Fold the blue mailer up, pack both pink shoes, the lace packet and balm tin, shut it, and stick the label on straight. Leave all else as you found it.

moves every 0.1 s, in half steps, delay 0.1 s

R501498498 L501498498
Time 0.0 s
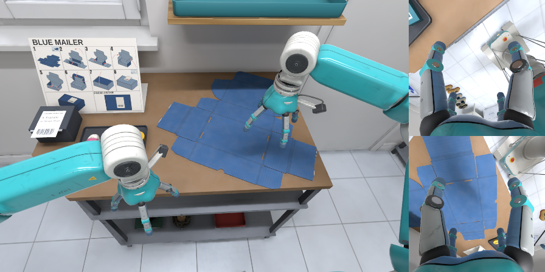C552 R553617352500600500403500476126t500427623i572500623m500572623r428500623e614575317 L472632302500600501597500526126t500573623i573500623m500427623r427500623e408590271

hold
Re500496500 Le498496499
R500498497e502490501 L500500497e498492499
R500500497e503484500 Le498488496
Re503480500 Le500486497
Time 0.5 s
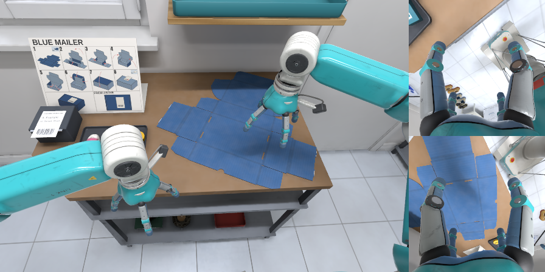C552 R553617352500600500403500476126t500427623i572500623m500572623r428500623e615573316 L472633302500600501597500526126t500573623i573500623m500427623r427500623e407588270

Re503480500 Le500484497
Re503476500 Le500480497
Re502476501 Le500480497
R501496498e502476501 Le500480497
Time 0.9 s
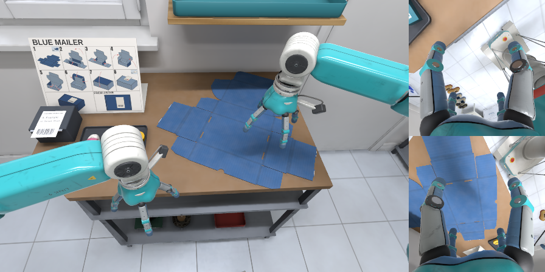C552 R553617352500600500403500476126t500427623i572500623m500572623r428500623e615568316 L472633302500600500597500526126t500573623i573500623m500427623r427500623e407584270

Re500480500 L501498498e500484497
Re500482500 Le500484497
R500496497e500484500 L498496499e500488497
Re500488500 L500494497e500490497
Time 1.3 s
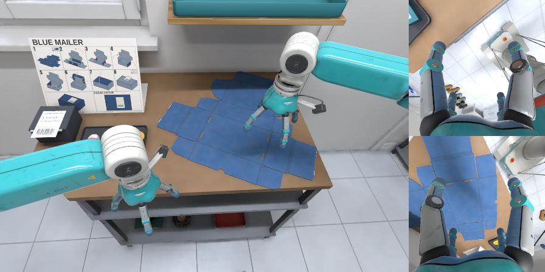C552 R553617352500600499403500476126t500427623i572500623m500572623r428500623e615563316 L472633302500600500597500526126t500573623i573500623m500427623r427500623e407580269

hold
hold
hold
hold
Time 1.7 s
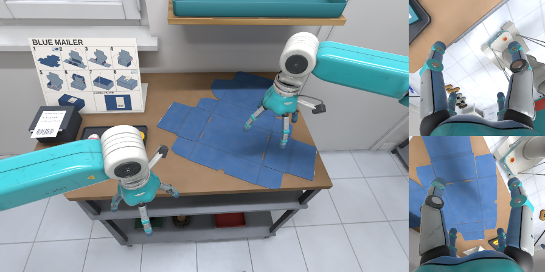C552 R553618352500600499403500476126t500427623i572500623m500572623r428500623e615563316 L472633302500600500597500526126t500573623i573500623m500427623r427500623e407580269

R501494498
L503498500
L508500496498500496500
L516502492496498489500
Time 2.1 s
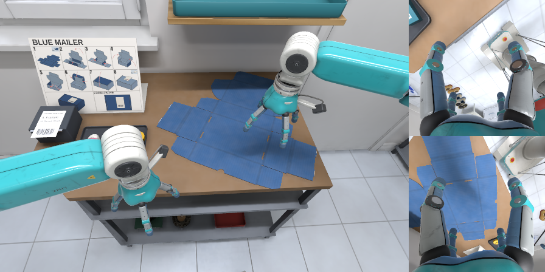C552 R553617352500600499403500476126t500427623i572500623m500572623r428500623e615563316 L473633302502600499597498526126t500573623i573500623m500427623r427500623e407580269

L524502488492498484500e497504500
L531504486490496480500e497500500
L539504485487494475500e497502500
L546502483483492469500e496514499
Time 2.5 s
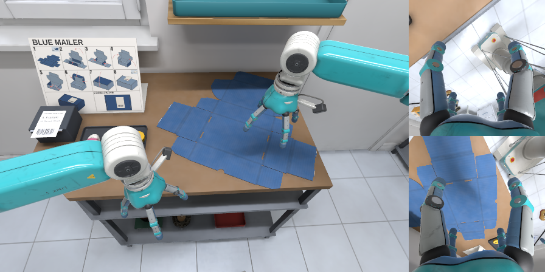C552 R553617352500600499403500476126t500427623i572500623m500572623r428500623e615563316 L480634299516598492595487529126t500573623i573500623m500427623r427500623e407581269

L552496485483490464500e494516498
L559492485482486461500e497514498
L563486488480482457500e498512499
L568478494478476453500e498514499
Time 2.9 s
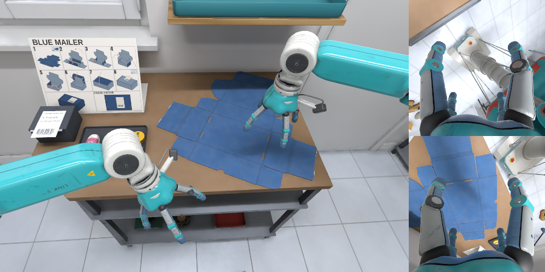C552 R553616352500600500403500476126t500427623i572500623m500572623r428500623e615562316 L493633296545587482584465542126t500573623i573500623m500427623r427500623e407583269

L565474505475470450500e492526497
L562462518474466449500e492524497
L557458531472460448500e497522498
L549454548472452448500e494518495
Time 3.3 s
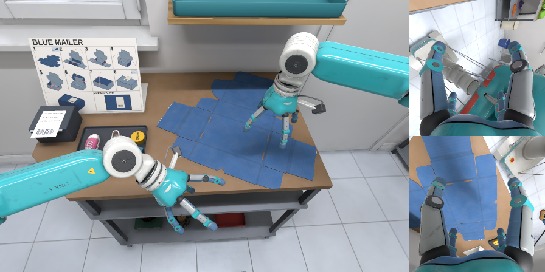C552 R553617352500600499403500476126t500427623i572500623m500572623r428500623e615563316 L508625300579560484553450569126t500573623i573500623m500427623r427500623e406588268

L537460564471446450500e494524495
L517466582467440451500e494530495
L500472598466434456500e495526494
L478490607464428462500e495526494
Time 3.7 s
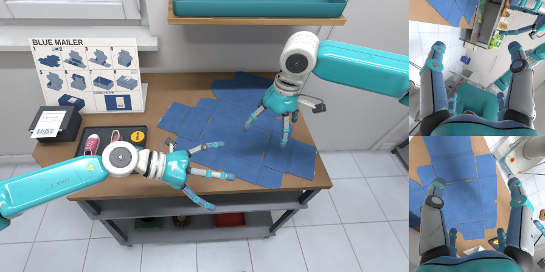C552 R553617352500600499403500476126t500427623i572500623m500572623r428500623e615563316 L513617319595527513498460592126t500573623i573500623m500427623r427500623e405593268

L457508614462424468500e495526494
L435528617462422473500e495526494
L417538610467422484500
L406542592473426499500e495508494
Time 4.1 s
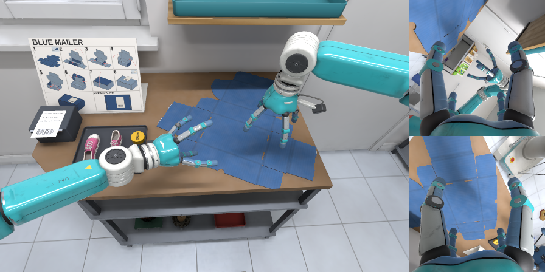C552 R553617352500600499403500476126t500427623i572500623m500572623r428500623e615563316 L499622345578519559441491580126t500573623i573500623m500427623r427500623e404598266

L404534575480436512500e497494498
L406526556485448526500e499480502
L413520537485460536500e500474503
L420518519480470542500e498476499
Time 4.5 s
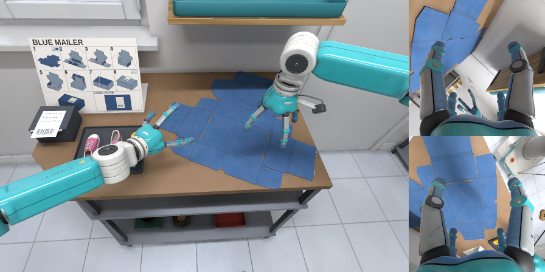C552 R553617352500600499403500476126t500427623i572500623m500572623r428500623e615563316 L478630359544539581415487552126t500573623i573500623m500427623r427500623e403594266

L424522504473476542500e500476500
L428528492468484538500e500478500
L436532481462490536500e502482501
L444528471458496531500e502486501
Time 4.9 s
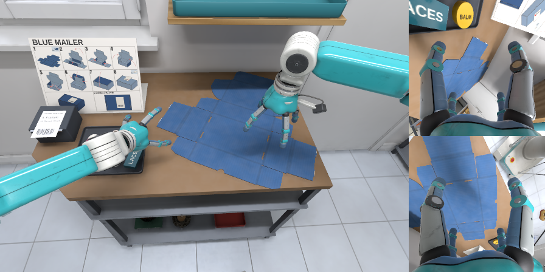C552 R553617352500600499403500476126t500427623i572500623m500572623r428500623e615562316 L461637358518566573415473545126t500573623i573500623m500427623r427500623e403590266

L455526463458502525500e502488501
L463522456457508520500e502488501
L474516452456512514500e503490502
L482510451457514510500
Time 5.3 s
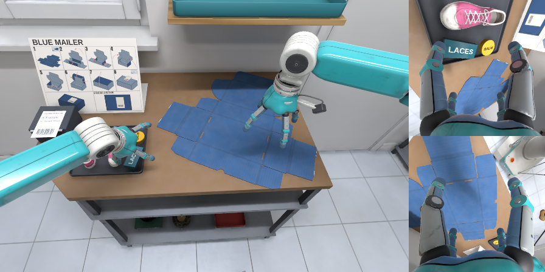C552 R553617352500600499403500476126t500427623i572500623m500572623r428500623e615563316 L452643348508588547422477558126t500573623i573500623m500427623r427500623e404588266

L491504450461518505500
L496500449464520500500
L498494453467520497500
L502490458471520495500
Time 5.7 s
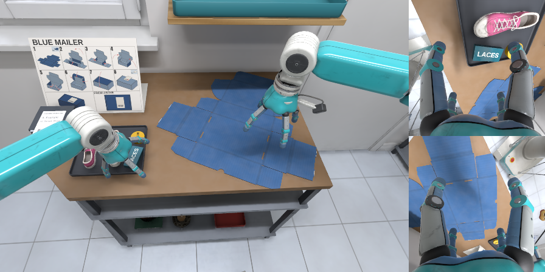C552 R553617352500600500403500476126t500427623i572500623m500572623r428500623e615563316 L451644337512597519431494572126t500573623i573500623m500427623r427500623e404586267

L507488462476518494500
L506486466481516492500e502492501
L505486471483514492500e502492501
L504488478486512495500e503492502
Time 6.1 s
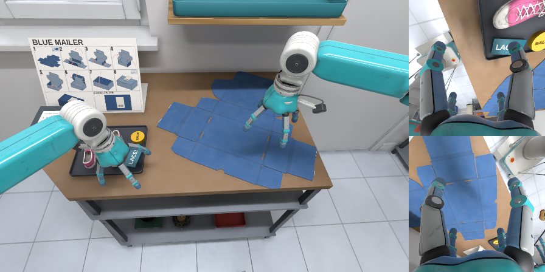C552 R553617352500600500403500476126t500427623i572500623m500572623r428500623e615562316 L452642329518598502441509580126t500573623i573500623m500427623r427500623e404585267

L505490484491508495500e502498501
L503492490495504496500
hold
hold
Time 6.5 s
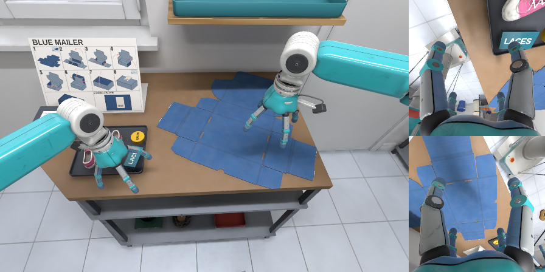C552 R553617352500600499403500476126t500427623i572500623m500572623r428500623e615563316 L452641327521598496445515582126t500573623i573500623m500427623r427500623e404585267

hold
hold
L501496498500502500500
L502494497
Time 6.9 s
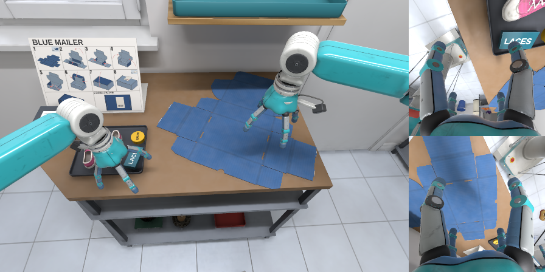C552 R553617352500600499403500476126t500427623i572500623m500572623r428500623e615562316 L452641327521598496445515582126t500573623i573500623m500427623r427500623e404585267

L502494497500500500500
hold
hold
R490516490499526504500t500505500i495500500m500495500r505500500 L498498499t500495500i495500500m500505500r505500500
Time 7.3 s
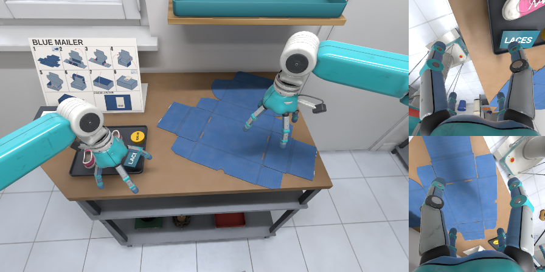C552 R553617352500600500403500476126t500427623i572500623m500572623r428500623e615562316 L453641327521598496445515582126t500573623i573500623m500427623r427500623e404584267

R481534482495554509500t500512500i488500500m500488500r512500500 Lt500488500i488500500m500512500r512500500
R478540480494564511500 Lt500488500i488500500m500512500r512500500
R477540477496564512500t500510499i490500499m500490499r510500499 Lt500490500i489500500m500511500r511500500
R477540477496564512500t500507499i490500499m500490499r510500499e507510501 Lt500493500i489500500m500511500r511500500
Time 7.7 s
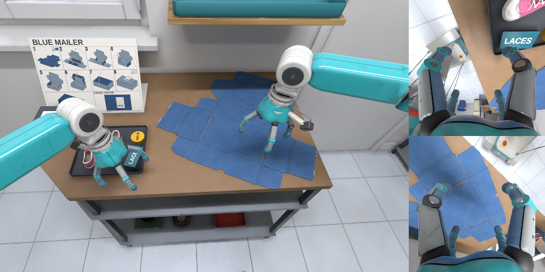C552 R548626348492600498402493519107t500440623i560500623m500560623r440500623e616566317 L452641327521598496445515582107t500560623i560500623m500440623r440500623e404584267

R479540478496564512500t500506500i489500500m500489500r511500500e504508501 Lt500495500i489500500m500511500r511500500
R478538480496564512500t500505500i488500500m500488500r512500500e502506501 Lt500495500i489500500m500511500r511500500
R479538478494564511500t500505500i487500500m500487500r513500500 Lt500495500i489500500m500511500r511500500
R477538477494564511500t500507500i488500500m500488500r512500500 Lt500493500i489500500m500511500r511500500
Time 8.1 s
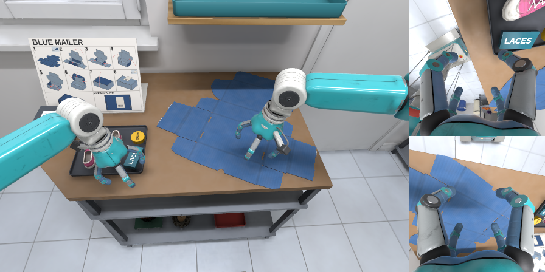C552 R543635344484599501424487563087t500447623i547500623m500547623r453500623e617567317 L452641327521598496445515582088t500554624i548500623m500452623r452500623e404585267

R479538478495560509500t500508500i488500500m500488500r512500500 Lt500492500i488500500m500512500r512500500
R488522486498536506500t500509500i488500500m500488500r512500500 Lt500491500i488500500m500512500r512500500
R496504495499512504500t500509500i488500500m500488500r512500500 Lt500491500i488500500m500512500r512500500
Rt500511500i489500500m500489500r511500500 Lt500491500i489500500m500511500r511500500
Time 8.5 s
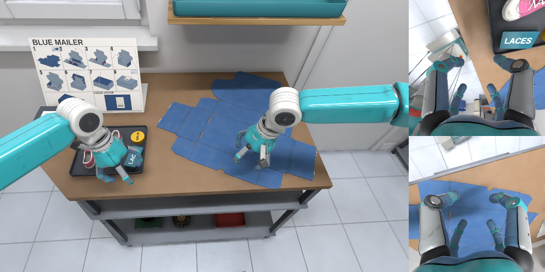C552 R540641341479598504445485582061t500458623i532500623m500532623r468500623e617569318 L452641327521598496445515582062t500542624i533500624m500467624r467500624e404585267

R501496498500500500500t500512500i495500500m500495500r505500500 Lt500488500i494500500m500506500r506500500
R500498497t500512500i496500500m500496500r504500500 Lt500487500i495500500m500505500r505500500
Rt500502500i496500499m500496499r504500499 Lt500495499i497500499m500503499r503500499
Rt500508497i484500494m500484494r516500494 Lt500494498i488500496m500512496r512500496
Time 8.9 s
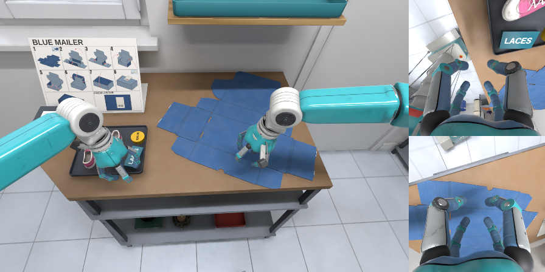C552 R540641341479598504445485582045t500468623i526500623m500526623r474500623e617569318 L452641327521598496445515582044t500531623i527500623m500473623r473500623e404585267

Rt500503500i499500500m500499500r501500500 Lt500496500i499500500m500501500r501500500
R501494498t500510498i490500497m500490497r510500497 Lt500494499i493500498m500507498r507500498
Rt500499502i507500503m500507503r493500503 Lt500490497i489500496m500511496r511500496
Rt500500501 Lt500499500i504500501m500496501r496500501
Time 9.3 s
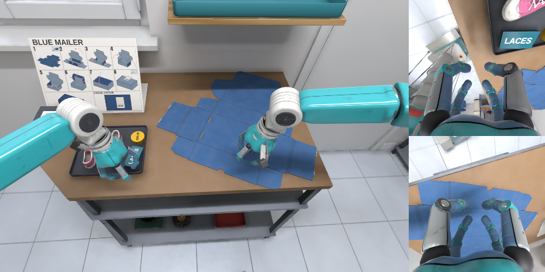C552 R540640341480598504445486582031t500475622i519500621m500519621r481500621e617569318 L452641327521598496445515582031t500525622i520500621m500480621r480500621e404585267

Lt500502501
hold
Ri502500500m500502500r498500500
B498500496
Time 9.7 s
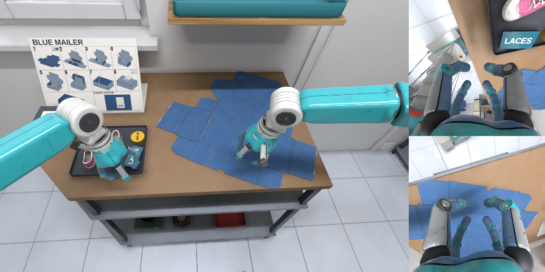C552 R540640341479598504445486582040t500473623i526500623m500526623r474500623e617569318 L452641327521598496445515582039t500526623i526500623m500474623r474500623e404585267

B492500484
B485500467
R505494494 L504494495 B479500452
L503496500 B473499440
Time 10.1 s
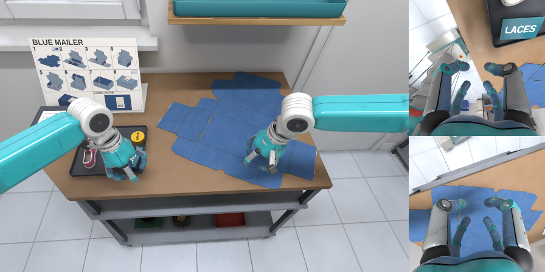C552 R550640334480598505452485586040t500473623i527500623m500527623r473500623e625569305 L462641326520598495452515586040t500527623i527500623m500473623r473500623e409585270

L502498501499500502500 B470498431
L501496498 B469496423
R501498498 B470495419
B475493422
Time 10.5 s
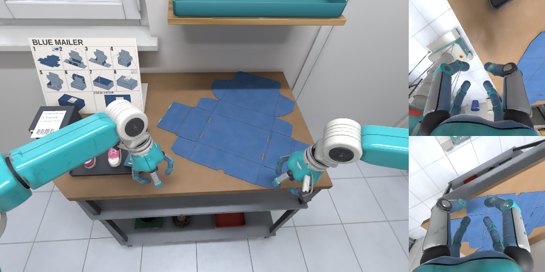C552 R568640316481598508465485593040t500473623i527500623m500527623r473500623e638569276 L480640322519598491465515593040t500527623i527500623m500473623r473500623e420585275

B480492430
B487490446
B497488464
R499498502 B510486473
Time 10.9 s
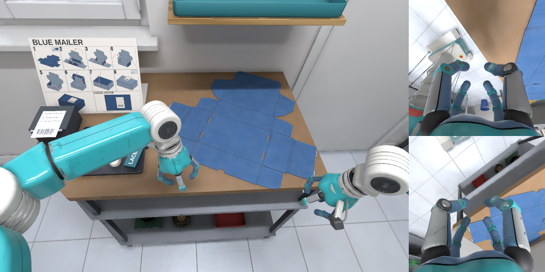C552 R582640305482598511478485596040t500473623i527500623m500527623r473500623e646569256 L496640323517598489478515596040t500527623i527500623m500473623r473500623e430585284

L500500503 B525486478
B539486483
R498498503 B550486480
B556485474
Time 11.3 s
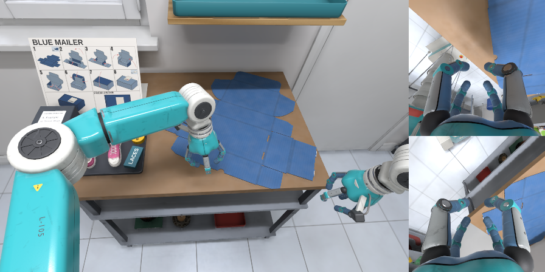C552 R598640313484598513490485598040t500473623i527500623m500527623r473500623e656569256 L514641341516598487490515598040t500527623i527500623m500473623r473500623e444585311

B558484473
B555484478
B547483486
R497496498 L496496495 B536482496
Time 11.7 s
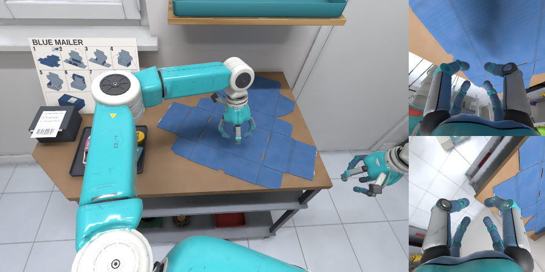C552 R617641325485598515504486599040t500473623i527500623m500527623r473500623e666569260 L538641365514598484504515599040t500527623i527500623m500473623r473500623e464585344

R496494495 B522481509
B511481524
B509481535
B512482539
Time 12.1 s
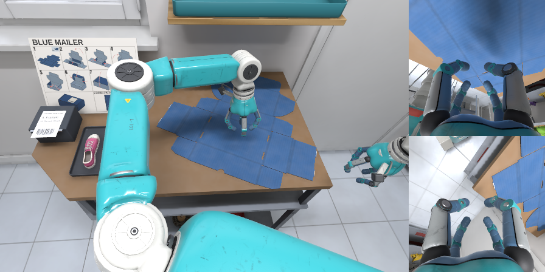C552 R617640330485598515502485599040t500473623i527500623m500527623r473500623e668569268 L537640369514598485502515599040t500527623i527500623m500473623r473500623e464584347

R503502502 L502500501 B516483557
B518485577
R494496501 L494498501501498498500 B520487590
R496496502 B521490590
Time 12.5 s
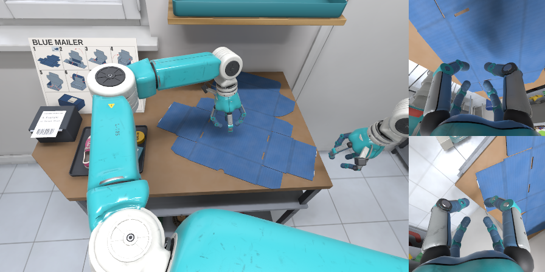C552 R604640349483598512486485598040t500473623i527500623m500527623r473500623e665569291 L518641373517598488485514598040t500527623i527500623m500473623r473500623e452585341

L501496498500500500500 B521492590
B520495583
B518497570
B515500553
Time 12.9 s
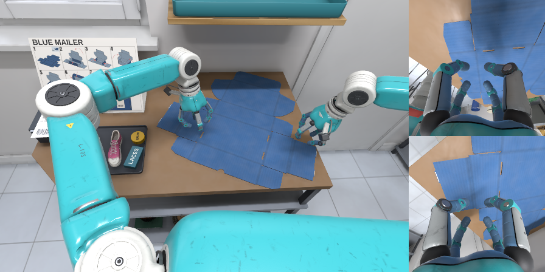C552 R585640364481598509468486593040t500473623i527500623m500527623r473500623e654569323 L497641372519598491467515593040t500527623i527500623m500473623r473500623e435585326

R501498498 L502498501 B511502534
R502498497 B506503515
R504496495 L502496497
L504494495
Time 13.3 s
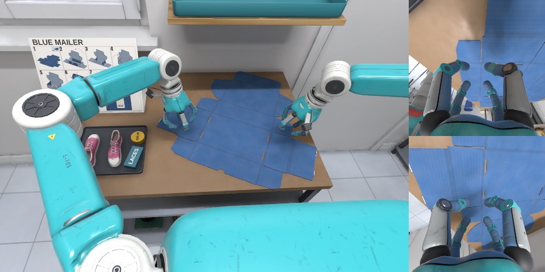C552 R578640369481598507462486591040t500473623i527500623m500527623r473500623e650569332 L490641372519598492461515591040t500527623i527500623m500473623r473500623e431585322

hold
R500498500
hold
hold
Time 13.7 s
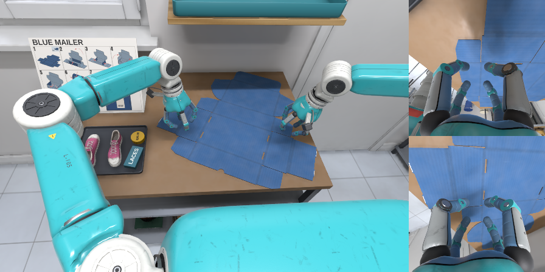C552 R578640369481598507462485591040t500473623i527500623m500527623r473500623e650569332 L490641372519598492461515591040t500527623i527500623m500473623r473500623e432585322

hold
hold
R521520522 L481532492 B500500500
R543544546 L461564485500502500500
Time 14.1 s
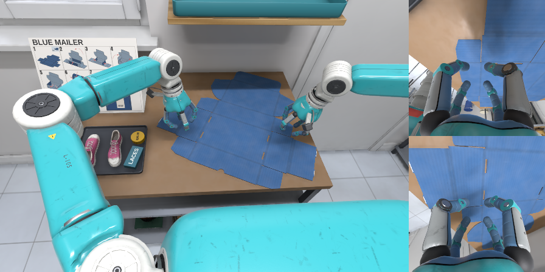C552 R580642371481598508462485591040t500473623i527500623m500527623r473500623e650570332 L489643372519598492461515591040t500527623i527500623m500473623r473500623e430586322

R550556556 L455578486
R547554554 L466570489
R543552546 L480564490
R536552538501502498500 L494552495e502522501
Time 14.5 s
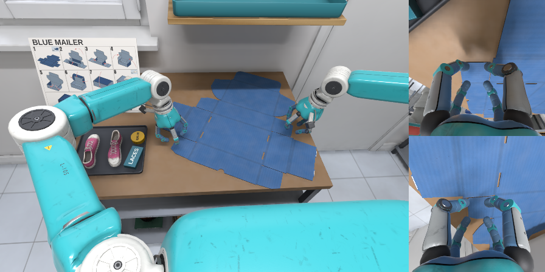C552 R590655383480598507462486591040t500473623i527500623m500527623r473500623e652579334 L481660369519598492462515591040t500527623i527500623m500473623r473500623e426594318

R521554522 L500530497
R506548505e492522507 L501506498
R501528498502500501500
hold
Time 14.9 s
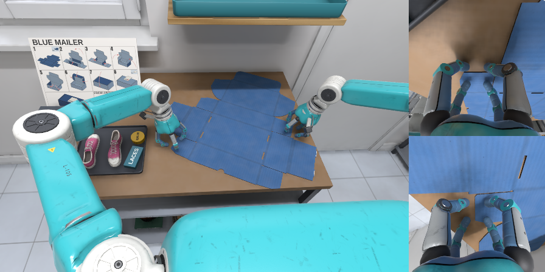C552 R593664386481598508462485591040t500474623i527500623m500527623r474500623e651584335 L481663370519598493462514591039t500526622i526500623m500473623r473500623e426595319

Lt500502501
hold
R498504499 L502504497
R490502497r499500501 L512502497
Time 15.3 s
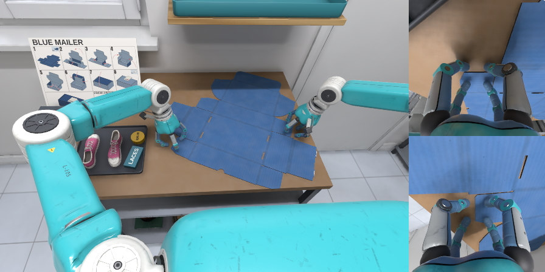C552 R593664386481598508462485591039t500474622i527500623m500527623r474500623e651584335 L481663369519598493462514591039t500526623i526500623m500473623r473500623e426595319

R478502496t500498501 L521500493
R476502502500496500500 L518500483498496499500t500503502
R480502512500490500500 L510500475498490499500i501500501
R482502519500484500500t500498501 L503502464498486499500
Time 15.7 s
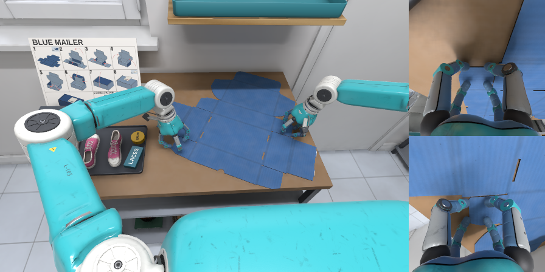C552 R589664387481598507459486590040t500473623i527500623m500527623r473500623e647585337 L484663367519598494459514590041t500528624i527500623m500473623r473500623e426595318

R482502524499482502500t500499501 L502504458498482499500
R479502527500480503500 L502504451497480500500
R478504528502478501500 L503504447497478500500t500499500i499500499
R475504529502476501500 L507504445497476500500
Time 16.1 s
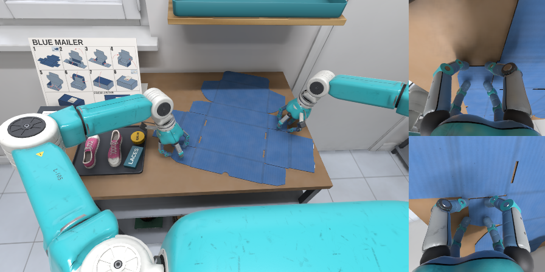C552 R585664393480598504446486583041t500473623i527500623m500527623r473500623e641588340 L485663358520598497447514583041t500528624i528500624m500473623r473500623e421593314

R474504528500476500500 L509504446498476499500i499500499
R473504525500478500500 L510502447498476499500
R473504522502478501500 L512502451497478500500i499500500e487490487
R475504519502482501500 L511502460497482500500
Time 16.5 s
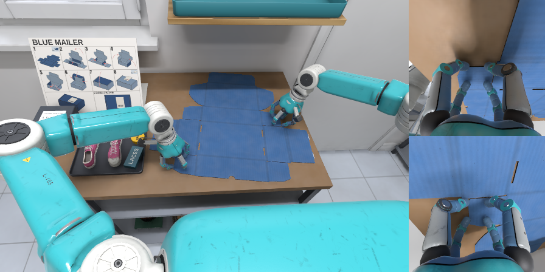C552 R580664399480598500433486573041t500473623i527500623m500527623r473500623e632592342 L487663347520598501433513573040t500527624i527500623m500473623r473500623e417592310

R481504515502484501500t500500501 L511502466497484498500t500500499
R484504511502488501500 L507502475498488499500
R491500505 L503498482497494500500i499500500
R501478506 L496480489
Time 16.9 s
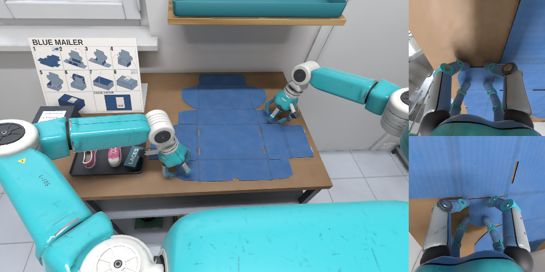C552 R577664401480598499427486567041t500473624i527500623m500527623r473500624e627594344 L488663342520598501427514567040t500527623i526500623m500473623r473500623e416591309

R508452503500498500500e507468498 L491458495t500505500i505500500m500495500r495500500
R497440478503498500500t500500499 L499442507502498501500t500510500i510500500m500490500r490500500
R483446447505500496500 L517440521499500504500i510500500
R473462424505500494500 L537452544498500509500
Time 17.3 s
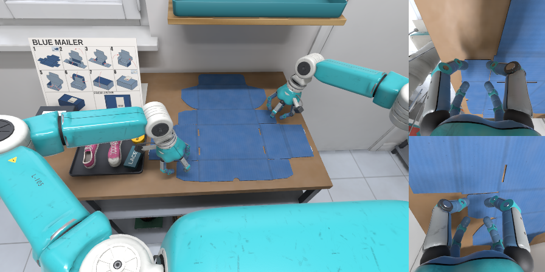C552 R576654397481598501427485567041t500473624i527500623m500527623r473500624e632585342 L489653344519598501427514567055t500535623i533500623m500466623r466500623e416586309

R465474412506500492500 L548466562499500512500
R461480404506502492500 L551472568500500513500
R460480401508502493500e505454491 L553472566500500513500
R462480402508500493500e492456494 L553474566500500513500
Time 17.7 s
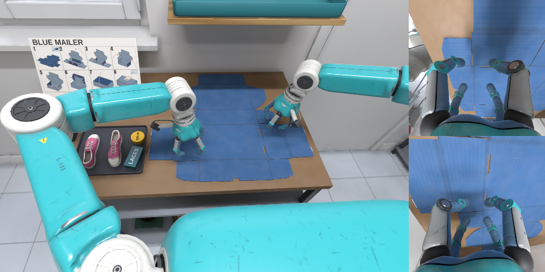C552 R568649377487599506427486566041t500473623i527500623m500527623r473500624e636576340 L500646358510599500426508567060t500537623i537500623m500463623r463500623e432584322

R460482401506500492500e482462497 L553474569500500513500
R459482403506500492500e473466499 L551474568501500511500
R462482402506500492500e463464499 L549474561501500511500
R462480402506502492500 L530482536
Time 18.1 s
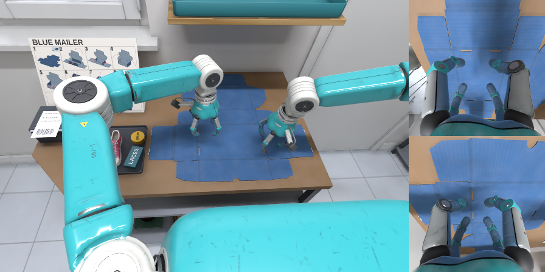C552 R559645353493599513426487566041t500473623i527500623m500527623r473500624e630567339 L512641374500600499425501567060t500537623i537500623m500463623r463500623e451582331

R462482402506502492500 L511492511
R459482403506500492500
R463482411506500492500
R480488444
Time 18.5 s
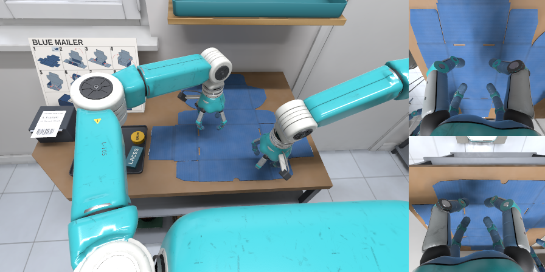C552 R552642336499598517425488565041t500473623i527500623m500527623r473500624e617561339 L512641374500600500425500567060t500537623i537500623m500463623r463500623e453582332

R493494479
hold
R500498500
R498504499 L502502501
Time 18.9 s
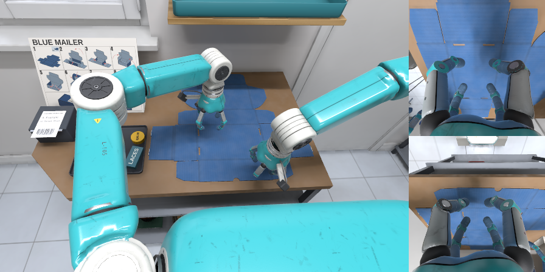C552 R551642333499598517425488566041t500473623i527500623m500527623r473500624e615560339 L512641375500600500425500567060t500537623i537500623m500463623r463500623e453582332

R491534498 L508524522
R484566501500502500500e466538514 L515548542500502500500
R482578501 L518560552
R484574498500502500500 L518560549
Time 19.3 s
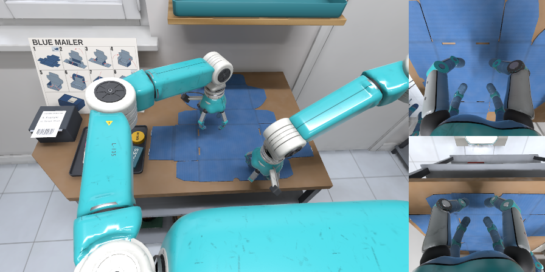C552 R548654334500599517426488566041t500473623i527500623m500527623r473500624e609567341 L515650383500600500426501567060t500537623i537500623m500463623r463500623e461588334

R491562498 L517556541502502501500
R497550500 L513556533
R499526502 L507552518
L502548504e516524499
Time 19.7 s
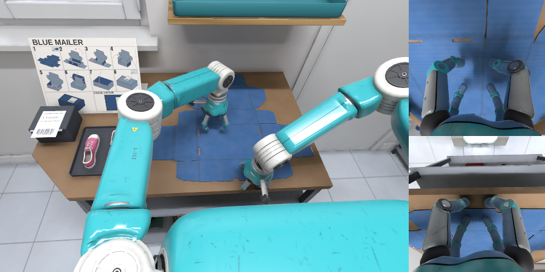C552 R547664334500599517426488567039t500474622i526500623m500527623r473500624e606575343 L517663390500600500427500568060t500537623i537500623m500463623r463500623e471597335

Rt500499501 L500528500
Ri501500501
R502506501 Lr499500501
Rt500498501 Lt500500501
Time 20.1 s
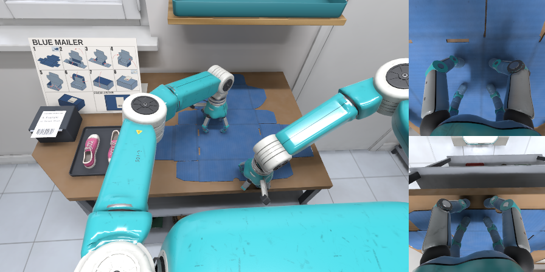C552 R547664334500599517426488567039t500475622i526500622m500527623r473500624e606575343 L518663390500600500427500568060t500537623i537500622m500463622r464500622e472597335

R502504504i502500501 Lm500500501
R501502521t500497501 L498526499r498500502
R501500538 L498528499i499500502
R500500533t500497501i502500501 Lm500500502
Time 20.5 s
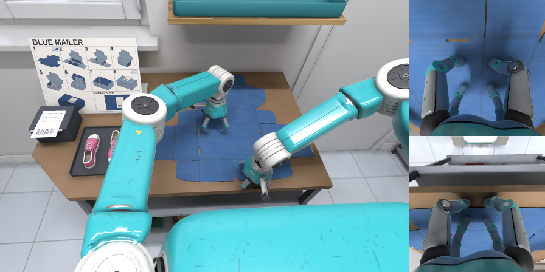C552 R547664337500599517426488567040t500473623i526500623m500527623r473500624e607575343 L518663390500600501427499568060t500537623i537500622m500463622r464500623e472597335

R501500516t500498501i502500501 L498530499
L498530499
Rt500499501 Lr497500501
R498500509504502501500i499500501 Lm500499501
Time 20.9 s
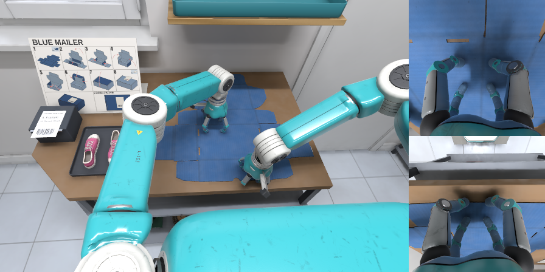C552 R547664338500599516426489566041t500472623i529500623m500527623r473500624e608575343 L518663390500600501427500568059t500536623i537500623m500464623r464500623e472597336

R498502506519502502500
R498504503533502503500 Lt500501500
R499506502539502502500i498500500e455490493
R500508503542502502500 Lr496500501
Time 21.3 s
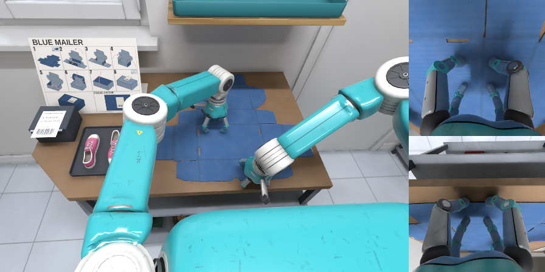C552 R547663337499594535426475563040t500473623i528500623m500527623r473500624e603573342 L518663390500600501427500568060t500537623i537500623m500464623r464500623e472597335

R499508504542502502500t500499501i498500501
R499508504539502502500i498500501
R499508507526500502500i498500501 Lm500499502r496500502
R500506513512502501500i498500501 Lr495500502
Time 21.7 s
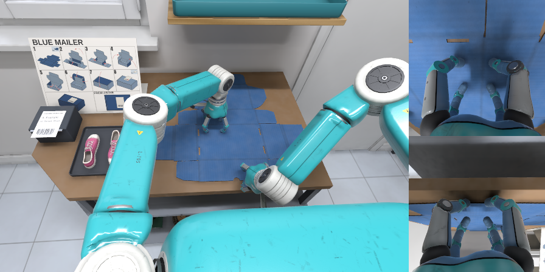C552 R547662336497582557426460554038t500475623i527500623m500527623r473500624e593574340 L518663390500600500426500568060t500537623i537500623m500464623r464500623e472597336

R501496518
R501484521t500496501
R499474524506502499500 Lm500498501
R495466526509502502500i495500499
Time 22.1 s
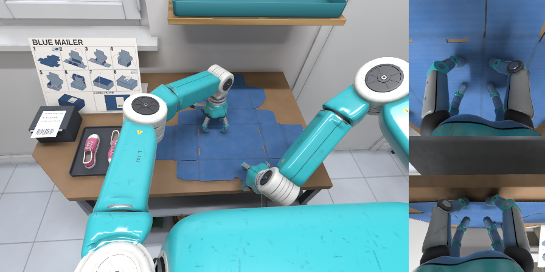C552 R547660337498582558426460554042t500471624i531500625m500527623r473500624e594572340 L518663390501600501426500568060t500537623i537500623m500464623r464500623e472597336

R495464529512502501500i493500499 Lr494500502
R497464533513502503500t500501499i491500498
R498466529512502501500t500502499i495500498e497474490
R499466527513502500500i500500499
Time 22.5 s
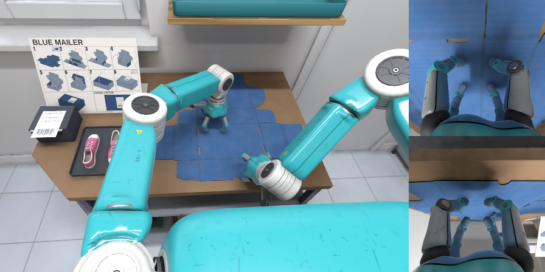C552 R547652342497577564427455551041t500472623i525500623m500527623r473500624e595566339 L518663391500600501426500568060t500537623i537500623m500464623r464500623e472597335

R499468534510500500500
R500472543
R498480552490500500500 Lr493500501
R496490560476500499500i501500500
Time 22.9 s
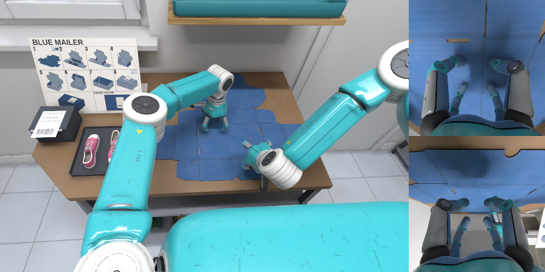C552 R546647351497576565427454551041t500473623i526500623m500527623r473500624e600562339 L517663391501600501426500568060t500537623i537500623m500464623r464500623e472597335

R497500566467500497500 Lm500497501
R497506563464500497500
R496514560464500500500 Lt500499500
R497520559467500500500
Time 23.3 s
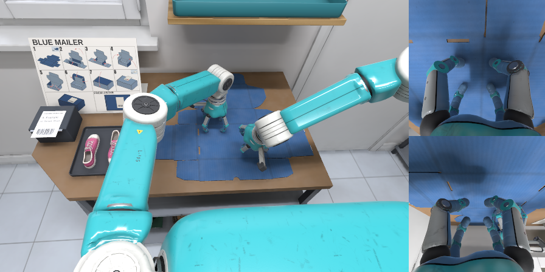C552 R546649364498590543427470561041t500473623i527500623m500527623r473500624e609565341 L518663391500600501426500568060t500537623i537500623m500464623r464500623e472597335

R497524553473500499500
R498526544477500500500e495534509 Lr492500502
R499518527487500500500
hold
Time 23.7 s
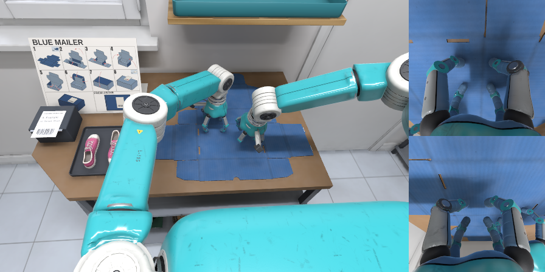C552 R545654372499596528427480565041t500473623i527500623m500527623r473500624e609571342 L518663391500600501426500568060t500537623i537500623m500464623r464500623e472597335

hold
hold
hold
hold
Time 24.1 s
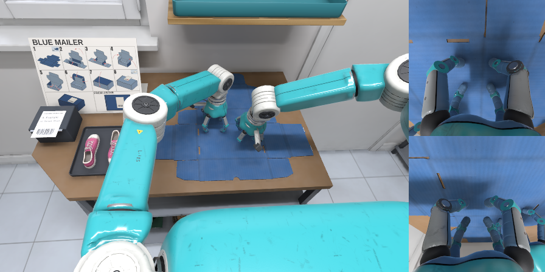C552 R545654372499596528427480565041t500473623i527500623m500527623r473500624e609571342 L518663391500600501426500568060t500537623i537500623m500464623r464500623e472597335

Lr491500502
R499502504
R499502507498500499500 Lm500496502
hold
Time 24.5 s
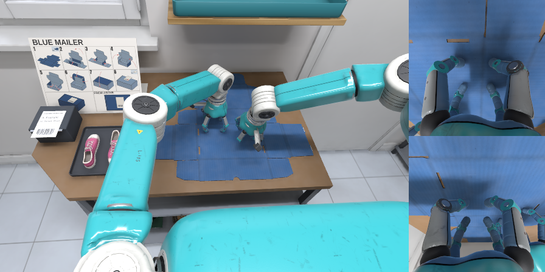C552 R545654373499596528427480565041t500473623i527500623m500527623r473500624e609572342 L518663391500600501426500568060t500537623i537500623m500464623r464500623e472597335

hold
R501500463494500501500 Lt500500499
R503502424487500500500 Li500500501
R505502412486498499500
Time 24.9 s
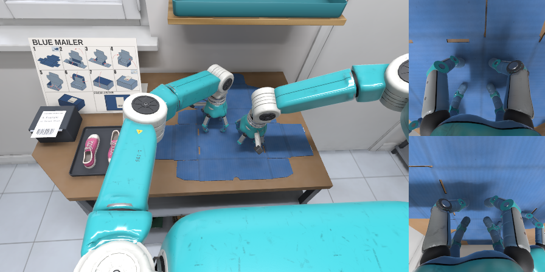C552 R546654364499597523427483566041t500473623i527500623m500527623r473500624e610571342 L517663391501600501426500568059t500537623i537500623m500464623r464500623e472597335

R503504414488498499500e502488497 Lm500496501r490500501
R503510414493500499500e495486496 Lt500500501
R505514415e485490496
R504518420 Li500500502r490500502
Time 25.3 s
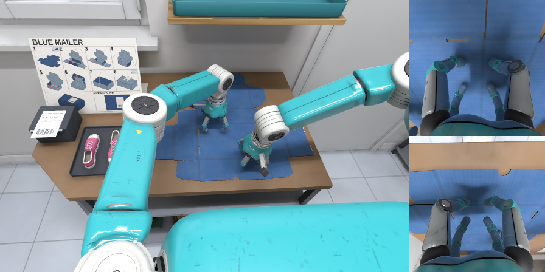C552 R547657343499598518426487566041t500473623i527500623m500527623r473500624e609568342 L517663391500600501426500568060t500537623i537500623m500463623r463500623e472597335

R502524428
R502536458 Lr490500502
R501542488
R500530500 Lm500495502
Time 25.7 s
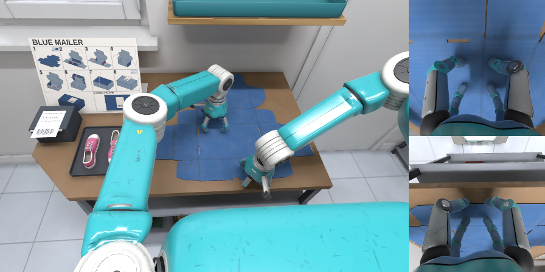C552 R547664335499598518426487566041t500473623i527500623m500527623r473500624e606572342 L517663390500600501426500568060t500537623i537500623m500463623r463500623e472597336

hold
Rt500499501
Ri501500501 Li501500502
R499506507
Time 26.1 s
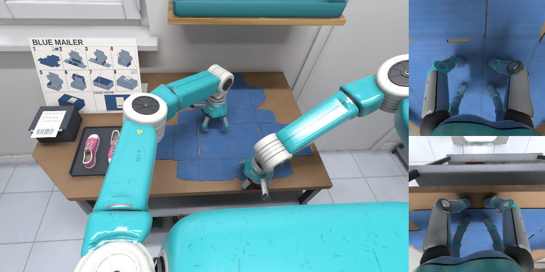C552 R547664335499598518426488566039t500474622i526500622m500527623r473500624e605572342 L517663390500600501426500567060t500537623i536500623m500463623r463500623e472597335

R499504524
R498502542503500500500
R500502533517500501500t500498501i502500501 Lr491500502
R500500520533500503500
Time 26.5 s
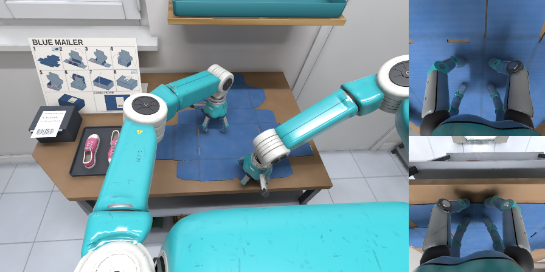C552 R547664338499598521426485565040t500473623i528500623m500527623r473500624e606572342 L517663390500600501426500567060t500537623i536500623m500463623r462500623e472597335

R499500514542502502500t500498501i499500501e461488492 Li502500501
R499502514542502502500e453494492 Lm500495501
R499504514543502503500t500499501i498500501e451502492 Li503500501
R499504514542502502500i497500501 Lr493500501
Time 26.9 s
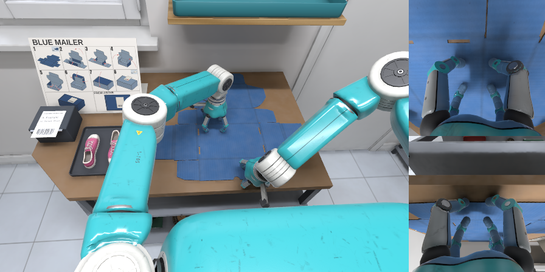C552 R547662338497588548426466558041t500473623i529500623m500527623r473500624e597570340 L517663391501600501426500567060t500537623i536500623m500463623r462500623e472597335

R498506516527502501500t500500501
Ri496500501
R498506522506504502500i496500501 Li504500502
hold
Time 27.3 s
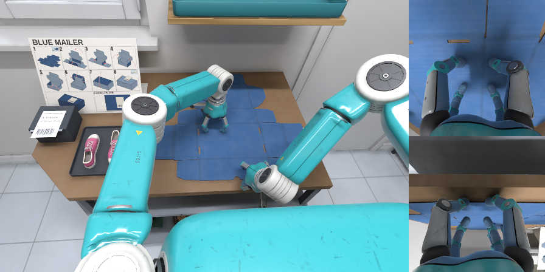C552 R547662337497583556426461555041t500473623i529500623m500527623r473500624e593571340 L517663391501600501426500567060t500537623i536500623m500463623r462500623e472597335

Ri495500501 Lr494500502
hold
R498496522i494500501 Li505500502
R498486522507502501500i494500500
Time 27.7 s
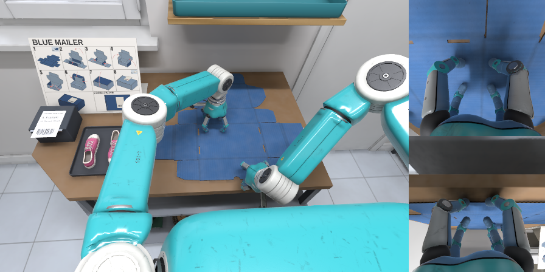C552 R547662337497583556426461555041t500473624i529500624m500527623r473500624e593570340 L517663391501600501426499567060t500537623i536500623m500463623r462500623e472597336

R496476525510502500500 Lr495500502
R495468526512504501500i491500498 Lr495500502
R495464529512504501500 Li506500502r495500501
R496464535513504503500t500502499i490500497 Lr496500501
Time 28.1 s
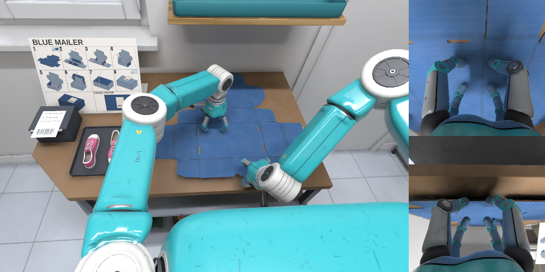C552 R547656338497581559425459553041t500472624i531500625m500527623r473500624e594566339 L517663391500600502426499567060t500537623i536500623m500463623r462500624e472597336

R495462542516504502500t500501499i489500497
R497468540516504502500i493500497 Li507500502
R497468536512502501500i502500500e503478492 Lr497500501
R498472542i505500501e516476495
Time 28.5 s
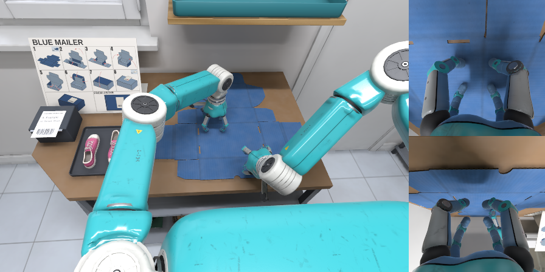C552 R546649347497574567427453549040t500473623i522500622m500527623r473500624e595562337 L517663391501600501426499567060t500537623i535500623m500463623r462500623e472597336

R497480553490500500500e536482500 Li508500502m500495502r498500501
R498490562476500499500
R497498563467500497500
R498506562464500497500 Lr499500501
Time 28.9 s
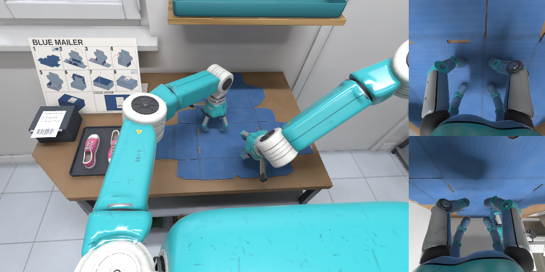C552 R546647359498584555427462556040t500473623i526500623m500527623r473500624e604559338 L517663391501600501426500567060t500537623i535500623m500463623r462500623e472597336

R496512560466500499500 Li509500502
R497520556469500501500
R496526550473498499500
R498526544477498500500 Lr500500501
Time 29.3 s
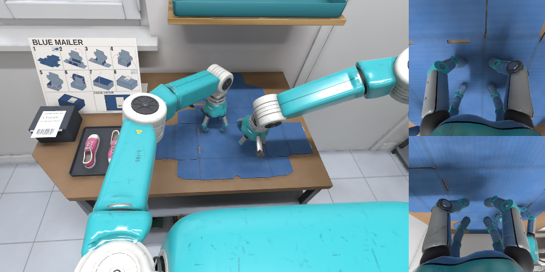C552 R545651370499594533427477564040t500473623i526500623m500527623r473500624e608567341 L517663391501600501426500567060t500537623i536500623m500463623r462500623e472597336

R499518527487500500500 Li510500502
R500506510496500499500 Lm500494502
Lr501500501
hold
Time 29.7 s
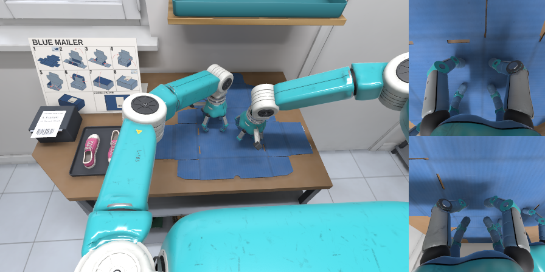C552 R545654373499596527426481565040t500473623i526500623m500527623r473500624e608571342 L517663391501600501426500567060t500537623i536500623m500463623r462500623e472597336

Li511500502
hold
R501498496 Lt500500499r502500501
R503500464493500499500e500488497
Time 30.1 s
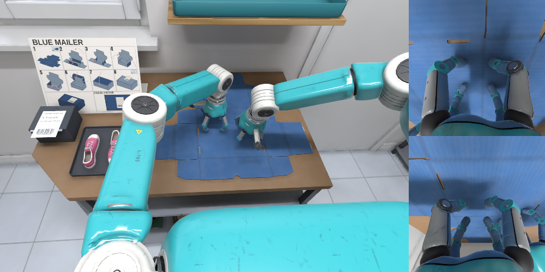C552 R545654373499596527426481565040t500473623i526500623m500527623r473500624e608570342 L517663391501600501426500567060t500537623i536500623m500463623r462500623e472597336

R506502431487498500500 Li512500502
R505502415487498500500 Lr503500500
R506504414488498499500
R505508415491498498500 Lt500500501
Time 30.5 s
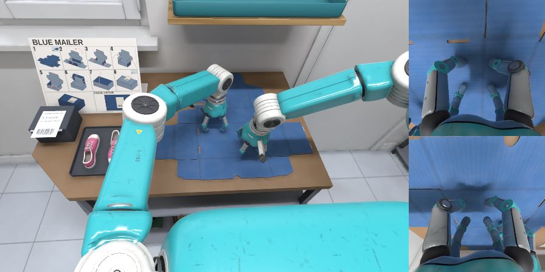C552 R546654356499598519425487565040t500473623i526500623m500527623r473500624e610567341 L517663391501600501426500568060t500537622i536500623m500464623r462500623e472597336

R505514415e488488496 Li512500502
R504518420 Li513500502
R504522430 Lr503500501
R502534458
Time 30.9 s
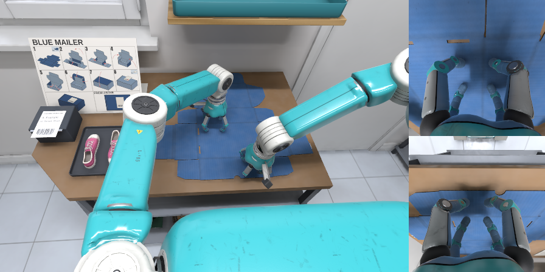C552 R547658338499598518425488565040t500473623i526500623m500527623r473500624e607566341 L517663391501600501427500568060t500537623i536500623m500464623r462500623e472597336

R501542486
R500528500 Li513500502r504500500
R500508503 Lm500493502
hold
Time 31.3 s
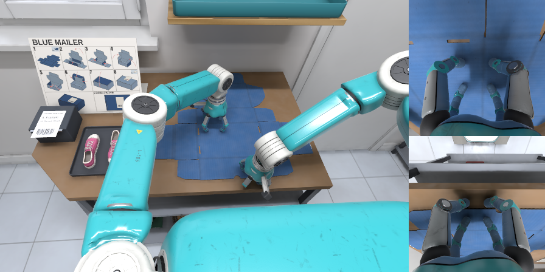C552 R547664336499598517425488565040t500474623i526500623m500527623r473500624e605570342 L517663391501600501427500568059t500537623i536500623m500464623r463500623e472597336

hold
R499504524i501500500 Lm500492501
R498504542503500500500 Li514500502r504500500
R498502532517500501500
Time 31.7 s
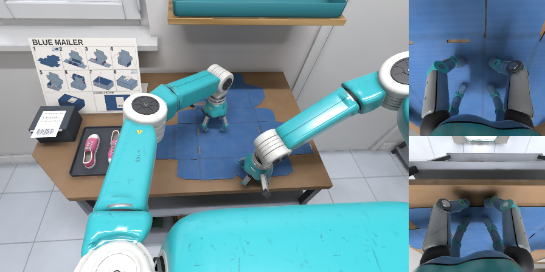C552 R547664339499599517425488565040t500474623i527500623m500527623r473500624e606571342 L517663391501600501427500568059t500537623i536500623m500464623r463500623e472597335

R499500517533500503500t500499501i501500501
R500500513540502503500e462486491
R500502513543502503500m500499499r503500499 Lm500492502r504500500
R500502513544502502500t500504499i494500498m500493498r508500497
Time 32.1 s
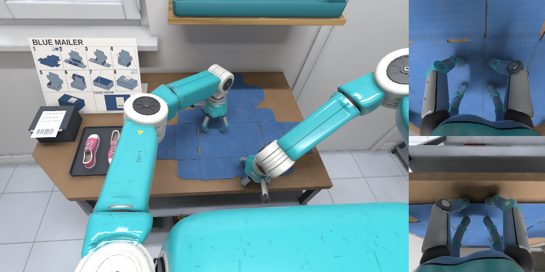C552 R547663339498591541425471560040t500473623i528500623m500527623r473500624e598567340 L517663391500600501426499568059t500537623i537500623m500464623r463500623e472597336

R499502512543502503500t500505498i492500497m500491497r510500496
R499500512545500504500i492500498m500493498 Lm500491502
R497494510545500504500t500504499r504500499
R498486509543500503500
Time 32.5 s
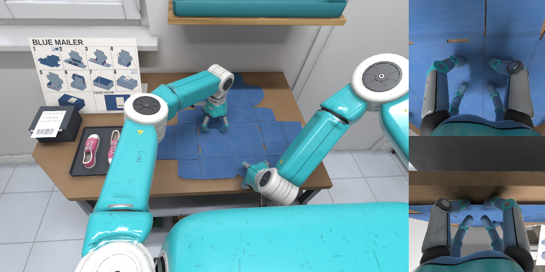C552 R548662339497575566426454549031t500475622i526500622m500519620r482500620e587571338 L518663391500600501426499568059t500537623i537500623m500464623r464500623e472597336

R498480509540500503500e454522487
R496486512526502502500i495500499m500501500r499500500e476520494 Lr502500500
Rt500502500i496500499m500502501r498500501 Lm500490502
R496494515t500500501i498500500m500503501r497500501
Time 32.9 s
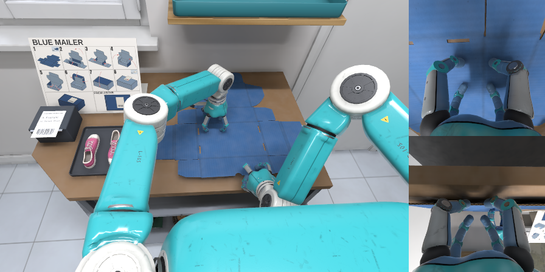C552 R547660338496563577426446540030t500476622i526500621m500519621r482500620e581574336 L518663391500600501426499568059t500537623i537500623m500464623r464500623e472598336

Ri499500501m500503502r497500502
Rt500499501i499500501m500503501r497500501
R496494515506500502500i500500501m500503501r497500501
R497486518513500503500t500499501i501500501m500503501r497500501 Lm500489502r501500500
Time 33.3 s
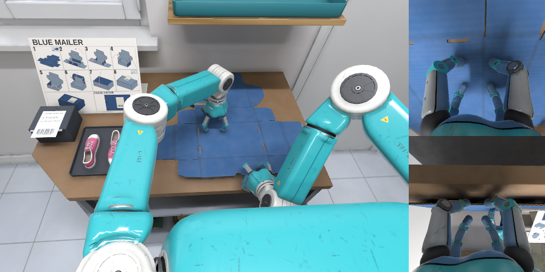C552 R548659338496563578426445540034t500475622i526500622m500523622r478500622e581574336 L518663391500600501426499568059t500537623i537500623m500464623r464500623e472598336

R496474522520502503500e496506499
R494468531519502502500t500498501r498500501
R493466538m500502500 Lr501500501
R493464542503502502500i500500501 Lt500500499r500500501
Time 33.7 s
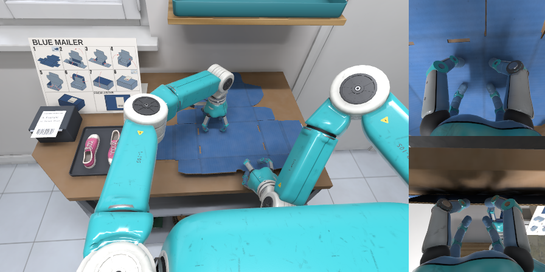C552 R547653341495555583426442535038t500474623i527500622m500525623r476500623e582572336 L517663391500600501426499568059t500537623i537500623m500464623r465500623e472598336

R493468548493502502500r499500500 Lm500488502
R496470550483502499500e569468516 Li513500503r499500501
R498472554474500498500
R498478562468500498500m500499500 Lt500500501
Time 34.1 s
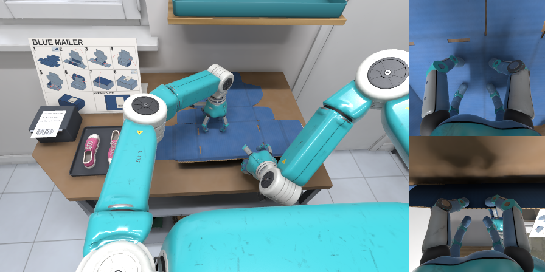C552 R547648350496566575426447542040t500472623i529500623m500526623r475500623e595565338 L517663391500600501426499568060t500537622i537500623m500464623r465500623e472598336

R496484568466500499500t500501499i497500499r501500499 Lm500488502
R496494568464500497500t500502499m500498500 Li513500502r498500501
R496502568464502497500
R496510568464502497500t500502499i494500499m500497499r503500499
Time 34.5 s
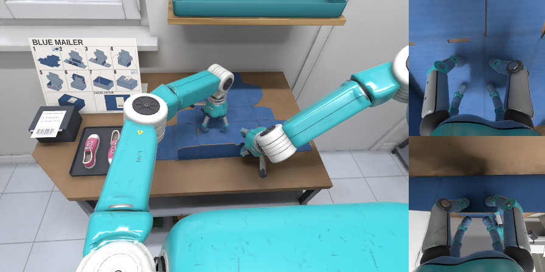C552 R546647362497584555426462555037t500474623i530500623m500524623r476500622e607564340 L517663391500600501426499568060t500537623i537500623m500463623r464500623e472598336

R498518564464500497500t500499500i497500500m500502500r497500501 Li512500502
R499524560463500499500t500499501i496500500 Lr497500501
R498528554467500500500i495500500m500503501e499540512
R499518534480500500500i494500500
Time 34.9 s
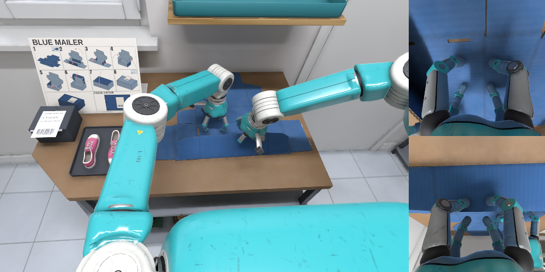C552 R545653373498595530425479563039t500473623i531500623m500526623r474500623e609571342 L517663391500600501426500568060t500537623i537500623m500463623r464500623e472597336

Ri493500500
Ri492500500 Lr497500501
Ri491500499
Ri490500499 Lr496500501
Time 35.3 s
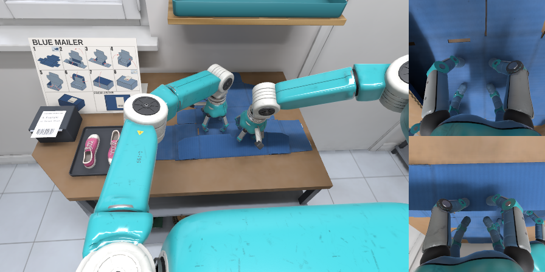C552 R545653373498596526425481563040t500473623i531500624m500526623r474500623e609572342 L517663391500600501426499568060t500537623i537500623m500463623r464500623e472598336

R501506516i489500499
R501498516
R502462520i488500498 Lr496500500
R510426520503502500500t500496500i491500498m500505500r495500500 Lr495500500
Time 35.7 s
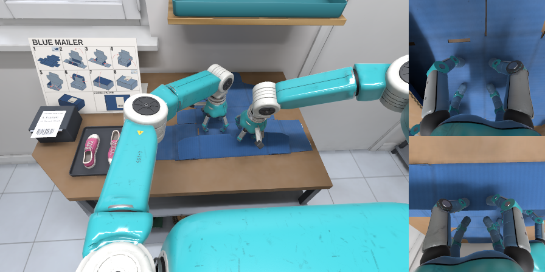C552 R545650374498596527425481563040t500473623i528500624m500526623r474500623e610570342 L517663391500600501426500568060t500537623i537500623m500463623r464500623e472597336

R526428505500490503500t500488500i504500499m500512500r487500500
R541450486498474509500i513500500r488500500
R558476474495462514500i515500501e601488484
R570494466493454515500e616502478 Li512500501
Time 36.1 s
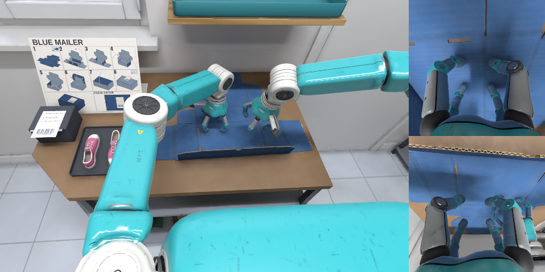C552 R554639372488596524416477550062t500462623i533500623m500537623r463500623e625565339 L517663391500600500426500568060t500537623i537500623m500463623r462500623e472597336

R575502465494452518500i506500500e618516472 Lt500500499
R575504465494450518500 Lr498500501
R573504465492450517500
R570504466492450517500
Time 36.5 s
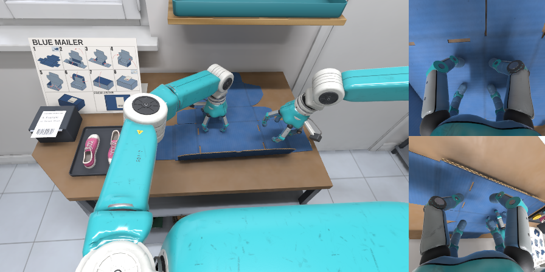C552 R570639363468594511407467518064t500461623i538500623m500538623r461500623e651569332 L517663391501600500426500568060t500537623i537500623m500463623r462500623e472597336

R567510469493452515500
R560518475495458514500 Lt500500501r499500501
R535542497497474508500 Li511500502m500489502
R508564519e496532512
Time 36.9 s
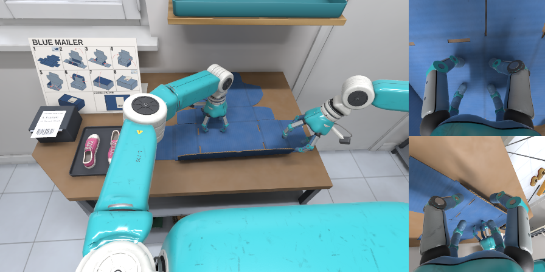C552 R581644358458591497410458493064t500461623i538500623m500538623r461500623e663577325 L517663391501600501426500568060t500537623i537500623m500463623r462500623e472597336

R494564534
R490544545500500500500
R487516556 Lr500500501
R478490564
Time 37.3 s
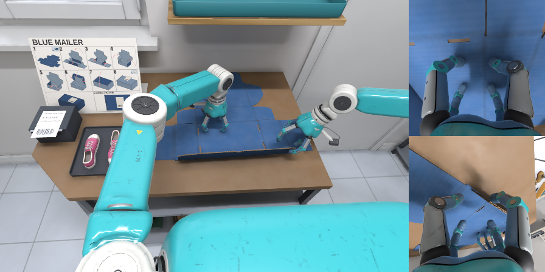C552 R580654367458591496410458492064t500461623i539500623m500538623r461500623e658584330 L517663391501600501426500568060t500537623i537500623m500463623r462500623e472597336

R463480560
R449480549e445496531
R438484531 Lt500500499
R432488513i498500500 Li510500502m500490501r501500501
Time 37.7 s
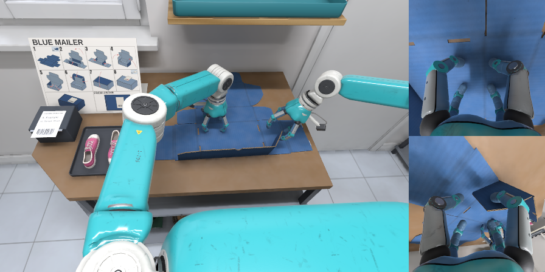C552 R569651378458591496410458492064t500461623i540500623m500538623r461500623e646584337 L517663391501600501426500568060t500537623i537500623m500463623r462500623e472598336

R431494492
R435500473i498500500
R446510456i498500500
R457516451e481490505 Lt500500501r501500501
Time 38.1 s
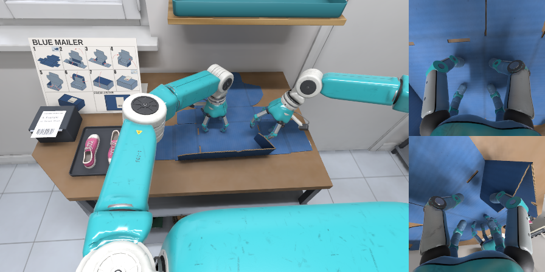C552 R556651373458591496410458492064t500461623i538500623m500538623r461500623e638584340 L517663391501600501426500568061t500537622i538500623m500462623r463500623e472597336

R476510469 Lm500491502
R491504488
Ri501500500 Lm500492502
Li509500503
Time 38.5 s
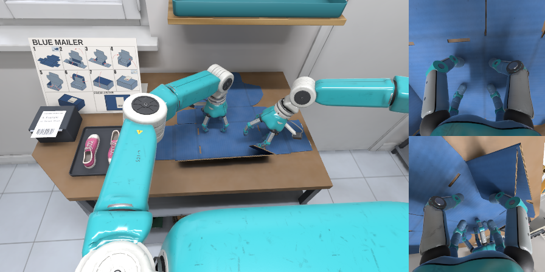C552 R553652368458591497410458492064t500461623i537500623m500538623r461500623e637582341 L517663391501600501426500568061t500537623i538500623m500462623r463500623e472597336

Ri502500500 Lr502500501
hold
Lm500493502
Ri502500500 Li508500502
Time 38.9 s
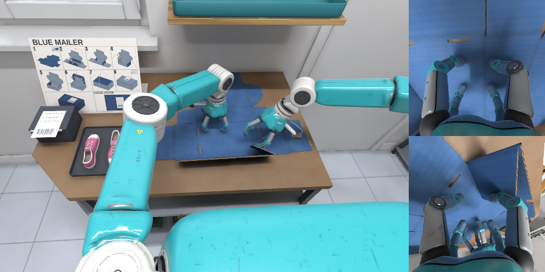C552 R553652368458591496410458492064t500461623i537500623m500538623r461500623e637583341 L517663391500600501426500568061t500537623i538500623m500462623r463500624e472597336

R500492503i503500500 Lm500493501
R504458511 Lr502500500
R510424523500502500500t500505500i497500500m500496500r504500500 Lm500494501
R515430532495512496500t500512500i488500500m500488500r512500500
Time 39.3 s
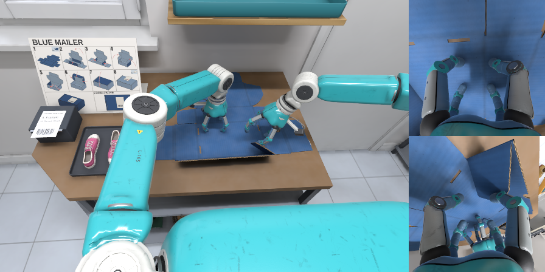C552 R554644371458591497410458492063t500462623i539500623m500538623r462500623e638579340 L517663391500600501426500568061t500537623i538500623m500462623r463500623e472597336

R520454536492524491500t500512500m500488500r512500500
R525480540489534489500t500513500i488500500m500488500r512500500
R530498546487542487500t500506500i495500500m500494500r505500500e483484502 Lm500495501
R532504547485548486500t500505500i495500500m500494500r505500500 Li507500502r503500500
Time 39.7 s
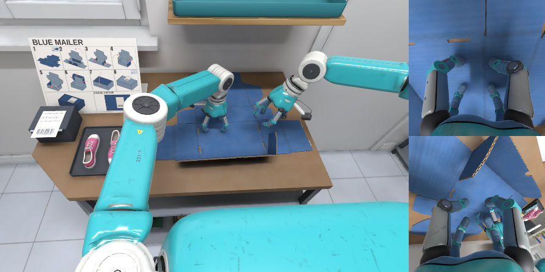C552 R560639379465594499408465518036t500476623i526500623m500525623r474500623e636575340 L517663391500600501426500568061t500537623i538500623m500462623r463500623e472597336

R530504546487548485500t500502499i498500499m500498499r502500499
R531506545485546483500t500506498i493500498m500493498r508500498
R532510547487546485500t500501500i497500500m500498500r503500500 Lm500496501
R534520551490538487500t500503499i496500499m500496499r504500499
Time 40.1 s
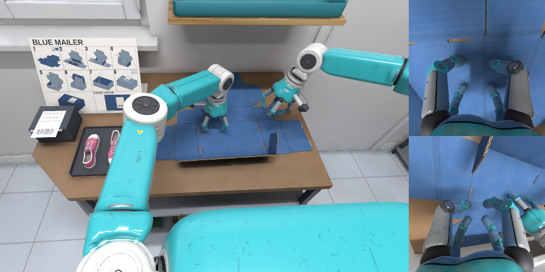C552 R567640389475597499418480553027t500481622i521500622m500520622r479500622e631574341 L517663391500600501426500568061t500537623i538500623m500462623r463500623e472597336

R537532554491528488500t500498501i500500501m500501501r499500501
R540548556496514492500
R540560556499504494500 Li506500501m500497501
R540564556e463556512
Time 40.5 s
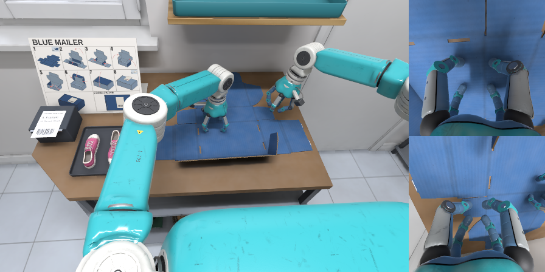C552 R576650402481598498424487564029t500479623i521500623m500521623r479500623e624583344 L518663391500600501426500568061t500537623i538500623m500462623r463500623e472597336

R534564551501500498500e454556510 Lr504500500
R518560532501500498500
R503552512501500498500
R498530503 Lm500498502
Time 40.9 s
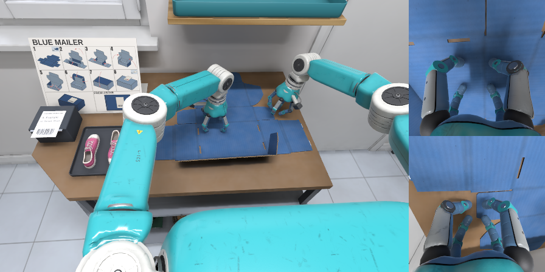C552 R580663409482598498424488564029t500479623i522500623m500521623r479500623e616594345 L518663391500600501426500568061t500537623i538500623m500462623r463500623e472597336

R499510502 Li505500502
hold
Rt500498500 Lt500500499
R496504499 Lm500498501
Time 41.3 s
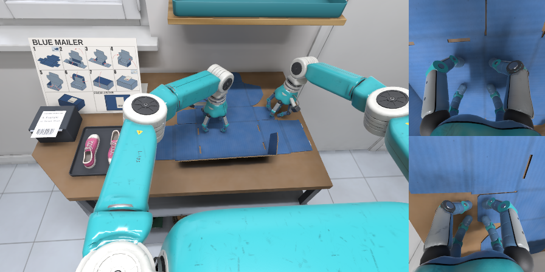C552 R580664409483598498424488564028t500479623i522500623m500521623r479500623e616595345 L518663391501600501426500568061t500537623i538500623m500462623r464500623e472597336

R480502497t500498501
R465500493 Li504500502m500499501
R472500494r498500501
R487500497
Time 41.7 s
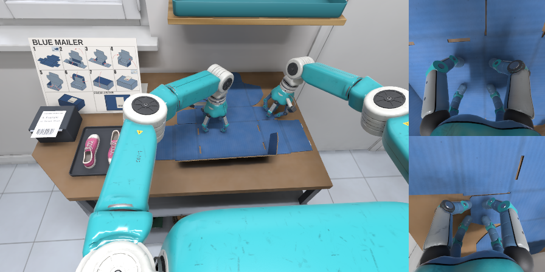C552 R576664408483599499424488564030t500478623i522500623m500521623r477500623e614595345 L518663391500600501426500568061t500537622i538500623m500462623r464500623e472598336

Rr501500500 Lt500500501m500499502
Rr502500500
R490502500499498504500
R490502500498498519500r503500500 Li503500502m500500502
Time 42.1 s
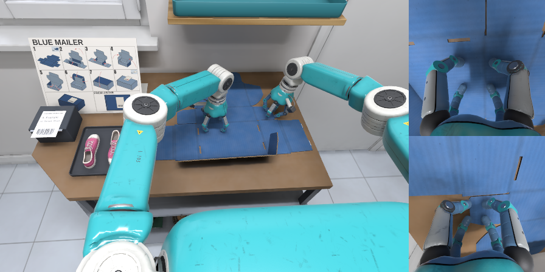C552 R576664408483599498425488564030t500478623i522500623m500521623r476500623e614595345 L518663391500600501426500568061t500537623i538500623m500463623r464500623e472598336

R493504499497498533500 Lr502500501
R496504499497498540500
R496504499495498542500r504500499
R494506498495498542500 Li502500502m500499501r500500501
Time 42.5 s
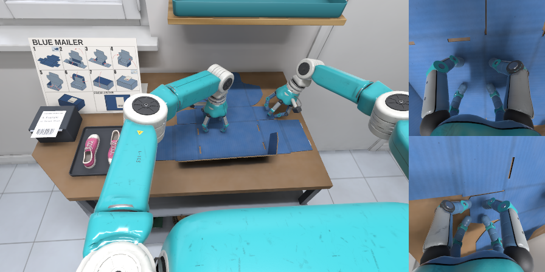C552 R577663408459591497430470565030t500478623i522500623m500521623r476500624e623599344 L518663391500600501426500568060t500537623i538500623m500463623r465500623e472598336

R494506498495498542500r505500499
R493504499495498542500 Lr499500500
R491498498495498542500
R488490499496498538500r506500499 Li501500502
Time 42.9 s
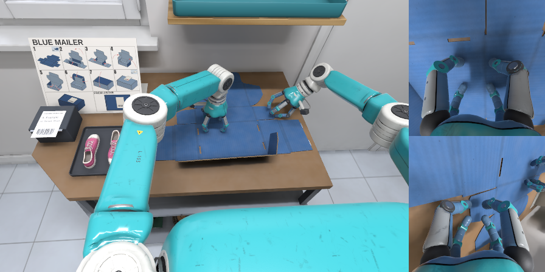C552 R578662408434575495441453566030t500478623i522500623m500521623r476500623e627607342 L518663391500600500426500568060t500537623i538500623m500463623r465500623e472597336

R484478498497498530500 Lr498500501
R474462498501498518500 Lr498500501
R462452496505498504500r507500498
R445450496509498489500 Li500500501r497500501
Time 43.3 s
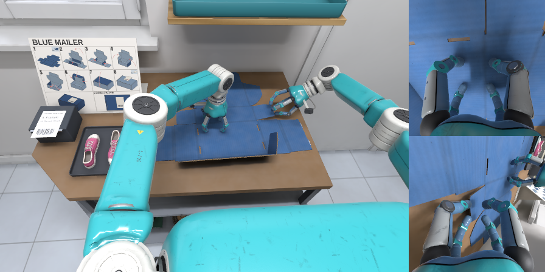C552 R577655408426567495447446565030t500477623i522500623m500521623r478500623e631606342 L517663391500600500426500568060t500537623i538500624m500463623r465500623e472597336

R434456494512500479500t500501500
R426470494515500474500t500501501r498500501 Lr496500501
R424488494516502472500r496500501 Lm500498501
R424504497516504472500 Li499500501
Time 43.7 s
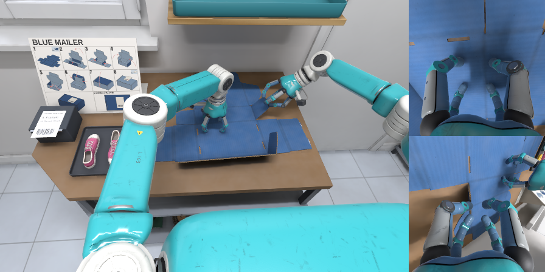C552 R565646407441580503437451560023t500484620i522500623m500521623r481500623e630595343 L517663390500600500426500568060t500537623i538500623m500464623r465500623e472598336

R428518498515504474500t500493504 Lr495500501
R436528498514504478500t500492504e452480506 Li498500501
R444522497515504484500t500495502e454482507
R453530499509502492500t500497501 Lm500497501r494500501
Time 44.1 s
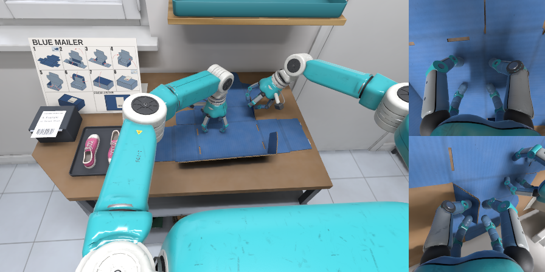C552 R551651406455588514431456557031t500477624i522500623m500521623r479500623e620590345 L517663390500600500426500568060t500537623i538500623m500464623r465500623e472597336

R463538502
R475540503t500499500 Li497500501r493500501
R483536502t500500499 Lr493500502
R490520503t500501499
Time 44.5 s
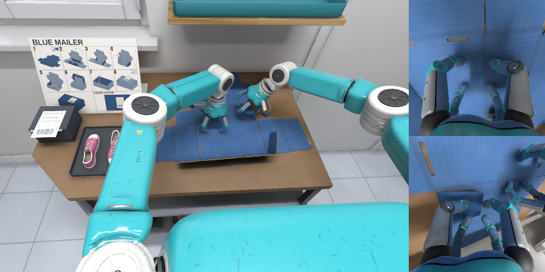C552 R545659407456589515430456557032t500476624i522500623m500521623r479500623e613596345 L517663390500600500426499568060t500537623i538500623m500464623r465500622e472597336

R496508502t500502499 Li496500501m500497502r492500502
hold
hold
Lt500500499i495500501r491500502
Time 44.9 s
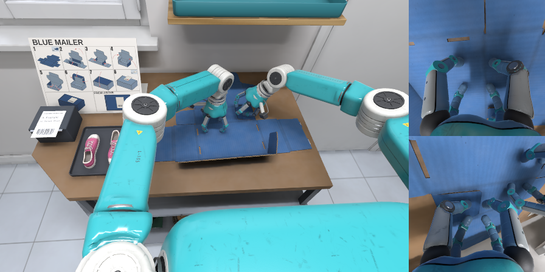C552 R545660407456589515430456557030t500478623i522500623m500521623r479500623e613596345 L517663390500600500426500568060t500537623i538500623m500464623r465500623e472597336

Lm500496502
hold
Lr490500502
R499494502 L502524494t500500501i494500501
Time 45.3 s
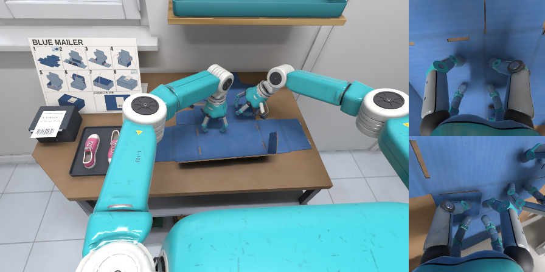C552 R545660407456589515430456557030t500478623i522500623m500521623r479500623e613596345 L517663390500600500426500568059t500537622i538500623m500464623r465500623e472597336

R497460498 L502492494
R495426491500500497500t500496500i504500500m500505500r496500500 L497454490r490500502
R496428469496500489500t500486500i513500500m500513500r487500500e503434500 L483420477i499500500m500499500r495500501
R499452446490502477500t500479500i521500500m500521500r479500500e494438495 L465408460i502500499m500502499r504500499
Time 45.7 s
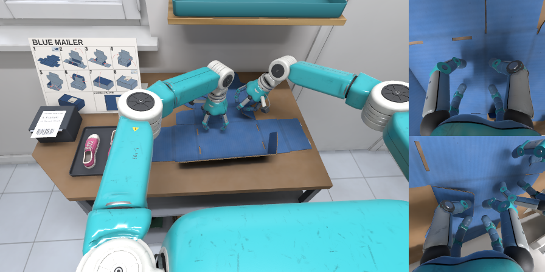C552 R544649404459590513429459557038t500474623i525500623m500525623r475500623e615587345 L516655388500600500427500568063t500537623i533500624m500460625r456500625e466592336

R502484426485502468500t500482500i519500500m500519500r480500500e482450497 L457414451i503500499r507500499
R508508415481502460500i513500500r487500500 L458422450498498499500t500502500i505500500m500500499r505500499
R509526413483500459500 L459446443496484492500i504500500r502500499
R506536424488500463500m500503500 L462466435495468484500e416482468
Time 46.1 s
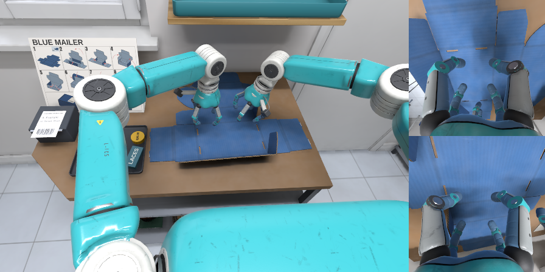C552 R546650386486599502422487562073t500456623i543500623m500543623r457500623e610578344 L507639377503600500423502564063t500538623i537500624m500462624r461500624e449582331

R506556444494500472500 L464488429492458478500e411492461
R504568462499500484500r499500500 L466500426490454477500
R502568478501500493500 L466506426490452477500
R499556492 L468502424491452475500
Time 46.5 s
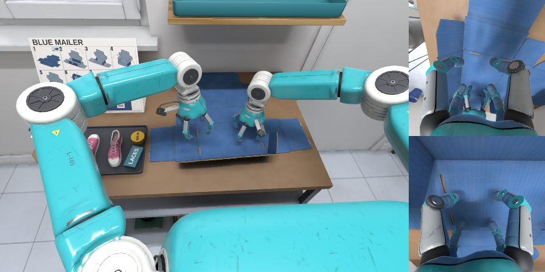C552 R547663378500600500422500562074t500456623i544500623m500544623r456500623e605582344 L499638361520598498408519534064t500539623i538500624m500461623r461500623e429582320

R500534497 L466504423491452475500
Re489514501 L466508426491452475500
Ri501500501 L469514438492456478500
L473524454492462481500
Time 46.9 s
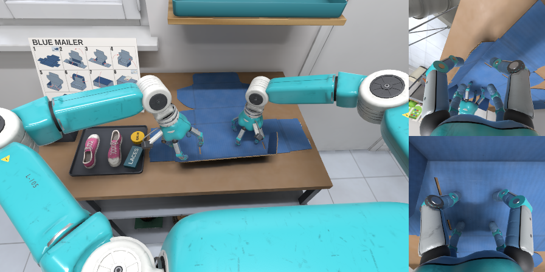C552 R547664378500600501422500562075t500456623i544500622m500544623r456500623e604583344 L493640345537593503407537499064t500539623i538500624m500461623r461500623e413583304

L483546489494478488500
Rm500501501 L492566524
Ri501500502 L497572540
L497562546e516534525
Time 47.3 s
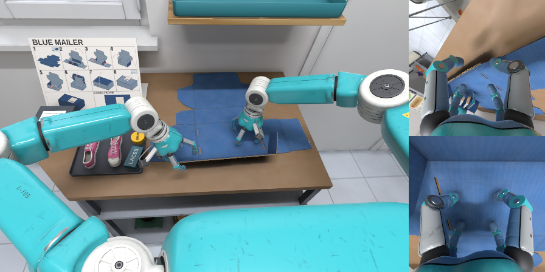C552 R547664378500600501422500562075t500456623i544500622m500544623r456500623e604583344 L490653347542591505410542490064t500539623i538500624m500461623r461500623e411590302

Rr499500501 L498522554e522510530
Ri502500502 L505480562e525496532
Rm500502501 L518462562
L531462557
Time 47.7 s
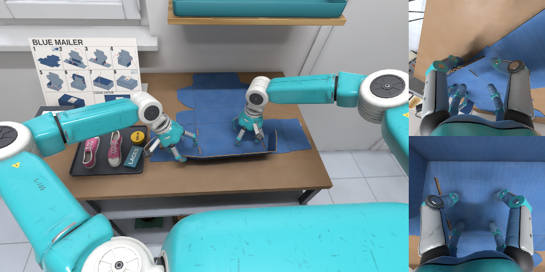C552 R547664378500600500422499562074t500456623i544500623m500544623r456500623e604583344 L492652359542591504410542490064t500539623i540500624m500461623r461500623e416591309

Rr499500502 L549470548
L563480536i498500499
L571492520i497500499
R501530496498500499500i503500502 L580502504i491500499
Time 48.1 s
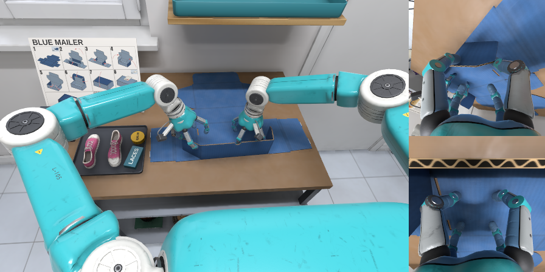C552 R547664378500600501422499562074t500456623i541500623m500544623r451500624e605582344 L503648366541591504409541491065t500539624i549500623m500461623r461500623e426591318

Ri506500502 L580514489t500497499i493500500m500505499r504500499e536504528
Ri509500502m500502500r509500500 L570522476t500494499i486500500m500510498r510500498
Ri511500502r511500500 L548520481t500491498i480500500m500514497r514500497
Ri513500502m500505500r513500499 L526512495r511500498
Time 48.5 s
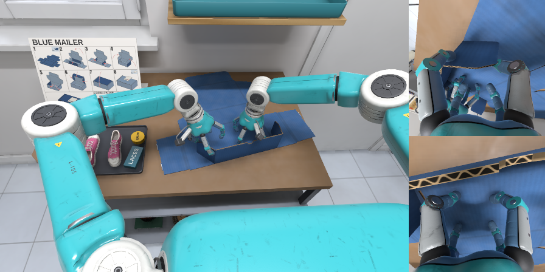C552 R548664378500600501422500562073t500455623i537500622m500542623r448500624e605583344 L515651362541591503409541492052t500534622i554500622m500469622r469500622e432592323

Ri515500502m500506500r514500499 Lt500505500i484500501m500492501r493500501
Ri516500502r514500499 Lt500508501i482500500r489500502
Ri518500502m500505501r511500500 Li480500500
Ri519500502 Lt500503501i477500500
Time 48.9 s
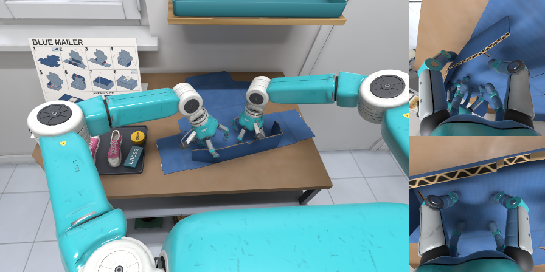C552 R548664378500600501422500562075t500455623i537500622m500543623r459500623e604583344 L516652362542591503410542490061t500538623i552500623m500463623r464500623e432593323

Ri521500502m500505501 Li475500499
Ri522500501m500506501r505500500 Li473500497
Ri524500501r504500500 L498496506i471500496
Rt500502501i525500501 L498468486i470500496
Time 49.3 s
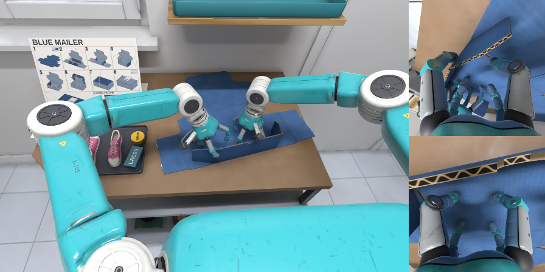C552 R548664378500600501422499562075t500455623i539500622m500544623r459500623e604583344 L516652361542591503410542490064t500539623i548500624m500461623r462500623e432593323

Ri525500501r503500501 L499438466503496500500i470500495
Ri523500500r501500501 L482428455503494500500i477500494
L461440452500488500500i486500496
Rr500500501 L443468440498482499500i509500502
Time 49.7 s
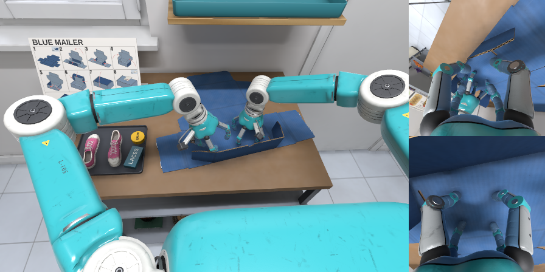C552 R547664378500600500422500563078t500456624i545500623m500547623r460500623e604583344 L511638350542591508411542484064t500539623i519500619m500461623r462500623e425585317

Ri521500499m500502500r499500500 L433494436500478500500i517500504e434476431
Rt500502499i518500499m500501500r498500500 L445522460499482502500i518500504e455490450
Ri515500499r497500500 L465544493497488500500i512500502
Ri510500499r498500500 L480564520
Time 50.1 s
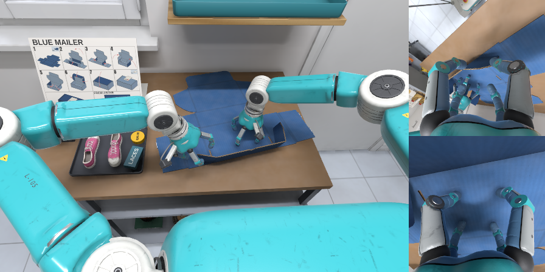C552 R547664378499600500422500562078t500456623i551500623m500547623r459500622e604583344 L501642344540591512413542474064t500539623i536500623m500461623r462500623e415583307

Rt500506500i495500501m500493500r504500500 L486568537
Rt500508499i489500500m500489499r507500499 L496544550
R499528492 L505514562
L517492566
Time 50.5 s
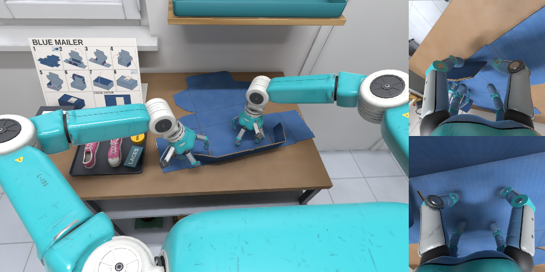C552 R547664378499600500422500562072t500458622i549500622m500543622r462500622e604583344 L500652354541591512413542474064t500539623i538500623m500461623r462500623e418590311

Rt500503500m500494500r501500500 L528484565
Rt500501501i494500501m500497501r498500502 L544484554
Rt500500501i495500501m500498501r496500502 L558488540
Rt500499501i496500501m500499501r495500502 L569494518i499500500e555496540
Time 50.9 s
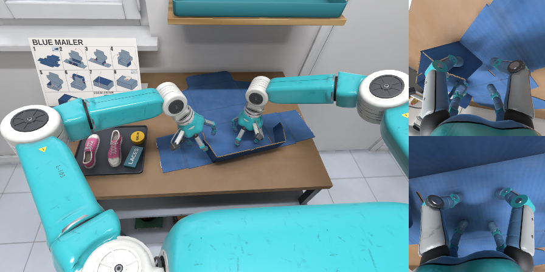C552 R547664378499600500422500562069t500459622i548500622m500541622r465500622e604583344 L509649365540591512413542474064t500539623i540500623m500461623r462500623e428591320

Rm500500501r494500501 L571502500
Ri497500501 L568510482i499500500
Rt500498501m500501501r493500501 L559518470
Ri498500501 L534512479
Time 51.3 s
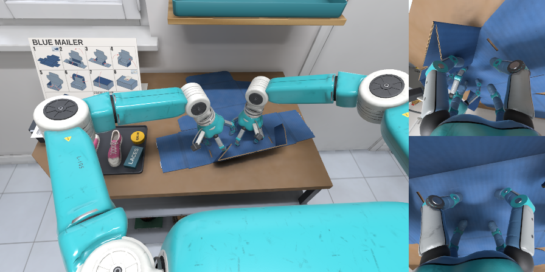C552 R547664378500600500422500562069t500459622i548500622m500541622r464500622e604583344 L524651362540591512413542474064t500539623i538500623m500461623r462500623e437591326

L511504493
Rr494500501
Rm500502501 Li501500500
hold
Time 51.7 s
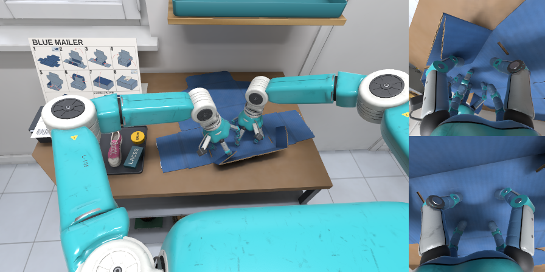C552 R547664378500600500422500562069t500459623i548500622m500541622r462500622e604583344 L525652361541591512413542474064t500539623i538500623m500461623r462500623e438592327

hold
hold
Rr495500501
L499502504i502500500
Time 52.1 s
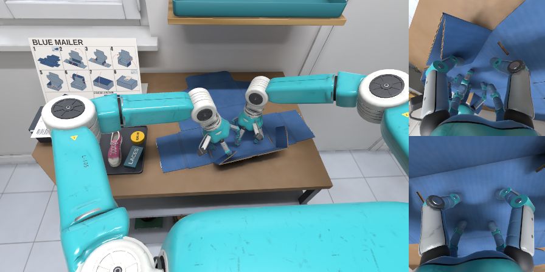C552 R547664378500600500422500562069t500459623i548500622m500541622r462500622e604583344 L525652361541591512413542474064t500539623i538500623m500461623r462500623e438592326

hold
hold
hold
L493458509
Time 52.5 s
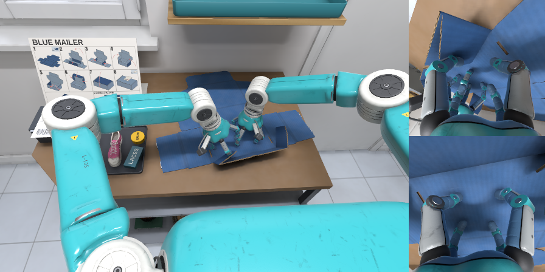C552 R547664378500600500422500562069t500459623i548500622m500541622r462500622e604583344 L525652361541591512413542474064t500539623i539500623m500461623r462500623e438592327

L482422519500498500500t500496500i497500500m500504500r504500500
L473426525496488502500t500488500i488500500m500512500r511500500
L468454528491476505500t500488500r511500500
L460480532485464506500t500488500i488500500m500512500r511500500
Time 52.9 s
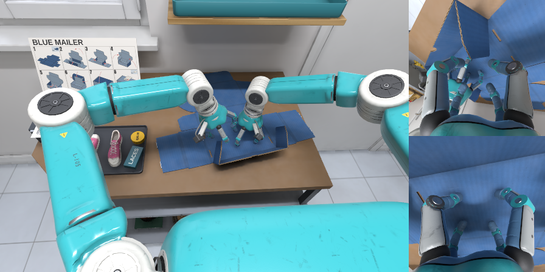C552 R547664378500600500422500562069t500459623i548500622m500541622r462500622e604583344 L520638366538592513416540464047t500530623i531500623m500469623r469500623e436585325

Re499516502 L454498533481458508500t500495500i495500500m500505500e500482497
L451506533480454510500t500495500i495500500m500505500
L452504536481454511500i495500500m500504500r504500500
L450506535483454509500t500494498i492500498m500507498r506500498
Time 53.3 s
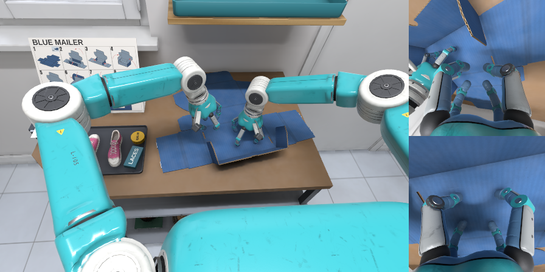C552 R547664378500600500422500562069t500459623i548500622m500541622r462500622e604583344 L509639373528595511431528433033t500523623i524500623m500476623r476500623e436582325

L451510533481454508500t500499500i497500500m500502500r502500500
L449520536484462508500t500495498i494500498m500506498r506500498
L447534540489474507500t500502501i501500501m500499501r499500501
L442550539494486505500
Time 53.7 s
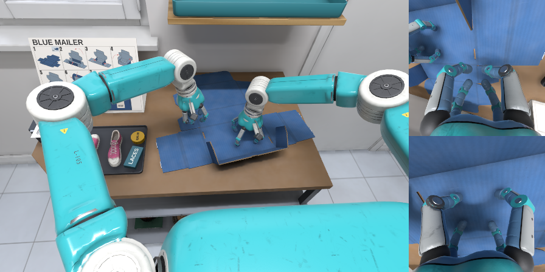C552 R547664378500600500422500562069t500459623i548500622m500541622r462500622e604583344 L497643381520598506452515414025t500519622i519500622m500481622r480500622e437584326

L441558540496496505500
L444564540499500504500r499500501e503530502
L450564535i501500500
L473560522
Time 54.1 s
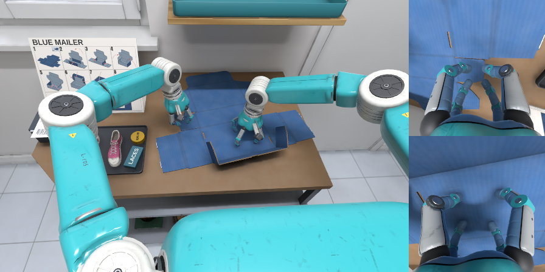C552 R547664378500600500422500562069t500459623i548500622m500541622r462500622e604583344 L485657389517598505453513413030t500522623i521500623m500479623r478500623e438591327

L493552509
L503530502
L502510501500500503500
hold
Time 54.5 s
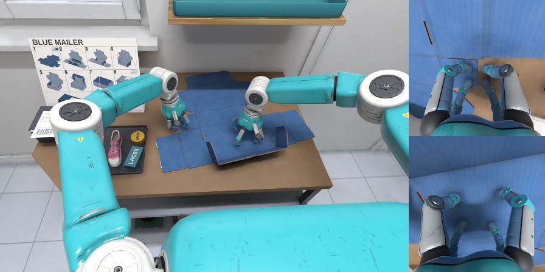C552 R547664378500600500422500562069t500459623i548500622m500541623r461500622e604583344 L484663390517598505453513413029t500521623i522500623m500478623r479500623e439595327

hold
L516504505
L531500509
L528500506
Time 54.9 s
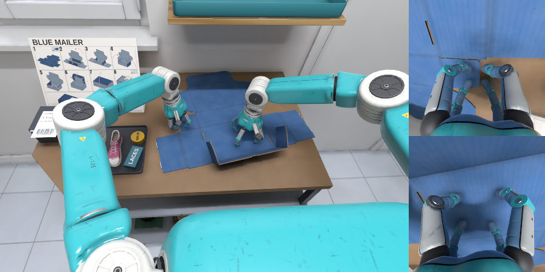C552 R547664378500600500422500562069t500459623i548500622m500541623r461500622e604583344 L487663391516599505453512413029t500521623i522500623m500478623r478500623e442595328

hold
hold
hold
L509502505505502481500
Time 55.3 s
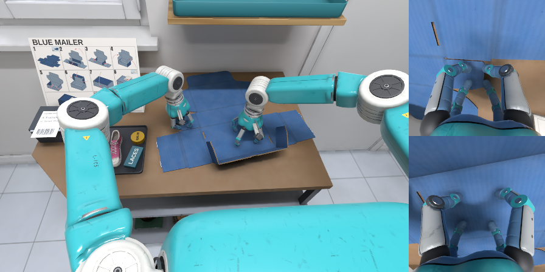C552 R547664378500600500422500562069t500459623i548500622m500541623r461500622e604583344 L488663391515599505453512412030t500522623i522500623m500478623r476500624e442595329

L506504505510502465500r503500500
L503504502511502460500t500499500r504500500
L504506501511502460500r504500500
L504506501512502459500t500499500r505500499
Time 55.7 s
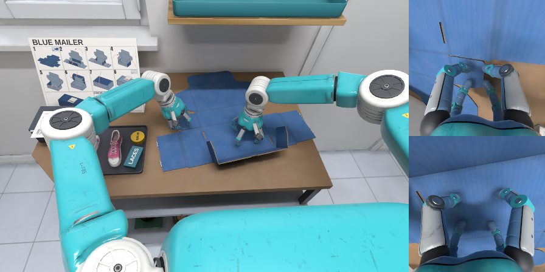C552 R547664378500600500422500563070t500458623i548500622m500541623r460500622e604583344 L487662391540591512458530414030t500522623i522500623m500478623r476500623e432600323

L506506499510502457500e466538471
L507504501510504457500
L508500499511502460500r505500499
L510490500510502465500r506500499
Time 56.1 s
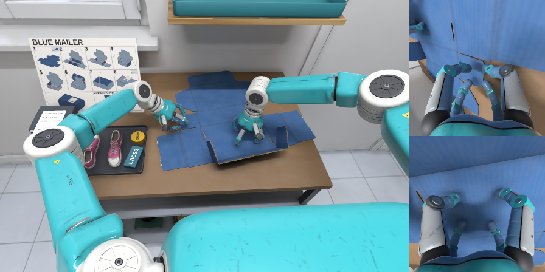C552 R547664378500600500422500563070t500458623i548500622m500541622r460500622e604583344 L486662391564575519469547417030t500522623i522500623m500478623r476500623e425608316

L514478501508502471500
L524462506506502482500r507500499
L535452507507502498500
L549450512505502514500r507500499
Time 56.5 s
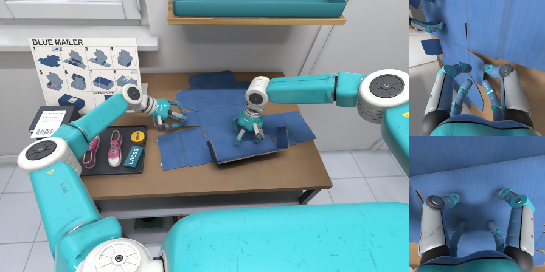C552 R547664378500600500422500562070t500458623i547500622m500541622r459500622e604583344 L487655392571567523474555420029t500521623i522500623m500478623r477500624e423609314

L559456515503500525500
L568468517503498532500t500501501r502500499
L569484518503498532500r497500500
L568502523504498531500t500505503r496500501e564458547
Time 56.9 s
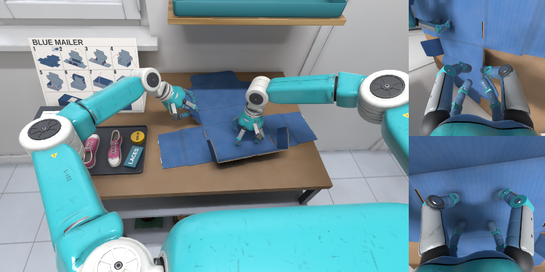C552 R547664378500600500422500562071t500457623i546500622m500541623r458500623e604583344 L499645395555580525463550421024t500516620i522500623m500478623r483500622e430597322

L566518523504496531500t500508504r495500501
L560534521506496528500t500512506r495500502
L554528519507496521500t500507503
L543528516504498511500r499500500
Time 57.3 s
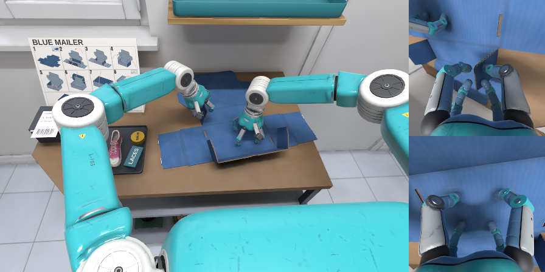C552 R547664378500600500422500562071t500457623i546500622m500541622r458500622e604583344 L511651399537588529456544422032t500524624i522500623m500478623r478500623e445593330

L535534514502498504500
L524540511t500499500
L515540509t500498499i496500499
L506522505t500498499
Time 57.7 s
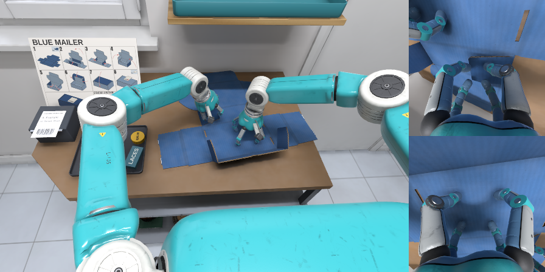C552 R547664378500600500422500562071t500457623i546500622m500541622r458500622e604583344 L517659401535589530456544422033t500525625i522500623m500478623r478500623e452597332

Lt500498499i499500500
L500502503
L500502503t500499500
Lt500504500i505500500m500496500r496500500
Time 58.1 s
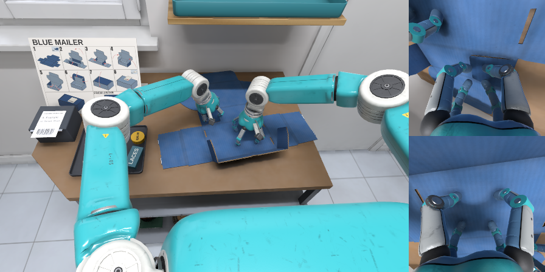C552 R547664378500600500422500562071t500457623i546500622m500541622r458500622e604583344 L517659402535589530456544422030t500522623i521500623m500478623r478500623e452598332

Lt500507500i506500500m500494500r495500500
Lt500508500m500495500r495500500
Lt500507500
L502502501t500507501
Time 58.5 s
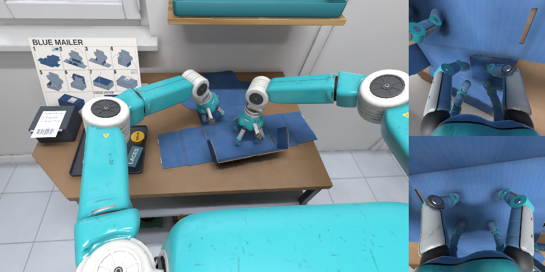C552 R547664378500600500422500562071t500457623i546500622m500541622r458500622e604583344 L517659402535589530456544422039t500526622i527500623m500473623r473500623e452598332

L511502506t500506501
L517496511
L511480511499506502500
L497460510499508504500
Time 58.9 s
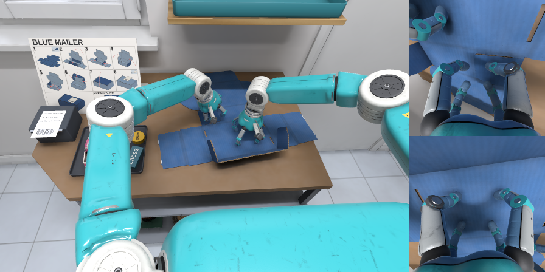C552 R547664378500600500422500562071t500457623i546500622m500541622r458500622e604583344 L520657403535589529454543423044t500531623i527500623m500473623r473500623e455597333

L476448504497502510500
L461450495495498519500t500498501i495500500m500504500r504500500e493454499
L449466491494496521500t500496500m500505500r505500500e486452495
L445480490494494521500t500495500i495500500m500505500r505500500e485464493
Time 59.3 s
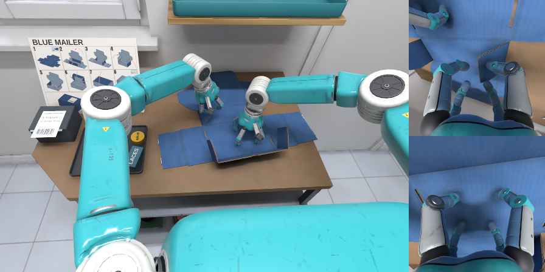C552 R547664378500600500422500562071t500457623i546500622m500541622r458500622e604583344 L512648402524593527450536421041t500530624i525500623m500475623r475500623e453588333

L458496495493494525500t500494500i494500500m500505500r505500500
L478506503492494529500t500494500i494500500m500505500r505500500
L491514505494496528500t500494500i494500500m500505500r505500500
L495518504494496524500t500494500i494500500m500505500r505500500
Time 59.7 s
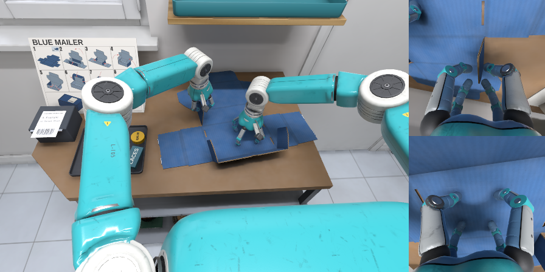C552 R547664378500600500422500562071t500457623i546500622m500541622r458500622e604583344 L505649402505597523447522418029t500523623i519500624m500481623r480500623e458585334

L494518501497496518500t500494500i494500500m500505500r505500500
L497512500497498510500t500494500i494500500m500505500r505500500
L496508499t500494500i494500500m500505500r505500500
L497506500t500494500i494500500m500506500r506500500
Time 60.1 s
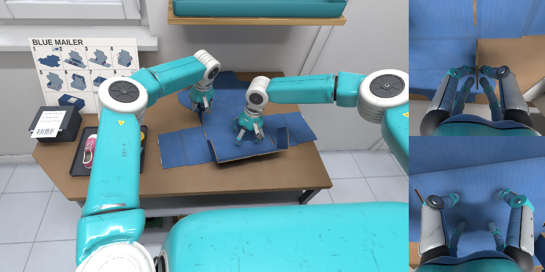C552 R547664378500600500422500562071t500457623i546500622m500541622r458500622e604583344 L504652401495598520447515417017t500516624i512500624m500486623r486500623e462586335

L497504500t500494500i494500500m500506500r506500500
Lt500494500i493500500m500506500r506500500
Lt500494499i498500499m500506499r501500499
Lt500499499m500506499
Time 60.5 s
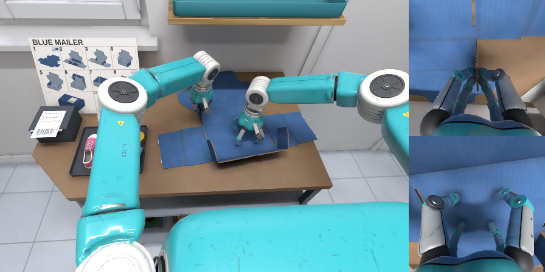C552 R547664378500600500422500562071t500457623i546500622m500541622r458500622e604583344 L504652401496598520447515417006t500510624i509500625m500491624r489500624e462586335

R499524494 Lt500496498i492500496m500506497r507500497
R499508494 Lt500493496i486500493m500510494r513500494
R502492494 Lt500489494i482500490m500514491r517500491
R519488482500492500500
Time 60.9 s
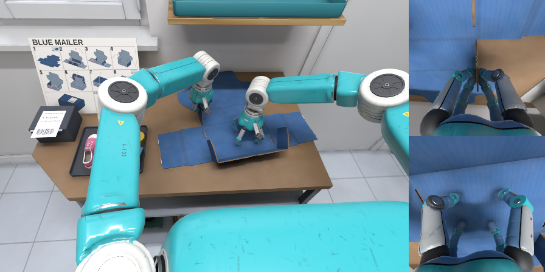C552 R548664377500600500422501562072t500457623i546500623m500543623r457500623e605582344 L504652402496598520447515417003t500509623i507500624m500493623r491500623e462586335

R536490473502486501500t500499500i498500500m500502500r499500500 Li484500491r515500492
R545496469500484500500r499500500
R540498471500486500500
R527498478500494500500 L503498500500502500500
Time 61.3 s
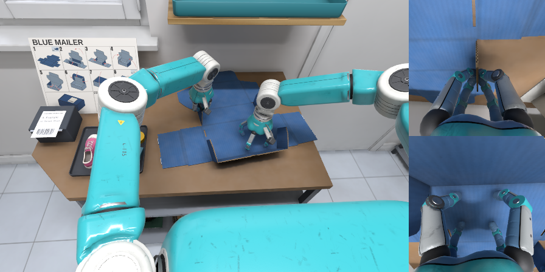C552 R556663371500600500415500553075t500456623i545500623m500544623r457500623e615578344 L504652402496598520447515417003t500509623i507500624m500493623r491500623e462586335

R512498484500504500500 L509498502500506500500
R505498484500510500500 L516498502500510500500
R504500478500514500500e501490498 L520498503500514500500
R506500476500516500500e505486496 L525498504502516501500
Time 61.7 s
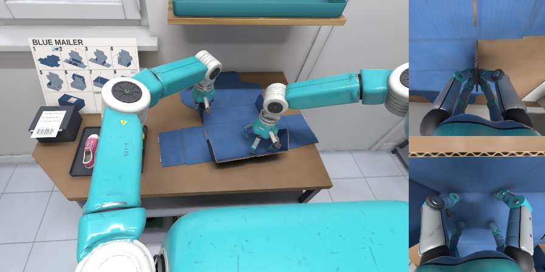C552 R558663368500600500419500558074t500457623i544500623m500544623r456500623e617576343 L507652403497598520441515420003t500509623i507500624m500493623r491500623e464587335

R506498476500516500500t500498500e505486496 L525498504502516501500
R503498482498512499500 L519498502500512500500
R501498493498508499500 L513498500500508500500
R498498526500504500500t500498500
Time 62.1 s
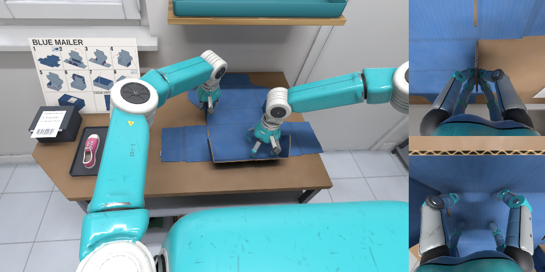C552 R558663364501600500425501566075t500456623i544500623m500544623r456500623e617574343 L511652403498598521434515426003t500509623i507500624m500493623r491500623e468588336

R497500556t500499500
R498516549
R497532523t500501500 L500498500
R501528506
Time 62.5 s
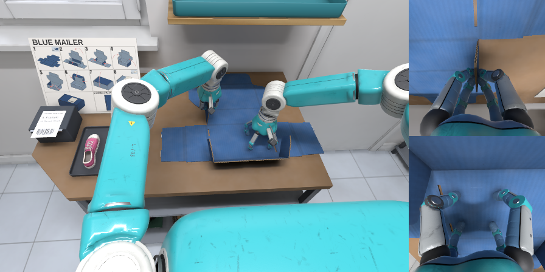C552 R558664373500600500425500566075t500455623i545500622m500543622r457500622e615579344 L511652403498598521434515427003t500509623i507500624m500493623r491500623e468588336

Rr499500501
R503528502i499500501
R500500503500500500500m500503501r498500501
Rt500502500
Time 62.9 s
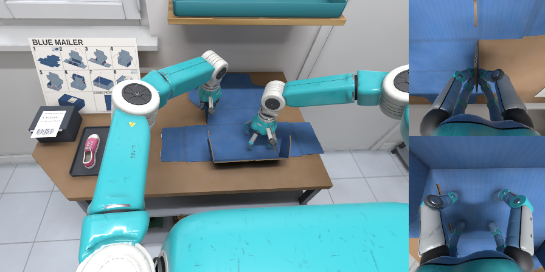C552 R558664373500600500425500566075t500455623i545500623m500543623r457500623e615579344 L511652403498598521434515427003t500509623i507500624m500493623r491500623e468588336

Ri499500501r498500501
Rr499500501 L498498499
hold
Rm500499500
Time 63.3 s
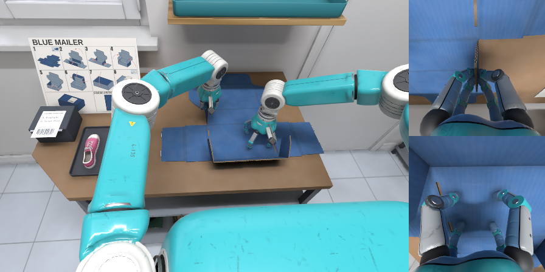C552 R557664374500600500425500566076t500456623i544500623m500545623r456500623e615579344 L511652403498598521434515427003t500509623i507500624m500493623r491500623e468588336

R494500498m500499500 Lt500488493i479501486m501518488r518501489
R480496497500498500500 Lt500487493i478501486m501519487r520501488
R467494497i501500500 Lt500487492i478501485
R465498496r501500500 Lm501519487
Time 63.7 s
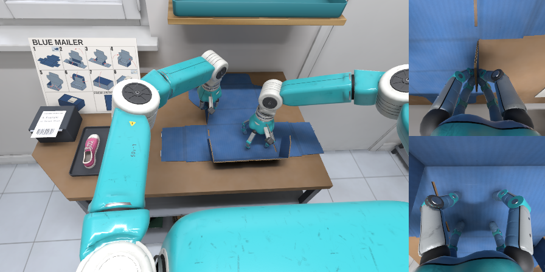C552 R554664374500600500424500565075t500456623i544500624m500544623r455500624e612580344 L511652403498598521434515426002t500508623i507500624m500493623r491500623e468588336

R472506496500500500500
R485512496
R495520496r502500500 L498496496
R500526497 L495492491498498499500
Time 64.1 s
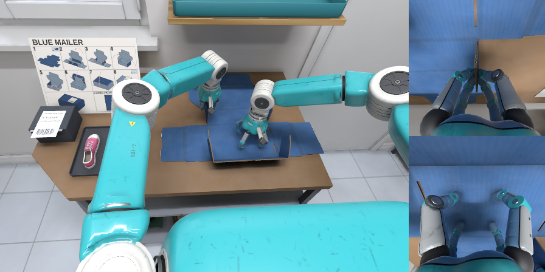C552 R550664374500600501425500566074t500456623i543500623m500544623r454500623e609581344 L511652403498598521434515427002t500508623i507500624m500493623r491500623e468588336

R500530497r503500500 L494488485
Ri502500501r504500500 L497484478496500499500
Rt500500501 L500482470493500499500
Rt500500501r505500501 L503482464493500499500
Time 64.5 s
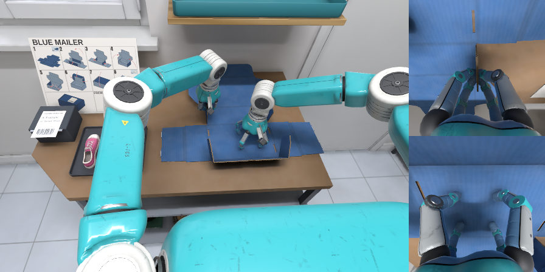C552 R550664374500600500424500565075t500455623i543500622m500543623r454500622e608581344 L510650399499598519435514425002t500508623i507500624m500493623r492500623e464586335

Ri502500502m500501501 L505484458493500499500
L507488455493500499500
Rm500502501r505500501 L508494453493500499500
L507502455491502498500
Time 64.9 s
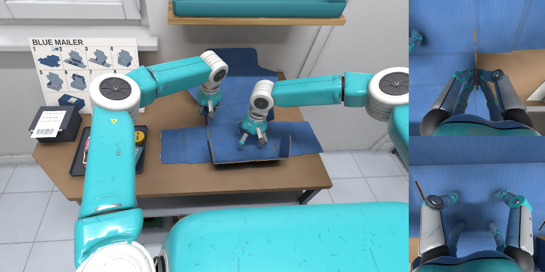C552 R549664373500600500424500565075t500455623i544500623m500543623r454500623e608581344 L510648390499599516435512425001t500508623i507500624m500493623r491500623e459583334

L504504465
Rt500501500i502500501m500503501 L503504480
Rr506500501 L503504490494500501500
Ri503500501
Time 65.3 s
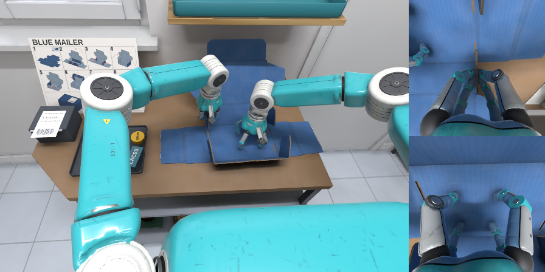C552 R549664373500600500424500565075t500455623i544500623m500543623r454500623e608581344 L511648386499599514435510425001t500508623i507500624m500493622r492500623e456583333

Rt500502500i503500502 L504502495
Rm500504501
Rr507500501 L501504488i478501485m501518488r519501488e500494500
L500508477496496499500i478501485m501518488r519501488
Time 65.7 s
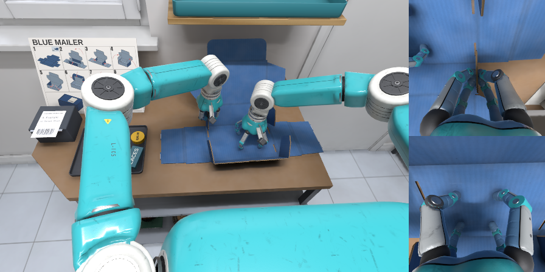C552 R550664374500600500424500565075t500455623i544500623m500543623r455500623e608581344 L511648386499599514435510425001t500508623i507500624m500493622r492500623e457582333

Rm500504501r507500502 L500516467i478501485m501518488r519501488
L501522463493498499500i478501485m501519488r519501488
Rm500504501 L503528464490500500500i478501485m501519487r519501488
L502532468490500500500i478501485m501519488r518501489
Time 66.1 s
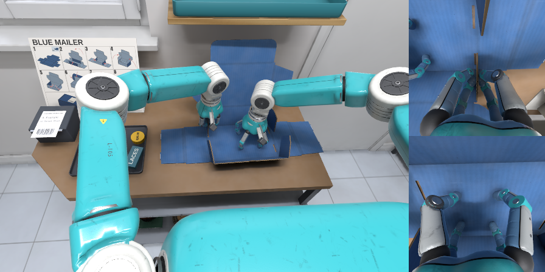C552 R550664374500600501424499565075t500457623i545500623m500545624r456500623e609581344 L511651379499599512437508423002t500508623i507500624m500493623r492500623e454583333

L500528477i478501485m502519488r518501489
Rt500499500 L499520489i478501485m502519488r518501489
Ri501500502 Li478501485m502519488r518501489
Li478501485m502519488r518501489
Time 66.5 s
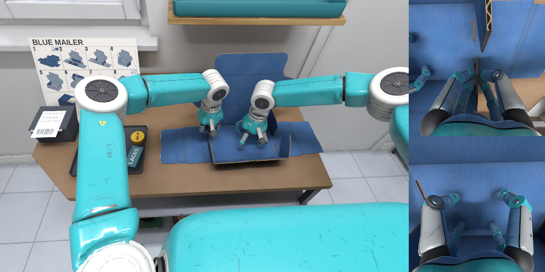C552 R550664374500600501424499565075t500456623i545500623m500545624r456500623e609581344 L511654376499599510437507423002t500508623i507500624m500493622r492500623e453584332

Rm500502500 Li478501485m502519488r518501489
Rr505500501 Li478501485m502519488r518501489
Ri500500502 Li478501485m502519488r518501489
R501528496 Lt501481487i469501475m502527479r527501480
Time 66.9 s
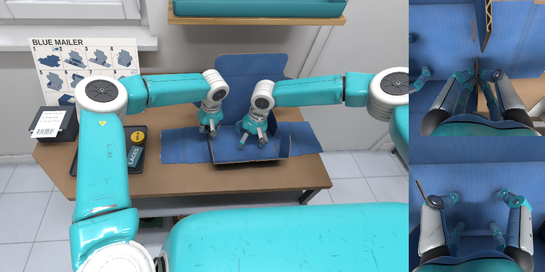C552 R550664374500600501424499565077t500456623i545500623m500546624r456500623e609581344 L511654376499599510437507423002t500508623i507500624m500493622r492500623e453584332

R501520496m500501499r505500500 Lt501478484i466501470m502530474r530501476
R504496485501500498500m500499499e503484500 Lt501478484i466501469m502531474r531501475
R509462469506498499500i500500501e519450492 L498508499t501478484i466501470m502531474r531501475
R511428460512498501500m500498500r499500500 L498512499t501478484i466501470m502531474r531501475
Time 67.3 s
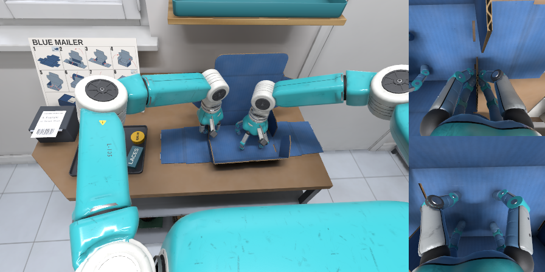C552 R550661371500600502424498564076t500456623i545500625m500545623r460500624e610576343 L511654376499600510436507423001t500508623i506500624m500493622r492500623e453584332

R512416459512498501500i499500499r496500500 L498518499i466501470m502531474r531501475
R511428450510498500500 L498518499t501478484m502531474r531501475
R511448437508498499500i500500499 Lt501479484i466501469m502531474r531501475
R511468427507498501500i500500499e513448480 L497518500t501479484i466501469m502531474r531501475
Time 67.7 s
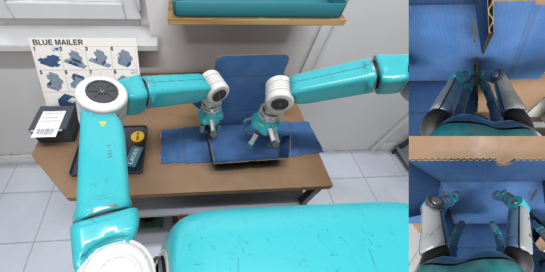C552 R553646359499599511423493563075t500456623i544500624m500544623r457500624e617562339 L512655376499599510437507423001t500508623i506500624m500493622r492500623e453584332

R510482419504500501500 Lt501479484i466501469m502531474r531501475
R508514428503500500500 Lt501479484i466501469m502531474r531501475
R504556452 Lt501479484i466501469m502531474r531501475
R501562488 Lt500478483i466500470r532500473
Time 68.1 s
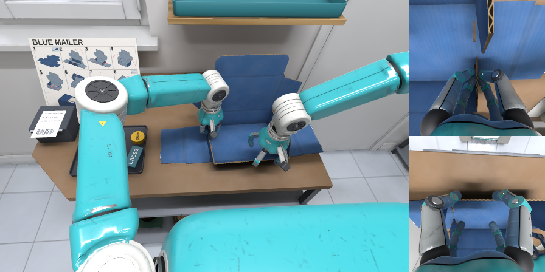C552 R554649345499599514422490562075t500456623i544500623m500544623r456500624e616558338 L512655376499599510437508423001t500508622i506500624m500493622r492500623e453584332

R497538520
R496512545
R493494561e502510504
R495484559e502504501
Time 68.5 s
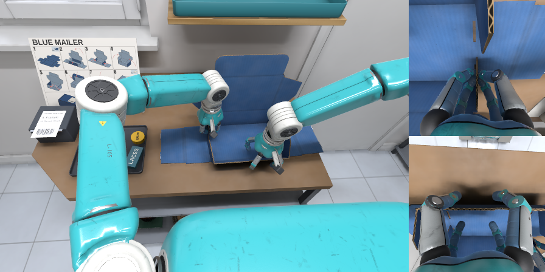C552 R554653354499599514422491562075t500456623i544500623m500544623r456500624e615563340 L512655376499599510437508423001t500508622i506500624m500493622r492500623e453584332

R494486546e499504502
R498488529
R499488512m500499500r501500500
R503466500m500491500r509500500
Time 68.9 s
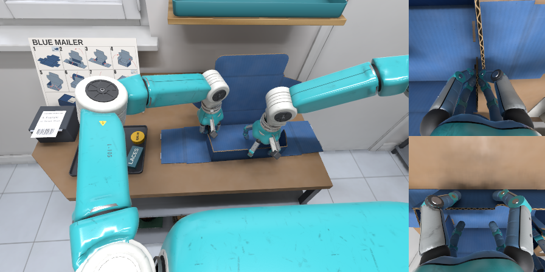C552 R553651359499599513422491562076t500455623i544500623m500544623r456500624e615563340 L512655377499599510437508423001t500507622i506500624m500493622r492500623e453584332

R511434493m500488500r512500500
R534432506492500507500m500488500r512500500 L497518498
R560456531481500515500m500488500r511500500
R576480549477500520500t500512498i483500497m500487496r513500495
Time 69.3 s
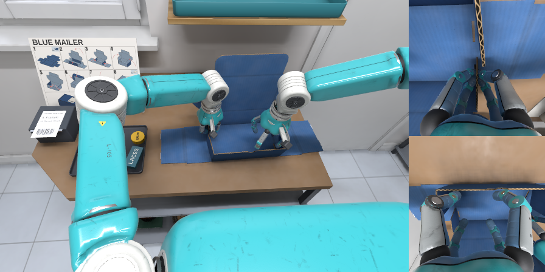C552 R560639361493600507423490563063t500455623i544500623m500532623r468500624e628560337 L512655377500599511437508423001t500507622i506500624m500493622r492500623e453584332

R581492553481498518500t500504500i496500500m500497500r504500500e587528486
R583498549489498514500t500511500i490500500m500498500r501500500
R583500547496500512500t500511501i491500501r498500502
R584508542499500512500t500510498i485500497m500488496r512500496
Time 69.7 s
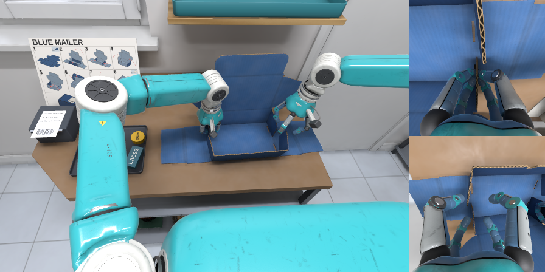C552 R578638371481598498424487563047t500467623i534500623m500527623r473500623e645566333 L512655377499599510437508423001t500507622i506500624m500493622r492500623e453584332

R585518538500500513500t500502500i498500500m500500501r501500500
R582528528499500514500t500503499i497500499m500498499r503500499e558530474
R581538520499500514500t500511497i488500496m500490496r510500496e552532475
R580548514499500514500t500502501i499500501m500503501r496500501e551538474
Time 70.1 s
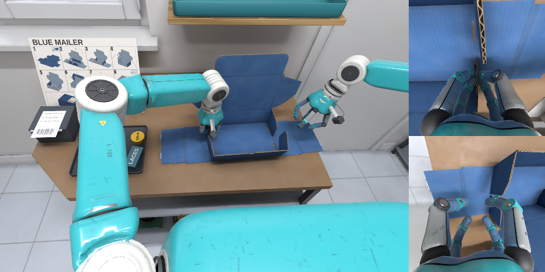C552 R596644378471596497426479563035t500474622i526500622m500522621r479500621e658573328 L512655377499599510437508423001t500507622i506500624m500493622r492500623e453584332

R580552511498500516500t500502499i495500499m500497499r503500499e544540476
R574554509497500513500t500496502i506500503m500509503r491500503
R562554508499500512500t500498501
R542554505500500510500
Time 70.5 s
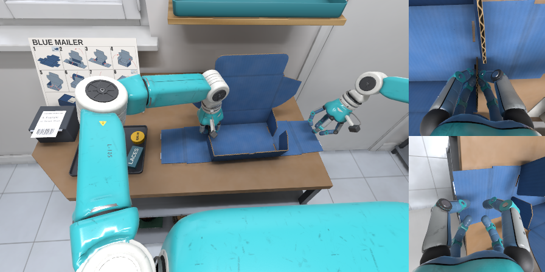C552 R613658380460591496428472564038t500474623i526500623m500525623r475500623e666582323 L512655377499599510437508423001t500507622i506500624m500493622r492500623e453584332

R519556502
R504542501499500502500
hold
hold
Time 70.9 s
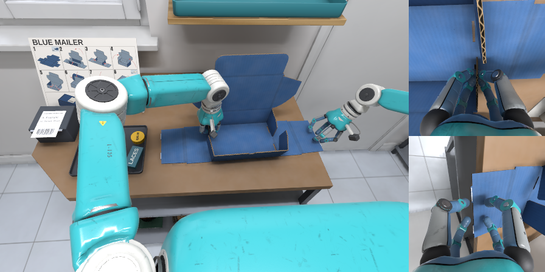C552 R615665380458591495429471564040t500473623i527500623m500527623r474500623e667587324 L512655377499599510437508423001t500507622i506500624m500493622r492500623e453584332

hold
hold
hold
R498498499
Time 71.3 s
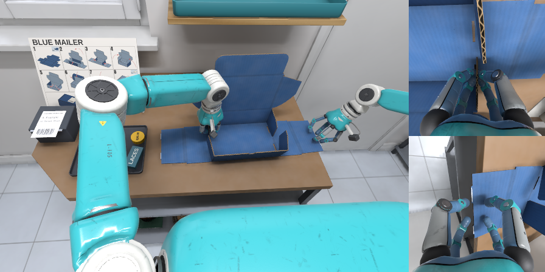C552 R615665380458591495429471564040t500473623i527500623m500527623r474500623e667587324 L512655377499599510437508423001t500507622i506500624m500493622r492500623e453584332

hold
hold
R499498502
R486500505 L497522498
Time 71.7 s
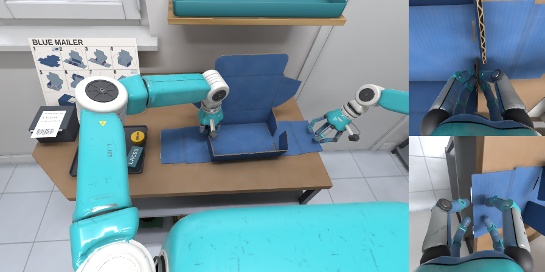C552 R614664379458591495429471564040t500473623i527500623m500527623r474500623e667587324 L512655377499599510437508423001t500507622i506500624m500493622r492500623e453584332

R474502505 L497524498
R479500504
hold
hold
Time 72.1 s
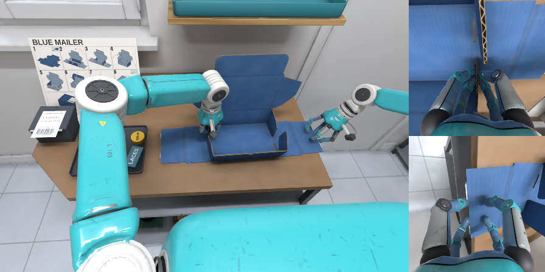C552 R612665380459591495429471564041t500472623i527500623m500527623r473500623e665587325 L512655377499599511437508423001t500508622i506500624m500493622r492500623e453584332

R488494496501500506500t500502500
R486486495500500510500
R485474496500498510500
R483464499t500503499e500482500
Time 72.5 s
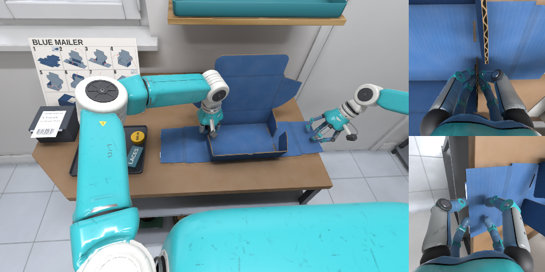C552 R612662379455589496430468564042t500472624i527500623m500527623r472500623e667587323 L511655377499599511437508423001t500508622i506500624m500493622r492500623e453584332

R476458499501500493500r502500500
R464458497500500480500t500504499
R460460497501498473500
R462462496503500470500
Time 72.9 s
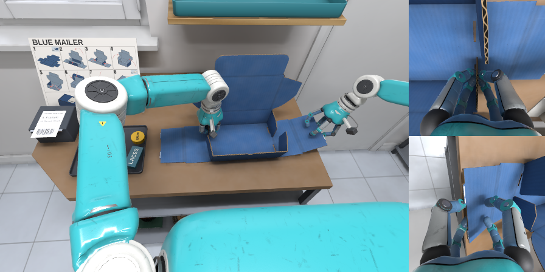C552 R606654379467594496426476563040t500473623i527500623m500527623r474500623e663579326 L511655377499599511437508423001t500508622i506500624m500493622r492500623e453584332

R458468495503500467500
R452476496503500464500
R450482496504500462500r499500500
R450488496504500462500
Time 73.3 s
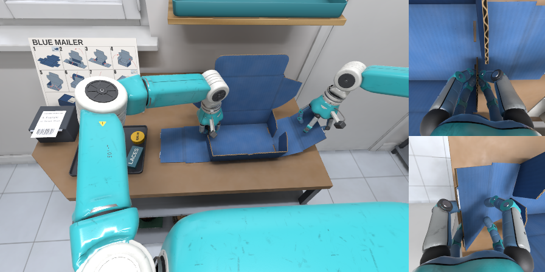C552 R598648378492600499422495563039t500475623i527500623m500527623r474500623e651571332 L511655377499599511437508423001t500508622i506500624m500493622r492500623e453584332

R451496495504500465500e417474532
R452502496503500470500t500499500r501500500e418480527
R460508497
R467512497498500499500r502500500
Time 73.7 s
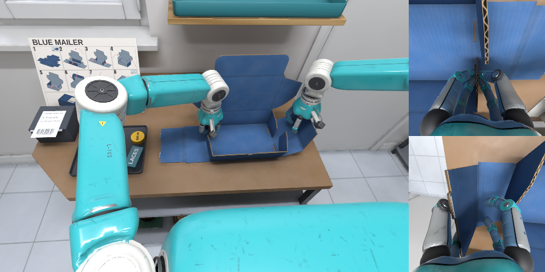C552 R589648377513599501423509563040t500473623i527500623m500527623r472500623e635567338 L511655377500599511437508423001t500508622i506500624m500493622r492500623e453584332

R470514497497500513500
R470516497497500523500r503500500
R475522496495500532500
R478524498496500538500r505500499
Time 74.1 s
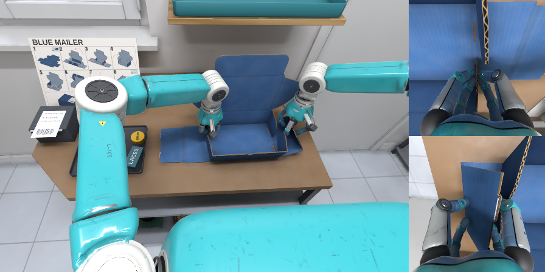C552 R583652376499600500423500564041t500473623i527500623m500527623r468500624e638571338 L511655377499599511437508423001t500508622i506500624m500493622r492500623e453584332

R482526501497498540500r508500498
R484520501495498542500t500504499r511500497
R525492504494498541500r510500497
R559460505494498541500i498500499r511500497e587516453
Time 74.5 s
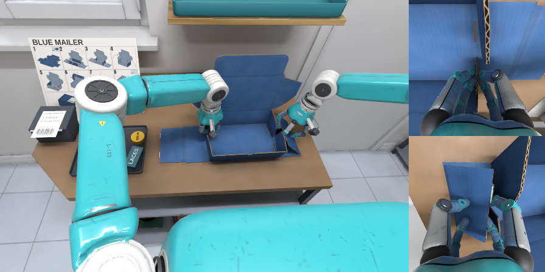C552 R583654377471596497426480564040t500474623i528500624m500527623r471500623e650578334 L511655377499599511437508423001t500507622i506500624m500493622r492500623e453584332

R589450506495500539500t500499500r509500498e596512438
R604456503496500538500t500499500e591516431
R612478496497500536500r497500501e578518432
R607504489495500532500t500496500i504500500m500504500r491500501
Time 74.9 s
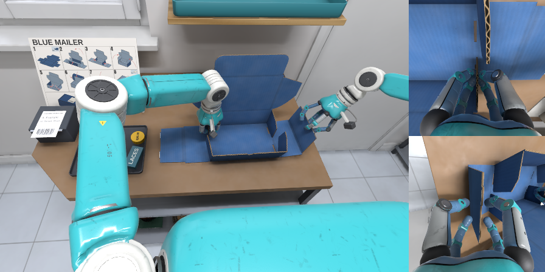C552 R604645376446584495434461565041t500473623i527500623m500527623r479500622e669581320 L511655377499599511437508423001t500507622i506500624m500493622r492500623e453584332

R579532483496500528500t500495500i505500500m500505500r490500501
R542556472496498525500t500496500m500504500
R495560464498498522500t500490500i510500500m500510500r488500501
R461550462498500519500t500496500i505500500m500504500r495500500
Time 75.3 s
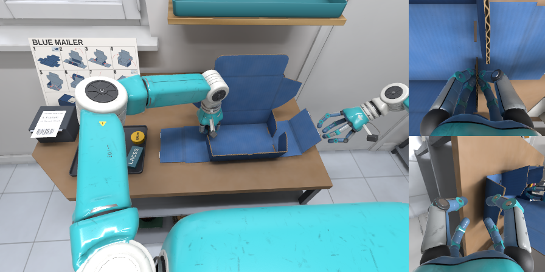C552 R613655370430572493442451565051t500467623i532500623m500532623r468500623e677590313 L511655377499599511437508423001t500507622i506500624m500493622r492500623e453584332

R443536469497500520500t500489500i511500500m500511500r488500500
R439524478498500522500t500492500i509500500m500509500r491500500
R444510487498500522500e497548500
R451500492497500523500m500505500e497554498
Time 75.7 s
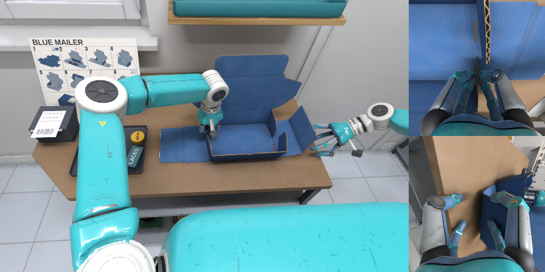C552 R601659365420560492451443566068t500460623i542500623m500541623r458500623e677599313 L511655377499599511437508423001t500507622i506500624m500493622r492500623e453584332

R458500495497500523500t500495501m500504500e495554496
R468500498497500520500t500495501m500504500r498500500e494548498
R481500498497500513500m500504500r498500500e496530499
Rt500495500m500504500e498514499
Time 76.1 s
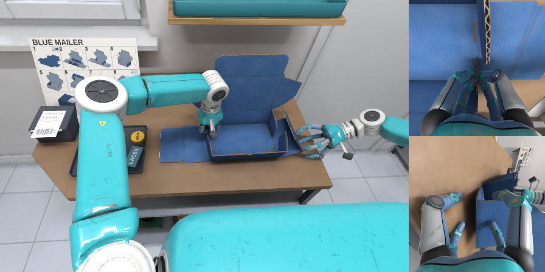C552 R594659364412547491460438567073t500457623i544500623m500544623r456500623e676607312 L511655377499599511437508423001t500507622i506500624m500493622r492500623e453584332

hold
Rt500495500
R496500499t500491500i504500500m500506500r496500500 Lt500479485i467500472m500530475r531500475
R486494495500500500500t500481499i513500500m500516500r488500500e501506496 Lt500480486i469500474m500528477r529500477
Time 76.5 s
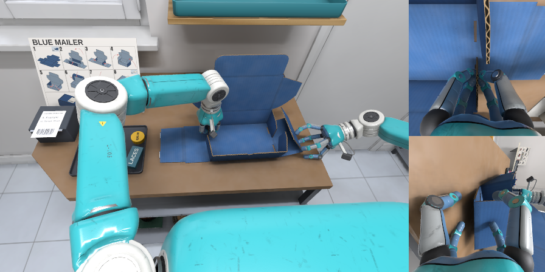C552 R594658364412547491460438567077t500456623i544500623m500546623r455500623e676608312 L511655377499599511437508423001t500507622i506500624m500493622r492500623e453584332

R477484487500502500500t500488500i504500500m500508501r496500500e505508491 Lt500481487i470500476m500527479r528500479
R471472482t500482499i509500500m500514500r491500500e506496492 Lt500482488i471500477m500526480r527500480
R471462482t500481497i511500500m500516498r489500500e506480499 Li471500478m500526481
R470456487t500492500m500516498 Lt500483488i472500478m500525481r526500481
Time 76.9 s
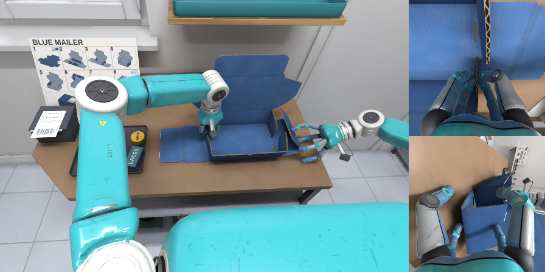C552 R588653361412547492461437567113t500436622i555500623m500562623r444500623e677607310 L511655377499599511437508423001t500508623i506500624m500493622r492500623e453584332

R469462488498502499500t500505501i504500500m500507499r496500500 Li472500479m500525482
R465466493501510496500t500503502i506500500m500508499r493500500
R458474495502518491500m500501500 Lt500483489i473500479r525500482
R452480496503524490500t500497500m500496501r496500500 Lm500524482
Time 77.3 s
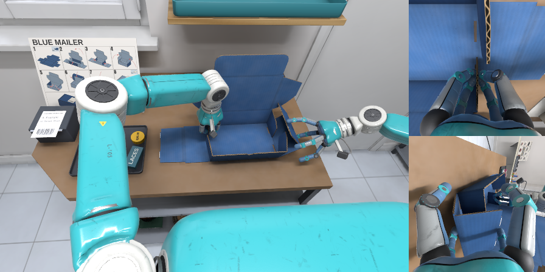C552 R581646359414550499464439570125t500435623i564500624m500573621r432500622e677601312 L511655377499599511437508423001t500508622i506500624m500493622r492500622e453584332

R451484498506528489500m500493502
R454488500504528488500m500493502r503500502
R458492503500524487500t500501500m500497501r503500502
R465494506495520486500t500504500i496500500m500494500e447404545
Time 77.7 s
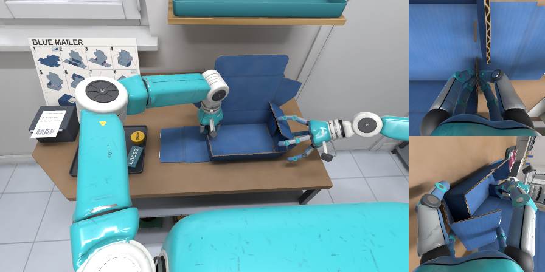C552 R571644359420558518473440575119t500434623i566500623m500566623r428500622e673587317 L511655377499599511437508423001t500508623i506500624m500493622r492500622e453584332

R475498506493516487500e441406540
R479500507493514487500i496500500m500496500r503500501e448428531
R483504509492514484500t500509500i490500500m500490500e451456528
R486508515489514481500i490500500m500490500e458476525
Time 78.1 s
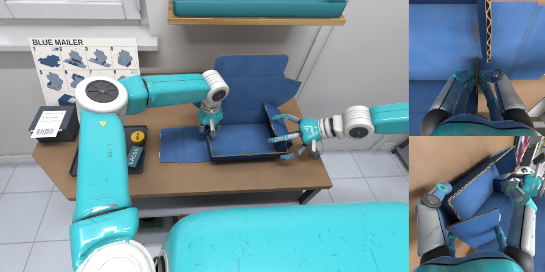C552 R567644361431568524476447582105t500441623i558500624m500559623r426500621e661570324 L511655377499599511437508423001t500508623i506500624m500493622r492500622e453584332

R488512519488514476500t500508500i489500500m500488500 L498524496
R491516518486512469500t500496500i499500500m500497500r509500503
R492516514486512466500t500503501i489500500m500489501r521500505
R495518509484514465500t500512502i479500499m500479500r531500505
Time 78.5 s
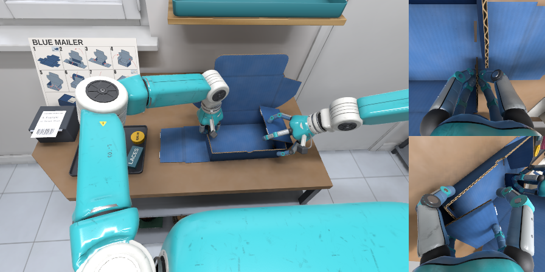C552 R566646363447581523474458587099t500442623i552500624m500554623r432500623e652565330 L511655377499599511437508423001t500508623i506500624m500493622r492500622e453584332

R499522504481514465500t500517501i474500497m500471498r534500503
R502528501480512464500t500518500i477500495m500467496r531500501
R504532498477512464500t500522497m500465495r531500498
R508536496474512465500i483500495r532500497
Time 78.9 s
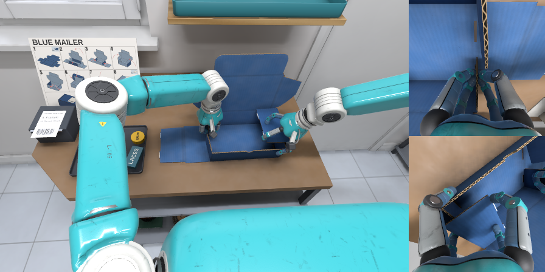C552 R566649363470594519473473592077t500454624i533500622m500544623r446500626e640561334 L511655377499599511437508423001t500508623i506500624m500493622r492500622e453584333

R505532496476508469500t500517496i484500494m500472493r530500494e444508523
R509532489476506472500t500518495i484500494m500474493r533500490e450510519
R512536484478506473500t500518495i487500495m500472492
R518544481477506474500t500518495i490500497m500470493r530500491
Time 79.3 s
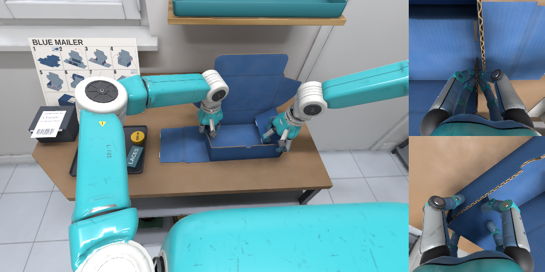C552 R566651363488599511472486595060t500464622i514500615m500537619r457500624e630560336 L511655377500599511437508423001t500508623i506500624m500493622r492500622e453584332

R522552479476506476500i495500499
R527560475478506480500t500517495i498500501
R502500504499500502500 L502500504500500500500
R502500504499500502500
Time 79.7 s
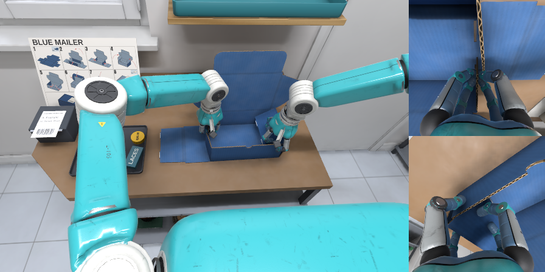C552 R566650363493599512471487595058t500466622i509500615m500537620r457500624e628559337 L511655377500599511437508423001t500508623i506500624m500493622r492500622e453584332

hold
Rm500478495
hold
Rt500515495i501500500m500481496r528498492 Lt500482488i472500478m500526481r527500480
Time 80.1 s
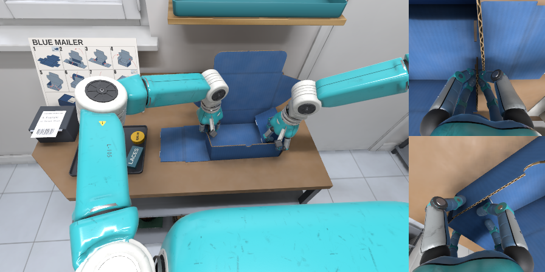C552 R566650364492599512471486595051t500466622i509500615m500531620r457500624e628559337 L511655378500599511437509423001t500508623i506500624m500493622r492500623e453584332

Rt500513496i503500501m499483497r525498493 L500506497t500479484i467500471m500530475r531500474
R500504497t500512497i505500502m499485498r524497494 L501510496t500478483m500531474r532500473
Ri505500502m499486498r522497494 L501514496i466500470
R498502496t500511497i504500502m499486498r522496494 L500518497
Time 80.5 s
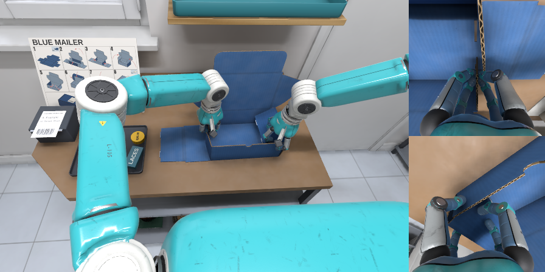C552 R566650364492599512471486595051t500466623i513500617m500531620r456500624e628559337 L512655378500599512437509423001t500507622i506500624m500493622r492500623e453584332

Rm499487498r521495495
R498502499t500510497i502500501m498487498r521495495
Rm498487498r520494495
Rt500509497m498488498r520493495
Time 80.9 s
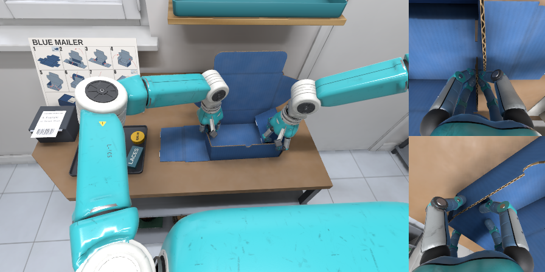C552 R566650364493599511472487595051t500466623i515500618m500531620r456500624e628559337 L512655378500599512437509423001t500507622i506500624m500493622r492500622e453584332

Ri501500500m498488498r520493495
Rm497488498r520492495
Rt500510497m497487498r521492495
Ri499500500m497487498r523491494
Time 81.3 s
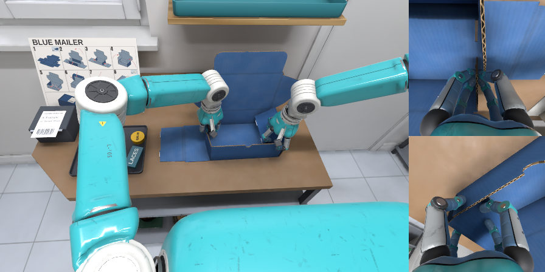C552 R566650364493599511472487595051t500466623i516500618m500531620r456500624e628559337 L512655378500599512437509423001t500507622i506500624m500493622r492500622e453584332

Rt500511497m497486498r523491494
Rm497487498r522490494
Rm497487498r522490495
Rt500510497m497488498r520495495
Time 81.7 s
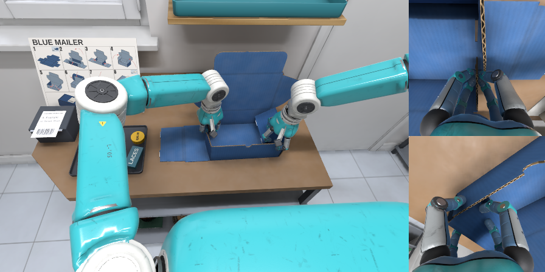C552 R566650364493599511472487595051t500466623i515500618m500530620r456500624e628559337 L512655378500599512437509423001t500507622i506500624m500493622r492500622e453585332

R497502500t500504499m499495500r509497499
R494500501t500499500i501500500m500500501r499500500
R490500500t500498500i502500500m500502500r498500500
R487498500
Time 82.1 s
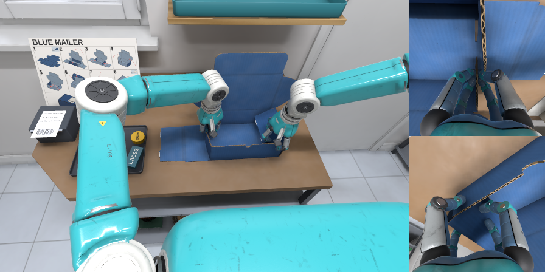C552 R565650363493599511472488595053t500464623i515500618m500530620r451500624e627559337 L512655378500599512437509423001t500507622i506500624m500493622r492500622e453585332

R489498501r503500500
R490500503
R490500503t500501500i507500504m500502502r501500499
Rt500506499i502500503m500497501r508500499
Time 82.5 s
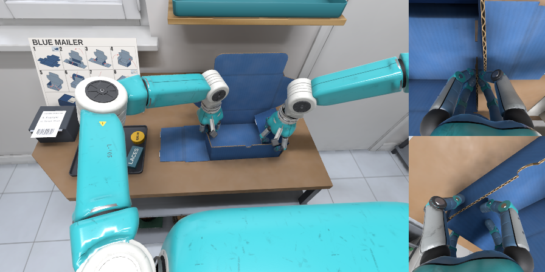C552 R564650363494599510472489596055t500463623i519500620m500532621r445500623e625560337 L512655378500599512437509423001t500507622i506500624m500493622r492500622e453585332

Rt500509498i497500500m500491499r516500499
R496498502t500509498i492500497m500489498r519500499
Rt500505499i496500499m500492499r514500500
Ri500500501m499498500r511500500
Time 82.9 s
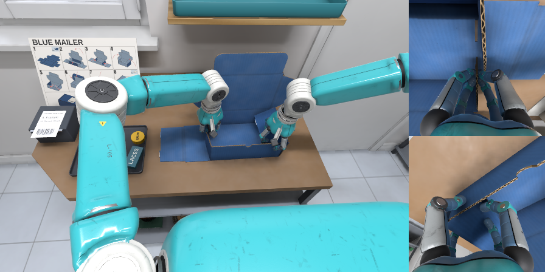C552 R564650363494599510472489596047t500466622i515500619m500526620r446500623e625560337 L512655378500599512437509423001t500507622i506500624m500493622r492500622e453585332

Rt500503500i504500502m499503502r509500501
R493498502t500501500i506500502m499506502r506500500
R489498501t499500500i506500502m499507502r505500500
R485498503t500499500i505500502m499506502r504500500
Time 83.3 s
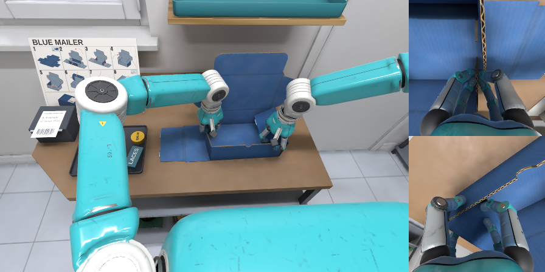C552 R564650363494599510472489596050t500465623i519500621m500529622r444500623e625560338 L512655378500599512437509423001t500507622i506500624m500493622r492500622e453585332

R482500504i504500501m499504501
R483502502t500499500i503500501r506500501e485502503
R483504502i501500500r510501501e485502503
R486506502t500501500i498500500m500497500r515501502e488504503
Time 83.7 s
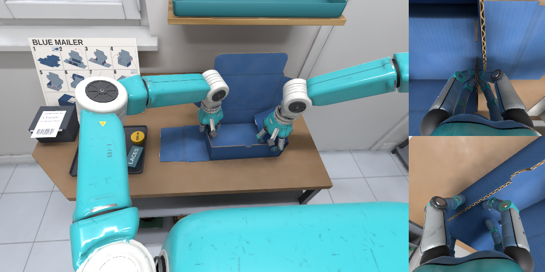C552 R562651363495599510473489596056t500464623i523500622m500533623r437500622e622560338 L512655378500599512437509423001t500507622i506500624m500493622r492500622e453584332

R489510501t500504500i493500498m500493499r522501502
R489514501t500506499i492500497m500490498r524502502
R490516500m499493498r523502502
R490514500t500503499i500500499m499499499r520502502
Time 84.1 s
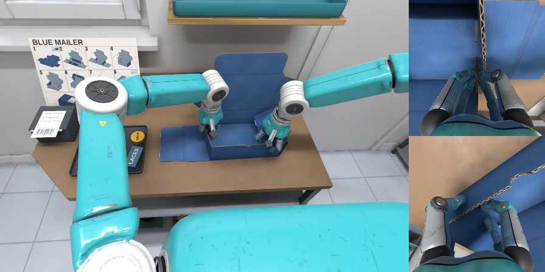C552 R561652364495599510473489596047t500465623i516500620m500526621r436500621e621561338 L512655378500599512437509423001t500507622i506500624m500493622r492500622e453585332

Rt500501500i504500501m498505501r517501502
Rt499500500i506500502m498507502r515500502
Ri505500502m498507502r514500502
Ri504500502m498506502
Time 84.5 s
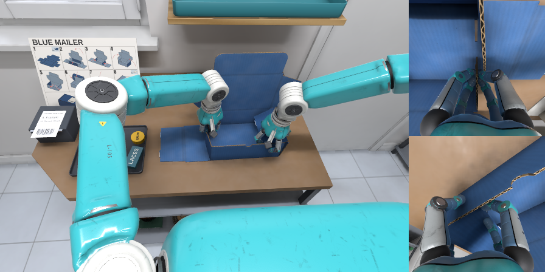C552 R561653364495599510473489596051t500464623i521500621m500529621r435500621e621561339 L512655378500599512437509423001t500507622i506500624m500493622r492500622e453585332

R494508501496498502500i501500501m498503501r517500503
R497514500494500501500t500502500i498500500m497500501r519501503
R500520500493500499500i497500499m497500500r519501503
R503524500490500497500m497500501r519501503
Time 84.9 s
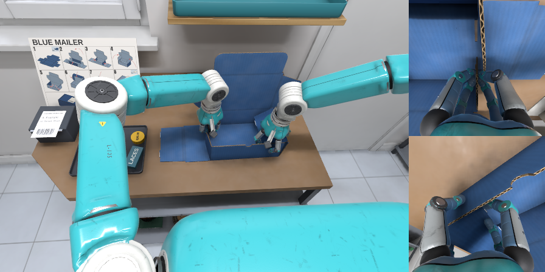C552 R561653364496600509473490596052t500464623i521500622m500530621r435500621e620562339 L512655378500599512437510423001t500507622i506500624m500493622r492500622e453585332

R506528499488502496500t500503499i499500499m500500501r517500503 L501520496
R511532499487502497500
R514536498487502497500
R520540498486502495500t500505499i499500499m500498501r518500502
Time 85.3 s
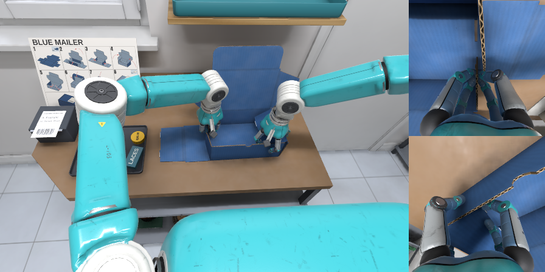C552 R561654364497600505473494596052t500464623i520500621m500530619r438500622e620564340 L511655378500599513437510423001t500507622i506500624m500493622r492500622e453585332

R522540497485502493500t500506499i497500499m500497502r518500502
R525540497485504493500m500496502r517500501 L501520496
R522534497486504495500i498500500r512500501
Rt500503500i501500501m500498503r506500501
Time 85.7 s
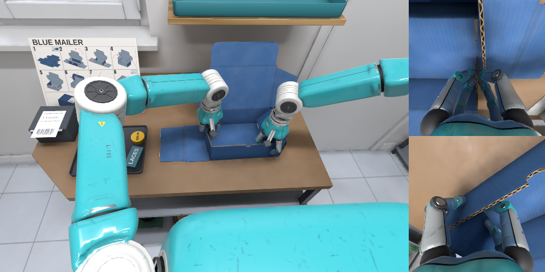C552 R565660363501600498475502597047t500468622i517500620m500528620r454500623e620568341 L512655378500599512437510423001t500507622i506500624m500493622r492500622e453585332

Rt500503500i500500501m500498501r502500500
Rt500502500i501500501m500500501r499500499
R502500501498500499500t500502500i501500501r499500499
Rm500501501r498500500
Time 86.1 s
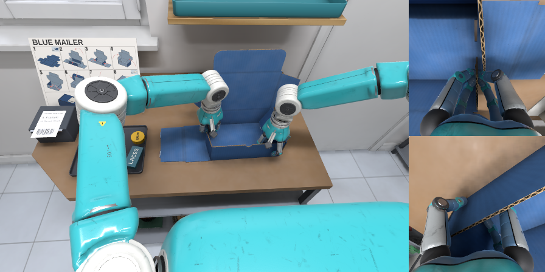C552 R565660363502600497475504597046t500468622i518500621m500528622r455500623e621568341 L512655378500599512437510423001t500507622i506500624m500493622r492500622e453585332

Rt500501500i502500501r498500500
R503500500t500505499i496500499m500496499r505500500
R507502498t500513496i484500492m500484494r519500497
R509502495t500521492i474500484m500472487r532500492
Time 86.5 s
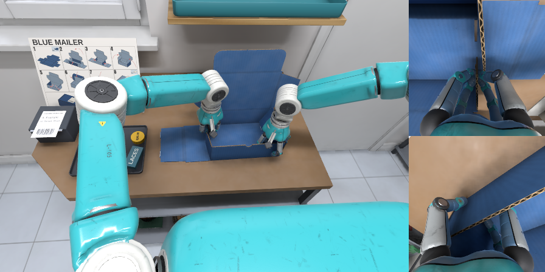C552 R566660363502600496475504597040t500471622i515500621m500525621r458500623e621568341 L512655378500599512437510423001t500507622i506500624m500493622r492500622e453585332

R512502494t500522490i474500482m500472485r533500490
R512502494t500521490i482500488m500482491r532500488
R511500493t500519491i489500495m500485492
R509500495t500517493i496500502m500486493r527500489
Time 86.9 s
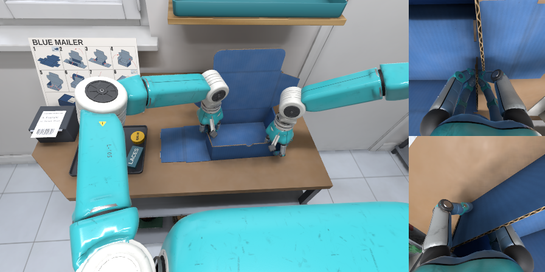C552 R569661361502600496475504597010t500483619i491500606m500506614r470500621e623568341 L512655378500599512437510423001t500507622i506500624m500493622r492500622e453584332

R511500493t500516493i498500504m500487493
R512502491t500516493i499500504m500487492r525499489
R512502494i496500500m500487490
R512502494i495500498
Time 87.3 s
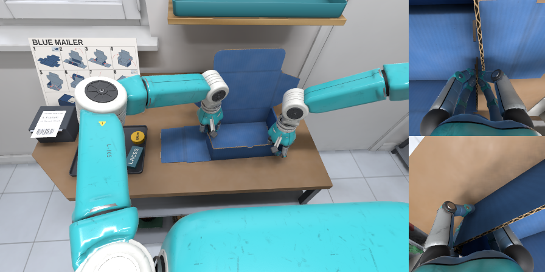C552 R570661360502600496476504597004t500487619i490500609m500504616r472500621e625567340 L512655377500599512437510423001t500507622i506500624m500493622r492500622e453585332

Ri495500496m500486489
hold
hold
Ri494500495
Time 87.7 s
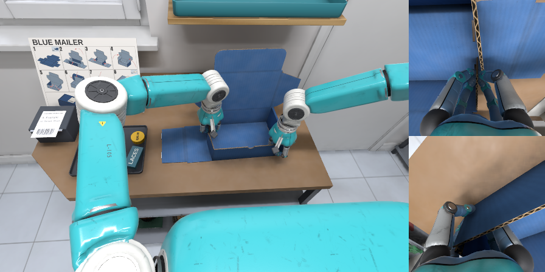C552 R570661360502600496475504597004t500487619i490500609m500504616r472500621e625567340 L512655377500599512437510423001t500507622i506500624m500493622r492500622e453585332

Lt500483489i473500480m500525482r526500482
L497516498t500494497i490500495m500509495r510500495
Lt500501500i501500500m500499500r499500500
L497512498t500502500i502500500m500498500r498500500
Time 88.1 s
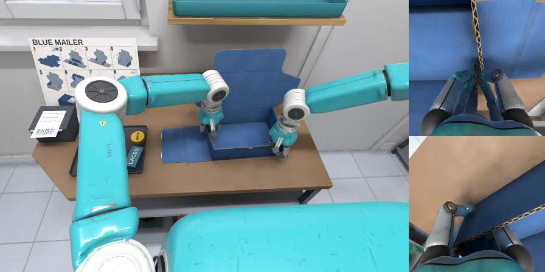C552 R570661359502600496475504597003t500487619i490500609m500504616r472500621e625567340 L512655377500599512437509423002t500508623i507500624m500492622r492500623e453585332

Rt500512493i493500494 L498508499t500503499i503500499m500497500r496500500
L498502499t500504500i503500500m500496500r496500500
L498490499t500510500i512500499m500491500r490500500
L501452498t500511500i513500499m500489500
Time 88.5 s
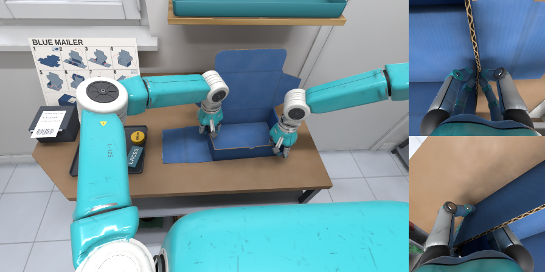C552 R571661359502600496475504597003t500487619i490500609m500504616r472500621e626567340 L511655377500599511437508423012t500513622i512500624m500488622r487500622e453585332

L508418499501504498500t500499501i498500500m500501501r503500501
Ri493500493r525500489 L528424506503522487500t500497501i496500500m500502501r503500501
L549448515504540475500i496500500e498494499
L561466522507550468500t500494500i494500500m500505500r506500500e502510501
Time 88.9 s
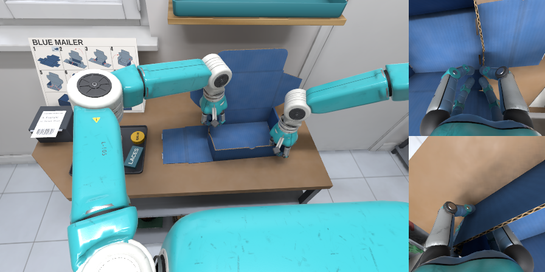C552 R571661359502600496475504597003t500487619i490500609m500503616r472500621e626567340 L518641379511599512426516434016t500515623i513500623m500486623r486500624e453580332

L567470524509556466500t500494500i494500500m500505500r506500500
R501502498t500511494i492500492 L567474524510556467500i495500500m500505500r506500500
L568476523511556466500t500494499i493500499m500506499r507500499
L568482517520550465500t500494499i494500499m500506499r507500499
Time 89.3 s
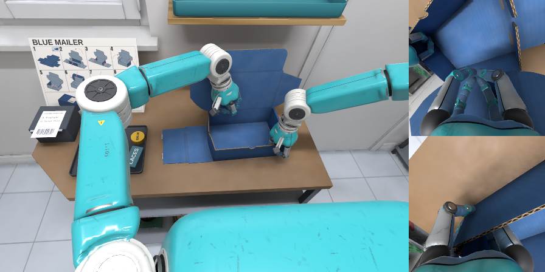C552 R571661359502600496475504597003t500487619i489500608m500503616r472500621e626567340 L535634385543590507413543476004t500508623i508500624m500491623r492500624e456586334

L569488513531544463500t500495500i494500500m500506500
L568492504538538464500t500495499i495500499
L568498500544536463500t500495497i492500496m500507496r508500496
Ri491500491 L570500498545534462500t500493496i490500495m500509495r510500495e501558496
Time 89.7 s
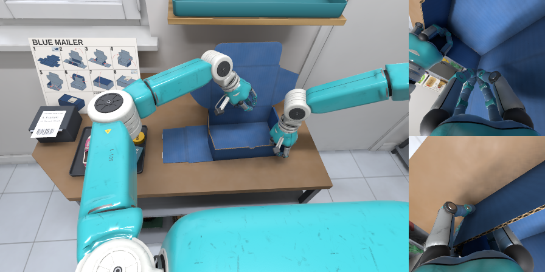C552 R571661359502600496475504597003t500487619i489500608m500503616r472500621e626567340 L549633386566574514425565511002t500507625i507500625m500492625r493500625e457597334

L568502497544532463500
L570500498545532462500
L568502500544532463500
L568506500541530463500
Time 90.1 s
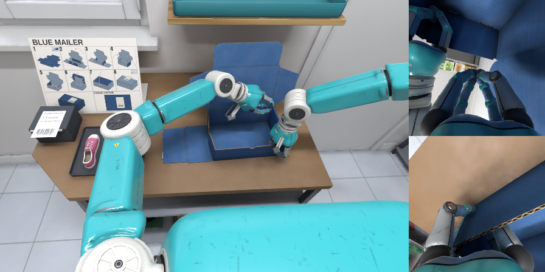C552 R571661359502600496475504597003t500487619i489500608m500503616r472500621e626567340 L564633386587547515452572550001t500507624i506500625m500492624r494500625e463613332

Ri491500490 L566512500537526468500
L554526502522516482500t500494497i492500496m500508496
L540540501509506495500r508500496
Rt499510494i490500489 L518548499
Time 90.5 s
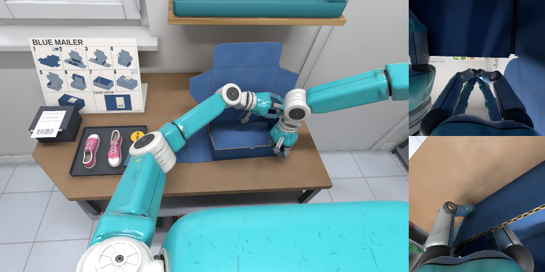C552 R571661359502600496475504597003t500487619i489500608m500503616r472500621e626567340 L577639387594531510471568567001t500507624i506500625m500492624r494500625e476625329

L501546498
L497530498i493500496m500507496
L497530498t500486491i481500487m500519487r520500486
Lt500478484i471500475m500530476r531500474
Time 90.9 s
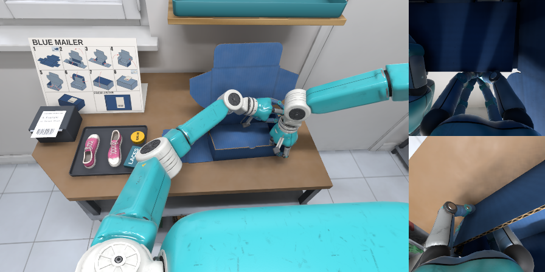C552 R571661359502600496475504597003t500487619i489500608m500503616r472500621e626567340 L577642386595530510471568568001t500507624i505500624m500493624r494500625e478627328

Rt499510495i489501488 L498528499t500474481i466500469m500535470r536500468
hold
L497534500
Rt499507496i491500490m500490492r519500493 L496538499
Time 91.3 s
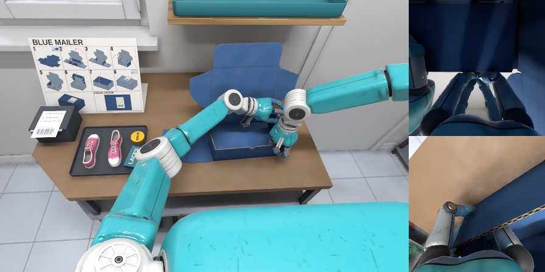C552 R571661359502600496475504597003t500487619i489500609m500503616r472500621e626567340 L577642386595531510471568568000t500506623i504500624m500494623r495500624e478627328

Rt500503499i497500497m500496498r507500499
Rt500499500i501500500m500501500r499500500
Rt500498500i502500500m500502500r498500500
Rt500497500i504500501m500503500r497500500
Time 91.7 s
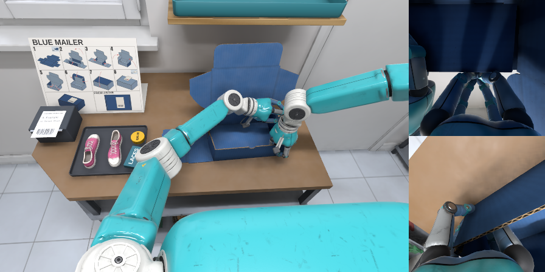C552 R571661360502600496476504597007t500485620i490500609m500505617r470500621e626567340 L577642386595531510470568567000t500506623i504500624m500494623r495500624e478627328

Rt500496500i505500501m500504500r497500500 L497536500
Rt500488502i529500510m500516503r491500501
Ri541500513m500519505r493500502
Rt500491503i546500513m500518505r496500502
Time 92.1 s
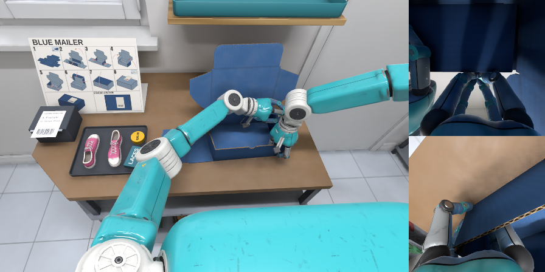C552 R572662360502600497476504597028t500476621i505500615m500517620r463500622e626567340 L577642386595531510470568567000t500506623i504500624m500494623r495500624e478627328

Rt500495502i544500507m500512503r501500501
Ri538500502r504500500
Ri531500501m500504501r506500500
Rt500499500i525500500r507500500
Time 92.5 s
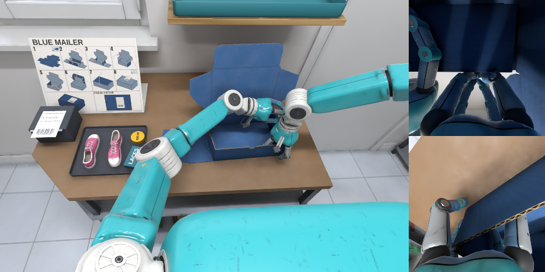C552 R572662361502600497477503597044t500471623i537500622m500528623r465500623e626567340 L577642386594531510470568567000t500506623i504500624m500494623r495500624e477627328

Ri519500501
Ri516500501
R493498489i513500501 L496530499t500476482i468500470m500533472r534500470
R492488491i510500502 L491498498496498502500t500485488i478500481m500523482r523500481e484492505
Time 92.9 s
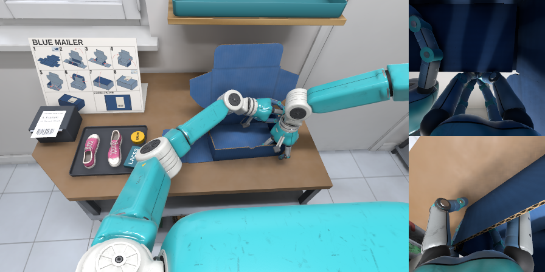C552 R572662361502600497477503597046t500471623i540500623m500529623r470500623e626567340 L577642386594531510470568567000t500506623i504500624m500494623r495500624e477627328

R489474494i508500502 L480464497491494505500t500506498i502500495m500499495r499500495
R492442497i502500501e503464487 L451452492479484514500t500521501i520500499m500482500r480500500
R498416499t500493500i493500499m500507500r493500500 L423464478463476525500t500517500i522500500m500480500r479500500
R498410499500496500500i490500499 L407480476454468530500t500515501i519500502m500483502
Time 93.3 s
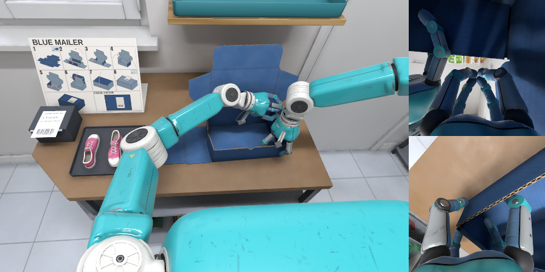C552 R571650360502600497475504597047t500469623i546500624m500530623r470500623e627561337 L566636385589544514455574551024t500521623i516500622m500483622r484500622e463616331

R496422502500490500500i491500499 L406486478451466533500
R488450509502476501500i494500499 L406486478449466534500e440416499
R479480514502460501500 L404486476449466534500e451420495
R477496517502452501500m500501500 L403488478450466535500e459430491
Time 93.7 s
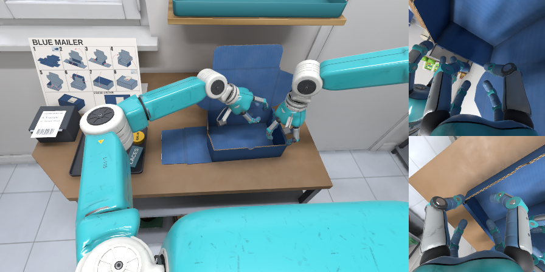C552 R568639362502600498458503591059t500464623i538500623m500536623r464500623e628557336 L545634380570570514429570508039t500526623i526500623m500474623r474500623e448598331

R477500517500450503500i499500500 L405492479451466533500e467444490
R477498517502450504500e483514509 L406496478458460531500e468450485
R474500518503452502500 L406502475467452533500
R464512520502462501500 L406506475471448534500
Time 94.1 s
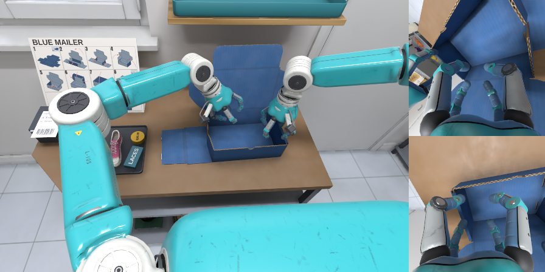C552 R563639367500600499428501569060t500464623i537500623m500537623r463500623e624561338 L524634375548587508419547464039t500526623i526500623m500474623r474500623e440586327

R456534527502476501500 L406512475473446535500
R454552530502488501500 L406516478474446533500
R455564526 L407520476475448532500e478474483
R468574515 L408530479483464522500e470490480
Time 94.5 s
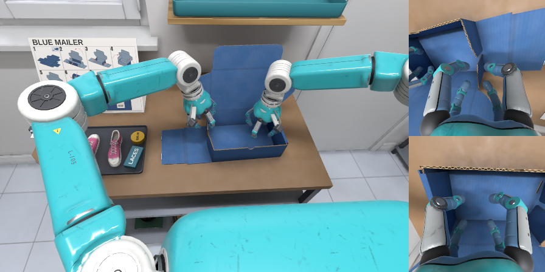C552 R553650373500600499420501560060t500464623i537500623m500537623r463500623e613571342 L502638370522597504434518427039t500526623i526500623m500474623r474500623e434580323

R485580506 L409538483491484511500e458508473
R496576499 L411552484e449522465
R498558499 L416554488499498502500e451522465
R500534497 L421556487e459522465
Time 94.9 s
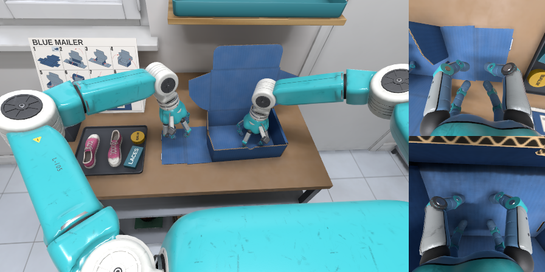C552 R551664374500600500420500560059t500463623i537500623m500536623r464500623e609580344 L482649367517599501439512421039t500526623i526500623m500474623r474500623e423583316

L429560490
L456562498
Ri500500501m500501501 L486558502
R504530495t500500501r499500501 L500538500
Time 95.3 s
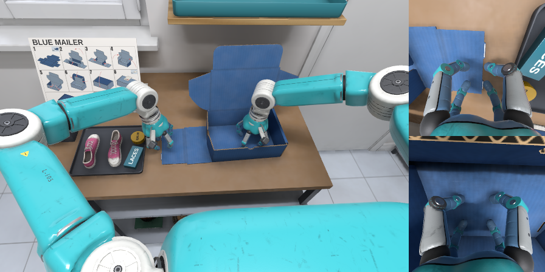C552 R551664374500600500420500560060t500463623i537500622m500536622r464500622e608580344 L472662365517599501439512421039t500526623i526500623m500474623r474500623e419589312

L502514501
Ri500500502r499500502
hold
Rm500502501 Lr499500501
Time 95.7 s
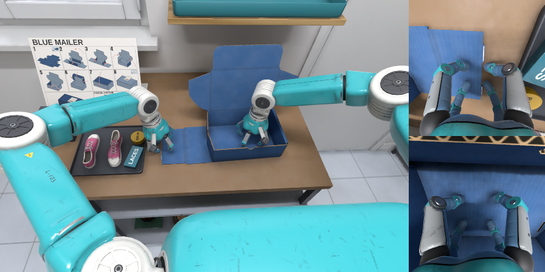C552 R551664374500600500420500560059t500463623i537500623m500536623r464500623e608580344 L472663365516599502439511421039t500526623i526500623m500474623r474500623e419589312

Rt500500501m500502501 L512502501t500501500
L524502501
L522502502t500501501
Rm500502501r498500502 L514502501500502497500r499500501
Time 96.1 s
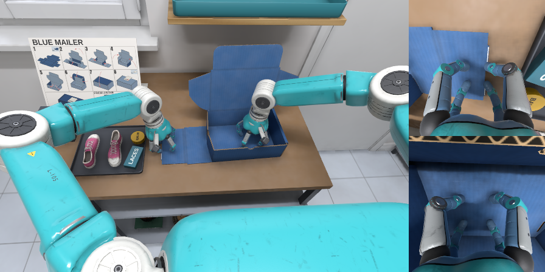C552 R551664374500600500420500560059t500463623i537500623m500536623r464500623e608580344 L474663365516599502440511421040t500527623i526500623m500474623r472500623e420589313

Lr500500501
Rm500503501
L513504503499502494500r501500501
L512504504501502483500t500501500
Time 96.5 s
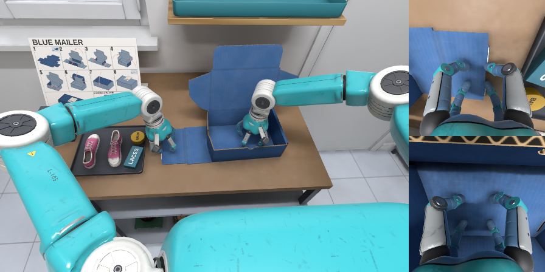C552 R551664374500600500420500560059t500463623i537500623m500536623r464500623e608580344 L474663365516599501439511421039t500527623i526500623m500474623r472500623e420590313

Rm500503501 L510504503503502467500
Rt500499501 L510504503505502458500
L510504503504502455500r502500501
Ri501500502r497500501 L510504503504502455500
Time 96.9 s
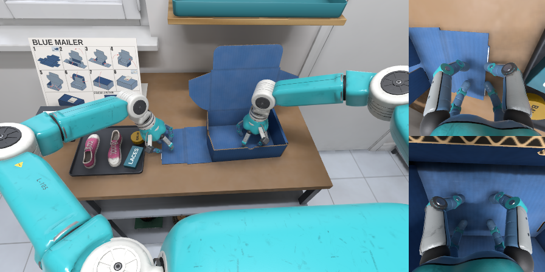C552 R551664374500600501420500560059t500463623i537500623m500536623r464500623e608580344 L473662365540592505444528422039t500526623i526500623m500474623r472500623e413593306

Rm500504501 L510504503504502455500e481534472
L512502501504504455500r503500501e486538476
L513498503503504457500e489538479
L518486503503502464500e492528484
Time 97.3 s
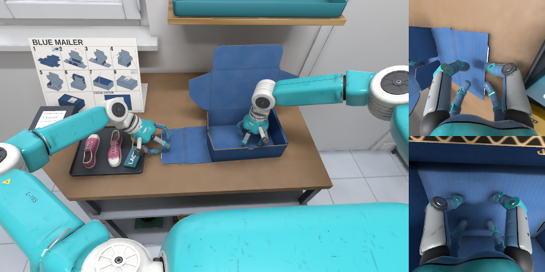C552 R551664374500600500420500560059t500463623i537500623m500536623r464500623e609580344 L472661365564576507455545423039t500526623i526500623m500474623r472500623e409599299

Rt500499500 L523470503503504477500e496512492
L535456504500504497500r504500501
Rr497500501 L545454504497504518500
Rm500504501 L554456506495504526500
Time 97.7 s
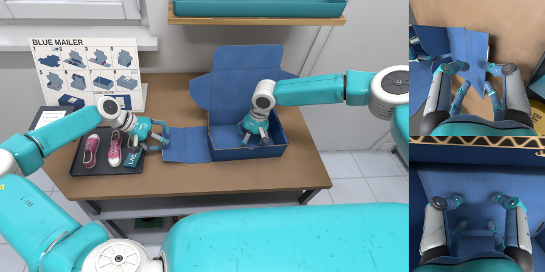C552 R551664374500600500420500560060t500463623i535500623m500536623r463500623e609580344 L474653365564576508455545423039t500526623i526500623m500474623r471500623e408595299

Ri503500502 L559462505494506531500
L564472506494506534500t500502501r505500500
Rr498500501 L565482507494504534500
L565492505493504532500t500501500r504500501
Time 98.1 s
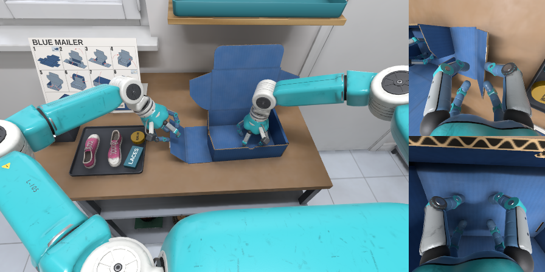C552 R551664374499600500420499560060t500463623i535500623m500537623r462500623e609580344 L484645367542591506445531422040t500528624i526500623m500474623r474500622e416586309

Ri504500501r499500501 L562500502491504534500t500499499
L559510503490504535500
Ri505500502 L554516502490502535500t500499500r500500502e579482558
L547522501493500532500r497500503e576482549
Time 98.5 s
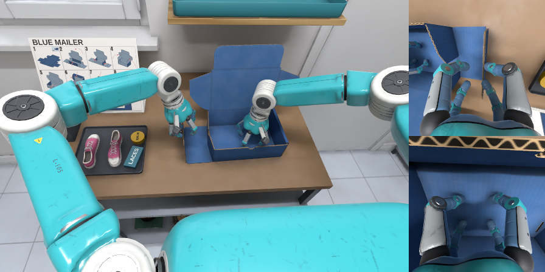C552 R551664374499600500420499560060t500463623i535500623m500537623r462500623e609580344 L495644368517599502438512422039t500527623i526500623m500474623r480500621e431580321

L537526501494500528500r494500504e568494540
Ri506500502r499500502 L530530500494500518500r492500504
L529522505r494500502
Rr500500502 L525522504500500490500
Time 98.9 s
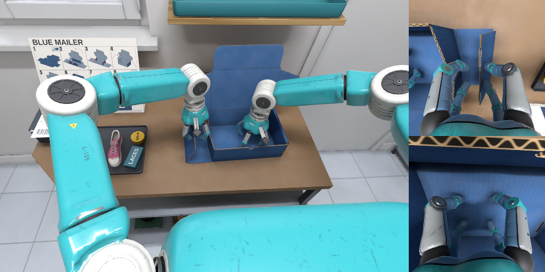C552 R551664374499600501420499560060t500463623i535500623m500537623r462500623e609580344 L502649368503600500438502422039t500527623i526500623m500474623r473500625e442581328

Rt500500501i507500502 L519524505503500477500r498500500
L512526504503500470500r499500499
Rm500504500 L503522502503500470500
Ri508500502 L473496499503500467500r500500499
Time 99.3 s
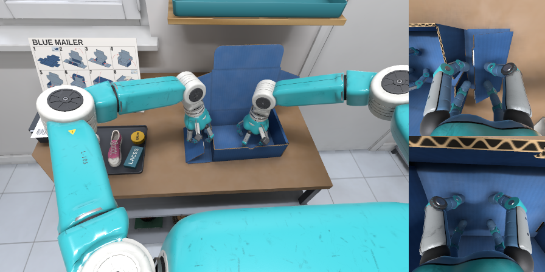C552 R551664374500600501420500560060t500463623i535500623m500537623r463500623e608580344 L505654368522597502439516422039t500527623i526500623m500474623r472500624e436587325

L440462496503500464500
Rr500500501 L413450491504500462500r500500499
L402454490504500462500e409498412
Ri509500502m500501500 L393476488503500464500r501500500
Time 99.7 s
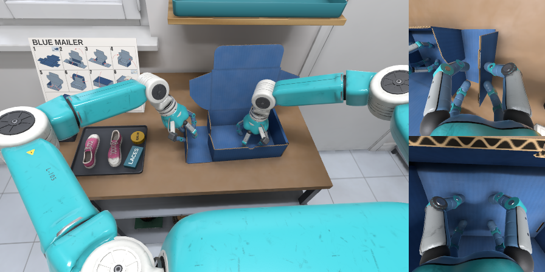C552 R551664374500600500420500560063t500463623i535500623m500539623r463500623e608580344 L489645366548588505446534423039t500527623i526500623m500474623r472500623e417588309

Rr501500501 L391498487503500467500t500503500i503500500m500496500r498500500
Rm500500501 L421532487502500471500t500505500i505500500m500495500r496500500
L462556493501500476500t500503500i503500500m500497500r498500500
Rt500500499i510500502m500499501 L507562498502500478500t500509500i510500500m500490500r490500500
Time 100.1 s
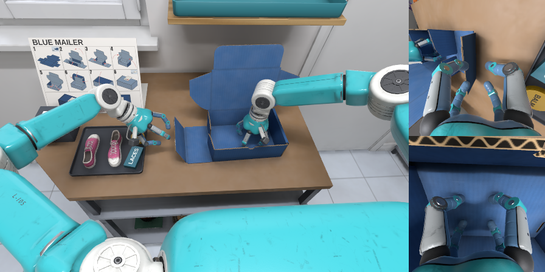C552 R551664374500600500420500560063t500463623i535500623m500539623r463500623e608580344 L472650363566575507455546424047t500530623i530500623m500470623r470500623e407595296

L541554499502500481500t500503500i503500500m500497500r497500500
Rm500498500 L560538504502500481500t500510500i511500500m500490500r490500500e514542518
Ri511500502 L564526506502500478500t500510500i510500500m500490500r490500500e515538519
Rm500497500r501500501 L555512507503500477500m500489500
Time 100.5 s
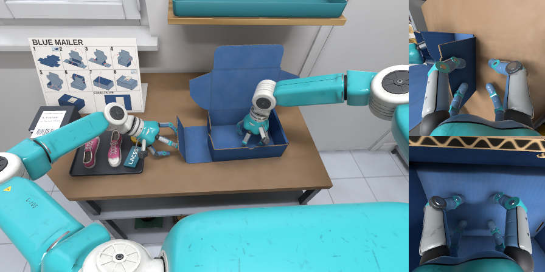C552 R551664374499600501420499560062t500463622i536500623m500539623r463500623e609580344 L484659364577563508463554424063t500539624i538500623m500463623r462500623e409605299

Rt500500501 L548500507503500477500i507500500m500490500
Rm500497500 L542500505503500477500t500504500i503500500m500492500
Rm500496500 L534500506502500478500m500493500r498500500
L519500505501500486500t500503500r498500500
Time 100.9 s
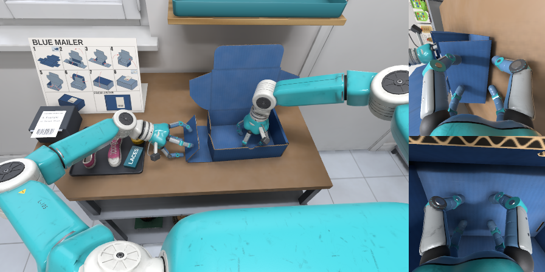C552 R551664374500600501420499560062t500463623i536500623m500539623r463500623e609580344 L493658365587549509473561426076t500543623i544500623m500454623r457500623e412613300

Ri511500502 Lm500497500
Rm500495500 Lt500502500m500501500
Lm500503500
Rt500500501r501500502 L502500501m500504500
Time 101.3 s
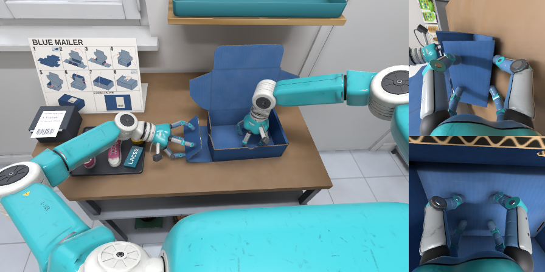C552 R551664374500600501420499560062t500463623i536500623m500539623r463500623e609580344 L494658365588547509474562426078t500544623i544500623m500452623r456500623e412614299

Rm500494500 L509496502
L518488503m500503500
Rm500495500 L522476504m500503500
L524470506t500497500i496500500m500503500r504500500
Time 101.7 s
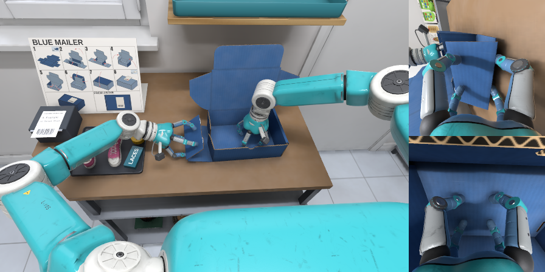C552 R551664374500600501420500561059t500463623i537500623m500536623r463500623e609580344 L496655365588547509475562426078t500546623i544500623m500455623r454500623e412613301

Ri511500502 L526468505t500492500i490500499m500508500r510500499
Rm500497500r500500501 L528468506t500490499i487500498m500510499r514500498
L531472506499500502500t500494499i492500499m500508499r510500499
Ri512500503m500498500 L534476506499500504500t500494499i495500499m500506499r508500499e510474520
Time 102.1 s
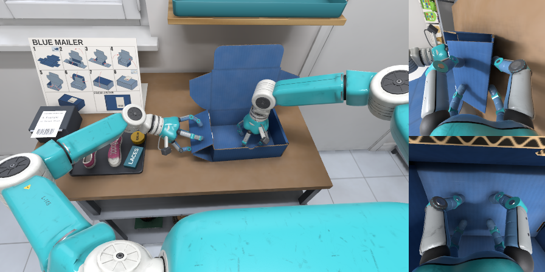C552 R551664374500600501420500561059t500463623i537500623m500535623r463500623e608580344 L502649366587548509474562426062t500539623i534500622m500463622r462500622e414610304

L536480505498500509500i499500500m500503500
Rm500499500 L538482507499500512500t500498500i499500500m500501500r504500500
L536488505498500516500i500500501m500499501r502500501
Ri512500502 L535492507497500520500t500501501i501500501m500498501
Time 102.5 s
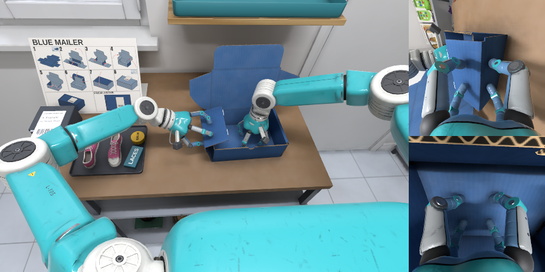C552 R551664374500600500420500561058t500463624i536500623m500534623r463500623e609580344 L510645366583555509469558425057t500536622i533500622m500465622r463500623e417602310

Rm500501500 L535494507498500526500t500508501i510500501m500491501r493500501
L534498506497500530500i510500500r491500500
L523504503501500534500i509500500m500493500r490500500
Rm500502500 L519510502506502538500m500496500r493500500e543440533
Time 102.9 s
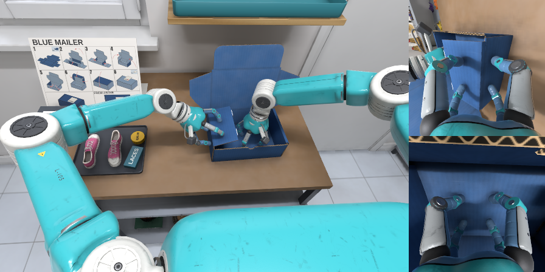C552 R551664374500600500420500561058t500463624i536500623m500535623r463500623e609580344 L516645367568572509457549424072t500543623i542500623m500458623r455500623e425591318

Rt500499500 L514514501509500537500e545438530
Rm500502500 L512516501509498537500t500499500i499500500m500501500r499500500
Rm500502500 L510516500509498537500t500494500i493500500m500507500r507500500
Ri513500502m500502500 L507516501509496537500t500492499i489500499m500511499r511500499
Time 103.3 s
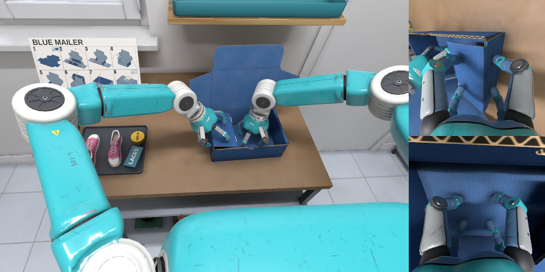C552 R551664374500600500420500561059t500463623i537500623m500536623r463500623e609580344 L518648367545588514445540427073t500544623i543500623m500458623r452500623e435578324

L506518502511494539500
Rr499500501 L506520502511494539500i493500499
Rm500499500 L506520502510494536500t500491499i492500499m500507499r509500499
Rm500499500 L504522501510492533500t500490499i492500499m500507498r511500499
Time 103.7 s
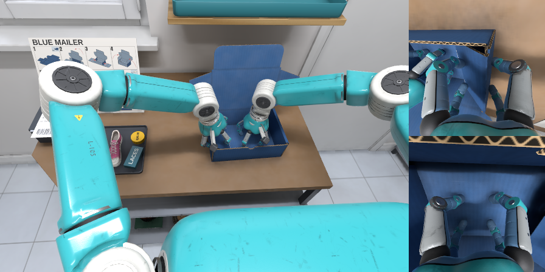C552 R551664374500600500420500561061t500463623i537500623m500537623r463500623e609580344 L518652367518596523438529427058t500539622i535500622m500467622r460500622e448571328

L503522502508492532500t500490499i491500499m500508498r512500499
L505520504507492531500t500490498i490500498m500509498r513500498e566490516
L505514504502494520500t500491499m500507499
Lt500494499i498501500m500502500r506501499
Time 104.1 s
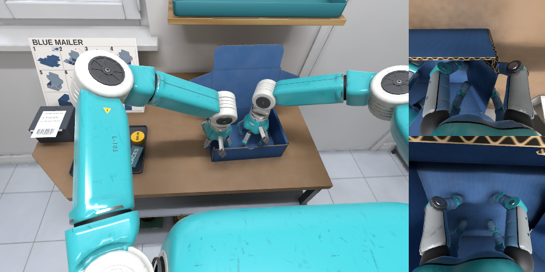C552 R551664374499600500420499561060t500463623i537500623m500537623r463500623e609580344 L518655367496596528437520425043t500533622i527500621m500477620r466500622e460569331

Lt500497500i502501501m500497501r503501500
Lt500498500i504501501m500494502r501501500
L504506501501502498500t500497500i503501501r501501500
L503510500503502500500t500492498i495501499m500503499r509501498
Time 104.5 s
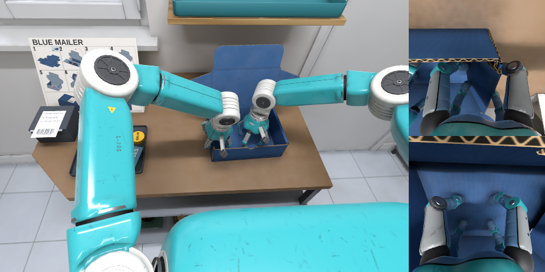C552 R551664374500600500420500561060t500463623i537500623m500537623r463500623e609580344 L518655367496596529437520425047t500534623i530500622m500473622r465500622e460568331

L498514499506500499500t500486496i485501495m500514495r518501495
L497516498508500499500t500484495i481501493m500517493r521501493
L497514498508502499500t500483495i478501492m500517493r522501493
Ri514500502 L498512499507502501500t500484495i479501492m500514494r520501493
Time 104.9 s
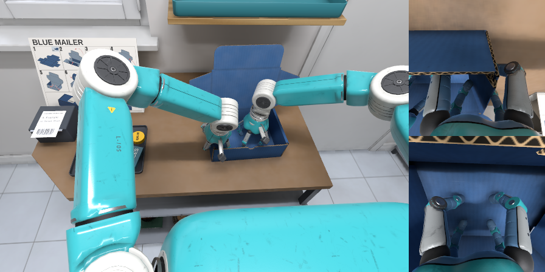C552 R551664374500600500420500561060t500463623i537500623m500537623r463500623e609580344 L517656366496594535437524426030t500526621i523500620m500483618r473500621e460568331

L498512499507500501500i482501492m500513494r519501493
L500514497508500499500t500487495i484501493m500513494r519501493
L498514496508500499500t500488495i486501493m500513493r518501492
L497516498504500501500t500488495i486501493m500514492r518501492
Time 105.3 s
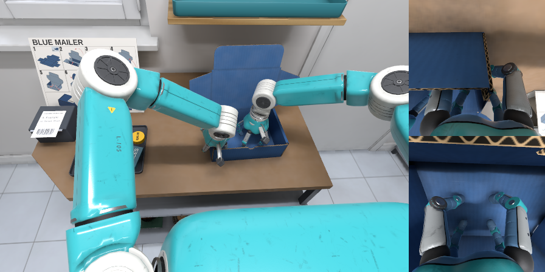C552 R551664374500600500420500561060t500463623i537500623m500537623r463500623e609580344 L516657366495591541437529428021t500520619i516500619m500486618r479500620e459569331

L498516499i486501492m500516490r517501491
L498514499t500490496i486501493m500516490r516501492
Li486501492m500517488r517501491
hold
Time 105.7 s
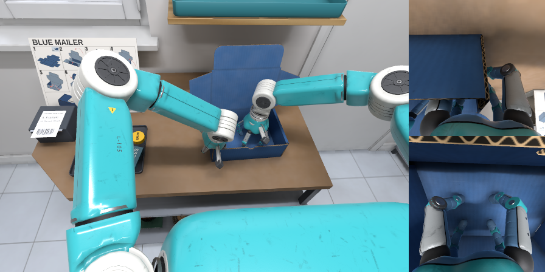C552 R551664374500600500420500561060t500463623i537500623m500537623r463500623e609580344 L515658365495591542437530428017t500517618i514500618m500487617r482500619e459569331

Lt500491496i486500492m500518487
hold
R499520494t500505500i501500502m500495500r504500501
R498486496499496502500i496500500
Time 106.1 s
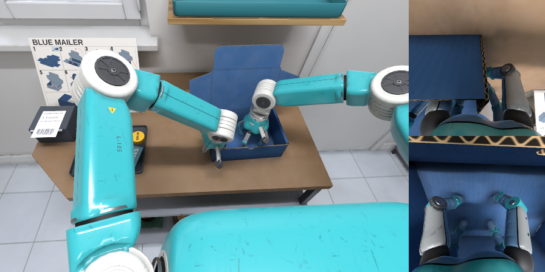C552 R551664374500600500420500561060t500463623i536500623m500536623r463500623e609580344 L515658365495591542437529428016t500517618i513500618m500488617r482500619e459569331

R496452499501486506500i495500500m500495500r505500500e511468496
R489438507508466516500t500505500i493500499m500495500r506500500 Lt500492497i489499494
R484446508513448525500t500505500i494500499m500495500r506500499
R484458511514440528500t500505500i495500500m500495500r506500500
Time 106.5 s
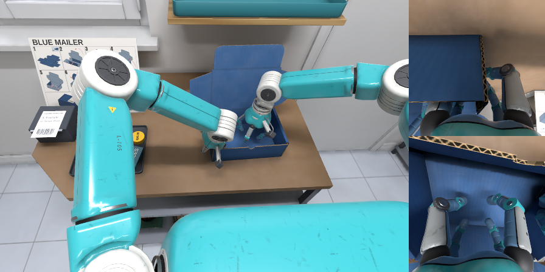C552 R548654375488599503409488540047t500470623i531500623m500530623r469500623e615575343 L515658366495591542437529428014t500516618i512500617m500489616r483500618e459569331

R483460512514438528500t500505500i495500500m500495500r506500500
R483462512514440528500t500505500i495500500m500495500r505500500 Lt500493497i490499495m500517488r515499492
R482462514512440530500t500505500i495500500m500495500r505500500e533522500 Li490499495m500517487r515499492
R479464511512438530500t500505500i495500500m500495500r506500500 Li490499495r515499492
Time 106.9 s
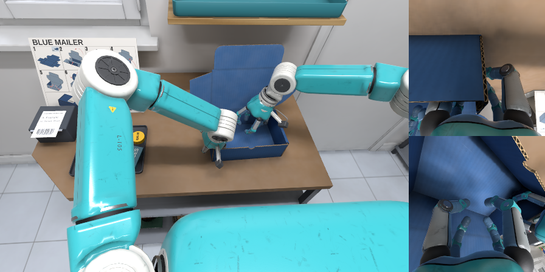C552 R544646378466594502406466493035t500476623i526500623m500525623r475500623e624579343 L515658366495591542437529428014t500516618i512500617m500489616r483500618e459569331

R474466510515440529500t500505500i495500500m500495500r505500500 Li490498495m500518487r515498492
R467470507516448535500t500505500i495500500m500495500r505500500 Li490498495r515498492
R456474501518458542500t500505500i495500500m500495500r506500500 Li491498495r515498492
R444482497521470552500t500505500i495500500m500495500r506500500 Li491498495m500518486r515498492
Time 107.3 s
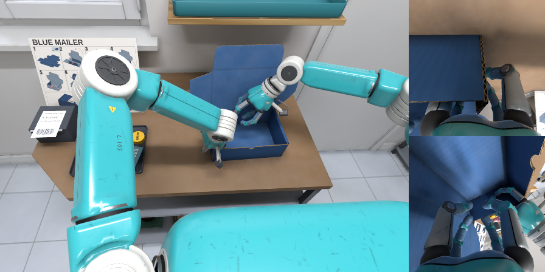C552 R536639379442582495429447454024t500482623i520500623m500519623r481500623e627588344 L515658366495591542437529428014t500516618i512500618m500489616r483500618e459569331

R436486494520476556500t500505500i495500500m500495500r506500500e510572497 Li491498495r515498492
R431488494521478557500t500505500i495500500m500495500r506500500 Li491498495r515498492
R428488495521480557500t500505500i495500500m500495500r506500500 Li491498495r515498492
R429492493519480558500t500505500i495500500m500495500r506500500 Li491497495r515498492
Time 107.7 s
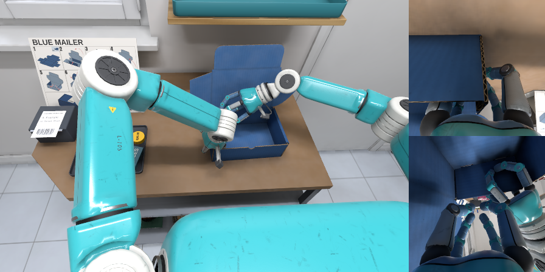C552 R520636378415551493465433435013t500488623i515500623m500514623r487500624e626607343 L515658366495591542437529428014t500516618i512500618m500489616r483500618e459569331

R434502494516484551500t500505500i495500500m500495500r506500500 Li491497495m500519485r515497492
R444522494511492529500t500505500i494500500m500494500r506500499 Lt500494497i491497495r515497492
R458538495t500505500i494500500m500494500r507500499 Li491497495r515497492
R481544495t500505500i494500500m500494500e478520493 Li491497495r515497492
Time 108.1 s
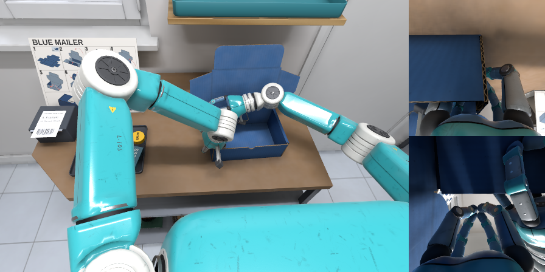C552 R507639377405531489486432428003t500493624i510500624m500509624r492500624e615623339 L515658366495591542437529428014t500516618i512500617m500489616r483500618e459569331

R500542497i494500499m500494499 Li492497495m499519484r515497492
R506530499t500505497i495500497m500494497r507500496 Lt500494498i492497496r515497493
Rt500508496i494500496m500491495r510500495 Li494497497m499518485r515497493
Rt500512493i489500492m500484491r516500491 Li494497497r515497492
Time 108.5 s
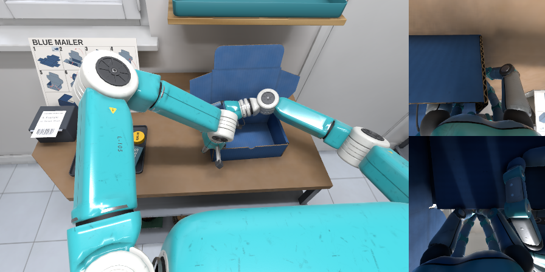C552 R507642377405531489486432428002t500493625i505500624m500508625r493500625e614623338 L515658366495591542437529428012t500516618i510500617m500490616r483500618e460569331

Rt500522486i475500481m500471479r530500479 Li494497497m499518484r515497492
R503526502t500528479i468500471m500464469r537500468 Li495496497m499519484r515497492
R505530504r536500468 Li495496497m499519484r515497492
R505532504t500527480m500466470r535500469 Lt500496498i497498498m499513490r510498495
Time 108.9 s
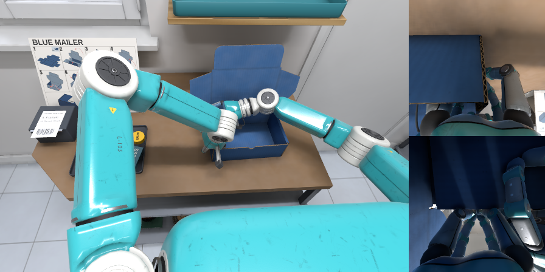C552 R507642376405531489486432428000t500494624i504500623m500506624r495500624e614623339 L515658366495591542437529428012t500516618i510500617m500490616r483500618e460569331

Ri470500472r534500469 Lt500499500i499499500m500503498r503499499
Rt500526480i470500473m500466471 Lt500501500i501500500m500499500r499500500
Rr534500470 Lt500503500i502500500m500498500r497500500
Ri470500472m500466470r534500469 Lt500504500i503500500m500497500r497500500
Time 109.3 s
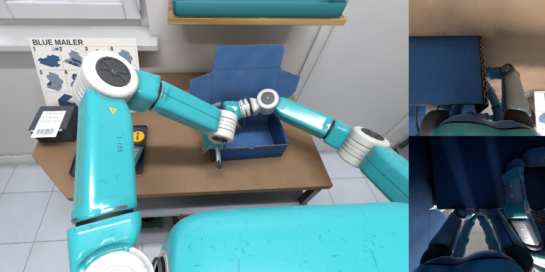C552 R507643376406531489485432428000t500494624i504500623m500506624r495500624e614624338 L515659365495591542437529428015t500517618i512500618m500489616r482500618e460569331

hold
hold
Rt500527480i469500472r535500469 Li502500500r499500500
hold
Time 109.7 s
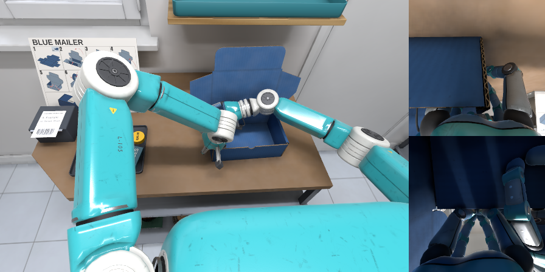C552 R507643376406531489485432428000t500494624i504500623m500506624r495500624e614624338 L515659365495591541437529428020t500520618i514500618m500486616r480500618e459570331

hold
Rt500526480i470500473m500466471r534500470
hold
R505508504 Lt500506502i511500503m500491503r494500502
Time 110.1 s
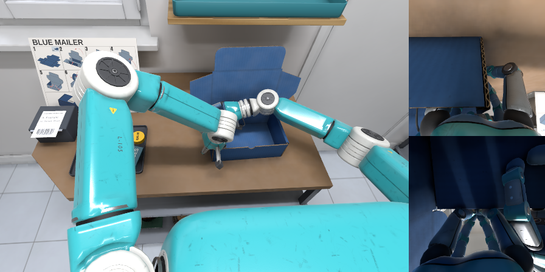C552 R507643377406531489485432428000t500494624i504500623m500506624r495500624e614624338 L515659365495591541437529428020t500520618i515500617m500486616r479500618e459570331

R505470504i470500472m500466470r534500469 Lt500509504i517500505m500487506r492500504
R517444501495506496500i469500472 L500484497t500509504i520500505m500486506r492500504
R539448492479520484500t500527479i469500471r535500468e561430519 L501448493t500506503m500490504r494500503e496462489
R557472489468530473500 L499418492i505500501m500493502e489444479
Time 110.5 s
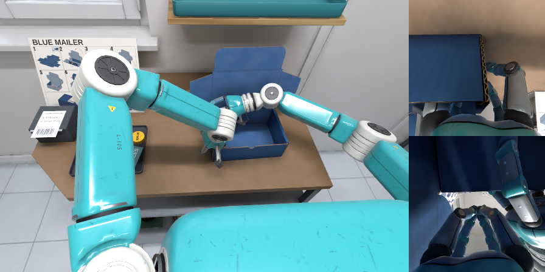C552 R511635377407537494476428435000t500494624i504500623m500506624r495500624e622615341 L515655365495591541437529428042t500529622i532500623m500473622r471500622e459566330

R564486489463534469500 L493408492t500502501i499500501e478444473
R565496487463534466500i469500472 L478412496496500499500t500509501i505500501m500488501r491500501e465448467
R565502482461534465500 L459420501490498497500t500516500i513500500m500475500r483500500
R564490489463536466500t500525482i471500475m500468473r533500472 L437448499475494496500t500515500
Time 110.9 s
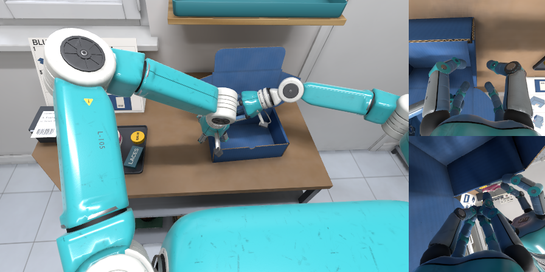C552 R526634375419558504444424466000t500494624i504500623m500506624r495500624e634592342 L510637364496593538437527427060t500537623i537500624m500464623r464500624e451555323

R565492492463536466500t500518487i479500484m500476482r525500481 L415474505464492495500m500488500
R565492492462536468500t500511493i488500492m500485491r515500490 L404490509458494493500m500497500
R565492492462536468500t500505496i497500497m500494496r506500496 L400498508455494493500i502500500m500501500
R565490492463536466500e501438486 L402502505464494495500
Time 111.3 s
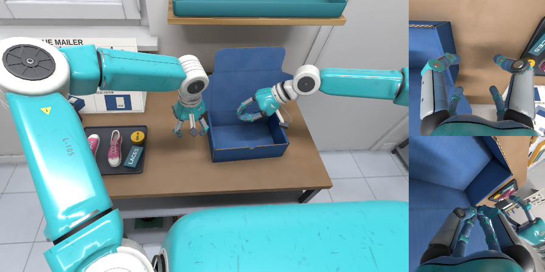C552 R541633374437577505423436505000t500493624i506500623m500507624r494500624e637575339 L490634365499600508442506419081t500547623i546500623m500452623r454500623e436559318

R566492493463536466500t500505497m500494496 L403506498481494498500e452516473
R569492493464532472500t500504497i497500498m500495497r505500497 L402510492493496499500e450506464
R576494490469528484500t500496499i505500500m500503499r497500499 L405512489
R585498492477522497500t500487499i514500500m500512499r487500499 L403516488499498502500
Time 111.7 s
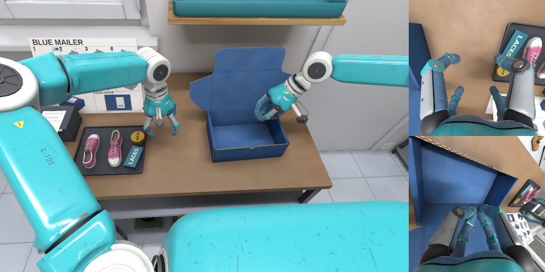C552 R557632372453588496418458540003t500492624i507500622m500509624r493500624e641567336 L469636364501600499444499417081t500547623i546500623m500453623r453500623e425562310

R594504490481516511500t500485500i517500501m500515500r483500500 L403518488500496503500
R601504490486512522500t500487500m500513500r485500500e597530454 L403516488
R603504488489512524500t500494500i508500501r491500500e592530447 L406514488500498500500
R601504490489512524500i503500500m500503500r497500500e585534442 L403516488500496500500
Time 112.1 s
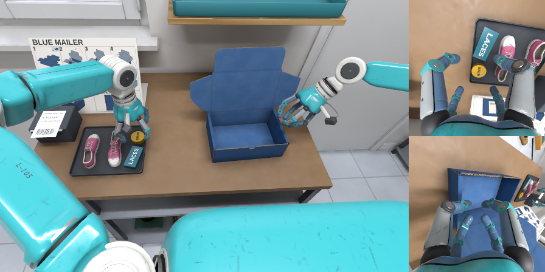C552 R578633370441581492429454553032t500477623i523500623m500522623r478500623e660573326 L448640362500600499446499416081t500547623i546500623m500453623r453500623e415566301

R601504490489512524500e574530441 L403516488
R604506490487512523500t500501500i499500500 L422514490
R603504488487512523500 L462506493
R583504491490510520500
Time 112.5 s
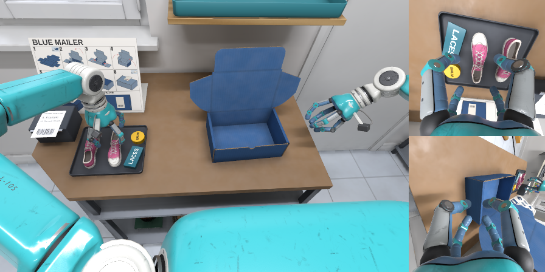C552 R602634367426567492445447565032t500478623i523500623m500523623r477500623e675579313 L432644360500600499447499415081t500547623i546500623m500453623r453500623e410568295

R542502495t500501500i499500500m500499500r501500500 L501496498
hold
R498498499500500500500
hold
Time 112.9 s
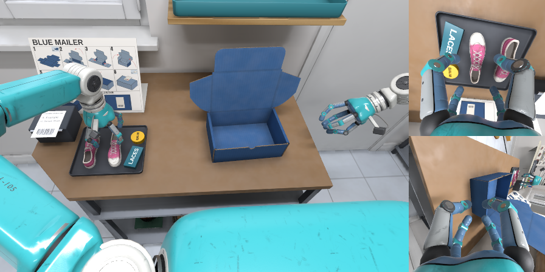C552 R605634367424565492447447566030t500478623i522500623m500522623r478500623e678580310 L432644360500600499447499415081t500547623i546500623m500453623r453500623e410568295

hold
hold
hold
R500498497 L501496498
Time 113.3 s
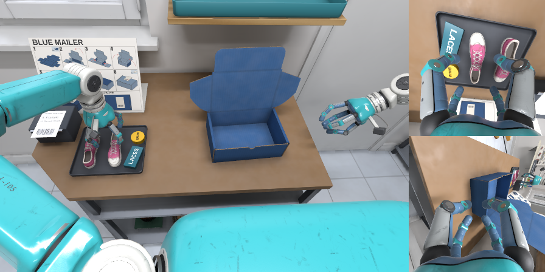C552 R605635367424564492448447566030t500478623i522500623m500522623r478500623e678580310 L432644360500600499447499415081t500547623i546500623m500453623r453500623e410568295

L501496496
R500496497
hold
hold
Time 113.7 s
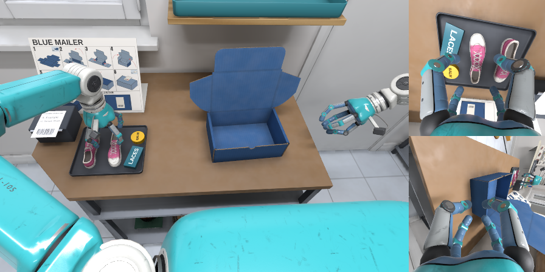C552 R605634367424565492447447566030t500478623i522500623m500522623r478500623e678580310 L432643359500600499447499415081t500547623i546500623m500453623r453500623e410568295

L501528498503504500500
L501558498503508500500
L500564497501506498500e502520514
L501554498t500496500i496500500m500505500r504500500e505516516
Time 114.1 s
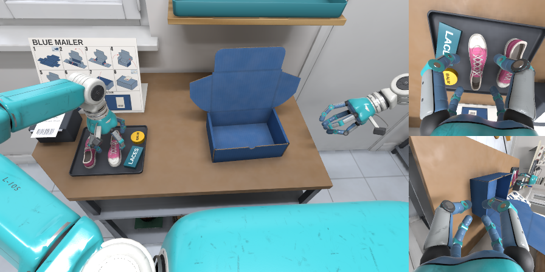C552 R605634367424565492447447566030t500478623i522500623m500522623r478500623e678580310 L432654359500600500444500417081t500547623i546500623m500453623r453500623e410571296

L501538498t500488500i488500500m500513500r512500500
L498526499t500488500i488500500r512500500
L500516500t500488500i488500500m500512500r512500500
L501510498t500488500i488500500m500512500r512500500
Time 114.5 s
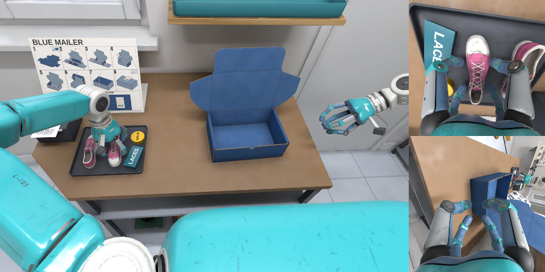C552 R605634367424565492447447566030t500478623i522500623m500522623r478500623e678580310 L432661360500600500444500417058t500535623i536500623m500464623r464500623e411574299

L501504498t500501500i488500500m500511500r512500500
Lt500503500i497500500m500511500r511500500
Lt500494498i493500497m500505498r504500498
Lt500486496i486500494m500509496r509500495
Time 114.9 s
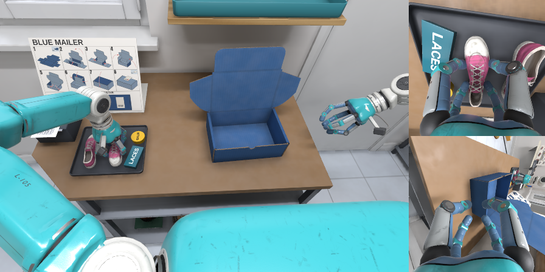C552 R605634367424565492448447566030t500478623i522500623m500522623r478500623e678580310 L432661360500600500444500417050t500535623i531500624m500471624r473500624e411574299

Lt500481495i480501492m500515493r515501493
L500498497t500483495i481501493r515501494
L501488498t500485495i481501493r514501495
L504454498i480501493r513501495
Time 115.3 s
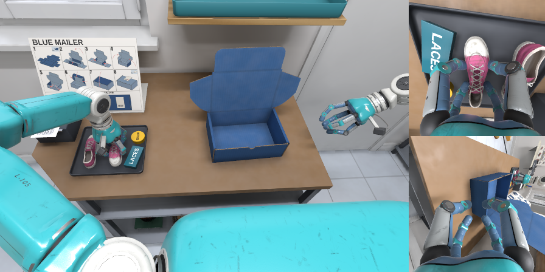C552 R605635367424565492447447566030t500478623i522500623m500522623r478500623e678580310 L432659359500600500444500417047t500532623i530500623m500472622r474500622e411574299

L512420497t500485495i481501493r513501495
L533414500502502501500i481502493r514502495
L554428506i481502493r514502495e517466508
L573442511500502500500i481502493r513502495
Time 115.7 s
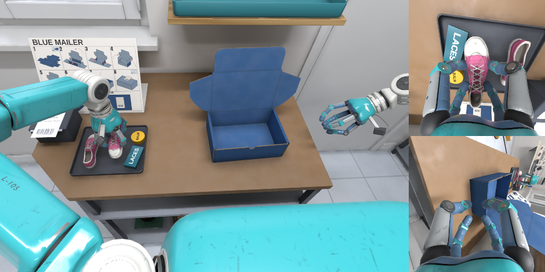C552 R605634367424565492447447566030t500478623i522500623m500522623r478500623e678580310 L441643360500600501443501418047t500532623i530500623m500472622r474500622e412567297

L583450514498502499500i481502493r513502495
L586456513498504499500i481502493r513502495
L587462515i481503493r513503495
L591470513500502500500i481503493r513503495e545482543
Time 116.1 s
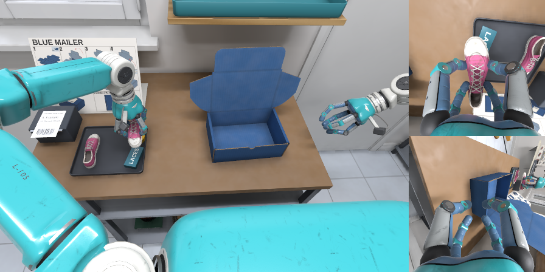C552 R605634367424565492447447566030t500478623i522500623m500522623r478500623e678580310 L458635363500600500441500419047t500532623i530500623m500472622r474500622e419563305

L594478512i481503493r513503495e551482545
L595488511500502500500i481503493r513503495e554486544
L597494509i481503493r513503495
L597496509i481504493m501514495r513504495
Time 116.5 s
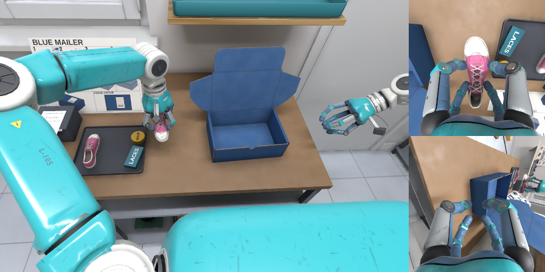C552 R605634367424565492447447566030t500478623i522500623m500522623r478500623e678580310 L479633366500600500440500420047t500532623i530500623m500472622r474500622e431560315

L597496509502502501500i481504493m501514495r513504495
L598496508i480504493m501514495r513504495
L597496509501502498500i480504492m501514495r513504495e575498538
L598496510i480504492m501514495r513504495
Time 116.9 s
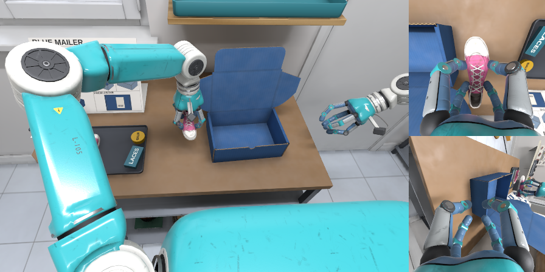C552 R605634367424565492447447566030t500478623i522500623m500522623r478500623e678580310 L500632368500600500439500421047t500532623i530500623m500472622r474500622e446560324

L598498510500502500500i480504492m501514495r513504495
L598498508i480504492m501514495r513504495
L598496508501502498500i480504492m501514495r513504495
L597496509i480505492m501514495r513505495e588510517
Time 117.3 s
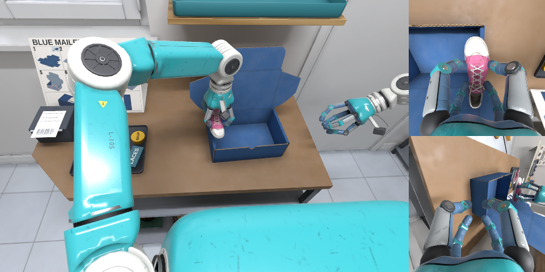C552 R605634367424565492447447566030t500478623i522500623m500522623r478500623e678580310 L522632371500600500438500421047t500532623i530500623m500472622r474500622e464563330

L597498509i480505492m501513495r513505495e594510512
L598500510502502501500i480505492m501513495r513505495
L596504514i480505492m501513495r513505495
L594512520501502498500i480505492m501513495r513505495
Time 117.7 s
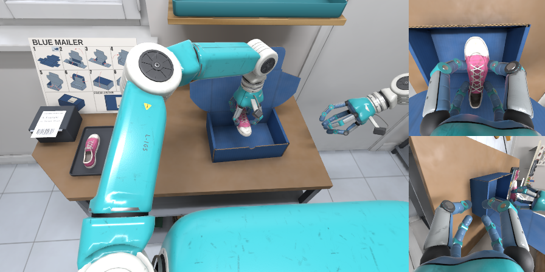C552 R605634367424565492447447566030t500478623i522500623m500522623r478500623e678580310 L544633373500600500438500422047t500532623i530500623m500472622r474500622e486568332

L584516522i480505492m501513496r512505496
L553510513i480505492m501513496r512505496
Li480505492m501513496r512505496
L499496502i480505492m501513496r512505496
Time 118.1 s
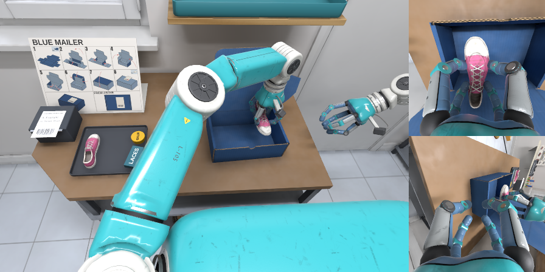C552 R605634367424565492448447566030t500478623i522500623m500522623r478500623e678580310 L556636377500600500437500422047t500532623i530500623m500472622r474500622e500575330

Li480505492m501512496r512505496
Li480505492m501512496r512506496
L500504497i480506492m501512496r512506496
L501536496500498500500i480506492m501512496r512506496
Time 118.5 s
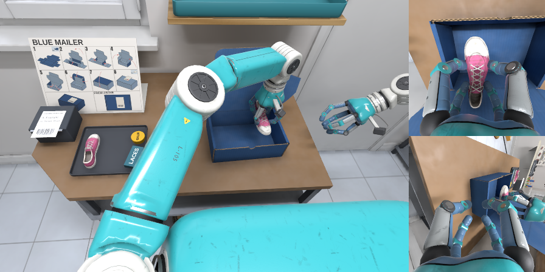C552 R605634367424565492447447566030t500478623i522500623m500522623r478500623e678580310 L555637377501600501437501422047t500532623i530500623m500472622r474500622e499575331

L501572496i480506492m501512496r512506496e505534506
L501588496500498500500i480506492m501512496r512506496e506544505
L499586494i480506492m501512496r512506496e508548506
L501564496i480506492m501512496r512506496
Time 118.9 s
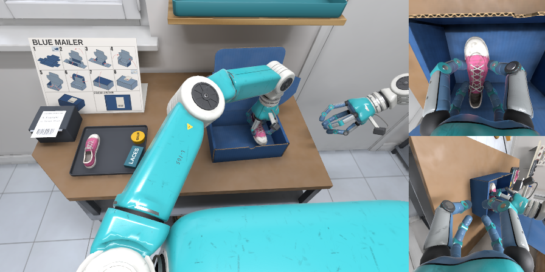C552 R605635367424565492447447566030t500478623i522500623m500522623r478500623e678580310 L555655376500600500438500421047t500532623i530500623m500472622r474500622e501584332

L501538498t500488496i484503494m501509497r509503497
L500520497t500496499i495502498m500503499r503502499
L500510497t500501500i501500500m500499500r499500500
L500504497t500502500i502500500m500498500r498500500
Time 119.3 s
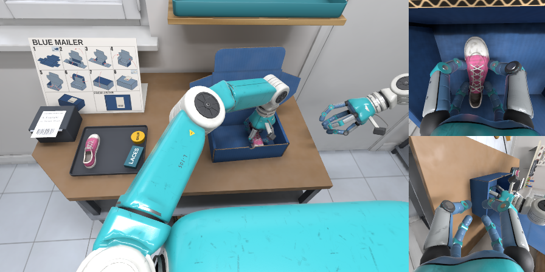C552 R605634367424565492447447566030t500478623i522500623m500522623r478500623e678580310 L555661376500600500438500421049t500533623i531500623m500471622r473500622e501588332

L501502498t500503500i503500500m500497500r497500500
Lt500504500i504500500m500496500r496500500
Lt500507500i508500500m500490500r488500500
Lt500507500i509500500
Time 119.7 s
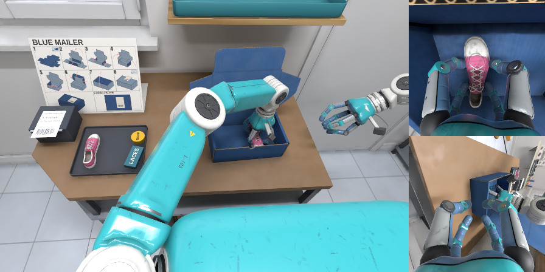C552 R605634367424565492448447566030t500478623i522500623m500522623r478500623e678580310 L556662376500600500438500421058t500538623i535500623m500466623r468500622e501589332

L498496499t500503500i505500500m500494500r492500500
Lt500499500
L498488499t500498500
L500452497r500500501
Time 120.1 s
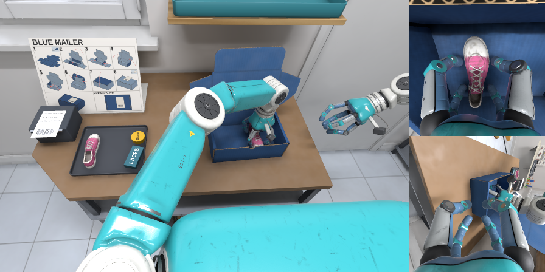C552 R605634367424565492447447566030t500478623i522500623m500522623r478500623e678580310 L555661376500600500438500421066t500540623i540500623m500461622r460500622e501588332

L495414496
Re500498500 L494398495e485436496
L489402494t500505500i504500500m500495500r495500500
L468424493t500507500i507500500m500493501r493500500
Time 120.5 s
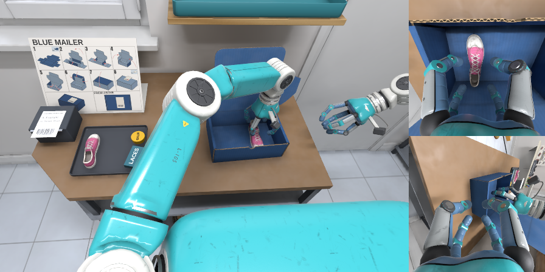C552 R605634367424564492448447566030t500478623i522500623m500522623r478500623e678580310 L554642375500600501438501421067t500540623i541500623m500460622r460500623e497575331

L440450489499498502500i506500500
L416474488
L404488486m500498500e406464500
L398494484
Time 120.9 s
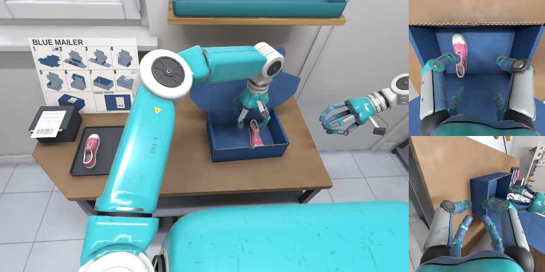C552 R605634367424564492448447566030t500478623i522500623m500522623r478500623e678580310 L537635373500600500439500421079t500546623i546500623m500454623r454500623e479567332

L398492484
L397494486
L399494487e410482476
L400494486500498500500e415484472
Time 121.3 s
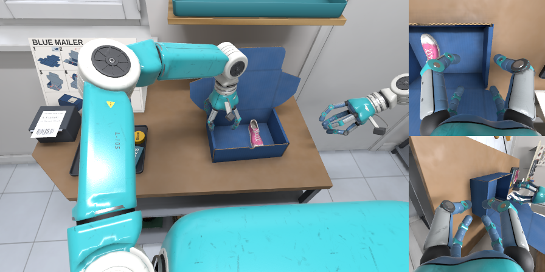C552 R605634367424564492447447566030t500478623i522500623m500522623r478500623e678580310 L512634370500600500439500421080t500547623i546500623m500453623r454500623e458562328

L400492486e418490469
L397494486e421492464
L399496487
L400498486
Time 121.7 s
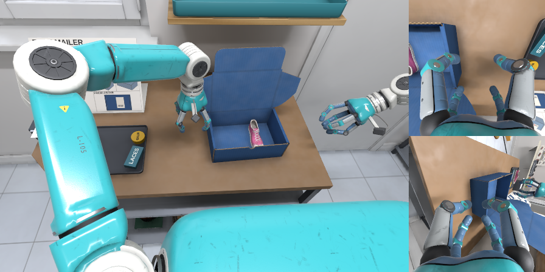C552 R605635367424564492447447566030t500478623i522500623m500522623r478500623e678580310 L492633368500600501440501420080t500547623i546500623m500453623r454500623e440560321

L400502486
L399506487
L399508487e443508456
L400510486e447508454
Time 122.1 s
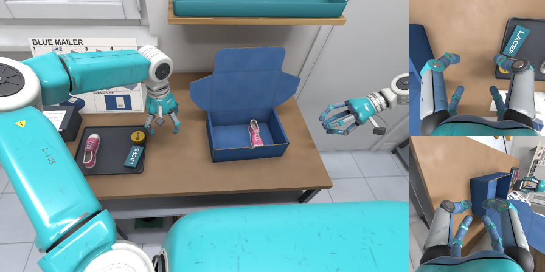C552 R605634367424564492447447566030t500478623i522500623m500522623r478500623e678580310 L470635365500600500440500420080t500547623i546500623m500453623r454500623e425562311

L401510487500498500500e453506453
L399512487
L399512487
L399512487
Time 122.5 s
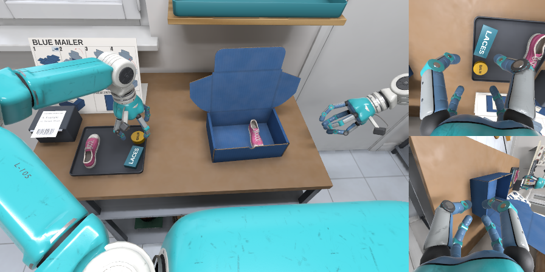C552 R605634367424564492448447566030t500478623i522500623m500522623r478500623e678580310 L448638362500600500440501420080t500547623i546500623m500453623r454500623e415565300

L400512488
L400512488
L401512487e479510468
L400512486e482508471
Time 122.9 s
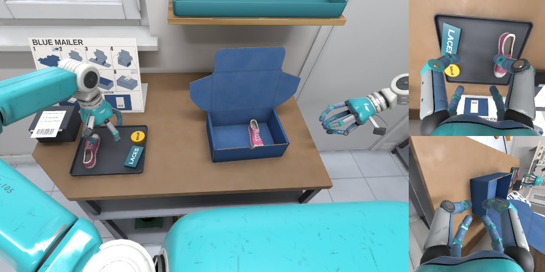C552 R605634367424565492447447566030t500478623i522500623m500522623r478500623e678580310 L426642360500600500440500420080t500547623i546500623m500453623r454500623e409568292

L406510488e484512475
L442506493e491510488
L482500497e500498497
L501496498e502496501
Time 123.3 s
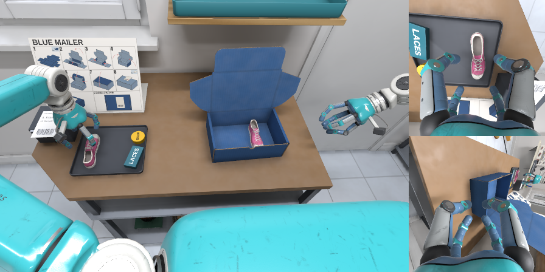C552 R605634367424565492447447566030t500478623i522500623m500522623r478500623e678580310 L412644358500600500440500420080t500547623i546500623m500453623r454500623e407569289

hold
hold
L499528494
L497558490
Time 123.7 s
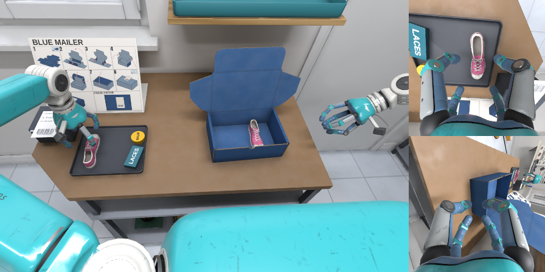C552 R605634367424564492448447566030t500478623i522500623m500522623r478500623e678580310 L413646358500600500440500420080t500547623i546500623m500453623r454500623e407570289

L496564492
L498552496t500496500i496500500m500504500r504500500
L501538498t500488500i488500500m500512500r512500500
L501526498t500488500i488500500
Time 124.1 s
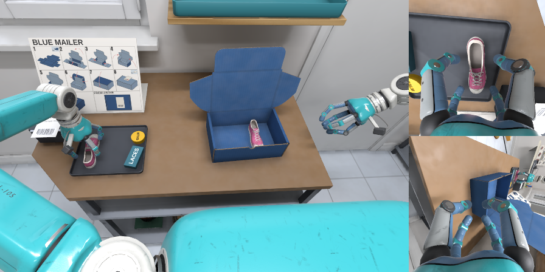C552 R605634367424565492448447566030t500478623i522500623m500522623r478500623e678580310 L412658357500600500440500420073t500543623i543500623m500457623r457500623e407575291

L498518499t500488500i488500500m500512500r512500500
L498510499t500488500i488500500m500512500r512500500
Lt500488500i488500500m500512500r506500500
L501500498t500492500m500501499r501500499
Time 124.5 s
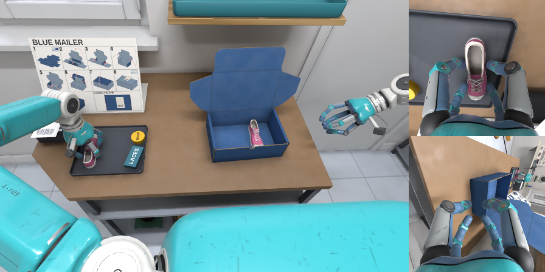C552 R605634367424565492448447566030t500478623i522500623m500522623r478500623e678580310 L412661357500600501440500420047t500528623i530500623m500468624r466500624e407576292

Lt500499498i496500498m500507497r508500497
L501500498t500494496i489500495m500515494r517500494
Lt500490495i483500492m500522492r523500492
L501496498r522500493
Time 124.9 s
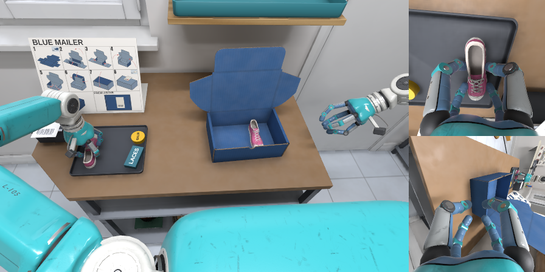C552 R605634367424565492448447566030t500478623i522500623m500522623r478500623e678580310 L412661357500600500440500420044t500527622i528500622m500469623r467500623e407576292

L502486497m500520493
L507450498i485500494r521500493
L514416498
L534414499m499519493e504464488
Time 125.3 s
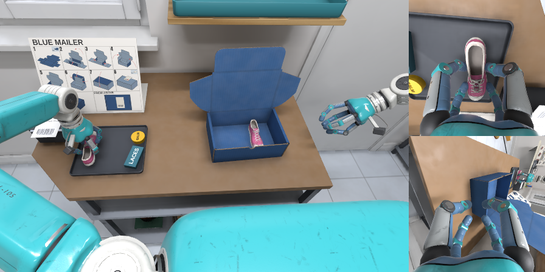C552 R605634367424565492447447566030t500478623i522500623m500522623r478500623e678580310 L414652357500600500440500420043t500526622i527500622m500469623r467500623e406573290

L557426501
L576442506
L587450509
L593456511
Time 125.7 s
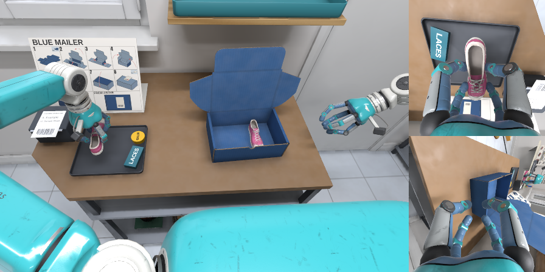C552 R605634367424565492447447566030t500478623i522500623m500522623r478500623e678580310 L429639358500600501440500420043t500526622i527500622m500469623r467500623e409567291

L594462510e527478534
L597472509500502500500e532478537
L597480509m499519493e535484543
L600490512m499519493e539490548
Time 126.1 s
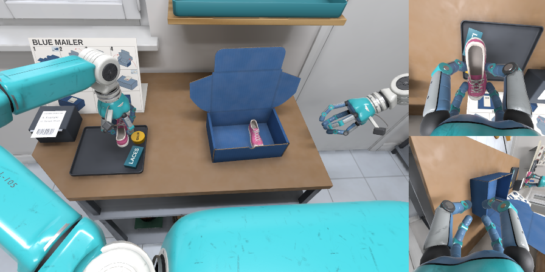C552 R605635367424565492448447566030t500478623i522500623m500522623r478500623e678580310 L450633361499600500440500420043t500526622i527500622m500469623r467500623e416562299

L600494512m499519493e544492552
L600498512m498519494e550494554
L601496513m498519493e555494553
L601496513m498519493e559494551
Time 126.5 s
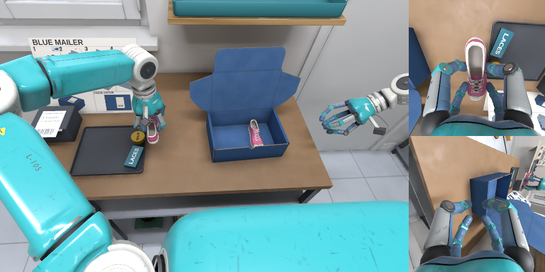C552 R605634367424565492448447566030t500478623i522500623m500522623r478500623e678580310 L473633364500600500440500420043t500526622i527500622m500469623r467500623e427561311

L600496512m498519493e564492547
L601496510501502498500m498519493
L601498510m498519493
L600498512m498519493
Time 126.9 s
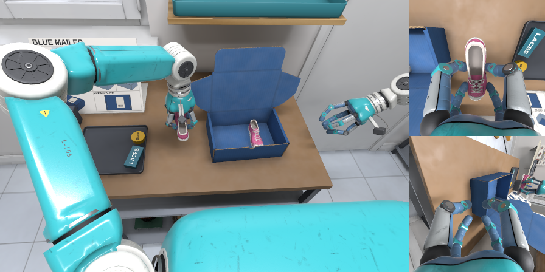C552 R605634367424565492447447566030t500478623i522500623m500522623r478500623e678580310 L498633367500600500439500421043t500526622i527500622m500469623r467500623e441560321

L600496512500500500500m498519493e580504537
L601496510m498519493e587500532
L601496510m498519493
L601500513m498519493
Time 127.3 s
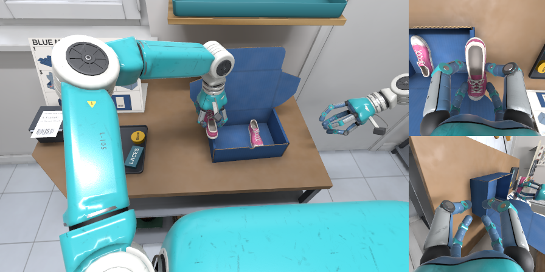C552 R605634367424565492448447566030t500478623i522500623m500522623r478500623e678580310 L517632369500600500439500421043t500526622i527500622m500469623r467500623e460561329

L599506516m497519493
L596512519m497519493
L588516520m497519493e591532510
L554510512m497519493e559518503
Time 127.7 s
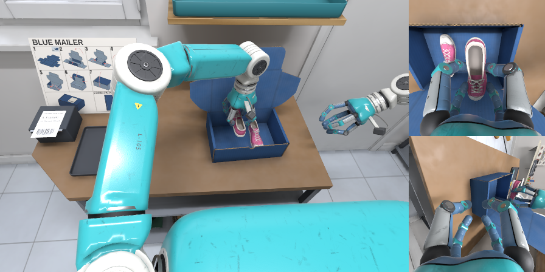C552 R605635367424565492447447566030t500478623i522500623m500522623r478500623e678580310 L538636374500600500439500421043t500526622i527500622m500469623r467500623e481568332

L518500503m497519493
Lm497519493
Lm497519493
L501504498m497519493
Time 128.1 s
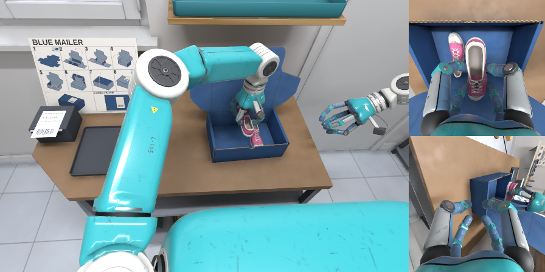C552 R605634367424565492448447566030t500478623i522500623m500522623r478500623e678580310 L541636374500600500439500421043t500526622i527500622m500469623r467500623e483568332

L501536498m497519493
L500572497500502500500m497519493
L501590496m497519493e505548509
L500586497m497519493e511544509
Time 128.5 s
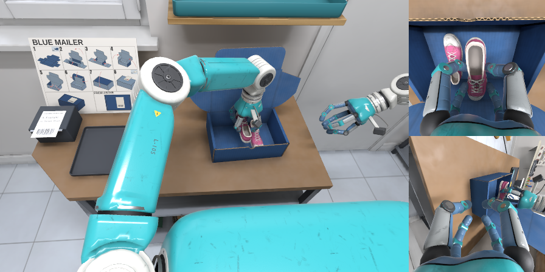C552 R605635367424565492447447566030t500478623i522500623m500522623r478500623e678580310 L541650374500600500438500421043t500526622i527500622m500469623r467500623e484576334

L501564498m497519494
L501540498t500493497i489500496m497515495r516500495
L500522497t500498499i496500499m499505499r506500499
L498510499t500501500i501500500m500499500r499500500
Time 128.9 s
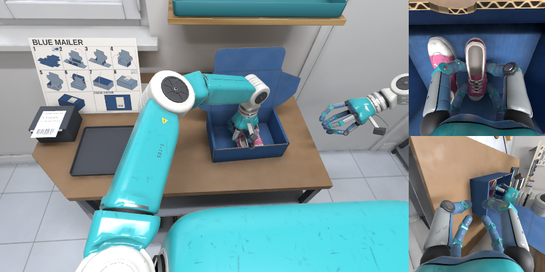C552 R605635367424565492448447566030t500478623i522500623m500522623r478500623e678580310 L541661374500600500438500421044t500527622i528500622m500469623r467500623e485582335

Lt500502500i502500500m500498500r498500500
L500500497t500503500i503500500m500497500r497500500
Lt500504500i504500500m500496500r496500500
Lt500511501i510500501m500492500r492500500
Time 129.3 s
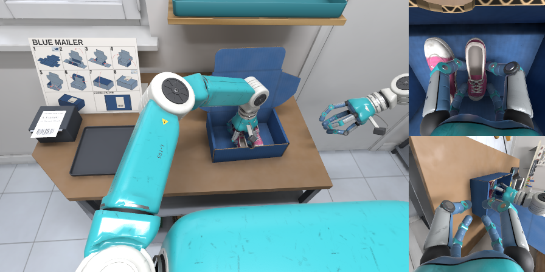C552 R605634367424565492448447566030t500478623i522500623m500522623r478500623e678580310 L541662374500600500438500421050t500530622i531500622m500466623r464500623e485583335

Lm500491500r491500500
Lm500495500r496500500
L501490498m500499500r501500500
L500454497
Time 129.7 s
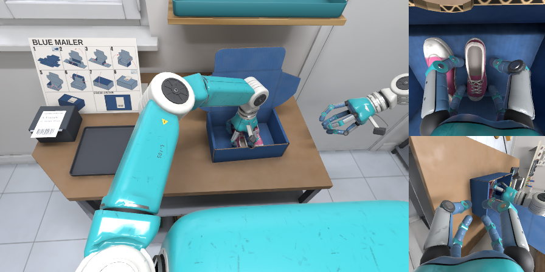C552 R605634367424565492447447566030t500478623i522500623m500522623r478500623e678580310 L541661374500600500438500421067t500539623i539500623m500459623r458500623e485582335

L495414496
L494396495e483436489
L491402493t500505500i505500500m500496500r496500500
L471424488500502500500t500506500i506500500m500494500r494500500
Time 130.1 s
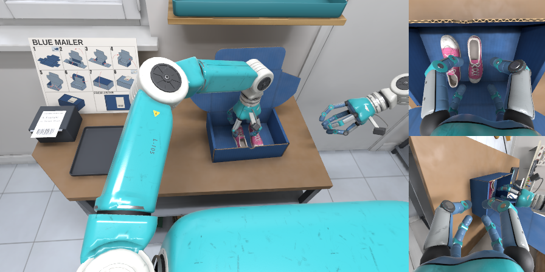C552 R605634367424564492448447566030t500478623i522500623m500522623r478500623e678580310 L539642373500600500438500421067t500540623i540500623m500460623r460500623e482570333

L446448481500506500500i506500500m500495500
L422472473500508500500
L411486469500508500500e411470481
L405492466499508502500e412476477
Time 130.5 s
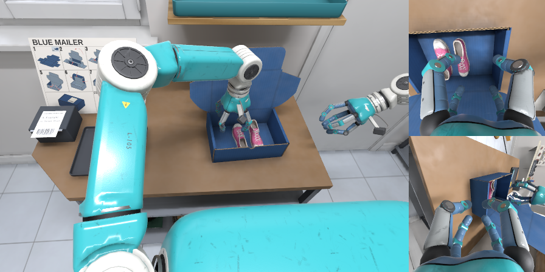C552 R605634367424564492448447566030t500478623i522500623m500522623r478500623e678580310 L524635368500600501434501425077t500545623i545500623m500455623r455500623e465563330

L405492466499510502500e412482473
L405494466498510499500e409490467
L405494466498510499500e411492461
L403494468499508502500e418492456
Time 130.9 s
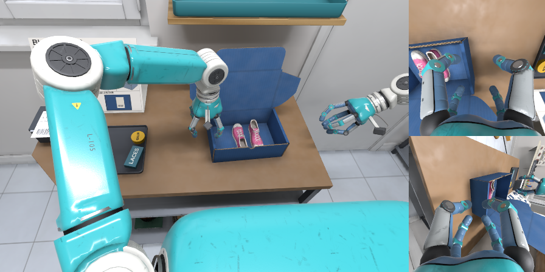C552 R605634367424564492448447566030t500478623i522500623m500522623r478500623e678580310 L503634361501600500429501430077t500545623i545500623m500455623r454500623e445560323

L405496469499508502500e421496452
L405502472500510500500e425502450
L403508475500510500500
L405516479500508500500
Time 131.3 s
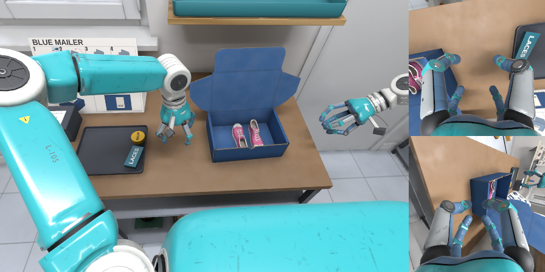C552 R605634367424564492447447566030t500478623i522500623m500522623r478500623e678580310 L481635355501600501424501435077t500545623i545500623m500455623r454500623e428560311

L407524483499508502500
L406526488499510502500
L404526486500510500500e454518452
L404526486500508500500e458514450
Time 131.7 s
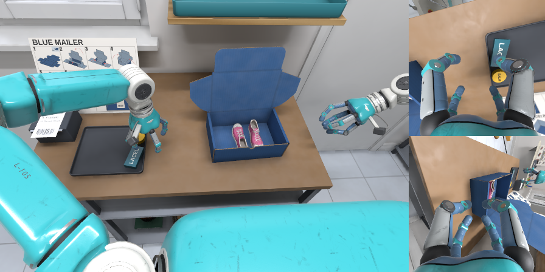C552 R605634367424564492447447566030t500478623i522500623m500522623r478500623e678580310 L460641352500600500420500440077t500545623i545500623m500455623r454500623e415564300

L411524487500508500500e466514456
L446516491
hold
hold
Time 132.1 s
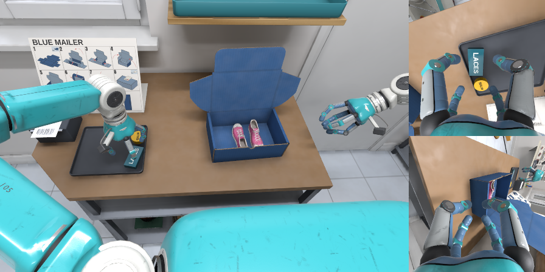C552 R605634367424565492448447566030t500478623i522500623m500522623r478500623e678580310 L448645351501600500418500443077t500545623i545500623m500455623r454500623e411566294

L500496500
L498502499
L502534497
L505566496
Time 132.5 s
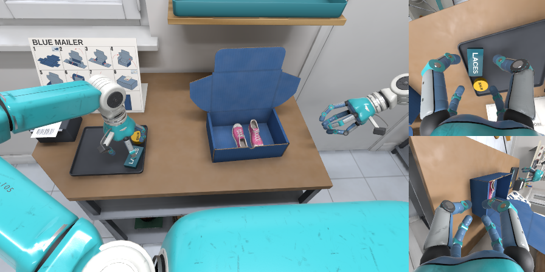C552 R605634367424564492448447566030t500478623i522500623m500522623r478500623e678580310 L449650351500600500418500443077t500545623i546500623m500455623r454500623e411567295

L504566498
L501548498t500496500i496500500m500504500r504500500
L501528498t500488500i488500500m500512500r512500500
L498516499t500488500m500512500
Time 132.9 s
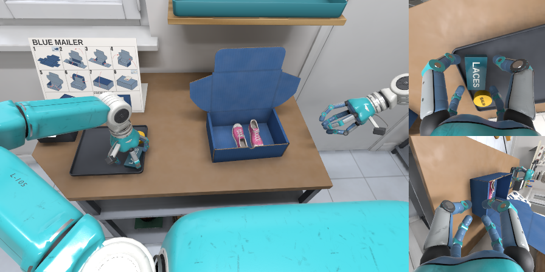C552 R605634367424565492447447566030t500478623i522500623m500522623r478500623e678580310 L449660351500600500418500443070t500542623i542500623m500458623r457500623e411572299

L492506501t500488500i488500500m500512500r512500500
L487500500t500488500i488500500m500512500r512500500
L484502501t500498499i495500499m500504499r504500499
L487508500t500493497i487500496m500512496r511500496
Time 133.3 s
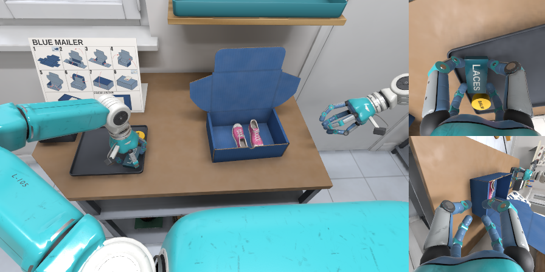C552 R605634367424564492448447566030t500478623i522500623m500522623r478500623e678580310 L447661351501600500418501443055t500533624i536500624m500465624r466500624e411573298

L490510500t500488495i479500493m500520493r518500494
L493510499t500486496i478500493m500521493r519500494
Lt500487496
hold
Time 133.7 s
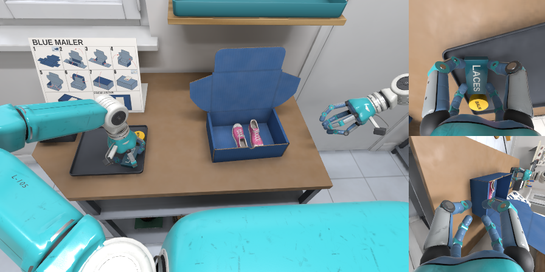C552 R605634367424564492448446566030t500478623i522500623m500522623r478500623e678580310 L446661352501600500418501443053t500532622i534500623m500466622r467500623e411573298

hold
Lt500494499i489500498m500510498r509500498
Lt500500501i499500500m500501500r500500501
Lt500502500i501500500m500499500r499500500
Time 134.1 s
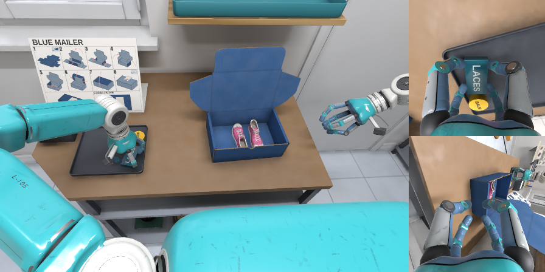C552 R605634367424564492448447566030t500478623i522500623m500522623r478500623e678580310 L446661352501600500418501443054t500533623i535500623m500465622r466500623e411573298

Lt500503500i502500500m500498500r497500500
Lt500503499i503500500m500497500r497500499
L500500497i502500500r498500500
Lr499500500
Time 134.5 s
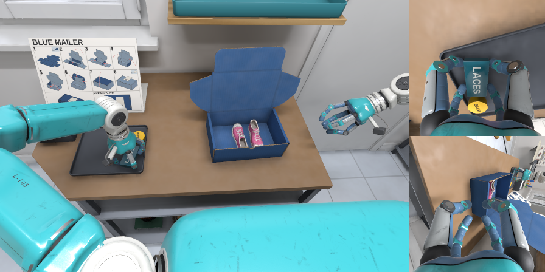C552 R605634367424565492447447566030t500478623i522500623m500522623r478500623e678580310 L445663351500600500418500443061t500537622i538500623m500462623r463500623e411574298

hold
Lt500497501i496500500m500504501r504500500
Lt500490501i488500500m500511501r511500500
Lt500489500r511500500
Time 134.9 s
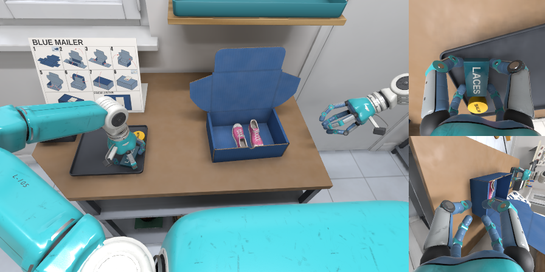C552 R605634367424565492447447566030t500478623i522500623m500522623r478500623e678580310 L445663351500600500418500443058t500535623i537500623m500464623r465500623e411574298

Lt500499499i497500499m500503499r503500499
Lt500494497i489500496m500511496r510500496
Lt500489495i481500493m500519493r518500493
Lt500486495i479500493m500520493r520500493
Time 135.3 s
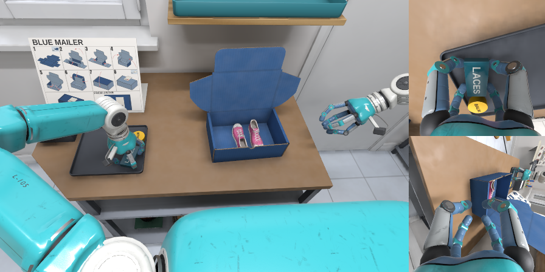C552 R605634367424565492448447566030t500478623i522500623m500522623r478500623e678580310 L445663351500600500418500443054t500533622i534500622m500466623r467500622e411574298

Lt500487496i481500494r519500494
Li482500495
hold
Li483500495
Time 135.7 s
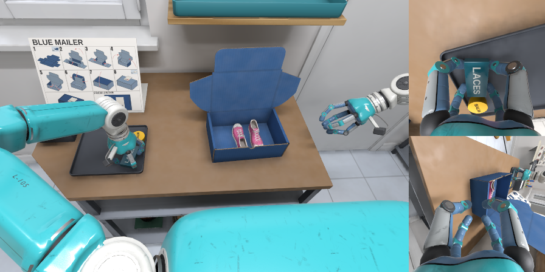C552 R605634367424565492447447566030t500478623i522500623m500522623r478500623e678580310 L445663351500600500418500443053t500533622i533500622m500466623r467500622e411574298

hold
L498494499
L501486498
L507452498e502476491
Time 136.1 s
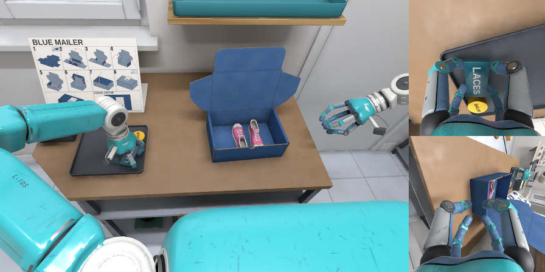C552 R605634367424565492447447566030t500478623i522500623m500522623r478500623e678580310 L445662351500600500418500443053t500533622i534500622m500466623r467500622e411573298

L511422499e502464484
L528418506500496500500
L545428517500494500500
L561440529500492500500
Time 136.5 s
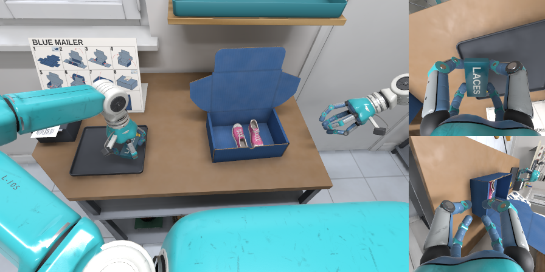C552 R605634367424565492447447566030t500478623i522500623m500522623r478500623e678580310 L451646353500600500419501441053t500533622i534500622m500466623r467500622e412567297

L571450535500490500500
L577454537500490500500
L579458536500490500500e554480552
L581466530500490500500e558480550
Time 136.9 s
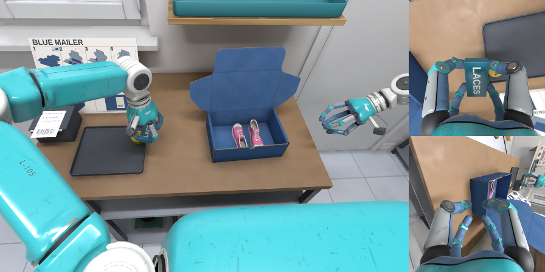C552 R605634367424565492447447566030t500478623i522500623m500522623r478500623e678580310 L468636361500600500424500435053t500533622i534500622m500466623r467500622e423563308

L584476525502490501500e557488547
L589486519502488501500e561490545
L591492513500488500500e564496545
L595494511501490498500e567496541
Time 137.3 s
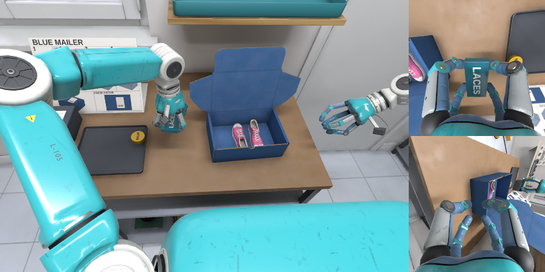C552 R605634367424565492448447566030t500478623i522500623m500522623r478500623e678580310 L487633366500600500430500429053t500533622i534500622m500466623r467500622e436560318

L595498511501490498500e571500540
L594498510500488500500e576500536
L594498510500488500500
L592500518501492498500
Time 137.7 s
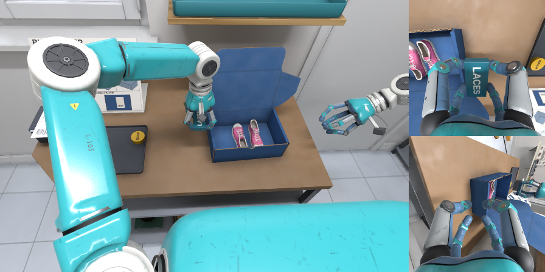C552 R605634367424565492448447566030t500478623i522500623m500522623r478500623e678580310 L508633368500600500436500423053t500533622i534500622m500466623r467500622e453560326

L589506526501494498500
L582512538
L572514544e587530522
L542510527
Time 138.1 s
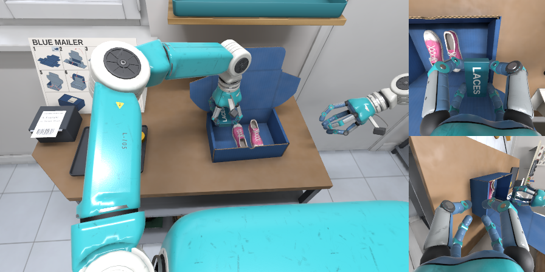C552 R605634367424565492448447566030t500478623i522500623m500522623r478500623e678580310 L527635376500600500438500421053t500533622i534500622m500466623r467500622e471566332

hold
L500498497
hold
L501504498i483501495m499518495r518501495
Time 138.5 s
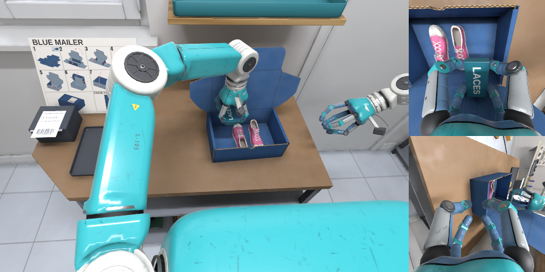C552 R605634367424565492448447566030t500478623i522500623m500522623r478500623e678580310 L528636377500600500438500421053t500533622i534500622m500466623r467500622e473567332

L498538499i483501495m499518495r518501495
L495576496500498500500i483501495m499518495r518501495
L494594498i483501495m499518494r518501494
L497590498i483501495m499518494r518501494e507550511
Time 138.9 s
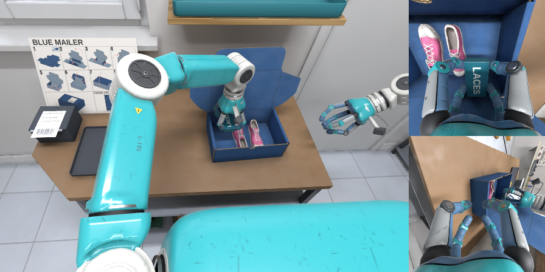C552 R605634367424565492448447566030t500478623i522500623m500522623r478500623e678580310 L528651378500600500439500421054t500533622i534500622m500466623r467500622e473575334

L500566497i483501495m499518494r518501494e512532507
L498540499t500491497i487501496m499514496r514501496e508520503
L498520499t500497499i495500499m500505499r505500499e503514502
L498510499t500501500i501500500m500499500r499500500e499512502
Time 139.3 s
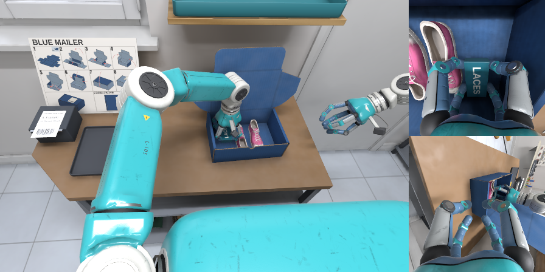C552 R605634367424565492447447566030t500478623i522500623m500522623r478500623e678580310 L527662377500600500439500421054t500534622i534500622m500466623r467500622e475581335

L501504498t500502500i502500500m500498500r498500500
Lt500503500i503500500m500497500r497500500
Lt500503500i503500500m500497500r497500500
hold
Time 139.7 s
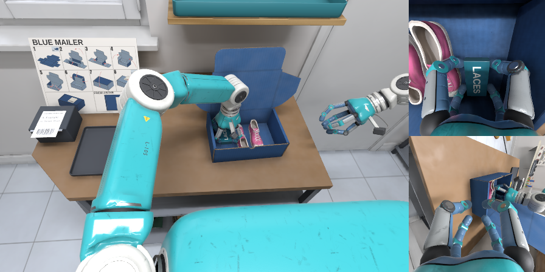C552 R605634367424565492447447566030t500478623i522500623m500522623r478500623e678580310 L527663377501600500439500421061t500537622i537500623m500463623r463500623e475582335

Li502500500m500498500
Lm500499500
hold
L500488497
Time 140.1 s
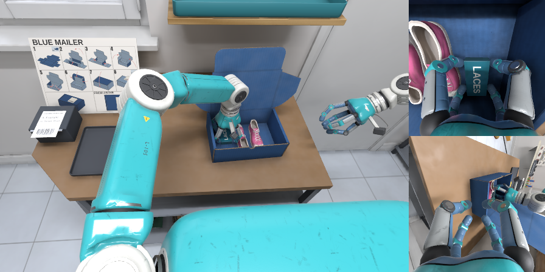C552 R605634367424565492447447566030t500478623i522500623m500522623r478500623e678580310 L527663377501600500439500421063t500538622i538500623m500461623r462500623e475582335

L499452492
L498416483r499500500
L499400479t500501500r498500500e481434485
L493404479r499500500
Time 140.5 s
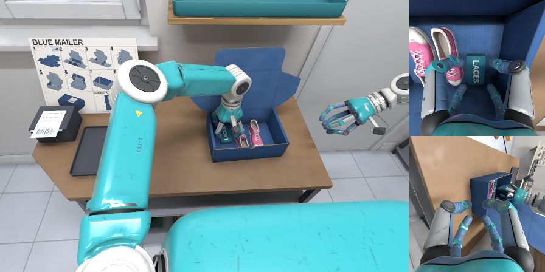C552 R605634367424564492447447566030t500478623i522500623m500522623r478500623e678580310 L527648375501600501439501421063t500538622i539500623m500461623r462500623e471572334

L476420482
L455442483t500500501
L429466483499502502500
L411482484e423480476
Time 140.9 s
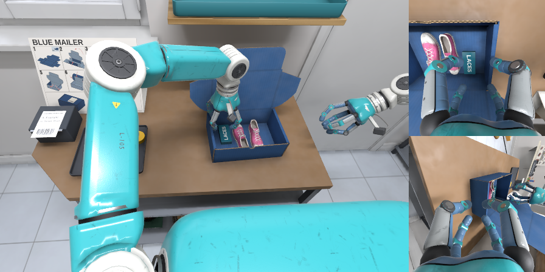C552 R605634367424564492448447566030t500478623i522500623m500522623r478500623e678580310 L518635371500600500438500421064t500539623i539500623m500461623r461500623e461563330

L401492484500502500500e419482470
L401492484500504500500
L403492485
L403496488500502500500
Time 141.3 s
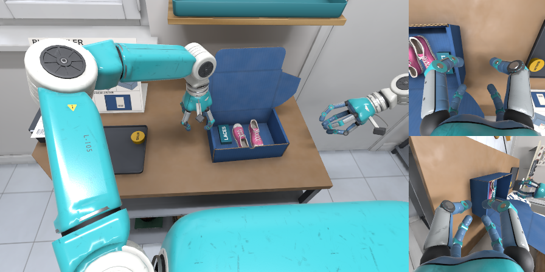C552 R605634367424564492448447566030t500478623i522500623m500522623r478500623e678580310 L496634368500600501437501423064t500539623i539500623m500461623r461500623e443561322

L402502492500502500500e435502463
L404508499e446504466
L407516506499502502500
L406524510499502502500
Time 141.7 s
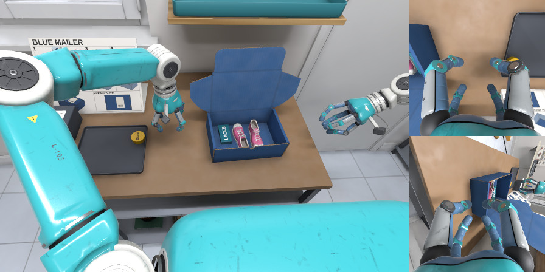C552 R605634367424564492448447566030t500478623i522500623m500522623r478500623e678580310 L475636368500600500436500423064t500539623i539500623m500461623r461500623e430562315

L406526513500502500500
L408526514500502500500
L408526514500502500500e473518482
L416522513500502500500
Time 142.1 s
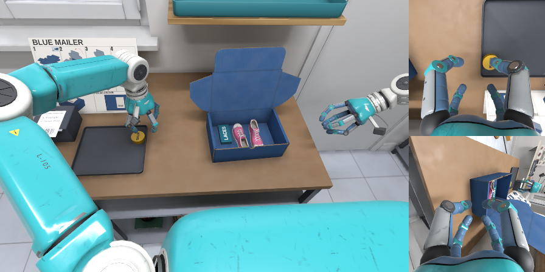C552 R605634367424565492448447566030t500478623i522500623m500522623r478500623e678580310 L454643371500600500434500425064t500539623i539500623m500461623r461500623e422568310

L451510508
L486502502
L500498500502500501500
hold
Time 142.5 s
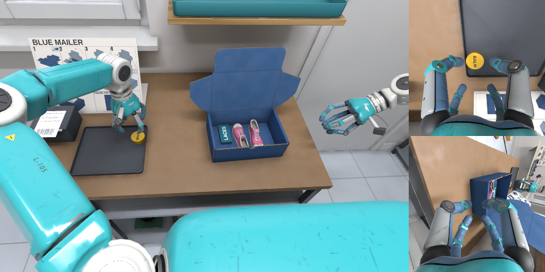C552 R605634367424564492448447566030t500478623i522500623m500522623r478500623e678580310 L448644373500600500434500425064t500539623i539500623m500461623r461500623e421569309

L501502498500498500500
L504524501500492500500
L507548501500488500500
L504556501500492500500
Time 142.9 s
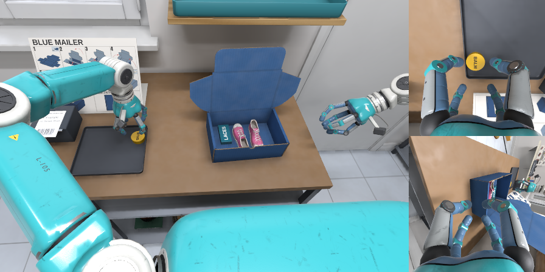C552 R605634367424565492448447566030t500478623i522500623m500522623r478500623e678580310 L449650373500600500438500422064t500539623i539500623m500461623r461500623e421572311

L500550500t500494500i496500501m500505501r504500501
L501538498t500487500i489500501m500512501r511500501
L502526497i488500500m500512500r512500500
L501516498t500487500i488500500m500513500r512500500
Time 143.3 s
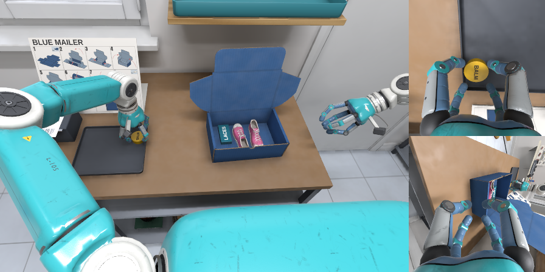C552 R605634367424565492447447566030t500478623i522500623m500522623r478500623e678580310 L449660373500600500439500421046t500528624i531500623m500469624r469500624e422576313

L498508499t500497500i492500500m500506500
L498504499t500500499i500500499m500501500r505500500
Lt500494497i493500497m500508497r506500498
Lt500488495i485500494m500516493r513500494
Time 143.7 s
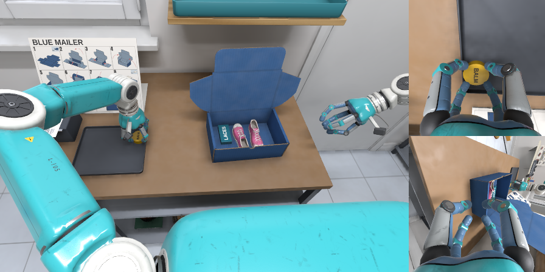C552 R605634367424565492448447566030t500478623i522500623m500522623r478500623e678580310 L449661373500600500439500421042t500527623i529500623m500471624r474500624e422577313

Lt500483493i477500491m500523490r520500491
hold
L500496497t500484494
L500484497i479500492e504486501
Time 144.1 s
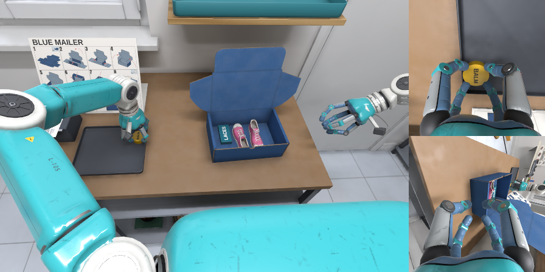C552 R605634367424564492448447566030t500478623i522500623m500522623r478500623e678580310 L449661373500600500439500421040t500526623i528500623m500472623r474500623e422577313

L505448496
L517416491
L534412479
L551428466
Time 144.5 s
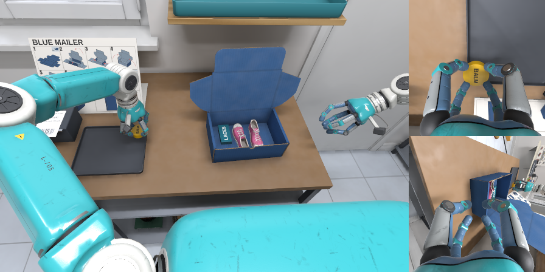C552 R605634367424565492447447566030t500478623i522500623m500522623r478500623e678580310 L453647371500600500439500421040t500526623i528500623m500472623r474500623e421569310

L566440457
L574448454e512462494
L580456456e520464503
L585464465e529474515
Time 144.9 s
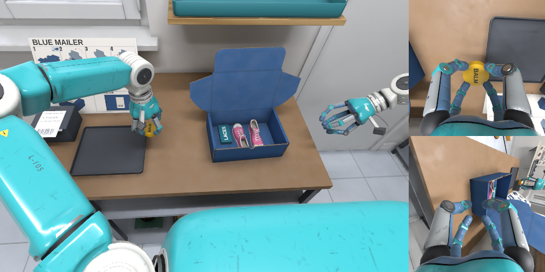C552 R605634367424564492448447566030t500478623i522500623m500522623r478500623e678580310 L468636362500600501439501421040t500526623i528500623m500472623r474500623e424561308

L593476478e542480527
L596486491
L600492499
L602494503500498500500
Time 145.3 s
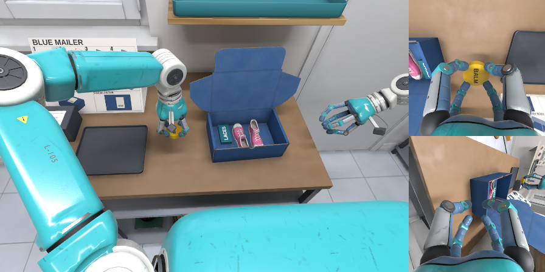C552 R605634367424565492447447566030t500478623i522500623m500522623r478500623e678580310 L489633359500600500439500421040t500526623i528500623m500472623r474500623e435558316

L603496504m501522491e577498544
L603498504m501522491e581498540
L602500506m501522491e584500535
L601504510m502522491
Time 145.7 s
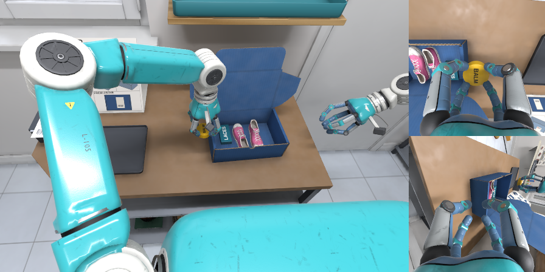C552 R605634367424565492448447566030t500478623i522500623m500522623r478500623e678580310 L512633360500600500439500421040t500526623i528500623m500472623r474500623e453558325

L600512514m502522491
L587518515m502522491
L551512509m502522491
L514502501m502522491
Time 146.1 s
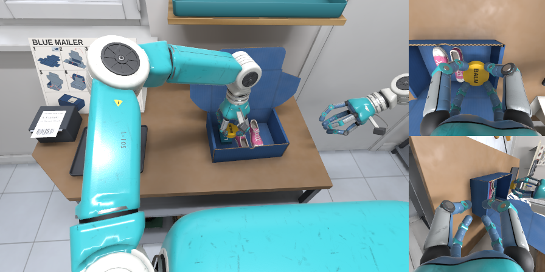C552 R605635367424564492448447566030t500478623i522500623m500522623r478500623e678580310 L530636364500600500439500421040t500526623i528500623m500472623r474500623e469563330

Lm502522491
Lm502522491
Lm502522491
Lm502522491
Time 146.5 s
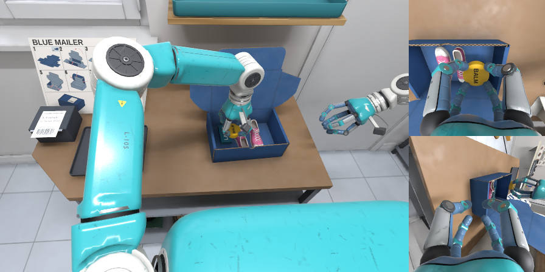C552 R605634367424564492448447566030t500478623i522500623m500522623r478500623e678580310 L530636363500600500439500421040t500526623i528500623m500472623r474500623e468563330

L500520497m502522491
L500558497m502522491e505526509
L498582499500502500500m502522491e510538513
L501586498m502522491e512546514
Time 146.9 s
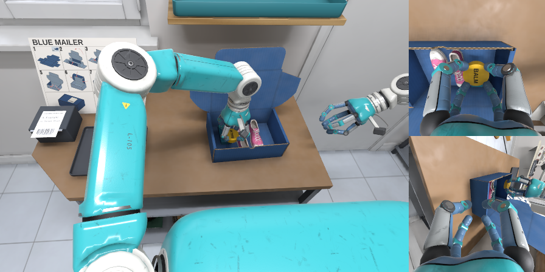C552 R605635367424565492448447566030t500478623i522500623m500522623r478500623e678580310 L530647363500600500439500421040t500526623i528500623m500472623r474500623e470568332

L500572497m502522491e510544513
L500548497t500485494i480500492m502521491r518500492e507530508
L500528497t500493498i490500497m501510497r509500497e506518505
L501514498t500501500i500500501m500500501r500500501
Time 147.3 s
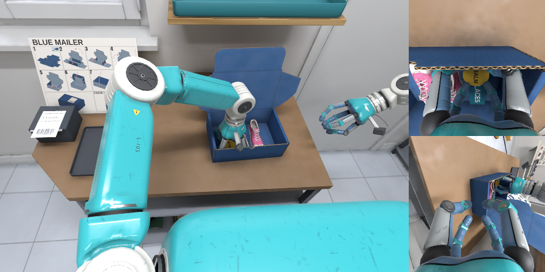C552 R605634367424565492447447566030t500478623i522500623m500522623r478500623e678580310 L530660363500600500439500421041t500526623i528500623m500472623r474500623e471575334

L500504500t500502500i502500500m500498500r498500500
L498502499t500503500i503500500m500497500r497500500
Lt500503499i503500499m500497499r496500499
Lt500503500i503500500m500497500
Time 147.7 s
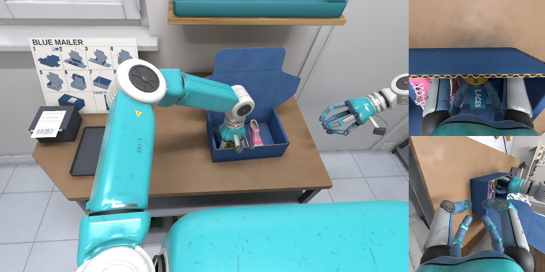C552 R605634367424565492448447566030t500478623i522500623m500522623r478500623e678580310 L530661363500600500439500421047t500529623i531500623m500469624r471500623e471575334

Li502500500m500498500r497500500
hold
hold
R462498506499498504500 L501456498i501500500
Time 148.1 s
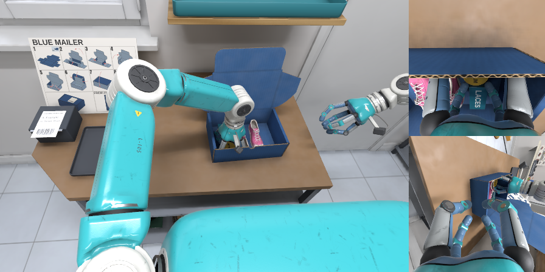C552 R605634367424565492448447566030t500478623i522500623m500522623r478500623e678580310 L529661363500600500439500421050t500531623i533500623m500467624r469500623e471575334

R425498515499498507500e477532540 L500414500
R411498520501500508500e472544546 L499398502t500501500r499500500
R416500521501500508500e468548544 L497404500501502498500t500500499i498500500m500501500r499500500
R414498519500498510500 L483422502508510493500i498500500r499500500e466456481
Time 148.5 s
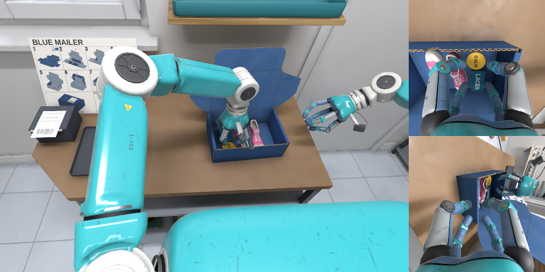C552 R588635371421560491450444566030t500478623i522500623m500522623r478500623e671588319 L529642364501600501438501421051t500532623i533500623m500467624r468500623e468566331

R415498518500500510500 L465446506515520487500r501500500
R433510514501500506500 L451468508520526480500r501500500
R459530507500500503500e476542522 L444486507523532477500t500500501
R479536504e488548509 L441488510527534475500
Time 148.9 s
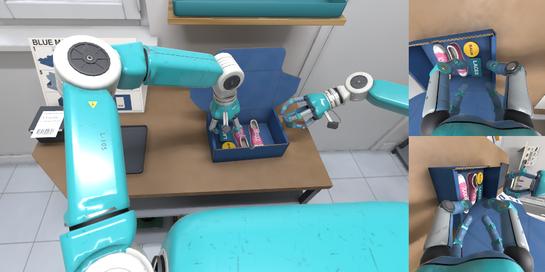C552 R573638375418556490452442566030t500478623i522500623m500522623r478500623e664594327 L520634366516598513426521436050t500531623i531500623m500468623r469500623e451561326

R490538497 L441488507528534474500
R495524496 L439490506525534474500
L437490509525536474500r499500500
R501512498t500496502r497500501 L439490513525536474500
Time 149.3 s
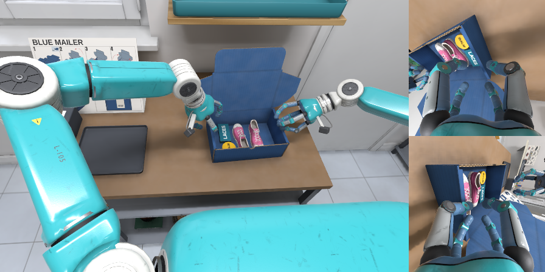C552 R572642375417556491453441565027t500482622i522500623m500522623r481500622e663599327 L507632368540588525419547464050t500531623i531500623m500468623r469500623e428567315

Rt500495502r496500501 L440492512525534474500e426542445
Rt500494502r495500502 L440492512527534475500e435548447
Rt500493502 L442490516527534475500e447554454
Rr494500502 L449496524523532477500e465556470
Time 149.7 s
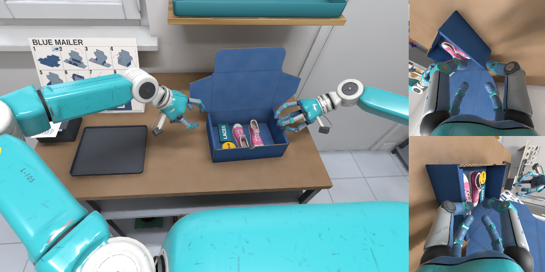C552 R572642375417556491453441565027t500482622i522500623m500522623r481500622e663599327 L494630371562573528425566495050t500531623i531500623m500468623r468500623e413577304

Rt500492503r493500502 L462506536520526480500e483560492
Rt500491503 L483518561514516488500e512548524
Rr492500503 L502528570e533542549
Rt500490504 L506518548e527522536
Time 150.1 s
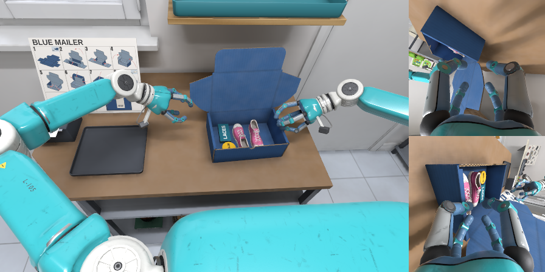C552 R572642375417556491453441565027t500482622i522500623m500522623r481500622e663599327 L490633383572564526432572511050t500531623i531500623m500468623r468500623e415588308

Rt500489504r491500503 Le510504513
Rt500488504r490500503 L500496500
Rr490500503
Rt500487504
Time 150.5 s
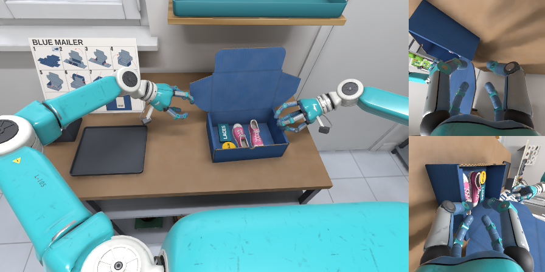C552 R572642375417556491453441565027t500481622i522500623m500522623r481500622e663599327 L490634385572564526431572511050t500531623i531500623m500468623r468500623e416589309

Rr489500503
Rt500486504 L513502503
R501514496r488500503 L536508505
Rt500485504 L542510492
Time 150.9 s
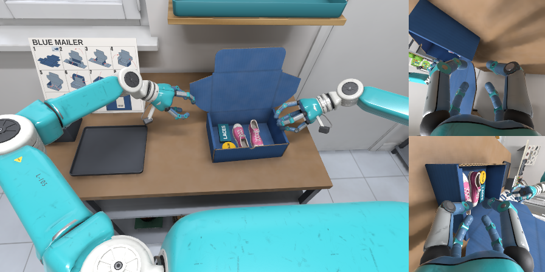C552 R572642375417556491453441565028t500481622i522500623m500522623r480500623e663599327 L494635386572564527431572511050t500531623i531500623m500468623r468500623e418589311

Rr488500503 L530506465
Rt500484504 L518500448
Rr487500503 L514500445
Rt500484505 L519502449502500504500r502500500
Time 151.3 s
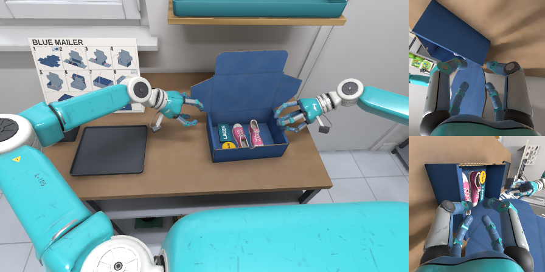C552 R572642375417556491453441565028t500480622i522500623m500522623r479500623e663599327 L499636376572564527431572511050t500531623i531500623m500468623r466500623e415587308

Rt500483505 L526502457507500511500
L533496465510498513500r504500500e510450503
Rr488500503 L540490475510496513500r505500500
Rt500483504 L544482486510496513500r505500499
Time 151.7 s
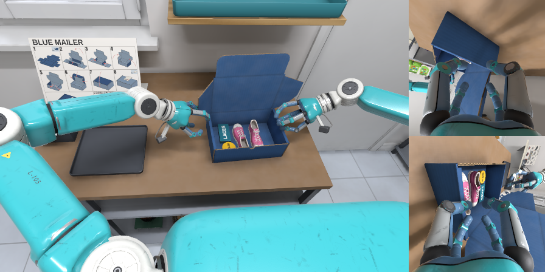C552 R572642375417556491453441565029t500480623i522500623m500522623r478500623e663599327 L505636369565568533425565514050t500531623i531500623m500468623r466500624e417578308

L546478496512498514500r505500499
R501518496 L548478507512496514500r504500499
Rt500482504 L547478518512496514500
L545478530511496511500
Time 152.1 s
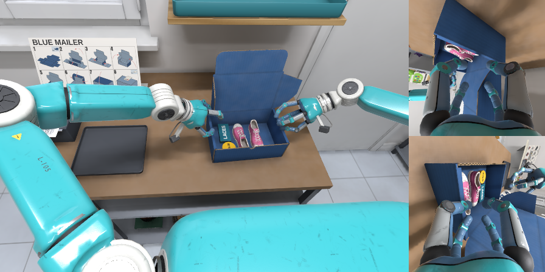C552 R572641375417556491453441565029t500479623i522500623m500522623r478500623e663599327 L514632370557571540419556517050t500531623i531500623m500468623r471500622e425570314

L542482537510496510500
Rr489500503 L538488539507496508500r498500501e548490532
L533494543r496500501
Rt500483504 L524500547r495500501
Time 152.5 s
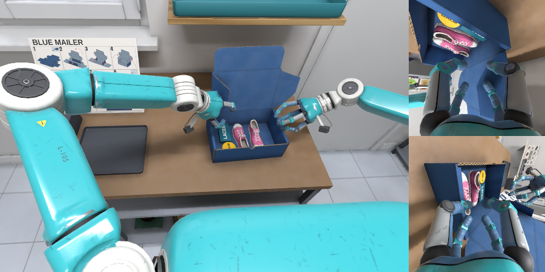C552 R572641375417555491453440565030t500479623i522500623m500522623r478500624e663599327 L523630378552572545416551517050t500531623i531500623m500468623r473500622e435568321

L516506548r494500501
L509506540r493500501
Lr494500501
Lr494500501
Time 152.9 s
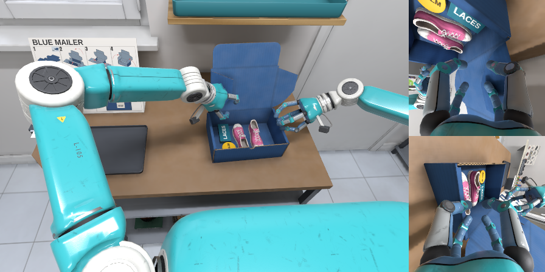C552 R572641375417555491453440565030t500479623i522500623m500522623r478500624e663599327 L525631386553572545416551517050t500531623i531500623m500468623r470500623e439571324

Rr490500503
Rr490500502 Lr495500501
Rt500484503
Lr495500501
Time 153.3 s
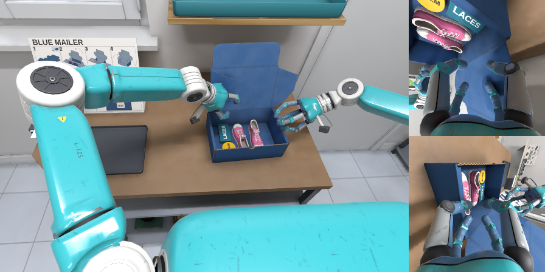C552 R572641375417555491453440565030t500479623i522500623m500522623r478500624e663599327 L525631386553572545416551517050t500531623i531500623m500468623r469500623e439570324

Rr491500502 L500496480
L502492438r495500501
L484492419r496500501
Rt500485504 L451494429r498500501e442486455
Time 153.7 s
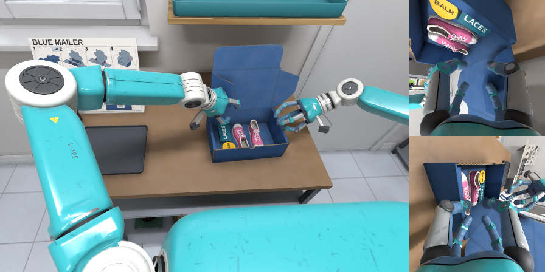C552 R572641375417555491453440565030t500479622i522500623m500522623r478500623e663599327 L524630375552572546416551517050t500531623i531500623m500468623r465500624e434568320

R502500494 L433500443e439488448
R504466495 L436504448r502500500
R511448499506494499500t500477502i509500500m500509500r483500501 L458506453494498498500t500494500i495500500m500506500r510500499
R524454506523488500500t500490499i510500500m500510500r492500499 L486506456485494491500r514500499
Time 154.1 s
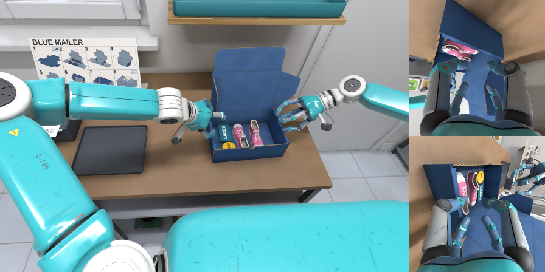C552 R573636375418556490451440564046t500463626i523500623m500523623r469500625e664596327 L511631363553572545416552515048t500531624i531500623m500469624r466500624e422567310

R534474511535482497500t500502498r498500498 L506506469474488485500t500494500i495500500m500506500r509500499
R542486515539478495500t500510498r504500498e517488485 L511504489464482477500t500494499i495500500m500506499r506500499
R543490516542478495500e515492487 L508502499460480474500t500496500i495500500m500505500r504500500
R545490514544478496500t500505499e518496483 L507500501460480474500t500499500i499500500m500502500r501500500
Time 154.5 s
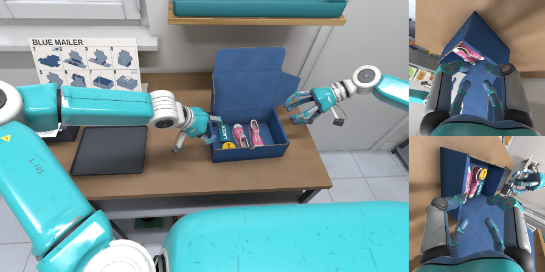C552 R581632378421561495442427536052t500466624i531500623m500531623r467500623e667593324 L512633360559573533425565491033t500523623i525500623m500476623r476500623e421569309

R545490514544478496500e516498482 L509500502460480474500t500495499i494500498m500507498r508500498
R545490514544478496500e516500482 L509502502460480474500t500499500i498500500m500501500r501500500
R543490516544478496500e516500482 L509502502460480474500m500501500
R543492516542478495500e516502482 L509504502457480474500
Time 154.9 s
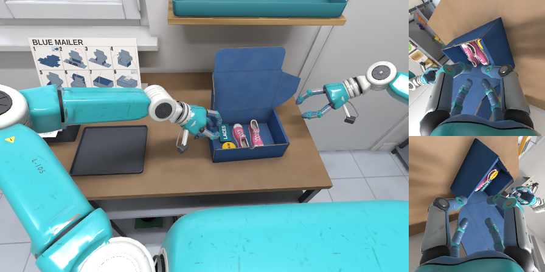C552 R591631382423564502436423500050t500468623i532500623m500532623r468500623e671593320 L514633360570569521442571459028t500521623i522500623m500479623r479500623e420574310

R537494521538478497500e508506493 L509502502460480474500
R522502530532482497500 L507502501460480474500
R504512546522488497500 L507506501463482476500
R485522565 L507514501472486481500
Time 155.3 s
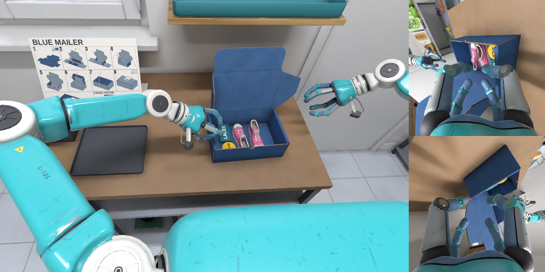C552 R596632390424565507436428473050t500468623i532500623m500532623r468500623e669596321 L516634361579559512464563431029t500521623i522500623m500479623r478500623e418584311

R480524555 L507532501481492488500
R488512526 L506546499492496494500
L505538496
L502516497
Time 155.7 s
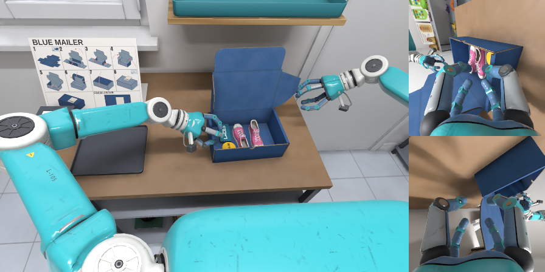C552 R594635397424565507436428473050t500468623i532500623m500532623r468500623e663599327 L518641361583555511471560425028t500520623i522500623m500479623r481500622e419591312

R500498500
Lt500503501r495500502
R500498500502500501500 Lt500504501
Lt500505501r493500502
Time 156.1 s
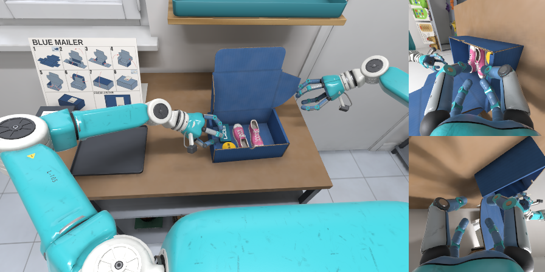C552 R594635397424564508436428473050t500468623i532500623m500532623r468500623e663599327 L518641361582555512471560425027t500519622i522500623m500479623r483500622e419591312

Lr492500503
Lt500506502r491500503
hold
Lt500507503r490500504
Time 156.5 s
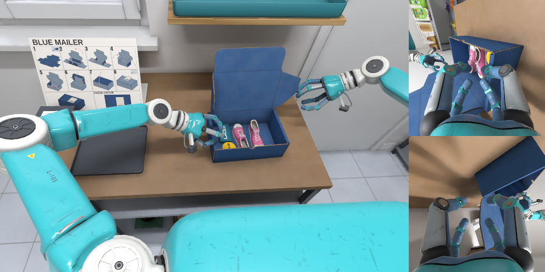C552 R594635397424564508436428472050t500468623i532500623m500532623r468500623e663599327 L518641361582555512471560425027t500519622i522500623m500479623r482500621e419591312

Lr489500504
Lt500508503r488500504
R502498501 Lr487500504
Lt500509503r486500504
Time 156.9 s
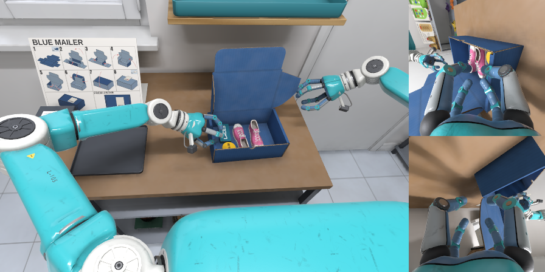C552 R594635397424564508436428472050t500468623i532500623m500532623r468500623e663599327 L518641361582555512471560425027t500519622i522500623m500479623r482500622e419591312

R494498498
R466504494 L501512496t500510503r485500504
R443510486e488500509 Lr484500504
R456508466 Lt500511503r484500504
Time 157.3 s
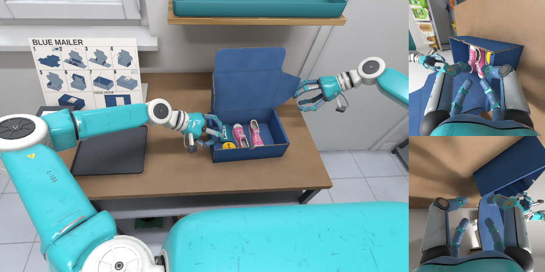C552 R586637395424564508436428472050t500468623i532500623m500532623r468500623e661599328 L518641361582555512470560425027t500520622i522500623m500479623r482500622e419591312

R485502448 Lr483500504
R500500442 Lt500511503
R497500445501500498500 Lt500511503r482500504
R491500450506502495500r503500500 Lt500511503r482500504
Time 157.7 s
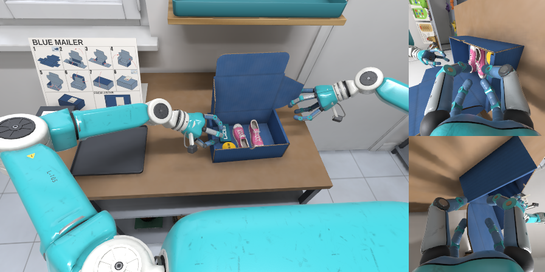C552 R585637384424565509436429472050t500468623i532500623m500532623r465500624e668598322 L518641361583555512470560425029t500521623i522500623m500479623r480500623e419591312

R483500454511502493500e519474482 Lt500511503r482500504
R472494461513502490500r505500499
R464486472513502490500 Lr482500504
R458480483513504490500r506500499 Lr481500503
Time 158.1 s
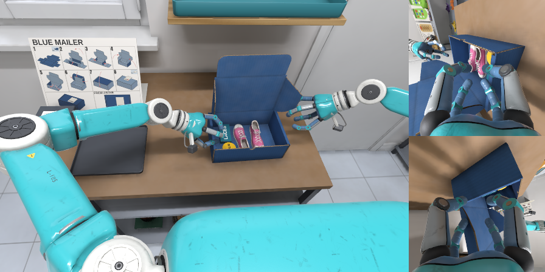C552 R580636376429569517430436468050t500468623i532500623m500532623r466500624e671592320 L518641361582555512470560425029t500522623i522500623m500479623r480500623e419591312

R455478490515504491500
R450476499515504491500
R449478511513504490500
R450482522512504491500 Lr481500504
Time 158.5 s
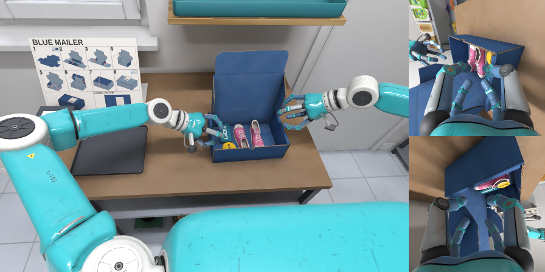C552 R570632376435571526425445464050t500468623i532500623m500532623r472500623e666586325 L518641361582555512470560425030t500522623i522500623m500479623r479500623e419591312

R452488529511504493500r499500500
R457494533r497500500
R462498536r496500501
R468502541r494500501e463502525 Lr480500504
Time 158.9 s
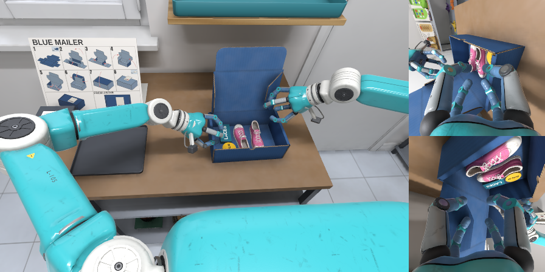C552 R561631383438572531422449463050t500468623i532500623m500532623r473500622e656586332 L518641361582555512470560425030t500522623i522500623m500479623r479500623e419591312

R475504542r494500501
R486504527
Rr495500501
Rr495500501
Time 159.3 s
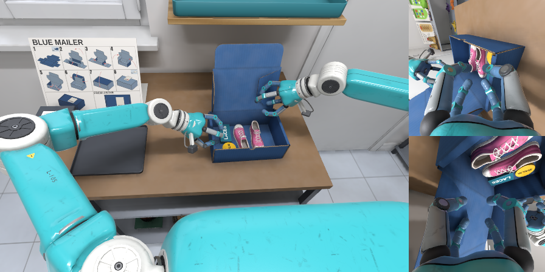C552 R558632389438572531423449463050t500468623i532500623m500532623r469500623e652587335 L518641361582555512470560426030t500522623i522500623m500479623r479500623e419591312

hold
hold
R515494464
R535492429 Lt500509502
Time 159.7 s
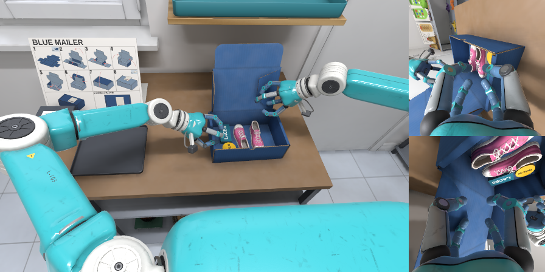C552 R559631386438572531422449463050t500468623i532500623m500532623r467500623e654586333 L518641361583555512470560425030t500522623i522500623m500479623r479500623e419591312

R557494430
R571496451t500503500i497500500m500497500r503500500
R578494474497502500500t500505498i493500498m500493498r507500498 Lr480500503
R573486494497508500500t500511497i484500495m500484495r517500495
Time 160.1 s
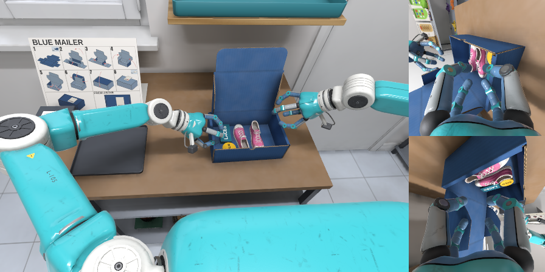C552 R574630374438572532422449464046t500470623i530500623m500530623r468500623e668584322 L518641361582555512471560425030t500523623i522500623m500479623r479500623e419591312

R541464499492524504500t500516494i477500491m500477491r524500491e526468467
R506440495487538507500t500499501i500500501m500500501r500500501 L497514498t500508503r480500504
R491430493484544508500t500493503i510500504m500510504r492500504 L497500498e502494501
R489430491484546508500r487500505 L498488496
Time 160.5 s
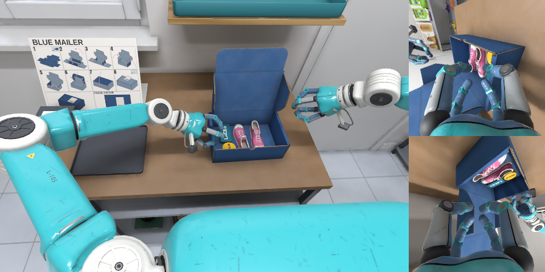C552 R578620373444572540419443488031t500476622i520500621m500520621r478500621e671576317 L518640361582555511470559425032t500525624i522500623m500479623r476500624e419590312

R489428491484548508500 L495488484499504502500t500505501
R487428490484546508500 L495496471t500497499r488500501
R482430494484546508500 L498514476500504500500t500493498r494500500
R476434502487544507500 L501528488t500493498r498500500
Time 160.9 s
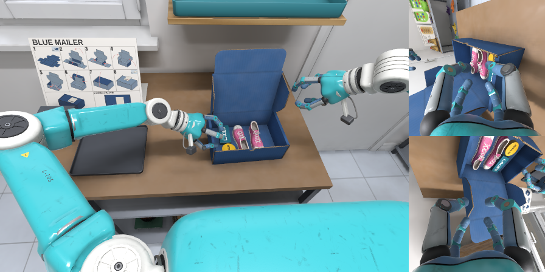C552 R576604372456575549424439524043t500471623i528500623m500528623r472500623e666568319 L518639357583555510469560426034t500527625i522500623m500479623r468500626e418589311

R462440519494534501500 L502528494r499500500
R450446532503520492500 L503522490r497500501
R440450542510514487500 Lr495500502
R434452550511512486500e407464539 Lr495500502
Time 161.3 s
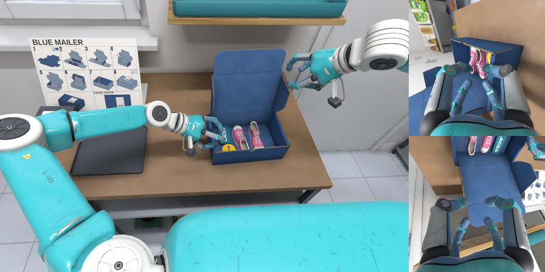C552 R566593379469576557428442537044t500471623i528500623m500528623r471500623e651561328 L517640358582555511469561427030t500522623i522500623m500479623r476500623e418590311

R430454552511510486500e401466532 Lt500499499
R434458545511510489500e405472525 Lr494500503
R461474528508508493500 Lr494500503
R488488509
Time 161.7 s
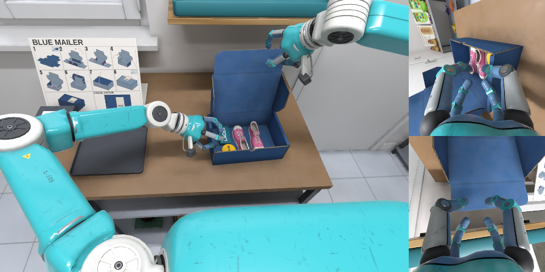C552 R553585388479574564426445539044t500471623i528500623m500528623r471500623e633555333 L517641358583555511469561427028t500521623i522500623m500479623r478500623e418590311

Lt500501500
Lt500501501
Lt500502501
hold
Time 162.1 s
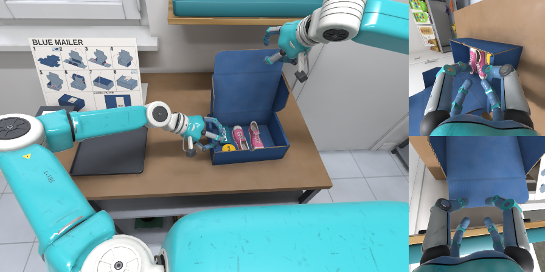C552 R553584389479573565426445539044t500471623i528500623m500528623r471500623e632554333 L518641358582556511468561427028t500521623i522500623m500479623r479500623e418590311

R494500505500498500500 L502514491
R479506517500494500500 L502516494
R475512526500494500500 L502516497
R481516534 Lt500503501r491500503
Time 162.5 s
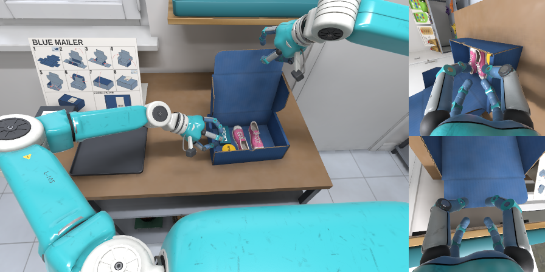C552 R550586392478574564425445537044t500471623i528500623m500528623r471500623e629556335 L517641358582556510468560427028t500520623i522500623m500479623r480500623e418590311

R488520531t500506500i494500500m500495500r505500500
R496524522 Lr490500503
R499522512t500506500m500495500 Lr489500503
R501514506t500506500i494500500m500495500r505500500 Lt500504502
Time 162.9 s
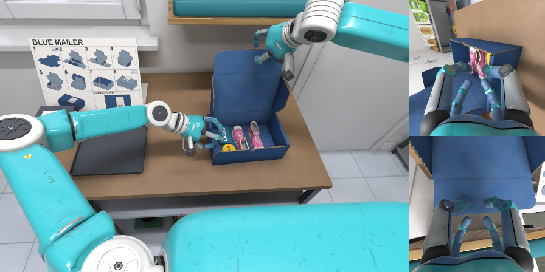C552 R548591397477574564425445537034t500477623i524500623m500524623r475500623e627559337 L517641358582556510469560427028t500520623i522500623m500479623r480500623e418590311

R500508503t500506500i494500500m500495500r505500500
R500504500t500506500i494500500m500499500r505500500 Lt500505502r488500503
R500502497t500506500i494500500r505500500
R501498496t500506500i494500500r505500500
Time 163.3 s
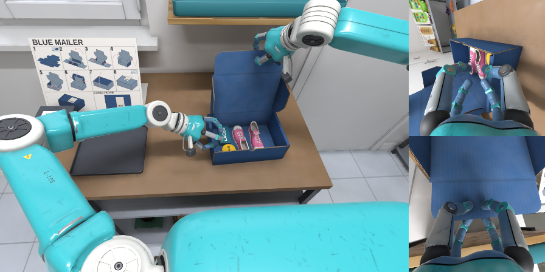C552 R548592397478573564425445537027t500483624i518500624m500523624r480500623e627560337 L517641358582556510468560427028t500520623i522500623m500479623r480500623e418590311

R502498491502500501500t500506499i494500499r505500500 Lr487500503
R501498486506498502500t500507499i494500500r500500499 Lt500506502
R502500478514500501500t500508498i494500499r500500499 Lr486500503
R502504471523502500500t500507499i495500500
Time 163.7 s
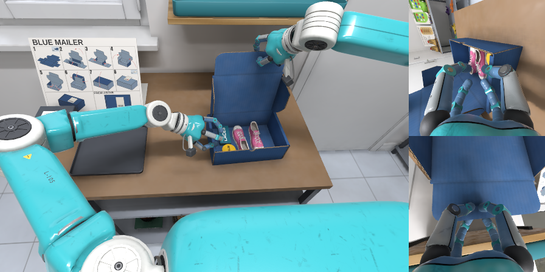C552 R549592394477570568425443534024t500487624i511500624m500524624r481500624e630560337 L518641358582556510468560427028t500520623i522500623m500479623r480500623e418590311

R503508467530504500500t500507499i494500500e516492492 Lt500507502
R503512464534504501500t500507499i495500500 Lr485500503
R503518464537504501500t500508499i494500500m500498499
R504524465537506501500t500508495i492500495m500489496r510500496
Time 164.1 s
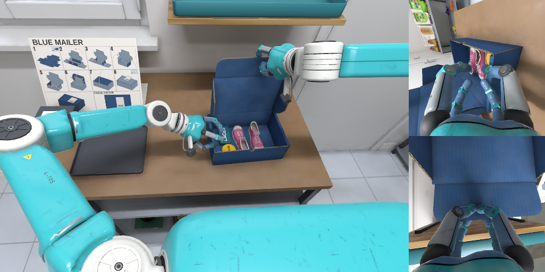C552 R550594386479550584426435520022t500491625i507500624m500526624r478500624e632559336 L518641358582556510468560427028t500520623i522500623m500479623r480500623e418591311

R503528470536506503500t500516489i480500485m500475488r524500488 Lt500508502r485500503
R502534474536506503500t500523482i470500474m500464479r535500478
R504538478536508503500t500522482i469500472m500464477r535500476 Lr484500503
R503538482536508503500t500520484i469500473m500470481r531500478 L501516496
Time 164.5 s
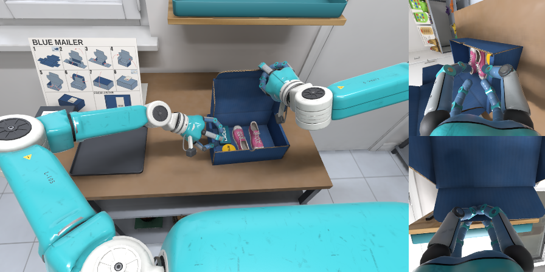C552 R550599380482525595428430505007t500496622i506500622m500516621r485500622e628565339 L518641358583556510468560427028t500521623i522500623m500479623r480500622e418591311

R503534487536508503500m500474483r528500480e455536518 Lt500508502
R502532491533508503500r527500480
R502524494523506503500 Lt500509503r483500504
R503514500
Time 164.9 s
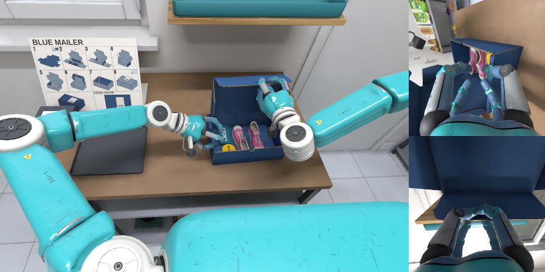C552 R550605377486503599430429493003t500496621i506500622m500512620r488500621e620572342 L518641358583555510469560427028t500521622i522500623m500479623r480500622e418590311

R503504502504502501500m500479485
Rr525499481
Rr525499481 Lr482500504
Rr525499481 Lt500510503
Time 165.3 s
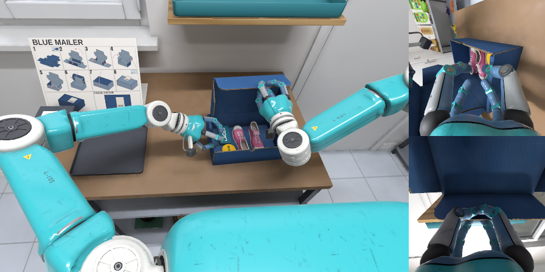C552 R550606377486501599430429491003t500496621i506500622m500512619r488500620e620573342 L518641358583555510469560427029t500521623i522500623m500479623r479500623e418590311

Rt500511493i483500489m500489494r514500492
Rt500501500i499500500m500499500r501500500
Rt500499500i501500500m500501500r499500500 Lr482500504
Rt500498500i503500500m500502500r497500500
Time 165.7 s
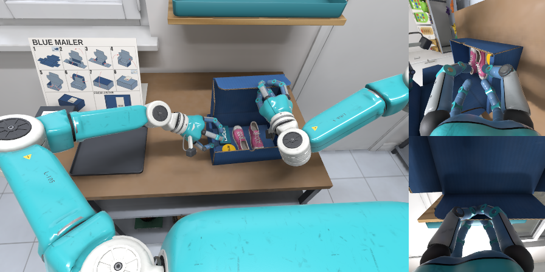C552 R551605377487501599430429491007t500494623i507500623m500514621r487500621e620573342 L518641358583555510469560427029t500521623i522500623m500479623r479500623e418590311

R500500503t500497499i503500499m500503499r497500499
Rt500492499i508500499m500506500r494500500 Lt500510503r481500504
Rt500492500i508500500m500509502r492500501
Rt500492501m500510503r491500502
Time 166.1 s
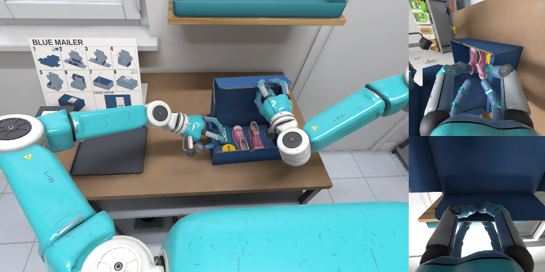C552 R551605377487501599430429491019t500487622i513500622m500520621r481500621e620573342 L518641358583556510469560427029t500521623i522500623m500479623r479500623e418590311

Rm500510503r492500502
Ri502500501m500507502 Lt500511502
Rm500505501
Rm500502501
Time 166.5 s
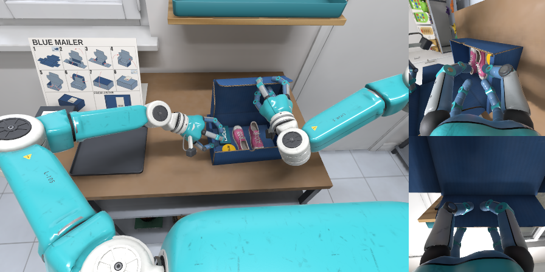C552 R551606377487501599430429492033t500483623i517500623m500530624r472500624e620573342 L518641358583555510469560426029t500522623i522500623m500479623r479500623e418590311

Rm500498500r501500500 Lt500511503r481500504
Rm500496499r503500500
Rm500495499r504500500
Rm500495499r505500500 Lr481500504
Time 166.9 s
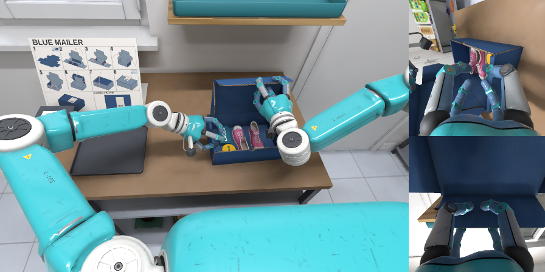C552 R551606377487501599430429492033t500483623i518500623m500529624r472500624e620573342 L518641358583555510469560426030t500522623i522500623m500479623r479500623e418590311

Rm500495499r505500499
Rm500495499r505500499
Rr505500498 Lr481500504
Rm500496499
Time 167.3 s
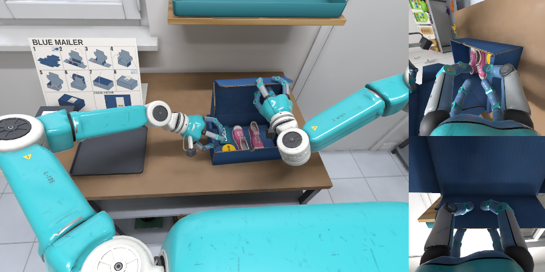C552 R551605377487501599430429492030t500483623i518500623m500526623r475500624e620573342 L518641358583556510469560426030t500522623i522500623m500479623r479500623e418590311

Rm500496499r505500498
Rr505500499
Lt500510504
hold
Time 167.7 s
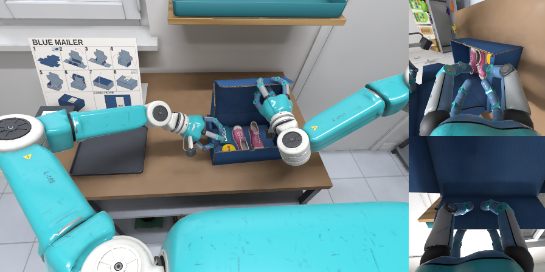C552 R551605377487501599430429492029t500483623i518500623m500525623r476500623e620573342 L518641358583556510469560427030t500522623i522500623m500479623r479500623e418590311

hold
Lt500509503r481500504
R500506497493500499500t500497500i503500500m500501500r500500499
R503518490484500498500m500502500 Lt500509502
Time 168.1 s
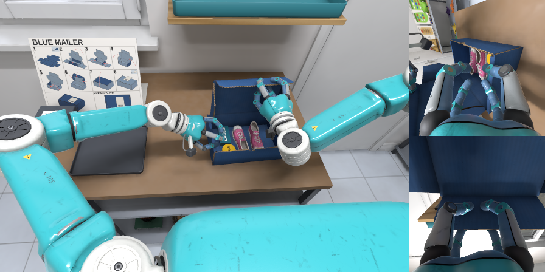C552 R551606377487503599430429493029t500482623i518500623m500524623r476500623e620573342 L518641358583556510468560427030t500522624i522500623m500479623r478500624e418590311

R501530488477500497500t500495500i505500500m500505500r497500499
R501538493474500498500m500505500r497500499
R500540503472500496500t500495501i505500500m500507500r494500500e512506501 Lt500508502r482500503
R500540513471500495500t500497501m500507500r495500500e513500500
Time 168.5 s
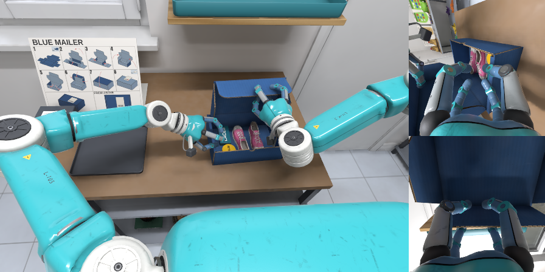C552 R551613375487521597428431505039t500477623i522500623m500530623r471500623e621575343 L518641358583555510469560427030t500522624i522500623m500479623r478500624e418590311

R500536523472500496500t500495500i505500500m500509499r493500500
R499536527474500498500
R500528523480500497500m500502500 Lt500508501
Rm500498501
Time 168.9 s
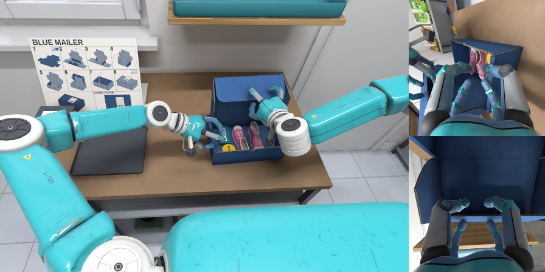C552 R550620379488537592426435517052t500473623i527500623m500538622r461500623e623576343 L518641358583556510469560427030t500522623i522500623m500479623r478500624e418590311

R501506506m500495501r504500500 Lt500507501
Rm500493500r505500500 Lr482500503
R500502503r505500500
Rm500492499r505500500
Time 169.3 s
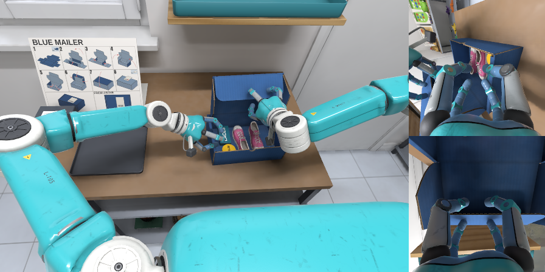C552 R550621379488538592426435518051t500472623i527500624m500536624r464500623e623576343 L518641358583556510469560427030t500522623i522500623m500479623r478500624e418590311

Rt500497500i503500500m500495499r502500500 Lt500506502
R499510514494500501500 Lr482500502
R497520530488500499500t500496500i504500500m500499500r499500500 L500520497
R496526538t500497500i504500500m500501500r498500500
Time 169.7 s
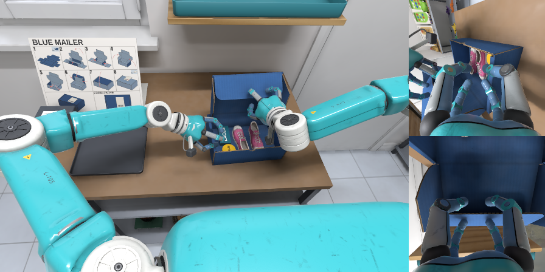C552 R550623382488542590426435520051t500469623i530500624m500533623r464500623e624577343 L518641358583555510469560427030t500522623i522500623m500479623r478500623e418590311

R495524539496500499500t500497500m500503500r497500500
R495522539t500496500i504500500m500506500r494500500 L500520497t500505502r484500503
R496518538t500497500m500506500e493508502 Lt500499500i495500498m500505498r499500500
R498514526t500496500i505500500m500509500r492500500 Lt500495498i491500496m500509496r506500497
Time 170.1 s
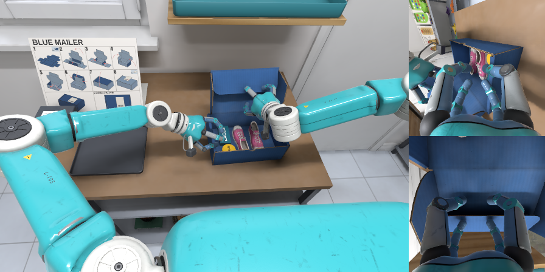C552 R549628390488543589426436521059t500465623i534500624m500538623r460500623e623580343 L518641358583556510468560427029t500522623i521500623m500479623r479500622e418591311

R499506512t500497500m500508500r493500500 Lm500508497r507500498
Rm500507500r494500500 Li495500499m500504499r503500500
Rm500504500r495500500 Lt500502501i500500501m500499500r498500502
Rm500498500 Lt500503502i503500502m500497501r495500503
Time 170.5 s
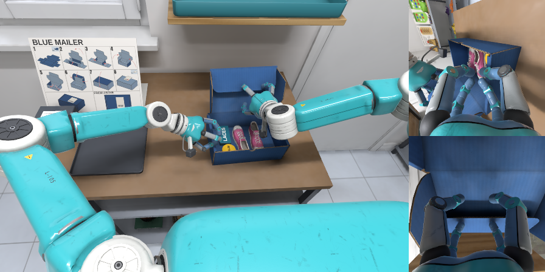C552 R549628391488543589426436521070t500463623i537500624m500546623r454500623e623580343 L517642358582556510468560426016t500515620i514500621m500486620r487500619e418591311

Rm500494500r498500500 Lt500504502i504500501m500496501r494500503
R500498500t500496500i504500500m500496500r495500500 Lt500505503i504500502m500496502r493500504
R504488478496500499500t500491500i509500499m500502500r491500500 Lm500496502
R509472446493500499500r496500500 Li503500501
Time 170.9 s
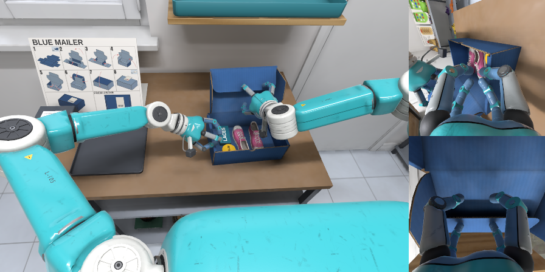C552 R549627388488545588426437522075t500457623i542500623m500546623r448500623e623579343 L517642358583556510468560426020t500515620i518500623m500481622r487500620e418591311

R509456439484500498500m500503500r501500500
R508444448474500495500i503500500r506500500 Lt500506502r492500503
R505438461466500494500e513440483 Lm500499500
R504434472464500495500 Li501500500
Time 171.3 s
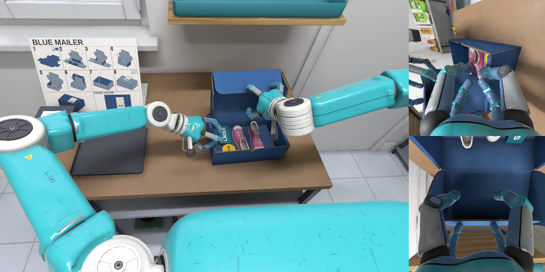C552 R551617378489560580424443532081t500454623i546500623m500548623r452500623e627569341 L517642358583556510468560426021t500515620i520500623m500480623r487500620e418591311

R502424474465500496500 Lt500506503
R503414470468500495500m500499500 L504508495
R502426474468500495500 L504488495
R503448487466500494500 L504460495e500472497
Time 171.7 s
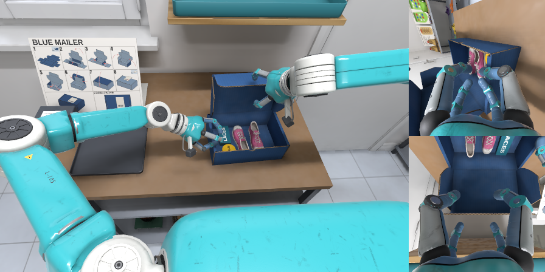C552 R551601372491578562423455545081t500454623i547500623m500548623r453500623e628559336 L517641358582556509468559426025t500518622i521500623m500480623r484500621e418591311

R501464498465500496500 L486446495498500506500i501500500m500499500r494500502
R498468506465500496500 L463450489497498513500
R491486531472500496500 L442466483497498520500t500501500
R482500562482500497500 L429474483499498524500
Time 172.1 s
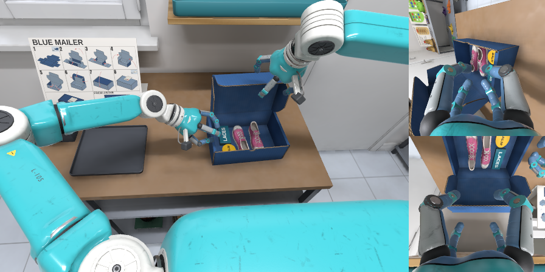C552 R551595374494591541421470554080t500454623i547500623m500547623r453500623e624556337 L510632356577563509464555425029t500521623i521500623m500479623r478500623e415580306

R479512582487500497500 L423478481498498526500
R477516591487500497500 L423478481496498528500
R484512566 L447484487497498520500
L479492494
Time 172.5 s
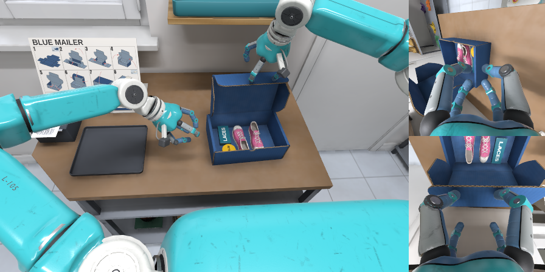C552 R546599391496595532421477557080t500454623i547500623m500547623r453500623e611562340 L495628353564576509456546423029t500522623i521500623m500479623r478500623e411572298

R500496503502502501500
R501496498
R498498499500500500500
R501522498496500499500
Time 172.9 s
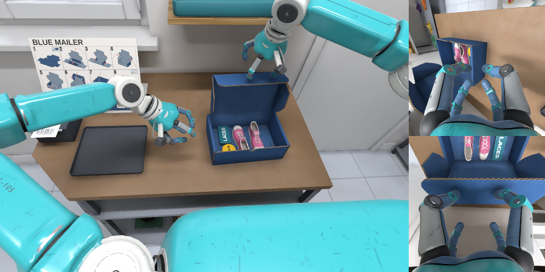C552 R546599392495595532421477557080t500454623i547500623m500547623r453500623e610562340 L495628352564577509456546423029t500522623i521500623m500479623r478500623e410572298

R500554497491500498500
R501564493488500499500
R501550488490500500500
R504528472488500499500
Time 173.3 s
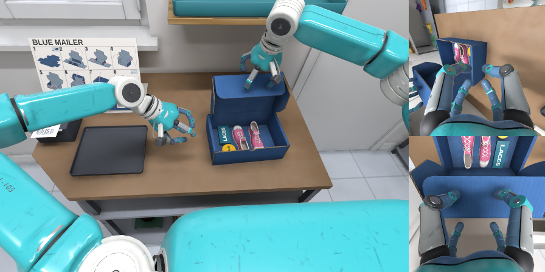C552 R546610390496597525421482559080t500454623i546500623m500547623r453500623e611568342 L495628352564577509456546423029t500522623i521500623m500479623r478500623e410572298

R507512458482500497500
R506506449478500496500i501500500
R506508449475500496500
R506516449475500496500m500499500e504504501
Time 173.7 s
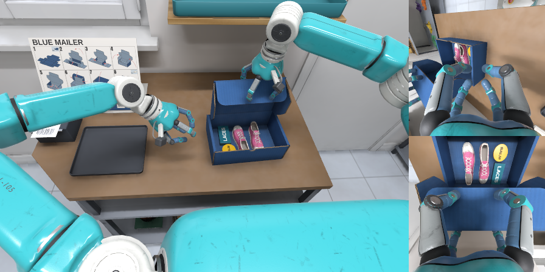C552 R548613380498600509421493561081t500454623i547500623m500548623r453500623e612570342 L495628352564577509456546423029t500522623i521500623m500479623r478500623e410572298

R507526452480500497500e512510501
R505532458497500500500
R504540462516500502500
R506544466526500502500i499500501
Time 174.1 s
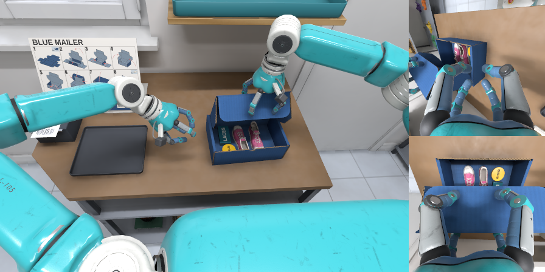C552 R549620371499600507421495561082t500453623i547500623m500548623r452500623e617572343 L495628352564577509456546423029t500522623i521500623m500479623r478500623e410572298

R505546471528500504500m500498501r502500501
R504546475528500504500
R503542477528500504500i499500500m500497501
R502528484520500503500m500497500
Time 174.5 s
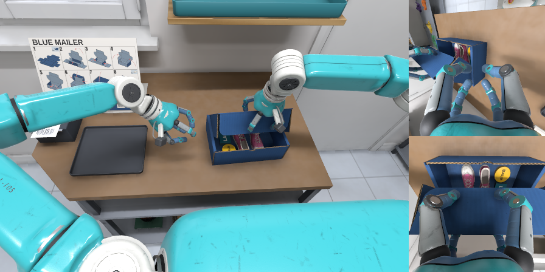C552 R550630366497596528421480558082t500453623i547500624m500548624r453500623e623574342 L495628352564577509456546423029t500522623i521500623m500479623r478500623e410572298

R501512496r502500500
R500504500
Rt500501500m500497500
Rm500497500r502500500
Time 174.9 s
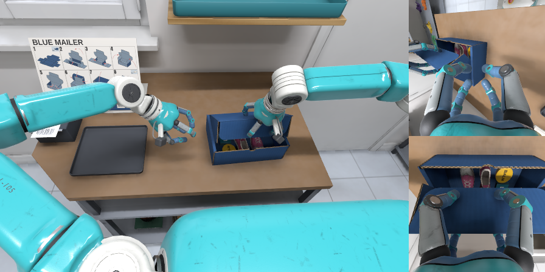C552 R550631365496595531421478557081t500453623i547500624m500547623r453500623e623575343 L495628352564577509456546423029t500522623i521500623m500479623r478500623e410572298

Ri498500499 L498498499502502501500t500504500i504500500m500496500r496500500
R501512496509500502500 L480494500509514515500t500505500i505500500m500494500r495500500
R501524488520500503500m500496500 L459490501518526532500
R502524481523500503500 L450488502522532540500
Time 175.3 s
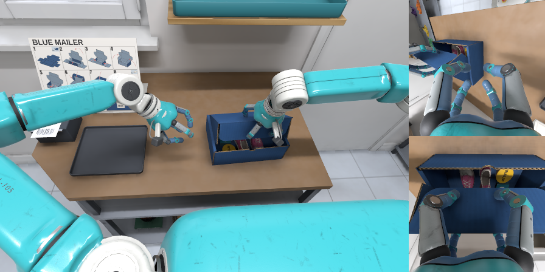C552 R550634364495592538422472556081t500453623i547500623m500547623r453500623e624575343 L490628353555583509443545431038t500526623i525500623m500475623r474500623e411570297

R503520480522500504500t500502500r503500500 L448488502523534543500
R503516477518498503500 L446488501523534543500
R502510474512500501500 L450488499522532540500
R502504481506500499500 L468492498515520527500e504482495
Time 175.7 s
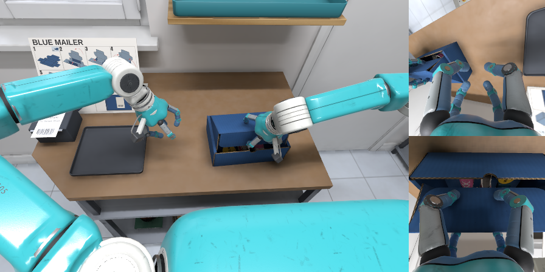C552 R551637360493586550422464551081t500453623i546500623m500547623r453500623e624577343 L478626353530595513416532456040t500527623i526500623m500473623r473500623e411566295

Ri500500501
hold
R500500500500500500500 L501498498500500500500
Rm500496499
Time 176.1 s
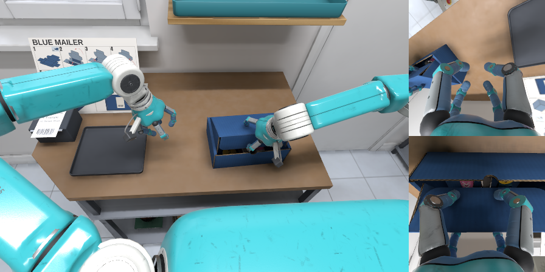C552 R551638359493586551422464551081t500453623i547500623m500547623r453500623e624577343 L476626353526596515414530459040t500527623i526500623m500473623r473500623e411564295

R500500500497500500500 L498496499500502503500
R501504498478500496500 L480494500508512516500
R500508497456500494500t500502500 L459492501518526532500
R499512494454500494500 L450490499522534540500
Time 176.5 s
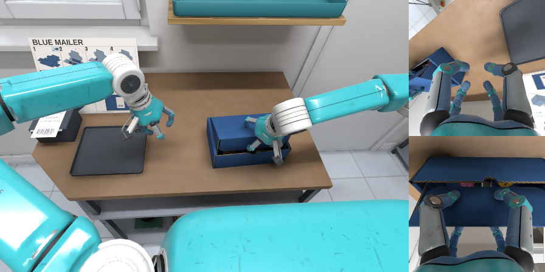C552 R551639358495593537421474556079t500453623i547500624m500546622r454500623e624578343 L472625354515597519407521470040t500527623i526500623m500473623r473500623e411563294

R499516494461498495500m500498501 L449490501524534541500
R501520496465498496500r502500500 L444492500524534541500
R500520497467500497500e490516503 L441494497523532543500
R501520498471500495500i498500499m500499501r503500500e490516503 L432502493525524540500
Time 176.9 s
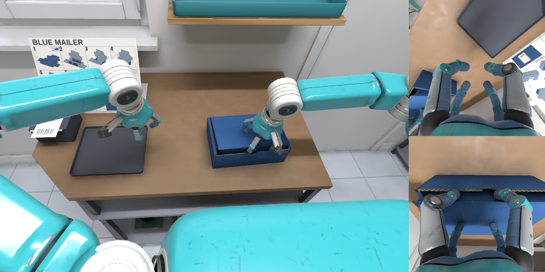C552 R551641357498599512421491561080t500452623i548500624m500545622r452500622e623581343 L459624354492593535400492496040t500527623i526500623m500473623r473500623e409562289

R501530498475498496500 L420514489527518536500
R502536494480498497500t500502499i499500499m500497501 L408522484529512535500
R502540491t500506499i493500499m500492501r509500501 L404524484530510533500
R503540487t500508500i489500500m500488501r512500502 L402526482528510532500
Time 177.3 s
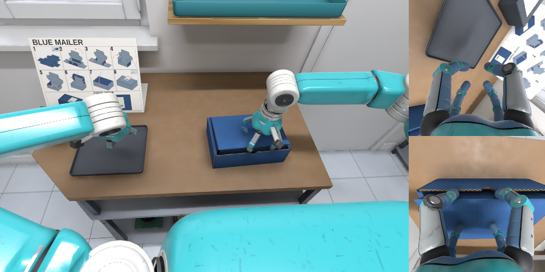C552 R550641357498600506421495561081t500451623i549500623m500545621r452500620e622582344 L439628351473578556406466502040t500527623i526500623m500473623r473500623e402566274

R503540482t500508500m500489501 L401526484530510533500
Rt500507500i491500500m500490501r511500502 L401524484530510533500
Ri493500499m500491501r511500502 L401522484531510532500
R505540484t500505499r510500502 L399522487528516526500
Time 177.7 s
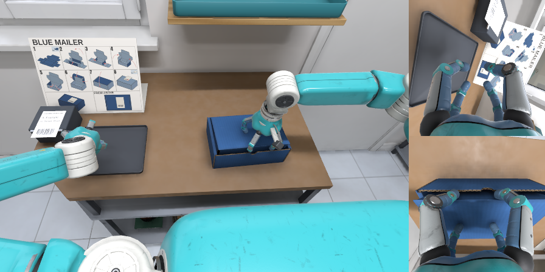C552 R550641357498600507421494561080t500452623i547500623m500546621r451500620e622581344 L414634347461553576418442498040t500527623i526500623m500473623r473500623e400569257

Ri495500500m500492502 L401520491522524517500
Rt500504500i496500500m500493502r509500502 L412516495515528509500e506498446
Rt500503500i497500500m500494502r508500502 L426512501511530506500
Rt500502500i498500500m500495502r506500502 L434508504508528503500
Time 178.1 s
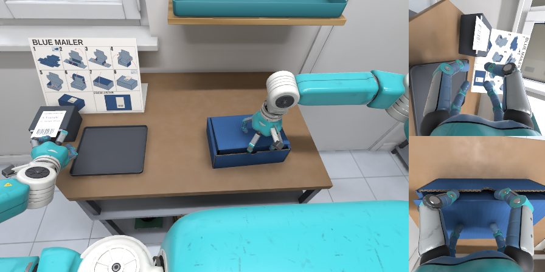C552 R550641357498600507421494561081t500452623i548500623m500546621r451500620e623581344 L398637347473542587423437507040t500527623i526500623m500473623r473500623e401569246

Rt500503500 L442510500505524504500
Ri497500500m500494502r507500502 L452506500506520502500
Rt500504500i496500500m500493502r508500502 L456506501504518501500
Ri495500500 L458506503504518501500
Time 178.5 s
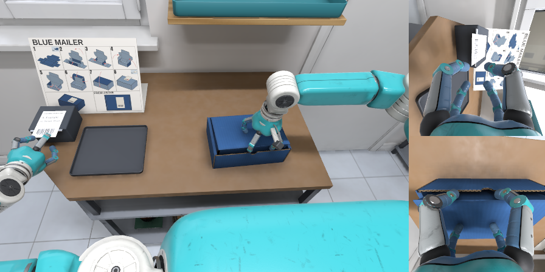C552 R550641357498600507421494561081t500452623i548500623m500546621r451500620e623581344 L386640346486539591426435517040t500527623i526500623m500473623r473500623e400570245

L460506502504518501500
L476504502502512501500
L494500501500504500500
hold
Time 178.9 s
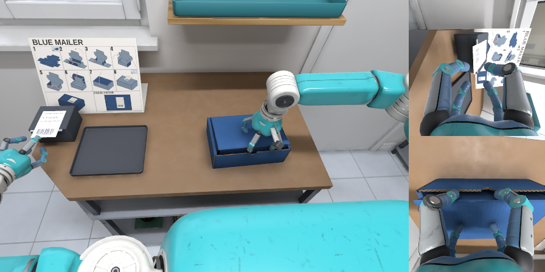C552 R550641357498600507421494561081t500452623i548500623m500546621r451500620e623581344 L381641346494537593428434522040t500527623i526500623m500473623r473500623e400570248

hold
hold
hold
L500498503
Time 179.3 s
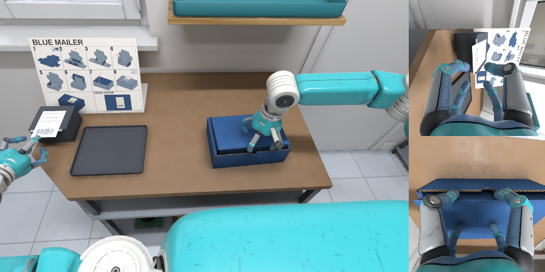C552 R550641357498600507421494561081t500452623i548500623m500546621r451500620e623581344 L381641346494537593428434522040t500527623i526500623m500473623r473500623e400570247

hold
L500498503
hold
hold
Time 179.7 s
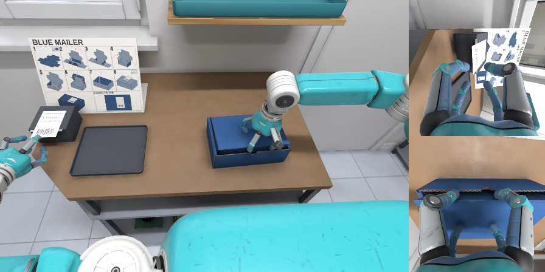C552 R550641357498600507421494561081t500452623i548500623m500546621r451500620e623581344 L381641347494537593428434521040t500527623i526500623m500473623r473500623e400570248

R503516490484500495500t500503500i497500500m500495502r506500502
R502494497484502495500t500501500i499500500m500498501r502500501
R500488500t500499500i501500500m500499500r499500500
R500484500t500497500i503500500m500501499r497500499
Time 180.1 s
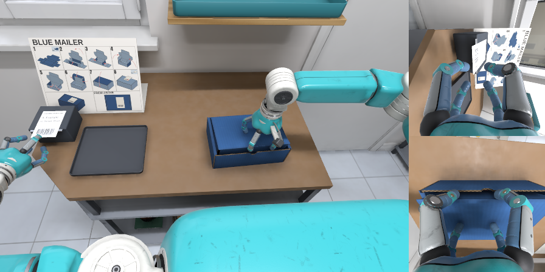C552 R551640357500600502421499562081t500452623i548500623m500546622r452500622e622581344 L381641347494537593428434522040t500527623i526500623m500473623r473500623e400571248

R500482500t500496500i504500500m500503499r495500499 L501498498
R500480500t500495500i505500500m500506500r494500500
R500480500t500488500i512500500m500515501r488500501
R500484500r490500502
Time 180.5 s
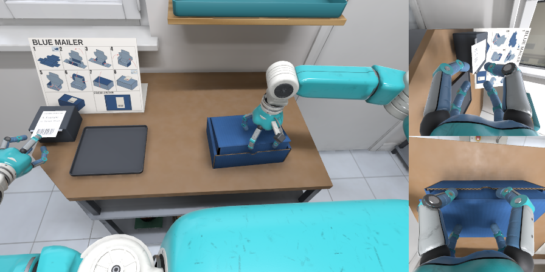C552 R551636357500600500421500562093t500446623i553500623m500552622r445500621e621579344 L381641347494537593428434522040t500527623i526500623m500473623r473500623e400570248

R500488500
R501490498m500504501
hold
R501498496
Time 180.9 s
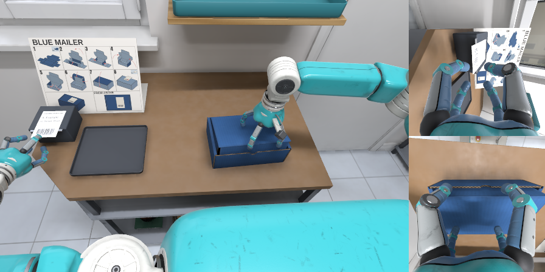C552 R551634357500600500421500562111t500438623i561500623m500562623r438500623e621579343 L381641347494537593428434522040t500527623i526500623m500473623r473500623e400570248

hold
hold
hold
hold
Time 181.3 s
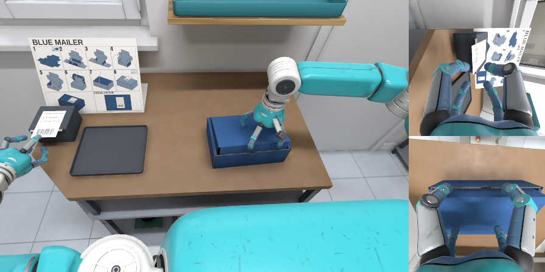C552 R551635356500600500421500562111t500438623i561500623m500562623r438500623e621579343 L381641347494537593428434522040t500527623i526500623m500473623r473500623e400570248

hold
R500498497
hold
hold
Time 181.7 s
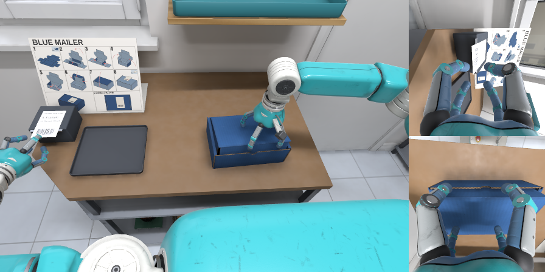C552 R551635356500600500421500562111t500438623i561500623m500562623r438500623e621579343 L381641347494537593428434522040t500527623i526500623m500473623r473500623e400570248

hold
R505502471
R506508446
R506516456
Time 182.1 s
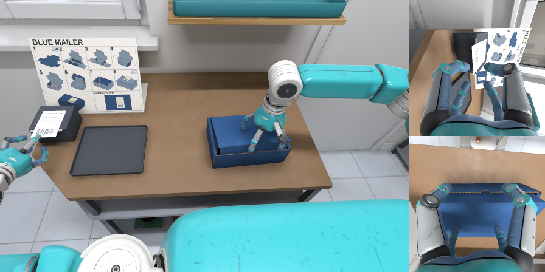C552 R551636351500600500421500562111t500438623i561500623m500562623r438500623e623579343 L381641347494537593428434522040t500527623i526500623m500473623r473500623e400570248

R502524478
R501530493e502510501
R501528496
R501516496
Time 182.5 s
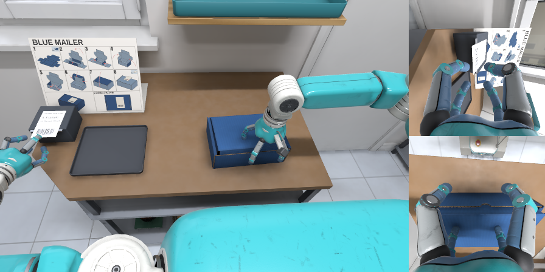C552 R552642348500600500421500562111t500438623i561500623m500562623r438500623e623581343 L381641347494537593428434522040t500527623i526500623m500473623r473500623e400571248

Rr501500501
Rm500499500
hold
R501500498
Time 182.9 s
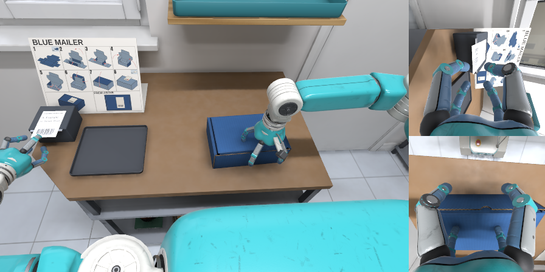C552 R552642347500600500421500562110t500438623i561500623m500562623r437500623e623581344 L381641347494537593428434522040t500527623i526500623m500473623r473500623e400571248

R500510497
R501518496r502500500
R501516493
R501510493
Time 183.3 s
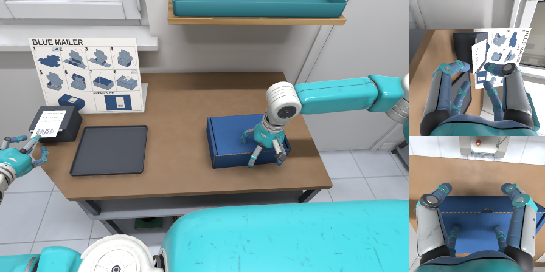C552 R552645347500600500421500562110t500438623i561500623m500562623r437500623e623583344 L381641347494537593428434522040t500527623i526500623m500473623r473500623e400571248

R500506490
R501506488r504500501
R502504491
R502504494r506500502
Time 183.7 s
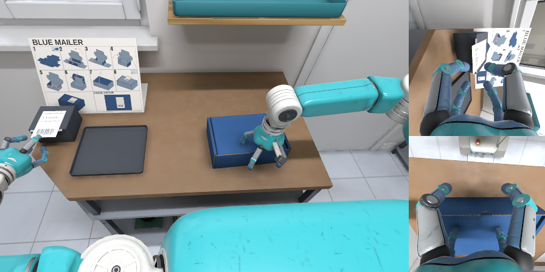C552 R552645346500600501421499562112t500438623i561500623m500564623r435500622e623583344 L381641347494537593428434522040t500527623i526500623m500473623r473500623e400571248

Rm500497501r507500502
hold
R502502494m500496501r508500502 L499500504
R503494492r509500502 L492514529
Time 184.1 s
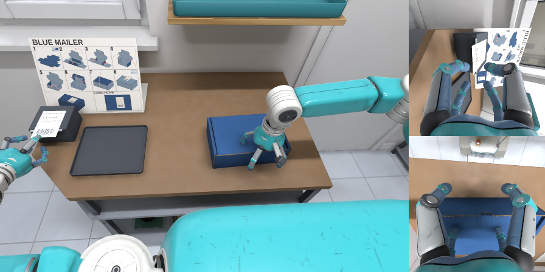C552 R552645345500600501421499562112t500438623i561500623m500564623r436500623e623583344 L381641347494537593428434522040t500527623i526500623m500473623r473500623e400571248

R503480492r509500502 L486528555t500496500i497500500m500503500r503500500
R501446496 L490526553t500495500i496500500m500504500r504500500
R501416498500500503500t500504500i496500500m500496500r503500499 L495514536
R513428510501500511500t500511500i489500500m500489500r509500499 L497504520t500495500i496500500m500504500r504500500
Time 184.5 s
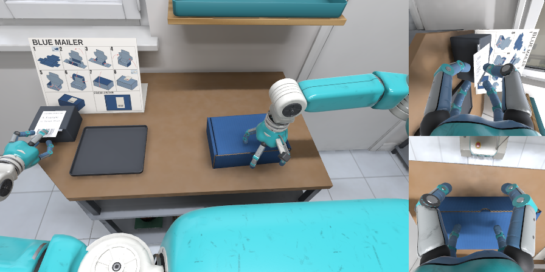C552 R552635345499600500421499562108t500439623i561500623m500560623r444500624e625578343 L379646358494537593428434522033t500522623i523500623m500476623r476500623e399573262

R523458526500500520500t500511500i488500500m500489500 L500502513t500495500i496500500m500504500r504500500
R532482540499498527500t500510500i489500500m500489500r510500500 L501500508i496500500m500504500r504500500
R534492547501498531500t500507500i488500500m500489500r511500500 L500498503t500495500i496500500m500504500r504500500
R536498548503498535500t500505500i488500500m500488500r512500500 Lt500495500i496500500m500504500r504500500
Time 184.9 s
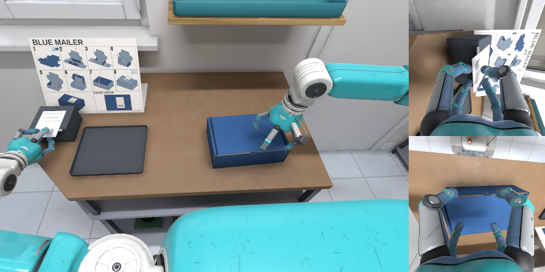C552 R558630353480598500422484561083t500451623i548500623m500547623r455500624e639580339 L379647360494537593428434522024t500517623i519500623m500480623r480500623e399574264

R536498548503498535500t500505500i488500500m500488500r512500500 L501496498t500495500i496500500m500504500r504500500
R538500549501498534500t500507500i488500500m500488500r512500500e567528469 Lt500495500i496500500m500504500r504500500
R538500549501498534500t500509500i488500500m500488500r512500500 L498496499t500495500i496500500m500504500r505500500e498506493
R536498548501500534500t500512500i489500500m500494500r506500500 Lt500495500i496500500m500504500r505500500e498508493
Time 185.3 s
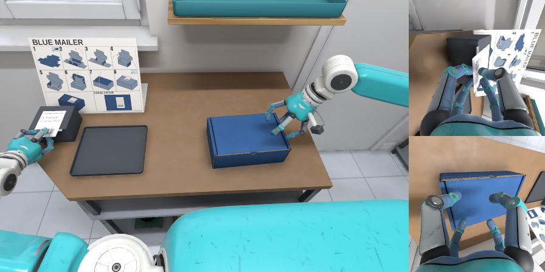C552 R565630364455589501428463559062t500459623i534500623m500534624r468500624e654587333 L379647360494537593428434522014t500511623i515500623m500484623r485500623e399574264

R533500546503500532500t500512500i494500500m500494500r505500500 Lt500495500i496500500m500504500r505500500
R521498529502500520500t500509500i498500500m500498500 Lt500495500i495500500m500504500r505500500
R508500509t500503499i492500498m500490498r508500498 Lt500495500i495500500m500505500r505500500
Rt500503500i499500500m500498500r501500500 Lt500496500i495500500m500505500r505500500
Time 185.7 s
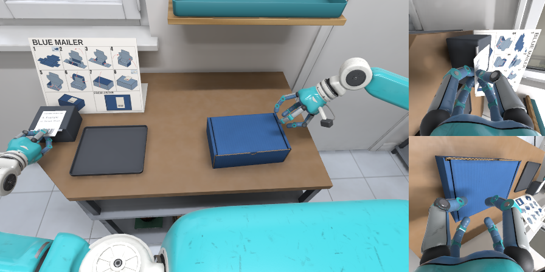C552 R570630370442581502435452559045t500470623i527500623m500528623r473500623e660592329 L379647360494537593428434522005t500506624i511500623m500488623r490500623e398575263

R500498497500500500500t500505499i494500498m500494498r506500498 Lt500500499i500500499m500505500r506500500
Rt500509497i490500496m500490496r510500496 Li501500499m500500499r506500499
Rt500501500i499500500m500499500r500500499 Lt500495497i494500497m500505497r505500497
Rt500499501i504500502m500504502r495500502 Lt500489495i486500494m500511494r512500492
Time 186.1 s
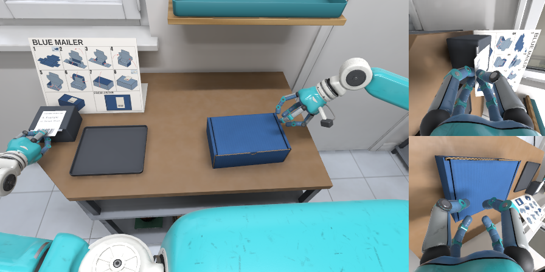C552 R570630370442581502435452559030t500476621i519500621m500520621r481500621e660592329 L379647360494537593428434522003t500507623i511500623m500490623r492500624e398575263

R498496496r492500503 L500498497t500485492i480500489m500518489r518500487
Ri505500501m500505501 Li483500490m500517490r517500489
Lt500488494i487500493m500512493r514500492
Rr499500500 Lt500487493i487500492m500513493r515500491
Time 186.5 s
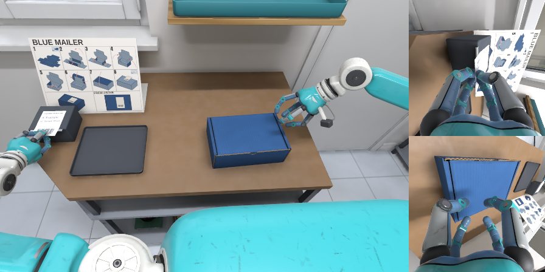C552 R569630370442581502435452559040t500473623i526500623m500526623r474500623e660592329 L379647360494537593428434521000t500505624i508500623m500492622r493500623e398575263

Lt500486492i485500491m500515492r516500490
L500496497t500485490i483501490m500516490r518500488
L500494497t500484490i482501489m500518489r519500487
L500476500503500500500i482501489
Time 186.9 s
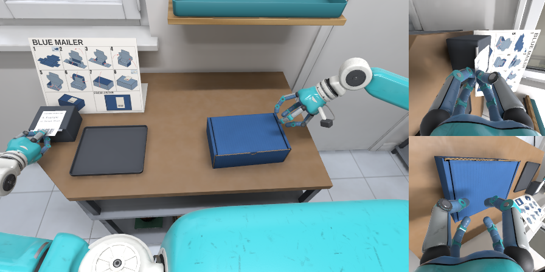C552 R569630370442581502435452559040t500473623i527500623m500527623r473500623e660592329 L378646360494537593428434522000t500505624i508500623m500492623r493500623e398574263

L500446503506500499500t500484490i482501489m500517489
L509432505504496501500i483501489
L525442507502492501500
R500498500 L538458507500488500500
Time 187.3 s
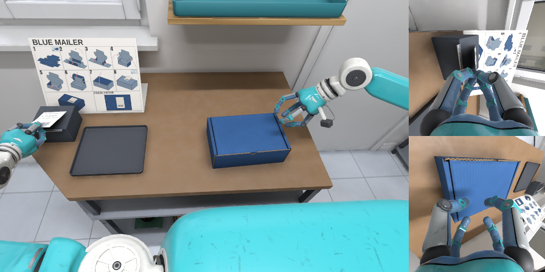C552 R569630370442581502435452559040t500473623i527500623m500527623r473500623e660592329 L381635361491535593427434518000t500505624i507500623m500493622r493500623e399571256

L540474501497488498500t500484489i483501489m500515490
L541486499494488498500i483501489
L540492498493488499500i483502489
L540494498493488499500t500483489i483502489
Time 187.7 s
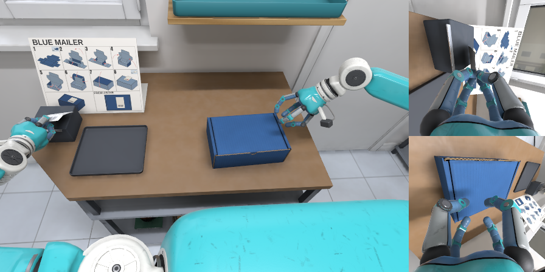C552 R569630370442581502435452559040t500473623i527500623m500527623r473500623e660592329 L390632362483538591425435513000t500505623i507500623m500493622r493500623e400570253

L542492497494486498500i483502489
L562488498491482498500i483502489
L582488498487476497500i483502490
L595486498481484495500i484502490
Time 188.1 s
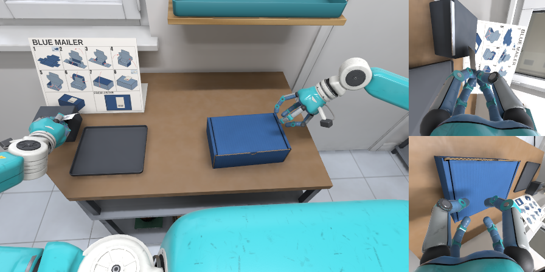C552 R569630370442581502435452559040t500473623i527500623m500527623r473500623e660592329 L403630361471544585423437507000t500505623i507500623m500493622r493500623e400570256

L598484500476496494500i484503490m499515491
L597480502476504494500i484503490
L599478503478508493500i484503490e509488550
L599478506476508492500i484503490e513480558
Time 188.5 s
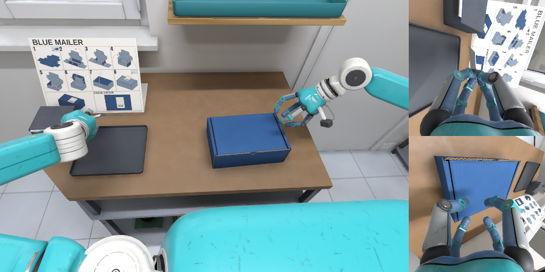C552 R569630370442581502435452559040t500473623i527500623m500527623r473500623e660592329 L428626362475561575420444520000t500505623i507500623m500493622r493500623e400568265

L599476506476508492500i484503490
L598478505476508492500t500482488i484503490m499514491
L598480505478508493500i484503490m499514491
L599482506479508494500i484504490m499514491
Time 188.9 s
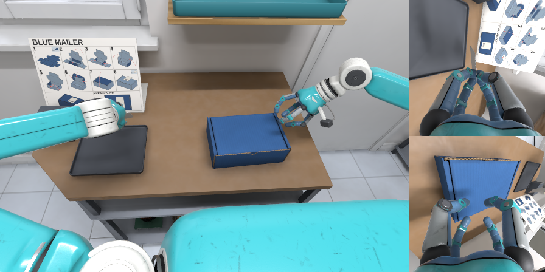C552 R569630370442581502435452559040t500473623i527500623m500527623r473500623e660592329 L447623363482573566419452532000t500505623i507500623m500493622r493500623e405563280

L599484506484508495500i484504490m499514491
L599486506491508495500i484504490m499514491
L599490503497508498500i484504490m499514491e550480572
L600492502500506500500i484504490m499514491e559478574
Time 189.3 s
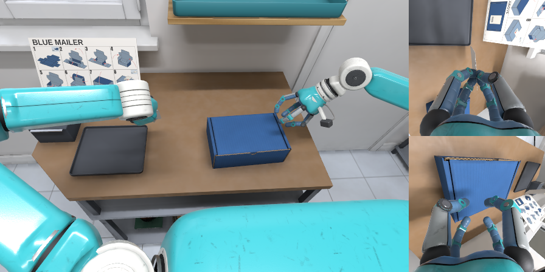C552 R569630370442582502435452559040t500473623i527500623m500527623r473500623e660592329 L469620364488579560420457541000t500505623i507500623m500493622r493500623e415559297

L602494503500506500500i484504490m499514491e565482573
L600496504500508500500i484504490m499514491e568488568
L599496503500508500500i484505490m499514491e575490563
L601496500503506500500i484505491m499514492
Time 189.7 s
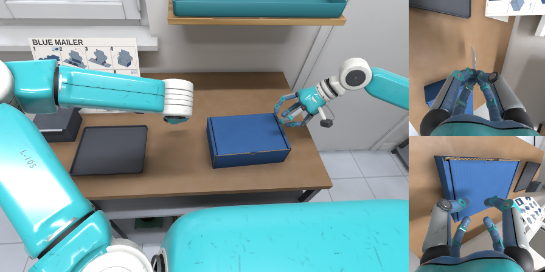C552 R569630370442582502435452559040t500473623i527500623m500527623r473500623e660592329 L491620365491579561422457545000t500505623i507500623m500493622r493500623e430555312

L600498499507504501500i484505491m499514492
L602502496510502500500t500481487i484505490m499514491
L602504493512502501500i484505490m499514491
L600504492512502501500i484505490m499514491
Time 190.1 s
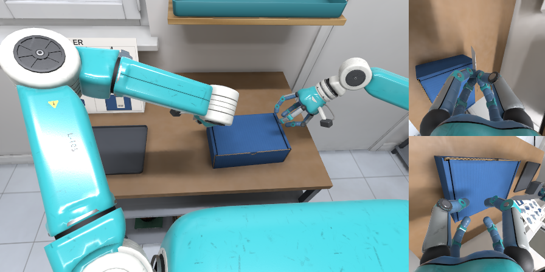C552 R569630370442582502435452559040t500473623i527500623m500527623r473500623e660592329 L514621364492575566423453544000t500505623i507500623m500493622r493500623e450556324

L600504492513500500500i485505490m499513492e608504531
L600506492514500501500i485506490m499513492e614506523
L600506492513500503500i485506491m499513492e612512516
L600506492512500501500i485506491m499513492e608514508
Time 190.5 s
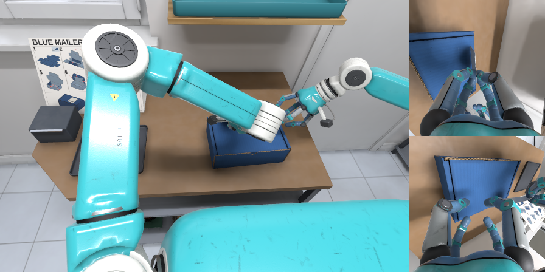C552 R569630370442581502435452559040t500473623i527500623m500527623r473500623e660592329 L536622363491568572424448539000t500505623i507500622m500493622r493500623e474557329

L597506492512500501500i485506491m499513492
L565522492512500501500i485506491m499513493
L526542492510502500500i485506491m499513493
L504550485i485506491m499513493
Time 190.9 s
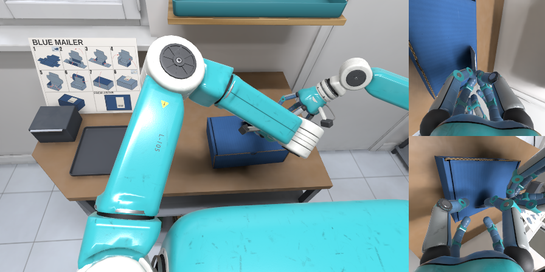C552 R569630370442581502435452559040t500473623i527500623m500527623r473500623e660592329 L550628362490562578425444535000t500505623i507500623m500493623r493500623e491562330

R498496499 L501548476503500500500i485506491m499513492
R476498504494498501500 L502542474i485506491m499513492
R443502511488498499500 L501534483i485506491m499513492
R425506518487500497500 L499526492i485507491m499513492
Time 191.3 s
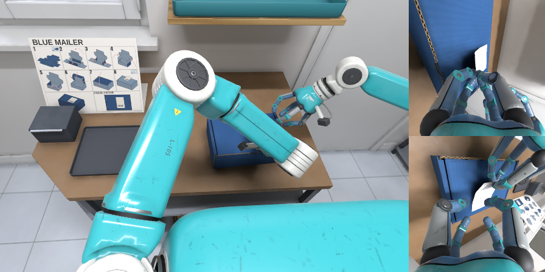C552 R563630371442582498434455560040t500473623i527500623m500527623r473500623e654593333 L550638358490561578424444534000t500505623i507500623m500493622r493500623e495568331

R427504516488500499500 L501520493i485507491m499513492
R453502509493500499500 L501510496i485507491m499512492
Li485507492m499512493
R498496499 L500498497i486507492m499512493
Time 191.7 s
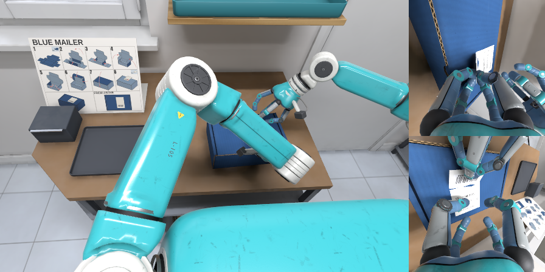C552 R553632374443582493434459563040t500473623i527500623m500527623r473500623e644594338 L550641357490561578424444534000t500505623i507500623m500493622r493500623e496571331

Li486507492m499512493
Li486507492m499513493
Li486507492m499512493
Li486507492m499512493
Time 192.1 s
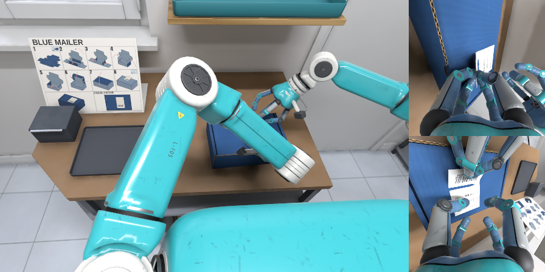C552 R553631374443582493434459563040t500473623i527500623m500527623r473500623e644594338 L550641357490561578424444534000t500505623i507500623m500493623r493500623e496571331

R502496501 Li486507492m499512493
Li486507492m498512493
Li486507492m498512493
Li486507492m498512493
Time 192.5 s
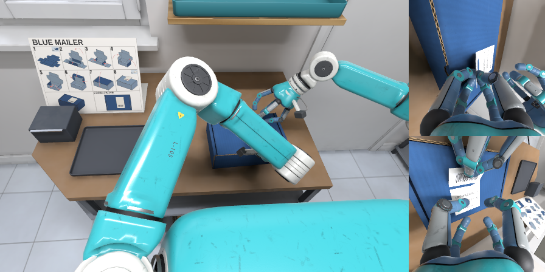C552 R553631374443582493434459563040t500473623i527500623m500527623r473500623e644594338 L550641357490561578424444534000t500505623i507500623m500493623r493500623e496571331

Li486507492m498512493
R491504498 Li486507492m498512493
R474516500 Li486507491m498512493
R464528500 Li486507491m498512493
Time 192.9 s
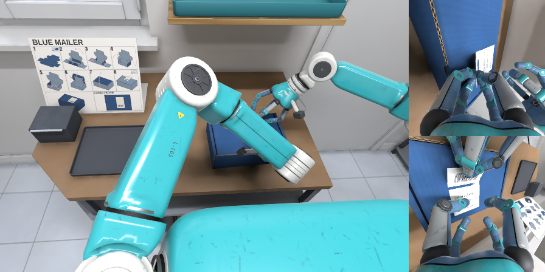C552 R551633374443582493434459563040t500473623i527500623m500527623r473500623e642595339 L550641357490561578424444534000t500505623i507500623m500493623r493500623e496571331

R468532498 Li486507491m498512493
R480534497e484514505 Li486507492m498512494
R490534497e494512501 Li486507492m498512494
R496528495 L500494500i486507492m498512494
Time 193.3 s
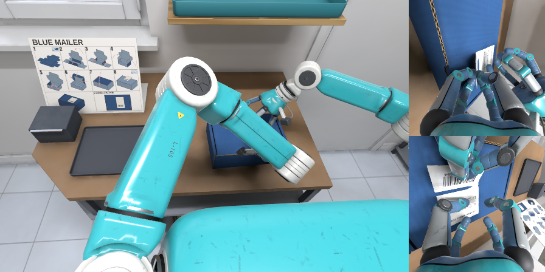C552 R546641374443582493434459563040t500473623i527500623m500527623r473500623e638599340 L550641357490561578424444534000t500505623i507500623m500493623r493500623e496571331

R500514490 L500490500i486507492m498512493
R501508486 L500486497t500488493i491503495m499507496r512500493
Rt500496501 Lt500498499i498501499m500501499r502500499
Rt500495502r496500501 Lt500501500i501500500m500499500r499500500
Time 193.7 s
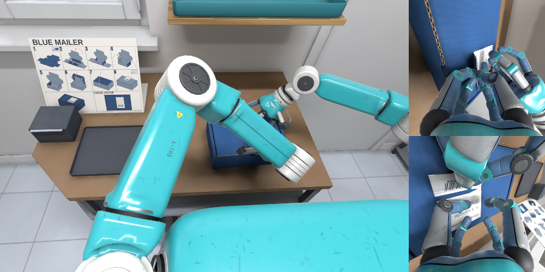C552 R546642373443582494434459563036t500477622i527500623m500527623r476500622e638599340 L550640357490562578424444534000t500505624i508500623m500492623r493500623e495570331

Rt500494502 L501494498t500502500i502500500m500497500r498500500
Rt500493502r495500502 Lt500503499i503500499m500496500r497500499
Rt500492502r494500502 Lt500507499i506500499m500494500r495500499
Rt500492503 Lt500513500i516500499m500484500r486500500
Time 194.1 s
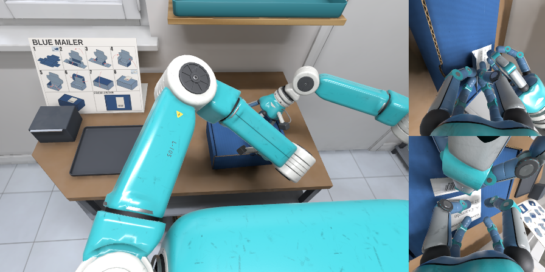C552 R546642373443582494434459563037t500476622i527500623m500527623r476500622e638599340 L551640357490561578424444534007t500509623i511500623m500488623r489500623e495570331

Rt500492503r494500502 Lt500514499i518500499m500482499r488500500
Rt500492503r493500502 Lt500510500i519500500m500489500
Rt500491503 Li515500499m500498500r496500500
Rr493500502 Lt500501500i513500500
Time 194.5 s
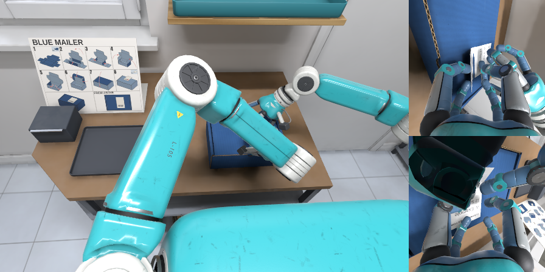C552 R545642372442581493434459563039t500475623i527500623m500527623r474500623e638599340 L551639357491561579424444534035t500523623i525500621m500474623r478500623e496570331

Rt500491502 Li511500501
Rr494500502 L496498495494500501500i508500502
L496494489484500501500i507500503
Rt500491502 L498492483474500498500i505500502e478490503
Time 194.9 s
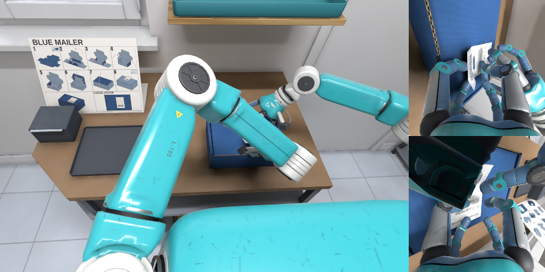C552 R545642372442581493434459563040t500473623i527500623m500527623r474500623e638599340 L551639356491565575424446537032t500522623i530500622m500477623r478500623e494569331

L500492477470500497500i503500502e475490503
L501488476467500497500i500500501e475492503
L501480486467498497500i492500500
L501464496470498497500i490500499
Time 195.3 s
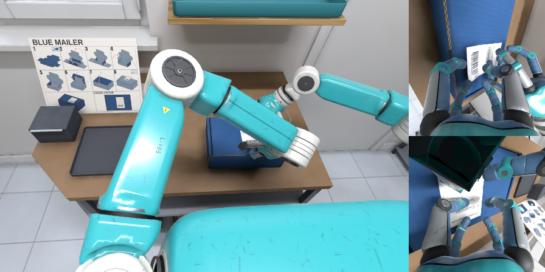C552 R545642372442582493434459563041t500473623i527500623m500527623r473500623e638599340 L551637352492581558423458548032t500522623i532500624m500477623r478500623e489567332

L499442507475500496500
L502434514482502497500r498500501
Rt500493502 L501458508r497500501
hold
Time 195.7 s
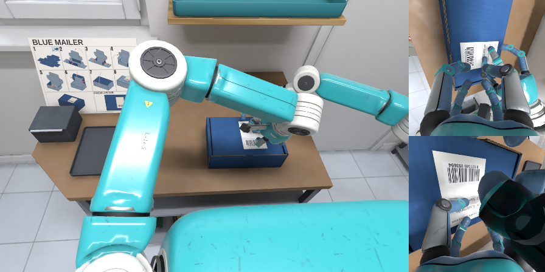C552 R545642372442581493434459563041t500473623i527500623m500527623r473500623e638599340 L551627353495588547422467554032t500522623i524500623m500477623r478500623e483563331

Li499500500
hold
hold
hold
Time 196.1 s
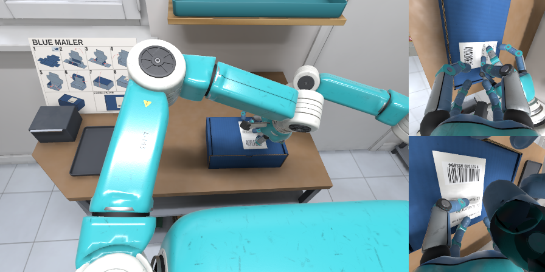C552 R545642372443582493434459563041t500473623i527500623m500527623r473500623e638599340 L551627353494588547422467554032t500522623i523500623m500477623r477500623e483563331

Rt500494502 L502500501
hold
hold
hold
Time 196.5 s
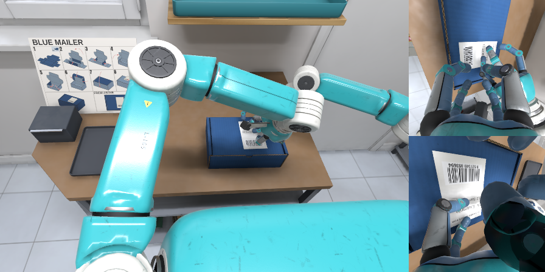C552 R545642372443582493434459563041t500473623i527500623m500527623r473500623e638599340 L551627353494588547422467553032t500522623i523500623m500477623r477500623e484564331

L459496501496500499500
R501508498 L416492503490502500500
R496490489 L398492504488504499500
R493472477 L402492502488504499500e397494486
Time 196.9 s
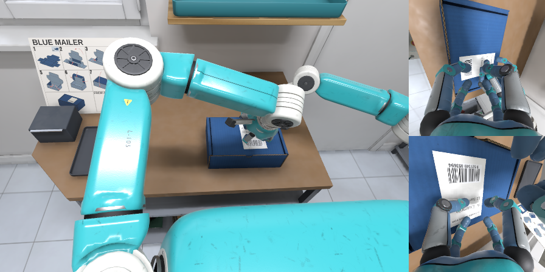C552 R545641372443582493434459563043t500470624i527500623m500527623r471500624e638598340 L536626354495591542423470556032t500522623i523500623m500477623r477500623e468563331

R493468459t500498501r498500500 L406490500490502500500
R499480449t500504499r503500499 L404490499490502500500
R502500456t500506498r505500498 L403492501488504499500
R502516468r504500499 L403492501488504499500
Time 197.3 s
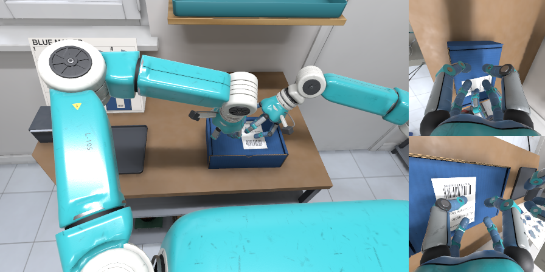C552 R545638363443582494434459563043t500471624i527500623m500527623r471500624e642596339 L515625354497594535424476560032t500522623i523500623m500477623r477500623e446563325

R500528480 L405492502490502500500
R501532488 L405492502489502501500
R502522491 L405492502490504500500e426500445
R501512493498500499500 L410492501490504500500
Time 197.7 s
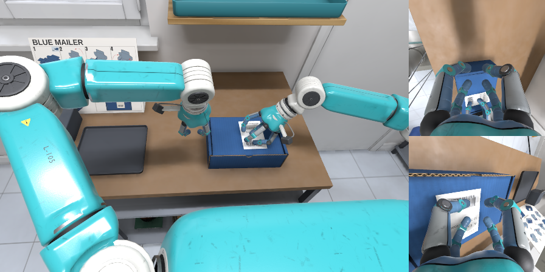C552 R545643360443582494434458563037t500476622i527500623m500527623r476500622e643599338 L492623355499596527426481565032t500522623i523500623m500477623r477500623e428564314

R499510494t500497502 L444496500
Rt500495502r497500501 L482498501497500500500
Rr496500502
Rt500494503r495500502
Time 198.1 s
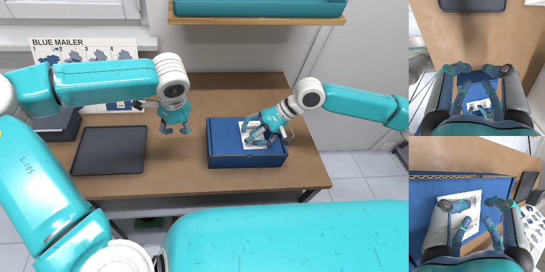C552 R545643360443582494434459563037t500477622i527500623m500527623r476500622e643599338 L487623355499597524426483565032t500522623i523500623m500477623r477500623e423564310

Rt500493503
Rt500492503r494500502
Rt500491503r493500502
L500496497
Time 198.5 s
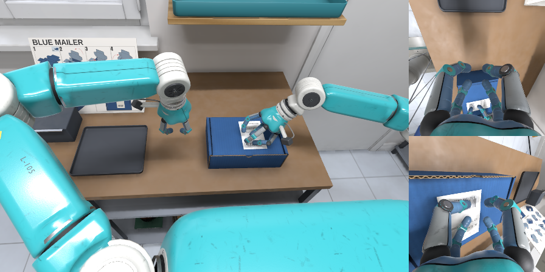C552 R545643360443582493434459563037t500477622i527500623m500527623r476500622e643599338 L487623355499597524426483565032t500522623i523500623m500477623r477500623e423564310

Rt500490503r492500503
Rt500489503
Rr491500503
Rt500488503
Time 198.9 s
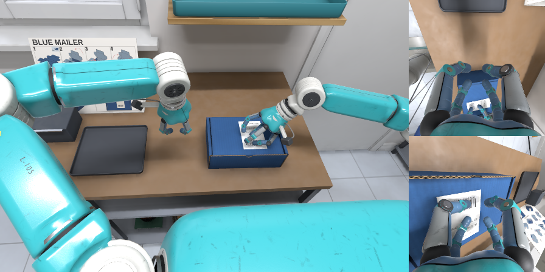C552 R545642360443582493434459563037t500476622i527500623m500527623r475500622e643599338 L487623355499597524426483565032t500522623i523500623m500477623r477500623e423564310

R501504496t500488503r491500503
R501492496t500487503r490500503
R502472494
R501444493e504466501
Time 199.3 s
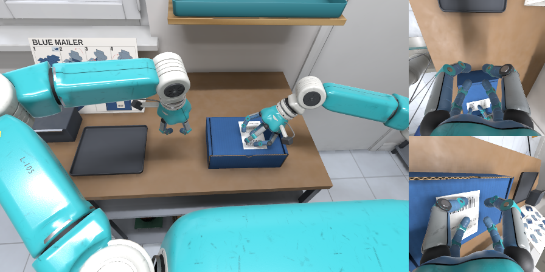C552 R545640359443582493434460563048t500466625i527500623m500527623r468500625e643598338 L487623355499597524426483565032t500522623i523500623m500477623r477500623e423564310

R513432493t500504499r503500499 L501496498
R538444494501502496500t500508498r506500498
R562462495501504493500t500509498
R579472496501504493500r504500499
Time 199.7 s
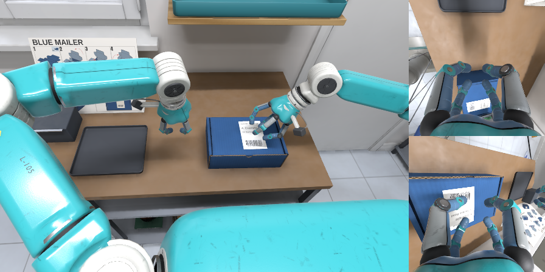C552 R552629358445583494434461564043t500471624i527500623m500527623r471500624e649590336 L487623355499597524426483565032t500522623i523500623m500477623r477500623e423564310

R588478495500504490500
R588480495500504490500
R586482496500504490500e555476459
R589482496501504488500e552470456
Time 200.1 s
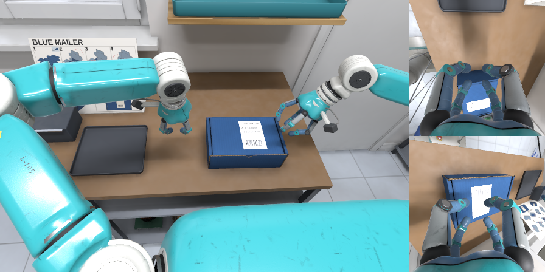C552 R572625357451587496434465566041t500473623i527500623m500527623r473500623e662585327 L487623355499597524426483565032t500522623i523500623m500477623r477500623e423564310

R589480496501504488500
R588480495500504490500
R566484496501502493500
R531492499
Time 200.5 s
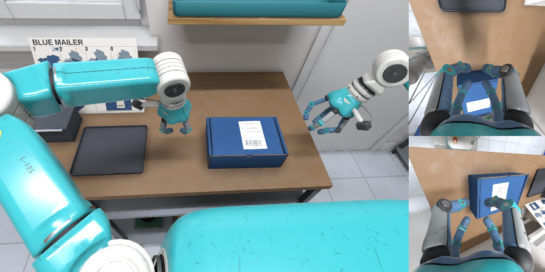C552 R590621357457590498433469568041t500473623i527500623m500527623r473500623e672580317 L487623355499597524426483565032t500522623i523500623m500477623r477500623e423564310

hold
R498498499
hold
hold
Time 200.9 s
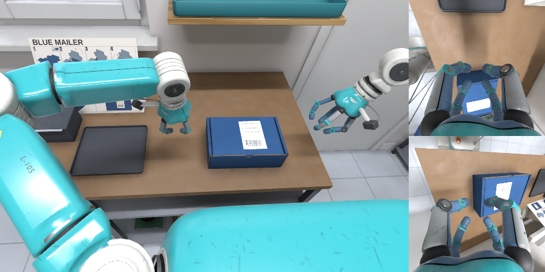C552 R591621357458591498433470568041t500473623i527500623m500527623r473500623e672580317 L487623355499597524426483565032t500522623i523500623m500477623r477500623e423564310

hold
hold
hold
hold
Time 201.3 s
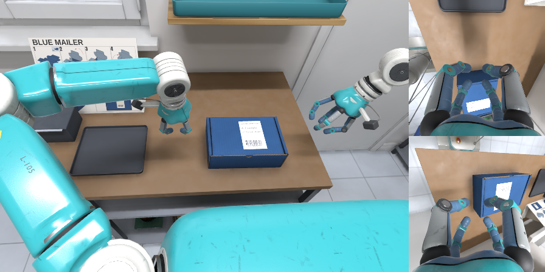C552 R591621357458591498433470568041t500473623i527500623m500527623r473500623e672580317 L487623355499597524426483565032t500522623i523500623m500477623r477500623e423564310

hold
hold
hold
hold
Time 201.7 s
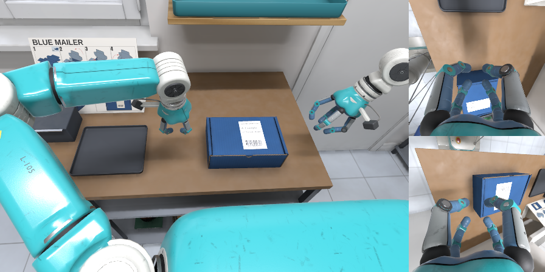C552 R591621357458591498433470568041t500473623i527500623m500527623r473500623e672580317 L487623355499597524426483565032t500522623i523500623m500477623r477500623e423564310

hold
hold
hold
hold
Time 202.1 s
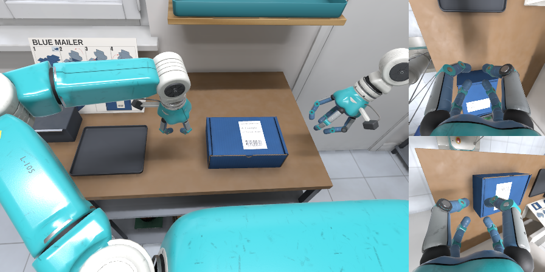C552 R591621357458591498433470568041t500473623i527500623m500527623r473500623e672580317 L487623355499597524426483565032t500522623i523500623m500477623r477500623e423564310

done
